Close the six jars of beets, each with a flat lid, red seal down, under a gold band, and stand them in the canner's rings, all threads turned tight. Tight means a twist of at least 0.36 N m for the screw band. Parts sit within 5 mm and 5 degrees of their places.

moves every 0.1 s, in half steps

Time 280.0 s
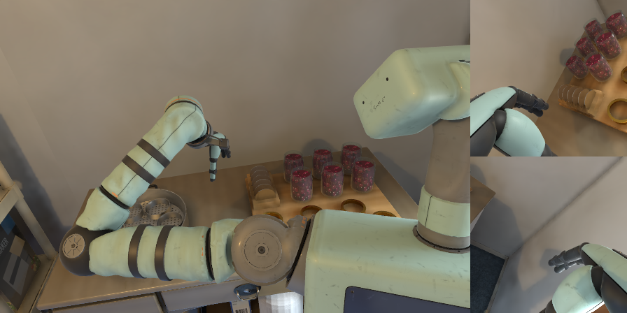C532 R661600386500600500530500595081t513490603i518589604m503590605e686575299 L479611416500600500469500405080t513510603i518411604m503410605e425602348

R500498497 L500498497
B502499505
B507496517
B513493532
B519491547
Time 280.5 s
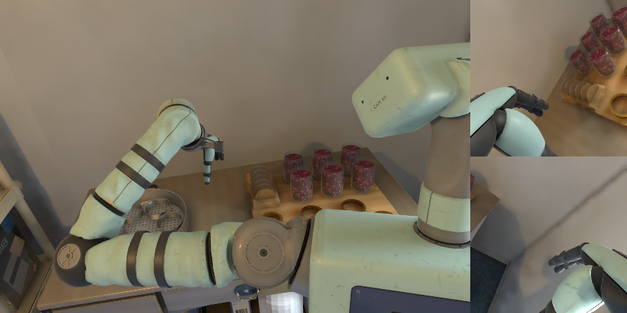C532 R658600396500600500523500597081t513490603i518589604m503590605e688575308 L474611413500600500476500403080t513510603i518411604m503410605e426602343

B524489558
B526487564
L500496500 B527487567
B527488565
B524489559
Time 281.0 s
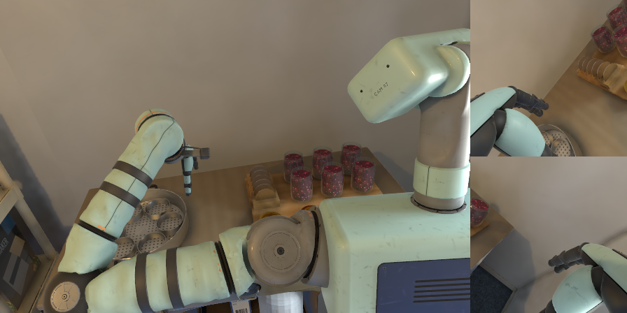C532 R643600432500600500499500600081t513490603i518589604m503590605e694575353 L461610404500600500500500400080t513510603i518411604m503410605e430602324

B520490549
B514492535
B507496519
hold
hold
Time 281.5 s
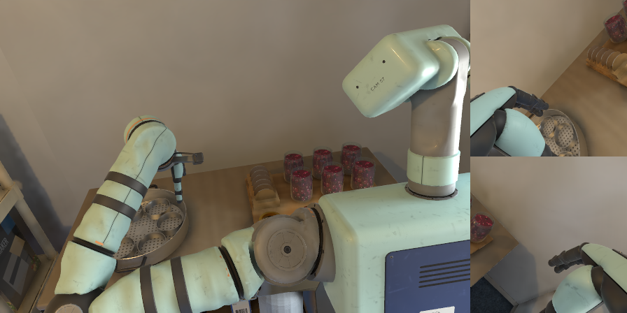C532 R635600444500600500490500600081t513490603i518589604m503590605e693574373 L456610399500600500509500400080t513510603i518411604m503410605e434602315

hold
hold
hold
hold
hold
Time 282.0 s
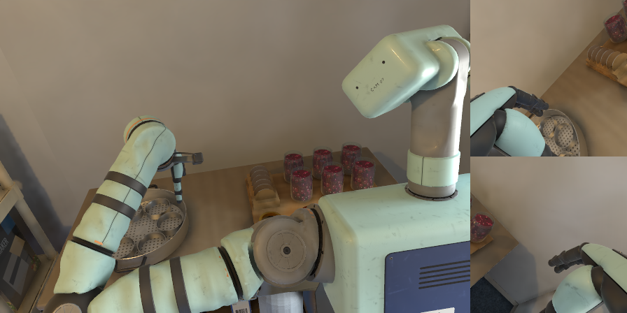C532 R635600444500600500490500600081t513490603i518589604m503590605e693575374 L456611399500600500509500400080t513510603i518411604m503410605e434601315

hold
R500498497
R494500500498500504500
R483500499498502513500
R472502499495504521500
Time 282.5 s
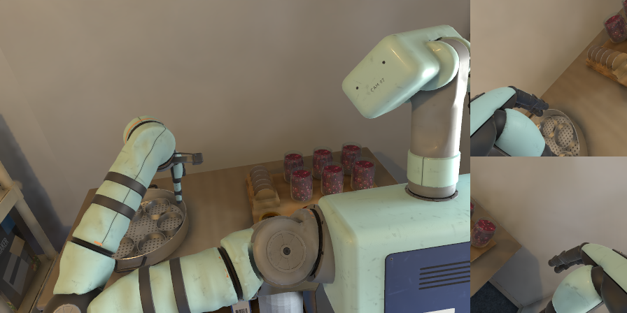C532 R632600444494600498491501600081t513490603i518589604m503590605e693575374 L456611399500600500509500400080t513510603i518411604m503410605e434601315

R459502497492506529500
R448502497490508539500
R435498495486510549500
R425494493478514556500e495508524
R417488493471516563500e495508527
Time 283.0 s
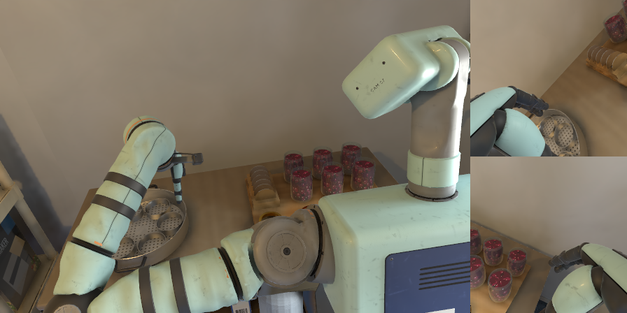C532 R613600443452586486499515599081t513490603i518589604m503590605e692577379 L456611399500600500509500400080t513510603i518411604m503410605e434602315

R410478492465520571500e495512530
R408468490454524576500e495516532
R410458489442526582500e489512535
R412450495429530586500e489512535
R422442502417532587500e487518539
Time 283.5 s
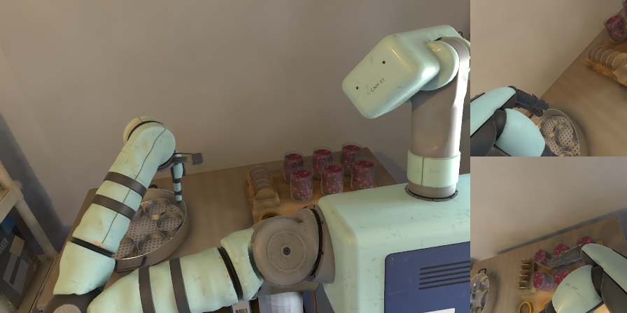C532 R587588441404518477493564577081t513490603i518589604m503590605e689580389 L456611399500600500509500400080t513510603i518411604m503410605e434602315

R432438512405532586500e485520542
R443438524394532586500e482516542
R454446535384530584500e477516543
R463458546374528582500e477516543
R471476554367528581500
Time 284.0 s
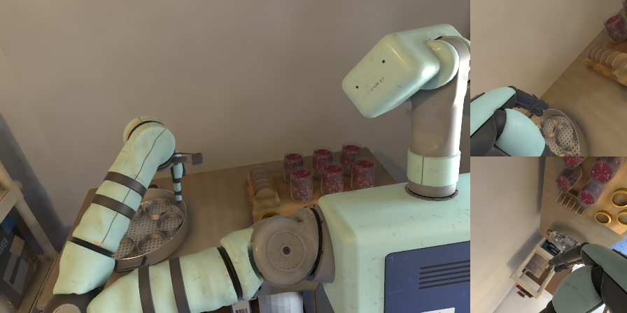C532 R573572453423445534440580494081t513490603i518589604m503590605e684585400 L456610399500600500509500400080t513510603i518411604m503410605e434601315

R477494560363526576500
R478516559361522574500
R477532554361522574500e465514544
R477546546363522571500e465512541
R476558536366522568500e462508538
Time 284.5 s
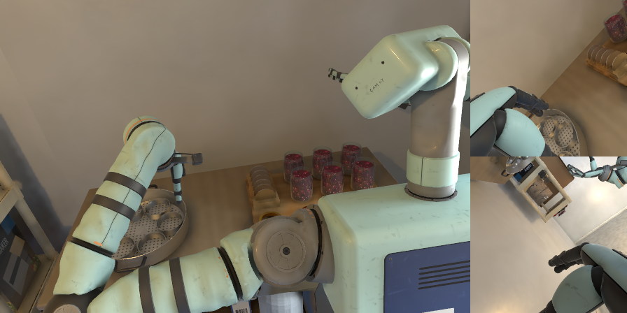C532 R568582470463501593409481464081t513490603i518589604m503590605e675588412 L456611399500600500509500400080t513510603i518411604m503410605e434602315

R475566523372526565500e462506536
R473568509378530560500e461506534
R473574498384532554500e459506533
R473572489394536548500e458506531
R477570481404538541500e460502527
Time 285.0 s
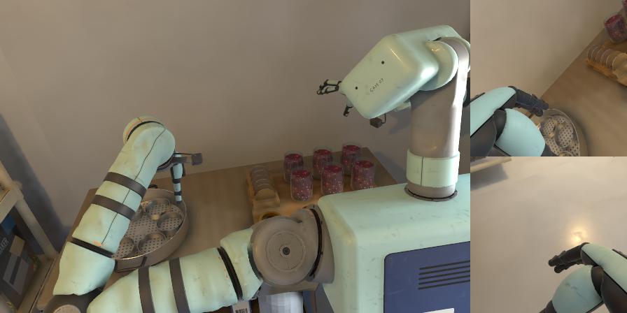C532 R560605470466575557436437544081t513490603i518589604m503590605e664590421 L456611399500600500509500400080t513510603i518411604m503410605e434602315

R481566477413540536500e464500523
R485560473423542529500e463500522
R488554470433540522500e465502519
R492548469443538518500e470498515
R495542469452536513500e471500513
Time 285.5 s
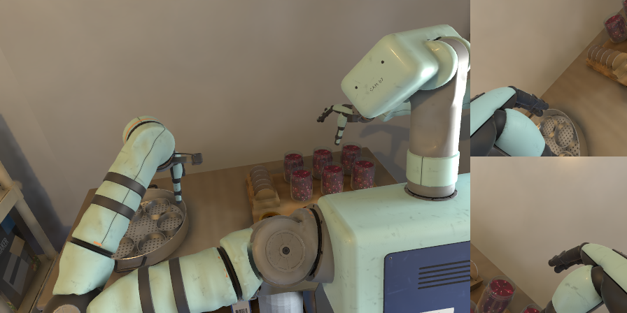C532 R556622461460590515475473593081t513490603i518589604m503590605e655590426 L456611399500600500509500400080t513510603i518411604m503410605e434601315

R497534473459532509500e476500512
R499526476466526505500e477502511
R501520480474522502500
R502514484482518501500
R503508489487512501500
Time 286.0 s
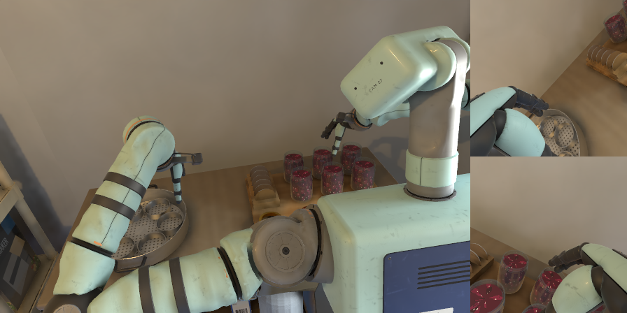C532 R555629456458591500497499600081t513490603i518589604m503590605e650590429 L456611399500600500509500400080t513510603i518411604m503410605e434602315

R502502493
hold
R503498497500500500500
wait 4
R503494497
hold
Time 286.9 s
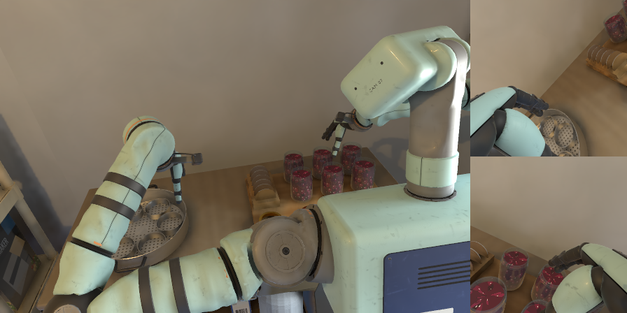C532 R556629455458591499499500600081t513490603i518589604m503590605e650589429 L456611399500600500509500400080t513510603i518411604m503410605e434602315

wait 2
L503498500
L500500506500502497500
L497506517502506496500e494514514
L493512528502508493500e491526531
L493518539503512492500e489532538
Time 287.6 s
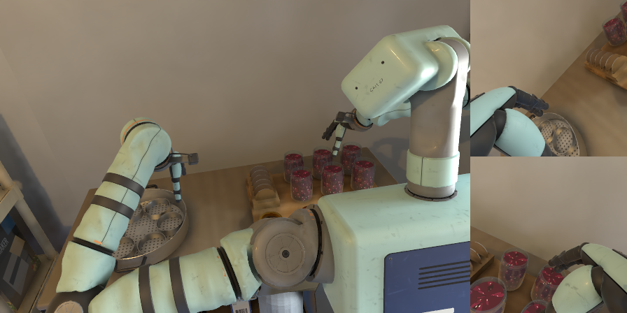C532 R556629455458591499499500600081t513490603i518589604m503590605e650589428 L455613403504600500505500400080t513510603i518411604m503410605e433605319

Re499506501 L494524552505516490500e490536548
L498528562505518490500e491536558
L501532571503520492500e492536568
L506536577503522494500e495534576
L513538581504524499500e498528576
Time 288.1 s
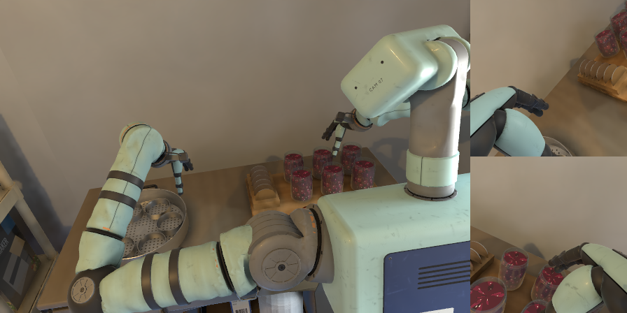C532 R556629455458591499499500600081t513490603i518589604m503590605e650590429 L454621419512599500489502401080t513510603i518411604m503410605e431614335

L517536583504524502500e502522581
R503496497 L520532580503522506500e503512577
L520530574503522509500e506504574
L516524564504520510500e508502564
L515516554505516511500e508498555
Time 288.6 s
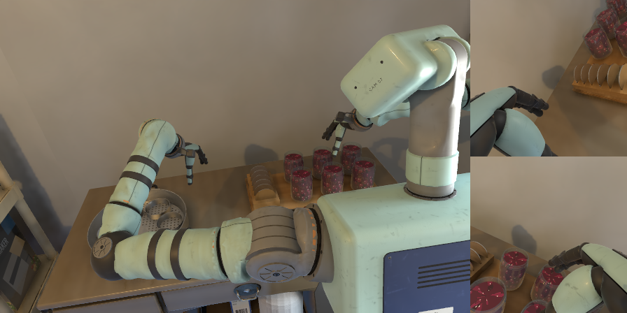C532 R556629455458591499499500600081t513490603i518589604m503590605e650589428 L459632443507600498466501406080t513510603i518411604m503410605e432615356

L513512543504512510500e507494543
L508506529503510509500e507498534
L504502516e505500520
L504500504503502503500
L504496499501500501500
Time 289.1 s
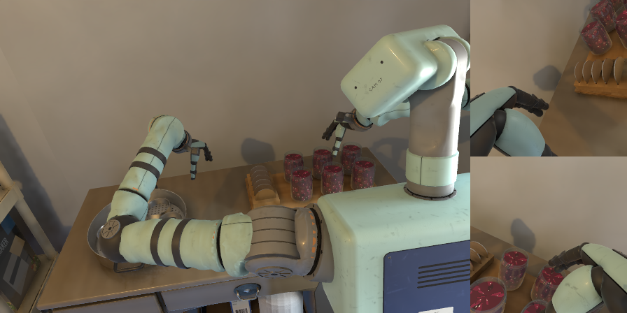C532 R556629455458591499499500600081t513490603i518589604m503590605e650589428 L460634451500600500459500409080t513510603i518411604m503410605e433613363

L503496497
hold
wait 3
L504492496
hold
hold
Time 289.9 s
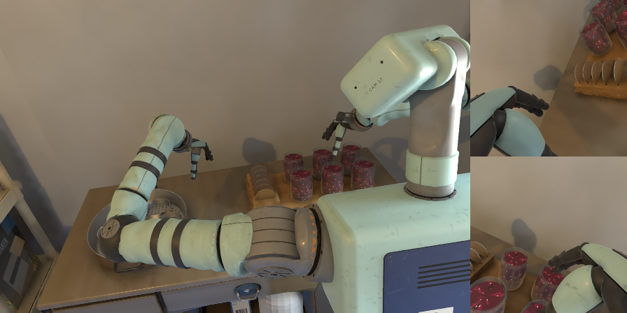C532 R556629455458591499499500600081t513490603i518589604m503590605e650589428 L460634451500600500459500409080t513510603i518411604m503410605e433613363

Rm500499500
R497498497t500506501i500494501m500494500
R493498496t500511501i500489501m500488500
R489500497t500511501i500488501m500488500
R483502497501500499500t500512500i500489500m500488500
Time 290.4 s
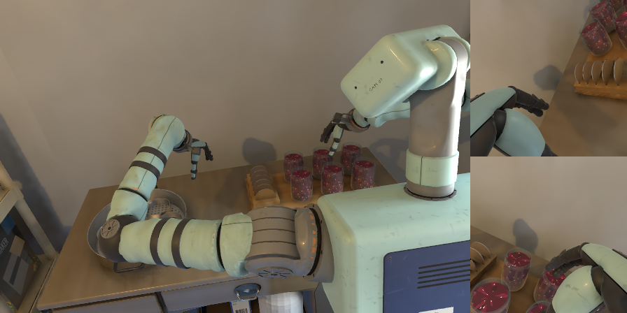C532 R553629455458591499499500600065t513500605i518577606m503578605e648590429 L460634450500600500459500409080t513510603i518411604m503410605e433613363

R476504495500498497500t500512500i500489500m500488500
R470504495t500512500i500489500m500488500
R468504495501498499500t500512500i500489500m500488500
R465506495501498499500t500511500i500488500m500488500
R463506493501498499500t500510500i500487500m500488500
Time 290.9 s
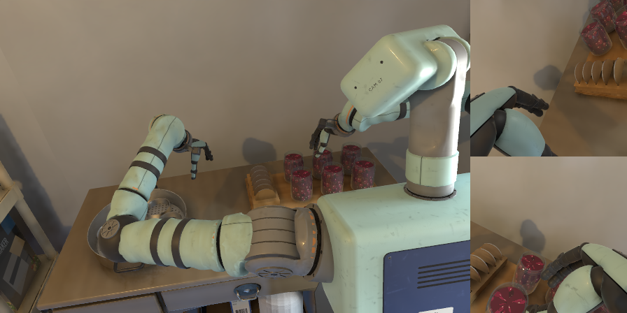C532 R544632454460592499497500600030t513517605i518560606m504560605e638590432 L460634450500600500459500409080t513510603i518411604m503410605e433613363

R462506492501498499500t500510500i500488500m500489500
R461508493500498497500t500510500i500493500m500495500
R462508495t500504500i500496500m500496500
R463508493500496500500t500504500
R463510493501496499500t500503499i500497499m500497499
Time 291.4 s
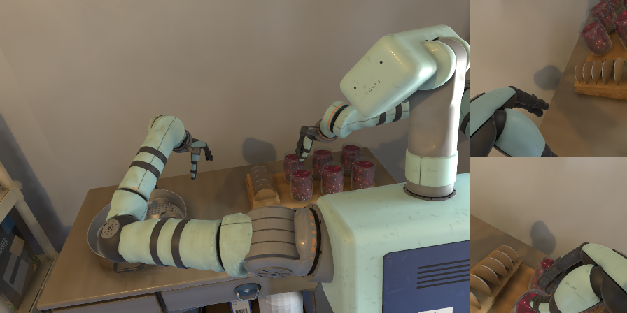C532 R533635452462593498494500600012t513526605i518551606m504551606e627592434 L460634450500600500459500409080t513510603i518411604m503410605e433613363

R463512493501498499500t500502500i500500499m500499500
R463512493501498499500
R465514495i500501500
R466516493501498499500
R466518493
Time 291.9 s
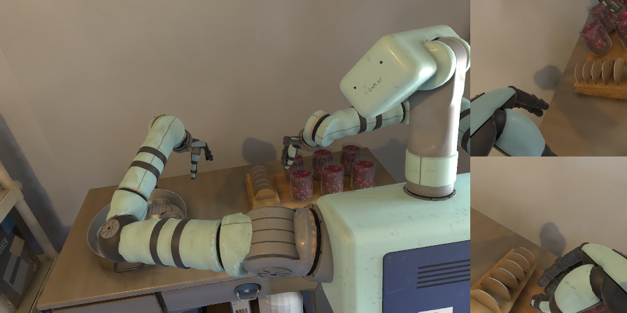C532 R522640451464593498492500600010t513528605i518550605m504551606e616595434 L460634450500600500459500409080t513510603i518411604m503410605e433613363

R468518495500498500500
R470520495499498499500
R472522493501498499500
R476522495
R480522497500498500500
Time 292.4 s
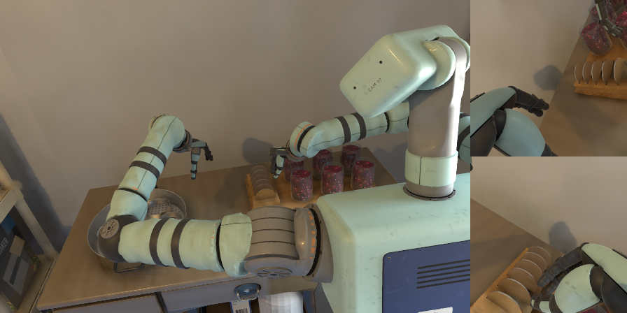C532 R514647450466594497490500600010t513528605i518550605m504551606e607599432 L460634450500600500459500409080t513510603i518411604m503410605e433613363

R486518497
R490514495
R494510497
R497506497
R499500499
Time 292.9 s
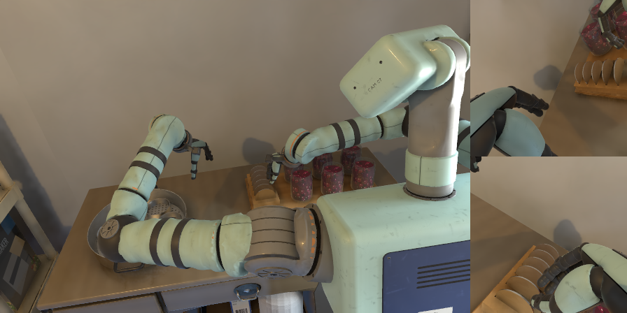C532 R511651450466594496490500599010t513528605i518550605m504551606e603602432 L460634450500600500459500409080t513510603i518411604m503410605e433613363

hold
hold
hold
R497512497 L510498496t500498500i500501500m500501500
R492528494501500499500 L517498495500498500500t500493502i500505501m500503500
R489534494 L513498496t500496501i500503501
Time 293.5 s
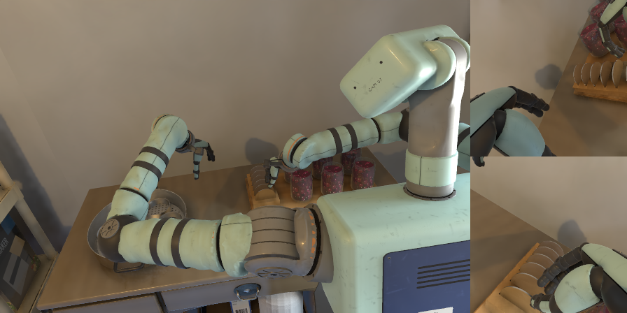C532 R509655450466594497490500599010t513528605i518550605m504551606e602605431 L462634450500600500460500408080t513507604i518414605m503412605e433613363

R490532495t500504500i500498501m500497500 Lt500501500i500500501m500501500
R492526497t500506500i500496501m500494500 Lt500502499
R494520497t500506500i500495500
R497510497t500506499i500493499m500494499
Ri500496499m500499499
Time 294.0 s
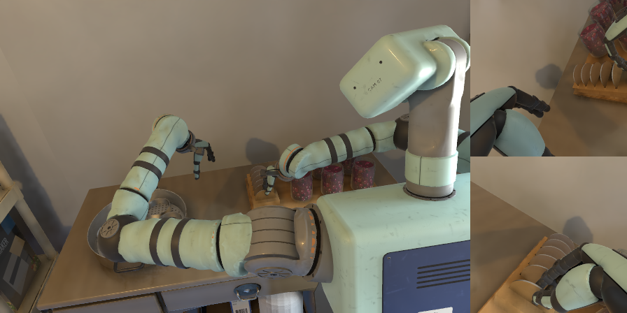C532 R507661449466594497490500599001t513532605i518546606m503546606e599609429 L463634450500600500460500408080t513508604i518415606m503413605e433613363

Rt501510496i499494497m500497498
Rt502516493i499491495m500496497
Rt502516493i499490495m500495497
Rt502516493i500489496m500494497
hold
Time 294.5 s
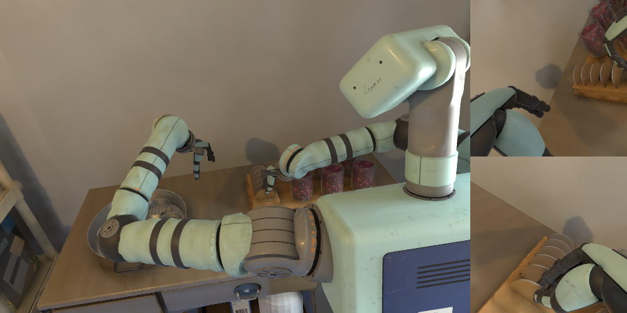C532 R507661449466594497490500599000t513534604i518545605m503546605e599609429 L462634450500600500460500408080t513508604i518415606m503413605e433613363

R503492497i499489496 L506496497
R503476497e500482503 L523498495500498500500
R504454499499502501500 L543500490500494500500
R514428500491508503500 L556500489501494501500
R527410502481512504500 L564500489501494501500
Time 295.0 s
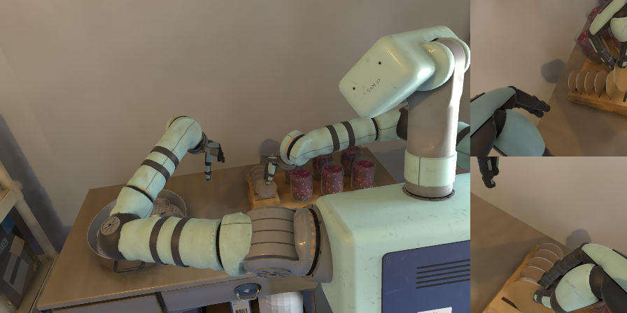C532 R509650450465593494494504600000t513534604i517545605m503545605e600603431 L472635449499600500463500407080t513508604i518415606m503413605e433612364

R535412505476518506500 L567502489500492500500
R541424508473522506500 L567504489500492497500
R551442510470522506500 L567504489501492499500
R561456509469522508500 L567502489500492500500e513514534
R572478512470522506500 L567502489500494500500
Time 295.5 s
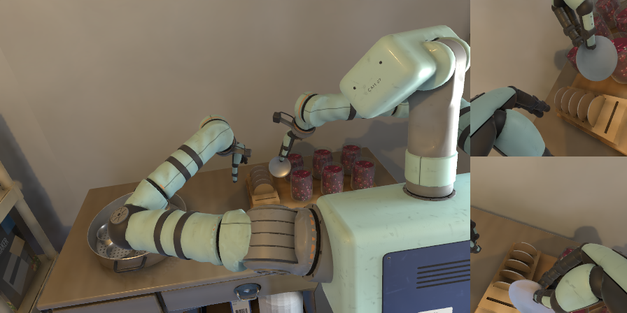C532 R522633452456587478513530594000t513534604i517545606m503545605e612593433 L490637446500600500471500404080t513508604i518415606m503413605e435613371

R582494514470522506500t501515494 L567502489500494500500
R586502515470524506500 L565502488500492500500
R586504515470524506500 L565504488500492500500
R584504514470522506500 L567504489500492497500
R584504514470522506500 L567502489500492497500
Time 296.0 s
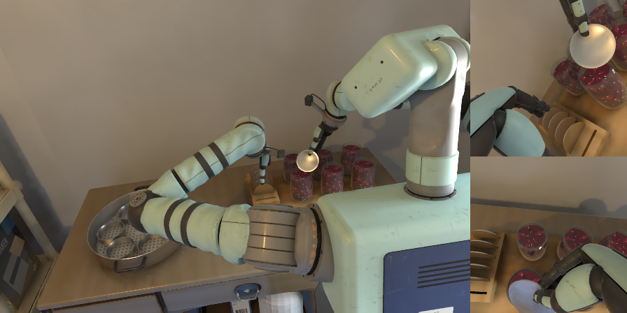C532 R542634456445577467528554580000t513534604i517545606m503545605e632594433 L507639444500600500478500402080t513508604i518415606m503413605e441614383

R586504513469522508500 L567502486500494500500
R586504513469524508500 L565502488500494500500e542512556
R586504513470524506500 L567502489500492500500e545512557
R584504514470522506500 L567504489500492500500
R584504514470522506500 L565504488500492500500
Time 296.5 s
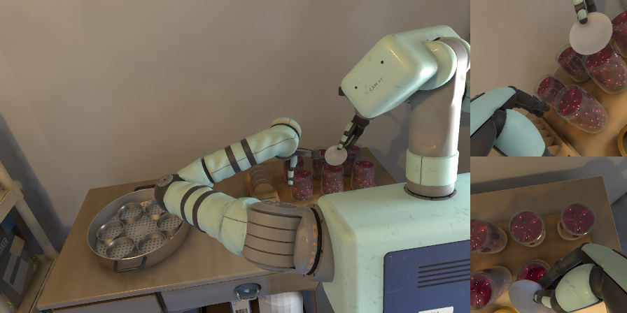C532 R567636460431560460539577550000t513534604i517545606m503545605e652595428 L527641441500600500486500401080t513508604i518415606m503413605e452615398

R586506513470522506500 L565504488500492500500
R586512513472520505500 L565502488500494500500
R583518512473520506500 L565502488500494500500
R566516509477516505500 L565504488500492500500
R547512506486512502500 L564504486500492500500e565496537
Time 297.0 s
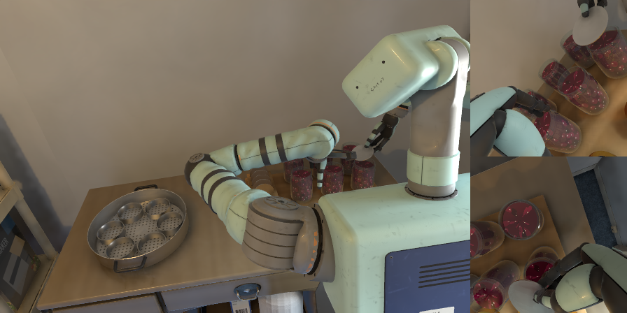C532 R588639464421546461541589522000t513534604i517545606m503545605e665598421 L545643439499600500493500400080t513508604i518415606m503413605e468612411

R524506502493506501500 L563502488501492499500e565498535
R506500497 L563502488500492497500
Rt500515494i500488495m501495498 L563504488499492499500
L563504488500494500500
L561510489501492499500
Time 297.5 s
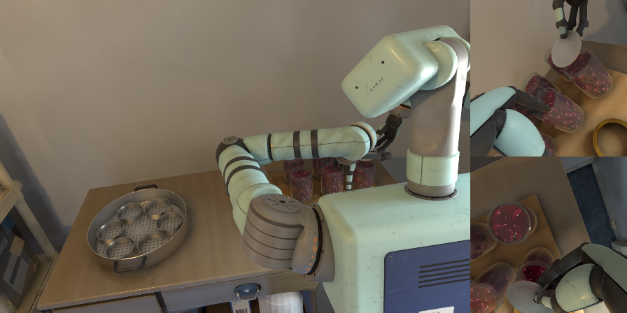C532 R590640464420545461541589520000t513534604i519544605m503546605e666598420 L563645436499600500501500400080t513508604i518415606m503413605e487608420

L556518489501492499500e562508510
L538534491500492500500e544528503
L519550493500492500500e524542496
L504552496501494499500
L500546497501496499500
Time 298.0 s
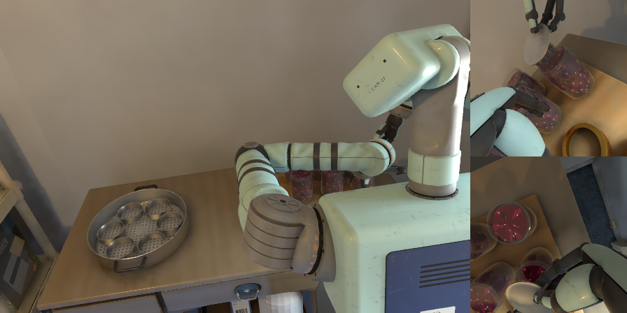C532 R590640464420545461541589520000t512534604i520544605m503546606e666598420 L570657435499600500508500400080t513508604i518415606m503413605e499613421

L499534496500496497500
L499520496
L499506499
hold
hold
Rt501516494m501493497
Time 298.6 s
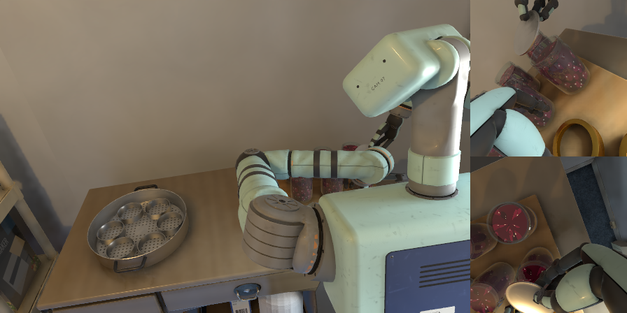C532 R590640464420545461541589520000t512534604i520544605m503546606e666598420 L570661435500600500510500400080t513508604i518415606m503413605e498618420

hold
R497496497 L497498497
R494496497 L494498497
hold
hold
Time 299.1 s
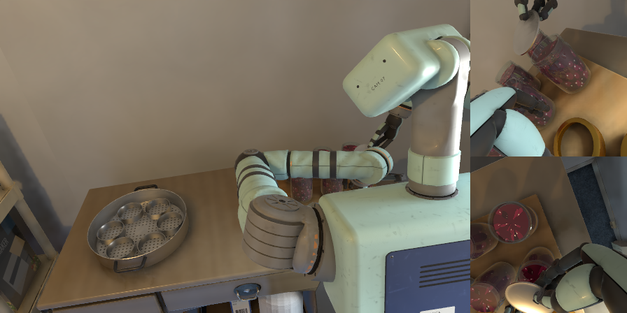C532 R590640464420545461541589520000t512534604i520544605m504546606e666598421 L570662435500600500510500400080t513508604i518415606m503413605e498618420

Rt502516493
hold
R499502496502500496500 L500502497
R499510496505500490500 L500514497
R497516494505500490500 L500528497
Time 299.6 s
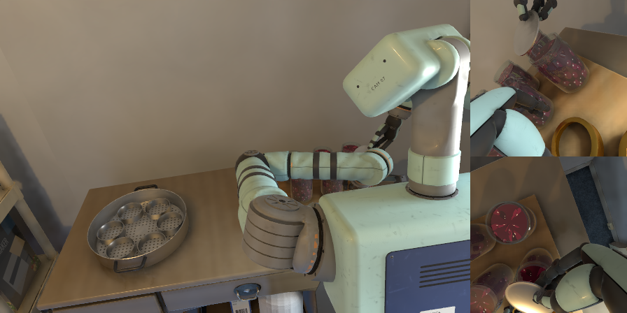C532 R590642464421549462544587521000t513534604i520544605m504546606e666598421 L570663435500600500510500400080t513508604i518415606m503413605e498619420

R497518494504500493500 L499538499501500501500
R499512496503500494500t501508497i498495497m500496498 L499538499t500492501i500503500m500505500
R500504497t500500501i500499500m500499500 L499528496500500500500i500503500
Rt500499500i500501500m500501500 L499514496t500492501i500502500m500505500
Rt500499500i501502500m500502500 Lt500494500i500499499m500505500
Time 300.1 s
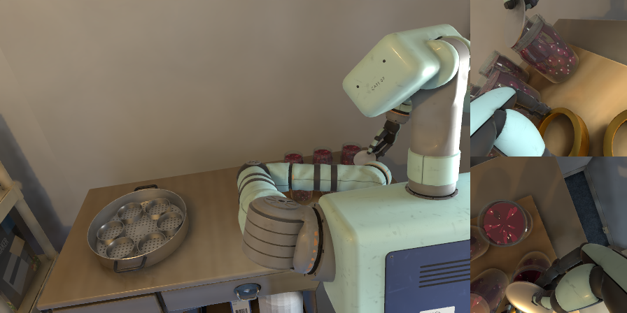C532 R590645464423552463547585523002t513532605i520545606m504547606e665598421 L570672435499600500510500400070t513502604i518419607m503417605e498625418

Rt500499499i500502500m500503500 L499500499t499500500i500493498m500505500
Rt500498500i500503500m500503500 Lm500505500
R500496500t500495500i500506500m500504500 Lt500498500m499500500
R503496500t500496500i499505500 Lt500490501i500501500m500501500
R506498500m499502499 Lt501483501i500507502m500503500
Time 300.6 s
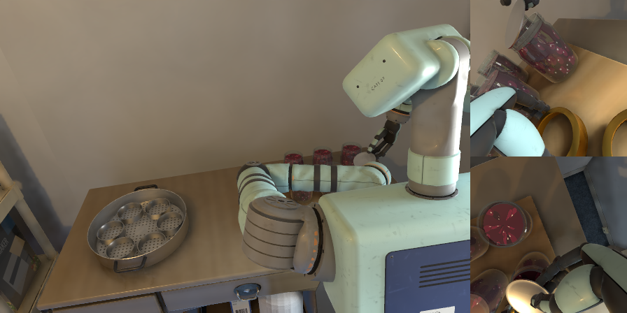C532 R590645464423552463547585523009t513529605i520550605m504551606e665598421 L570673435499600500510500400071t513501604i518414605m503421605e498626418

R507500502i498501500 Lt501480500i500509502m501506500
R508500503 Lt500483500m500508500
R508500503
R511500503 L497494497m500509500
R513500505 L497488497
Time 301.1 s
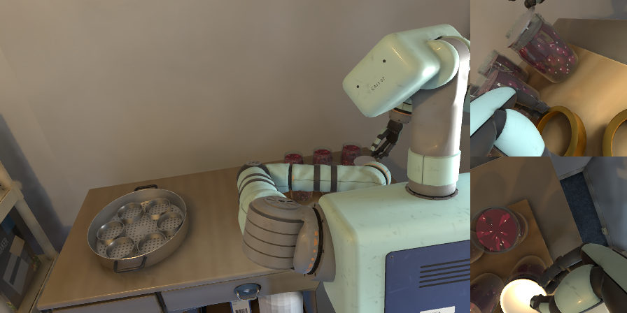C532 R593646465423552463547585523012t513527604i518552605m503552605e666599420 L570672435499600500510500400065t513497605i518418607m503419605e498626418

R515500505503500500500t500494500i500506500m500505500 L500480497m501509500
R521502505508500500500t500489500i500511500m500511500 L500474497500498500500
R520502501517498503500t500484500i500516500m500514500 L499466499500494500500
R511504495528496507500t500482500i500518500m500516500 L499458499500492500500
R506506492534494507500t500481500i500518500m500518500 L499456499500488500500
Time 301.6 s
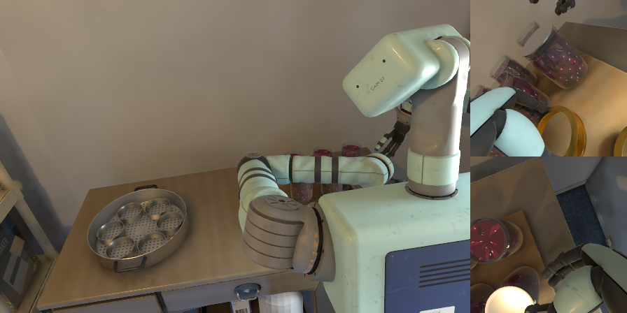C532 R598648467423555469544583535041t513513605i518567606m503566605e672600416 L570665435500600500513500401065t513497605i518418607m503419605e499620420

R503504489535494508500t500481500i500518500m500520500 L500460500500484500500
R503504489535494508500i500511500 L500464500500484500500
R502506490535494508500t500492499i500507499 L500468500500484500500
R502506490535494508500 L499470501500482500500
R503506489535494508500 L499470501500482500500e517446506
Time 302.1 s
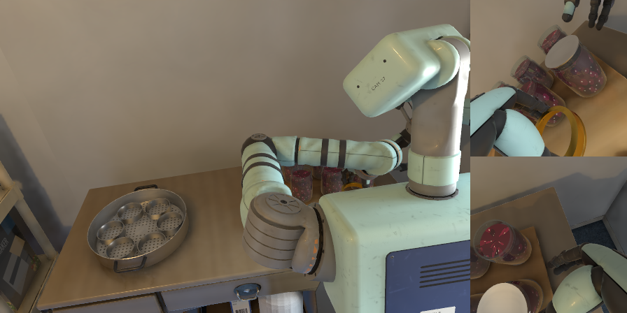C532 R599650465420557483536569563079t513493604i518585605m503586605e681603407 L570656436500600500529500404065t513497605i518418607m503419605e504607422

R503506489535494508500 L500470500500484500500e521428505
R503508489535494508500 L500468500499484501500e524408499
R500508489534494510500 L500468500499484501500e530396491
R498508489535494508500 L499468501500482500500e529402484
R495512489535494508500e512538475 L499468501500482500500e526422481
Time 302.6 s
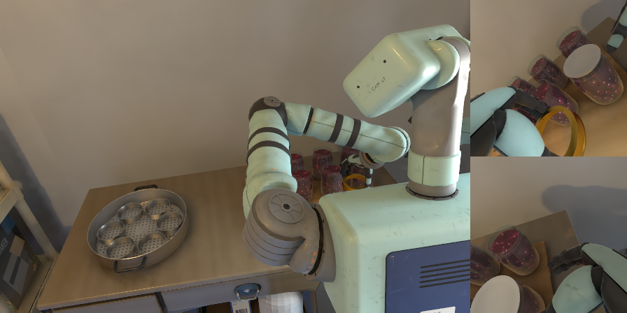C532 R600653463416554497526546585081t513493604i518586605m503586605e687607398 L571649436499600500544500410065t513497605i518418607m503419605e511582421

R492512488535494508500 L500468503500482500500e528434480
R492514488535494508500 L500472506500484500500e525452482
R493512490535494508500 L500474508500484500500e520466486
R490514490534494510500 L500478508500486500500e517478489
R490512490535494508500 L501480507500488500500e516482491
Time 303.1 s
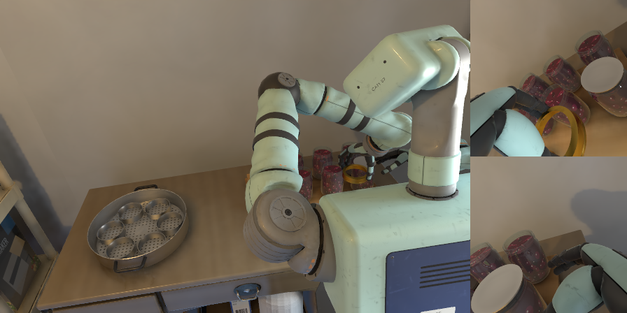C532 R598657461412546508518517597081t513493604i518586605m503586605e690622389 L571642439500600500558500418065t513497605i518418607m503419605e517568416

R493512490531496507500 L501488507500492500500
R496506493522498506500 L500490506501494501500
R497504494513500505500
R497502497506500500500
L499496499
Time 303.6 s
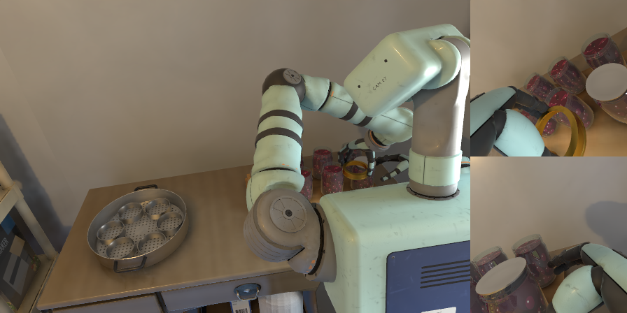C532 R597659459410541514515500599081t513493604i518586605m503586605e688634382 L572640440499600500562501421065t513497605i518418607m503419605e519566415

hold
hold
R486500500 L500498497t501479499i499509502m501511500
R470508503 L503498500t501477499i498510502e509498497
R457514504 L503500503500498497500t501477498i498511502m500512500e509492495
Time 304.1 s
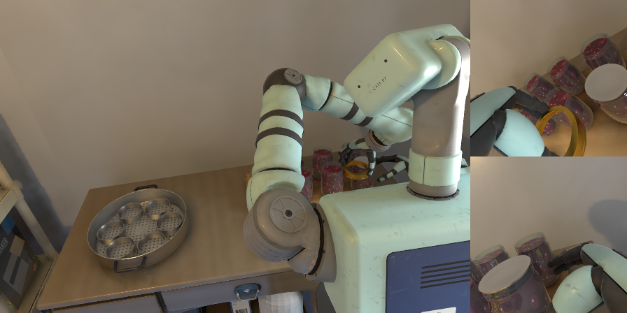C532 R594660460410541514515500599081t513493604i518586605m503586605e686637384 L572640440499600500562500421065t513497605i518418607m504419605e520566415

R452516504t500505500i500496500m500497500 L504498502e510490493
R460512504500500500500t500507500i500493500m500495500 L506498503500498500500e513498496
R472510502m500495500 L508498503e520498495
R484504498t500506500i500494500m500495500 L511500503500498500500e517498495
Rt500506500i500494500m500495500 L513500505501498499500e519502496
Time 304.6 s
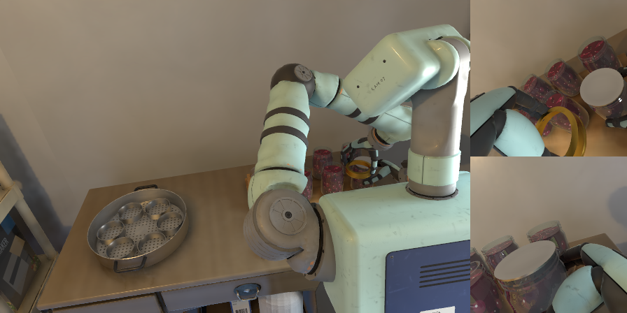C532 R585664461410541513515500599067t513500604i518579605m503580605e679644387 L575641442500600499563500423065t513497605i517419607m503420606e524564413

Rt500507500i500494500m500495500 L513500507501498499500e518508499
Rt500502500i500499500m500495500 L514500509501496499500
R499496499t500510501i500493501m500498500 L514502506
R499496496t501520500i500487501m500495500 L513500505500498500500
R498496489t501528498i499482500m500493500 L510498505
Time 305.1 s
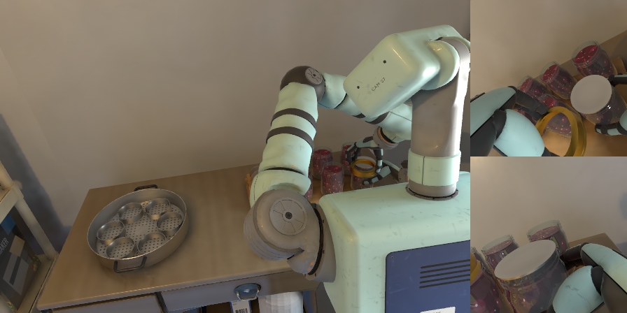C532 R585664461410541513515500599062t513502604i518577605m503578605e679645387 L579642445500600500566500424065t513497605i517419607m503420606e529565412

R494496479m500492500 L510500505501498499500
R490496466t501525497 L508500503
R487496454 L504498502
R487496449i500481499 L503498500
R487496452 L503498500e501516507
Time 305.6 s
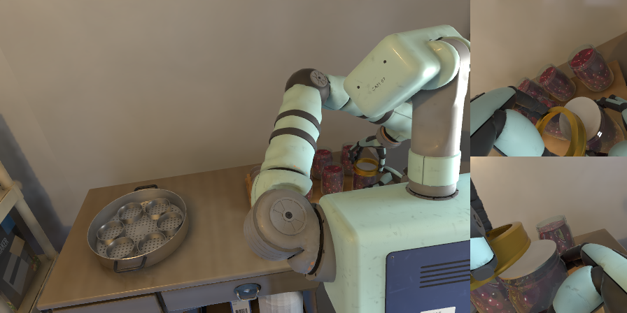C532 R583664452410541514515500599061t512504604i518578605m503578605e680649381 L581643446500600500566500425065t513497605i517419607m503420606e531567412

R488496461 L501496499500498500500e497518508
R491496473 Le501510504
R495496486 Lt500476498i500510501m502511499
hold
hold
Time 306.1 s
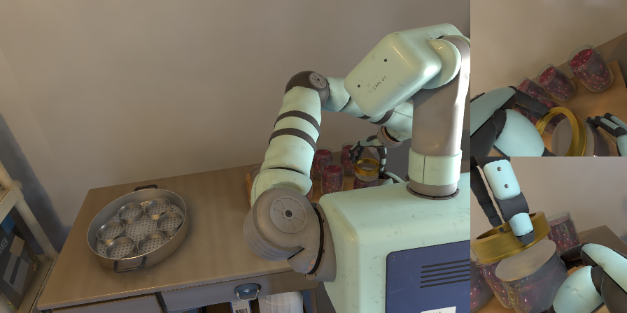C532 R581664446410541514515500599061t512504604i518577605m503578605e679651377 L582643446500600500567500426065t513498605i517419607m504420605e531568413

hold
L494504505492500488500
L493512510484500480500
Rt503525497 L493516507485500481500
L496516501490500487500
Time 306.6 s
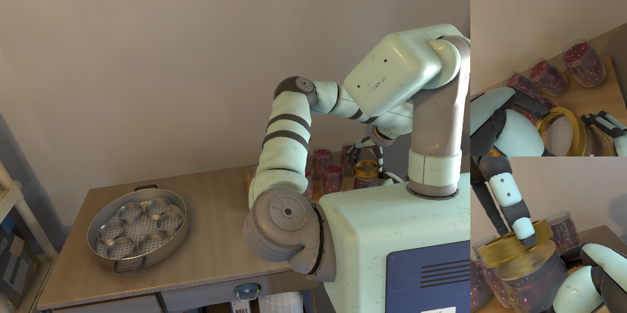C532 R581664446410541513515500599061t512503604i518577605m503578605e679651377 L581645448511599491566486426065t512498605i518419607m504420605e524572416

L502508493495500494500
L505502490
L505502490508500506500
L503506492517500515500
L503510494515500519500
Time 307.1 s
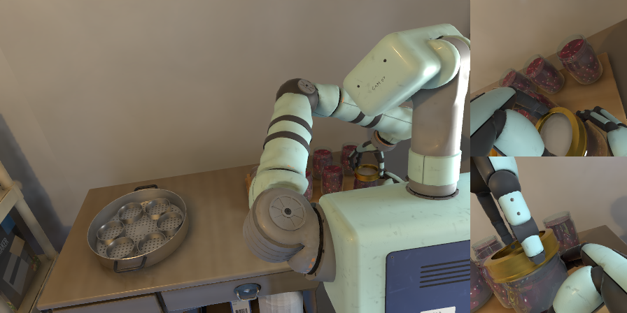C532 R581664446410541513515500599061t512503604i518577605m503578606e679651377 L582648446508600495566491426065t512498605i518419607m504420605e527573416

R499496499500498500500 L502510496512508516500e524520499
R499498499500492500500 L499506496507544507500
R497498500500484500500 L497504494501584501500
R497496500500482500500 L497502494500602500500
R497496500500482500500 L496502496499604499500e390566529
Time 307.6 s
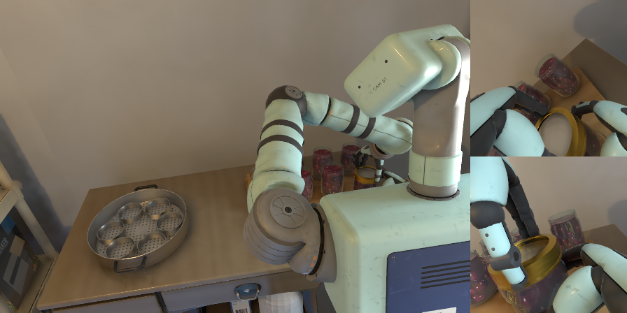C532 R581664446409540505505500600061t513503604i518577605m503577605e682645381 L582650446500600500520500402065t512498605i518419607m504420605e517579420

R499496501500480500500 L496502496499604499500
R499496501500480500500 L496502496499606499500
R499496501500482500500 L495502494499606499500t502475498i499509501m500510500
R497496500500480500500 L493502496499606499500
R497496500500480500500 L494502497499606499500
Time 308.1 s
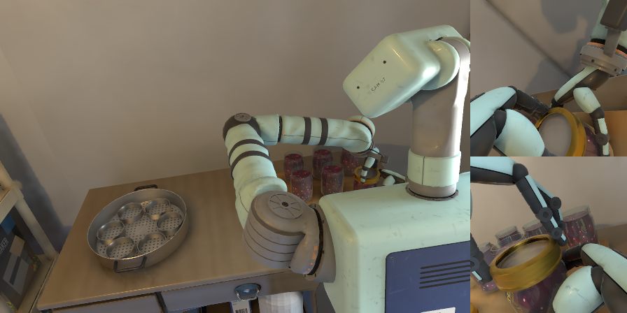C532 R581664446409540488487500599061t513503604i518576605m503577605e685633390 L582650445499600500428499430065t513498605i517419607m503421605e492594421

R499496501500480500500 L493502498499606499500
R499496501500480500500 L494502500499604499500
R499496501501482499500 L496502501499604499500
R499496501501482499500 L496502501499604499500
R500496500500480500500 L496502498499606499500t498475498m502510500
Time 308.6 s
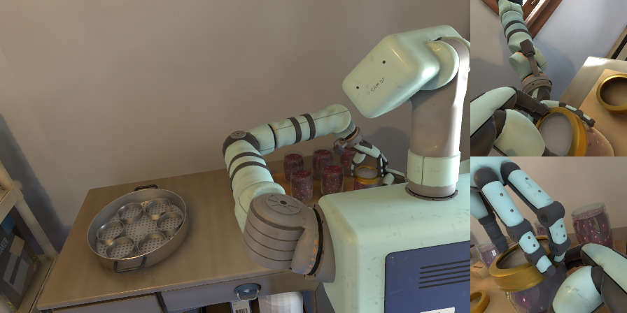C532 R581664446412540473471500596061t513503604i518576605m503577605e684619400 L581650446499600500402499522065t515498605i517419607m503421605e494606422

R499496499499480499500 L497502500500606500500
R497494500499480499500 L497502500500604500500
R499494499500480500500 L497500500500604500500e620502494
R499496499501482499500 L497500500501598501500t499481499i499506501m501508500
R499496499500488497500 L499500499501562501500t500494500i500502500m500503500
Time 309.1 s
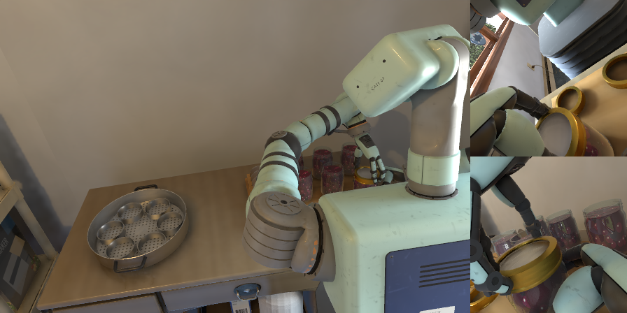C532 R582664446419540458454500589061t513503604i518576605m503577605e679609409 L581650446501600499464501593065t513498605i517419607m503420606e521607421

Lt501501500i500499500m500499500
Lt501501500i500498500
Lt500501500m500498500
R497496497 Lt500502500m500498500
L497496497500494500500t500506500i500498499m500494500
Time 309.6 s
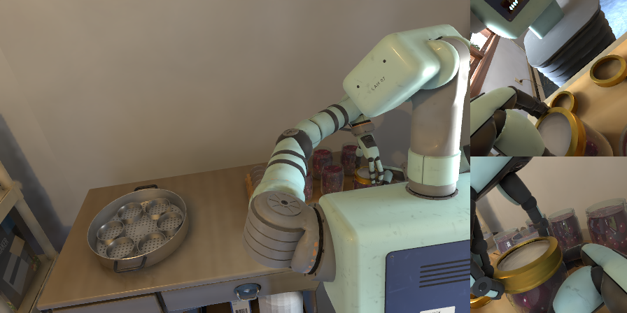C532 R582664446420541456453501588061t513503604i518576605m503577605e678608410 L581651446500600500473500596070t514501604i517418606m503418606e524607420

R499496496501508501500 L499496496500456500500t500508500i500495499
R499496496500516500500 L497498494501416501500t499506500i500493498
R497496494500518500500 L497498494501400499500i500491497
R497496494501518501500 L499494496500396497500t499501500i500494498
R499496496501518501500 L500494497500394497500i500498500
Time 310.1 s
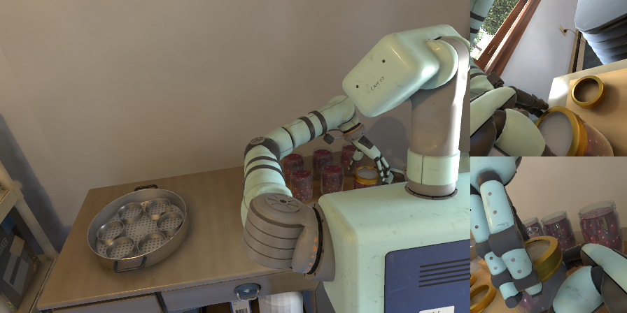C532 R581664446415541467464500593061t512503604i518577605m503577606e682614404 L581651446499600500416499554080t513509604i518410604m503413606e502611422

R499496496500518500500 L501496499501394499500e422484493
R499496496500520500500 L500496497500396497500
R499496496500520500500 L500496497500396497500i500501500
R500496494500518500500 L500494497500396497500i500502501
R499498493501518501500t504526498i499483500m501492499 L499494496500398497500
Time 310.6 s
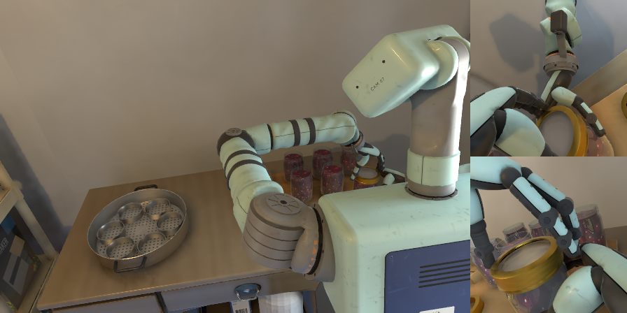C532 R581664446411541483481501598061t512503604i518576605m503577606e685627394 L581651446499600499409499458080t513509604i518411604m503413606e489601421

R497498494501518501500 L500496497501398499500
R497496494501518501500 L501498499501396499500
R497496497500520500500 L500496500503396500500
R497496497499520501500 L499494499501396501500
R499496496501518501500 L500496497501396501500
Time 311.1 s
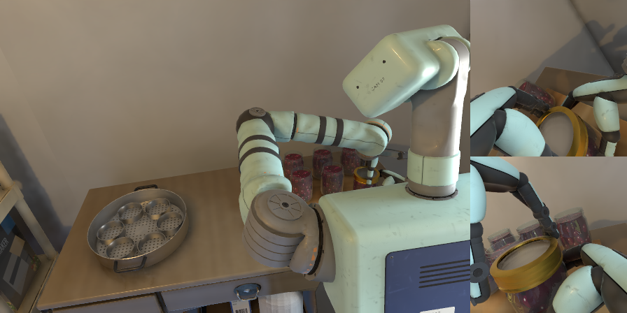C532 R581664446409541499499501600061t513503605i518577605m504577605e683642383 L581651446501600499486499401080t513509604i518413605m503413606e505589422

R499496496501518501500 L500496497501396501500
R497496494500518500500e480540475 L499496499500394503500
R496496496500518500500 L496494498500402503500
R497496497 L497494497503440503500
L499494496501480501500
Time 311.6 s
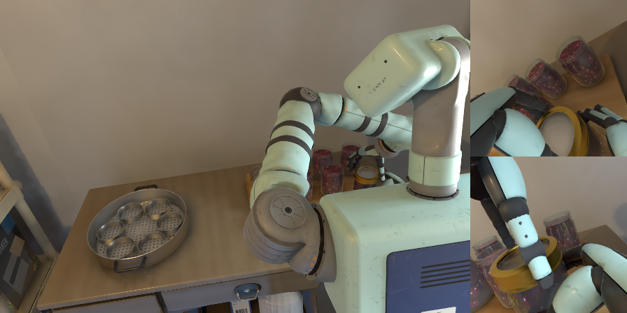C532 R582664446409540513514500599061t513503605i518577605m504577605e679652376 L582650446501600500566500425080t513509604i518413605m503413606e528579417

L497496497
hold
hold
hold
Rt502532495i499478498m500490499 L500498497t500496501i500505501m500504500
Rt502534495i499477498 L500500497500500503500
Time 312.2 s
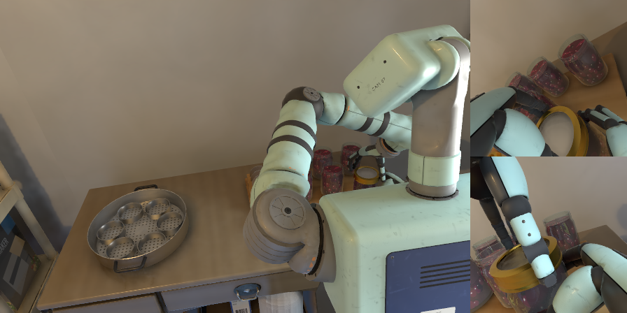C532 R581664446409540513514500599061t513503605i518577605m504577605e679652376 L582650446500600500567500425080t513508604i517414605m503414606e529578417

Rm500489499 L499500499t500494500i500504500
Rt503534494 Lt500495500i500503500m500504500
Lt500496500i500503500m500504500
Lt500496500i500504500m500504500
Lt500495500i500501500m500504500
Lt500501500i500498500m500504500
Lt500489501i500506501m500503500
Lt501476500i500515501m500507500
Lt501466497i500522500m500511499
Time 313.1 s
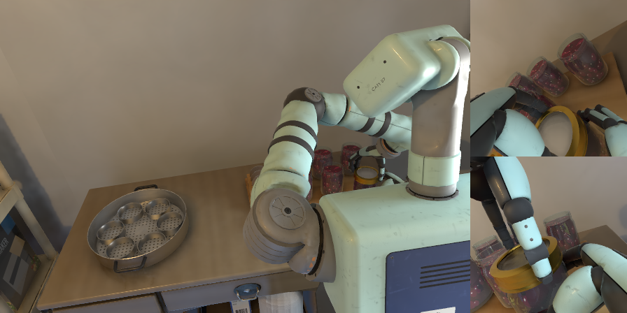C532 R581664446409540513514500599061t513504605i517577605m503577605e679652376 L582651446499600500567500426066t513499605i518421606m503421606e530579417

L499496499500508500500
R499496499500490500500 L499498499500546500500m501512499
R497496500500480500500 L499498496499586499500t502468496
R497496500500478500500 L497498497499602499500m501511499
R497498500500476500500 L497498497501606499500i499521499
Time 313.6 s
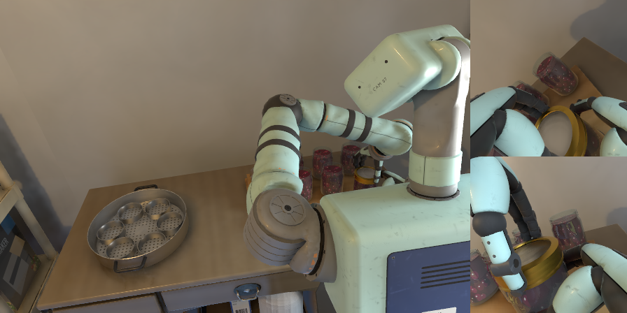C532 R581664446408540502503500600061t514504605i517577605m503577605e682645381 L582651446499600499519500402064t513498605i518421606m503421606e515584421

R497496500500476500500 L499498496500606497500
R499496501499476499500t501533494 L499498496499608499500
R497498500499476499500 L497498497500608497500
R499496501500476500500 L497498497500606497500
R497496503500476500500 L497498497500606497500
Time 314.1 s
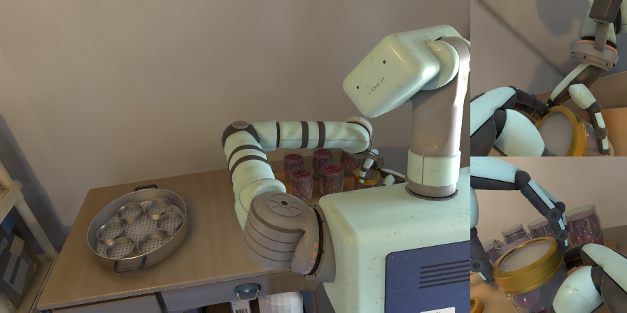C532 R581664446410540482480500598061t513503604i517576605m503577605e685627394 L582651446499600500426499433064t513498605i517422606m503421605e491599421

R497496503500476500500 L499498499499606499500
R499496501500474500500 L497498500499606499500
R499496501500474497500 L499498499500608497500
R499496501500476497500 L500498497500608497500
R499496499501478499500 L499498496500600500500
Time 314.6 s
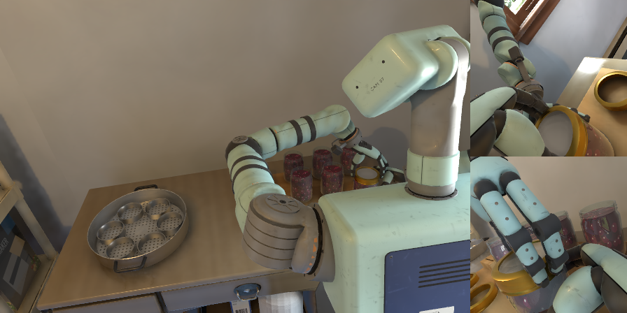C532 R581664446417540462458500591061t513503604i517576605m503577605e680610407 L581652446500600500404500528064t514498605i518422606m503422605e495609422

R497496497500486500500 L500496494500562500500
R497496497499494499500 L500496494500522500500
hold
hold
L497496497501512501500
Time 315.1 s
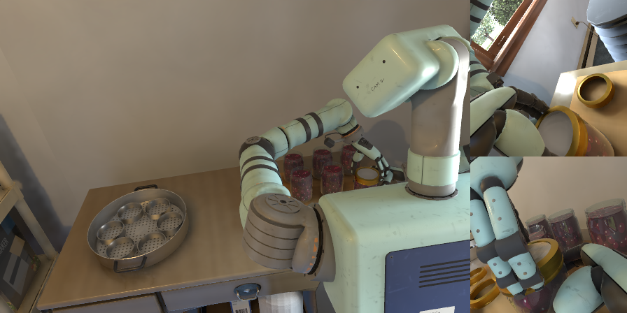C532 R582664446419540457453500588061t512503604i517576605m503577605e678607410 L581652446501600500415501553064t514499605i518422606m503422605e502610422

L499496496501524501500
L499496496500528500500
L499496496500528500500
L499496496501528501500
L499496496501528501500
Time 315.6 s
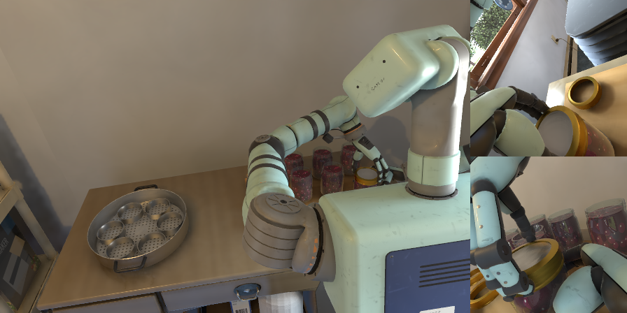C532 R582664446419540457453501588061t512503604i517576605m503577605e678607410 L581652446501600500431500572064t514499605i518422606m503422605e509610422

L497496494500528500500
L497496494500528500500t499468496
L497496497501528501500
L499496496501526501500
L497496494500522503500t495468496
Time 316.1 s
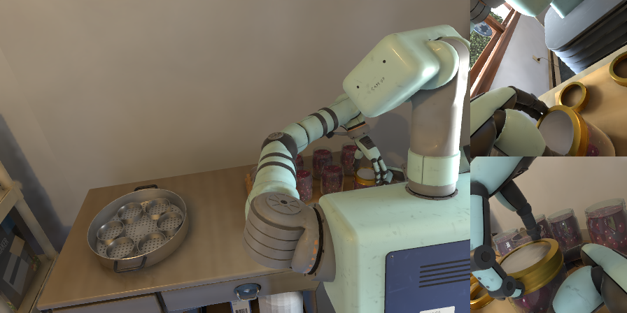C532 R582664446419540457454500589061t513503604i517576605m503577605e678607410 L582652446501600500451501587064t518499605i516422605m502423605e516609422

L496496496500516503500
R497496497500500500500t500534494m501490499 L499496496501494499500t491467496m503509499
hold
hold
hold
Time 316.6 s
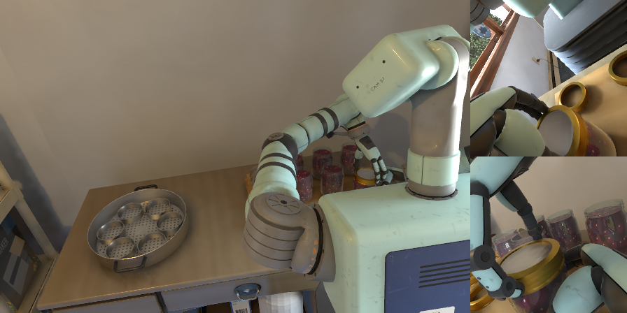C532 R581664446418540459455500589061t513503604i517576605m503577605e679608409 L582652446502600500450501587064t516499605i517422605m503422605e516609422

Lt493468496i501520500
R499498499t499518499i500489500m501495500
R499496499t500499500i500499500m500499500 Lt492467496
Ri500501500m500501500
Rt500499500i500502500m500502500
Rt500499500i500503500m500502500 Lt500469497m501512500
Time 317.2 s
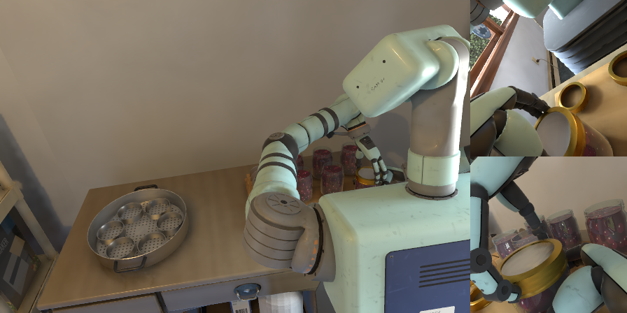C532 R582664446419540458454500589065t513500604i517577605m503578605e679608409 L582652446502600500451501587064t505498604i519422606m504420605e516609422

Rt500499500i500504500m500503500 Lt505469497
R501496499t500492500i500508500m500508500 L494484497500498500500t507469497m500513499
R503494497500504500500t500491499i500506500m500508500 L494464497500494500500t508469497
R510488496500510500500t499494499i501504500m500505500 L489438497500486500500e481482504
R517484495501514499500t499499500 L482410495500476500500t507468497i498520500e464472506
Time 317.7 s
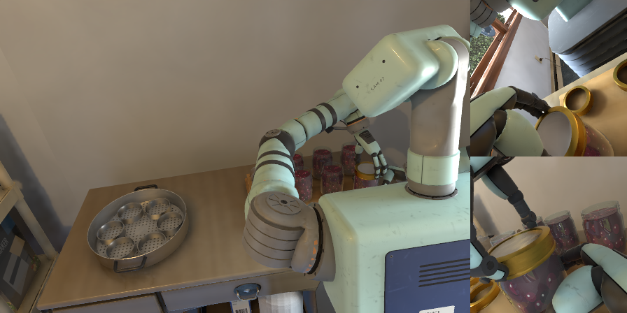C532 R583663446417540461457501590081t513491604i517585605m503586605e680607408 L581645446502600500446501584064t509498605i519422606m505421605e513607422

R521480496501518499500 L475394494500468500500e453456506
R526480498500522500500t500501501 L469396493500464500500e446450501
R527478499499524501500 L453416494500462500500e431462496
R527478497499524501500 L431448494499462499500e410482489
R520472498501522499500t500505500i500494500m501494500 L410474492499462499500t504468496i498521499m499511499e393496480
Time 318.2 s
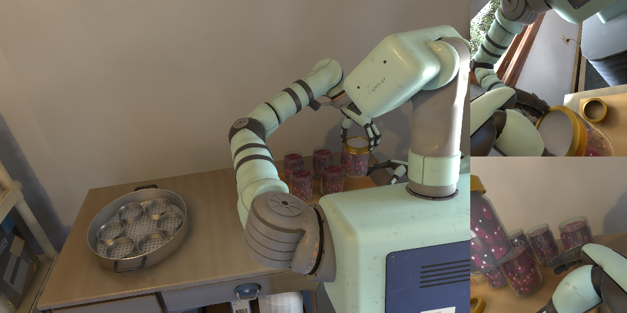C532 R590658447411541478477501597081t513492604i518586605m503586605e689610395 L569622445502600501421500561064t512498605i519421606m504421605e493597422

R506460500503518494500t500511500i500488500m501488500 L397488490497462500500e388502468
R489450500502514490500i500488500m500487500 L391496490499464501500
R472444502503508486500t500509500i500489500m500488501 L391496490499464501500
R458446502501502483500t500506499i500488500m500488500 L391496490497462500500
R448450503496498481500t500510500i500488500m500488500 L393498491497462500500
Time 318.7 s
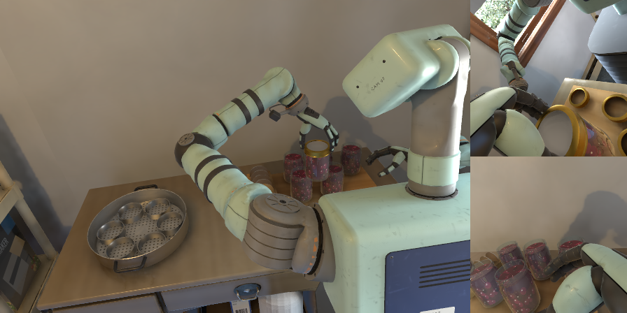C532 R586646448415551488487502599052t513504605i518569606m504570606e690612393 L540621443501600501404501528064t513498605i518421606m503421605e463597409

R442462505492498483500t500510500i500488500m500488500 L391498492499462501500
R442478505486498483500t500510500i500488500m500488500 L390500491500462500500
R445488505484498483500t500510500i500489500m500489500 L393502488500464500500
R446492504485498484500t500511500i500494500m500494500 L394506490499464501500
R445492505483498485500t500511500i500496500m500496500 L396508491499462501500
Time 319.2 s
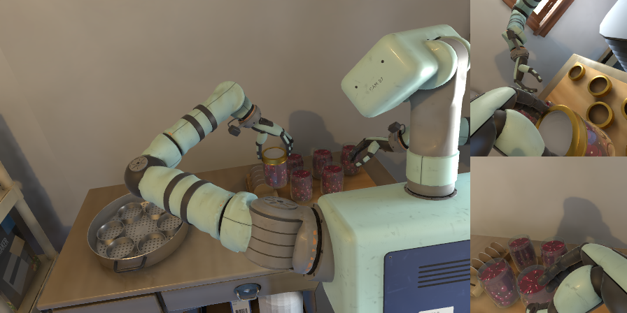C532 R571641450424562479486516598021t513519605i518552606m504553606e677609410 L510623441501600502400501492064t514498605i518421605m503421605e442595386

R445494505482496484500t500504499i500496499m500497499 L396508491499462501500
R445494505484496483500t501511496i500490497m500494498 L396508488499462501500
R446494507485498484500t500504500i500500499m500499500 L396508488500464500500
R445494505488498484500t500508498i500497499m500498499 L397508490501464501500
R438496504495498483500t501512497i499495498m500497499 L397508490500462503500
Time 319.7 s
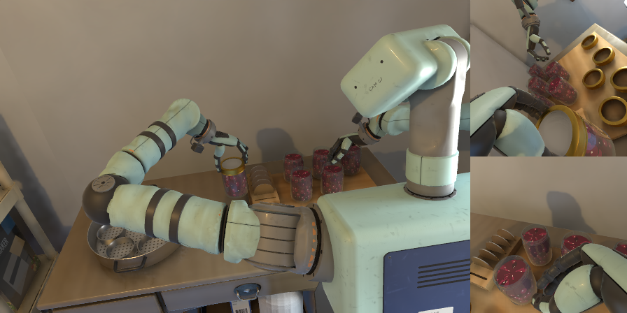C532 R555641452436569467487533593006t513530604i518547604m504549605e659604425 L481627439501600502410502457064t514498605i518421605m503421605e433588362

R435498507503498483500t500497500i500503501m500501500 L397508490499462501500
R438498507512498483500t499495502m500503501 L397508490499462501500
R442496505517498486500 L400508490500462503500
R443496504520498489500 L398508488501464501500
R443498504522498488500 L398506488501464501500
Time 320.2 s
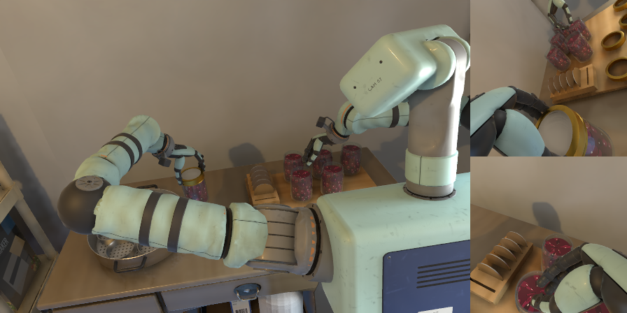C532 R538641454447581473489525596010t512528604i518550605m504551605e638601433 L451631436500600502431501427064t514498605i518421605m503421605e434578348

R443498504520498486500 L398506488499462501500
R443498504520498486500 L400508490499462501500
R443500504522498488500 L400508490501462501500t501469497m502511500
R443504504520498489500 L398508488501462501500
R442510502519498488500 L398508488500462503500
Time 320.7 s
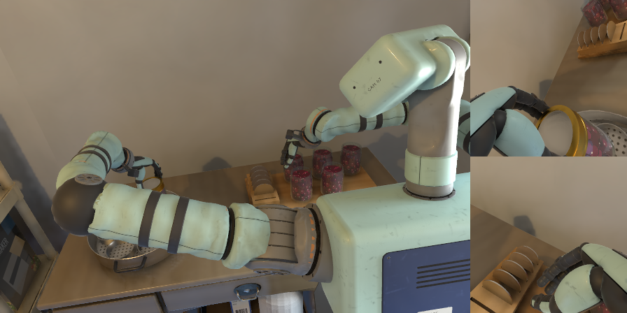C532 R521643456459590488489508599010t512528605i518550605m504551605e617598434 L422634434500600501462501408064t513498605i518421606m504421606e435576345

R446520501514500489500 L400506490500462503500
R456528497510500493500 L398508491499462501500
R472528496506500495500 L401508491500462500500
R483520497 L403508490501462501500
R493510496 L417510490500468503500
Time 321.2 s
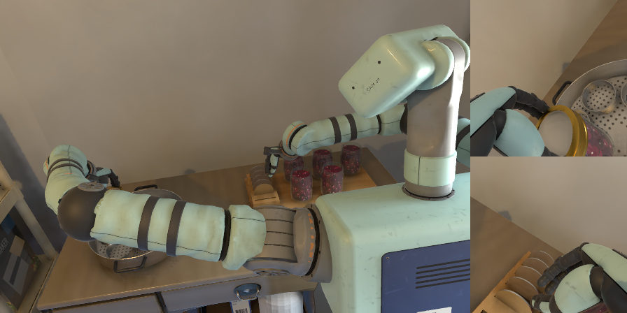C532 R510650457466594495489502599010t512528605i518550605m504551605e603601431 L392638432500600501497501400064t513498605i518421606m504421606e433583349

R500502497 L442514494500478503500
L470512498500486503500e496524523
L493504498e498510516
Re496496498 Le500506508
hold
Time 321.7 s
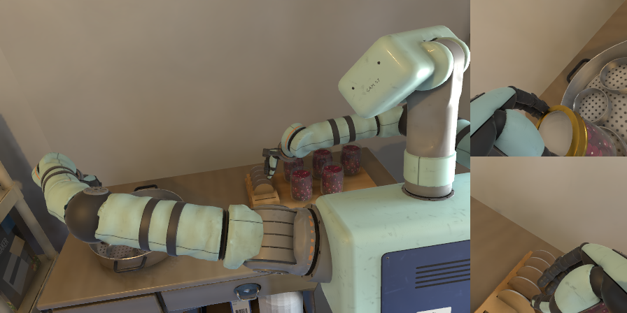C532 R510651457466594495489501599010t512528605i518550605m504551605e602601431 L383642431498600500509500400064t513498605i518421606m504421606e432587353

hold
hold
hold
R506496497 L509492497
R509496497
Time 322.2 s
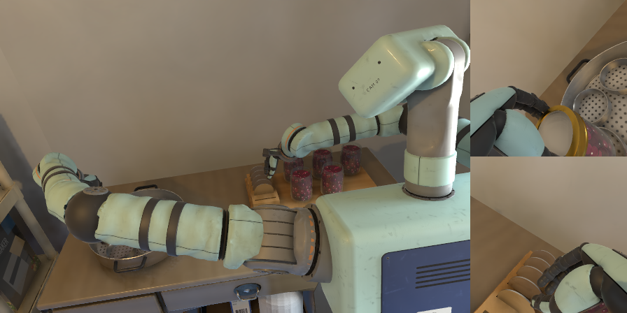C532 R510651456466594495489501599010t512528605i518550605m504551605e603601431 L384642431498600500509501400064t513498605i518421606m504421606e432587352

L507492496
hold
hold
hold
R496510498 L501506499t503469496m500511499
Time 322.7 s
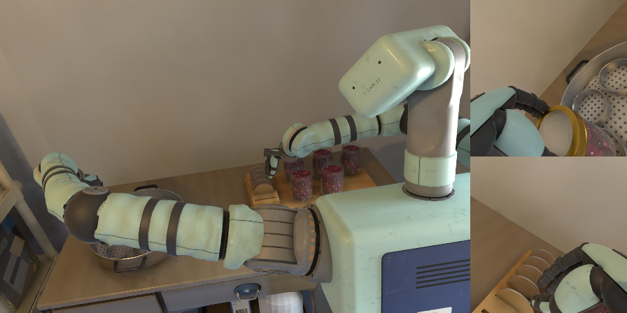C532 R510651457466594495489501599010t512528605i518550605m504551605e603601431 L384642431498600500509500400064t513498605i518422606m504421606e432587352

R490526498503500500500 L501518499
R489532497 L500524497
R490530498 L500524497
R493526496 L503522497
R496520496 L504518496
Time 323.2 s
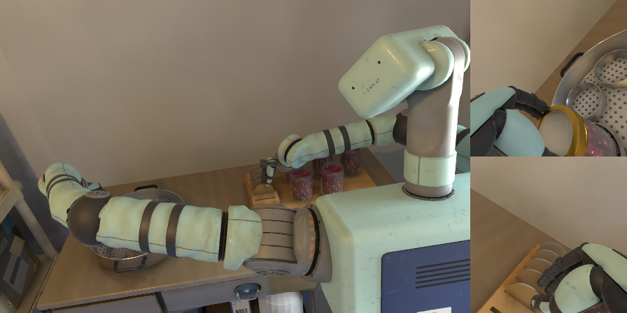C532 R507660457466594496489500599010t512528605i518550605m504551605e599607430 L383650431498600500509501400064t514498605i518421605m503421606e431590354

R499508496 L504512496500500500500
R499504496 L503508497
Rm500501501
hold
Rm500502502
L501498499
Rt500503500i500498500m500500501 L501500499t500476499i499516501m500508500
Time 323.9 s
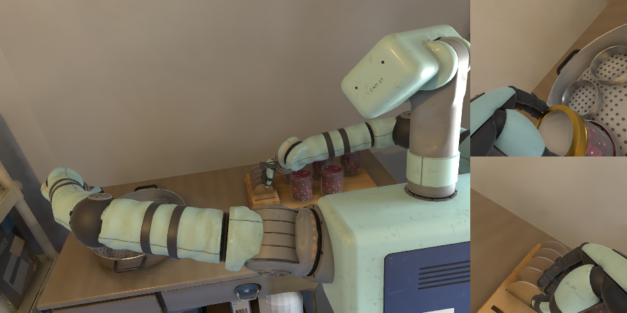C532 R507660457466594497489499599009t512528605i518550605m504550605e598607429 L384652431498600500509501400064t514498605i518421605m503422606e431592354

Rt500505500i500496500m500496500 Lt500492501i500505501m500503500
R497506497t500505500 L501498499t500501500i500499500m500499500
Rt500505500i500496500m500496500 Lt500501500i500499500m500499500
Rt500505500i500496500m500496501 L501498499t500501500i500498500m500498500
Rt500500499i500496501 Lt500502500i500498500m500498500
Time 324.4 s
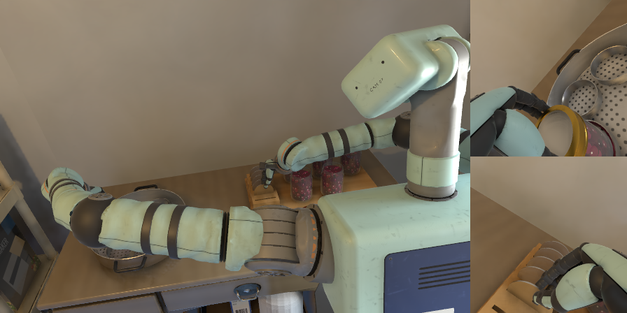C532 R507660456466594497489499599000t512533605i518546605m503545605e598608429 L384652431498600500509500400069t514501605i518419606m503420606e431592354

Rt500503499i500498500m500501500 L501494499t500506500i500495500m500494500
Rt501510497i499496498m500498498 L503476497t499508499i500495500m500494500
Rt502517494i499493496m500498497 L510458496500502500500t499506499
Rt502519492i499491495m500496497 L538458497500508500500t499502500
R504494499t502517493i499490495 L572468498500516500500
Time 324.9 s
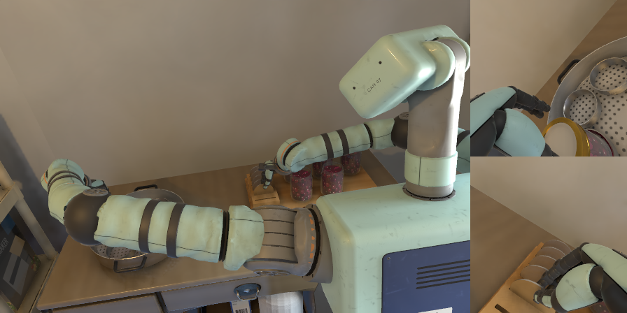C532 R506661456466594496489500599000t512534604i517546605m503546605e598608429 L389646431498600500505500400080t513509604i518415606m503413606e432587352

R504478499i499489495m501494497 L593482497500520500500
R504456499499502501500 L605492498501522499500i500498499
R508434500491508503500 L610496498500524497500
R514420500484514504500e507452504 L610496498499526499500
R520426501479520506500 L610496498499526499500
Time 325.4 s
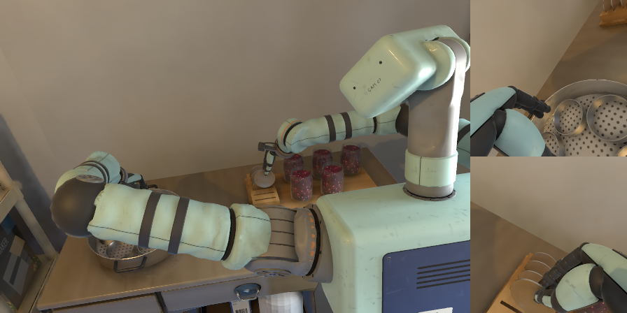C532 R508646457463593491497508600000t512535604i516546605m504546605e600600431 L418645431498600500483500402080t513508604i518417606m503413606e435575344

R521438499474522508500 L610498498500524497500
R524446502474522508500 L609498499500524497500
R527450502474524508500 L609496499500524497500
R535462502474524508500 L610496498500524497500
R544476503474524508500 L610498498499524499500
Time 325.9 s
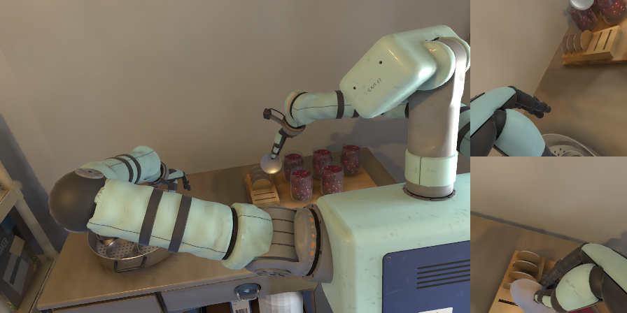C532 R516634457453585478518533593000t512535604i516546605m504546605e606592432 L447645431499600500461500408080t513508604i518417606m503413606e437571343

R551490504473522509500 L612498499499524499500
R556498505473522509500 L610496501500526497500
R558502503474524508500 L609496499501526499500
R559504502473524506500 L609496499501524499500
R561502503473522506500 L610496498500522497500e483560543
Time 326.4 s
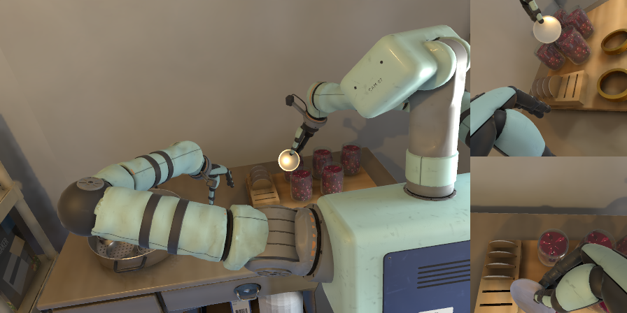C532 R530634458440574470533557575000t512535604i516546605m504546605e620593434 L477645431499600500441500419080t513508604i518417606m503413606e434579348

R559504505474522508500 L608498498499524499500e487564556
R559504502473522509500 L609498499499524499500e494570569
R561504503471522508500 L609496499500524500500
R561504503473524506500 L608496498501524499500
R561502503474524508500 L608496498500524497500
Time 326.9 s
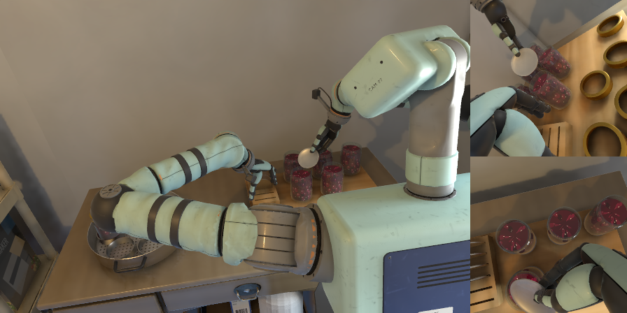C532 R546635460427561468543576549000t512535604i516546605m504546605e635595433 L507645432499600500424500435080t513508604i518417606m503413606e433597367

R559504502474522508500 L608498498499524499500
R559506502474522508500 L609498496500524500500
R561512503474522508500 L609500496501524499500
R559516502474522508500 L602510497500524497500
R550516500479516506500t501515494i501488495m500493497 L572540498499524499500
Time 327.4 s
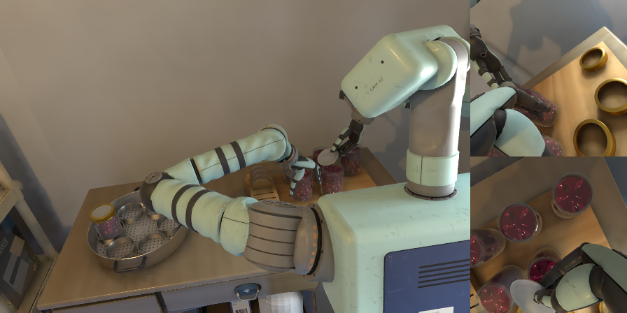C532 R562639461417547472544588519000t512535604i516546605m504546605e650598429 L536647432500600499411499454080t513508604i518417606m503413606e446610392

R534512498487510504500 L541570497501524499500
R516504499493506501500 L516568496501518499500
Ri499490496 L501548499501510499500
L499526499
hold
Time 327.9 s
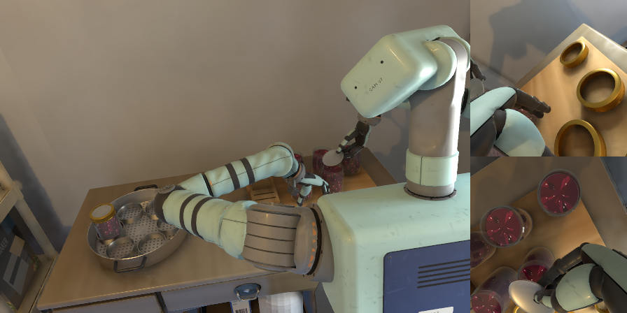C532 R565640461415545472543589513000t512534604i518545605m504546605e654599427 L539661432500600500406500465080t513508604i518417606m503413606e451621394

hold
L500496497
hold
hold
L499498499
R497498497 L496498498
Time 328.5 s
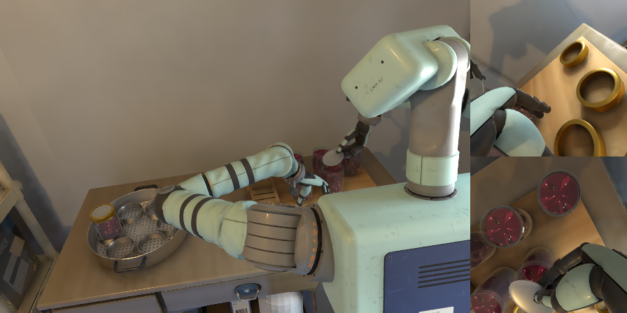C532 R565640461415545472543589513000t512534604i518545605m504546605e654599427 L539661432500600500406500465080t513508604i518417606m503413606e450621394

hold
L500496497
hold
hold
R500508497501500499500 L501510499
R499518499503500497500 L501524499
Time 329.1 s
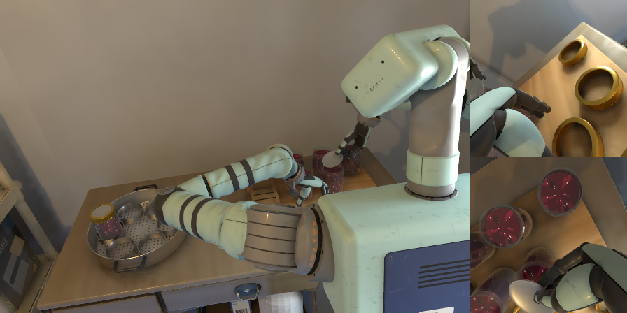C532 R565642461416546473544589514000t512534604i518545605m504546605e653600428 L539663431500600500407500465080t513508604i518417606m503413606e450622394

R499520499 L501536499
R500516497t502511496i500492497m500494497 L501542499t500494501i500499500m500501500
R500508497t500504499i500497499m500498499 L500536497t500492501i500501500m500504500
Rt500499500i500501500m500501500 L500522497i500501499
Rt500499500m500502500 L501510499t500495500m500504499
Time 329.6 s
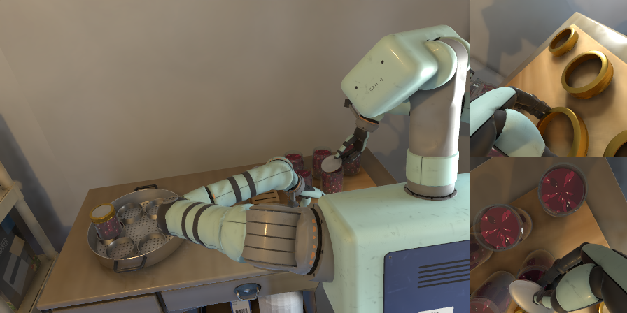C532 R564645461416547473544588515002t512532605i518547605m504547605e653602428 L539673432500600500406500465071t513501605i518418606m503417606e451628392

Rt500499500i500502500m500502500 Lt500496499i500502499m500504499
Rt500498500i500503500m500502500 Lt500496500i500504500m500504500
Rt500495500i500505500m500504500 L500496497t500501500i500503500m500501500
R504496499 Lt500493501i500504501m500502501
R508498500i500502500 Lt500485501i500507501m500504500
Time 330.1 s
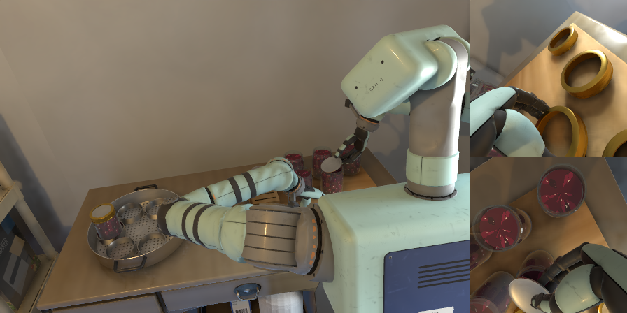C532 R565645461416547473544588515011t512528605i518552605m504551605e653602428 L539673432500600500406500465067t513500605i518420605m503419605e451628392

R511500500 Lt500480500i500510501m500506500
R511500500
R510500502 Li499511501
R511500503 L501494499
R516500502 L501480499m501507500
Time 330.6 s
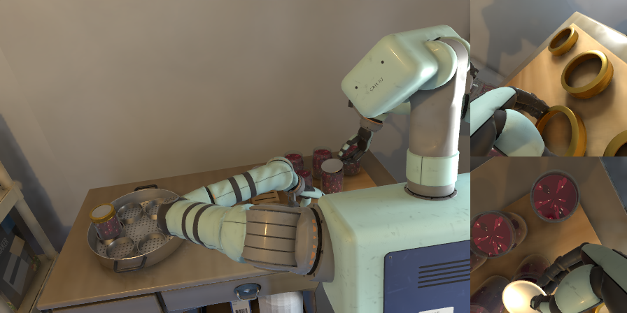C532 R568646462416546473544589514012t512527605i518551605m504552605e655602427 L539672432500600500406500465065t513498605i518420605m503420605e451628392

R518500502503500500500t501498500i500502500m500502500 L501464499500496500500
R521502502506500500500t501492500i500508500m500507500 L503452503500486500500
R524502502513498502500t500487500i500513500m500513500 L505446506499476501500
R518502499524494502500t500483500i500517500m500517500 L507452507500472500500
R510504493532492502500t500482500i500518500m500518500 L508460509500468500500
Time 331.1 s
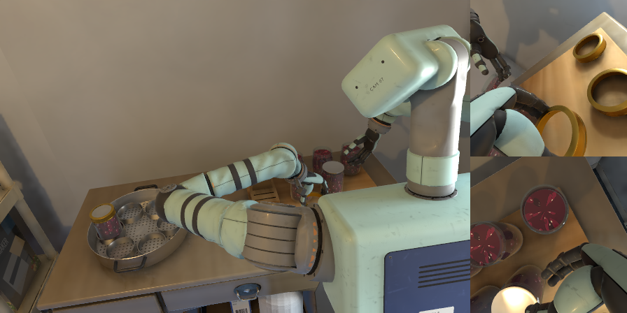C532 R573648463416549477542586528040t513513605i518566606m504566605e661603424 L540660433500600500415500447065t513498605i518420605m503420605e451621395

R505506490535492505500t500481500i500518500m500518500 L508464509500468500500
R505506490535492505500t500484500i500517500m500517500 L508466509500468500500
R505506490537492504500t500488499 L508468509500468500500
R506506492537492504500 L508468509500468500500
R505506490535492505500 L508466509501466501500
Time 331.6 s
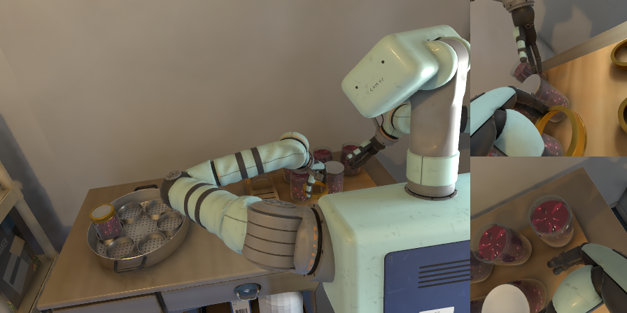C532 R574650462415551487536574556079t513494605i518586605m504585606e668607419 L542652436500600499433500426065t513498605i518420605m503420605e455616400

R505506490535492505500 L508466509501466501500t502483500
R503508492537492504500t500499500 L507466510500468500500
R503508492537494504500 L507466510500468500500
R499508490537492504500 L510472513500468500500
R496510490537492504500 L512478516500468500500
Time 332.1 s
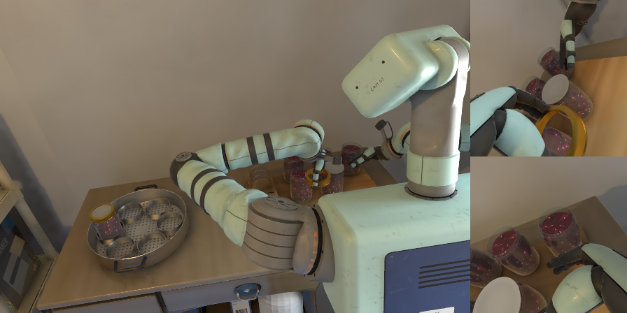C532 R575653460414550499527548583081t513492604i518585605m504586605e674614412 L544644440500600499463499407065t514498605i518420605m503420605e461607407

R495512491535492505500 L515484519500468500500
R495512491535492505500 L516488523501466501500e540488528
R493512490538492505500 L518490525503466500500
R493512490538492505500 L518492525500468500500
R493512490535494505500 L518490525500470500500
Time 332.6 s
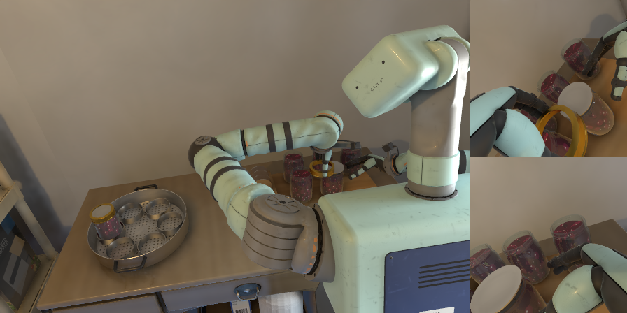C532 R573657458411545509518518597081t513492604i518585605m504586605e676628405 L549641448500600499494499400065t514498605i518420605m503420605e472602415

R493512490534494504500 L516490523503470500500
R496510493528494504500 L512494516501476501500t500483500i500511501m500506500
R496506496520496503500 L508494509500486500500
L504494504501492499500
R497498497503500500500
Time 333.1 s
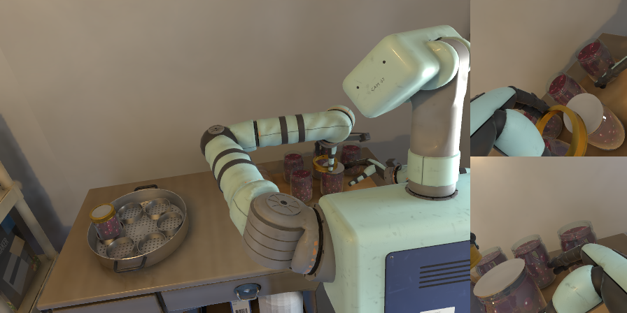C532 R572659457410541513514500599081t513492604i518585605m504586605e676639398 L552640452500600500511500401065t514498605i518420605m503420605e480598418

hold
hold
R486504500 L506500503500496500500t500480499i499513501m500507500
R470510503 L515502513500488500500t500477498i499515501m500508500
R459514506 L525504523500480500500t500476498i499516501m500509500
R455518504t500504500i500499500m500498500 L532506528500476500500
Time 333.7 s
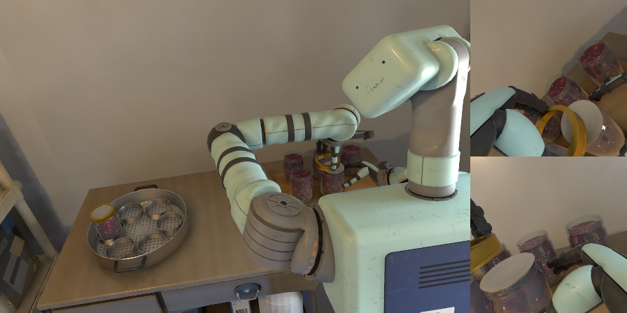C532 R567661458410541513514500599081t513492604i518585605m504586605e671644400 L555641455500600500519500402065t513497605i518420605m503420605e486597420

R460514502t500506500i500497500m500496500e463520516 L529504525501478501500
R470508501i500498500m500496500 L521502516501476501500
R483502499t500505500i500500499m500495500 L508500506501446499500
Rt500505500i500504499m500495500 L501498499501414499500
Rt500503500i500507498m500495500 L502498496499408501500e604392485
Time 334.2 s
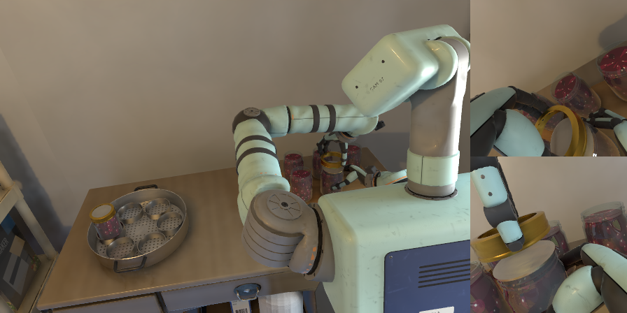C532 R560664459410541513514500599068t513499604i518581607m504580605e665647402 L560643459500600499561499421064t513497605i518420606m503420605e503588422

Rt500501500m500495500 L500498494499410501500e633358457
Rm500495500e499496501 L496488501503432500500e613396451
Rm500495500 L497484503504468499500e555458473
Rt500510501i500497501m500498500
Rt501519500i500491502m500495499 L494496500
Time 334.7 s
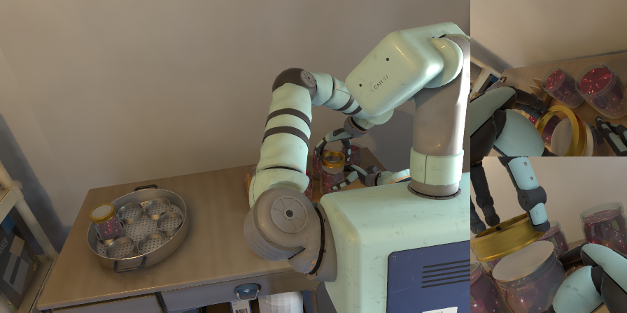C532 R560664459409540513514500599068t513500604i518585606m504576606e664647402 L560643459501600500591500459064t513497605i518420606m503420605e524566414

Rt501527498i500486502m500492499
Rt501524498
R500498500t501524498i500491501m500487499 L499498499
L496504501495500491500
Rt500523498 L491512503489500480500
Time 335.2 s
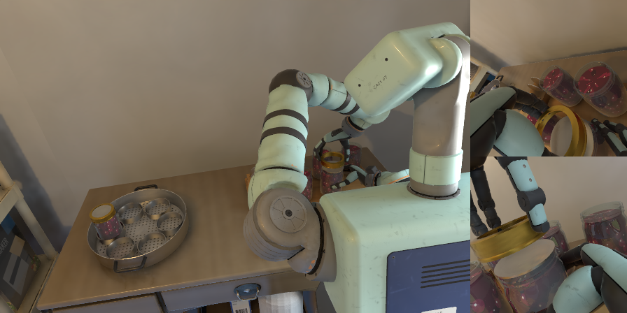C532 R560664459409540513514500599062t513504605i518579607m504578605e664647402 L560644459505600497591494459064t513497605i518420606m503420605e522567415

L490516501489500480500
L494516500495500486500
L503510497497500491500
L507504493499500499500
L507502493504500510500
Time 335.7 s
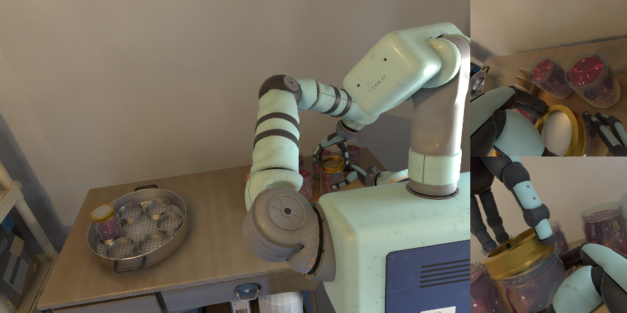C532 R560664459410541513514500599062t513504605i518579607m504578605e664647402 L560647459513599493590486459064t513497605i518420606m503420606e517570417

L507506493509500519500
L504510496511500520500
L502510496508508514500
R499498499500496500500 L499506496505544509500
R499496499500494500500 L496502496503582503500
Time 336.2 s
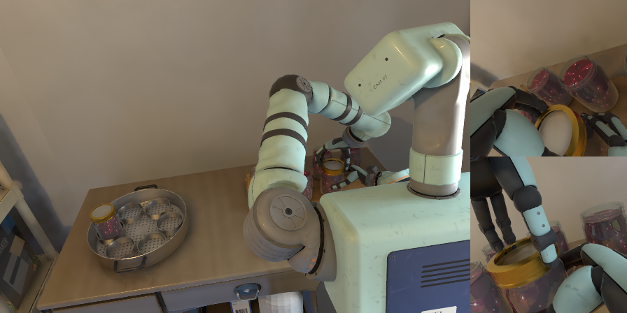C532 R560664459409540512513500599062t513504605i518579607m504578605e665646402 L561650459499600500579501439064t514497605i518419605m503419606e522570416

R497498500500492500500 L497500494499600499500
R497498500500492500500 L497500494499604499500
R499496501500492500500 L499500496500604497500
R499496501499492501500 L499500496500604497500
R499498501500492500500 L497500494500604500500e400542496
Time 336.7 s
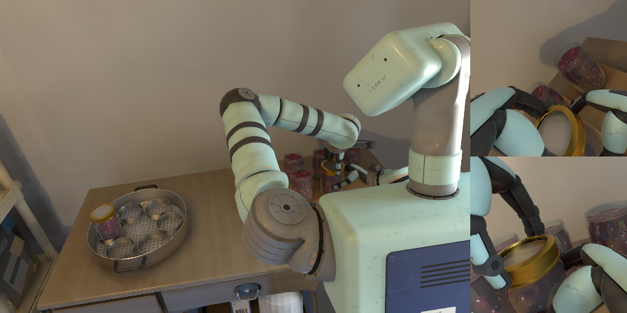C532 R560664459409540505506500600062t513503605i518578607m504577605e666643404 L560650459499600500493500400064t512497605i517419605m502419605e495576418

R497498500500492500500 L496500496500602500500
R497496500500492500500 L497498497499602499500
R499496501500492500500 L497500497499600499500
R499496501500492500500 L497500497500596497500
R499496501500492500500 L499498499500590497500e477566502
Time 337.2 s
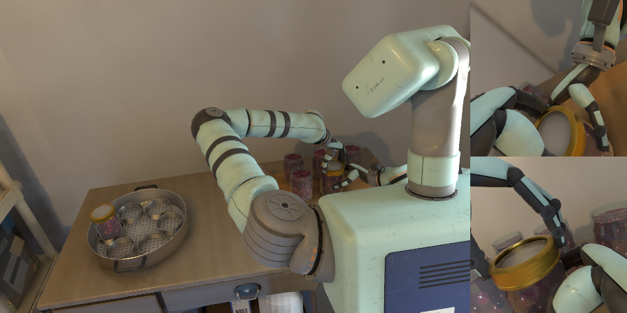C532 R560664459408540499499500600062t513503605i518578607m504577605e667640406 L559650459499600501415499447064t512497605i517420606m502419606e477584415

R499498501500492500500 L499500501499592499500
R499498501500492500500 L499500501499598499500
R499496499500492500500t499524497m500489499 L499498499499602499500
R499496499500490500500 L500498497499604499500
R499498499500490500500 L503498497499604499500
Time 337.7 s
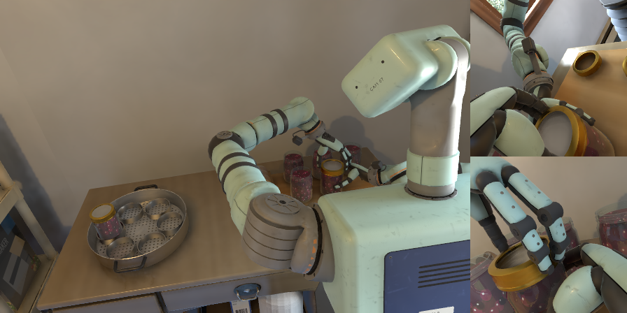C532 R560664459409540493492500600062t513503605i518578607m504577605e668636408 L559651459501600501404500529064t513498605i517420606m502420606e484603419

R500498500500492500500 L503498497500604500500e615536523
R500496500500492500500 L503496497501602501500e631538514
R499496499500492500500 L501498499500600503500t500475498m502507499
R499498499500494500500 L502498496500576503500t500487500i500507501m501504500e618494496
L500496494501536504500t499500500i499500500m499500500
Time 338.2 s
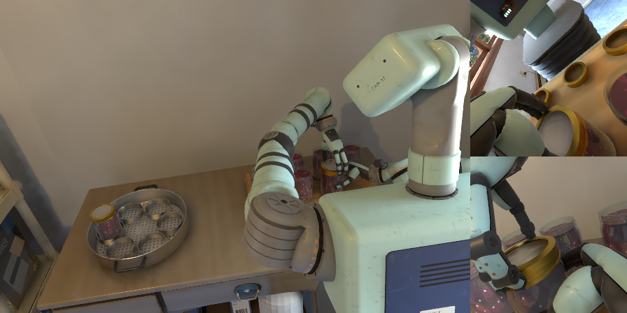C532 R560664459409540487485500599062t513503604i518578607m504577605e668632410 L560651460502600499465501594065t514499605i518421606m503421606e514608422

Lt500501500i500499500m499499500
Lt499501500i500498500m500498500
L499496496500500500500t499501500i500498500m500497500
Lt499502500i500497500m500497500
L497496494501492501500t499508499i500494499m500493500
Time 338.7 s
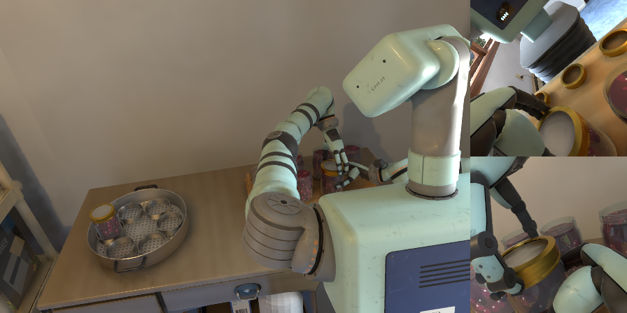C532 R560664459409540487485500599062t513503604i518578607m504577605e668632411 L560651460501600500466501594073t514503604i518417606m502417606e516608422

L497494494501476501500t499508499m501495500
R497498497499502499500 L497494494500452500500t499505499
R497498497500506500500 L497496494500424500500t500501500
R497498497500508500500 L497496494500408500500
R497496497500508500500 L497496497500402497500
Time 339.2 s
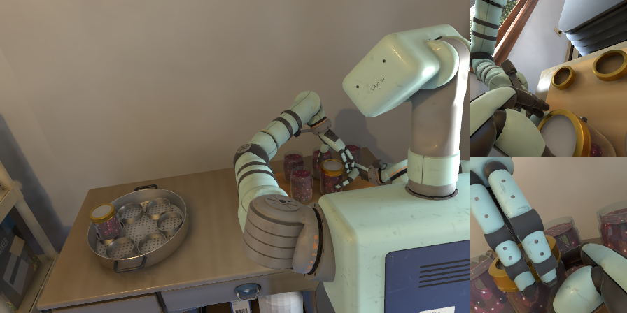C532 R560664459409540490490500599062t512504604i518578607m504577605e668634410 L560650459499600500417499555080t513509604i518412605m503413606e498614421

R499498496500508500500 L497496497500400497500
R499498496500508500500 L499498496500400497500
R497498497500508500500 L500498497500400497500
R499498499501508499500 L500498497501402499500e451500483
R500498497501508499500 L500496497501402499500
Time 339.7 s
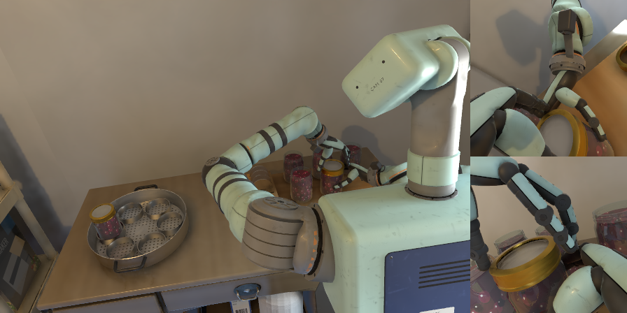C532 R560664459409541497497500600062t512504604i518579607m504578605e668638407 L560650459499600500407499464080t513509604i518412605m503413606e477618415

R500498497500508500500 L501496499500402497500
R500498497501508501500 L501496499500402497500e505482506
R500498497501506501500 L501498499500402500500
R499498499500506500500t501523498i499492501m500487499 L501496499500400500500
R499498499500508500500 L500496500500400500500
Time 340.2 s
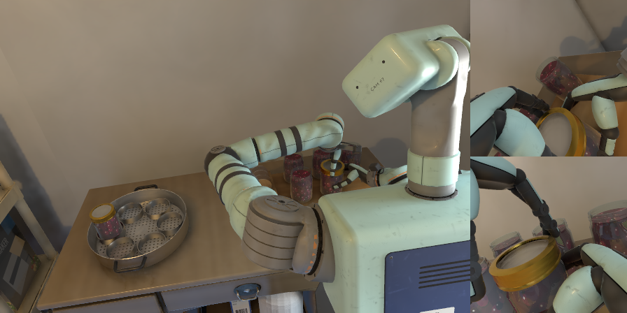C532 R560664459409540503503500600062t512504604i518579607m504578605e667642405 L560650459501600500475500403080t513509604i518412605m503413606e480611417

R500498497500508500500 L500498500501402501500
R499498496500508500500 L500498500500402503500
R499498496500508500500 L501496499500402503500
R500498497500508500500 L500496497500400503500
R499498499500508500500 L500498494498408504500e605390500
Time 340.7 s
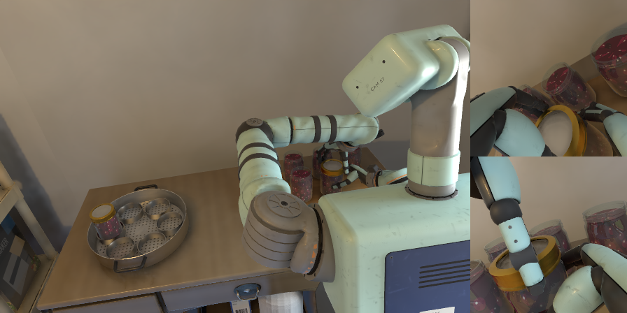C532 R560664459409540510511500599062t513504604i518579607m504578605e666646403 L561651459500600500563499423080t513509604i518412605m503413606e501598423

R497498497500506500500 L500498494496418504500e622346475
R499498496500506500500 L496490498499424501500e632360453
L496486504503450500500e592424460
L499488501503482500500
hold
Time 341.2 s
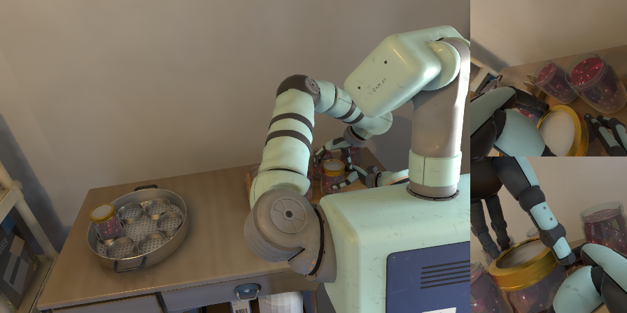C532 R560664459409540513514500599062t513504604i518579607m504578605e664648402 L560650459500600500591501459080t513509604i518412605m503413606e526571415

hold
hold
hold
Rt501527497i499488501m500486499 L497500500t500493501i500505501m500503500
Rt502530496i499486501m500484499 L496504501499500499500t500492501i500506501m500504500
Rt502533494i499484500m500482498 Li500505500
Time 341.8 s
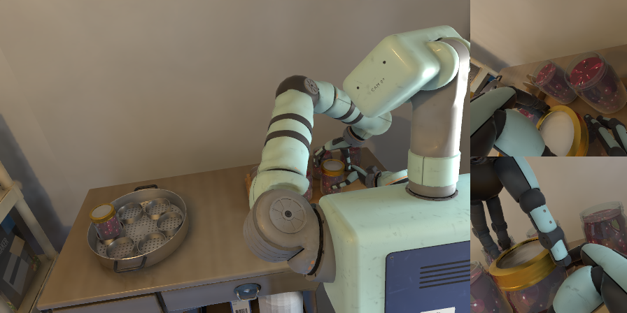C532 R560664459409540513514500599061t513504604i517579607m504578605e665648402 L560651460500600500591500459075t513504605i518417606m503415606e526571416

Lt500496500i500504500m500504500
Lt500497500i500504500m500504500
Lt500501500i500499500m500504500
Li500499500m500504500
Lm500504500
Lt500488501i500508501m500503500
Lt501475500i500516501m500507500
Lt501465497i499522500m500511499
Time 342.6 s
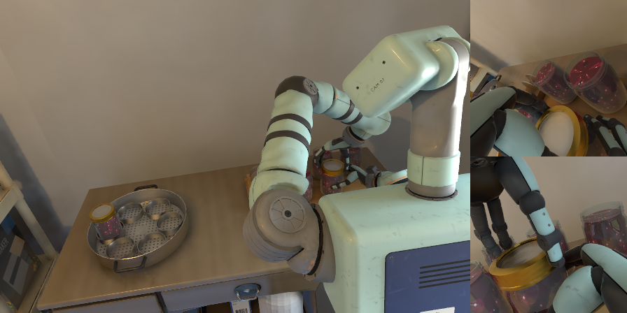C532 R560664459409540513514500599061t513505604i517578607m504578605e665648402 L560651460500600499591500459066t513499605i518421606m503421606e526571416

L499496499500508500500t501468496
R499496499500496500500 L497498497500544500500i499521500m500512499
R497496500500492500500 L497498497500584500500
R497498500500492500500 L499498496500602500500
R499498499500490500500 L499498496500604497500
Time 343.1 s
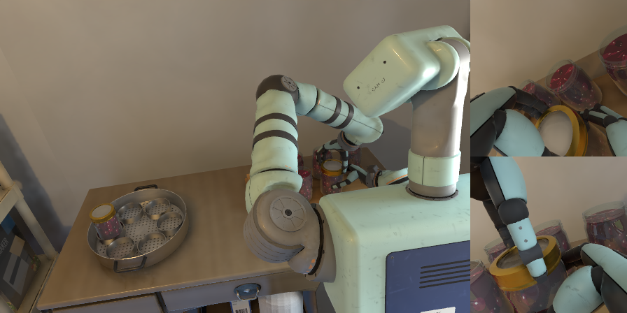C532 R560664459409540509510500600061t513504604i517578606m504578605e665646403 L560651460499600500557500418064t513498605i518421606m503421606e513570418

R499496499500490500500 L499498496500604497500
R499498501500490500500 L499498496499604499500
R497498500500490500500 L499498496499606499500
R497498500500490500500 L499498496500606497500
R497498500499490501500 L497498497500602497500
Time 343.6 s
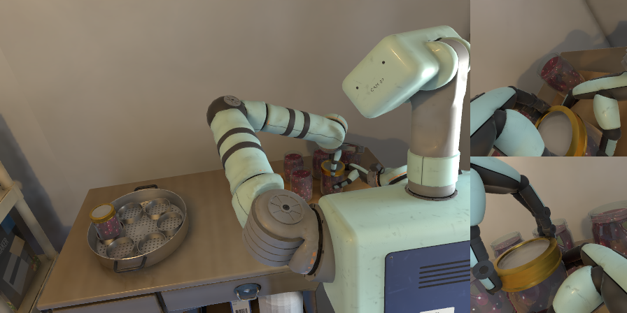C532 R560664459409540501501499600061t513504604i517578606m504577605e667642405 L560651459499600500462499408064t513498605i518421606m502421605e484580417

R497498500497490500500 L497498497499598499500
R497496500500490500500 L499498499499594499500
R500498500500490500500 L499498499499592499500e480572502
R499498501500490500500t500533494i500485501 L499498499500598500500
R497498500500490500500 L497498497500602497500
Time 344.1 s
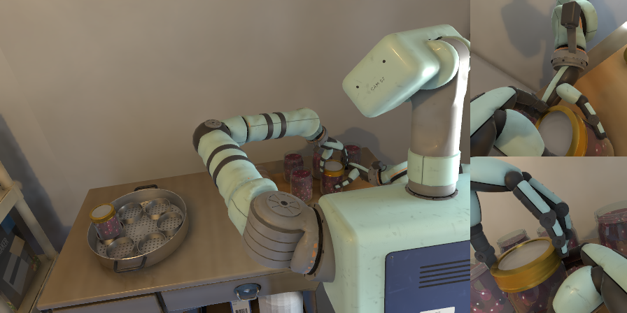C532 R560664459409540492492500600061t513504604i517578607m504577605e668636408 L560651459498600500403498475064t513498605i518421606m503421606e477595417

R500498500500490500500 L499498496500604497500
R500498500500490500500 L500498497500606500500
R500496500500492500500 L503496497500580500500
L503496494500536500500
L500496494
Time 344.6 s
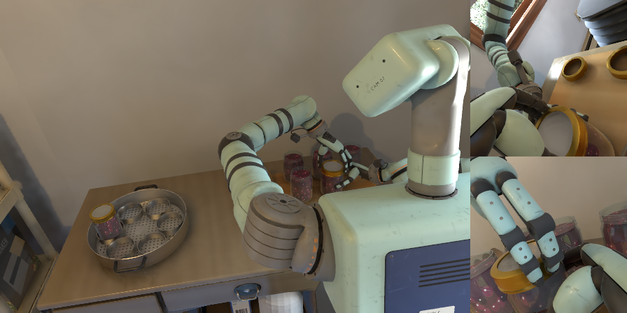C532 R560664459409540486485500599061t513504604i517578607m504577605e668633410 L560652459501600500412501547064t513499605i518422606m503422606e489605421

hold
hold
L500496497501508501500
L500496497501518501500e525510506
L499496496501524501500e531518507
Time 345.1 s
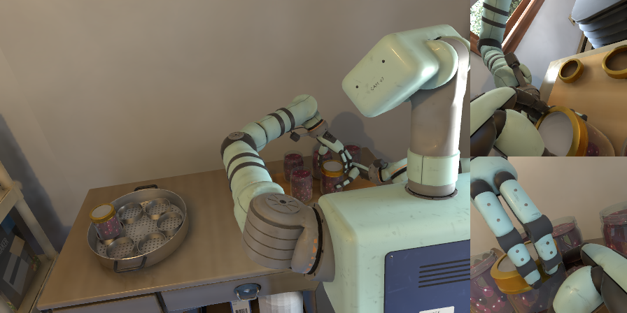C532 R560664459410540486485500599061t513504604i517578607m504577605e668633410 L560652459501600500415501553064t513499605i518422606m503422606e491606421

L499496496501528501500e538518505
L499496496500528503500
L499496496500528503500t501467497m502510499e542506504
L502496496501528501500
L499496496501528501500e542510501
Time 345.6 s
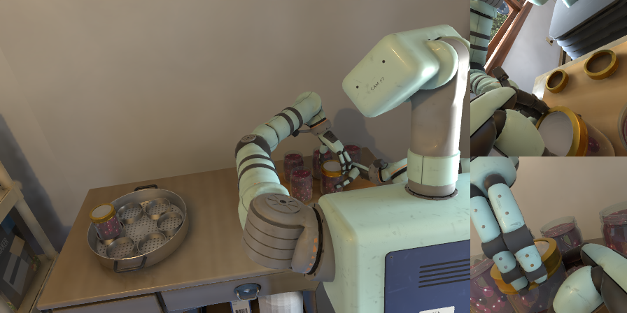C532 R560664459409540486485500599061t513504604i517578607m504577605e668633410 L560652459501600500430501572064t514499605i518422606m503422606e500609422

L499496496501528501500
L499496496501528501500t497468496e544504500
R499496499500500500500 L496496496500492500500e497502500
Lt494468496e480498499
R497496497 L496496496
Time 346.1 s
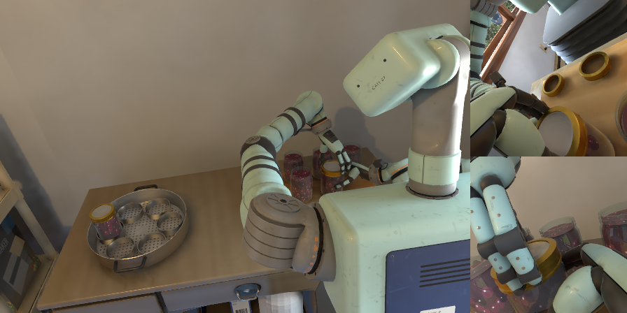C532 R560664459409540487486500599061t513504604i517578607m504577605e668633410 L559652460502600500436501577064t514499605i517422606m504422605e502610422

hold
hold
L499496496500514500500
L499496496500522500500e537504501
L499496496500516500500
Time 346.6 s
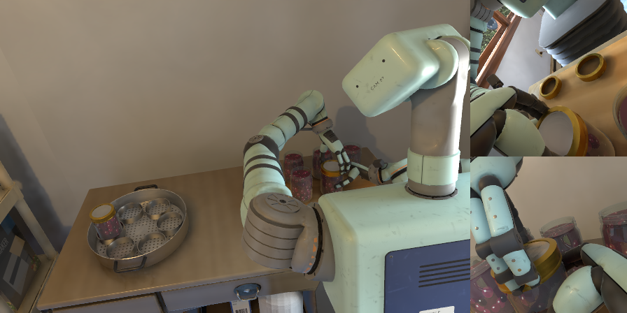C532 R560664459409540488486500599061t513504604i517578607m503577605e668633410 L560651460502600500442501582064t516499605i517422606m503422605e505610422

Lt495468496
hold
Lt493468496
Rt499533494 L499496496500504500500
L499496496500510500500
Rt499525497i501489501m501487500 L497496494500514500500t492468496
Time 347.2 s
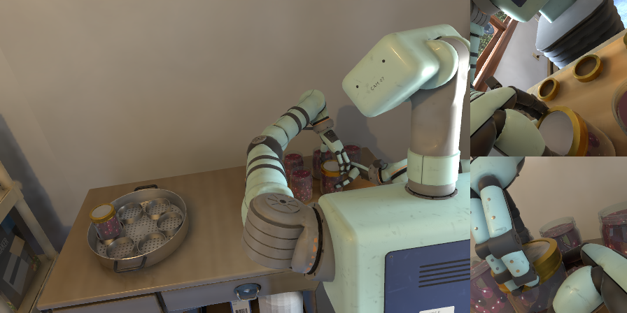C532 R560664459409540488487500599061t513504604i517578607m503577605e668634410 L560652460501600500446501584064t516499605i516422606m503422605e507610422

Rt499509500i500496500m500496500
R500496497t500499500i500501500m500501500 L499496496
Rt500499500i500501500m500501500 Lt491468496
Rt500499500i500502500m500501500
Rt500499500i500501500m500501500
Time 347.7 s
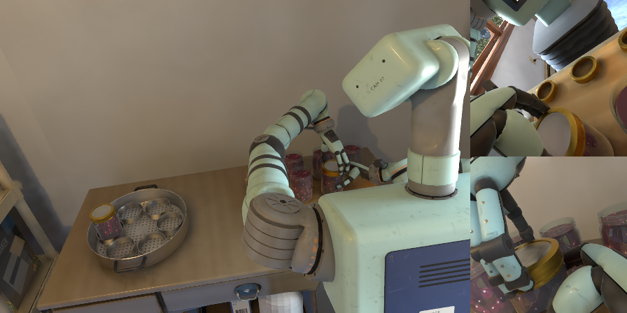C532 R561664459409540487486500599067t513501604i517581606m503580605e668633410 L560652460501600500449501586064t508498605i518422606m504421605e508610422

Rt500495499i500503499m500505500 L499494496t501469496m501512499
R502494496500500500500t500488499i501506499m500510500 L497476494500498500500
R507490496500504500500t499491500i501507498 L494454497500494500500t505469497i499519500m500512499
R516486496500506500500m500503500 L489428497501482499500
R524484494500510500500t500501500m500498500 L485406492500472500500t507469497m499512499
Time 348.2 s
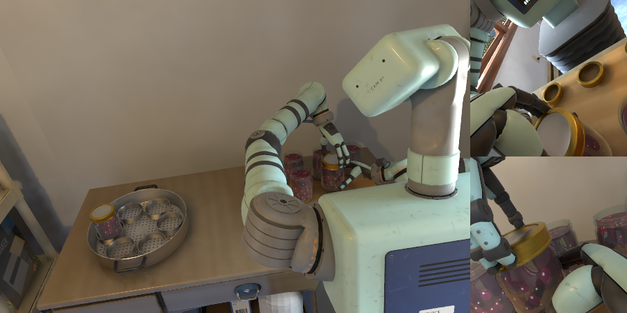C532 R563663459409540489488500599081t513491604i518588604m503590605e670633409 L559643460501600500443501582064t507498604i519422606m505421605e504606423

R530478494501514499500m500497500 L480398494500466500500
R534474493501514499500t500505501i500494501m500498500 L476406495500464500500
R530466494500514497500t500509500i500488501m500493500 L459428495499464499500t505468497
R519458496502512493500t500514500i500485501m500488500 L438452495499464499500
R499452499500506489500t500512500i500487500m500488500 L417474496500464500500
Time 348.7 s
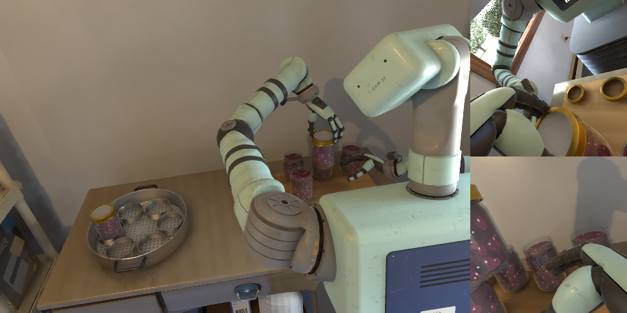C532 R571655459410543501501499600066t513501605i518578605m503581605e677630404 L549622459501600501419500558064t511498605i519422606m505421605e487596420

R482448501499500484500t500512500i500488500m500488500 L404490494500464500500
R473450501501496483500t500512500i500488500m500488500e480436546 L400496493499464499500
R472452499501496483500t500512500i500488500m500488500e476440545 L401496491499464499500t504468496m499512499
R467460500501498483500t500510500i500488500m500488500e468452544 L404496491500466500500
R460468499502498482500t500509500i500488500m500488500 L405496493499466501500
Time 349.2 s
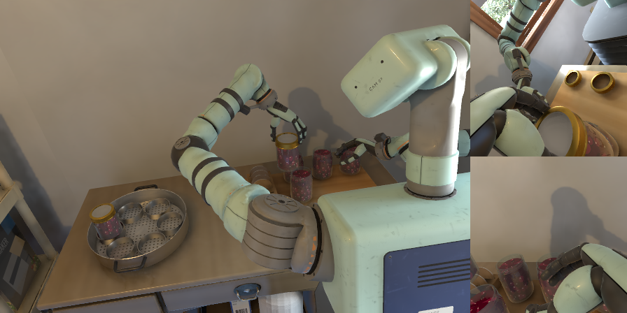C532 R564644459417556500500499600031t513518605i518560605m503563605e672615415 L522622458501600501404501527064t513498605i518422606m504421605e462598408

R456476500502496482500t500510500i500495500m500488500 L405500493499464501500
R453486500501496483500i500494500m500495500 L405506493500464500500
R449490501501498483500t500503500i500497500m500495500 L404508494500466500500
R449492501501498483500i500499500m500499500 L405508493500466500500
R449494501501498483500t500505499i500496499m500496499 L405510493500464500500
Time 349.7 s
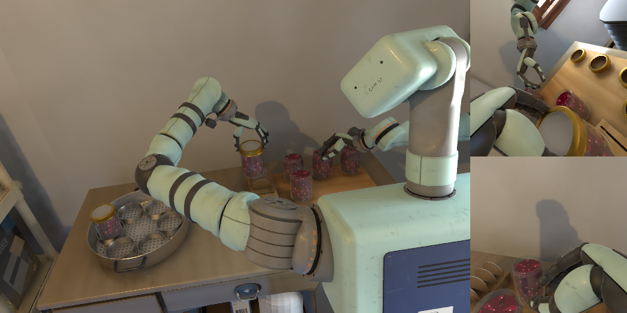C532 R552641460427568499497499600013t513526605i518551606m503552606e657609425 L498624457501600501400501496064t514498605i518422606m504421605e445599392

R449494501501498483500t500502500i500499500m500499500e435476531 L405508493499464501500e466490447
R449494501501498483500t500504499i500497499m500498499 L405508493499464501500e472488450
R449496501502498484500t500499500i500501500m500501500 L408508493500464500500e476494454
R450496503502496484500 L408508493501464501500e480494458
R452496504501496483500 L408508493501464501500e484492466
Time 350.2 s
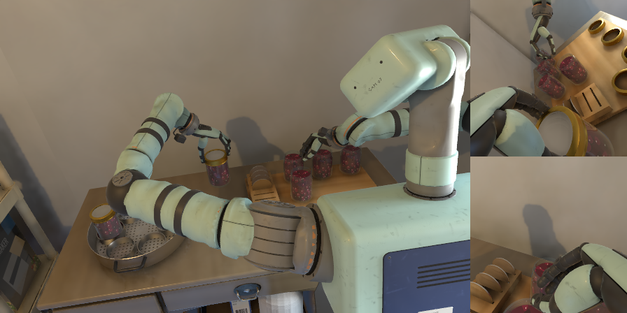C532 R536641461440580497493499600009t513528604i518550605m503551605e639603432 L468629455501600501409501459064t514498605i518421606m504421605e436596376

R450498503501498483500 L408508493499464501500e488492467
R452498501502498484500 L408508493499464501500
R450500503502498484500 L407508494501464501500
R450500503502498484500 L408506493501464501500
R452502501502498484500m500499500 L408508493500464503500
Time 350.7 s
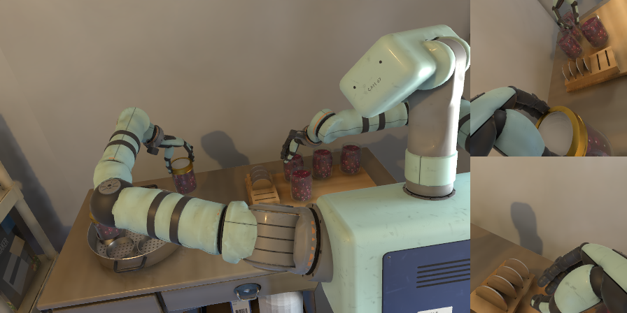C532 R522642463454589496491500600011t513528604i518550605m503551605e619599434 L441633454501600501429501430064t514498605i518421606m503421605e433594367

R455508501500498486500 L408508493500464503500
R459516500502498487500 L408508493501464501500
R465522498502498490500 L408506493501464501500
R473522498500500494500 L410506494500464500500
R483518497502500496500 L410508494500464500500
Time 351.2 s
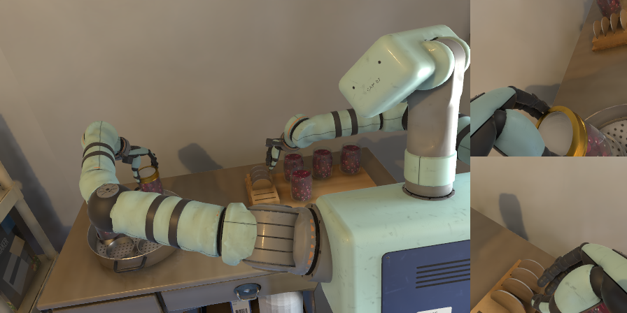C532 R511648463465593495489501599010t513528604i518550605m503550605e604600432 L414637453501600501457501410064t514498605i518421606m503421605e433596366

R490514495 L411508493500466503500t500469497i499519500m500511500
R494508497 L418508495500468503500
R499502496500500500500 L438510495500474503500
R503498497 L463512496500482503500
L486506497
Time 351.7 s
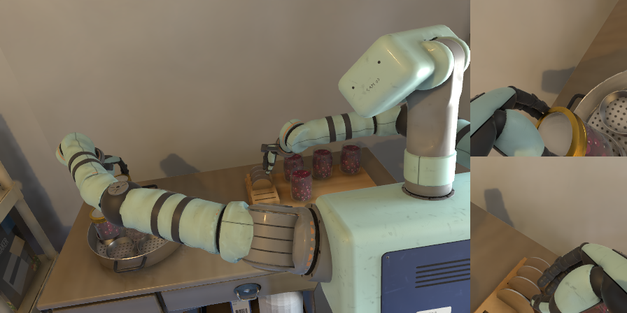C532 R509651463466594496489501599010t513528604i518550605m503550605e601601431 L394641452500600501483501402064t513498605i518422606m503421606e435600374

hold
hold
hold
hold
hold
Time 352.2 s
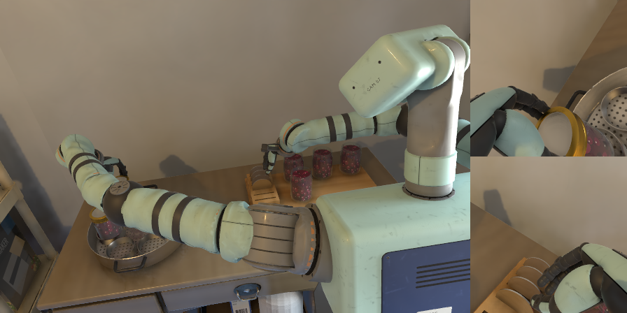C532 R509651463466594496489501599010t513528604i518550605m503550605e601601431 L393642452499600501483501401064t513498605i518422606m503421606e436600374

hold
R506496497 L510490496
hold
hold
hold
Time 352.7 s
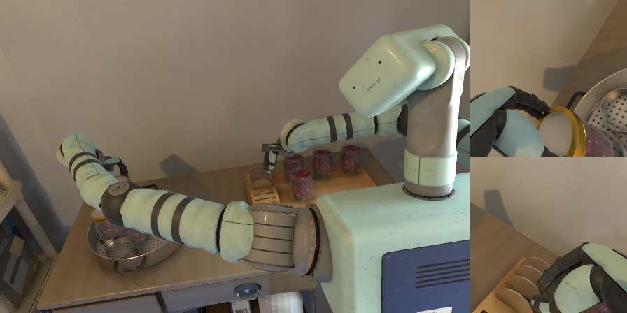C532 R509651463466594496489501599010t513528604i518550605m503550605e602601431 L394641452499600501483501401064t513498605i518422606m503421606e435600373

hold
R497510497 L504506496
R492526497 L504518496
R489532497503502500500 L503522497
R487530495 L504522496t502469496m501512499e504510507
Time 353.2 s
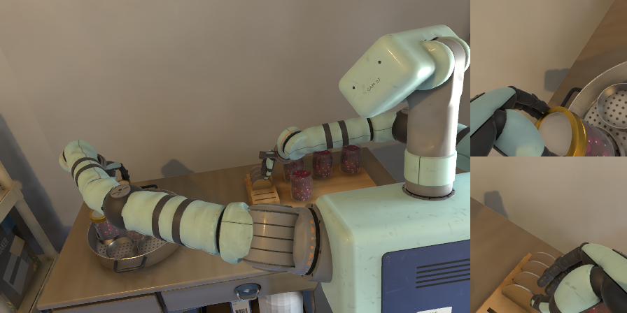C532 R507657463466594497490500599010t513528604i518550605m503550605e599605430 L394647452500600501483501401064t513498605i518422606m503421606e435602374

R492524497 L504522496e505510509
R496518496 L504518496
R500510497 L507512496
Rm500502501 L504506496
L503502497
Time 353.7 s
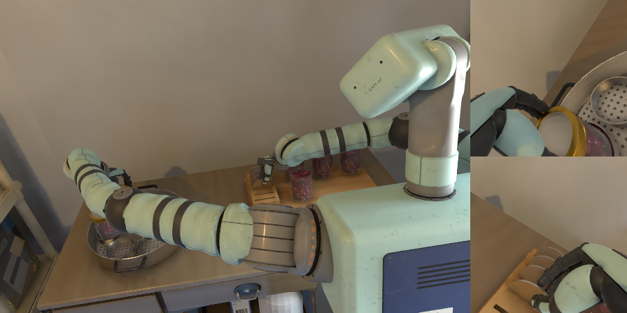C532 R506661463466594497490499599009t513528604i518550605m503548604e597608429 L394652452499600501483501401064t513498605i518422606m504421606e436604374

R501498499
Rm500505502
hold
Rt500502500i500498500m500500501 L503500497t502476499i499514501m500509500
R500498500t500504500i500496500m500497501 Lt500492500i500505500m500503500
Ri500496500m500496500 L503498497t500501500i500499500m500499500
Rt500504500i500495500m500496500 Lt500501500i500499500m500499500
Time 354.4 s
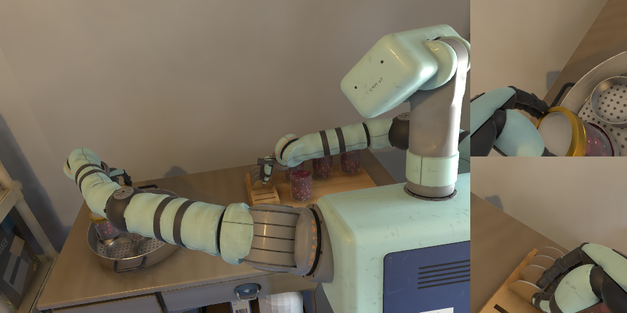C532 R506661463466594497490500599004t513530604i518547605m503546605e596608429 L394652452499600501483501401066t513499605i518421606m504420606e436604374

Rt500504500i500495500m500496500 Lt500501500i500498500m500498500
Rt500499500i500495500m500501500 Lt500501500i500498500m500498500
Rt500505498i500498499m500498499 L504492496t500505500i500495500m500494500
Rt501512496i499495497m500496498 L504480496t500507499i500495499
Rt502518493i499492495m501495497 L507468496
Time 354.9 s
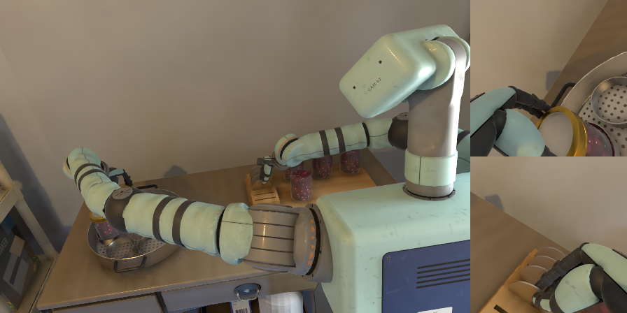C532 R505661463466594497490500599000t513531604i518544605m503545605e596608429 L394651452499600501483501401077t513505605i518415605m504415606e435604374

Rt502516494 L524462494500502500500
R503494497i499490496m501494497 L547462489500506500500
R503476497 L568476482500508500500
R503454497499502501500e499472501 L584490479500510500500
R506436497489508502500e500462503 L591496477501512499500
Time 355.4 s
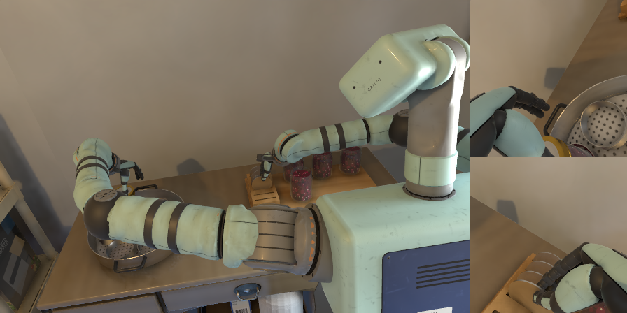C532 R505656463466594497491500600000t513533604i516544605m504544605e597605429 L407645449498600501478500403080t513508604i518414605m504413606e432595361

R510426499481514504500e500462503 L594498477500512497500
R511436500476518506500e499470501 L593502479500512497500
R513450499471520508500 L591504480500512497500
R513456499470522506500 L591506480500512497500
R513458499470522506500 L591508480499512499500
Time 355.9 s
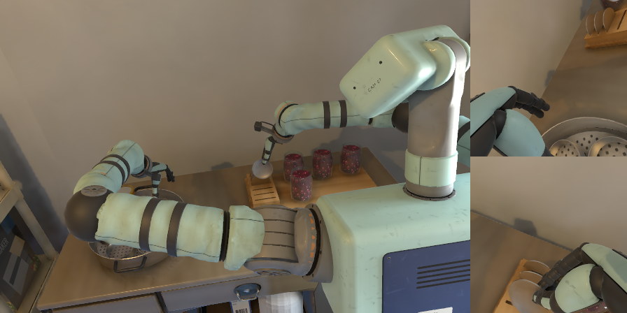C532 R508641463459589481507524597000t513533604i516544605m504544605e598596430 L432646444499600501467501406080t513508604i518414605m504413606e432585351

R514458498473522506500 L591508480499512499500
R518462499473524506500 L591508480500512500500
R526476498471524508500 L593508479501512499500
R535488497471522508500 L591508480500512497500
R543496496470522506500 L591508480499512499500
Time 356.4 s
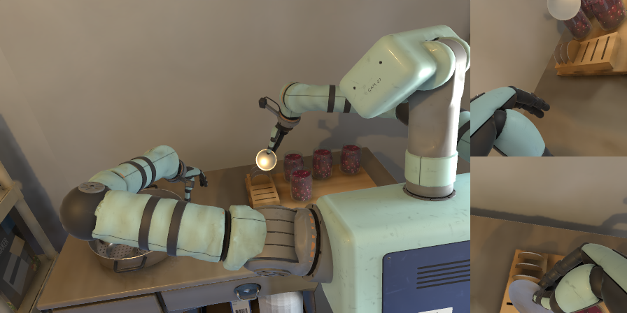C532 R513633462447579469525550583000t513533604i516544605m504544605e601593431 L457650439499600501457500410080t513508604i518414605m504413606e433583350

R545502496470522506500 L591508480499512499500
R545504496471522508500 L590508479499512499500
R544504494471522508500 L590508479501512499500
R545504493470522506500 L590506482501512499500e496528528
R545504493472520505500 L590508482499512499500
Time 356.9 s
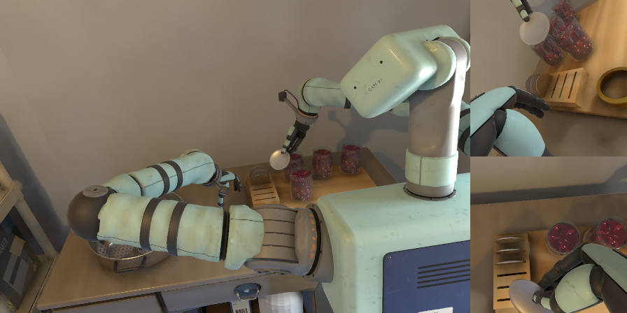C532 R525635461434565461537572558000t513533604i516544605m504544605e613595433 L482653434499600501447500415080t513508604i518414605m504413606e432588354

R547504494472520505500 L591508480499512499500
R547506494470522506500t500515494 L590510479500510500500
R547512494471522508500 L584514481500510500500
R545518493473520506500 L575520484500510500500
R537516493477516505500 L551524487500508500500
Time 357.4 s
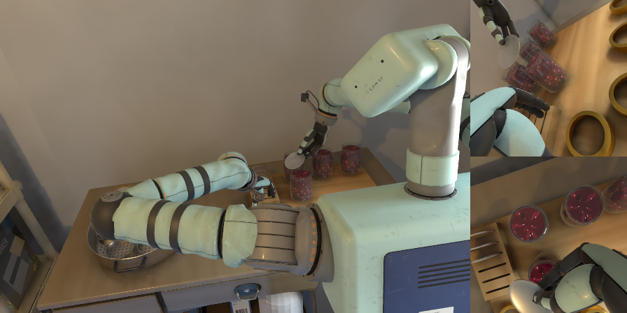C532 R537638460423550461541587528000t513533604i516545605m504544605e627599434 L505658429499600500439500421080t513508604i518414605m504413606e433601366

R526512495484510504500 L526524492501506499500
R513506496493506501500 L509514495
R504500496
hold
hold
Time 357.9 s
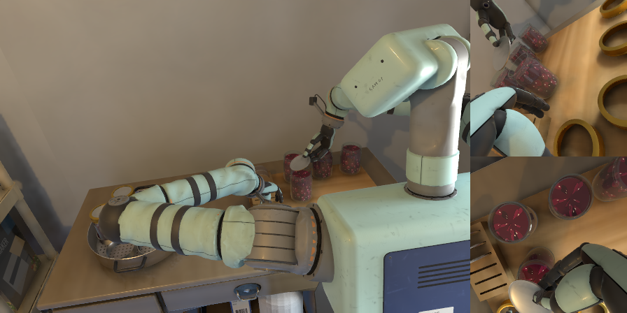C532 R540640459420546462541589520000t513533604i516545605m504544605e630601434 L508661428500600501437501422080t513508604i518414605m504413606e434605368

hold
hold
L501498499
L500498500
L500498500
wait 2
R501508501501498499500 L503510497499500501500
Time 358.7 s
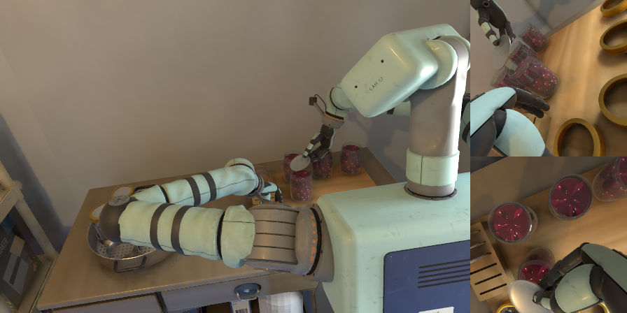C532 R540640459420546462541589520000t513533604i516545605m504544605e630601434 L508662429500600501437501422080t513508604i518414605m504413606e434606368

R500520503502498496500 L503524497
R500524503502500496500 L501534499
R501518501t500511496i500492497m500497499 L500540497t500494501i500505501m500501500
R503508497501500499500t500504499i500497499m500499500 L502532496t500492501i500507501m500504500
Rt500499500i500501500m500501500 L503520497500500500500t500492501
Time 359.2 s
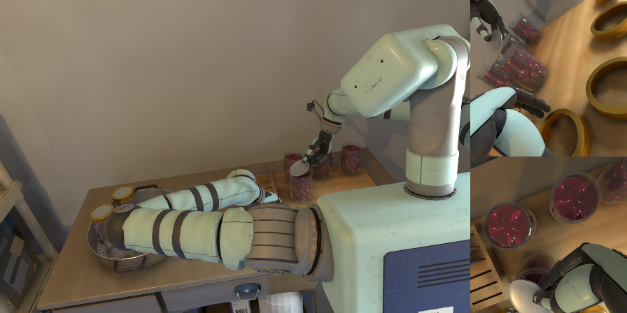C532 R539645460422549461544587521000t513533604i516545605m504544605e628603434 L508671428500600500437500422075t513504604i518418605m504415606e434612368

Rt500499500i500501500 L503508497t500494500i500505500m500504499
Rt500498500i500502500m500502500 Lt500498500i500504500m500504500
Rt500498500i500502500m500502500 L501498499t500501500i500499500m500504500
Rt500495500i500505500m500506500 Lm500505500
R506498500t500496500i501505500m500506500 Lm500505500
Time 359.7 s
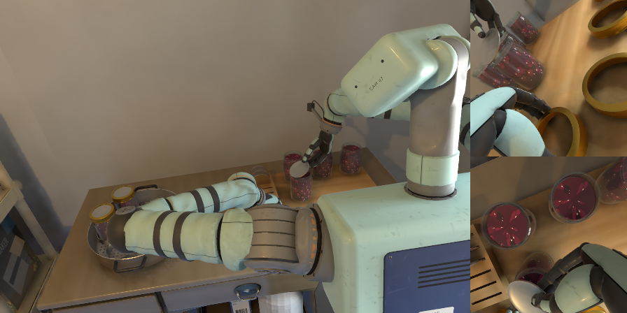C532 R540645460422549462544587521006t513529604i516548605m504547605e628603434 L508673428500600500437500422069t513502604i518419605m504420605e434613368

R510498502 Lt500495501i499503500m499500500
R511498503t500499500i501502500 Lt500487501i499507501m500501500
R511500503i501501500 Lt500481501i499511501m500503500
R511500503m499500500 Lt500482500i500511501m500506500
R513500502 L501494499
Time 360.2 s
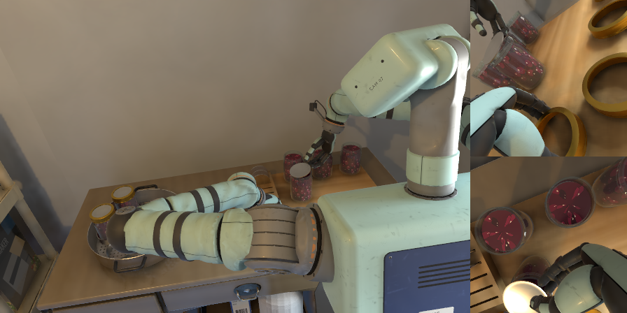C532 R542646461422549462544587521013t513526604i518552605m504552605e630604433 L508673428500600500437500422065t513499605i518421606m503420605e434613368

R514500503 L501480499500498500500
R518500505t500497500i500503500m500503500 L503464500500496500500
R524502505506500500500t500492500i500508500m500509500 L507450504500488500500
R525502504514498503500t500486500i500514500m500513500 L510444507500476500500
R518504499522496506500t500483500i500517500m500514500 L511450509500470500500
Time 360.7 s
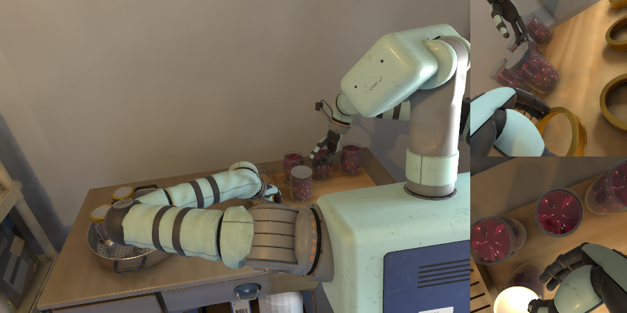C532 R547647463421550464543587526027t513520604i518559605m503559605e635605433 L509663430500600500445500416065t513499605i518421606m503420605e434609370

R512504492531496507500t500481500i500518500m500516500 L512458510500468500500
R507504490534494507500t500481500i500518500m500519500 L514464512500468500500
R506504489535494508500t500484500i500513500m500518500 L514466512500468500500
R506506489537494507500 L514464509500468500500
R507506487537494507500i500505499 L514464509501468501500
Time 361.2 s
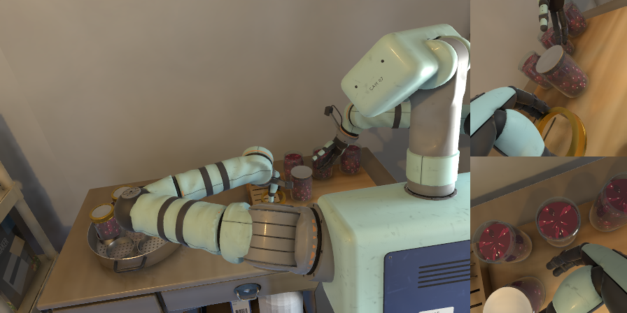C532 R549650462419554476535576555077t512494605i518583606m503585606e645608430 L512653433501600499474500404065t513498605i518421606m503420605e438608378

R507506487535496508500 L512464510501468501500
R507506490535496508500i500502500 L512464510500466500500
R506508489534494507500 L514466512500466500500
R505508487534494507500 L515470513499468501500
R502508487535494508500 L518474516499468501500
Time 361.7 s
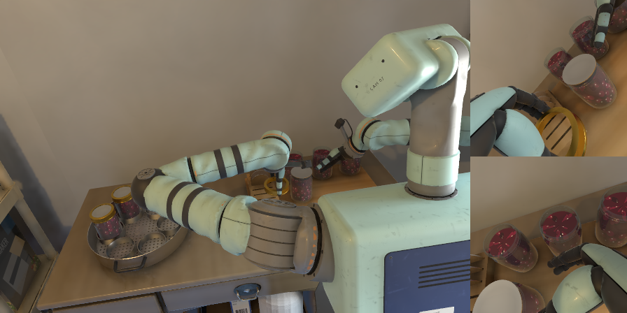C532 R550652460417554489528558577081t513493604i518587605m503586606e652615426 L515645436500600500502500400065t513498605i518421606m503420605e445604391

R498510489535496508500 L521480519500466500500
R496512487535496508500e509562478 L523486522500466500500
R495512486537494507500e507582469 L523490525501468501500
R495512489537494507500e501594458 L523492525501468501500
R495512489536494510500e499596449 L525490523500468500500
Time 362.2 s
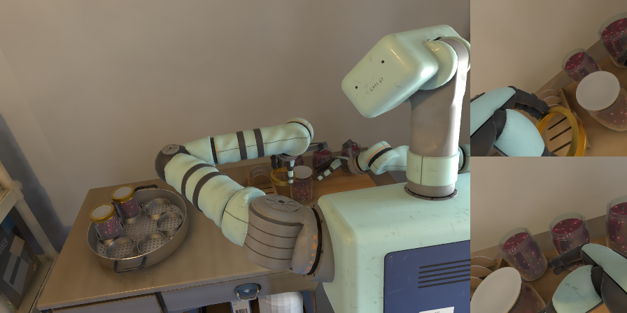C532 R549656457413549503519527594080t513493604i518586605m503586606e655634419 L521642444500600499537499407065t513498605i518421606m503420605e457598404

R495512489536496510500e499584446 L525490523500468500500
R496512490535496508500e497566453 L523492522501470501500
R497510491527496505500e500542467 L518492516503478500500
R497508491518498505500e499526479 L511494512501486499500
L504496504500492500500
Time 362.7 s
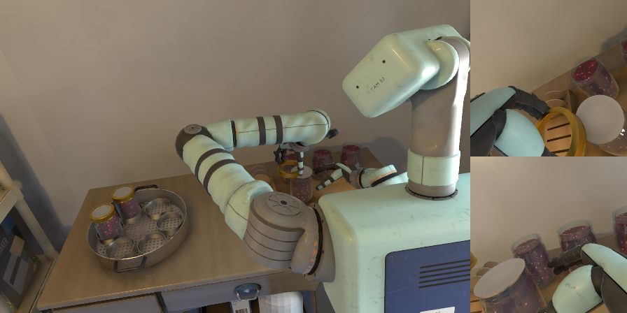C532 R548659455410542512514501599080t513493604i518586605m503586606e655649408 L526640449500600500558500418065t513498605i518421606m503420605e467592412

hold
Lt501485500i499511501m501507500
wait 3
R499498499
hold
R499498499
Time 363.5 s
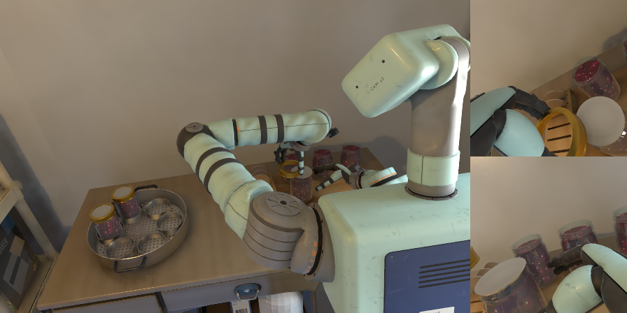C532 R547659455410541513514500599080t513493604i518586605m503586606e655649408 L526640450500600500559500419065t513499605i518422606m504421605e468591412

hold
hold
R486502500 L506498503500492500500t501481500i499512500
R470508501 L513500507500484500500t501477499i499514500m501508500
R462514503 L521502513500476500500t501476499i499515500e545470518
R456516503503500500500t500503500i500499500m500498500 L526504516500468500500e566430518
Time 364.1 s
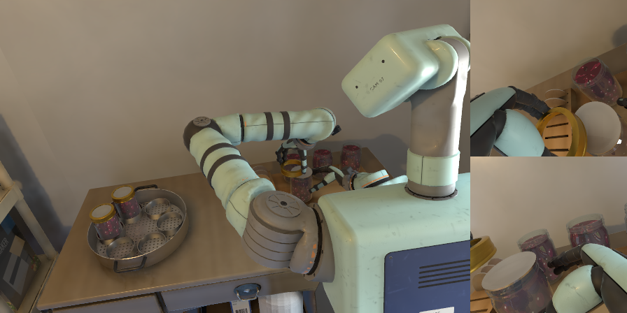C532 R541661456410541513514500599080t513493604i518586605m503586606e649652408 L529641452500600499568499426064t513499605i518422606m504421606e474587414

R462514503t500505500i500497500m500496500 L529504516500464500500e587402511
R473510501t500505500i500497500 L528500518500464500500e596402503
R486502500t500504500i500496500m500496500 L521496516501472499500e581430495
Rt500505500i500496500m500496500 L514496512503480500500e557462496
Rt500505500i500496500m500496500 Le530486499
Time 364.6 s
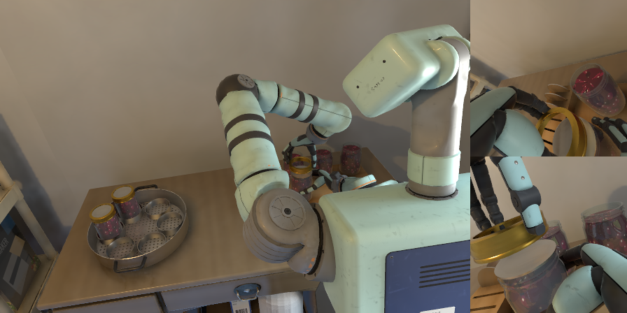C532 R535664457410541513514499599069t513500605i518580606m503581606e642654409 L535643457500600500586500449064t513499605i518422606m504421606e495566415

Rt500502500i500496500m500495500 L501496499
Rt500499500i500496500m500496500
Ri500501500m500499500
Rt500510501i500496501m500498500
Rt501520500i500490501m500495500
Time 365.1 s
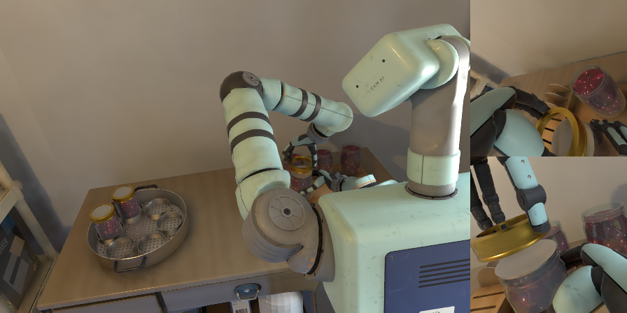C532 R535664457410541513514499599064t513501605i518578606m503578606e642654409 L535643457500600500586500449064t513499605i518422606m504421606e496565415

Rt501527498i500484500m500492499
Rm500491499
Rt501524498 L499498499
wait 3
L494504503490500487500
L491514508484500477500
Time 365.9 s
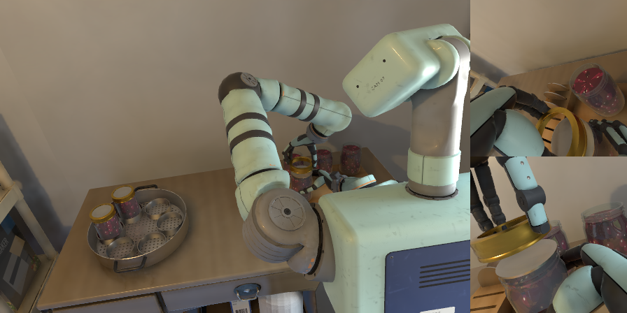C532 R535664456410541513514499599061t513503605i518577606m503577605e642654409 L535643457504600497586495449064t513499605i518422606m504421606e494566415

L491518508486500480500
L494516503492500486500
L502508496496500493500
L507502493
L509504492505500509500
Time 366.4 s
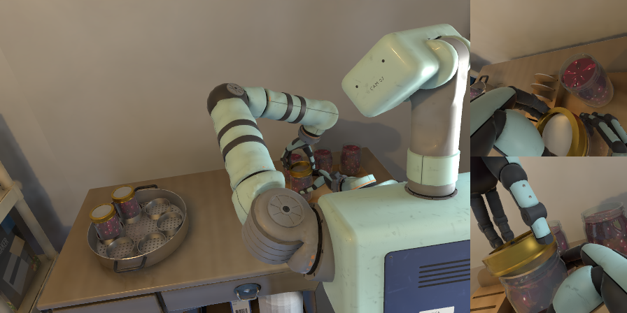C532 R535664457410541513514499599061t513503605i518577606m503577605e642654409 L535647458515598489585482450064t513499605i518422606m504421606e489571416

L507506493512500519500
L506508495514500520500
L502510496514506517500e535496505
R501496499500494500500 L500506497510544507500e487502501
R500496500500486500500 L502502496503584500500
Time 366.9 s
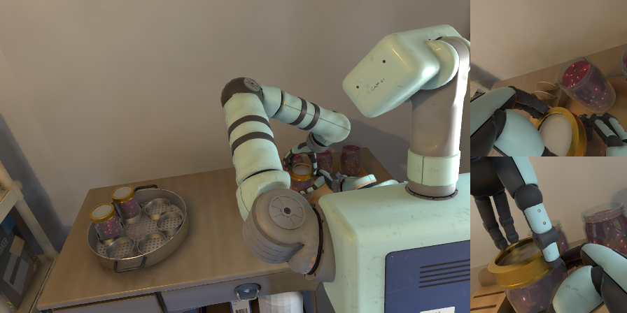C532 R535664456409541511512499599061t513503605i518577606m503577605e643654410 L536650457500600500578500438064t513499605i517422606m504421606e495569416

R499496501500480500500 L499502496500600500500
R499496501500480500500 L499502496500604500500
R500498500500482500500e514460520 L499502496500604497500
R500496500500480500500 L499502496500604497500
R500496500500480500500 L497502494500606500500
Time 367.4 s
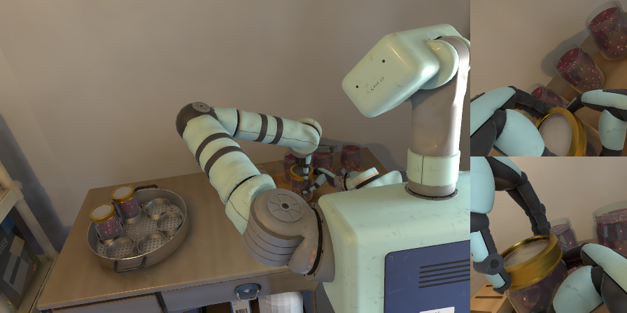C532 R535664457409541495494499600061t512503605i518577606m503577605e647644415 L536650457500600499492499400064t513499605i517422606m504421606e468579410

R500498500500480500500 L497502494499604499500
R499498501500482500500 L497502497499600499500
R500496503500482500500 L497502497500594497500
R501496501500482500500 L497502500500594497500e482556498
R499496501500482500500 L497502500499600499500
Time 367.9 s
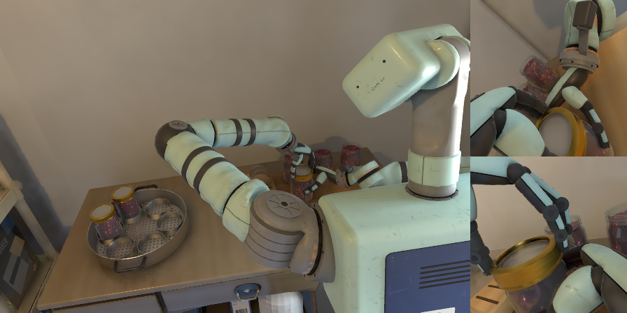C532 R535664456411540480477499597061t513503605i518577606m503577605e649636420 L536650456498600500415499448064t514499605i517422606m504421606e458587404

R499496501500480500500 L497502500499604499500
R500496500500480500500 L499502499499606499500
R500496500500480500500 L499502499499604499500
R500496500500480500500 L499500499499604499500
R500496500500482500500 L499500499499606499500
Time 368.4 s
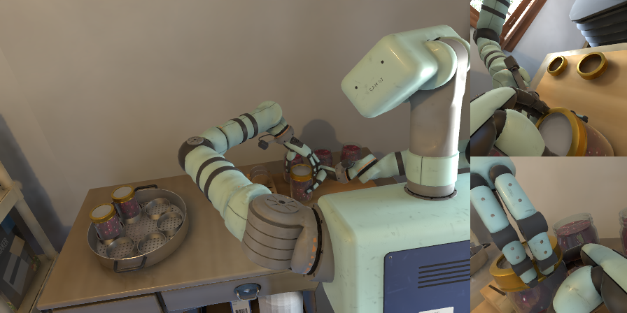C532 R535664456416540464460499592061t513503605i518577606m503577605e647625426 L535651456500600500410500543064t514499605i517422606m504421606e469601413

R500496500501482499500 L501500499500604500500t499479499i500513500m500508500e595524542
R500496500500486497500 L501500499500574500500t499490500i500506500m500503500
R501496499 L500498497t500501500i500499500m500499500e536514512
R500496497500498500500 L500498497501506501500
Lt500501500i500498500m500498500
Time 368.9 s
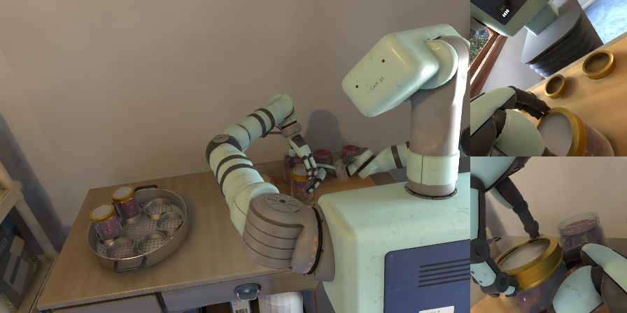C532 R535664457420541456452500588061t512503605i518577606m503577605e644620428 L535651456500600500443500582067t514501605i518421605m503420606e482605419

Lt500501500i500498500m500498500
Lt500503500i500496500m500496500
R500496497500502500500 L500494497500490500500t499507499i500496500m500493500
R500496497500504500500 L501492499500474500500i500496500
R499496496500510500500 L500494497500446500500i500496500
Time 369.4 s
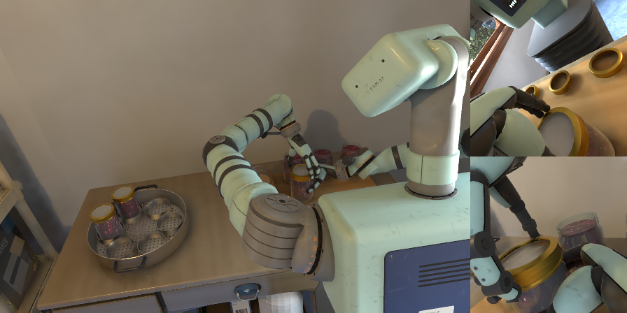C532 R535664457419541458454500589061t512503605i518577606m503577605e644620428 L535650457499600500432499573080t514507604i518414605m503413606e480605418

R499496496500516500500 L500496497500418500500t499502500
R499498496500518500500 L500496497500404500500
R500498494501518501500 L499496496500400497500
R500498494501516501500 L500496497500400497500e436482458
R502498496500518500500 L501496499501400499500
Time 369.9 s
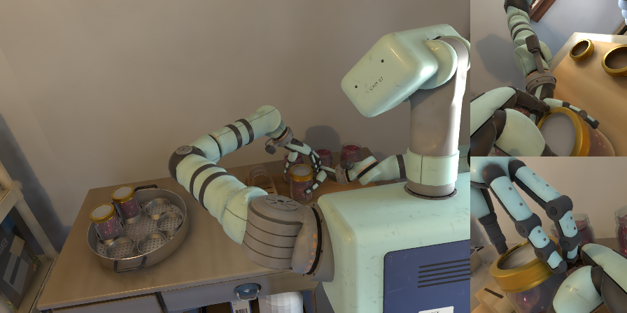C532 R535664456413541470468500595061t512503605i518577606m503577605e648630423 L535650457499600499400499500080t513509604i518414605m503412606e461604408

R502498496500518500500 L501498499501400499500
R502498496500518500500 L502498496501402499500
R500498494501518501500 L502496496501402499500
R502498496501518501500 L503496497501400499500
R500496497500518500500 L503496500501400499500
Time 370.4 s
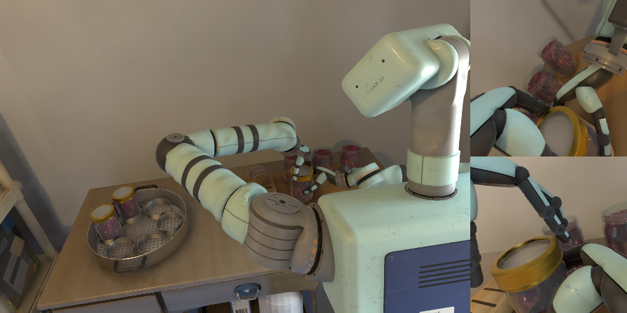C532 R535664456410541488486500599061t513503605i518577606m503577605e648641417 L535650456500600499450499413080t513509604i518414605m503412606e457593404

R500496497500518500500 L503496500500400500500
R499498496501518501500 L501496499501400501500
R499498496501518501500 L501496499503400503500
R500498494500518500500 L501496499503400503500
R499498496500518500500e483526485 L500496500500400503500e596454538
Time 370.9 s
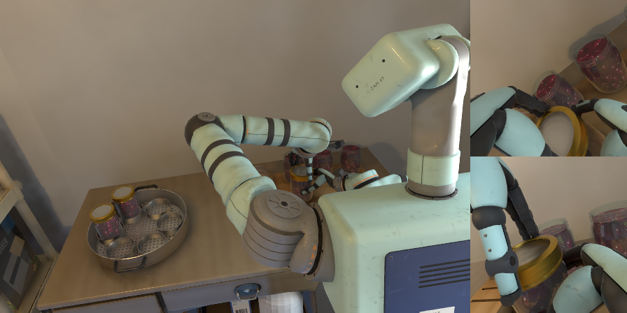C532 R535664456409541503503500600061t513503605i518577606m503577605e645650411 L536650457502600499542499409080t513509604i518414605m503412606e473586414

R499498496500516500500 L500496500500408503500
R500496497500514500500 L500496500500420503500
R500496497500514500500 L500496497498430504500e608416500
L500494497500456503500e591418491
hold
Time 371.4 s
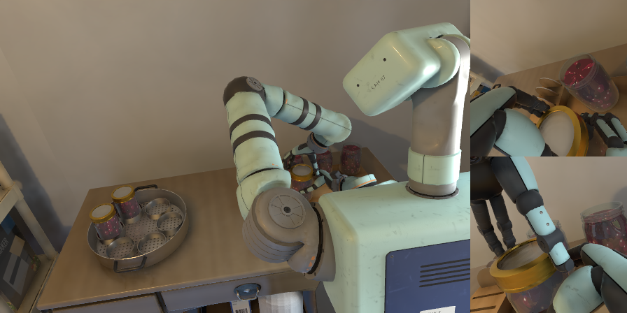C532 R535664457410541513514500599061t512503605i518577606m503577605e642655408 L536650457501600500586499449080t513509604i518414605m503412606e498569416

L499494499500496500500
L496498498
hold
Rt502526497i498483500m501491500 Lt500496501i500501500m500501500
Rt503531496i498480499m501489500 L499498499501502501500t500493501i500503500m500504500
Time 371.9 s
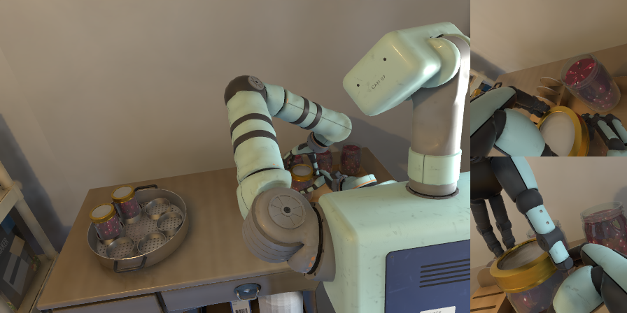C532 R535664457410541513514500599061t512503605i517577606m503577605e642655407 L535650457501600500587499450080t513507604i518416606m503413606e498568416

L499500499500500503500i500502500
R499498499t503531495 L499500499500500503500t500495500i500500499m500504500
Lt500497500i500494499m500504500
Lt500502500m500504500
Lm500504500
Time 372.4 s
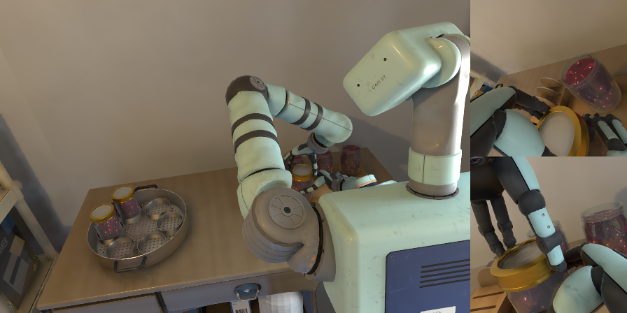C532 R535664457410541513514500599061t512504604i517577606m504577606e642655407 L535651457499600500586501450073t513503605i518416606m504419606e499568416

Lm500504500
Lm500505500
hold
Lt500490501i500504501
Lt501477501i500513502m500506499
L501498499t501466499i500520503m500510499
Lt501469499m500512499
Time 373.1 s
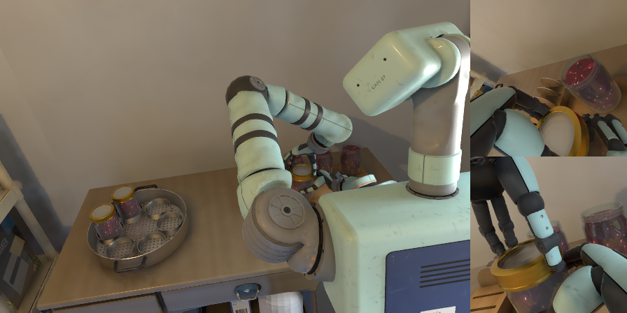C532 R535664457410541513514500599061t513504604i517577606m504578606e642655407 L535651457499600500586501450065t512500605i518421607m503422605e499568417

L500498497500504500500t502469498i499516501m500512499
R499498499500492500500 L500498497500540500500
R499498499500482500500 L500500497499582499500m501512499
R499498501500476500500 L499500499499602499500
R499498501500474500500 L497500497501606499500
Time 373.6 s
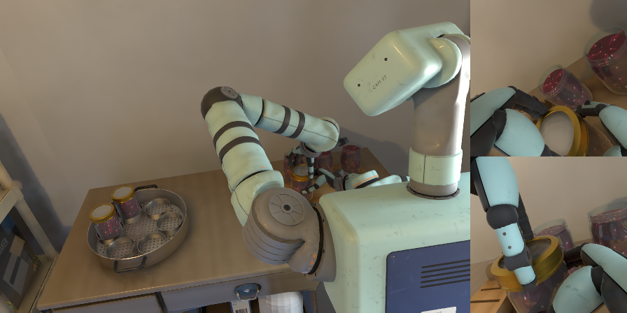C532 R535664456409541501501499600061t513504604i517577606m504578606e645650411 L536651457499600500541500409064t513499605i517422607m503422605e485572415

R497498500500474500500 L499500496501606499500
R497496500500476500500 L500498497500608497500e404538462
R499496501500476500500 L500498497500608497500
R499498501497474500500 L499500496499606499500
R499496501497476500500 L499500496499598499500
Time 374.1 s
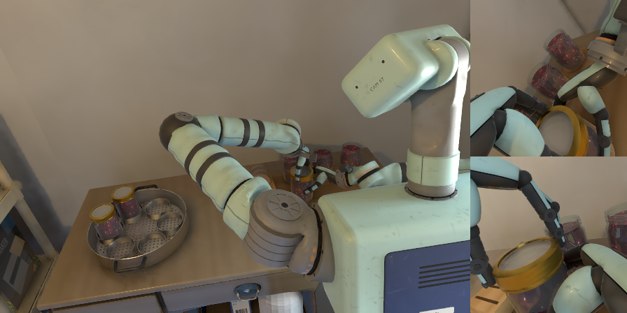C532 R535664456411541480478500597061t513503604i517576606m504577606e649638419 L535651456499600500444499417064t513499606i517421607m503422605e462581405

R499496501500480500500 L500498497500588497500t500470498m501513499
R500496503500480500500 L500500500500588497500e484560501
R500496503500476500500 L500500500499598499500e493592513
R499498501500476500500 L499500499499606499500
R499496501499476499500 L500498497500608497500
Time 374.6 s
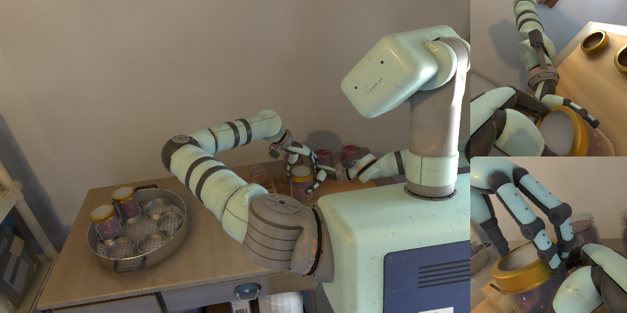C532 R535664456417540462458499591061t513503604i517576606m504577606e647626426 L535651457500600500400500495064t513499606i517421607m503422605e459595406

R500496500499480499500t501532496i501480499m500489499 L502498496500586497500
R501496499 L502498496499544499500
R502496496501496499500
hold
hold
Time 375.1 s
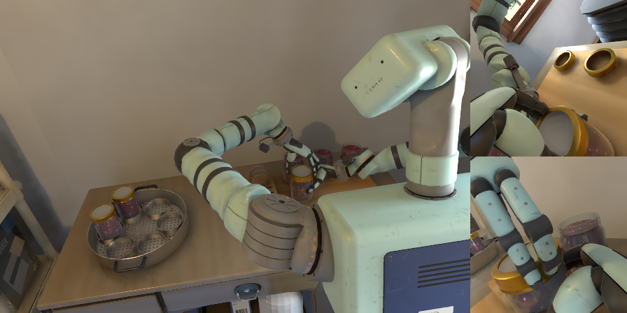C532 R535664456420541456452499588061t513503605i518576606m503577606e644620429 L535651456501600500403501524064t512499605i517421607m503422605e465600410

hold
L501498499500512500500
L500498497500524500500
L500498497500528500500
L500498497500528500500
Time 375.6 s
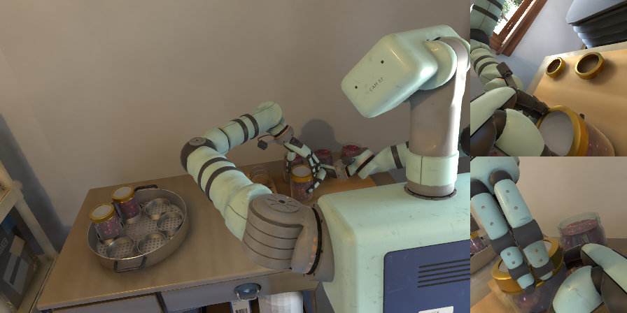C532 R535664456420541456452499588061t513503605i518576606m503577606e644619429 L535651457501600500408501540064t512499605i517421607m503422605e468601412

L500498497500528500500
L500498497500526500500
L500498497500526500500
L500498497500528500500e531514512
L500498497500528500500t498470498
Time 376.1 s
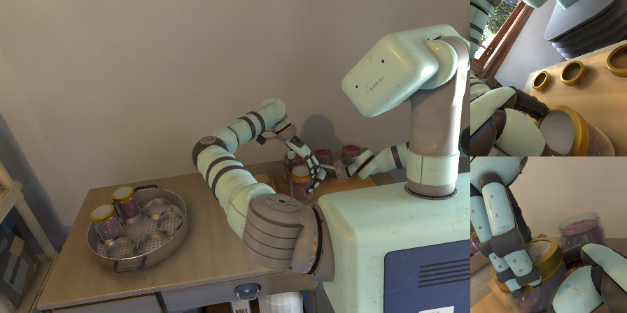C532 R535664456420541457452499588061t514503605i518576606m503577606e644620428 L535651457501600500421501562064t516499606i516421607m502423605e474603415

L502498496500528500500t496471498m502513499
L502498496501522501500t493470497i501515501
R500496497500500500500 L500498497500498500500
Lt490470497i502515501m503512499
Rt499532495 L499496496500500500500
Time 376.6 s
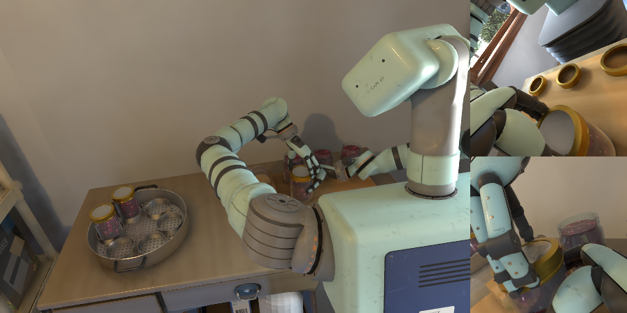C532 R535664456419541458454499589061t514503605i518576606m503576605e644621428 L535651457501600500425501566064t516499606i516421607m502423605e476604416

hold
hold
R501496499t498529496i499483499m501491499 Lt491470497
Rt499513500i500492500m500496500
Rt500499500i501500500m500500501
R503496497t500499500i501501500m500501500
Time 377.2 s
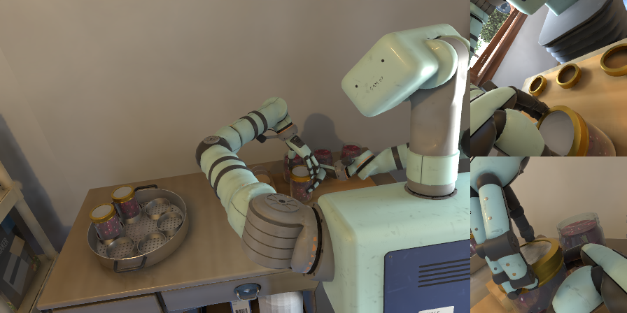C532 R535664457419541458454499589064t514501605i518577605m503578606e644620428 L535651457501600500425501566064t511499605i517421607m503422606e476604416

Rt500499500i500501500m500501500
R502496496500498500500t500499500i500502501m500502500 L500494497
R506494497500504500500t500497500i500503501m500503500 L493478496500500500500t500471498m501515499
R513488496500510500500t499492500i500506500m500508500 L483460491500494500500t503472498i499514501
R523480495500518500500i500506499m501508499 L457446483500486500500t505472498
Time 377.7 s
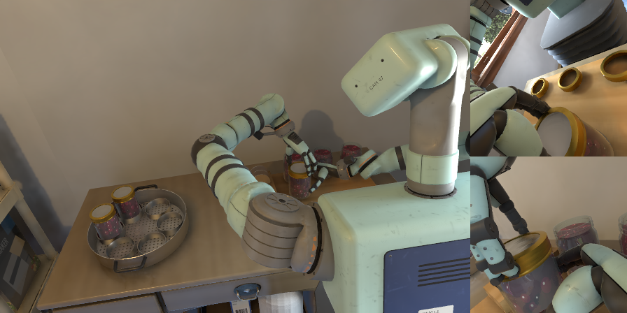C532 R537663457417541462458499591077t514495604i518584606m503584606e647621427 L532646456501600500423501564064t505498605i519422607m505421606e474602415

R531476495500524500500i500506499m501504500 L430440475500478500500t506472498m500515498
R535472497500528500500i500502500 L413454469500472500500t507471498i498514501
R535470500500530500500t500505500i500497500m500497500 L403474465500472500500
R527460502502526493500t500511501i500490501m500492500 L399486466497472500500e426484433
R514448503503520486500t499513500i500488500m500489500 L399490466497472500500e434482430
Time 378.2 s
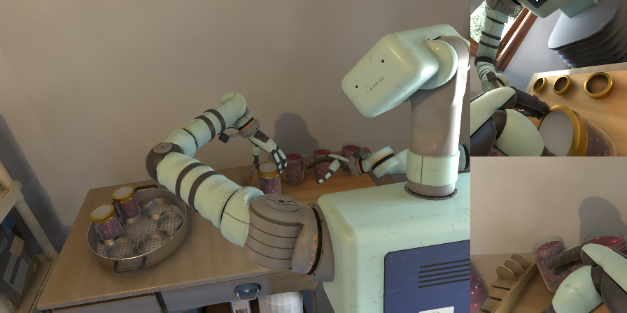C532 R546654458412545485483500598070t513499605i518580606m504582605e658628420 L507639448501600500409501542064t511498605i518421607m504422605e452595399

R497440503503512480500t499512500i500489500m500488500 L399490466500472500500e440486425
R481436504504502475500t500511500i500490500m500488500 L399490466500472500500t503471498m499514499e449486425
R473444503505494470500t500513500i500489500m500488500 L398490464499472501500
R470458506505488473500t500513500i500489500m500488500 L399490466499472501500e464500430
R469474510504480477500t500511500i500489500m500488500 L402488466499474501500e470514433
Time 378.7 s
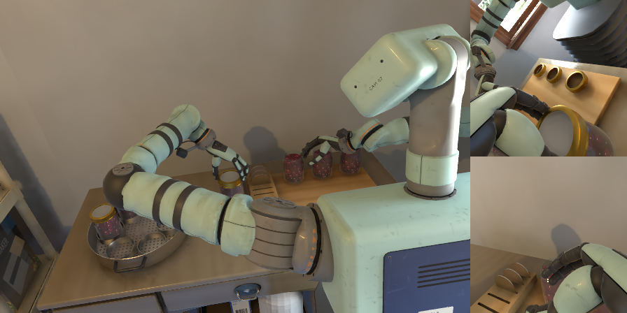C532 R540642460426565484479500598034t513517605i518564606m504564605e651606428 L478637438501600501401501516064t512499605i518421607m503422606e437592377

R466486510505476482500t500510500i500487500m500488500 L403488465499474501500e474526434
R466490510506474483500t500505500i500493500m500493500 L403490467500472500500e479534443
R466492510506474483500t501508498i499493498m500497499 L402490466500472500500e483538447
R463492513506478480500t500501500i500497500m500498500 L401490464499472501500e487536454
R460494513506484480500t500503500i500497500m500496500e422450505 L401494464497472500500e490534460
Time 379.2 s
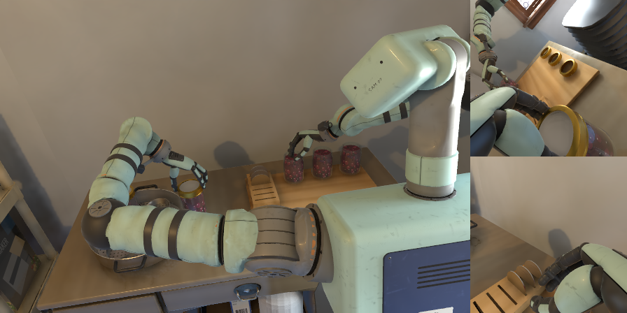C532 R529641463443578473457501590015t513526604i518552605m504554605e635588432 L450636429501600501401501490064t513499605i518421607m503422606e431599359

R460494513506500480500e426462501 L402496466499472501500e495526469
R464498509506516480500t501510498i500494498m500496499e429474498 L402496463499472501500e495520472
R469502508505524482500t500501500i500499500m500499500e434484497 L404500462499472501500e496516479
R470500512505528485500e434488494 L403502465499472501500e499510484
R470502512505528485500 L403504465499472501500e499506496
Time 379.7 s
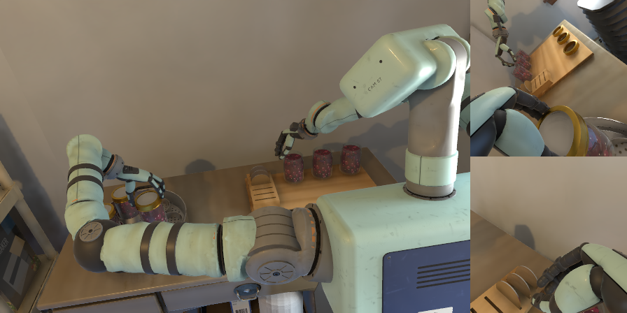C532 R519642468454587485473503596009t513529604i518550605m504551605e616580431 L422636420501600501407502464064t513499605i518421607m503422606e430603350

R469506510506526483500 L403506465499474501500e501516507
R462520506506522483500 L405508466499474501500e504520519
R458536502506518483500 L409510468500474503500e505522528
R466536496505510487500 L434514474500480503500
R479528495503504492500 L462516483499486501500
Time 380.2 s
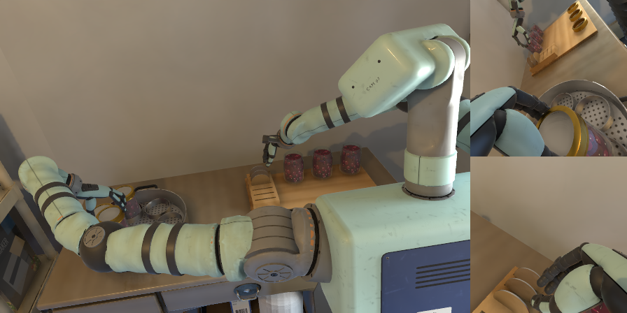C532 R509649470466594494488502599010t513528604i518550605m504551605e596582427 L398641413501600501417502444064t513499605i518421607m503422606e431607353

R493514496 L485506490
hold
hold
L506496497
hold
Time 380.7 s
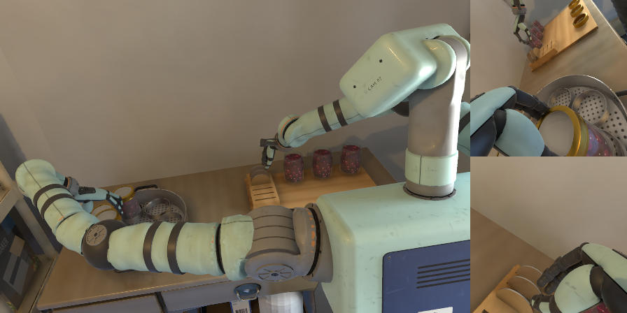C532 R509651469467594495489501599010t513528604i518550605m504551605e594584427 L397642412501600501418501443064t513499605i518421607m503422606e431607354

hold
L507492496
R506496497 L510492496
hold
hold
hold
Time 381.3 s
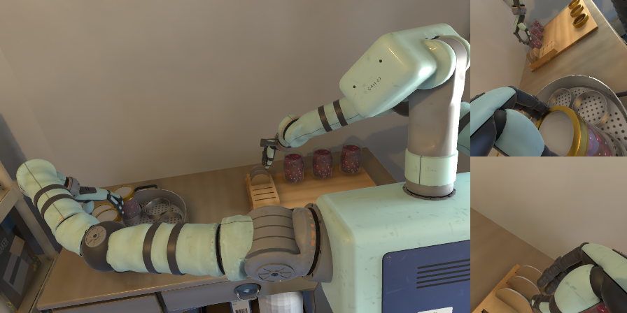C532 R509651470466594495489501599010t513528604i518550605m504551605e594584427 L398642412500600501418501443064t513499605i518421607m503422606e431607354

R497512497501500501500 L503506497
R490526495501502501500 L501518499
R489532497501502501500 L503524500
R489530497 L504524499
R492526494 L504522496
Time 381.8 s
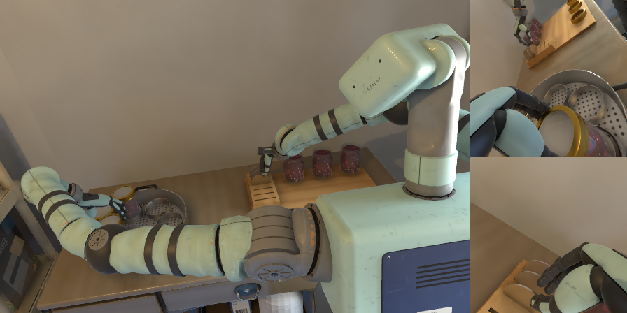C532 R506658469466594496489501599010t513528604i518550605m504551605e591589426 L397648413501600501418501443064t513499605i518421607m503422606e431611355

R496518496 L504518496
R499508496 L504512496
L504508496t502471498i498515501m502513499
L504502499
R503500500
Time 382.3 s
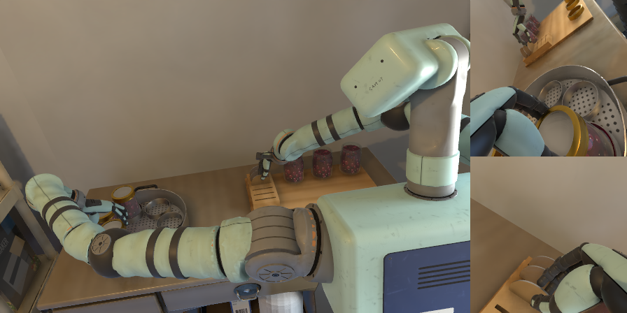C532 R505661469466594496490500599009t513528604i518550605m504548604e589592426 L397652413500600501418501443064t513499605i517421607m504422606e431613355

Rm499503501
Rm499504501
Rt500502500i500497500m499500501 L503500497t501478499i499511501m501510499
Rt500505500i500495500m500497501 Lt500493501i500504501m500503500
R501500499i500495500 L503498497t500501500i500499500m500499500
R501498499t500505500i500494500m500496501 Lt500501500i500499500m500499500
Rt500502500m501500500 L503498497t500501500i500499500m500498500
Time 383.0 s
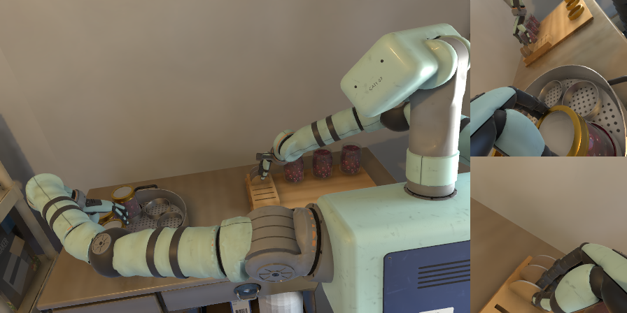C532 R505661469466594496490500599002t513531605i518546606m503545606e589592426 L397652413500600501418501443068t513501605i517419607m504421605e431613355

Rt500506498i499496498m500498499 Lt500501500i500498499m500498500
Rt501513495i499493496m500497497 L503494497t500503500m500496500
Rt502517493i499491495m500495497 L503478497i499499500
L510460496
R503496497i499490496m501494498 L538460497i500496499m500498500
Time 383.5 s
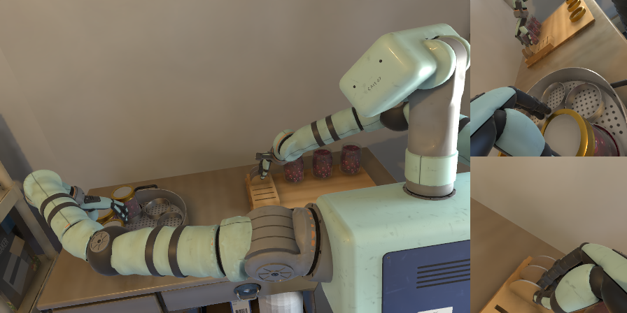C532 R505661469466594496490500599000t513533604i518545605m503545605e589592426 L398648413500600501418501443074t513505605i517418606m504417605e431611354

R503494497 L571470499t500502500i501496499m500496500
R503476497 L595482499t500503499
R504454499500502500500 L608492500
R514432500494508503500e511460500 L612498499
R524416502486514505500e523454504 L610502501i500499500
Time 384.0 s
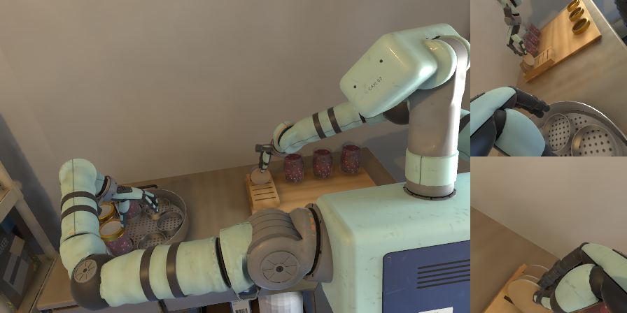C532 R506653470465593496492502600000t513533604i517545605m504545605e591586426 L422645414499600500418499443080t513507604i518414605m503413606e431612337

R532416505479518506500e530460505 L610502501t499501500
R538428508474522508500e530470505 L610502501500502497500
R545440510473524509500e531476507 L609504502500508497500
R552452511473524509500 L609504502502512496500
R562472513473522509500 L612504502502516496500e501516518
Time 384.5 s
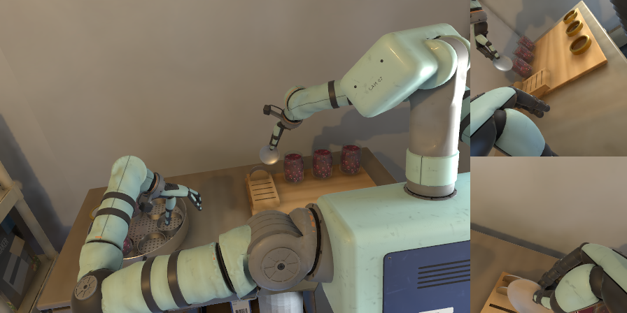C532 R516634472455588483512525596000t513533604i517545605m504544605e602576428 L452647415500600500415500447080t513508604i518414605m503413605e431616333

R572490515471522508500 L610504503501518499500e499512528
R576498516473524506500 L609504502501518499500e499506537
R576502516474524508500 L609504502500520497500e499504545
R577502515474522508500 L609504502500520497500e501504557
R579502517473522506500 L609502502501522499500e504510565
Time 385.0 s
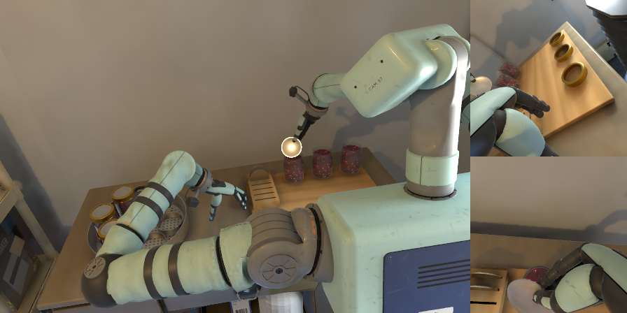C532 R536634477444578473529550582000t513534604i517545605m504544605e618577431 L482649416500600500407500463080t513508604i518414605m503413605e431617344

R577502515473524506500 L609502502501524499500e509520577
R577504515473524509500 L610504503501526499500e517532588
R577502515473522509500 L610504503501530499500e528540597
R577502515474522508500 L610502503501532499500e541544602
R576502514474524508500 L610502503501532499500
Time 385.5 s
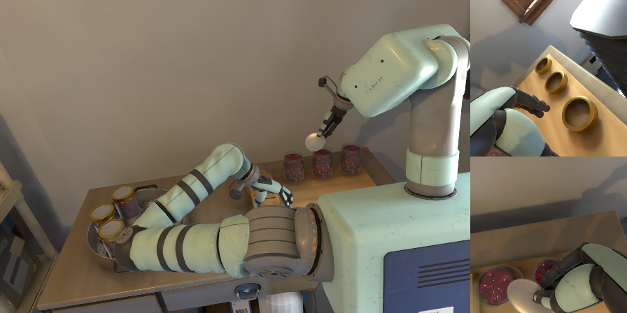C532 R557635482431565468540571558000t513534604i517545605m504544605e633580431 L511651417499600500401499488080t513508604i518414605m503413605e437625368

R577504515474524508500 L612502502500532497500
R577504515474522508500 L610504501500532497500
R579506514474522508500e534536501 L609504502501532499500
R579512514473522506500t500514494i500489495m500494496e533550500 L610502503501532499500
R576516514474522508500e527550499 L610502503501532499500
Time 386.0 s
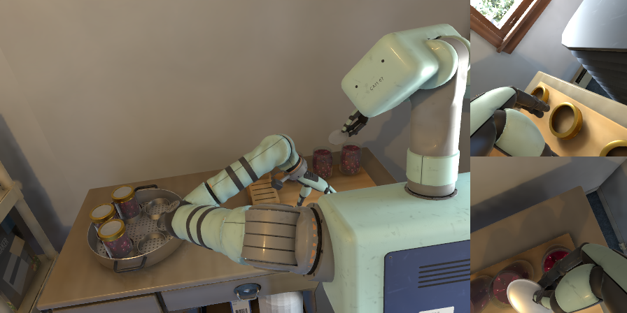C532 R578637486420552470545585528000t513534604i517545605m504544605e645587430 L541653418500600499402500519080t513508604i518414605m503413605e457632395

R562514510481518507500e518540499 L610504503501532499500
R544510506487512504500e508532500 L610504501501532499500
R521506499493506501500t501515494i499491496m500494497e497520503 L609504499501532499500
L608504500503532497500
L606506502503530497500e615502532
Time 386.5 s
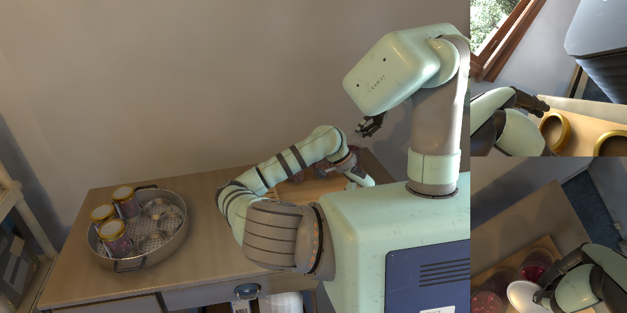C532 R588640489415546474544589514000t513533604i518544605m504544605e649593429 L571655419500600499412500548080t513508604i518414605m503413605e487634412

L598514502501530499500e611504522
L569522501501524499500e580508507
L538528500503514500500
L514518498504508499500
hold
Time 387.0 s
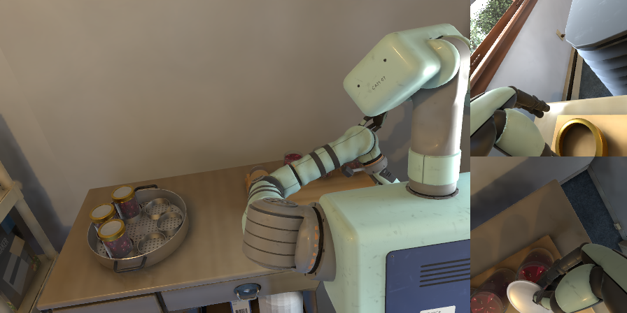C532 R588640489415546474544589514000t513533604i518544605m504544605e649594429 L587661420500600500423500563080t513508604i518414605m503413605e505635414

hold
L500496497500498500500
hold
L499498499
hold
hold
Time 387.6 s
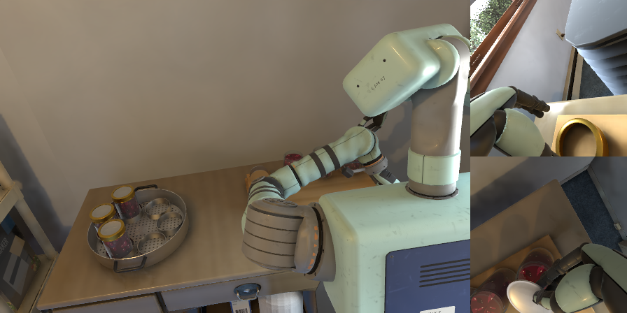C532 R588640489415546474544589514000t513533604i518544605m504544605e649594429 L587661420500600500422500563080t513508604i518414605m503413605e505636414

R497496497 L496496498
R494496497 L493496498
hold
hold
R499496496 L499498499
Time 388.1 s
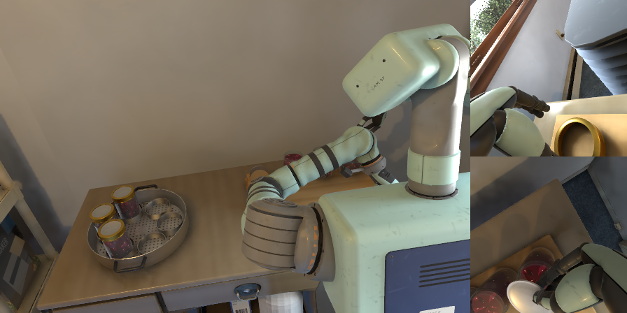C532 R587640489415546473544589514000t513533604i518544605m504544605e648594429 L587661420500600500422500563080t513508604i518414605m503413605e504636414

hold
hold
R497504497502500496500 L497508497
R496514496503498492500 L497522497
R496518496503498492500 L500534497
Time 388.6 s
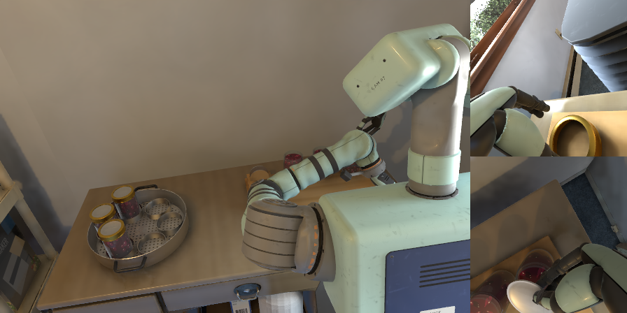C532 R587643488417549473547587515000t513533604i518544605m504544605e648594429 L587665420500600500422500563080t513508604i518414605m503413605e504637413

R497518497502500493500t502512496i499493497m500495498 L500542497t500498501i500501500m500502500
R499510496t501505499i500497499m500498499 L499536499t500495501i500503500m500504500
Rt500499500i500501500m500501500 L499522499m500504500
Ri500501500 L499510496t500495500i500500499m500504500
Rt500498500i500502500m500502500 Li500497499m500504500
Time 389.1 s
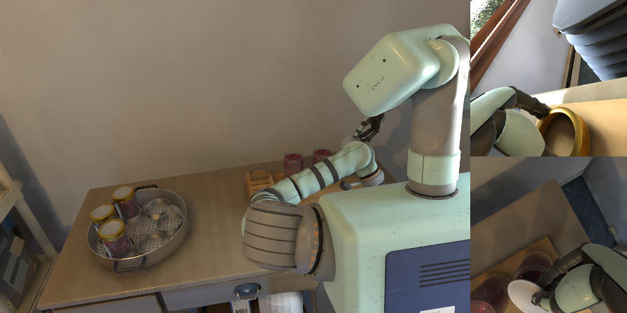C532 R587645488418551474549586516002t513531604i518546605m504546605e648595430 L587673420500600500422500563072t513504605i517420607m504418605e505642410

Rt500498500i500502500m500502500 Lt500501500i500493498m500505500
Rt500495500i500506500m500505500 L499498499m500505500
R501498499m500505500 Lm500505500
R506498500t500497500 Lm500505500
R508498500i499502500 Lm500505500
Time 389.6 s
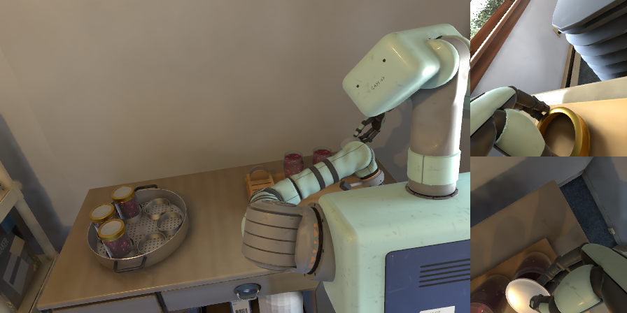C532 R588645489418551474549586515013t513526604i518552605m504551605e648595430 L587673420500600500422500563074t513506605i517415606m504424605e504642410

R508498500m500501500 Lt500495501i500501500m500501500
R508500500m500501500 Lt500487502i500505501m500502499
R510500499 L499494499t500480502i500509502m500504499
R511500500 L499482499t500484501m500506499
R516500502t500498500i500502500m500502500 L497466500500498500500i500505501m500508500
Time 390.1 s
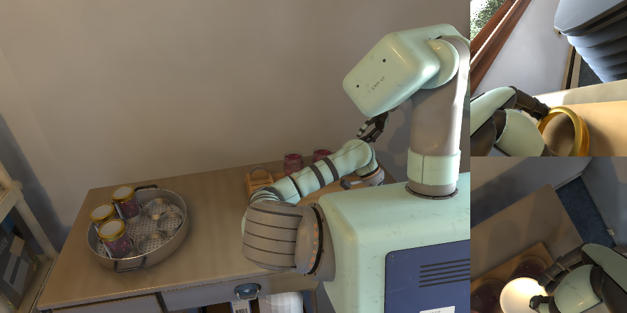C532 R591646490418551474549586515014t513526604i518552605m504552605e649596429 L587670420500600500422500563067t512501605i517420607m503423605e504641411

R520500503506498500500t500492500i500508500m500508500 L494452505500488500500
R521502502513496502500t500487500i500513500m500513500 L491442511500478500500
R516502496523494504500t500483500i500517500m500517500 L488446514499472499500e480482508
R509504492531492504500t500481500i500518500m500517500 L487458515499468499500e477490502
R505504490535492505500t500481500i500518500m500518500 L487462515500466500500e476488504
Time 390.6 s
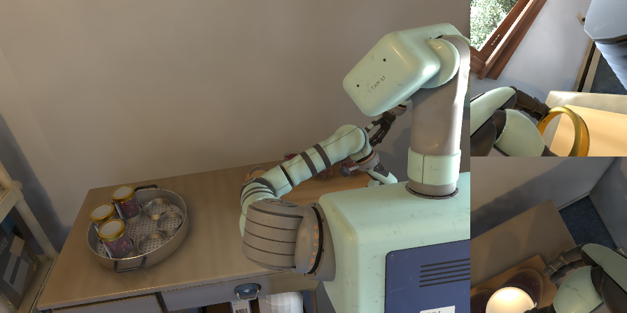C532 R596648490418554480545582535054t513507605i518573606m504572605e657596426 L584658424500600500409500542067t513502605i517421607m503423605e499635413

R502504490535492505500t500483500i500516500m500516500 L485462517500466500500
R503506492535492505500 L485462517500468500500
R503506492535492505500 L487464515500468500500
R503506489535490505500 L488462517500468500500
R503504489537490507500 L488462517500468500500
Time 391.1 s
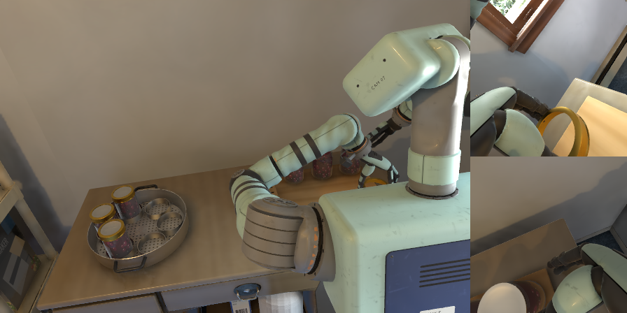C532 R597650488417554491537567565080t513493604i518586605m504586605e669599418 L581648429500600500401500511067t513502605i517421607m503423605e493630415

R503506492537492507500 L484466518500468500500
R502508490535492505500 L484470521501468499500
R499508490535492505500 L482478525500468500500
R495510491535492505500 L478486529500468500500
R495510491535490505500 L476490530500468500500e483498497
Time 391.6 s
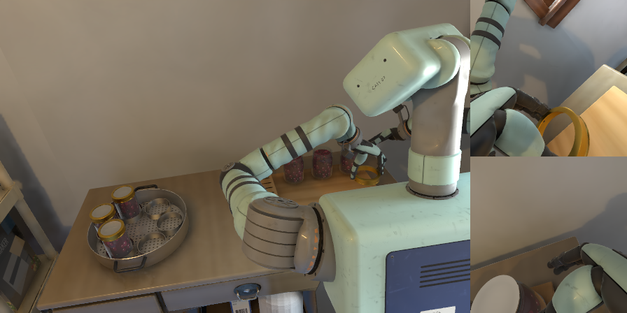C532 R597653487414552501529545585080t513493604i518586605m504586605e676604412 L577642435500600500401500483067t513502605i517421607m503423605e487624416

R493510490535490505500 L475492532500468500500
R490512490535492505500 L478494532501468501500
R489512488535492508500 L478492532501466501500
R490512490535490508500 L476492530501468499500
R492512491535492505500 L478492529501470499500
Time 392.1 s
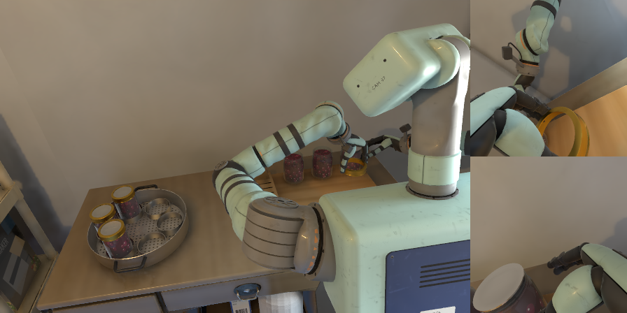C532 R595657485411544510517512598080t513493604i518586605m504586605e679617406 L570641446501600500413501451067t513502605i517421607m503423605e483622416

R493510493528494504500 L482494522500476500500
R497506494520496503500 L487496515501484501500
R497502497 L493496507501492501500
hold
L497496497
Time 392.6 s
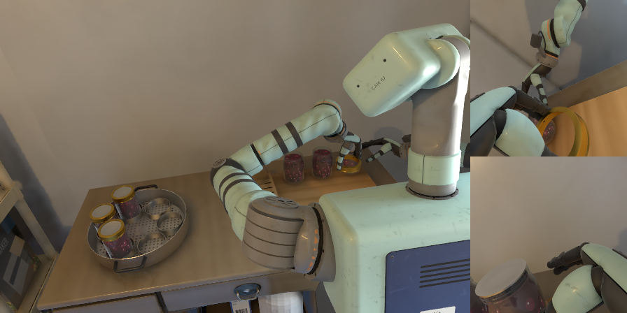C532 R594659485410541513514500599080t513493604i518586605m504586605e679627402 L568640449500600500419500442067t513502605i517421607m503423605e482620416

hold
L499496499500498500500t500483501i499505500m501508499
R486502500 L499498499500494500500t500479501i499508501m501509499
R472510502503500500500 L499498501501488499500t500478501m501510499
R460514504 L497498506501478499500t500477500i500509501
R455516504t500503500m500498500 L496498507500470500500
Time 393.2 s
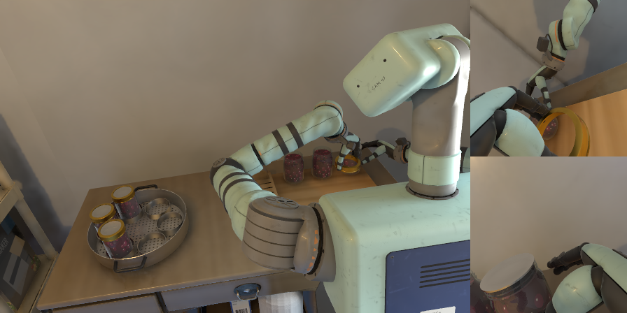C532 R589661486410541513514499599080t513493604i518586605m504586605e675633403 L568641450500600501425501434066t512502605i517422607m504424605e482619416

R459516503t500506500i500497500m500495500 L494498508500466500500
R469510502i500497500 L496498507500464500500
R483504499t500505500i500498500m500495500 L497500508500464500500
R494498497t500505500i500501499m500495500 L497500508500466500500e515498505
Rt499501500i500507498m500495500 L497498508500466500500
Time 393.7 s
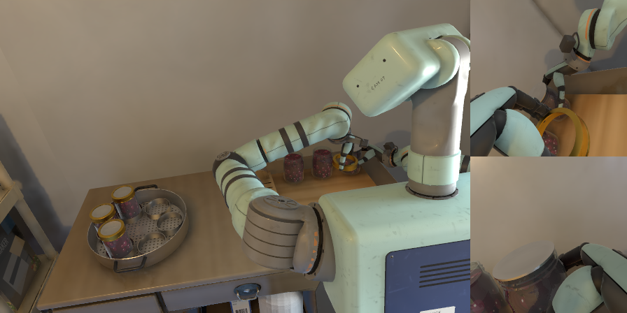C532 R582664487410541513514499599068t513499604i517580607m504579605e670638405 L567641453500600500451500413066t512502605i518422607m504424605e485616418

Rm500495500 L495498510500466500500t502477501i499508501
Rm500495500 L494498508501466501500
Rt500509501i500499500m500498500 L496500507501464501500
R493496490t501519500i500492502m500495500 L497500508501464499500
R486498480t501527498i500486502m500492499 L497498508501466499500
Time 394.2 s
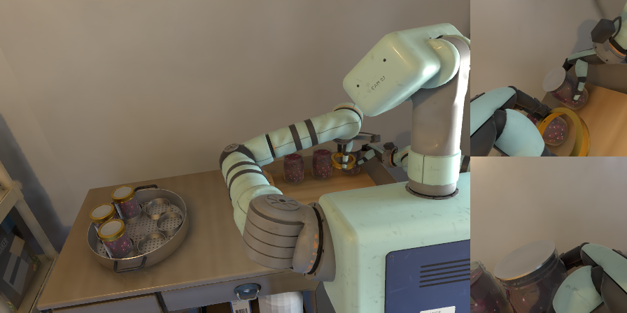C532 R582664486410541514515499599065t513502605i517582606m504578605e670639405 L566642456500600500483500401066t512502605i517422607m504424605e489612420

R478498468t501524498i500489502m500489499 L496498507500466500500
R472496458i500490501m500488499 L494498508500464500500
R465496448m500487499e491532481 L494498508500466500500
R462496442 L496498507501468501500
R461496441 L497498506501474501500
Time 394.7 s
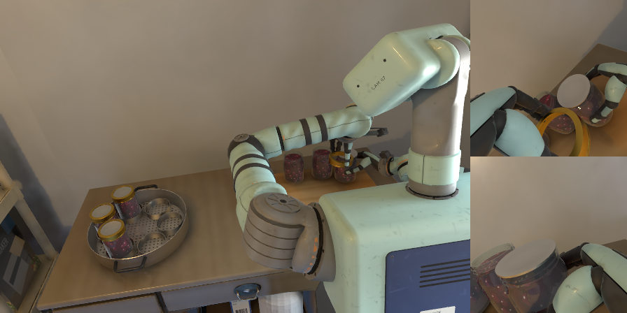C532 R575664474410541514515499599062t513504605i517579607m504578605e668647399 L565642459500600500516500401066t512502605i517422607m504424605e496607422

R462496442 L497498503500476500500
R463496447 L497498500499448499500
R466496452 L499498499500416500500e571424505
R478496465 L502496496500410503500e588386494
R487496477 L500496494499418501500e604348471
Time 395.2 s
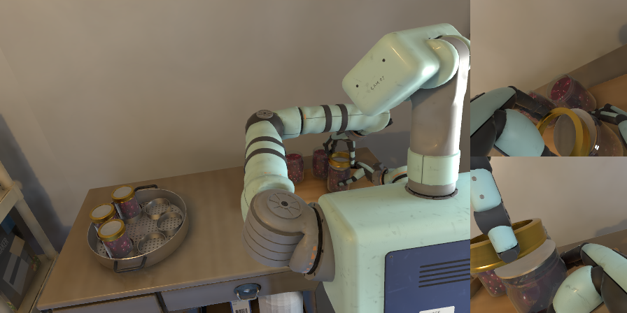C532 R566664462410541514515499599062t513504605i517579607m503578605e664656392 L565643460499600499568500426066t512502605i517422607m504424605e510589422

R491496484 L497492497500430500500e610364454
R493496490 L496486504504458499500e565434467
R496496496 Lt503477501i499507501e523484489
hold
hold
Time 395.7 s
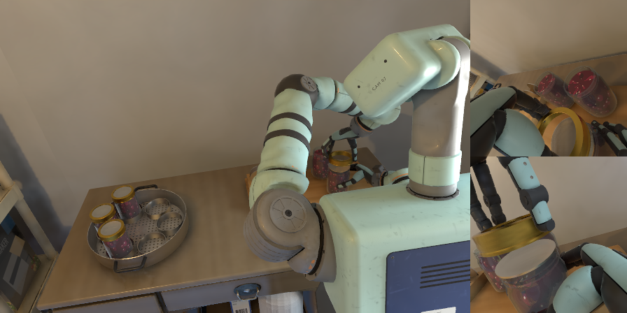C532 R565664459410541514515499599062t513504605i517579607m503578605e663658391 L565643460500600500588500453066t514502605i517422607m504424605e525570415

L490502498501498483500e473492503
L483508499501498469500t500477500m500509499e445490508
L483512499498500474500
L490516498496500484500
L502510496497498491500
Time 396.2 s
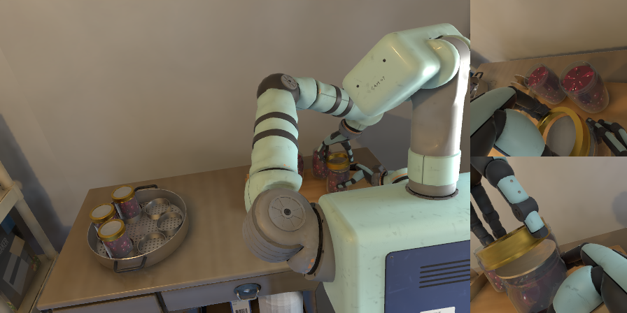C532 R565664460410541513514499599062t513504605i517579607m503578605e663657391 L563646460518598500587484454066t514501605i517421607m504424605e516569417

L507504493499500499500t499477500i500508501
L507502493504502510500
L507506493509500519500e551500493
L506510497504500524500
L504510499496510525500
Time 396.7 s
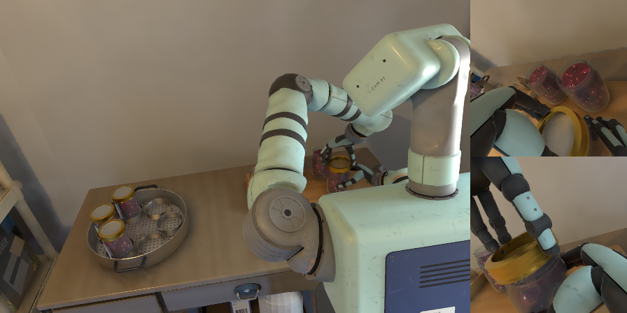C532 R565664459410541514515499599062t513504605i517579607m503578605e663658391 L565648460507600502589495454066t513501605i517421607m504424605e524570416

R497496500500496500500 L501506499495544515500
R497496500500492500500 L499500499498582504500t499478500m500510499
R496496498500490500500 L497498497500598500500
R497496497500490500500 L499498496500600500500
R499496499500490500500 L500498497501602499500
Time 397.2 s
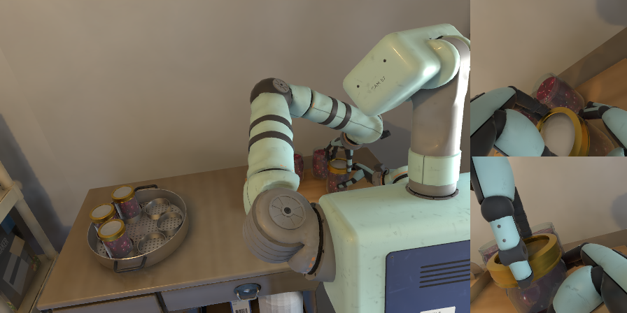C532 R565664459409540507508499600062t513504605i517579607m503578605e665654394 L565650460499600500537500407066t513501605i517421607m503424605e509572418

R500496500500490500500 L500500497500602497500
R500496500500490500500 L497500497499602499500
R500498500500490500500 L499500496499602499500
R500496500501490499500t500523498i500493501 L497498494499600499500e434534491
R500496500500492500500 L499498496499600499500
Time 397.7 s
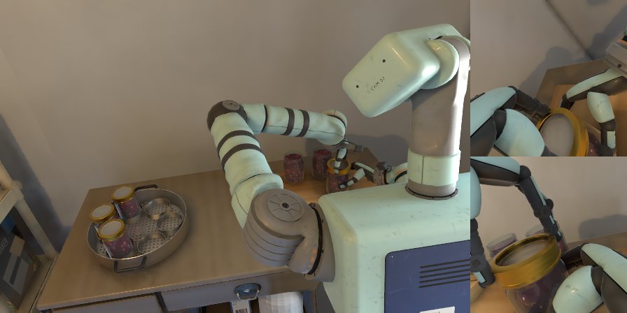C532 R565664459409540499498499600062t513503605i517578607m503577605e668648398 L565650460499600500444499417065t513501605i517421607m503423605e485583418

R500496500500492500500 L497498497499600499500e465556498
R503496500500490500500 L497498497499598499500
R500498500500490500500 L497498500499598499500
R501498499500490500500 L499498499499600499500
R501496499501490499500 L499498496499602499500t498478500
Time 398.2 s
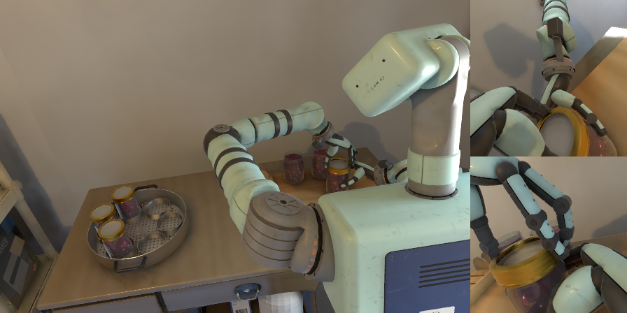C532 R565664459409540491490499599062t513504605i517579607m503578605e670641402 L565650460499600501400499497065t514501605i517421607m503424605e483599419

R501496499500490500500 L499498496499602499500
R500496497500490500500t498523498m501488499 L500498497499602499500e604530517
R500496497499490499500 L500496497500602500500e623530511
R500496497500490500500 L499498496500602503500e641516501
R499496499501490499500 L499498496500596503500t497483501i500506501m501508500
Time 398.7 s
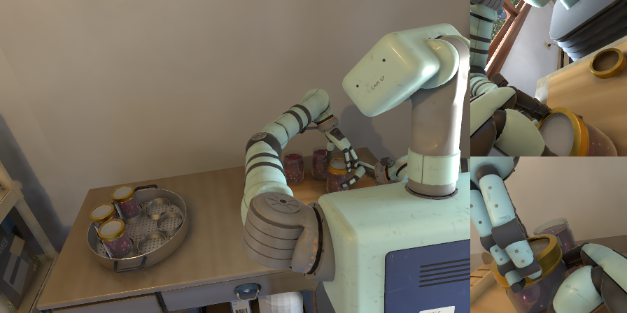C532 R565664460410540483481500598062t513504605i517579607m504578605e671632408 L565650460501600500442501581065t513501605i517421607m503424605e510608422

L500496494501562501500t499494501i500502501m500503500
R499496496500498500500 L500496494501524501500t500501500i500499500m500499500
L497496494t500501500i500498500
Lt500502500m500498500
Lt499502500m500498500
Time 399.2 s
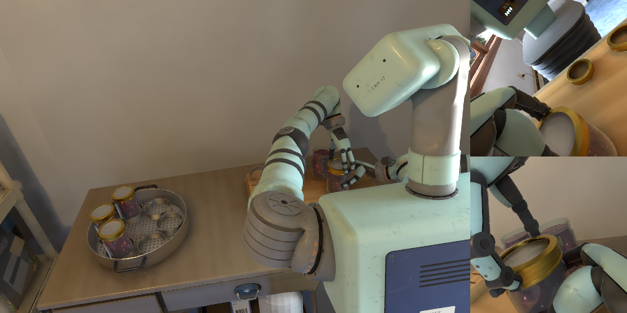C532 R565664460411540480479500598062t512504605i517579607m504578605e671630409 L565650460501600500466501594070t514503605i518420607m503421606e523605421

L497496494501496501500t499503500m500496500
R497496497500504500500 L497498494501462501500m500497500
R497498497500508500500 L497498494500422500500e398548505
R496498496501508499500 L494498497500402497500i499499500
R497496494501508499500 L494496497500398497500
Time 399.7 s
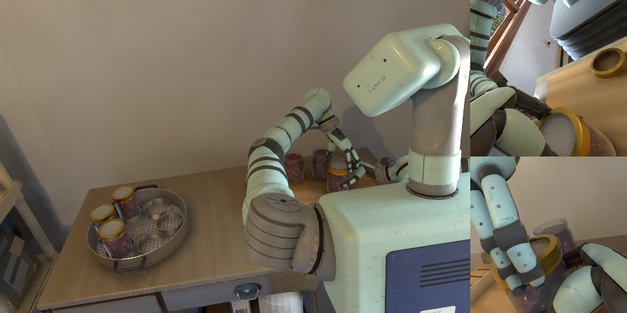C532 R565664460410541484483500598062t512504605i517579607m504578605e671634407 L565650460499600501426499567074t513506605i518420607m503418606e504613422

R499496496501510501500t501522498 L497496497500398497500
R499498496501510501500 L499494496500398497500
R497498497501510501500 L499496496500398497500
R497496497500510500500 L499496499500398497500
R499496496500510500500 L499496499500398497500i500501500e464488490
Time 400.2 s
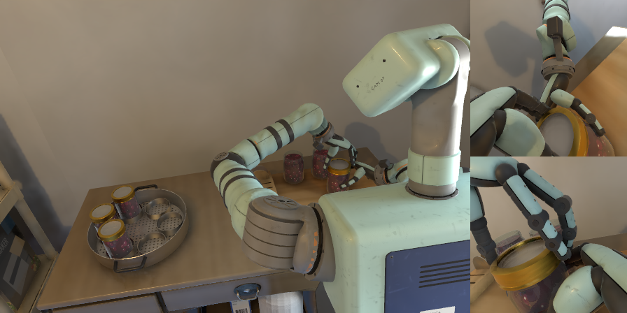C532 R565664459409541492492500600062t512504605i517579607m504578605e670642402 L565650460499600500403499476075t513506605i517419607m503418606e482616417

R500498497501510501500 L500496497500400497500
R499498499503510500500 L500496497501400499500
R499496499501510499500 L501498499500400500500
R500496497500510500500 L501498499500400500500i500502500
R500498497500510500500 L500496500500398500500
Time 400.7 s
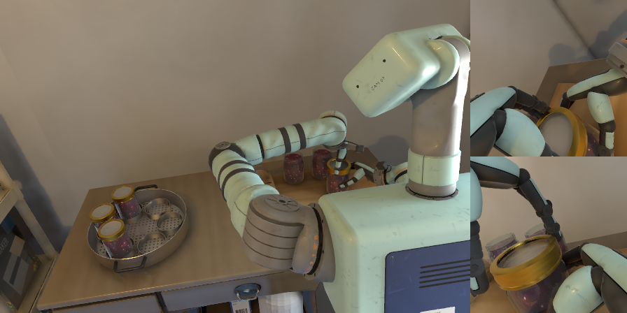C532 R565664459409541501501500600062t512504605i517579607m504578605e667649397 L565650460500600499464499407075t513506605i517419606m503418606e484609419

R499498496500508500500 L500496497501398501500
R497496497501510501500 L500496497501398501500i500504501
R499498499501510501500 L499496499500400503500i500505501e592440513
R499498499500510500500 L499496499500402503500i499507501
R497496497501508499500 L499496496500410503500i499507501e595432496
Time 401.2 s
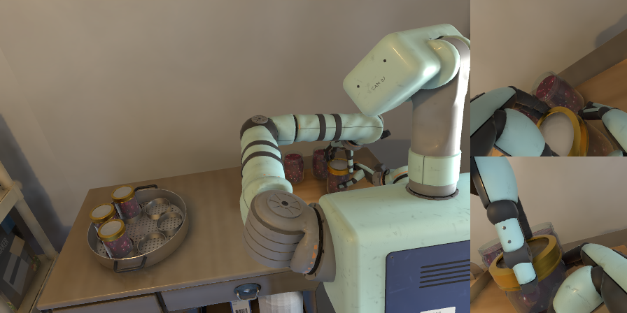C532 R565664459409540509510500600062t512504605i518579607m504578605e664656392 L565650460500600500556500417074t513506605i518421607m503418606e506595423

R497496497500508500500 L499500493497420503500i499508501e610392476
R499498499500508500500 L497496497499432501500i499510501e614388461
Rt502523498i499494501 L499488499501460499500i498511501
L500490497i498511501e524486491
Li498510500
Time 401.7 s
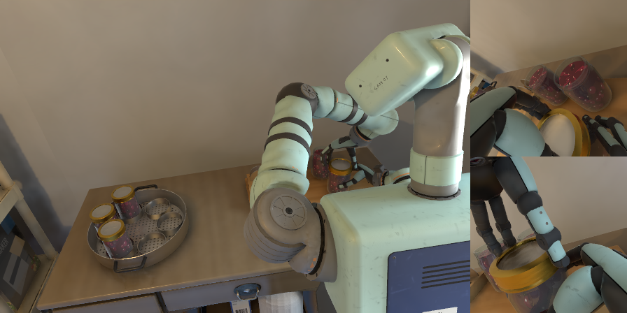C532 R565664459409540513514499599062t511503605i518579607m504578605e663658390 L565650460500600500588500453072t513507604i517426607m503418606e526575417

Lt501500500i498510500
Lt501499500i499510500
Rt504528497i499491501m499487499 Lt500499500i500496500m500501499
Rt504531496i499488501m499486499 L502498493t499487503i500498500m500503500
Rt504533495i499486501m499484499 L503500492t500475503i500506500m500507500
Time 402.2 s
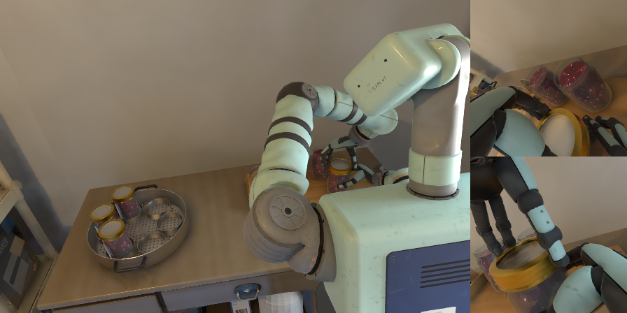C532 R565664459410540513514499599062t512503605i517578607m504577605e663658390 L565650460500600500588500453071t513505605i517422607m503419605e526575417

L502500493t501466500i500517500m500510500
L500498494497506500500i499520500
R496498498500494500500 L499500496497542500500i499521499m500510499
R497498500500490500500 L499500496500582500500i499522499
R497496500500488500500 L499498496500600500500t499474498m501510499
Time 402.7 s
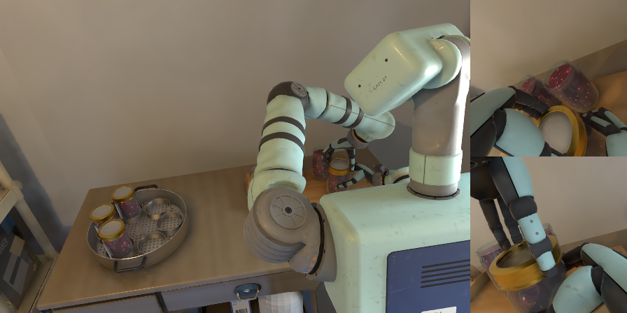C532 R565664459409540511511499599061t513504605i517578607m503577606e664656392 L565651460499600499575500434064t514498606i518421606m502421605e519575418

R497496500500488500500 L500498494499604499500i499521500
R497498500497488500500 L500498494499604499500
R497498500499488499500 L500498494499602499500
R497496500500488500500 L499498496499602499500
R497496500500488500500 L499498496499604499500
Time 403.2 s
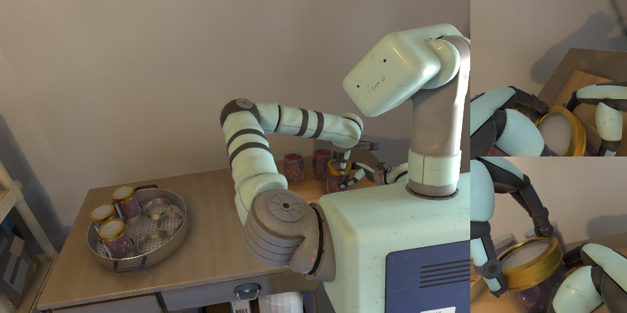C532 R565664459409541500500499600061t513503605i516578607m503577606e668649397 L566651459498600500478499403064t512498606i517422606m503421605e491584420

R497498500500488500500 L499498496500604497500
R499498501499488501500t501533494i501487501 L497498497500602497500
R497496500497486500500 L497498497499602499500
R499496501499486499500 L499498499499602499500t503473499
R499498501500488500500 L499498499500602497500
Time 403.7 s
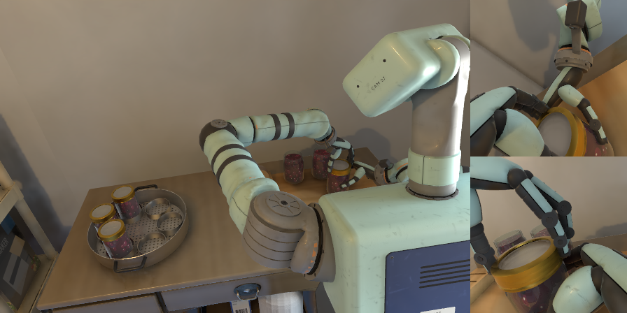C532 R565664459409541489488499599061t513503604i517578607m503577606e670640403 L565651459499600500407499464064t512499606i517422606m503422605e480596418

R499498499500488500500 L499498499500602500500
R497496497500488500500 L499498496500604500500
R499496499500488500500 L500498494500598500500
L502496496500560500500
R499496499 L502496496500522500500
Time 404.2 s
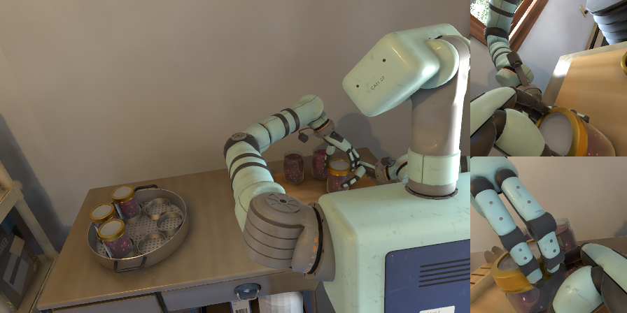C532 R565664460410540481479499598061t513503604i517578607m503577606e671631409 L565651459501600500411501545064t514500606i517423607m503423605e493606421

hold
Rt500533495i500488501m501484498
L499496496501502501500t499471499i499519500m501507500
L499496496501512501500
L499496496500522503500
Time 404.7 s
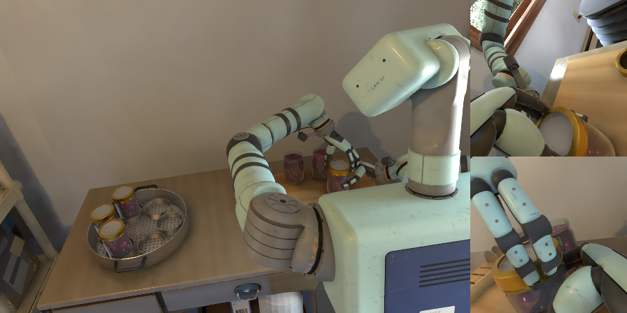C532 R565664460411541481479499598061t512503604i517578607m504577606e671630409 L565651459501600501414501550064t514500606i517423607m503422605e495606422

L499496496500528503500
L500496494501528501500e539510504
L499496496501528501500
L499496496501528501500e545514501
L499496496501528501500
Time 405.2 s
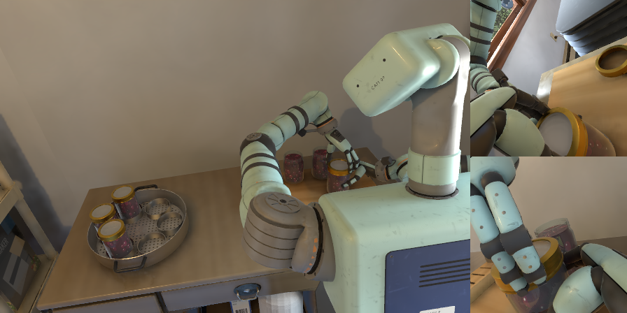C532 R565664460411541481479499598061t512503604i517578607m504577606e671630409 L565651459501600501429500571064t513500606i517423607m503423605e504609422

L499496496501528501500e547510500
L499496496500530503500
L499496496500530503500e552500497
L500496494501528501500
L499496496501528501500
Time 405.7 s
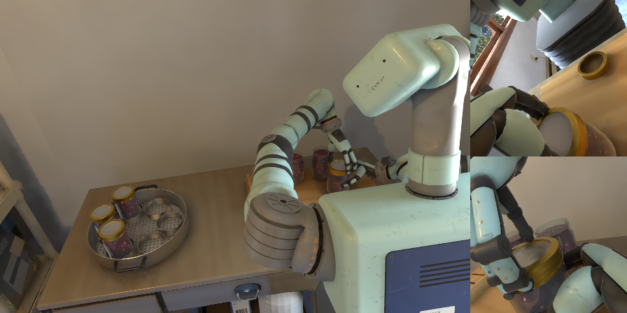C532 R565664460411540481479499598061t512503604i517578607m504577606e671630409 L565651459502600500450501587064t513500605i517423607m503423605e514610422

L499496496501528501500
L499496496501526501500
L497496494501516504500
L497496494501506504500
hold
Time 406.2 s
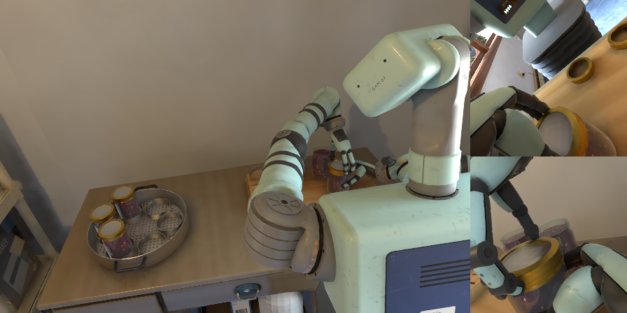C532 R565664460411540481479499598061t512503604i517578607m504577606e671630409 L565651460501600500465500594064t514500606i518423607m503423605e522607421

L497496494501502501500t498471499m501507500
hold
Lt498478500i499514500m501506499
Lt499493501i500505501m500502500
Lt500501500i500499500m500499500
L497494494t500501500i500499500
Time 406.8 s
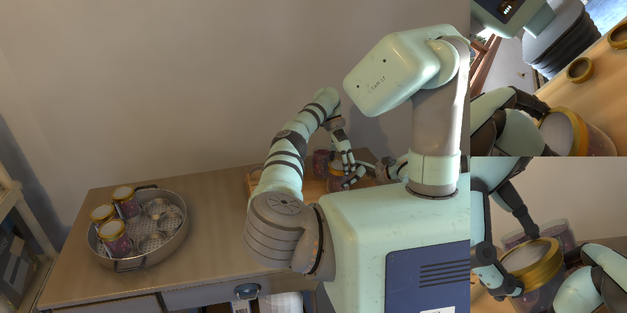C532 R565664460411540481479499598061t512503604i517578607m504577606e671630409 L565651459501600500466501594068t514502605i518422607m503422606e522607421

Lt500501500i500498500m500498500
Lt499501500i500498500m500497500
L496496496501494501500t499503500i500496500m500495500
L497498494501456501500i499498500
L497498494500416500500i499500500
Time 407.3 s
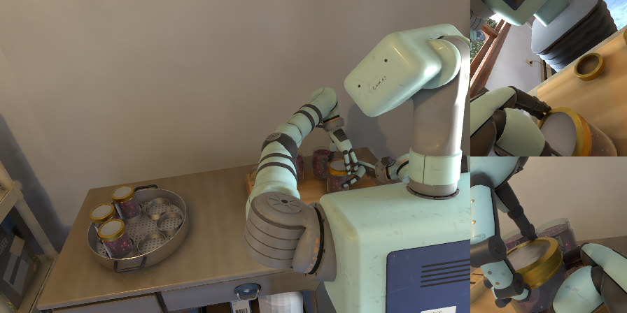C532 R565664460411540481479499598061t512503604i517578607m504577606e671630409 L565651459500600501445499584076t514506605i518418606m503417606e516609422

L494496497500400500500
L497496497500398500500i500501500
L499494496500396497500i500499500m500498500
L499494496500396497500t500501500i500496499m500496500
L499496499500398497500t499502500i500495499
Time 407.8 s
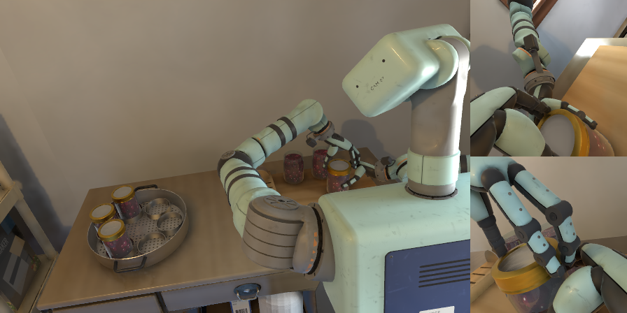C532 R565664460411541481479499598061t512503604i517578607m504577606e671630409 L565651459498600500400498501078t514507604i517417606m503414606e487617418

L500498497501398499500i500496499
L500498497501396499500
L500496497501396499500t500501500
L500496497501398499500t500501500i500499500
L501496499501398499500i500499500
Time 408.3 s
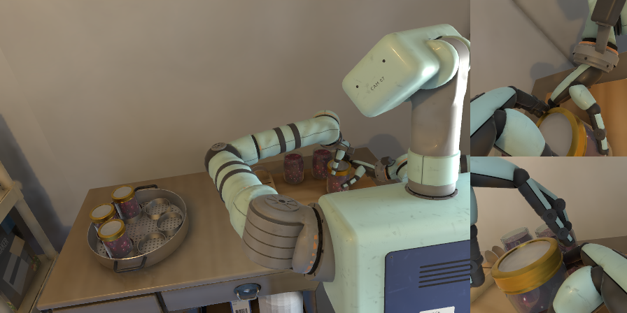C532 R565664460411541481479499598061t512503604i517578607m504577606e671630409 L565651459499600499437499423080t513508604i517414605m503413606e480610417

L501496499500398500500
L500496500501398501500
Rt502534495 L499496499501398501500
L499496499503404503500
L499494499501440504500
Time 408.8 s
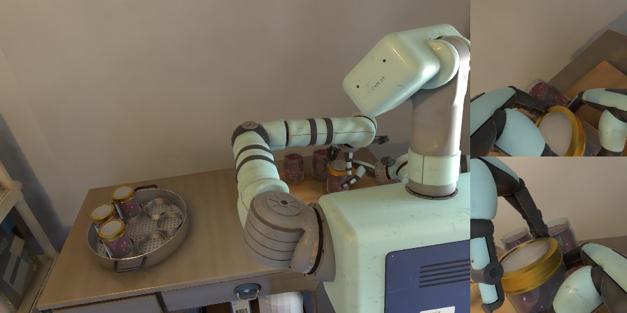C532 R565664460411540481479499598061t512504605i517578607m504577606e671630409 L566651460500600500532499405080t513509604i517413605m503413606e498600422

hold
hold
hold
hold
hold
L500498497
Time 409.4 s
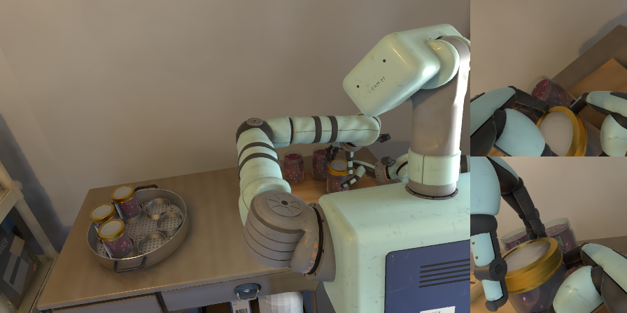C532 R565664460411541481479499598061t513504605i517578607m504577606e671630409 L566651460499600499536500407080t513509604i517413605m503413606e501598423

hold
hold
L499496496
hold
hold
L497500500501500499500t500493501i500505501m500504500
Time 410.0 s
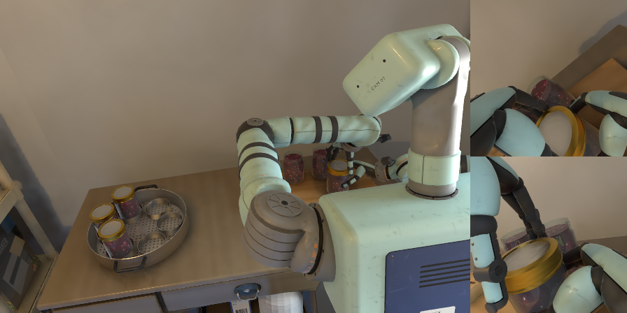C532 R565664460411541481479499598061t513504605i517578607m504577606e671630409 L566651459499600499536500407080t513508604i517413605m503413606e501598423

L496502501503500497500
L494500500i500505500
L496498498t500497500i500503500m500504500
Lt500497500i500503500m500504500
Li500504500m500504500
Lt500502500i500499500m500504500
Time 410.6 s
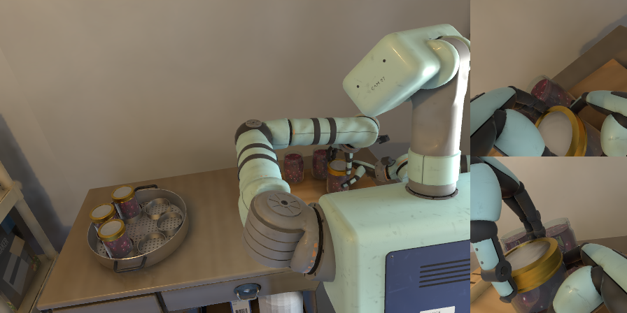C532 R565664460411541481479499598061t513504605i517578607m504577606e671630409 L565652460500600500536500407068t513501605i517420605m503420606e500599423

Lm500504500
Lt500494501i500503501m500501500
Lt500480501i500513501m500505500
Lt501468498i500521500m500509499
L500496497500502500500t501467497i500521500m500512499
L499496499500522500500
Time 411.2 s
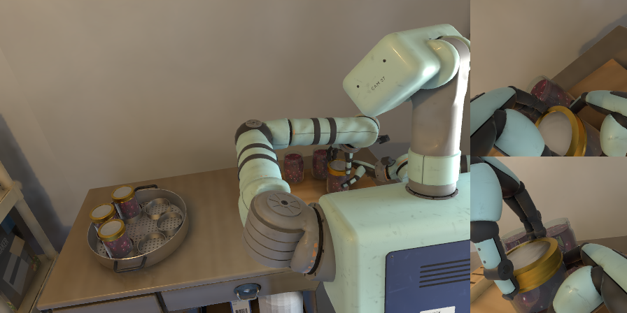C532 R565664460411541481479499598061t513504605i517578607m504577606e671630409 L566652460500600500532500405064t513498605i518422606m503421605e500599423

L497496497500540500500
L496496496501530499500
L497496497t501469496i499521499
L500496497500502500500
hold
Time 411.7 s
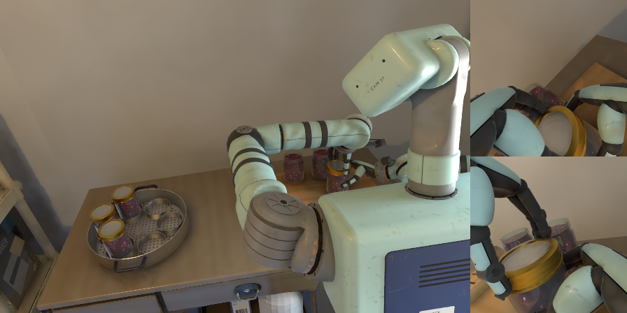C532 R565664460411541481479499598061t513504605i517578607m504577606e671630409 L565652460500600500516500401064t514498605i518422606m503421605e495602422

L500496497500502500500
L499496499500512500500
L497496497500522500500
L497496497500524500500
L497496497500526500500
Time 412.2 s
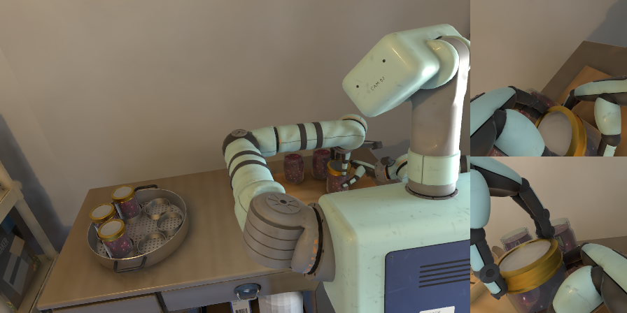C532 R565664460411541481479499598061t513504605i517578607m504577606e671630409 L565652460500600500500500400064t514498605i518422606m503421605e492604421

L500496497500528497500
L500496497500526497500
L497496497500526500500
L497496497500526500500
L497496497500526500500t499469497m502511499
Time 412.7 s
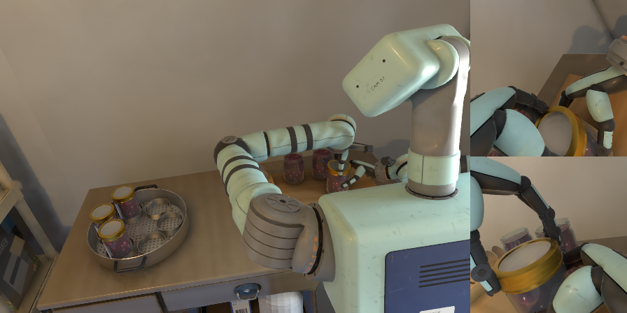C532 R565664460411541481479499598061t513504605i517578607m504577606e671630409 L565652460500600500474500403064t514498605i518422606m503421605e486607420

L500494497500526500500
Rt501533494i500489501 L500494497500526500500
L499496499501526499500
L497496497501526499500
L499494496499526499500
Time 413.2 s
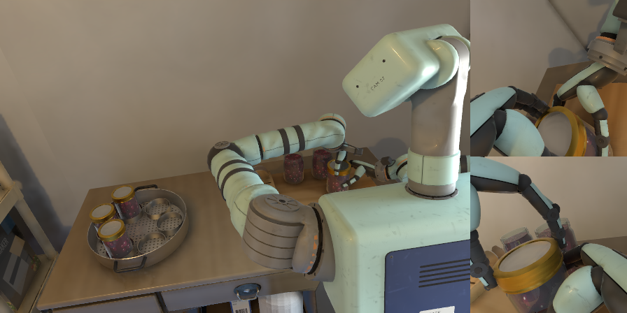C532 R565664460411541481479499598061t513504605i517579607m504578606e671630409 L565652460500600500451500413064t512498605i518422606m504421605e482609418

L500494497499526499500
L499494499500528500500
L499494496500528500500
L499496496501526499500
L500496497501526499500
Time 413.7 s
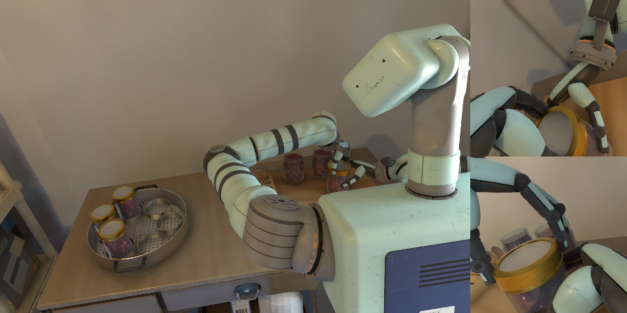C532 R565664460411541482479499598061t513504605i517579607m504578606e671631409 L565652460500600500431500428064t515498605i517422606m503422605e479611417

L500494497500526500500
L499494496500520500500
L499494496500514500500
R500496497500500500500t499532494 L500496497500498500500t493469496
hold
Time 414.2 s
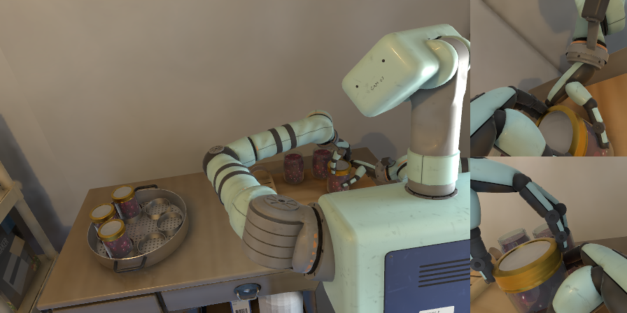C532 R566664460410541484481499598061t514504605i517579607m504578606e671633407 L565652460500600500426500433063t517498605i516421605m503422605e479611417

L499496496t491470496
hold
hold
L499496496500514500500
Rt498525497i501491501m500487499 L499496496500522500500
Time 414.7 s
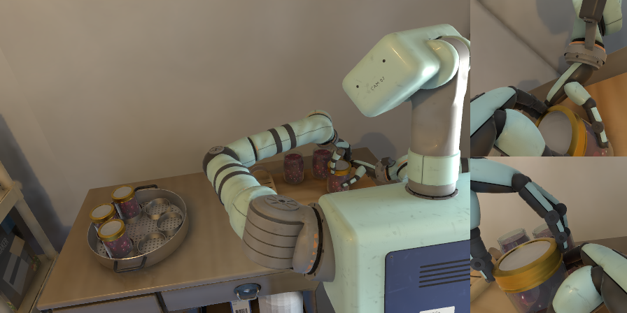C532 R566664460410541484482499598061t514504605i517579607m503578606e671633407 L565652460500600500422500437063t517498605i516421605m503421605e479611417

Rt499508500i500497500m500496500 L499496496500516500500t491470496i502521500
Rt500499500i500501500m500501500
R499496496 Lt489470496
Rt499499500i500502500m501501500
Rt499499500i500501500m501501500 Lt499469497
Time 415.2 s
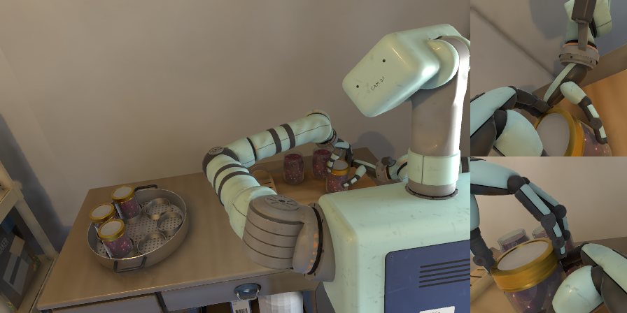C532 R566664460410541483481499598068t514502605i517583606m503581605e671632408 L565652460500600500420500440063t505498604i519423606m505421605e479612416

R499496496t499494500i500502500m501505501 L497492500t503469497i499518499
R507492496t500490499i501504499m500508500 L487480498t506469497
R520486498t499492499i501505498 L472464496
R539476504m500502499 L441456495501498499500t507469498i498518500
R548464507500500497500t499505501i500499500m500498500 L411454493500496500500
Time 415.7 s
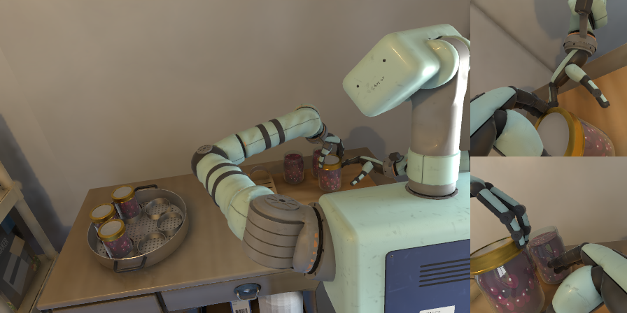C532 R572661461410541482480499598081t513493604i517586605m504588605e675626408 L555645460500600500420501440064t508498605i519422606m505421605e472608414

R527444508502500490500t500511501i500493500m500492500 L397456493500494500500t507469497i498519500m499512499
R496428507503502483500t500514501i500491500m500488500 L394458495500494500500
R470424506501502477500t500511500m500489500 L394460495499496501500
R459428506498500474500t500509500i500492499m500488500 L394462495499496501500
R449446507494500476500t500510500i500490500m500488500 L394462495500494500500
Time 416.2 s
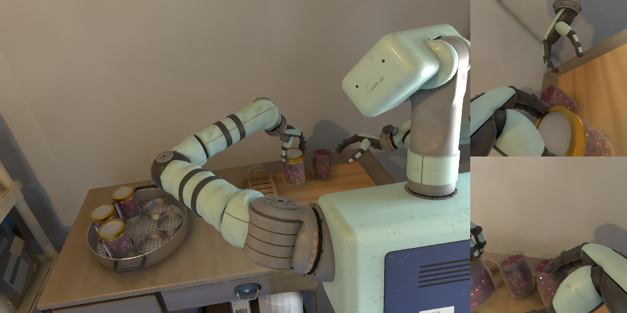C532 R568643464419557483481503598052t513509605i517573606m504572605e674606414 L526635459501600501423501436064t512498605i518422606m504421605e453602400

R443466507487500477500t500511500i500490500m500488500 L394462493500494500500
R442480508482498478500t500510500i500489500m500488500 L393470494499496501500
R443490512479498481500t500510500i500488500m500488500e426452544 L391478495499496501500
R443494512479500481500t500511500i500487500m500488500e422462540 L391488495500494500500
R443494510479500481500t500503499i500497499m500498499e418472536 L390494494500494500500
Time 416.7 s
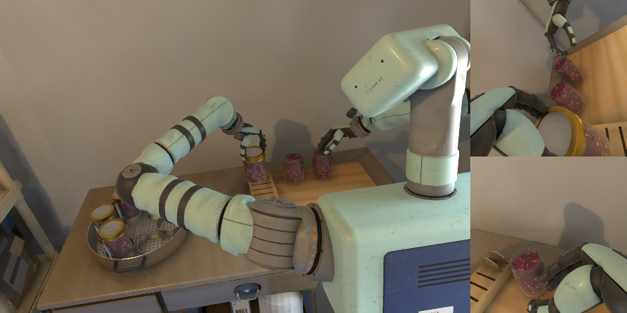C532 R552641467432567471483524595019t513524605i517555606m504554606e655592426 L496631458501600501426501432064t513498605i518422606m504421605e440597383

R440494510482498481500t501513496i500491497m500495498 L390498494499494501500
R436494511486498480500t500503500i500496500m500497500 L393500494499494501500t503469497
R435496512499500479500t500507498i500494499m500497499 L393504494
R435496512515500481500t501514495i500491497m500495498 L393502494501496501500
R436496511520500484500t500499500i501500500m500500501 L395502494501494501500
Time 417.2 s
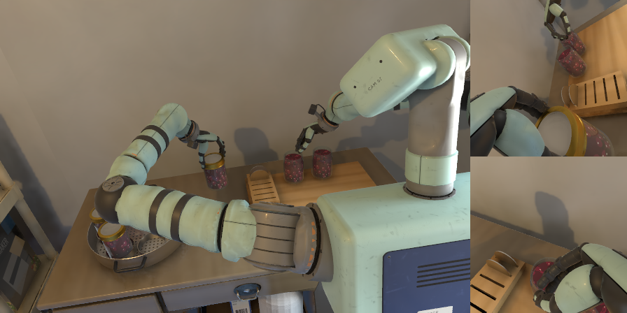C532 R534641471446578469487529595000t514536601i517546603m504550603e632587433 L465632457501600501429501429064t514498605i518422606m504421605e434595370

R440498510525500485500t501505498i500496499m500498500 L395502494500494503500
R443500510526500487500t499492503i500505502m500501501 L395502494500494503500
R444500511526500487500t500500501i499500500m500499499 L395502494499494501500
R443502510526500487500t500507498i500496499m500497499 L394502493499494501500
R442506508525500485500t500496501i500502501m500501501 L395502494
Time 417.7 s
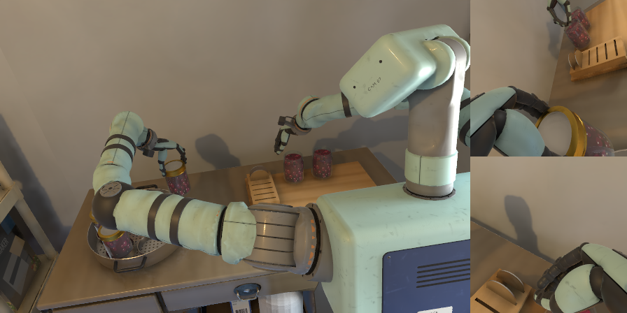C532 R518643475459590487489509599000t513536602i517546604m504548604e610585432 L435635455501600500433501426064t514498605i518422606m504421605e434596368

R443520504520500486500 L397506495501496501500
R450534500514500489500e421528481 L405512496500494503500
R466532499509500495500 L436522497
R482522498506500497500 L472528496500498503500
R496512496 L494516497
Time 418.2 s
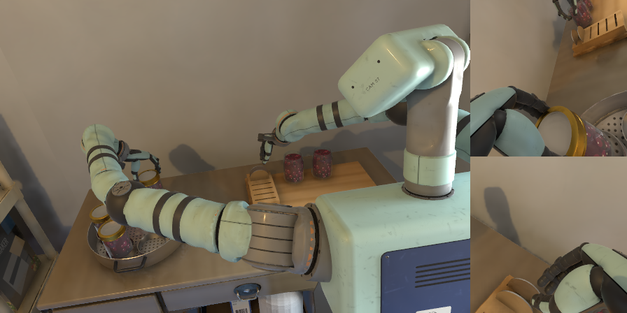C532 R507651476466594495489501599010t513528604i517551605m504551605e594590428 L416642455501600500435501424064t514498605i518422606m504421605e436601376

L503500497
hold
R503496497
hold
hold
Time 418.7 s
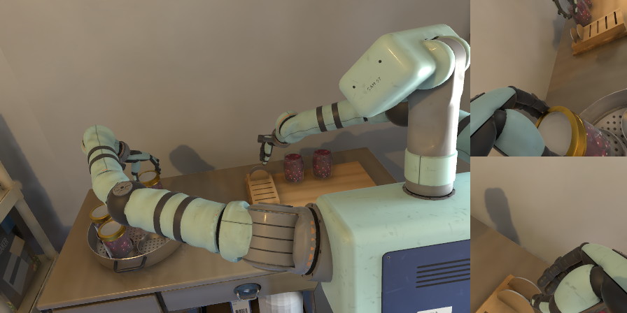C532 R507651476466594496489501599010t513528604i517551605m504551605e593591428 L416642455500600500435500424064t514498605i518422606m504421605e436602376

R506496497
R509496497 L507492496
hold
hold
L504492496
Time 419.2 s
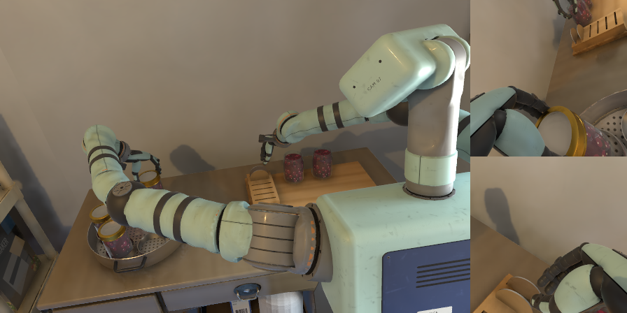C532 R508651476466594496489501599010t513528604i517551605m504551605e594590428 L416642455500600500435500424064t514498605i518422606m504421605e436602376

hold
R502500496 L504496496
R496514496 L503508494
R493526496 L503518494
R492530497500502500500 L503522494
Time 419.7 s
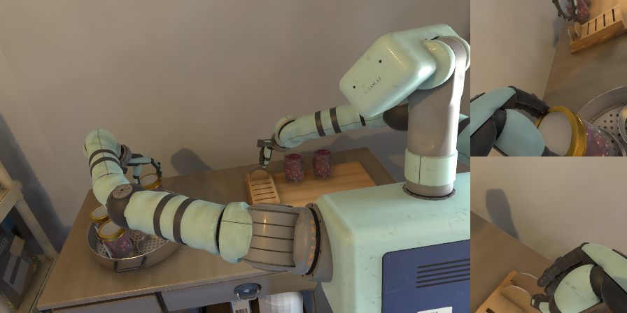C532 R506656476466594495489501599010t513528604i517551605m504551605e592593427 L416646454500600500435500424064t514498605i518422606m504421605e436603375

R490528495 L503524494
R493524496 L504522496
R497516497 L504516496
R500506494 L503510497
R500504494 L503506497
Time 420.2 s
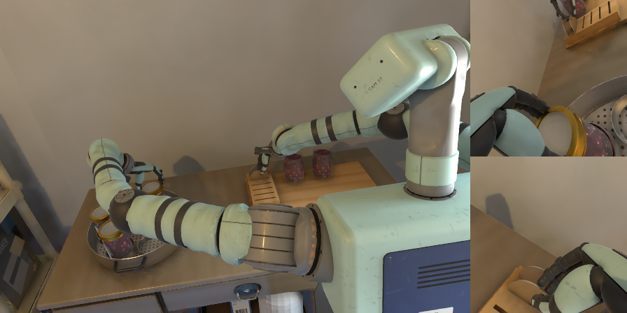C532 R504661475466594496490501599009t513528604i517551605m504549605e589598426 L416652454500600500435500424064t514498605i518422606m504421605e436606375

Lt500470497
Rm500503501
hold
Rm500505502
Rt500503500i500496500m500499501 L503498497t500480500i499513501m500507500
R503500497t500504500i500495500m500497501 Lt500495500i500503500m500502500
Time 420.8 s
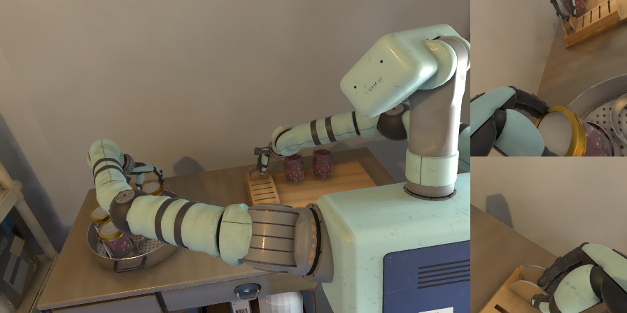C532 R504661476466594496490501599008t513528604i517550605m504548605e588598426 L416652454500600500435500424064t513498605i518422606m504421605e436607376

Ri500495500 Lt500501500i500499500m500499500
R501498499t500504500i500495500m500496500 L503496497t500501500i500499500m500498500
Rt499500500i500497500m500499500 L503496497t500501500i500498500m500498500
Rt500506498i500496498m500498499 Lt500502500i500498500m500498500
Rt501513495i499493496m500497498 L503490497t500506500i500494500m500494500
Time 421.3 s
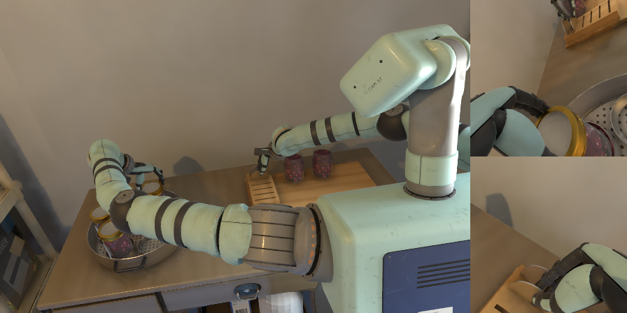C532 R504661476466594496490501599001t513531604i518544606m504545605e588599426 L416652454500600500435500424070t514501605i518419606m504419605e436607376

Rt502516493i499492495m500496497 L503472497t500507499
Rt502515494i499492496 L514458495
Ri500491497m500495498 L544460486500504500500t499502500
R504488496 L574470477500508500500
R504470496 L596484470500510500500
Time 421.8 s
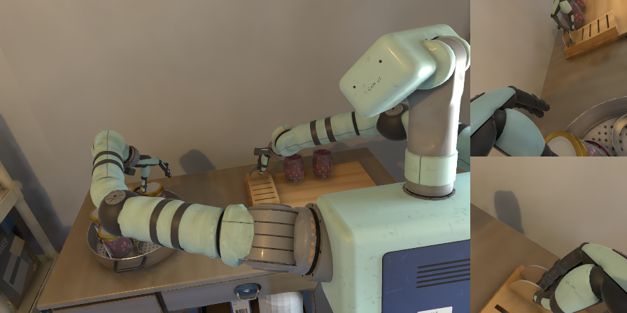C532 R504661476466594496490501599000t513533604i518544605m503545605e588598426 L425645452499600500433500426080t513508604i518414605m504413605e433602368

R506450497499502501500 L607494468501510499500
R511428500490508504500e507462502 L610498468500512497500
R518416502480516505500 L607502468500512497500
R524424502474520505500 L607506468500512497500
R525436504473520506500 L608506469499512499500
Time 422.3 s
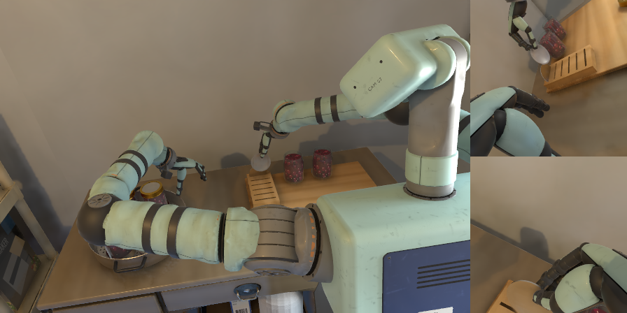C532 R507643476462592488500513599000t513533604i518544605m503545605e592588427 L454646444499600501426500433080t513508604i518414605m504413605e431595357

R527446505471522508500 L608506469499510499500
R534454507470522506500 L608506469500510497500
R545470507470522506500 L608508469500512497500e501508516
R555486509471524508500 L608508469501512499500
R562496510471522508500 L608506469501512499500
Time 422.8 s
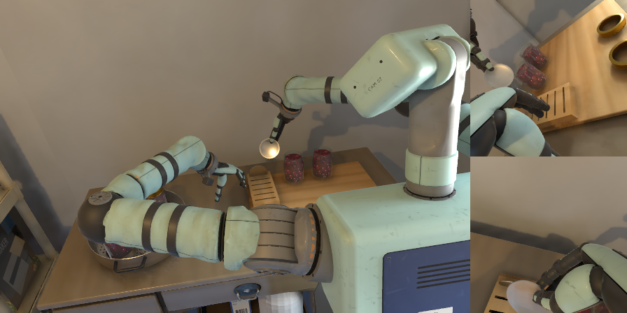C532 R517633478452583473519541589000t513533604i518544605m503545605e598585429 L483649436499600500420500441080t513508604i518414605m504413605e432595359

R565502510470522506500 L608506469499512499500
R565504508470522506500 L607506471499510499500
R563504509471522508500 L606508469501510499500
R563502509473522506500 L606508469501512499500
R566504509472522505500i499490496m501494497 L606506469499512499500
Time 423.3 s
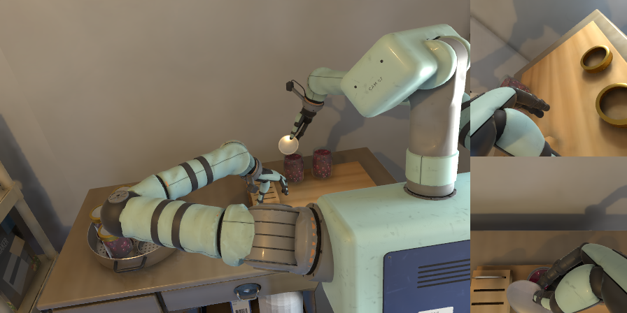C532 R534635481439570463533565569000t513533604i518544605m503545605e611588432 L513652428500600500414500449080t513508604i518414605m504413605e435605372

R566502509470522506500 L606506469499510499500
R565504510470522506500e527510502 L608508469500510500500
R563504509471522508500 L608506469501512499500
R565506508471522508500 L606508469501512499500
R568512508470522506500e525540504 L603512469500510500500
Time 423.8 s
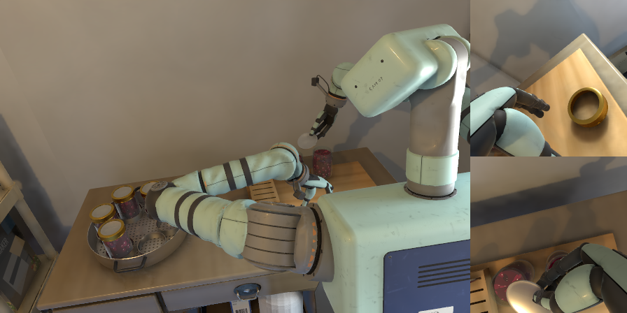C532 R551636485426555460540583539000t513533604i518544605m504544605e621591434 L542655420500600500409500459080t513508604i518414605m504413605e450618394

R563516506473520506500e523548504 L591516472500510500500
R551518504480514505500e516540502 L561524481500508497500
R532512502489510502500e504528502 L531528490500504497500
R513504499494504500500e494516500 L510516493
hold
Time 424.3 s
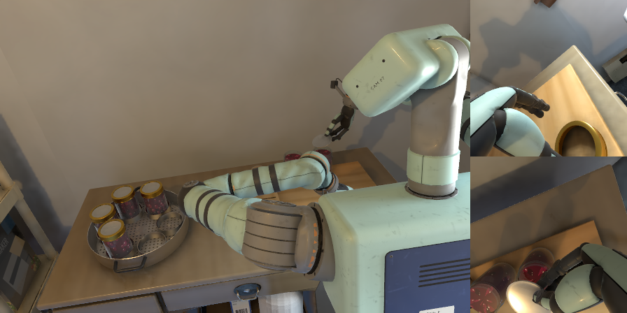C532 R562640487420545461541589520000t513533604i518544605m504544605e627599434 L557661416500600500407500464080t513508604i518414605m504413605e462626403

hold
R502496496500500500500
hold
hold
L499498499
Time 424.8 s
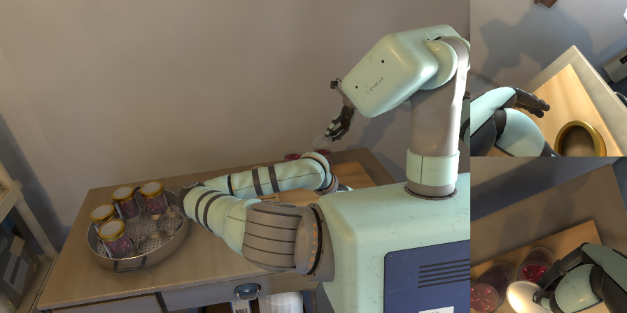C532 R562640487420545461541589519000t513533604i518544605m504544605e627599434 L557661416500600500407500464080t513508604i518414605m504413605e462626403

R499498496 L497498500
hold
hold
R502500496503500497500 L501510499
R499504496504500493500 L501526499
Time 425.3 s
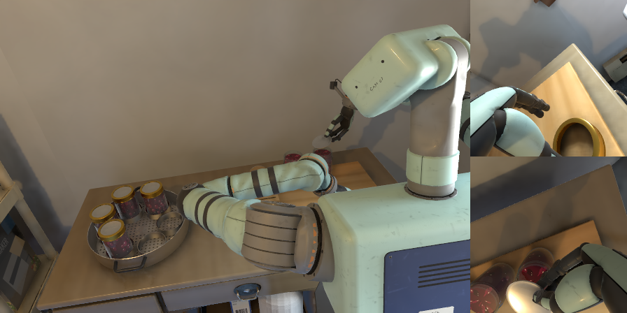C532 R562641487421547462542588521000t513533604i518544605m504544605e627599434 L556663417500600500407500464080t513508604i518414605m504413605e462627402

R499508496506500489500 L500536497
R499512496507500487500 L500540497501500501500t500498500i500503500m500503500
R499512496505502490500 L499534499t500496500i500506500m500505500
R500512497t501510497i499493497m500496498 L500524497
Rt500503499i500497499m500499499 L502510496i500505500m500505500
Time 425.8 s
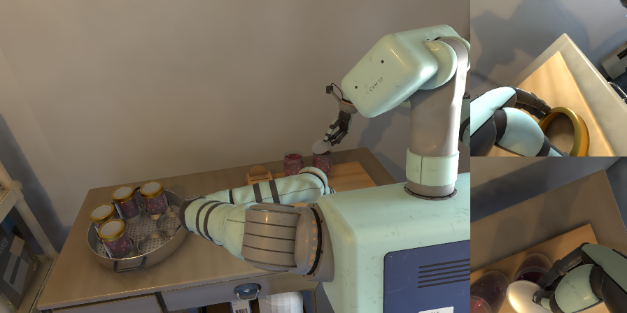C532 R562645487424554464549584523000t513533604i518544605m504544605e626599434 L556672416500600500407500464074t513505604i518419605m504417605e462634399

Rt500499500i500501500m500501500 Li500505500m500505500
R502498496t500499500 Lt500503500i500506500m500505500
Rt500499500i500502500m500502500 Li500500501m500505500
Rt500498500i500503500m500503500 Li500498500m500505500
Rt500495500i500507500m500506500 Lm500505500
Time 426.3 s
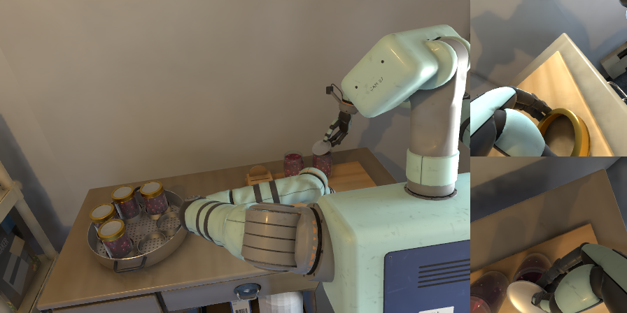C532 R562645487424554464549584523005t513530604i518547605m504547605e626599434 L556673416500600500407500464072t513508604i518421606m504425605e462634399

Rt500495500i500506500 Li500498500m500505500
Rt500497500m500504500 Lt500493502i500501501m499500500
Lt500486503i500506501m500501500
Lt500480503i499511501m500504500
Li500510500m500507499
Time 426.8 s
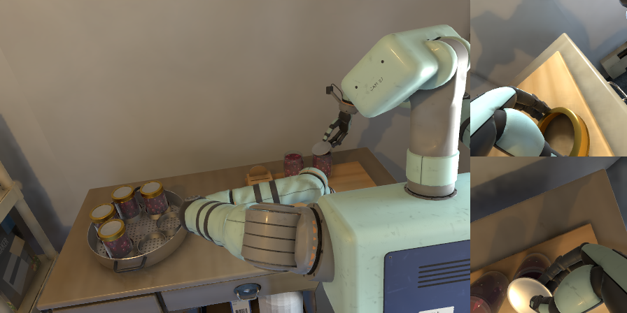C532 R562645487424554464549584523014t513526604i518553605m504552605e626599434 L556673416500600500407500464066t513502606i518423606m503423606e462634399

Lm500509499
Lt500487501
R503496497
R504496499 Li499508500
R508496500
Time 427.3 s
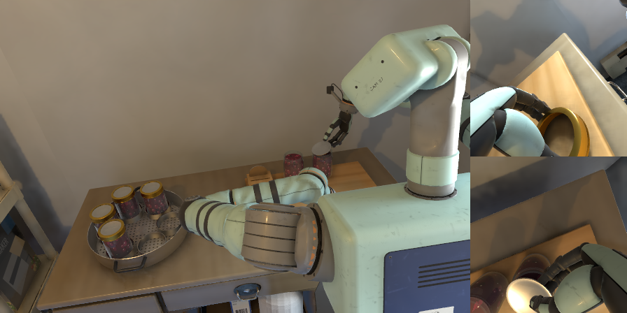C532 R562645487424554464549584523014t513526604i518553605m503552605e626599434 L556673416500600500407500464066t513503605i518424606m503425605e462634399

R510498502
R511500500 L501494499
R511502500 L500478500
R513502502 L501460501500496500500t499485501
R513500502 L501450507500484500500
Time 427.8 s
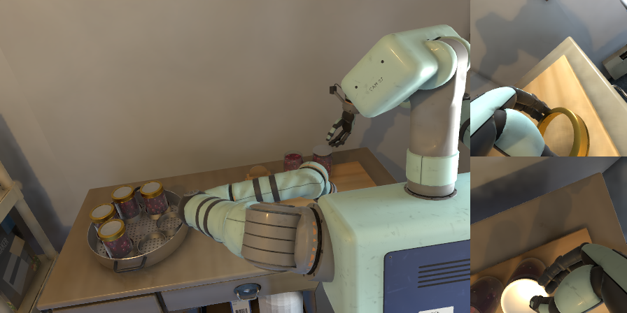C532 R565646489424554464549584523014t513526604i518553605m503552605e627600434 L556667417500600500408500461066t513503605i517424606m503425605e462631400

R517500503t500497500i500503500m500503500 L498448513500472500500
R521500505507498502500t500491500i500509500m500509500 L498454516500466500500
R524502505513498502500t500486500i500514500m500514500 L499464517500464500500
R520504498521496505500t500483500i500517500m500515500 L499468517500464500500
R510504490529494508500t500481500i500518500m500517500 L499468517500464500500
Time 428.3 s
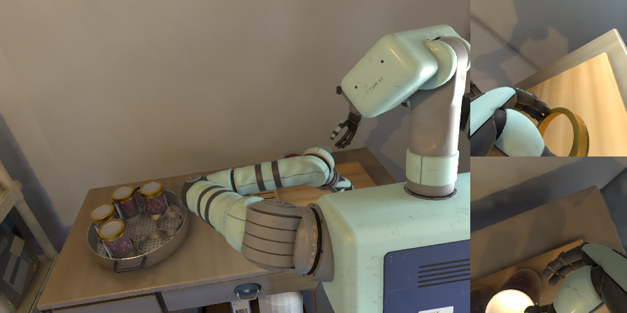C532 R570648490424557469546581535044t513511604i518568606m503567605e634601433 L555657422500600500426500433065t512503605i517424606m503425605e464624405

R507504487535494508500t500482501i500517500m500519500 L499468517500464500500
R506504489535494508500t500486501i500514500m500517500 L499468517500464500500
R506506489534492510500t500490499i500509499 L499468517501464501500
R505508487534492510500 L498468516501464501500
R506506489534494510500m500501500 L499468517500464500500
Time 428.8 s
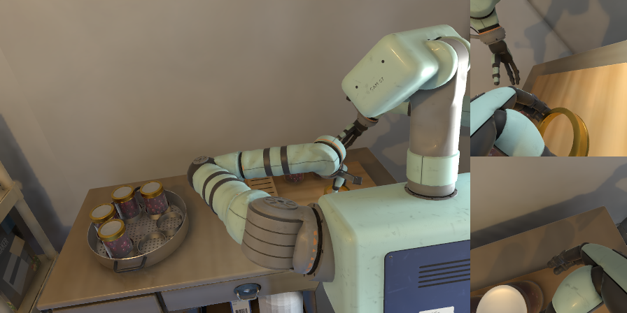C532 R571650488420558483536568564080t513493604i518586605m503586605e651605428 L555648427500600500453500412065t512503605i517424606m503425605e469614412

R506506489534494510500 L499468517500464500500
R505506487535494508500 L498472518500464500500
R502508487535494508500 L498476521500464500500t499486502m501508499e525466515
R500510489534492510500 L496482525501464501500e525470512
R498512489534492510500 L496488528500464500500e524472511
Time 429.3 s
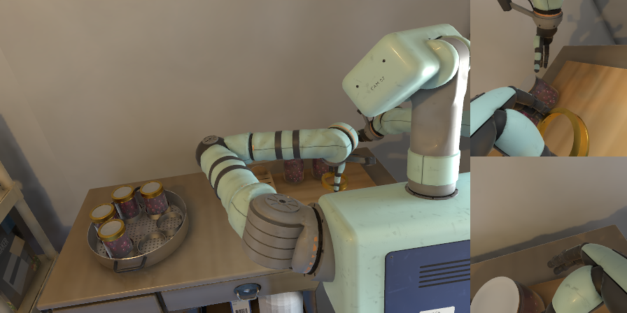C532 R572653486416555497526546585081t513492604i518586605m503586605e661611422 L555643434500600500486500401066t512503605i517425606m503425605e476603416

R496512487535494508500 L496492531500464500500e524474511
R493512487535494508500 L495492532500464500500e527476511
R492510488535494511500 L496492531500464500500e525476509
R493512487535494511500 L496492531501464501500
R493514487535494508500 L496492531501464501500
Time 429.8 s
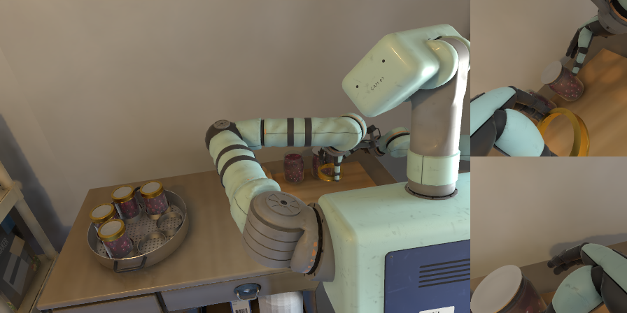C532 R571656483412546508518516597081t513492604i518586605m503586605e666625416 L554641444500600499522499402066t511503605i518425606m504425605e483595419

R493514490532494508500 L496492531500464500500
R496510493527496508500 L495492532500466500500
R497506494518498505500 L496494531501468501500
L496494523503474500500t501486502
R497500497501500501500 L497494514501482499500
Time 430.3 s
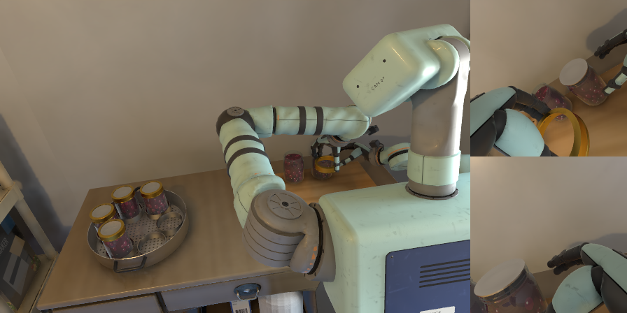C532 R570659482410541513514500599081t513492604i518586605m503586605e666637409 L553641452500600500549500413066t512503605i518425606m504425605e491588420

L497494506500490500500
hold
hold
hold
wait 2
R497496500 L497498497
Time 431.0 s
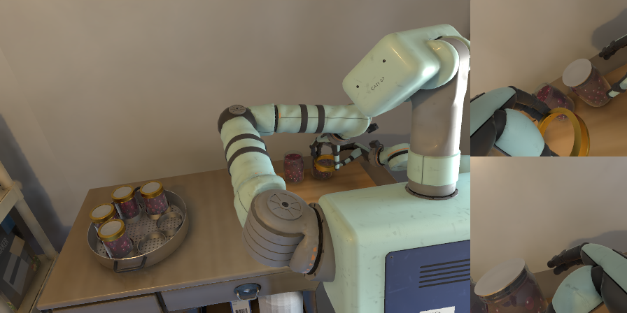C532 R570659482409540513514500599081t513492604i518586605m503586605e665638409 L553640453500600499551500414066t512504605i518425606m504425605e492587420

hold
hold
hold
R484502498 L499498499500496500500t500480502i499511500m500509499
R469510502501500499500 L499498501500492500500t501479502i499512500
R457514504 L500498506501486499500t501478501i499513500m501511499e514502503
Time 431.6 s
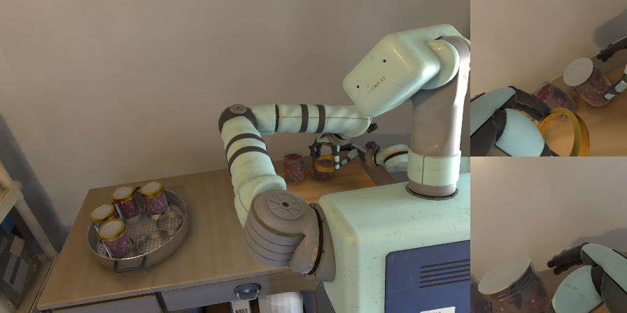C532 R566660483410541513514500599081t513492604i518586605m503586605e662640410 L552641453500600499554500416065t512503605i517425606m503425605e492586421

R455516504t500505501i500496501m500498500 L503498509501480499500i500513500
R462516503t500507501i500493501m500496500 L501498510500476500500
R472510502i500494500 L501498510501474501500
R483502499t500505500i500496500m500495500 L504500510501474501500e537462495
R494498497t500503500i500497500m500495500 L502500511500474500500e547448492
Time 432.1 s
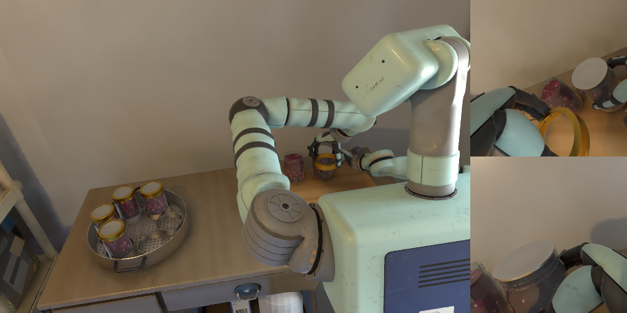C532 R557664484410541513514500599069t513499605i518579605m503582605e654645412 L553642456500600500572500430065t513503605i518425606m504425605e500581421

Rt500498500i500496500m500495500 L501498510500474500500e548446487
Rm500495500 L501498510501474499500e547460489
Ri500502500m500495500 L501496513501472499500e548466487
R499496496m500499500 L501498513500472500500e548478490
R498496486t500508501i500495500m500498500 L501498510500474500500e547486489
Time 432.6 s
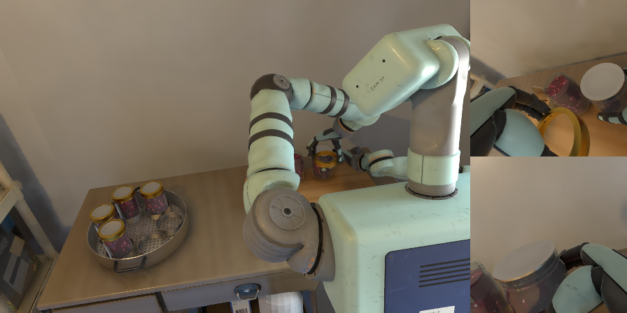C532 R557664484410541513514500599068t513497605i518578606m504577605e654645412 L554642460500600500586500449065t513503605i518425606m504425605e514569417

R495496472t500518501i499487500m500495499 L501498510503476500500e546492490
R492496453t501525500i499483500m500491499e508516485 L501498510503476500500e544498491
R489496442 L501498510500478500500e540502493
R488496435i499483499m500490499 L500494506500484500500e528504495
R489498433 L499498501500490500500
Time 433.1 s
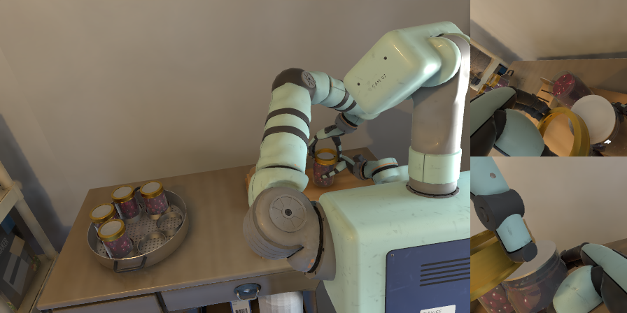C532 R556664471410541514515500599062t512502605i517576606m503577605e656650406 L555642464500600500596500471065t513503605i518425606m504425605e524567414

R490496449 L497498500501494499500
R491496467
R495496483
hold
hold
hold
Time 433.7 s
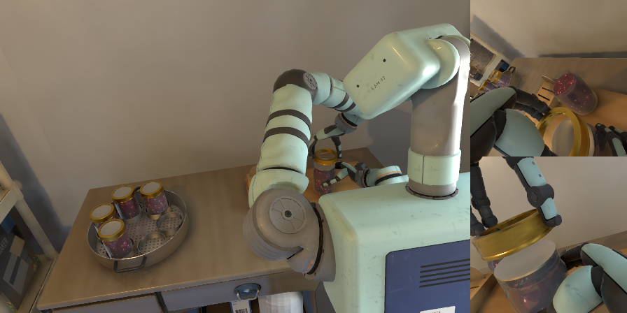C532 R554664464410541513515500599062t513502605i517576605m503576605e656654402 L555643464500600500597500474065t513503605i518425606m504425605e525567414

L490506501495500491500
L483516502491502481500
L484518501492502480500
L492516500495500486500
L500510497
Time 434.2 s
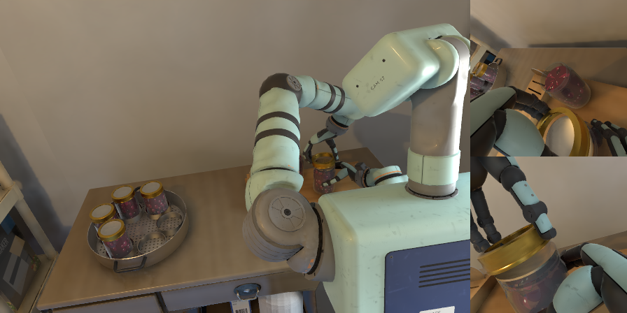C532 R554664464410541513514500599062t512501605i517575605m503576605e656654402 L552647464513599494595486474065t513503605i518425606m504425605e517569417

L507502493
L509502495504500510500
L506506495507500519500
L502510496507500519500
L500510497508506514500e527506494
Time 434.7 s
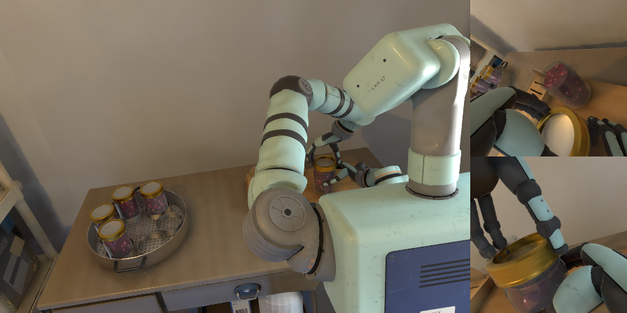C532 R554664464410541513514500599062t512501605i517575605m503576605e656654402 L554649464504600497596495473065t513503605i518425606m504425605e524571416

R497496497500498500500 L499506499507544507500e489490500
R497498497500496500500 L499500499501586501500t500480501i499514500m500511499
R497498497501496499500 L499500499499602499500
R497496500501496499500 L497500500500606497500
R499496499500494500500 L499500499500608497500
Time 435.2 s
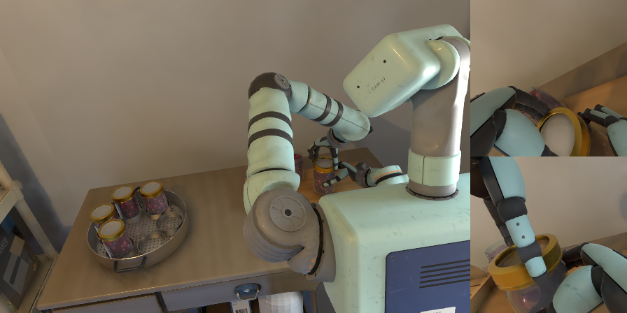C532 R554664464409541511512499599062t513501605i517575605m503576605e657653403 L554650464499600500553501415065t514503605i517425606m503426605e508568417

L500500497499608499500
R499496499500496500500 L500500497499606499500
R499496499500496500500 L499500496499606499500e407540492
R499496499500496500500 L499500496499604499500
R499496499500496500500 L499500496497598497500t498480501m501510499
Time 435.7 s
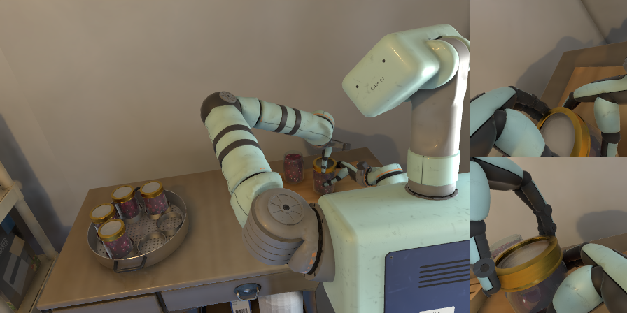C532 R554664464409541508508499600062t513501605i517575605m503576605e658651404 L555651464499600501456500410065t514503605i517425606m503425605e482577415

R500496500500496500500t500522499i500485500m500492500 L497500497497594497500
R500496500500496500500 L499500499499590499500e466572502
R501496499500496500500 L499500499500592500500
R501498499500494500500 L497500497499600499500
L497500497497606497500t497480501
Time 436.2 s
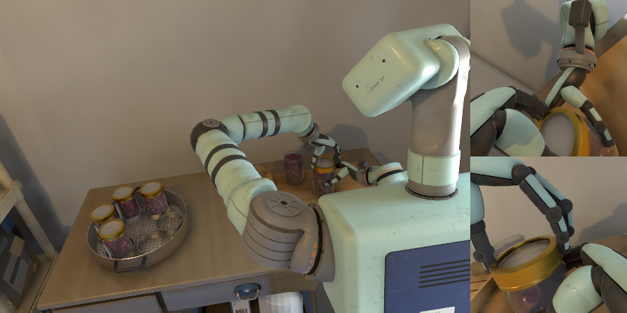C532 R554664464409541504504499600062t513502605i517576606m503576605e659648405 L555651464499600501402499479065t514503605i518425606m504425605e476594416

R501496499500496500500 L497500497497608500500
R501496499500494500500 L499500496499608501500e594552527
L499498496500606500500e614552525
R500496497500496500500t498521499 L497498497499606501500e637536517
R500496497500494500500 L496500496500606503500
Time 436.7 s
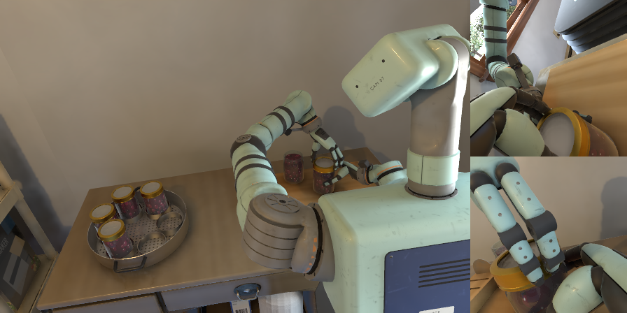C532 R554664464409541501501500600061t513502605i517576606m503576605e660646407 L555651464501600500431501572065t513503605i518425606m504425605e501609422

L497500494501588501500t498489501i500508500m500506499
L499498496501546501500t500499500i500501500m500501500
Lt500501500i500499500m500499500
Lt500502500i500499500m500499500
Lt499502500i500499500m500498500
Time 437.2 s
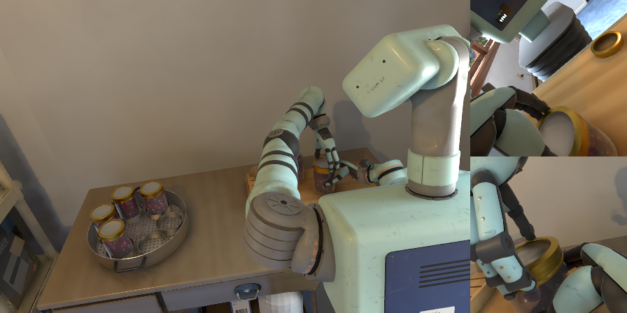C532 R554664464409541499499500600062t512502605i517576606m503576606e660645407 L555651463501600499465501594069t513504605i518422606m503423605e517607422

Lt500502499i500498500m500498500
L496494496501492501500t500504499i500493500m500490500
L494492497501478501500i499492499m500490500
L494492497500456500500t500502500i500494499m500493500
R497498497500502500500 L496494496499426499500
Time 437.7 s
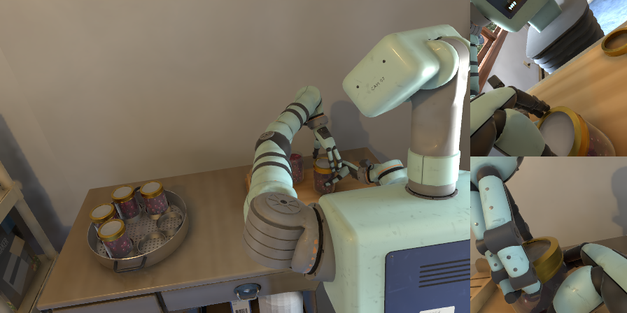C532 R554664464409541499499500600062t512502605i518576606m503576606e661645407 L554650464500600500448500586080t513509604i517415606m503413606e510608422

R497498497500504500500 L497496494499404499500e393552485
R499496496500504500500 L497498494501396499500
R499496496501504499500 L497498497501396499500t500501500
R499498496503504500500t501521499 L499496499500398497500
R499498499501504501500 L500496497500398497500
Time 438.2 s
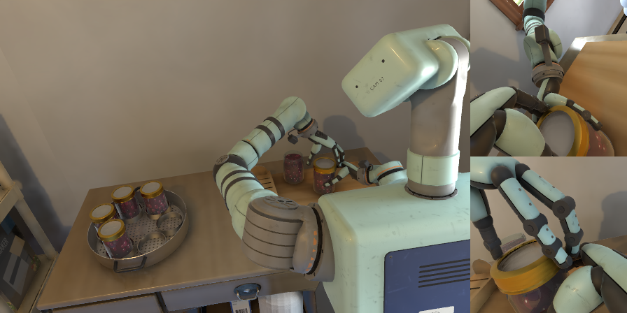C532 R554664463409541503503499600062t512502605i518575606m503576606e660648406 L554650464499600500400499507080t513509604i518415606m503412606e482619416

R499498499500504500500 L500496497500398497500
R499498499500504500500 L500496497500398497500
R500498497500504500500 L500498497501398499500e482486495
R500498497500506500500 L501498499501398499500
L503496497501396499500
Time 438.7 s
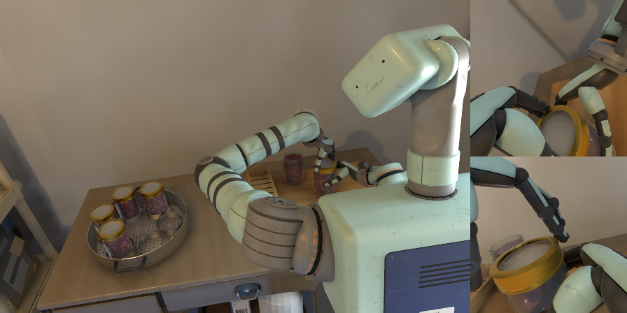C532 R554664464409541506507500600061t512501605i518575606m503576606e659650404 L554650464500600500439500421080t513509604i518415606m503412606e474615414

R499496499500504500500t502522500 L501496499500396500500
R499496499500504500500 L500496500500398500500
R499498499503504500500 L501498499501398501500
R500498497503504500500 L501496499500398503500
R499496496500504500500 L500496500500402503500
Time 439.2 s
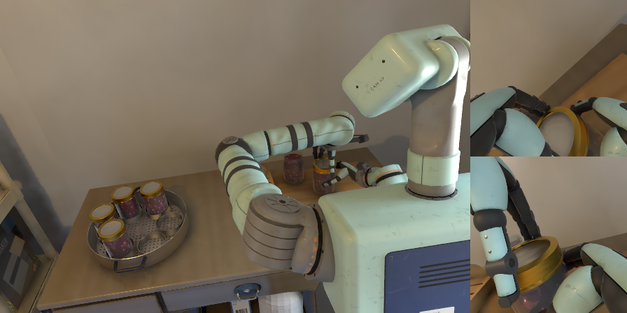C532 R554664464409541510510499599062t513501605i518575606m503576606e658652403 L555650464501600500532499405080t513509604i518415606m503412606e489606421

R499496496500504500500 L499496499500412503500
R500496497500504500500 L502496496498420504500e589410507
L502498493497424506500e612356488
R500496497500502500500 L496494496498426504500e630356466
R500496497500504500500 L494488503501430501500e624408457
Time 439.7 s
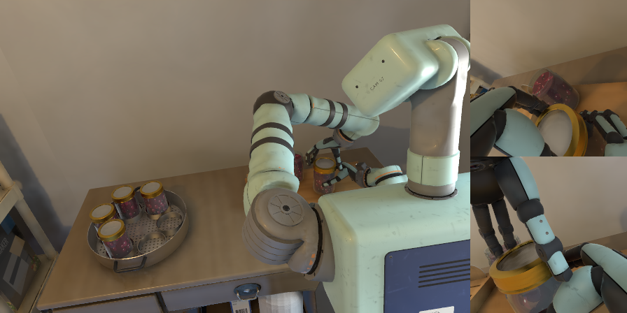C532 R554664464409540512513499599062t512501605i518575606m503576606e657654402 L554651463499600499589501455080t510509603i518414605m503412606e517577419

Re497500503 L498488504501456499500e577462471
L500492500501484499500
R496496498 L497494497
hold
Rt502526499i500483499m501491499 Lt500497501i499500500m500501500
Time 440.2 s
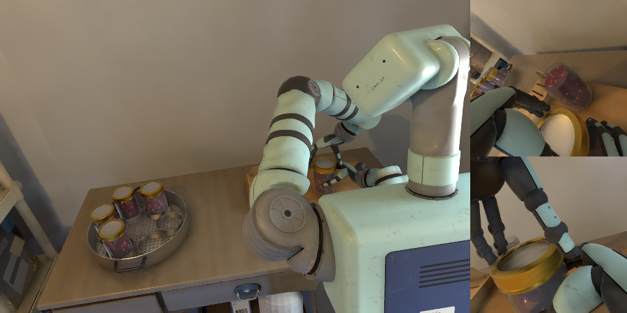C532 R554664464410541513514499599062t512501605i518575606m503576606e657654402 L554650464499600500597501474080t513509604i518415605m503412606e527571415

Rt502530497i500480498m501489498 L500500497t500495501i500503500m500504500
Rt502532497i500479498 L500502497499502499500
Lt500495500i500503500m500504500
Ri499479498m500489499 Lt500496500i500503500m500504500
Lt500496500i500504500m500504500
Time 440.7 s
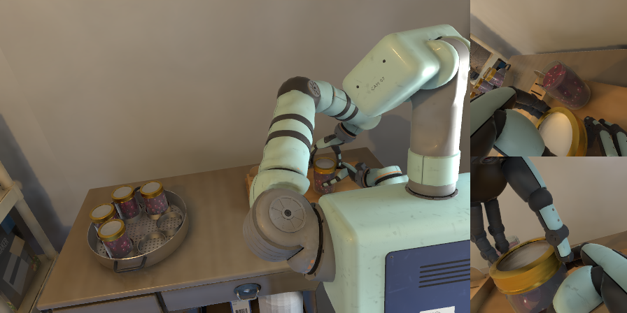C532 R554664464410541513514500599061t512502605i518575606m503576605e657654402 L555651464500600499596500473070t513502605i518419606m503418605e527572416

Lt500496500m500505500
Lt500501500i500498500m500505500
Lm500505500
Lt500489501i500506501m500503500
Lt501476500i499516501m500507500
Lt502465497i499523499m500511499
L497498497500504500500m500512499
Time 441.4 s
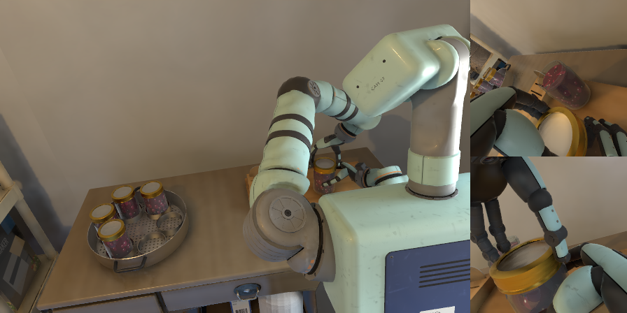C532 R554664464410541513514500599061t512502605i518575606m503576605e657654402 L555651464500600499596500473064t513499605i518422606m503421606e527572416

R499498499500498500500 L497498497500536500500
R499496499500496500500 L499498496500574500500t501468496
R499496499500496500500 L497498497500594500500
R499496499500496500500 L497498497501598499500t499468496
R499496499501496499500 L499498496500596497500
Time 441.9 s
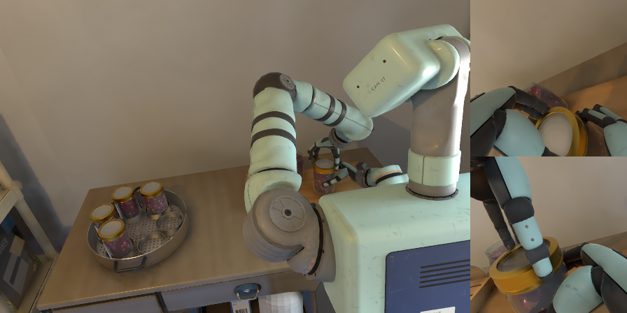C532 R554664464409540511511500599061t512502605i518575606m503576605e657652403 L555651464499600500560500420064t514499605i517423606m503422605e511568417

R500496497501494499500 L499498496499598499500
R500496497500494500500 L499498496500598500500
L497498497501598499500
R499496499500496500500 L496498496500598497500
R499496499500494500500 L496498496499596499500e431530488
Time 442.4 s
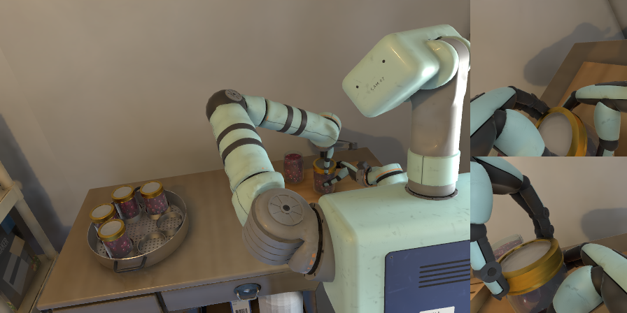C532 R554664464409541507507499600061t512502605i517575606m503576605e658650404 L555651463499600500471500404064t514499605i517422606m503422605e485576416

R501496499500494500500 L497498497499592499500
R501496499500496500500 L499498499500588497500
R501498499500496500500 L497498500500588497500t498469497e466570502
R501498499500496500500 L497498500500592500500
R499496499500496500500 L497498500499596499500
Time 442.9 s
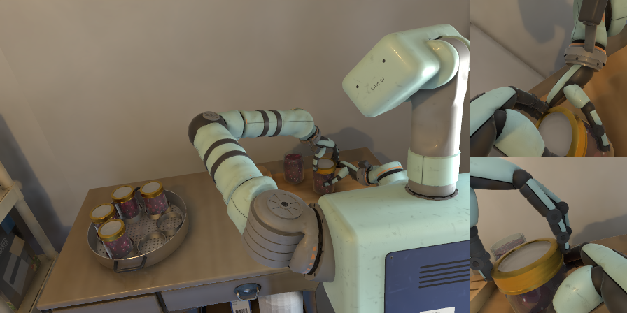C532 R554664464409541503503500600061t513502605i518575606m503575605e660648406 L554651463498600501408499460064t514498605i518422606m503422605e475589415

R500496497500494500500 L499498499499598499500
L499498499499598499500
R500496497500496500500 L499498499499598499500
R500496497500496500500 L500498497499572499500e570536519
L501498499499532499500
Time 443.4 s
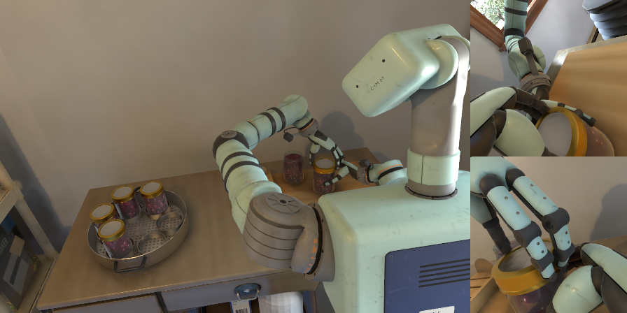C532 R554664464409541499499500600061t513502605i517575606m503576605e660645407 L554651463500600500410500543064t513499605i518422606m503422605e487604420

L500498497500508500500
hold
hold
L501496499500508500500
L500496497500518500500e527516505
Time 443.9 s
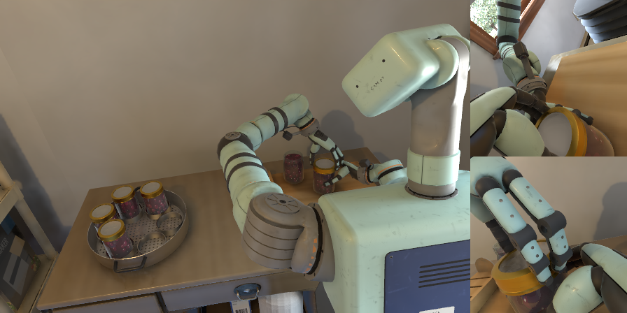C532 R554664464409541499499500600061t513502605i517575606m503576605e660645407 L554651463500600500412500548064t513499605i518422606m503422605e489605421

L500498497500526500500
L500498497500528500500e541518505
L500496497500528500500e542520504
L500498497500528500500t498469496m502512499
L500498497500528500500e547510503
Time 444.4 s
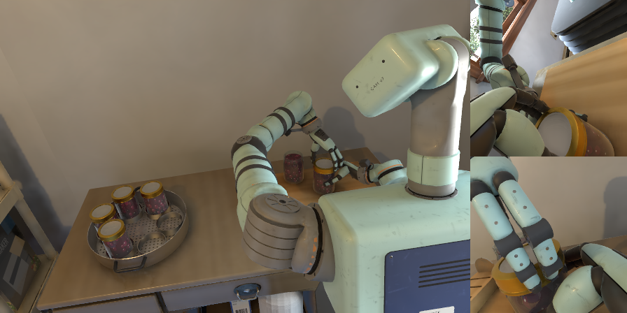C532 R554664464409541499499500600061t513502605i517575606m503576605e661645407 L554652463500600500427500568064t513499605i517422606m503422605e498609422

L500496497500528500500
L500498497500528500500
L502498496501528501500t495469496
R500496497500500500500 L499496496500496500500
Rt499531497 Lt491469496i501521500
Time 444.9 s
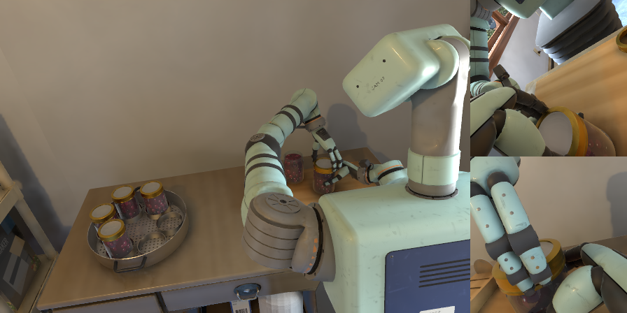C532 R555664464409541501501500600061t514502605i517575606m503575605e660646407 L554651464500600500438500578064t516499605i516422606m503422605e504609422

hold
hold
hold
L499496496500512500500
Rt499524498i500484499m501491499 L499496496500520500500e535502500
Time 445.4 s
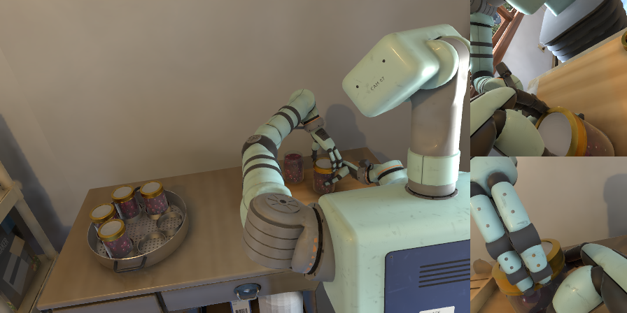C532 R555664464409541501501500600061t514502605i517575606m503576605e660646407 L554651464501600500437501578064t513498605i517422606m504422605e504609422

Rt499508500i500495500m500497500
R500496497t500499500i500501500m500501500
Rt499499500i500501500m500501500
Rt499498500i500501500m500502500 L499498496501504499500
Rt499498500i500502500m500502500
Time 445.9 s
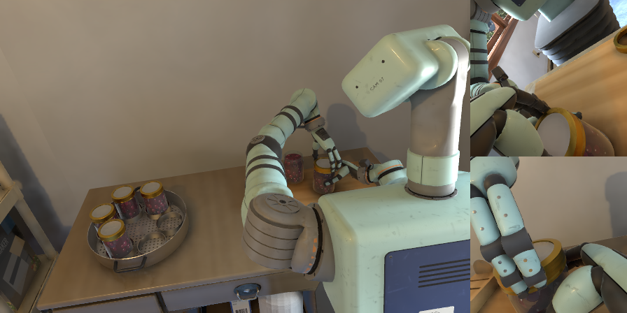C532 R555664464409541501501500600066t514499605i517578605m503579605e660646407 L554651464501600500443500582064t509498604i518423606m505421605e506610422

Rt500494499i500506500m500506500 L497494494500502500500
R504494496500496500500t500494499m501509500 L489482491500498500500t501469497i499520499
R511492498500494500500t499496500i501505500m501507500 L475468488500492500500t504469497
R518488499500490500500t499498500i501503500m501503500 L446462477500482500500
R526484498501484499500 L419462466500474500500t507469498m499513499
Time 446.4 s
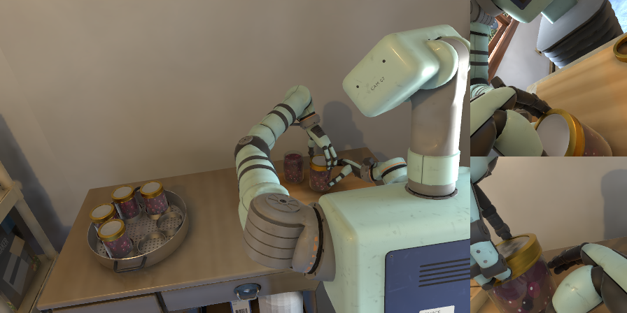C532 R557663464409540496496500600081t513493604i518586605m503587605e664641408 L548647462500600501437500578063t507498604i519423606m505421605e495610421

R534478498501480499500m500499500 L405462463499470499500
R538472500500480500500t500503500i500496500m500497500 L404466462499468499500t507468497i498519499
R525458504500484494500t500509500i500491500m500492500 L404474462497466500500
R508446506500490486500t500512500i500488500m500488500 L402480463497466500500
R491440505502496482500t500511500i500489500m500488500 L401484462499466499500
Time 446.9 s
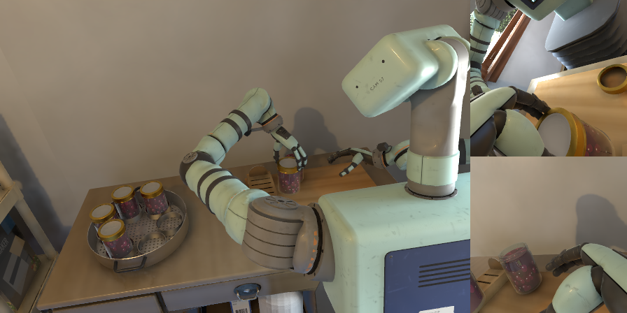C532 R564654464412545483481500598065t513501605i518578605m504580605e670618415 L522640452500600501417500555064t512499605i518423606m504422606e463610408

R479438504502500479500t500511500i500488500m500488500 L401486462499466499500
R467444506504502477500t500512500i500488500m500488500 L401488462497468500500
R460452510504502477500t500512500i500488500m500488500e452426537 L401488462497468500500
R453466511504502477500t500511500i500488500m500488500e439438538 L402490463499468501500
R446478513505502479500t500510500i500487500m500488500e432456536 L402490463499466501500
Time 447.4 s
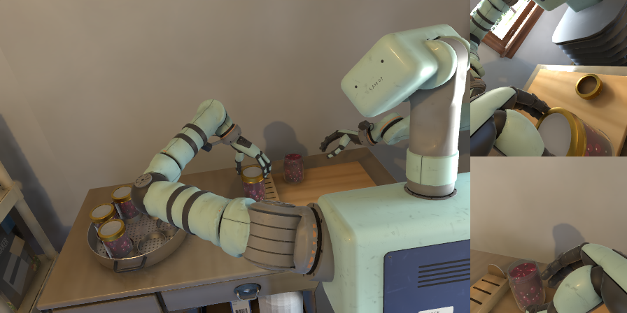C532 R556642467422561485482501598034t513516605i518562606m504563605e660598424 L497638443501600501404501529064t512499605i518423606m504422606e442606386

R442488514503502480500t500510500i500494500m500489500 L402488463500466500500
R440492515503502480500t500504500i500495500m500495500 L404488462500468500500
R440492518503502480500t500504500m500496500 L405488460499468501500
R441494517503504480500t500502499i500497499m500499499 L405488463499468501500t504468497
R446496515503504480500t501509498i500493498m500496499 L412488465500470500500
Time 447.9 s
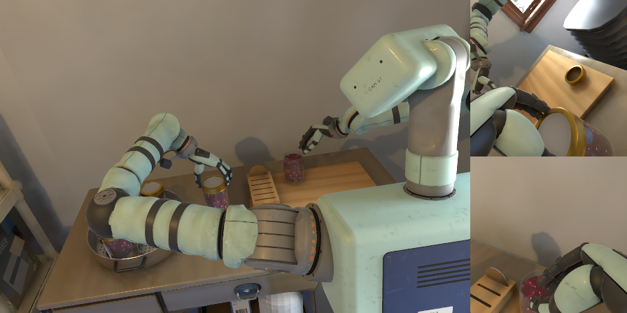C532 R538641473436576489484502599013t513526605i518551605m504551605e639590432 L467636432501600501400501494064t513499605i518423606m504422606e432595361

R450496517505502482500t500502499i500498499m500499499 L418490465500472500500e495468442
R450498517505502482500t500505498i500497499m500498499 L416492466499472501500e496492452
R449500518503504483500t499498501i500503501m500501501 L415494465499470501500e494514456
R447502520503504483500 L412496462499470501500e494530453
R443500521503502480500 L408494460499468501500e493548460
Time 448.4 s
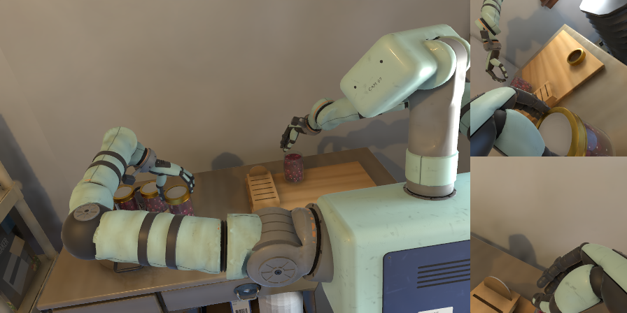C532 R524642479451587492487502599008t513529604i518549605m504550605e617586433 L442636423501600501406501467064t515499605i518423606m504422606e431593346

R444506520503502480500 L406498459499468501500t500468497m500511499e494560467
R447514514503502483500 L409504459499468501500e498546472
R455526507505502487500 L427514467499472501500e501530480
R466530502505502490500 L458524479499482501500e500520492
R477528499503502494500 L485522490499490501500
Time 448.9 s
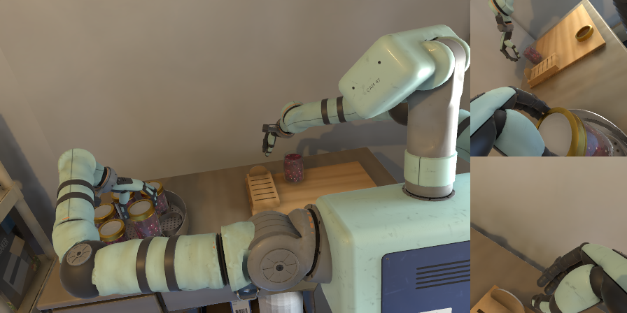C532 R510648482465593495488501599010t512528605i518550605m504551606e595592428 L421640415500600501418501443064t514499605i518423606m503422606e430604338

R487520498 L496508496
R496508496501502499500
R502502496
hold
hold
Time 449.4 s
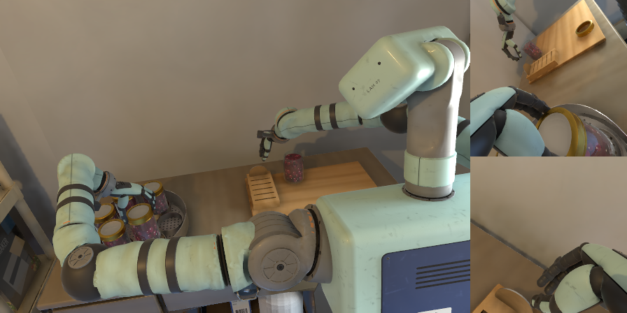C532 R507651483466594496489501599010t512528605i518550605m504551606e591595427 L420642414500600500419500442064t514499605i518423606m503422606e430605337

hold
hold
L506492497
R506496495 L509492497t500468497
R507496496 L507492496
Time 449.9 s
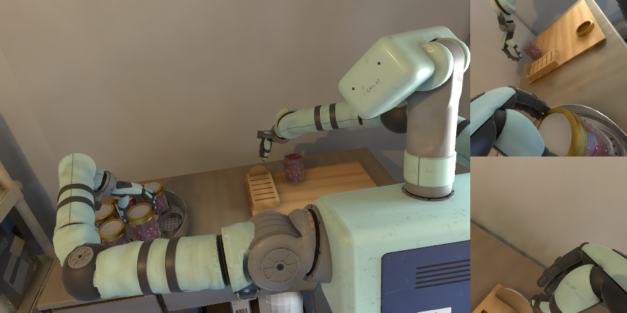C532 R508651482466594496489501599010t512528605i518550605m504551606e591595427 L420642415500600500419500442064t513499605i518423606m503422606e430605337

hold
hold
R499510496 L504506499
R493524496501500501500 L504518499
R490530495 L504524499
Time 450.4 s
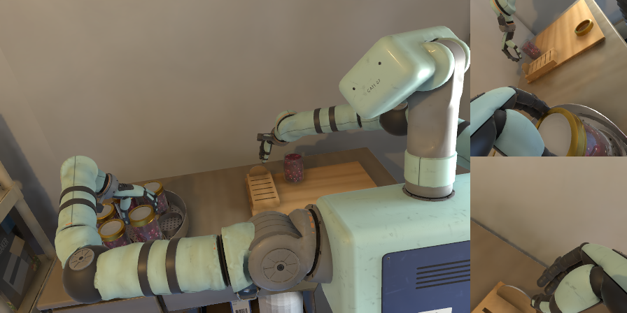C532 R507654482466594496489501599010t512528605i518550605m504551606e590597427 L420644415500600500419500442064t513499605i518423606m503422606e430606337

R490530495 L506524497
R493526496 L504522496
R496518496 L503518497
L503514497
R502500496 L503508497
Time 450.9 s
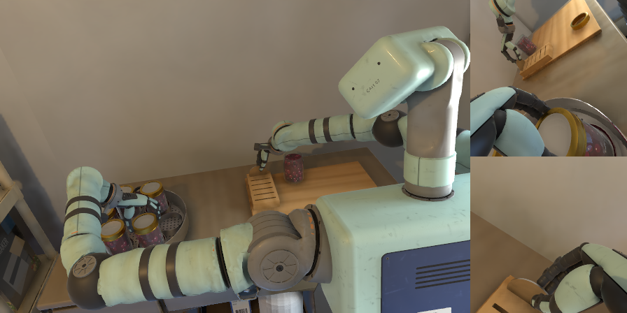C532 R504661482466594496489500599010t512528605i518550605m504551606e586602425 L421652415500600500419500442064t512499605i518423606m503422606e430611337

hold
R504496496
L503498497
hold
Rt500503500i500498500m500497500 L502500496t501476499i499515500m500509499
R503498497t500506500i500495500m500494500 Lt500492501i500505501m500503500
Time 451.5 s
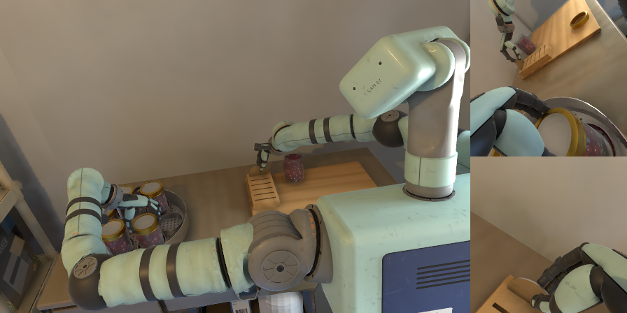C532 R504661482466594496489500599009t512528605i518550605m504550606e586603425 L421652415500600500419500442064t512499605i518423606m503422605e430611337

L503498497t500501500i500499500m500499500
Rt500505500i500495500m500494500 Lt500501500i500499500m500499500
R502496496t500501500i500495500m500499500 Lt500501500i500498500m500498500
Rt501507497i499496498m500497498 Lt500501500i500498500m500498500
Rt502514494i499493496m500496497 L503494497t500505500i500494500m500494500
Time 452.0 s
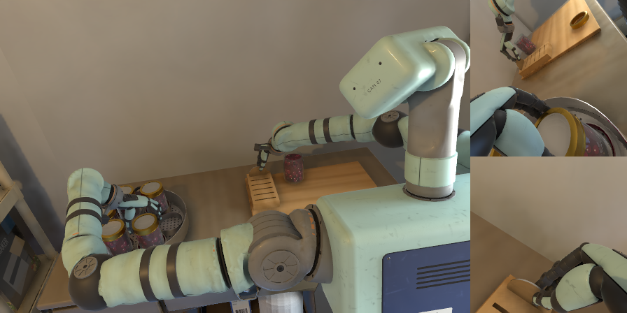C532 R504661482466594496489500599001t512532605i518545606m503545606e586603425 L421652415500600500419500442070t512502605i518420606m503419605e430611337

Rt502518492i499491495m500494496 L503486497t501506499m500493500
Rt502517493 L503476497i500495499
Rt502515494m501494497 L509462497501502501500
R503492497 L519456496t500501500
R503476497e493488496 L541470494500506500500
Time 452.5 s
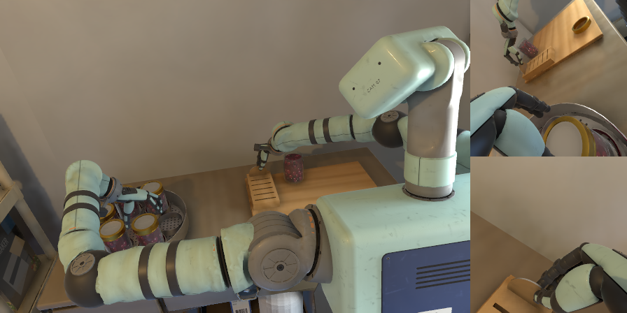C532 R504661482466594496489500599000t512534604i518545605m504545605e586603424 L422646415499600501418500443080t513508604i518416606m503413605e430608336

R504458496499502501500 L564486495500510500500
R507440496493508504500 L574494497501510499500
R509430497486514505500 L577498497500510497500
R510440499480520508500 L577498497499510499500
R513456499476524509500 L574500497500510500500
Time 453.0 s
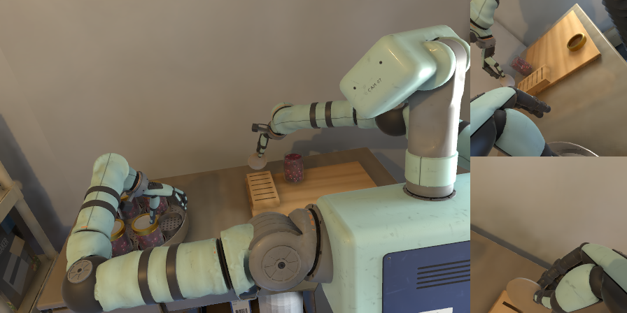C532 R505647482461592491499510600000t513534604i518545605m504545605e587595425 L441645414499600500413499450080t512508604i518416606m503413605e430608334

R513462499476524509500 L575502495501510499500
R511462498478524509500 L575504495500510497500
R513462496477524508500 L574504497500510497500
R514464498476524509500 L574506497500510500500
R514468498477524511500 L575508495500510500500
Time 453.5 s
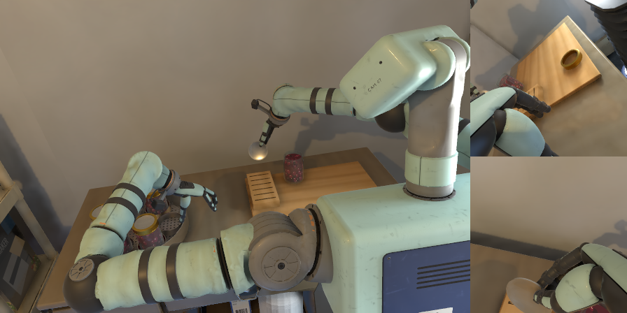C532 R507637482450584481521533592000t513534604i518545605m504545605e585591424 L461647414499600500409499459080t512508604i518416606m503413605e430609335

R517472498477524511500 L577508497501510499500
R526480498476524509500 L575506498501510499500
R533490497477524508500 L574506497500512497500
R538498497477524508500 L574508497500512497500
R541502497476524509500 L574508497501510499500
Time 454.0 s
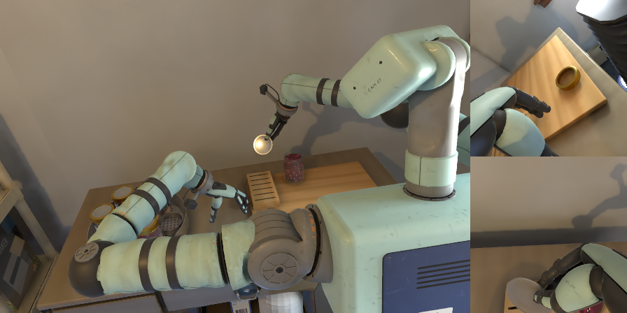C532 R513633483438575476537555575000t513534604i518545605m504545605e590590426 L481650414500600500405500469080t512508604i518416606m503413605e430607342

R541504497476522509500 L574506497501510499500
R541502497476522509500e535500511 L575506498501510499500
R540502496477524511500 L575506498501510499500
R540502496476524509500 L574506497500510500500
R541502497476524509500 L574508497500510500500
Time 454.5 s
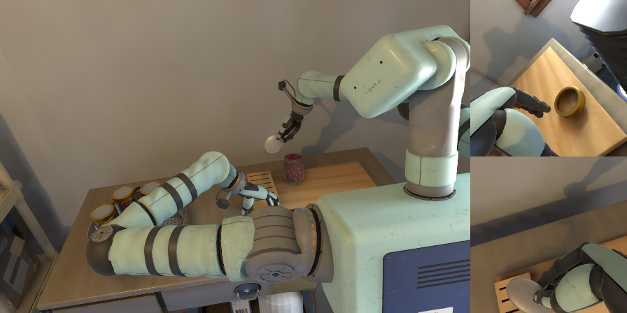C532 R523635483426562476545574550000t513534604i518545605m504545605e602590431 L501653413499600500402499478080t512508604i518416606m503413605e431612356

R540502498476524509500 L575508498501510499500
R538504497476522509500 L577508497500510497500
R540506496476522509500 L574510497500510497500
R540510496476524509500 L564514498501510499500
R540516496478522509500 L552520497500508500500
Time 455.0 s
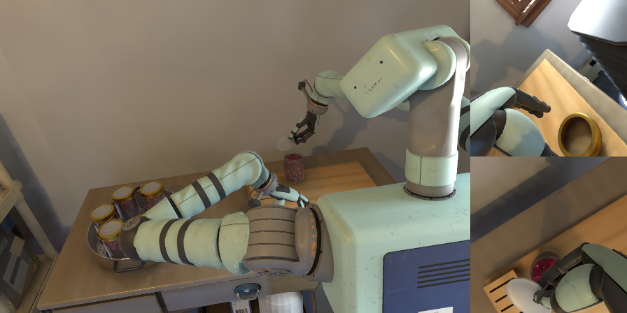C532 R533637483415550482547586521000t513534604i518545605m504545605e614593433 L521657413500600500401500487080t512508604i518416606m503413605e438623372

R533516497484516507500 L533522497500504500500
R523512498487512504500 L516520496501504499500
R510504496 L504510496
hold
R503496497
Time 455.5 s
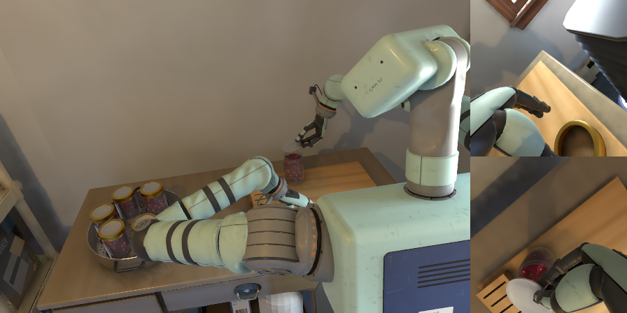C532 R538640483412546485545589508000t513534604i518545605m504545605e619595434 L525661413501600500400501490080t512508604i518416606m503413605e441628375

hold
hold
hold
L500498500
hold
hold
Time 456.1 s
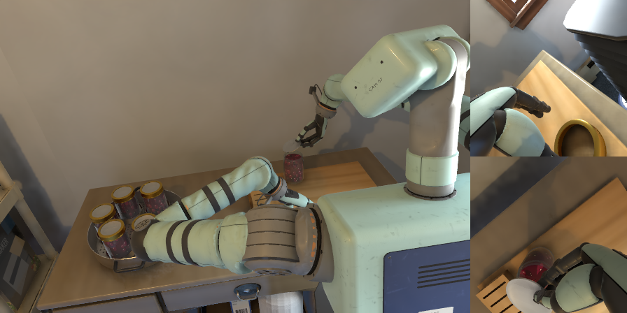C532 R538640483412546485545589508000t513534604i518545605m504545605e619595434 L525661413501600500400501490080t512508604i518416606m503413605e441628375

L501498499
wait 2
R502508496502500496500 L501510499e507516499
R499518493502500493500 L501524499e509524495
R497520494502500493500 L501536499500500503500e510528493
R499516496500500494500t502511496i499492497m500496498 L501540499t500497501i500499500m500502500
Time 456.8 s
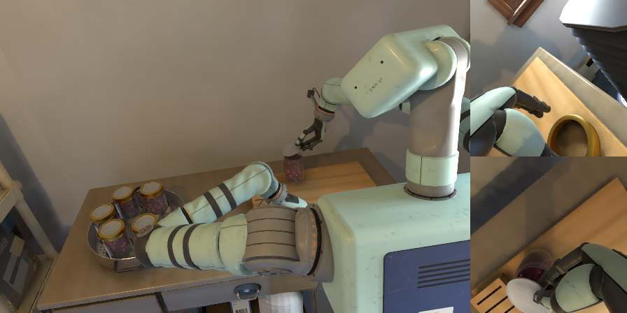C532 R538644482414549486549587509000t513534604i518545605m504545605e617596434 L525667413500600500400500490080t512508604i518416606m503413605e442633373

R502508496t500504499i500497499m500498499 L503532497t500495501i500501500m500504500
Rt500499500i500501500m500501500 L503522497m500505500
Rt500499500i500501500 L501510499t500496500m500505500
Rt500498500i500502500m500502500 Lt500497499i500502499m500505500
Rt500498500i500502500m500503500 Li500503500m500505500
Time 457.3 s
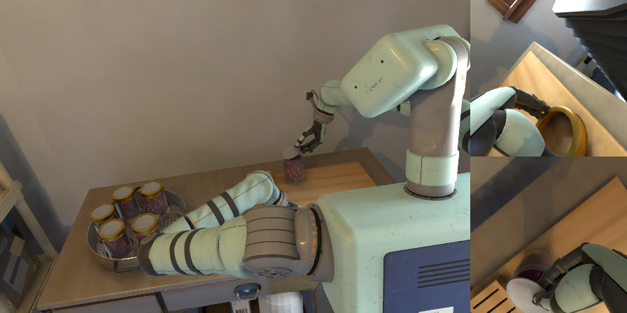C532 R537645482415550485550586508003t513532604i518547605m504547605e616596434 L525673413499600500400500490070t513502605i518418606m503419605e443636371

Rt500495500i500504500m500505500 Lt500497500m500505500
R506498497i500504500 Lt500501500i500504500m501500500
R510498499 Lm500499500
R513498499i500502500 Li500500499
R513500499 Lt500491501i500500501m500502500
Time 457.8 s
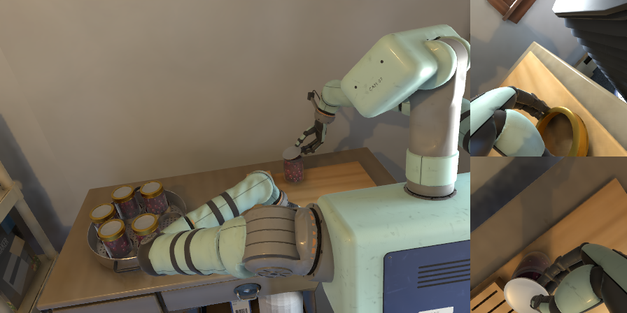C532 R539645482415550485550586508012t512527604i518552605m504552605e618596434 L525673413499600500400500490070t513503604i518422605m503420605e443636371

R513500499 Lt500484501i500504501m500505500
R513500499 L501496499t501480500i500510501m500507499
R517500501 L501482499500498500500t501483500
R520500501t500497500i500502500m500503500 L503468500500496500500i499511501m500508500
R524498499506498500500t500491500i500508500m500508500 L504452507500490500500
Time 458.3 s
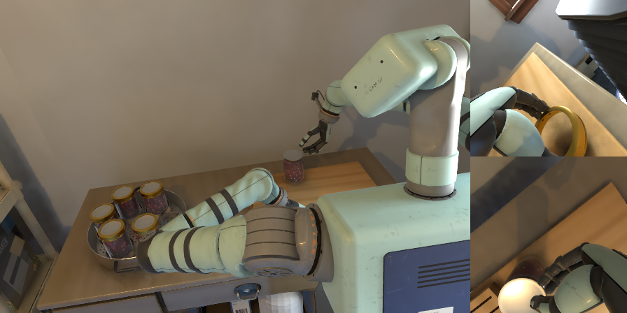C532 R542646483415550485550586508013t512526604i518552605m504552605e621597434 L525669413500600500401500489065t513499605i518421606m503421605e442634372

R525496501513496502500t500486500i500513500m500513500 L504442516500482500500
R518490499524492502500t500483500i500517500m500517500 L505446523500474500500t500484500
R507484496532490502500t500482500i500518500m500518500 L506458524500470500500
R502484496535488502500t500481500i500518500m500518500 L505462523500470500500
R503484497535488502500t500483500i500516500m500516500 L504462524500470500500
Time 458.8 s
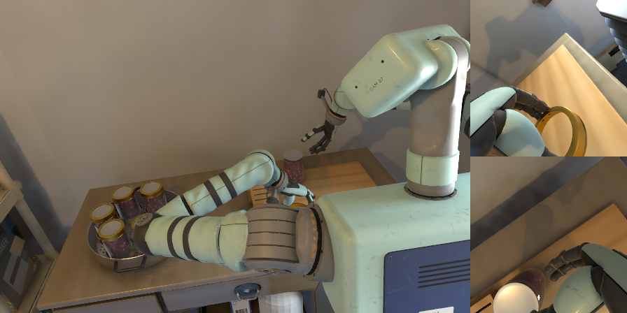C532 R546644483415552491547582533059t512504605i518576606m504575606e631595433 L526657419499600500406499465065t513499605i517421606m503421605e441626378

R503484497534488504500 L505464526500470500500
R502484496534488504500e521490496 L506464524500470500500
R502486496535488502500e519490496 L505462526500470500500
R502484496535488502500e521500496 L504462524501470499500
R502486496535490502500 L505466526503470500500
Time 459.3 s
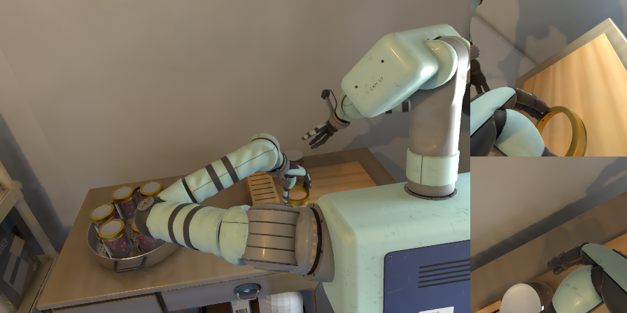C532 R546641483414551498539567563080t512493604i518586605m504586606e638592432 L527647427500600499420500440065t513499605i517421606m503421605e443619384

R503486497535490502500 L506470527501470501500
R502486496534488504500 L506476533500470500500
R500490494534488504500 L506484536500470500500e522498529
R500496492535488502500 L506490538500470500500
R498502489537488504500e520550495 L507492540500470500500
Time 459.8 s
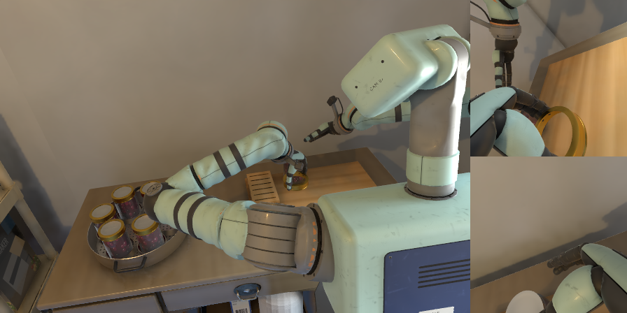C532 R546638483413549505530545584081t512493604i518586605m504586606e644596431 L528642436500600499439499421065t513499605i517421606m503421605e447616392

R498506486535488505500e520574492 L509492541501470501500
R499506487534488504500e519588488 L509492541503470500500
R499512487535488502500e515596483 L507492540503470500500
R499524490535490502500e508604476 L504492540501470501500
R499554493530492505500e501612469 L506492538500470500500t499484500m501507500
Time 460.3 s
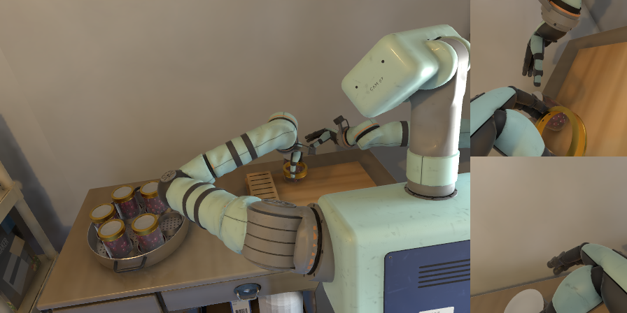C532 R545642480411544511517511598081t512493604i518586605m504586606e649619427 L529641449499600499467499406065t513499605i517421606m503421605e454614400

R502582496523494504500 L506494536501474499500
R502580496513496502500 L506494527503480500500
R500556497507498502500 L504494516501486501500
R500528497 L501496507
hold
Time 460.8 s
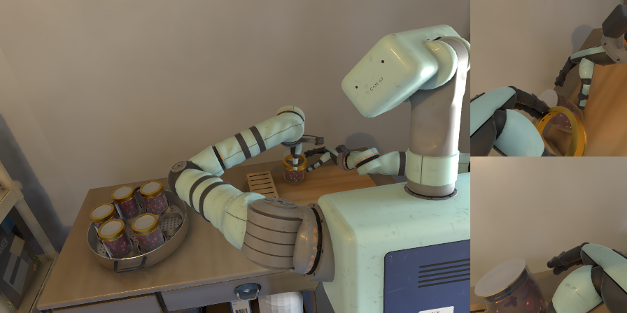C532 R545659480409541512513500599081t512493604i518586605m504586606e648637420 L530640456500600499484499401065t512499605i518421606m503421606e459612405

L500496497
hold
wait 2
R499496499
R497496500
hold
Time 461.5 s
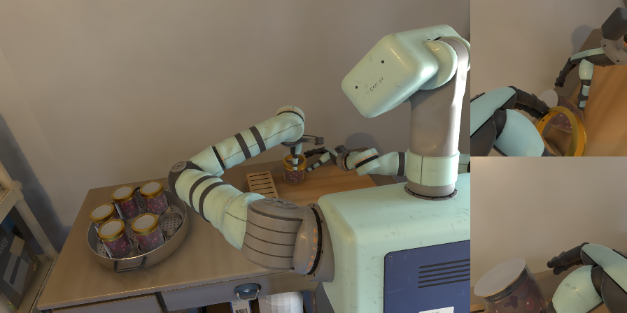C532 R544659480409541513514500599081t512493604i518586605m504586606e648637420 L530640456500600500483499401065t512499605i518421606m503421606e459612405

hold
hold
R487502498 L501498499500492500500t501479499i500514500m501510499
R473510501500502500500 L503498503500484500500t501477499i500515500
R463514505 L504498507500474500500
R457516504t500504500i500499500m500498500 L504498510500466500500t502476499
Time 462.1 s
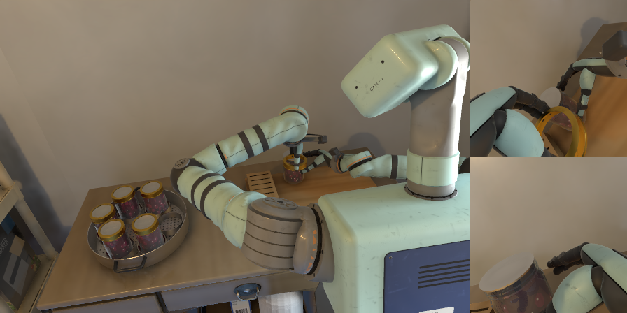C532 R539661481410541513514500599081t512493604i518586605m504586606e642640421 L531641457500600499495499400064t512499605i518422606m504422605e461611407

R463514502t500506500i500497500m500496500 L504498510501464501500
R473510501t500506500i500497500 L505500509501464501500
R487502498t500505500i500500499m500496500 L505500509500464500500
Rt500505500i500504499m500496500 L505498509500464500500
R500496497t500501500i500507498m500496500 L507498510501464501500
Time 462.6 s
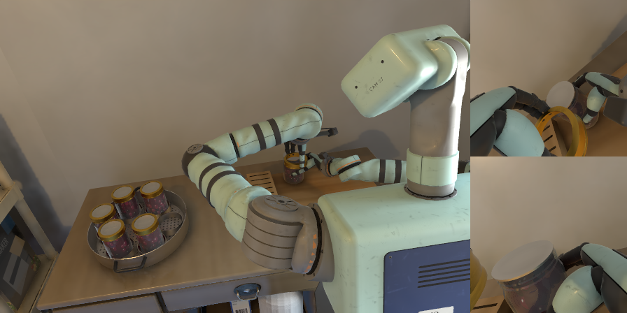C532 R533664481410541513515500599069t513500604i518581607m504581606e635642421 L532641460500600499530499405064t512499605i518422606m504422605e469605413

Rm500495500 L505498511501462501500
Rm500495500 L504498510501462499500
L505500509501464499500
R502498490t500507501i500499501m500499500 L505500509500464500500
R502496479t501517501i500493502m500497500 L504498510501462501500e539482515
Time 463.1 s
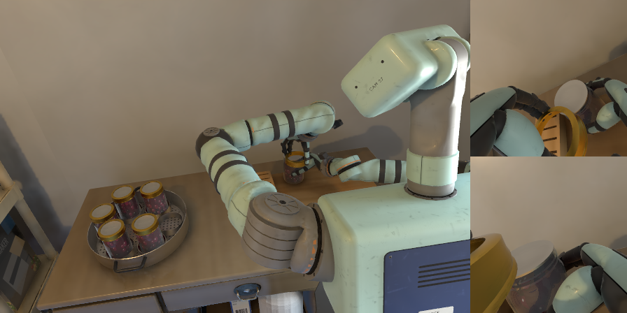C532 R533664481410541513515500599069t513500604i518585605m504577606e636642420 L533642464500600500562499421064t512499605i518422606m504422605e478597417

R502496465t501525499i500486503m500493499 L505498509501464501500e541478514
R506496456i500487502m500489499 L507498507500466500500e539462510
R506496451m500487499 L505496506500472500500t503476499i498514501m500509500e534464507
R504496452t500521498 L503496503500478500500e531464504
R501496466i500492501e505522482 L503500497499464501500e565408496
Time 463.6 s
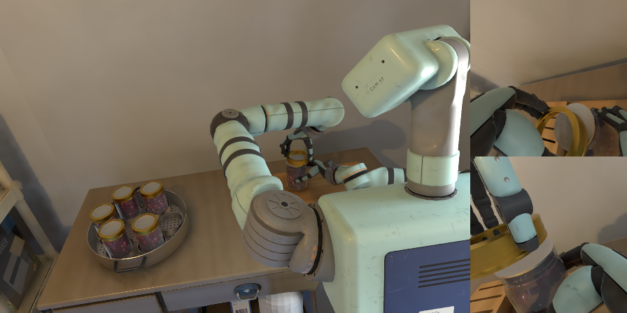C532 R534664471410541514515500599062t513505605i518579607m504579605e640647416 L534643467500600500581500442064t513499605i518422606m504422605e488587420

R499496479e501518483 L502500496499442501500e611368484
R503496483e500512489 L497492500503434500500e624392474
L497486503503456500500e583450483
Le531490495
hold
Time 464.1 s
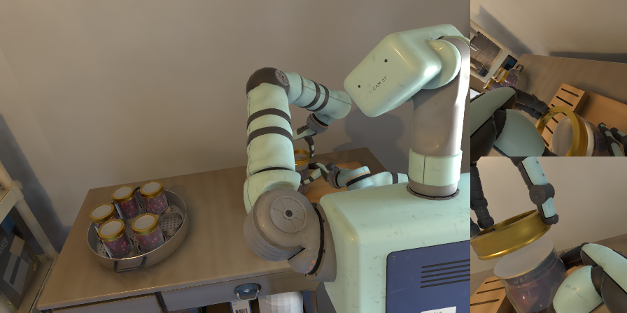C532 R535664467409540513515500599062t512505605i518580607m504579605e640650413 L535643467500600500598500481064t514499605i517422606m503422606e510565415

L494498497t500476499
hold
R500496497
hold
L499498496
Lt499477499i500514500
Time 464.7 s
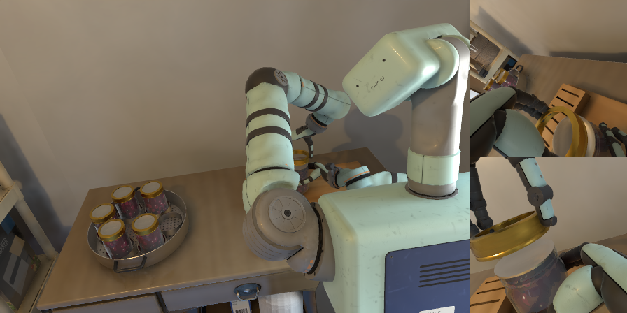C532 R534664467410541513515500599062t512505605i518580607m504579605e640650413 L534643467500600500598500481064t514499605i517422606m503422606e510565415

hold
hold
L493504501500500486500
L487512507499500476500
L489514505498500477500
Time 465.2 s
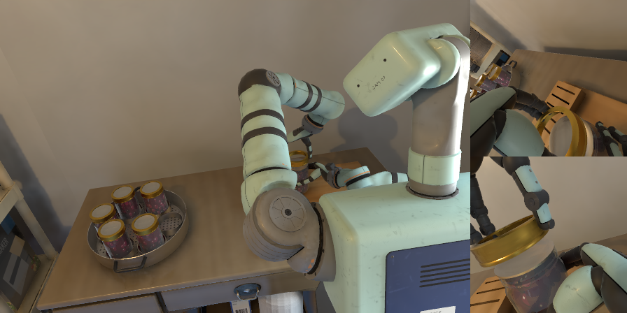C532 R534664467410541513515500599062t512505605i518580607m504579605e640650413 L533644468509600499598491481064t513499605i518422606m503421606e505566416

L494516500498500483500
L503508497
L507502496
L510504496502500511500
L507508496504500521500
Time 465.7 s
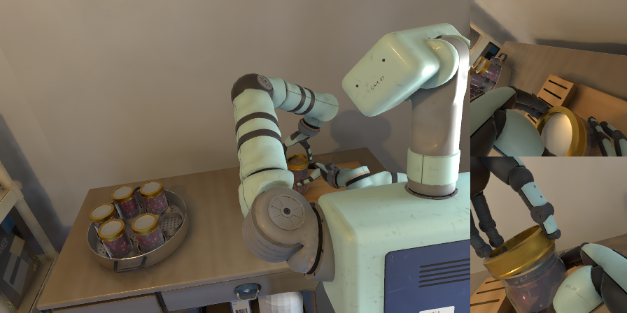C532 R534664467410541513515500599062t512505605i518580607m504579605e640650413 L534648468513599499597487481064t513499605i518422606m503421606e504568417

L504508496504500521500
L500510497502506517500
R500496497500496500500 L500506497503542509500
R499496499500492500500t502521498 L499500496503582503500
R499496499500490500500 L497498494500598500500
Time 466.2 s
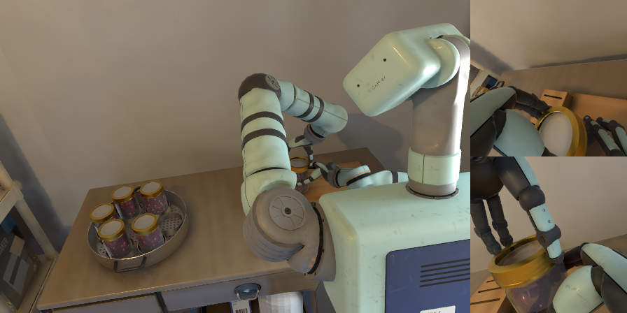C532 R534664467409540511512500599062t512505605i518580607m504579605e641649414 L534650468500600501587500451064t513499605i518422606m503422606e504568417

R499496499500490500500 L499500496499602499500
R500496500500490500500 L499500496500602497500
R501496499500490500500 L499498496500602497500
R501496499500490500500 L497498497499602499500
R500496500500490500500 L497498497500602500500e413534472
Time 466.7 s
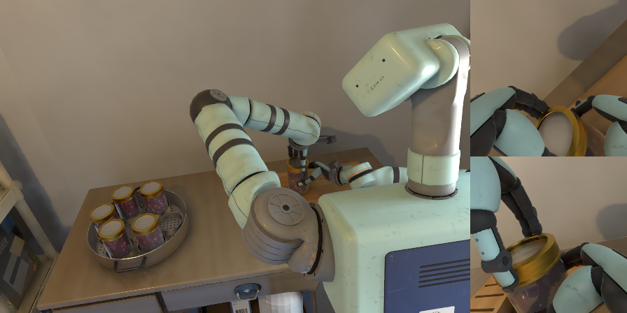C532 R534664467409540503504500600062t513505605i518580607m504579605e643645416 L534650467500600499518499402064t513499605i518422606m503421606e477574412

R500496500500490500500 L496500496500600497500
R501496499500492500500 L496500496500598497500
R501496499500492500500 L497498497499592499500
R501496499500492500500 L497498500500586497500e473556498
R503496500500490500500 L499500501500588497500
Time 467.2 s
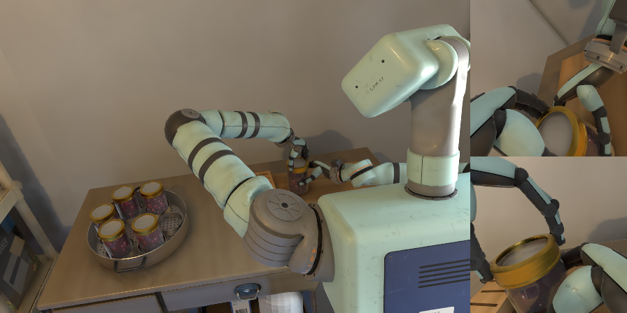C532 R534664467409540495495500600062t513505605i518580607m504579605e644641419 L534651467499600499428499431064t514499605i518422606m503421606e463582407

R500496500500490500500 L497498500499596499500
R501496499500490500500 L497498500499600499500
R501496499500490500500 L499500499500602497500
R501496499500490500500 L501498499500602497500
R501496499501490499500t499521498i500492501 L501498499500602500500e593558544
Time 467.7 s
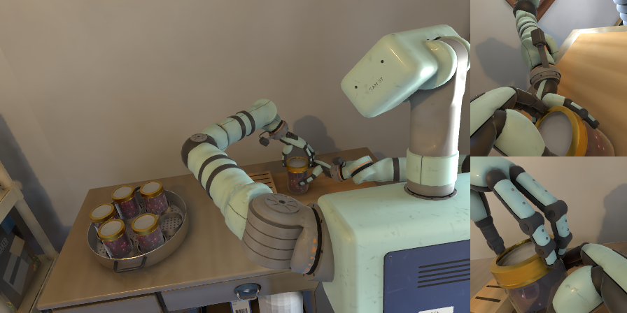C532 R534664467409540487486500599062t514505605i518580607m504579605e645636422 L533651467500600500402500518064t514499605i518422606m503421606e471600414

R501496499500490500500 L500498500500602500500e613558542
R501496499500490500500 L499498499500602500500e628534536
R500496497500492500500 L502498496500578503500t499489500i499508501m500505500
L503496497500538503500t500501500i500501500m500501500
L500496497501510501500i500499500m500499500
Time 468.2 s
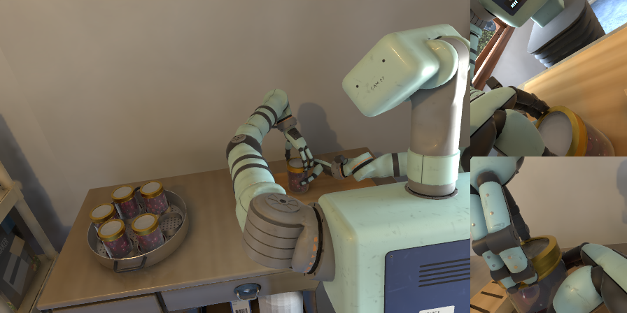C532 R535664467410540481479500598062t513505605i517580607m504579605e645632424 L534651468500600499440501580066t514499605i518421606m503421606e495607421

R499496496 Lt500501500i500499500m500498500
Lt499502500i500498500m500498500
L499496496t499503500i500498500m500497500
R500496497500502500500 L500496494500476500500t499507500i500496500m500493500
R500496497501506499500 L500496494500436500500i500493499
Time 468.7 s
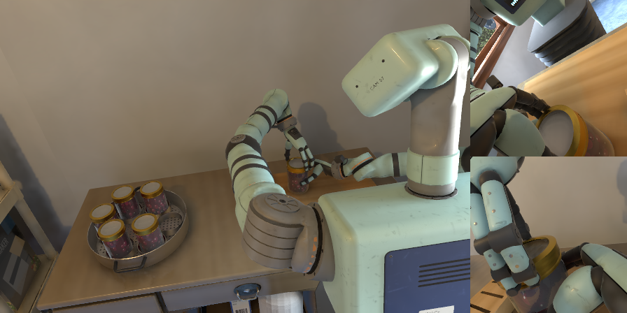C532 R535664467410540481479501598062t512505605i517580607m504579605e645632424 L534651468500600500434500575075t514504605i518416606m503416606e492608421

R499496496501508499500 L497496494500408500500t499505499i500496499
R499496496500510500500 L497494494500400500500
R499496496500510500500 L500494497501398499500
R500496497501508501500 L503492497501398499500
R502496496501508501500 L503494497500398497500
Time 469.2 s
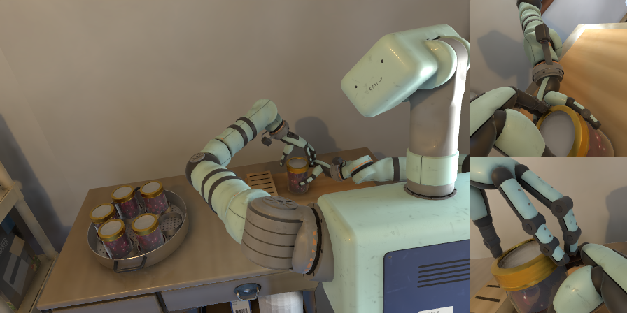C532 R534664467409541489488500599062t512505605i517580607m504579605e645637421 L533650467498600499400498493080t513509604i518415606m503412606e467611411

R502496496500510500500 L503496497502398496500i500497499
R500498497500510500500 L502496496501400499500
R500496497500510500500 L502496496501400499500
R500496497500510500500 L503496497501400499500
R500496497501510501500 L504496499501400499500
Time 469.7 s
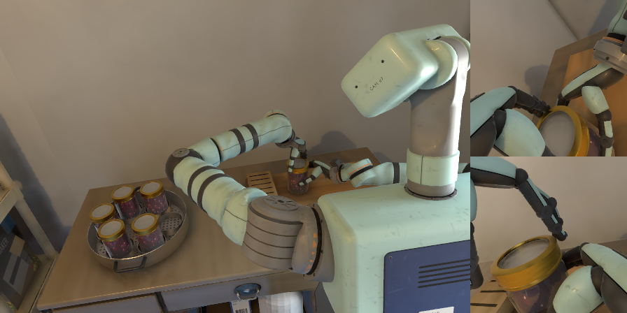C532 R534664467409541496496501600062t512505605i517580607m504579605e644642418 L534650467500600499442499419080t513509604i518415605m503412606e460604407

R500496497501510501500 L503496500501400499500
R500496497500508500500 L501494499501398501500
R502496496500508500500 L501494499500398503500
R502496496500510500500 L501496499500400503500
R500496497500510500500 L501496499500400503500
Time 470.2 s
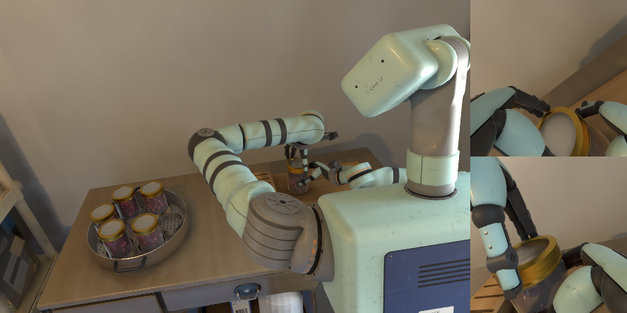C532 R534664467409541505506501600062t512505605i517580607m504579605e642647415 L534650468502600500543499410080t513509604i518414605m503412606e475596416

R500496497501510501500 L501496499500400503500
R500496497501508501500e492510494 L502498496498408504500e598436520
R499496496500506500500e493504498 L503498494497424503500e614394505
R499496496501506499500e492506497 L500494497499434501500e628386487
R502496496500506500500 L497488500501446501500e608426483
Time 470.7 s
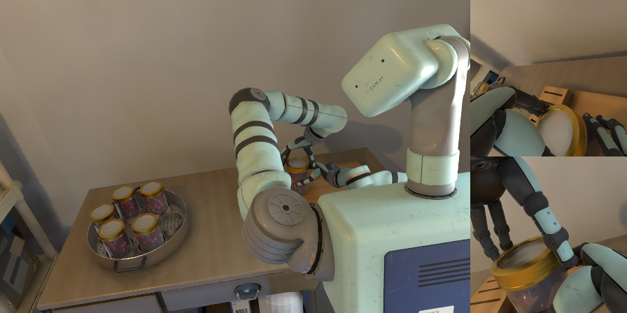C532 R534664467409540512513500599062t512505605i517580607m504579605e640650413 L534651467501600499595499468080t513509604i518414605m503412606e504574419

L497486500501470501500e560472490
L499492499
R497496500501500499500 L499498499500500500500
hold
hold
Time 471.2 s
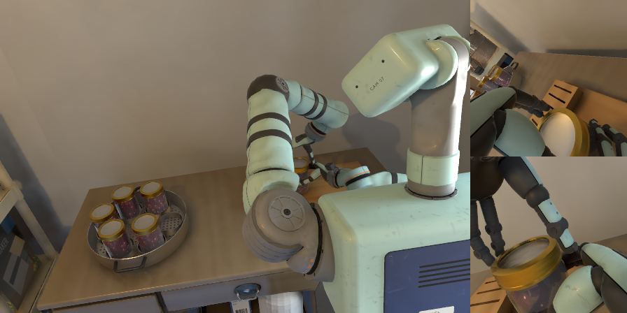C532 R534664467410541513515500599062t512505605i517580607m504579605e640651413 L534650468500600501598500481080t513509604i518414605m503412606e511569417

R500496497t502525497i500489502m500486499 L500500497t500493501i500503500m500504500
Rt503528496i500487502m500484499 L500502497t500492501i500504500
Rt503531494i500484501m500482498 Lt500493501i500503500m500504500
Lt500495500i500497499m500504500
Lt500501500i500494498m500504500
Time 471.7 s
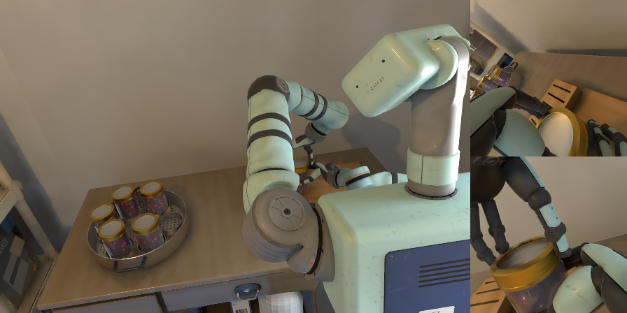C532 R534664467410541513515500599061t512505605i517578607m503578606e640651413 L534651468500600500598500481072t513502605i518419607m503416606e511570417

Lm500504500
Lm500504500
Lm500505500
hold
Lt500494501i500499500m500501500
Lt500481501i500508502m500505500
Lt501469499i499516502m500509499
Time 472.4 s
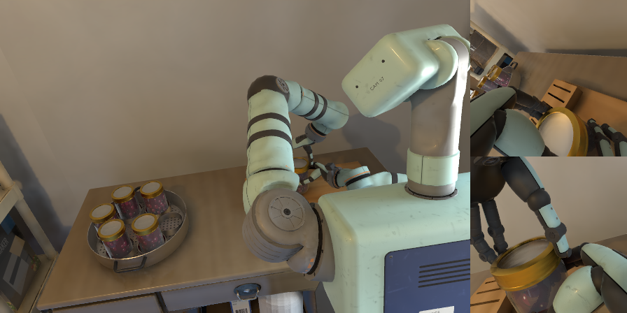C532 R534664467410541513515500599061t512505604i518579607m503578606e640651413 L534651468500600500598500481068t513501605i518418606m503421606e511570417

Lt501468498i499518502m500512499
L499498496499508501500t501469497m501513498
R500496497500496500500 L499498496499544501500m501514499
R499496499500490500500 L499498499500582500500i500516501m501513499
R499496499500488500500 L497498497501598499500
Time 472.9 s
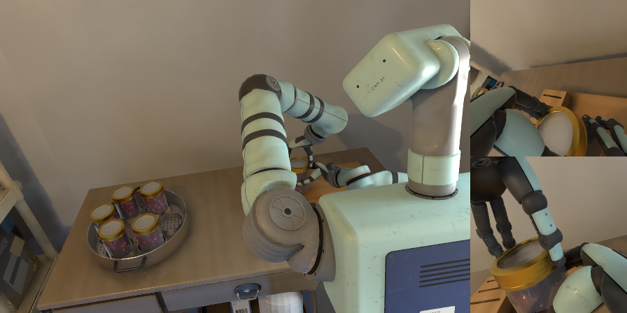C532 R534664467409541510511500599061t512505604i517579607m503578606e641650414 L534651468500600500587500450065t514499605i517421607m503422605e504568417

R500496497500488500500 L499498496501602499500
R500496497500488500500 L500498497500604500500
R500496500500488500500 L500498497500604500500
R500496500500488500500 L499498499500602497500
R501496499500488500500 L497498497500602497500e417534473
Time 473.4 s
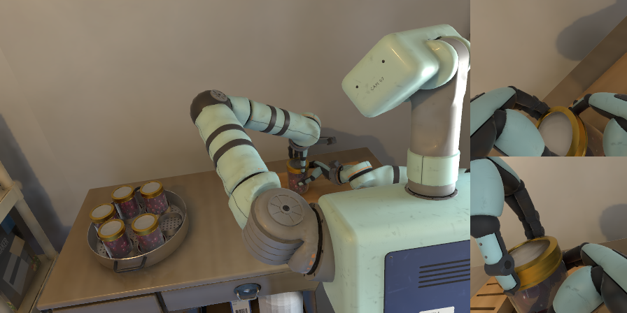C532 R534664467409541500500500600061t513505604i517579607m503578606e643644417 L534651467499600499507499400064t513499605i518421607m503422605e477574412

R501496499500488500500 L499498496501600499500
R501496499500488500500 L499498496500596497500
R501496499500490500500 L499498499499590499500
R500496500500490500500 L500498500501586499500e472564499
R500496500500488500500 L500498500500588497500e474598505
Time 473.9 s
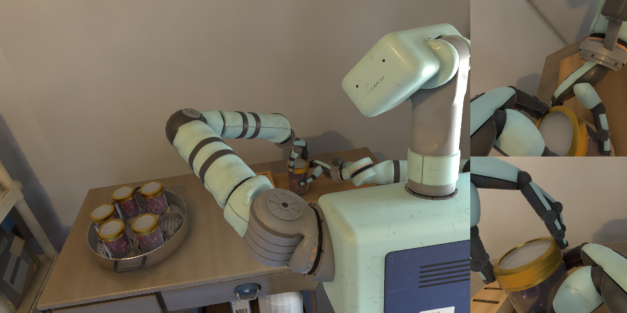C532 R534664466409540491490500599061t513505604i517579607m503578606e644639420 L534651467498600500427499432064t514499605i518421607m503422605e464583407

R500496500500488500500 L497498500500596497500
R501496499500488500500 L499498499500602497500
R501496499500488500500 L501498499499604499500
R503496500500490500500t500531495i499486501m501483499 L503498497499584499500
L503498497500542497500t498469497
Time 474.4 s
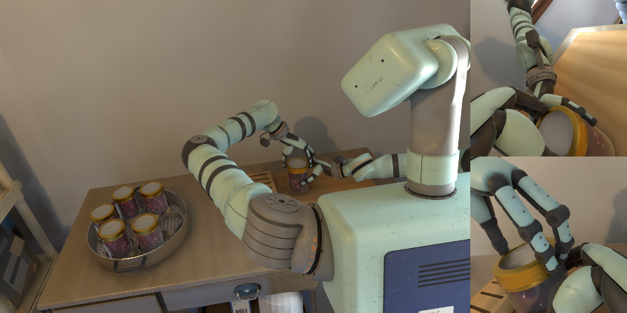C532 R534664467411540481479500598061t513505604i517579607m503578606e645632423 L533651467500600500401500515064t514498605i518421607m503422605e470601413

hold
hold
hold
L501496499499512501500
L500496497499524501500e529520514
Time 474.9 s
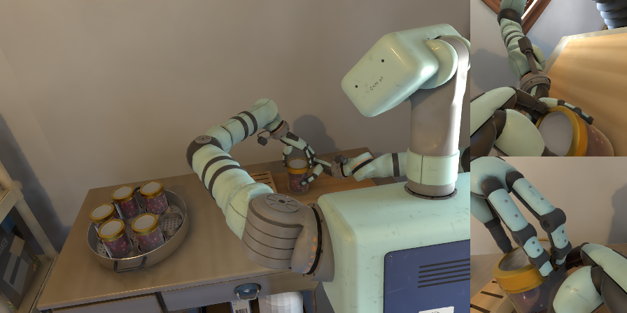C532 R534664467411541481479500598061t512505604i517579607m503578606e645632423 L534651467500600500403500523064t513498605i518421607m503421605e472602414

L501496499500528500500
L502496496500528500500e532526514
L502496496500528500500
L500496497500526500500e536520512
L501496499500526500500
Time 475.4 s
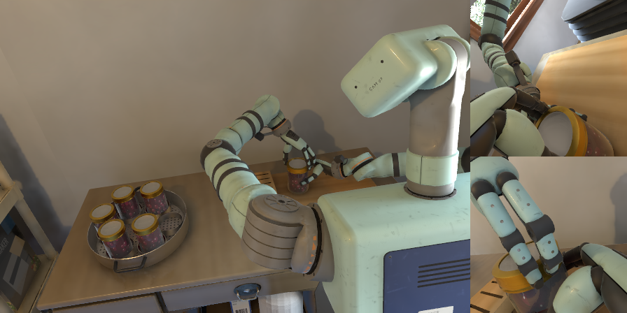C532 R534664467411541481479500598061t512505604i517579607m503578606e645632424 L533651467500600500412500547064t513498605i518421607m503421605e479607417

L502496496500528500500
L502496496500528500500e539510513
L502496496500528500500
R500496497500500500500 L500496497500494500500t495469497m502513499e500496500
hold
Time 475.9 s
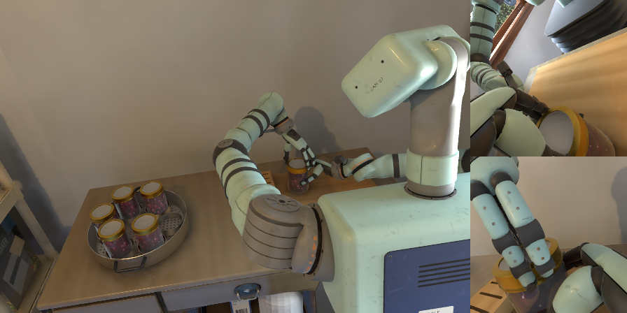C532 R535664467410541482481500598061t513505605i517579607m503578606e645633423 L534651468500600500419501559064t516498605i517421607m502422605e484608419

L497496494t494469497
hold
Rt499532494i501487501
L500496497500504500500
L500496497500512500500
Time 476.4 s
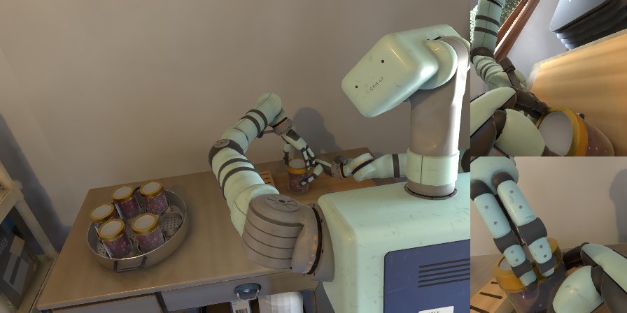C532 R534664467410541482480500598061t513505605i517579607m503578606e645633423 L534651467500600499418501558064t514498605i517421607m503422606e483608419

Rt499521498i500491501m501489499 L500496497500518500500e531510507
R503496497t500505500i500498500m500497500
Rt500499500i500501500m500501500 L500498494501506501500t493470497m503513499
Rt499499500i500501500m500501500
R500496497t499499500i500502500m500502500
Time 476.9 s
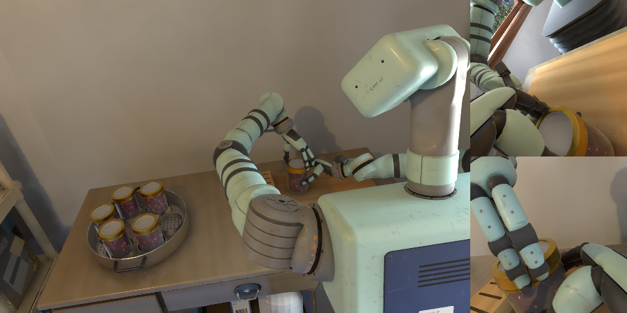C532 R535664467410541482480500598066t514502604i517581606m503580606e645633423 L533651467500600500423500564064t512498605i518421607m504421606e486609419

Rt499498500i500501500m500502500
R504494499t500492499i500503499m500506500 L500490497
R517488501t500488499i500505499m500510500 L495474494500498500500t501470497i498515501
R535480502t500492499i501506498m500507499 L479454489500490500500
R554466504t500496500m500501500 L452440482500478500500t505470497m500515498
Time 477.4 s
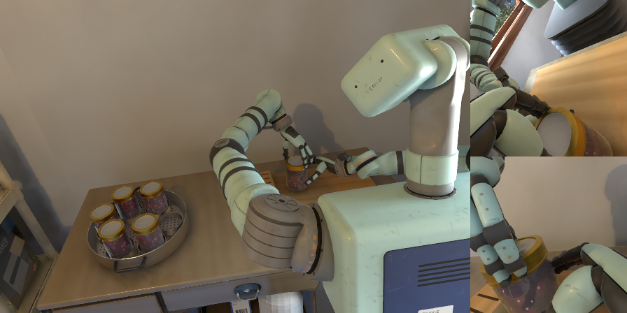C532 R539662468410541482480500598081t513492604i517587605m503590606e649630423 L531647467500600500421500561064t507498605i519421607m504421606e482607419

R558452500m500497500 L427442472500468500500
R540444493t500501501m500497500 L409462468499464499500t506470497
R520440484 L399480466499464499500
R510440482i500499501 L395486467499464499500
R509442480i500498501 L395488467499464499500
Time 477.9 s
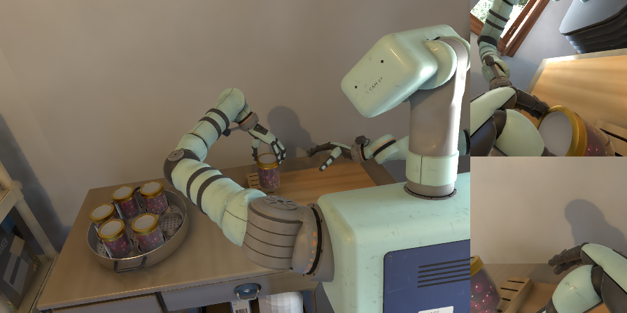C532 R548648466411541482480500598081t513492604i518589604m503587605e659617423 L507639459500600500405500532064t512498605i518421607m504421606e456604403

R508450482i500497501 L396490466499464501500
R506462486 L399488466499464501500
R503480492 L399488466500464500500
L399490466500466500500e457476428
L401490467497466500500t503470497m500514499
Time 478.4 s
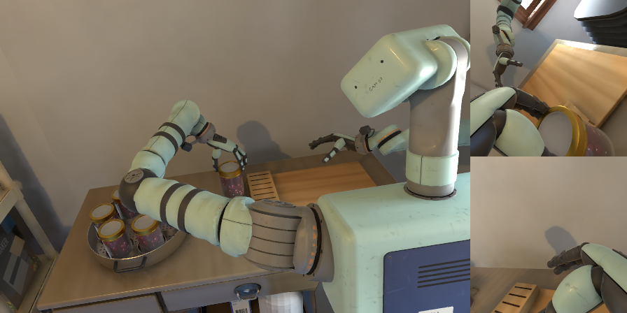C532 R549640463411541481480500598081t513493604i518586605m503586605e662612422 L478637450501600501400501498064t512498605i518421607m504421605e439600381

L401488467499464501500
L402488466500464500500
R503496497 L401488464500464500500
L399492466499464501500
L401494467499466501500
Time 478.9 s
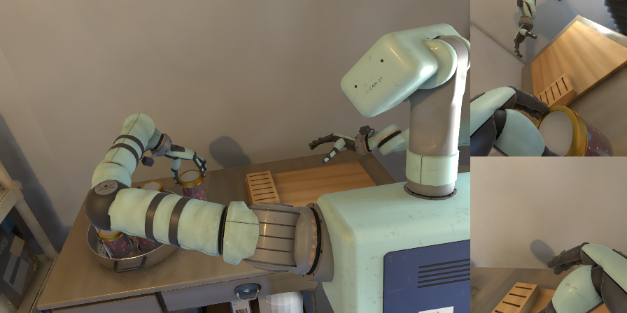C532 R549640463411541481480500598081t513493604i518586605m503586605e662612422 L449636441501600500407501464064t514498605i518421607m503421606e433592363

L403500467499466501500
L417508471500468503500
L445520480501478501500
L475524488501488501500
L495512494499494501500
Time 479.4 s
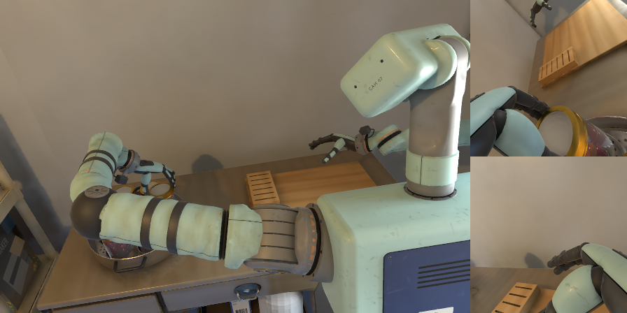C532 R549640463411541481480500598081t513493604i518586605m503586605e662612422 L430641435501600501418501443064t514498605i518421607m503422606e432589355

L503500497499498501500
hold
hold
hold
hold
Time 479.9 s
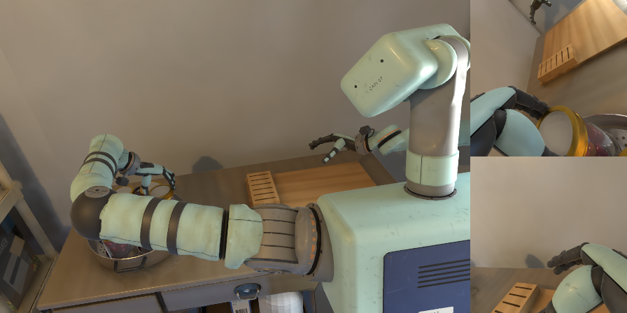C532 R549640463411541481480500598081t513493604i518586605m503586605e662612422 L430642435500600500419500442064t514498605i518421607m503422606e432589355

R503496497 L506492497
hold
L504492499t500470497
hold
hold
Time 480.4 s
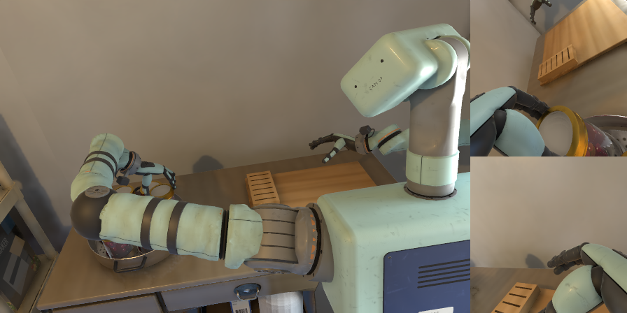C532 R550640463411541481480500598081t513493604i518586605m503586605e662612422 L430642435500600500419500442064t514498605i518421607m503422606e432589355

L502506496503500503500
L500518497
L500522497503500503500
L503524497
L503522497
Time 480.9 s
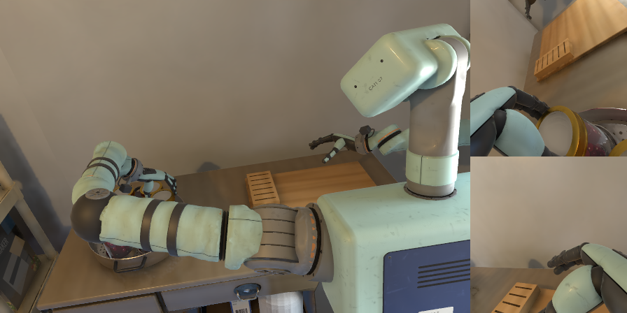C532 R550640463411541481480500598081t513493604i518586605m503586605e662612422 L430648435498600501419500442064t514498605i518421607m503421606e432590355

L503518497
L503514497
L503508497
L503500497
hold
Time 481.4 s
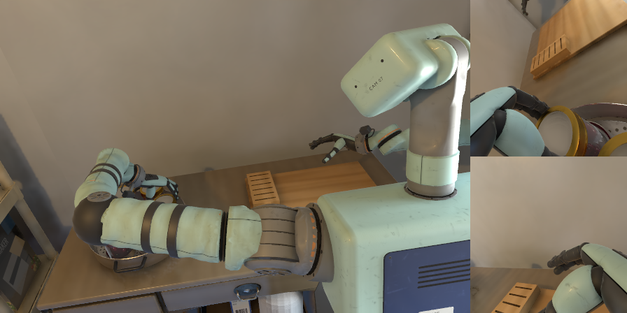C532 R550640463411541481480500598081t513493604i518586605m503586605e662612422 L430652435498600502419500442064t513498605i518421607m503421606e431592355

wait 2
L500498497t500482500i499509501m501508500
Lt500497500i500502500m500501500
L503498497t500501500i500499500m500499500
Lt500502500i500499500m500499500
Lt500501500i500499500m500498500
L501492499t500502500i500498499m500498500
R503496497 L503476497t500505500i500496499m500493500
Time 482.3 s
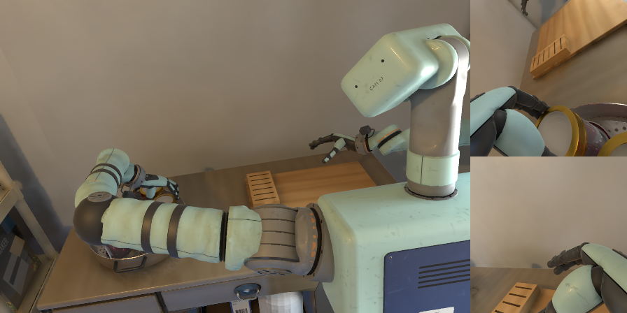C532 R550640463411541481480500598081t513493604i518586605m503586605e662612422 L430652435498600502419500442070t513501605i518418606m503419606e431593356

L509454497t500507499i500494498m500494500
L523428498
L537408501
L552406503i500498500m501500500
L558414503i500498499
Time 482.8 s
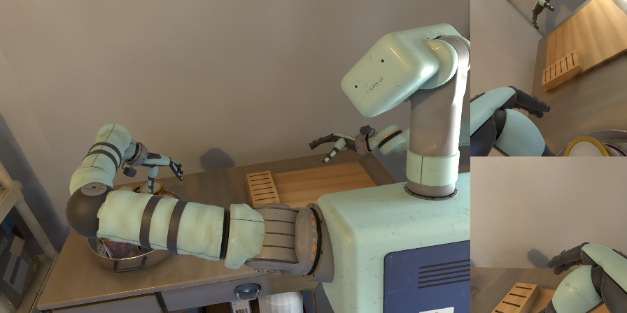C532 R550640463411541481480500598081t513493604i518586605m503586605e662612422 L435635436498600502419499442080t513508604i518415606m503413606e432585353

L548432501
L534452501i500499500
L518474499
hold
hold
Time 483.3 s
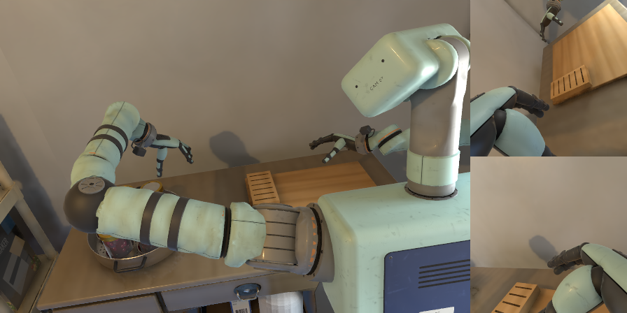C532 R550640463411541481480500598081t513493604i518586605m503586605e662612422 L445622437498600502419499442080t513508604i518413605m504413606e433582352

hold
hold
hold
hold
hold
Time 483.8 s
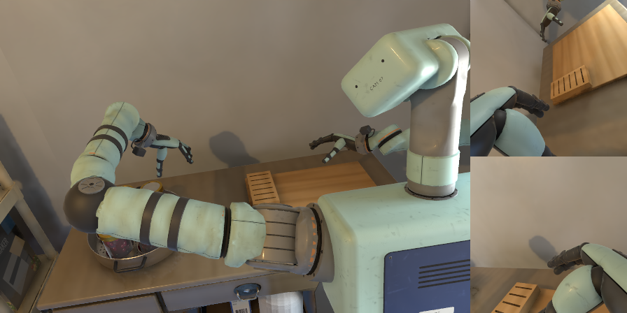C532 R550640463411541481480500598081t513493604i518586605m503586605e662612422 L445622437498600502419499442080t513508604i518413605m504413606e433582352

hold
hold
hold
hold
hold
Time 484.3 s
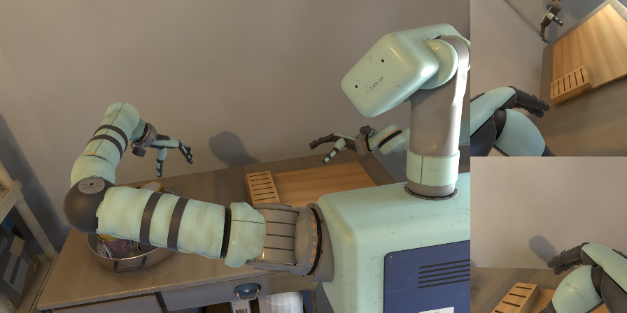C532 R550640463411541481480500598081t513493604i518586605m503586605e662612422 L445623437498600502419500442080t513508604i518413605m504413606e433582352

done
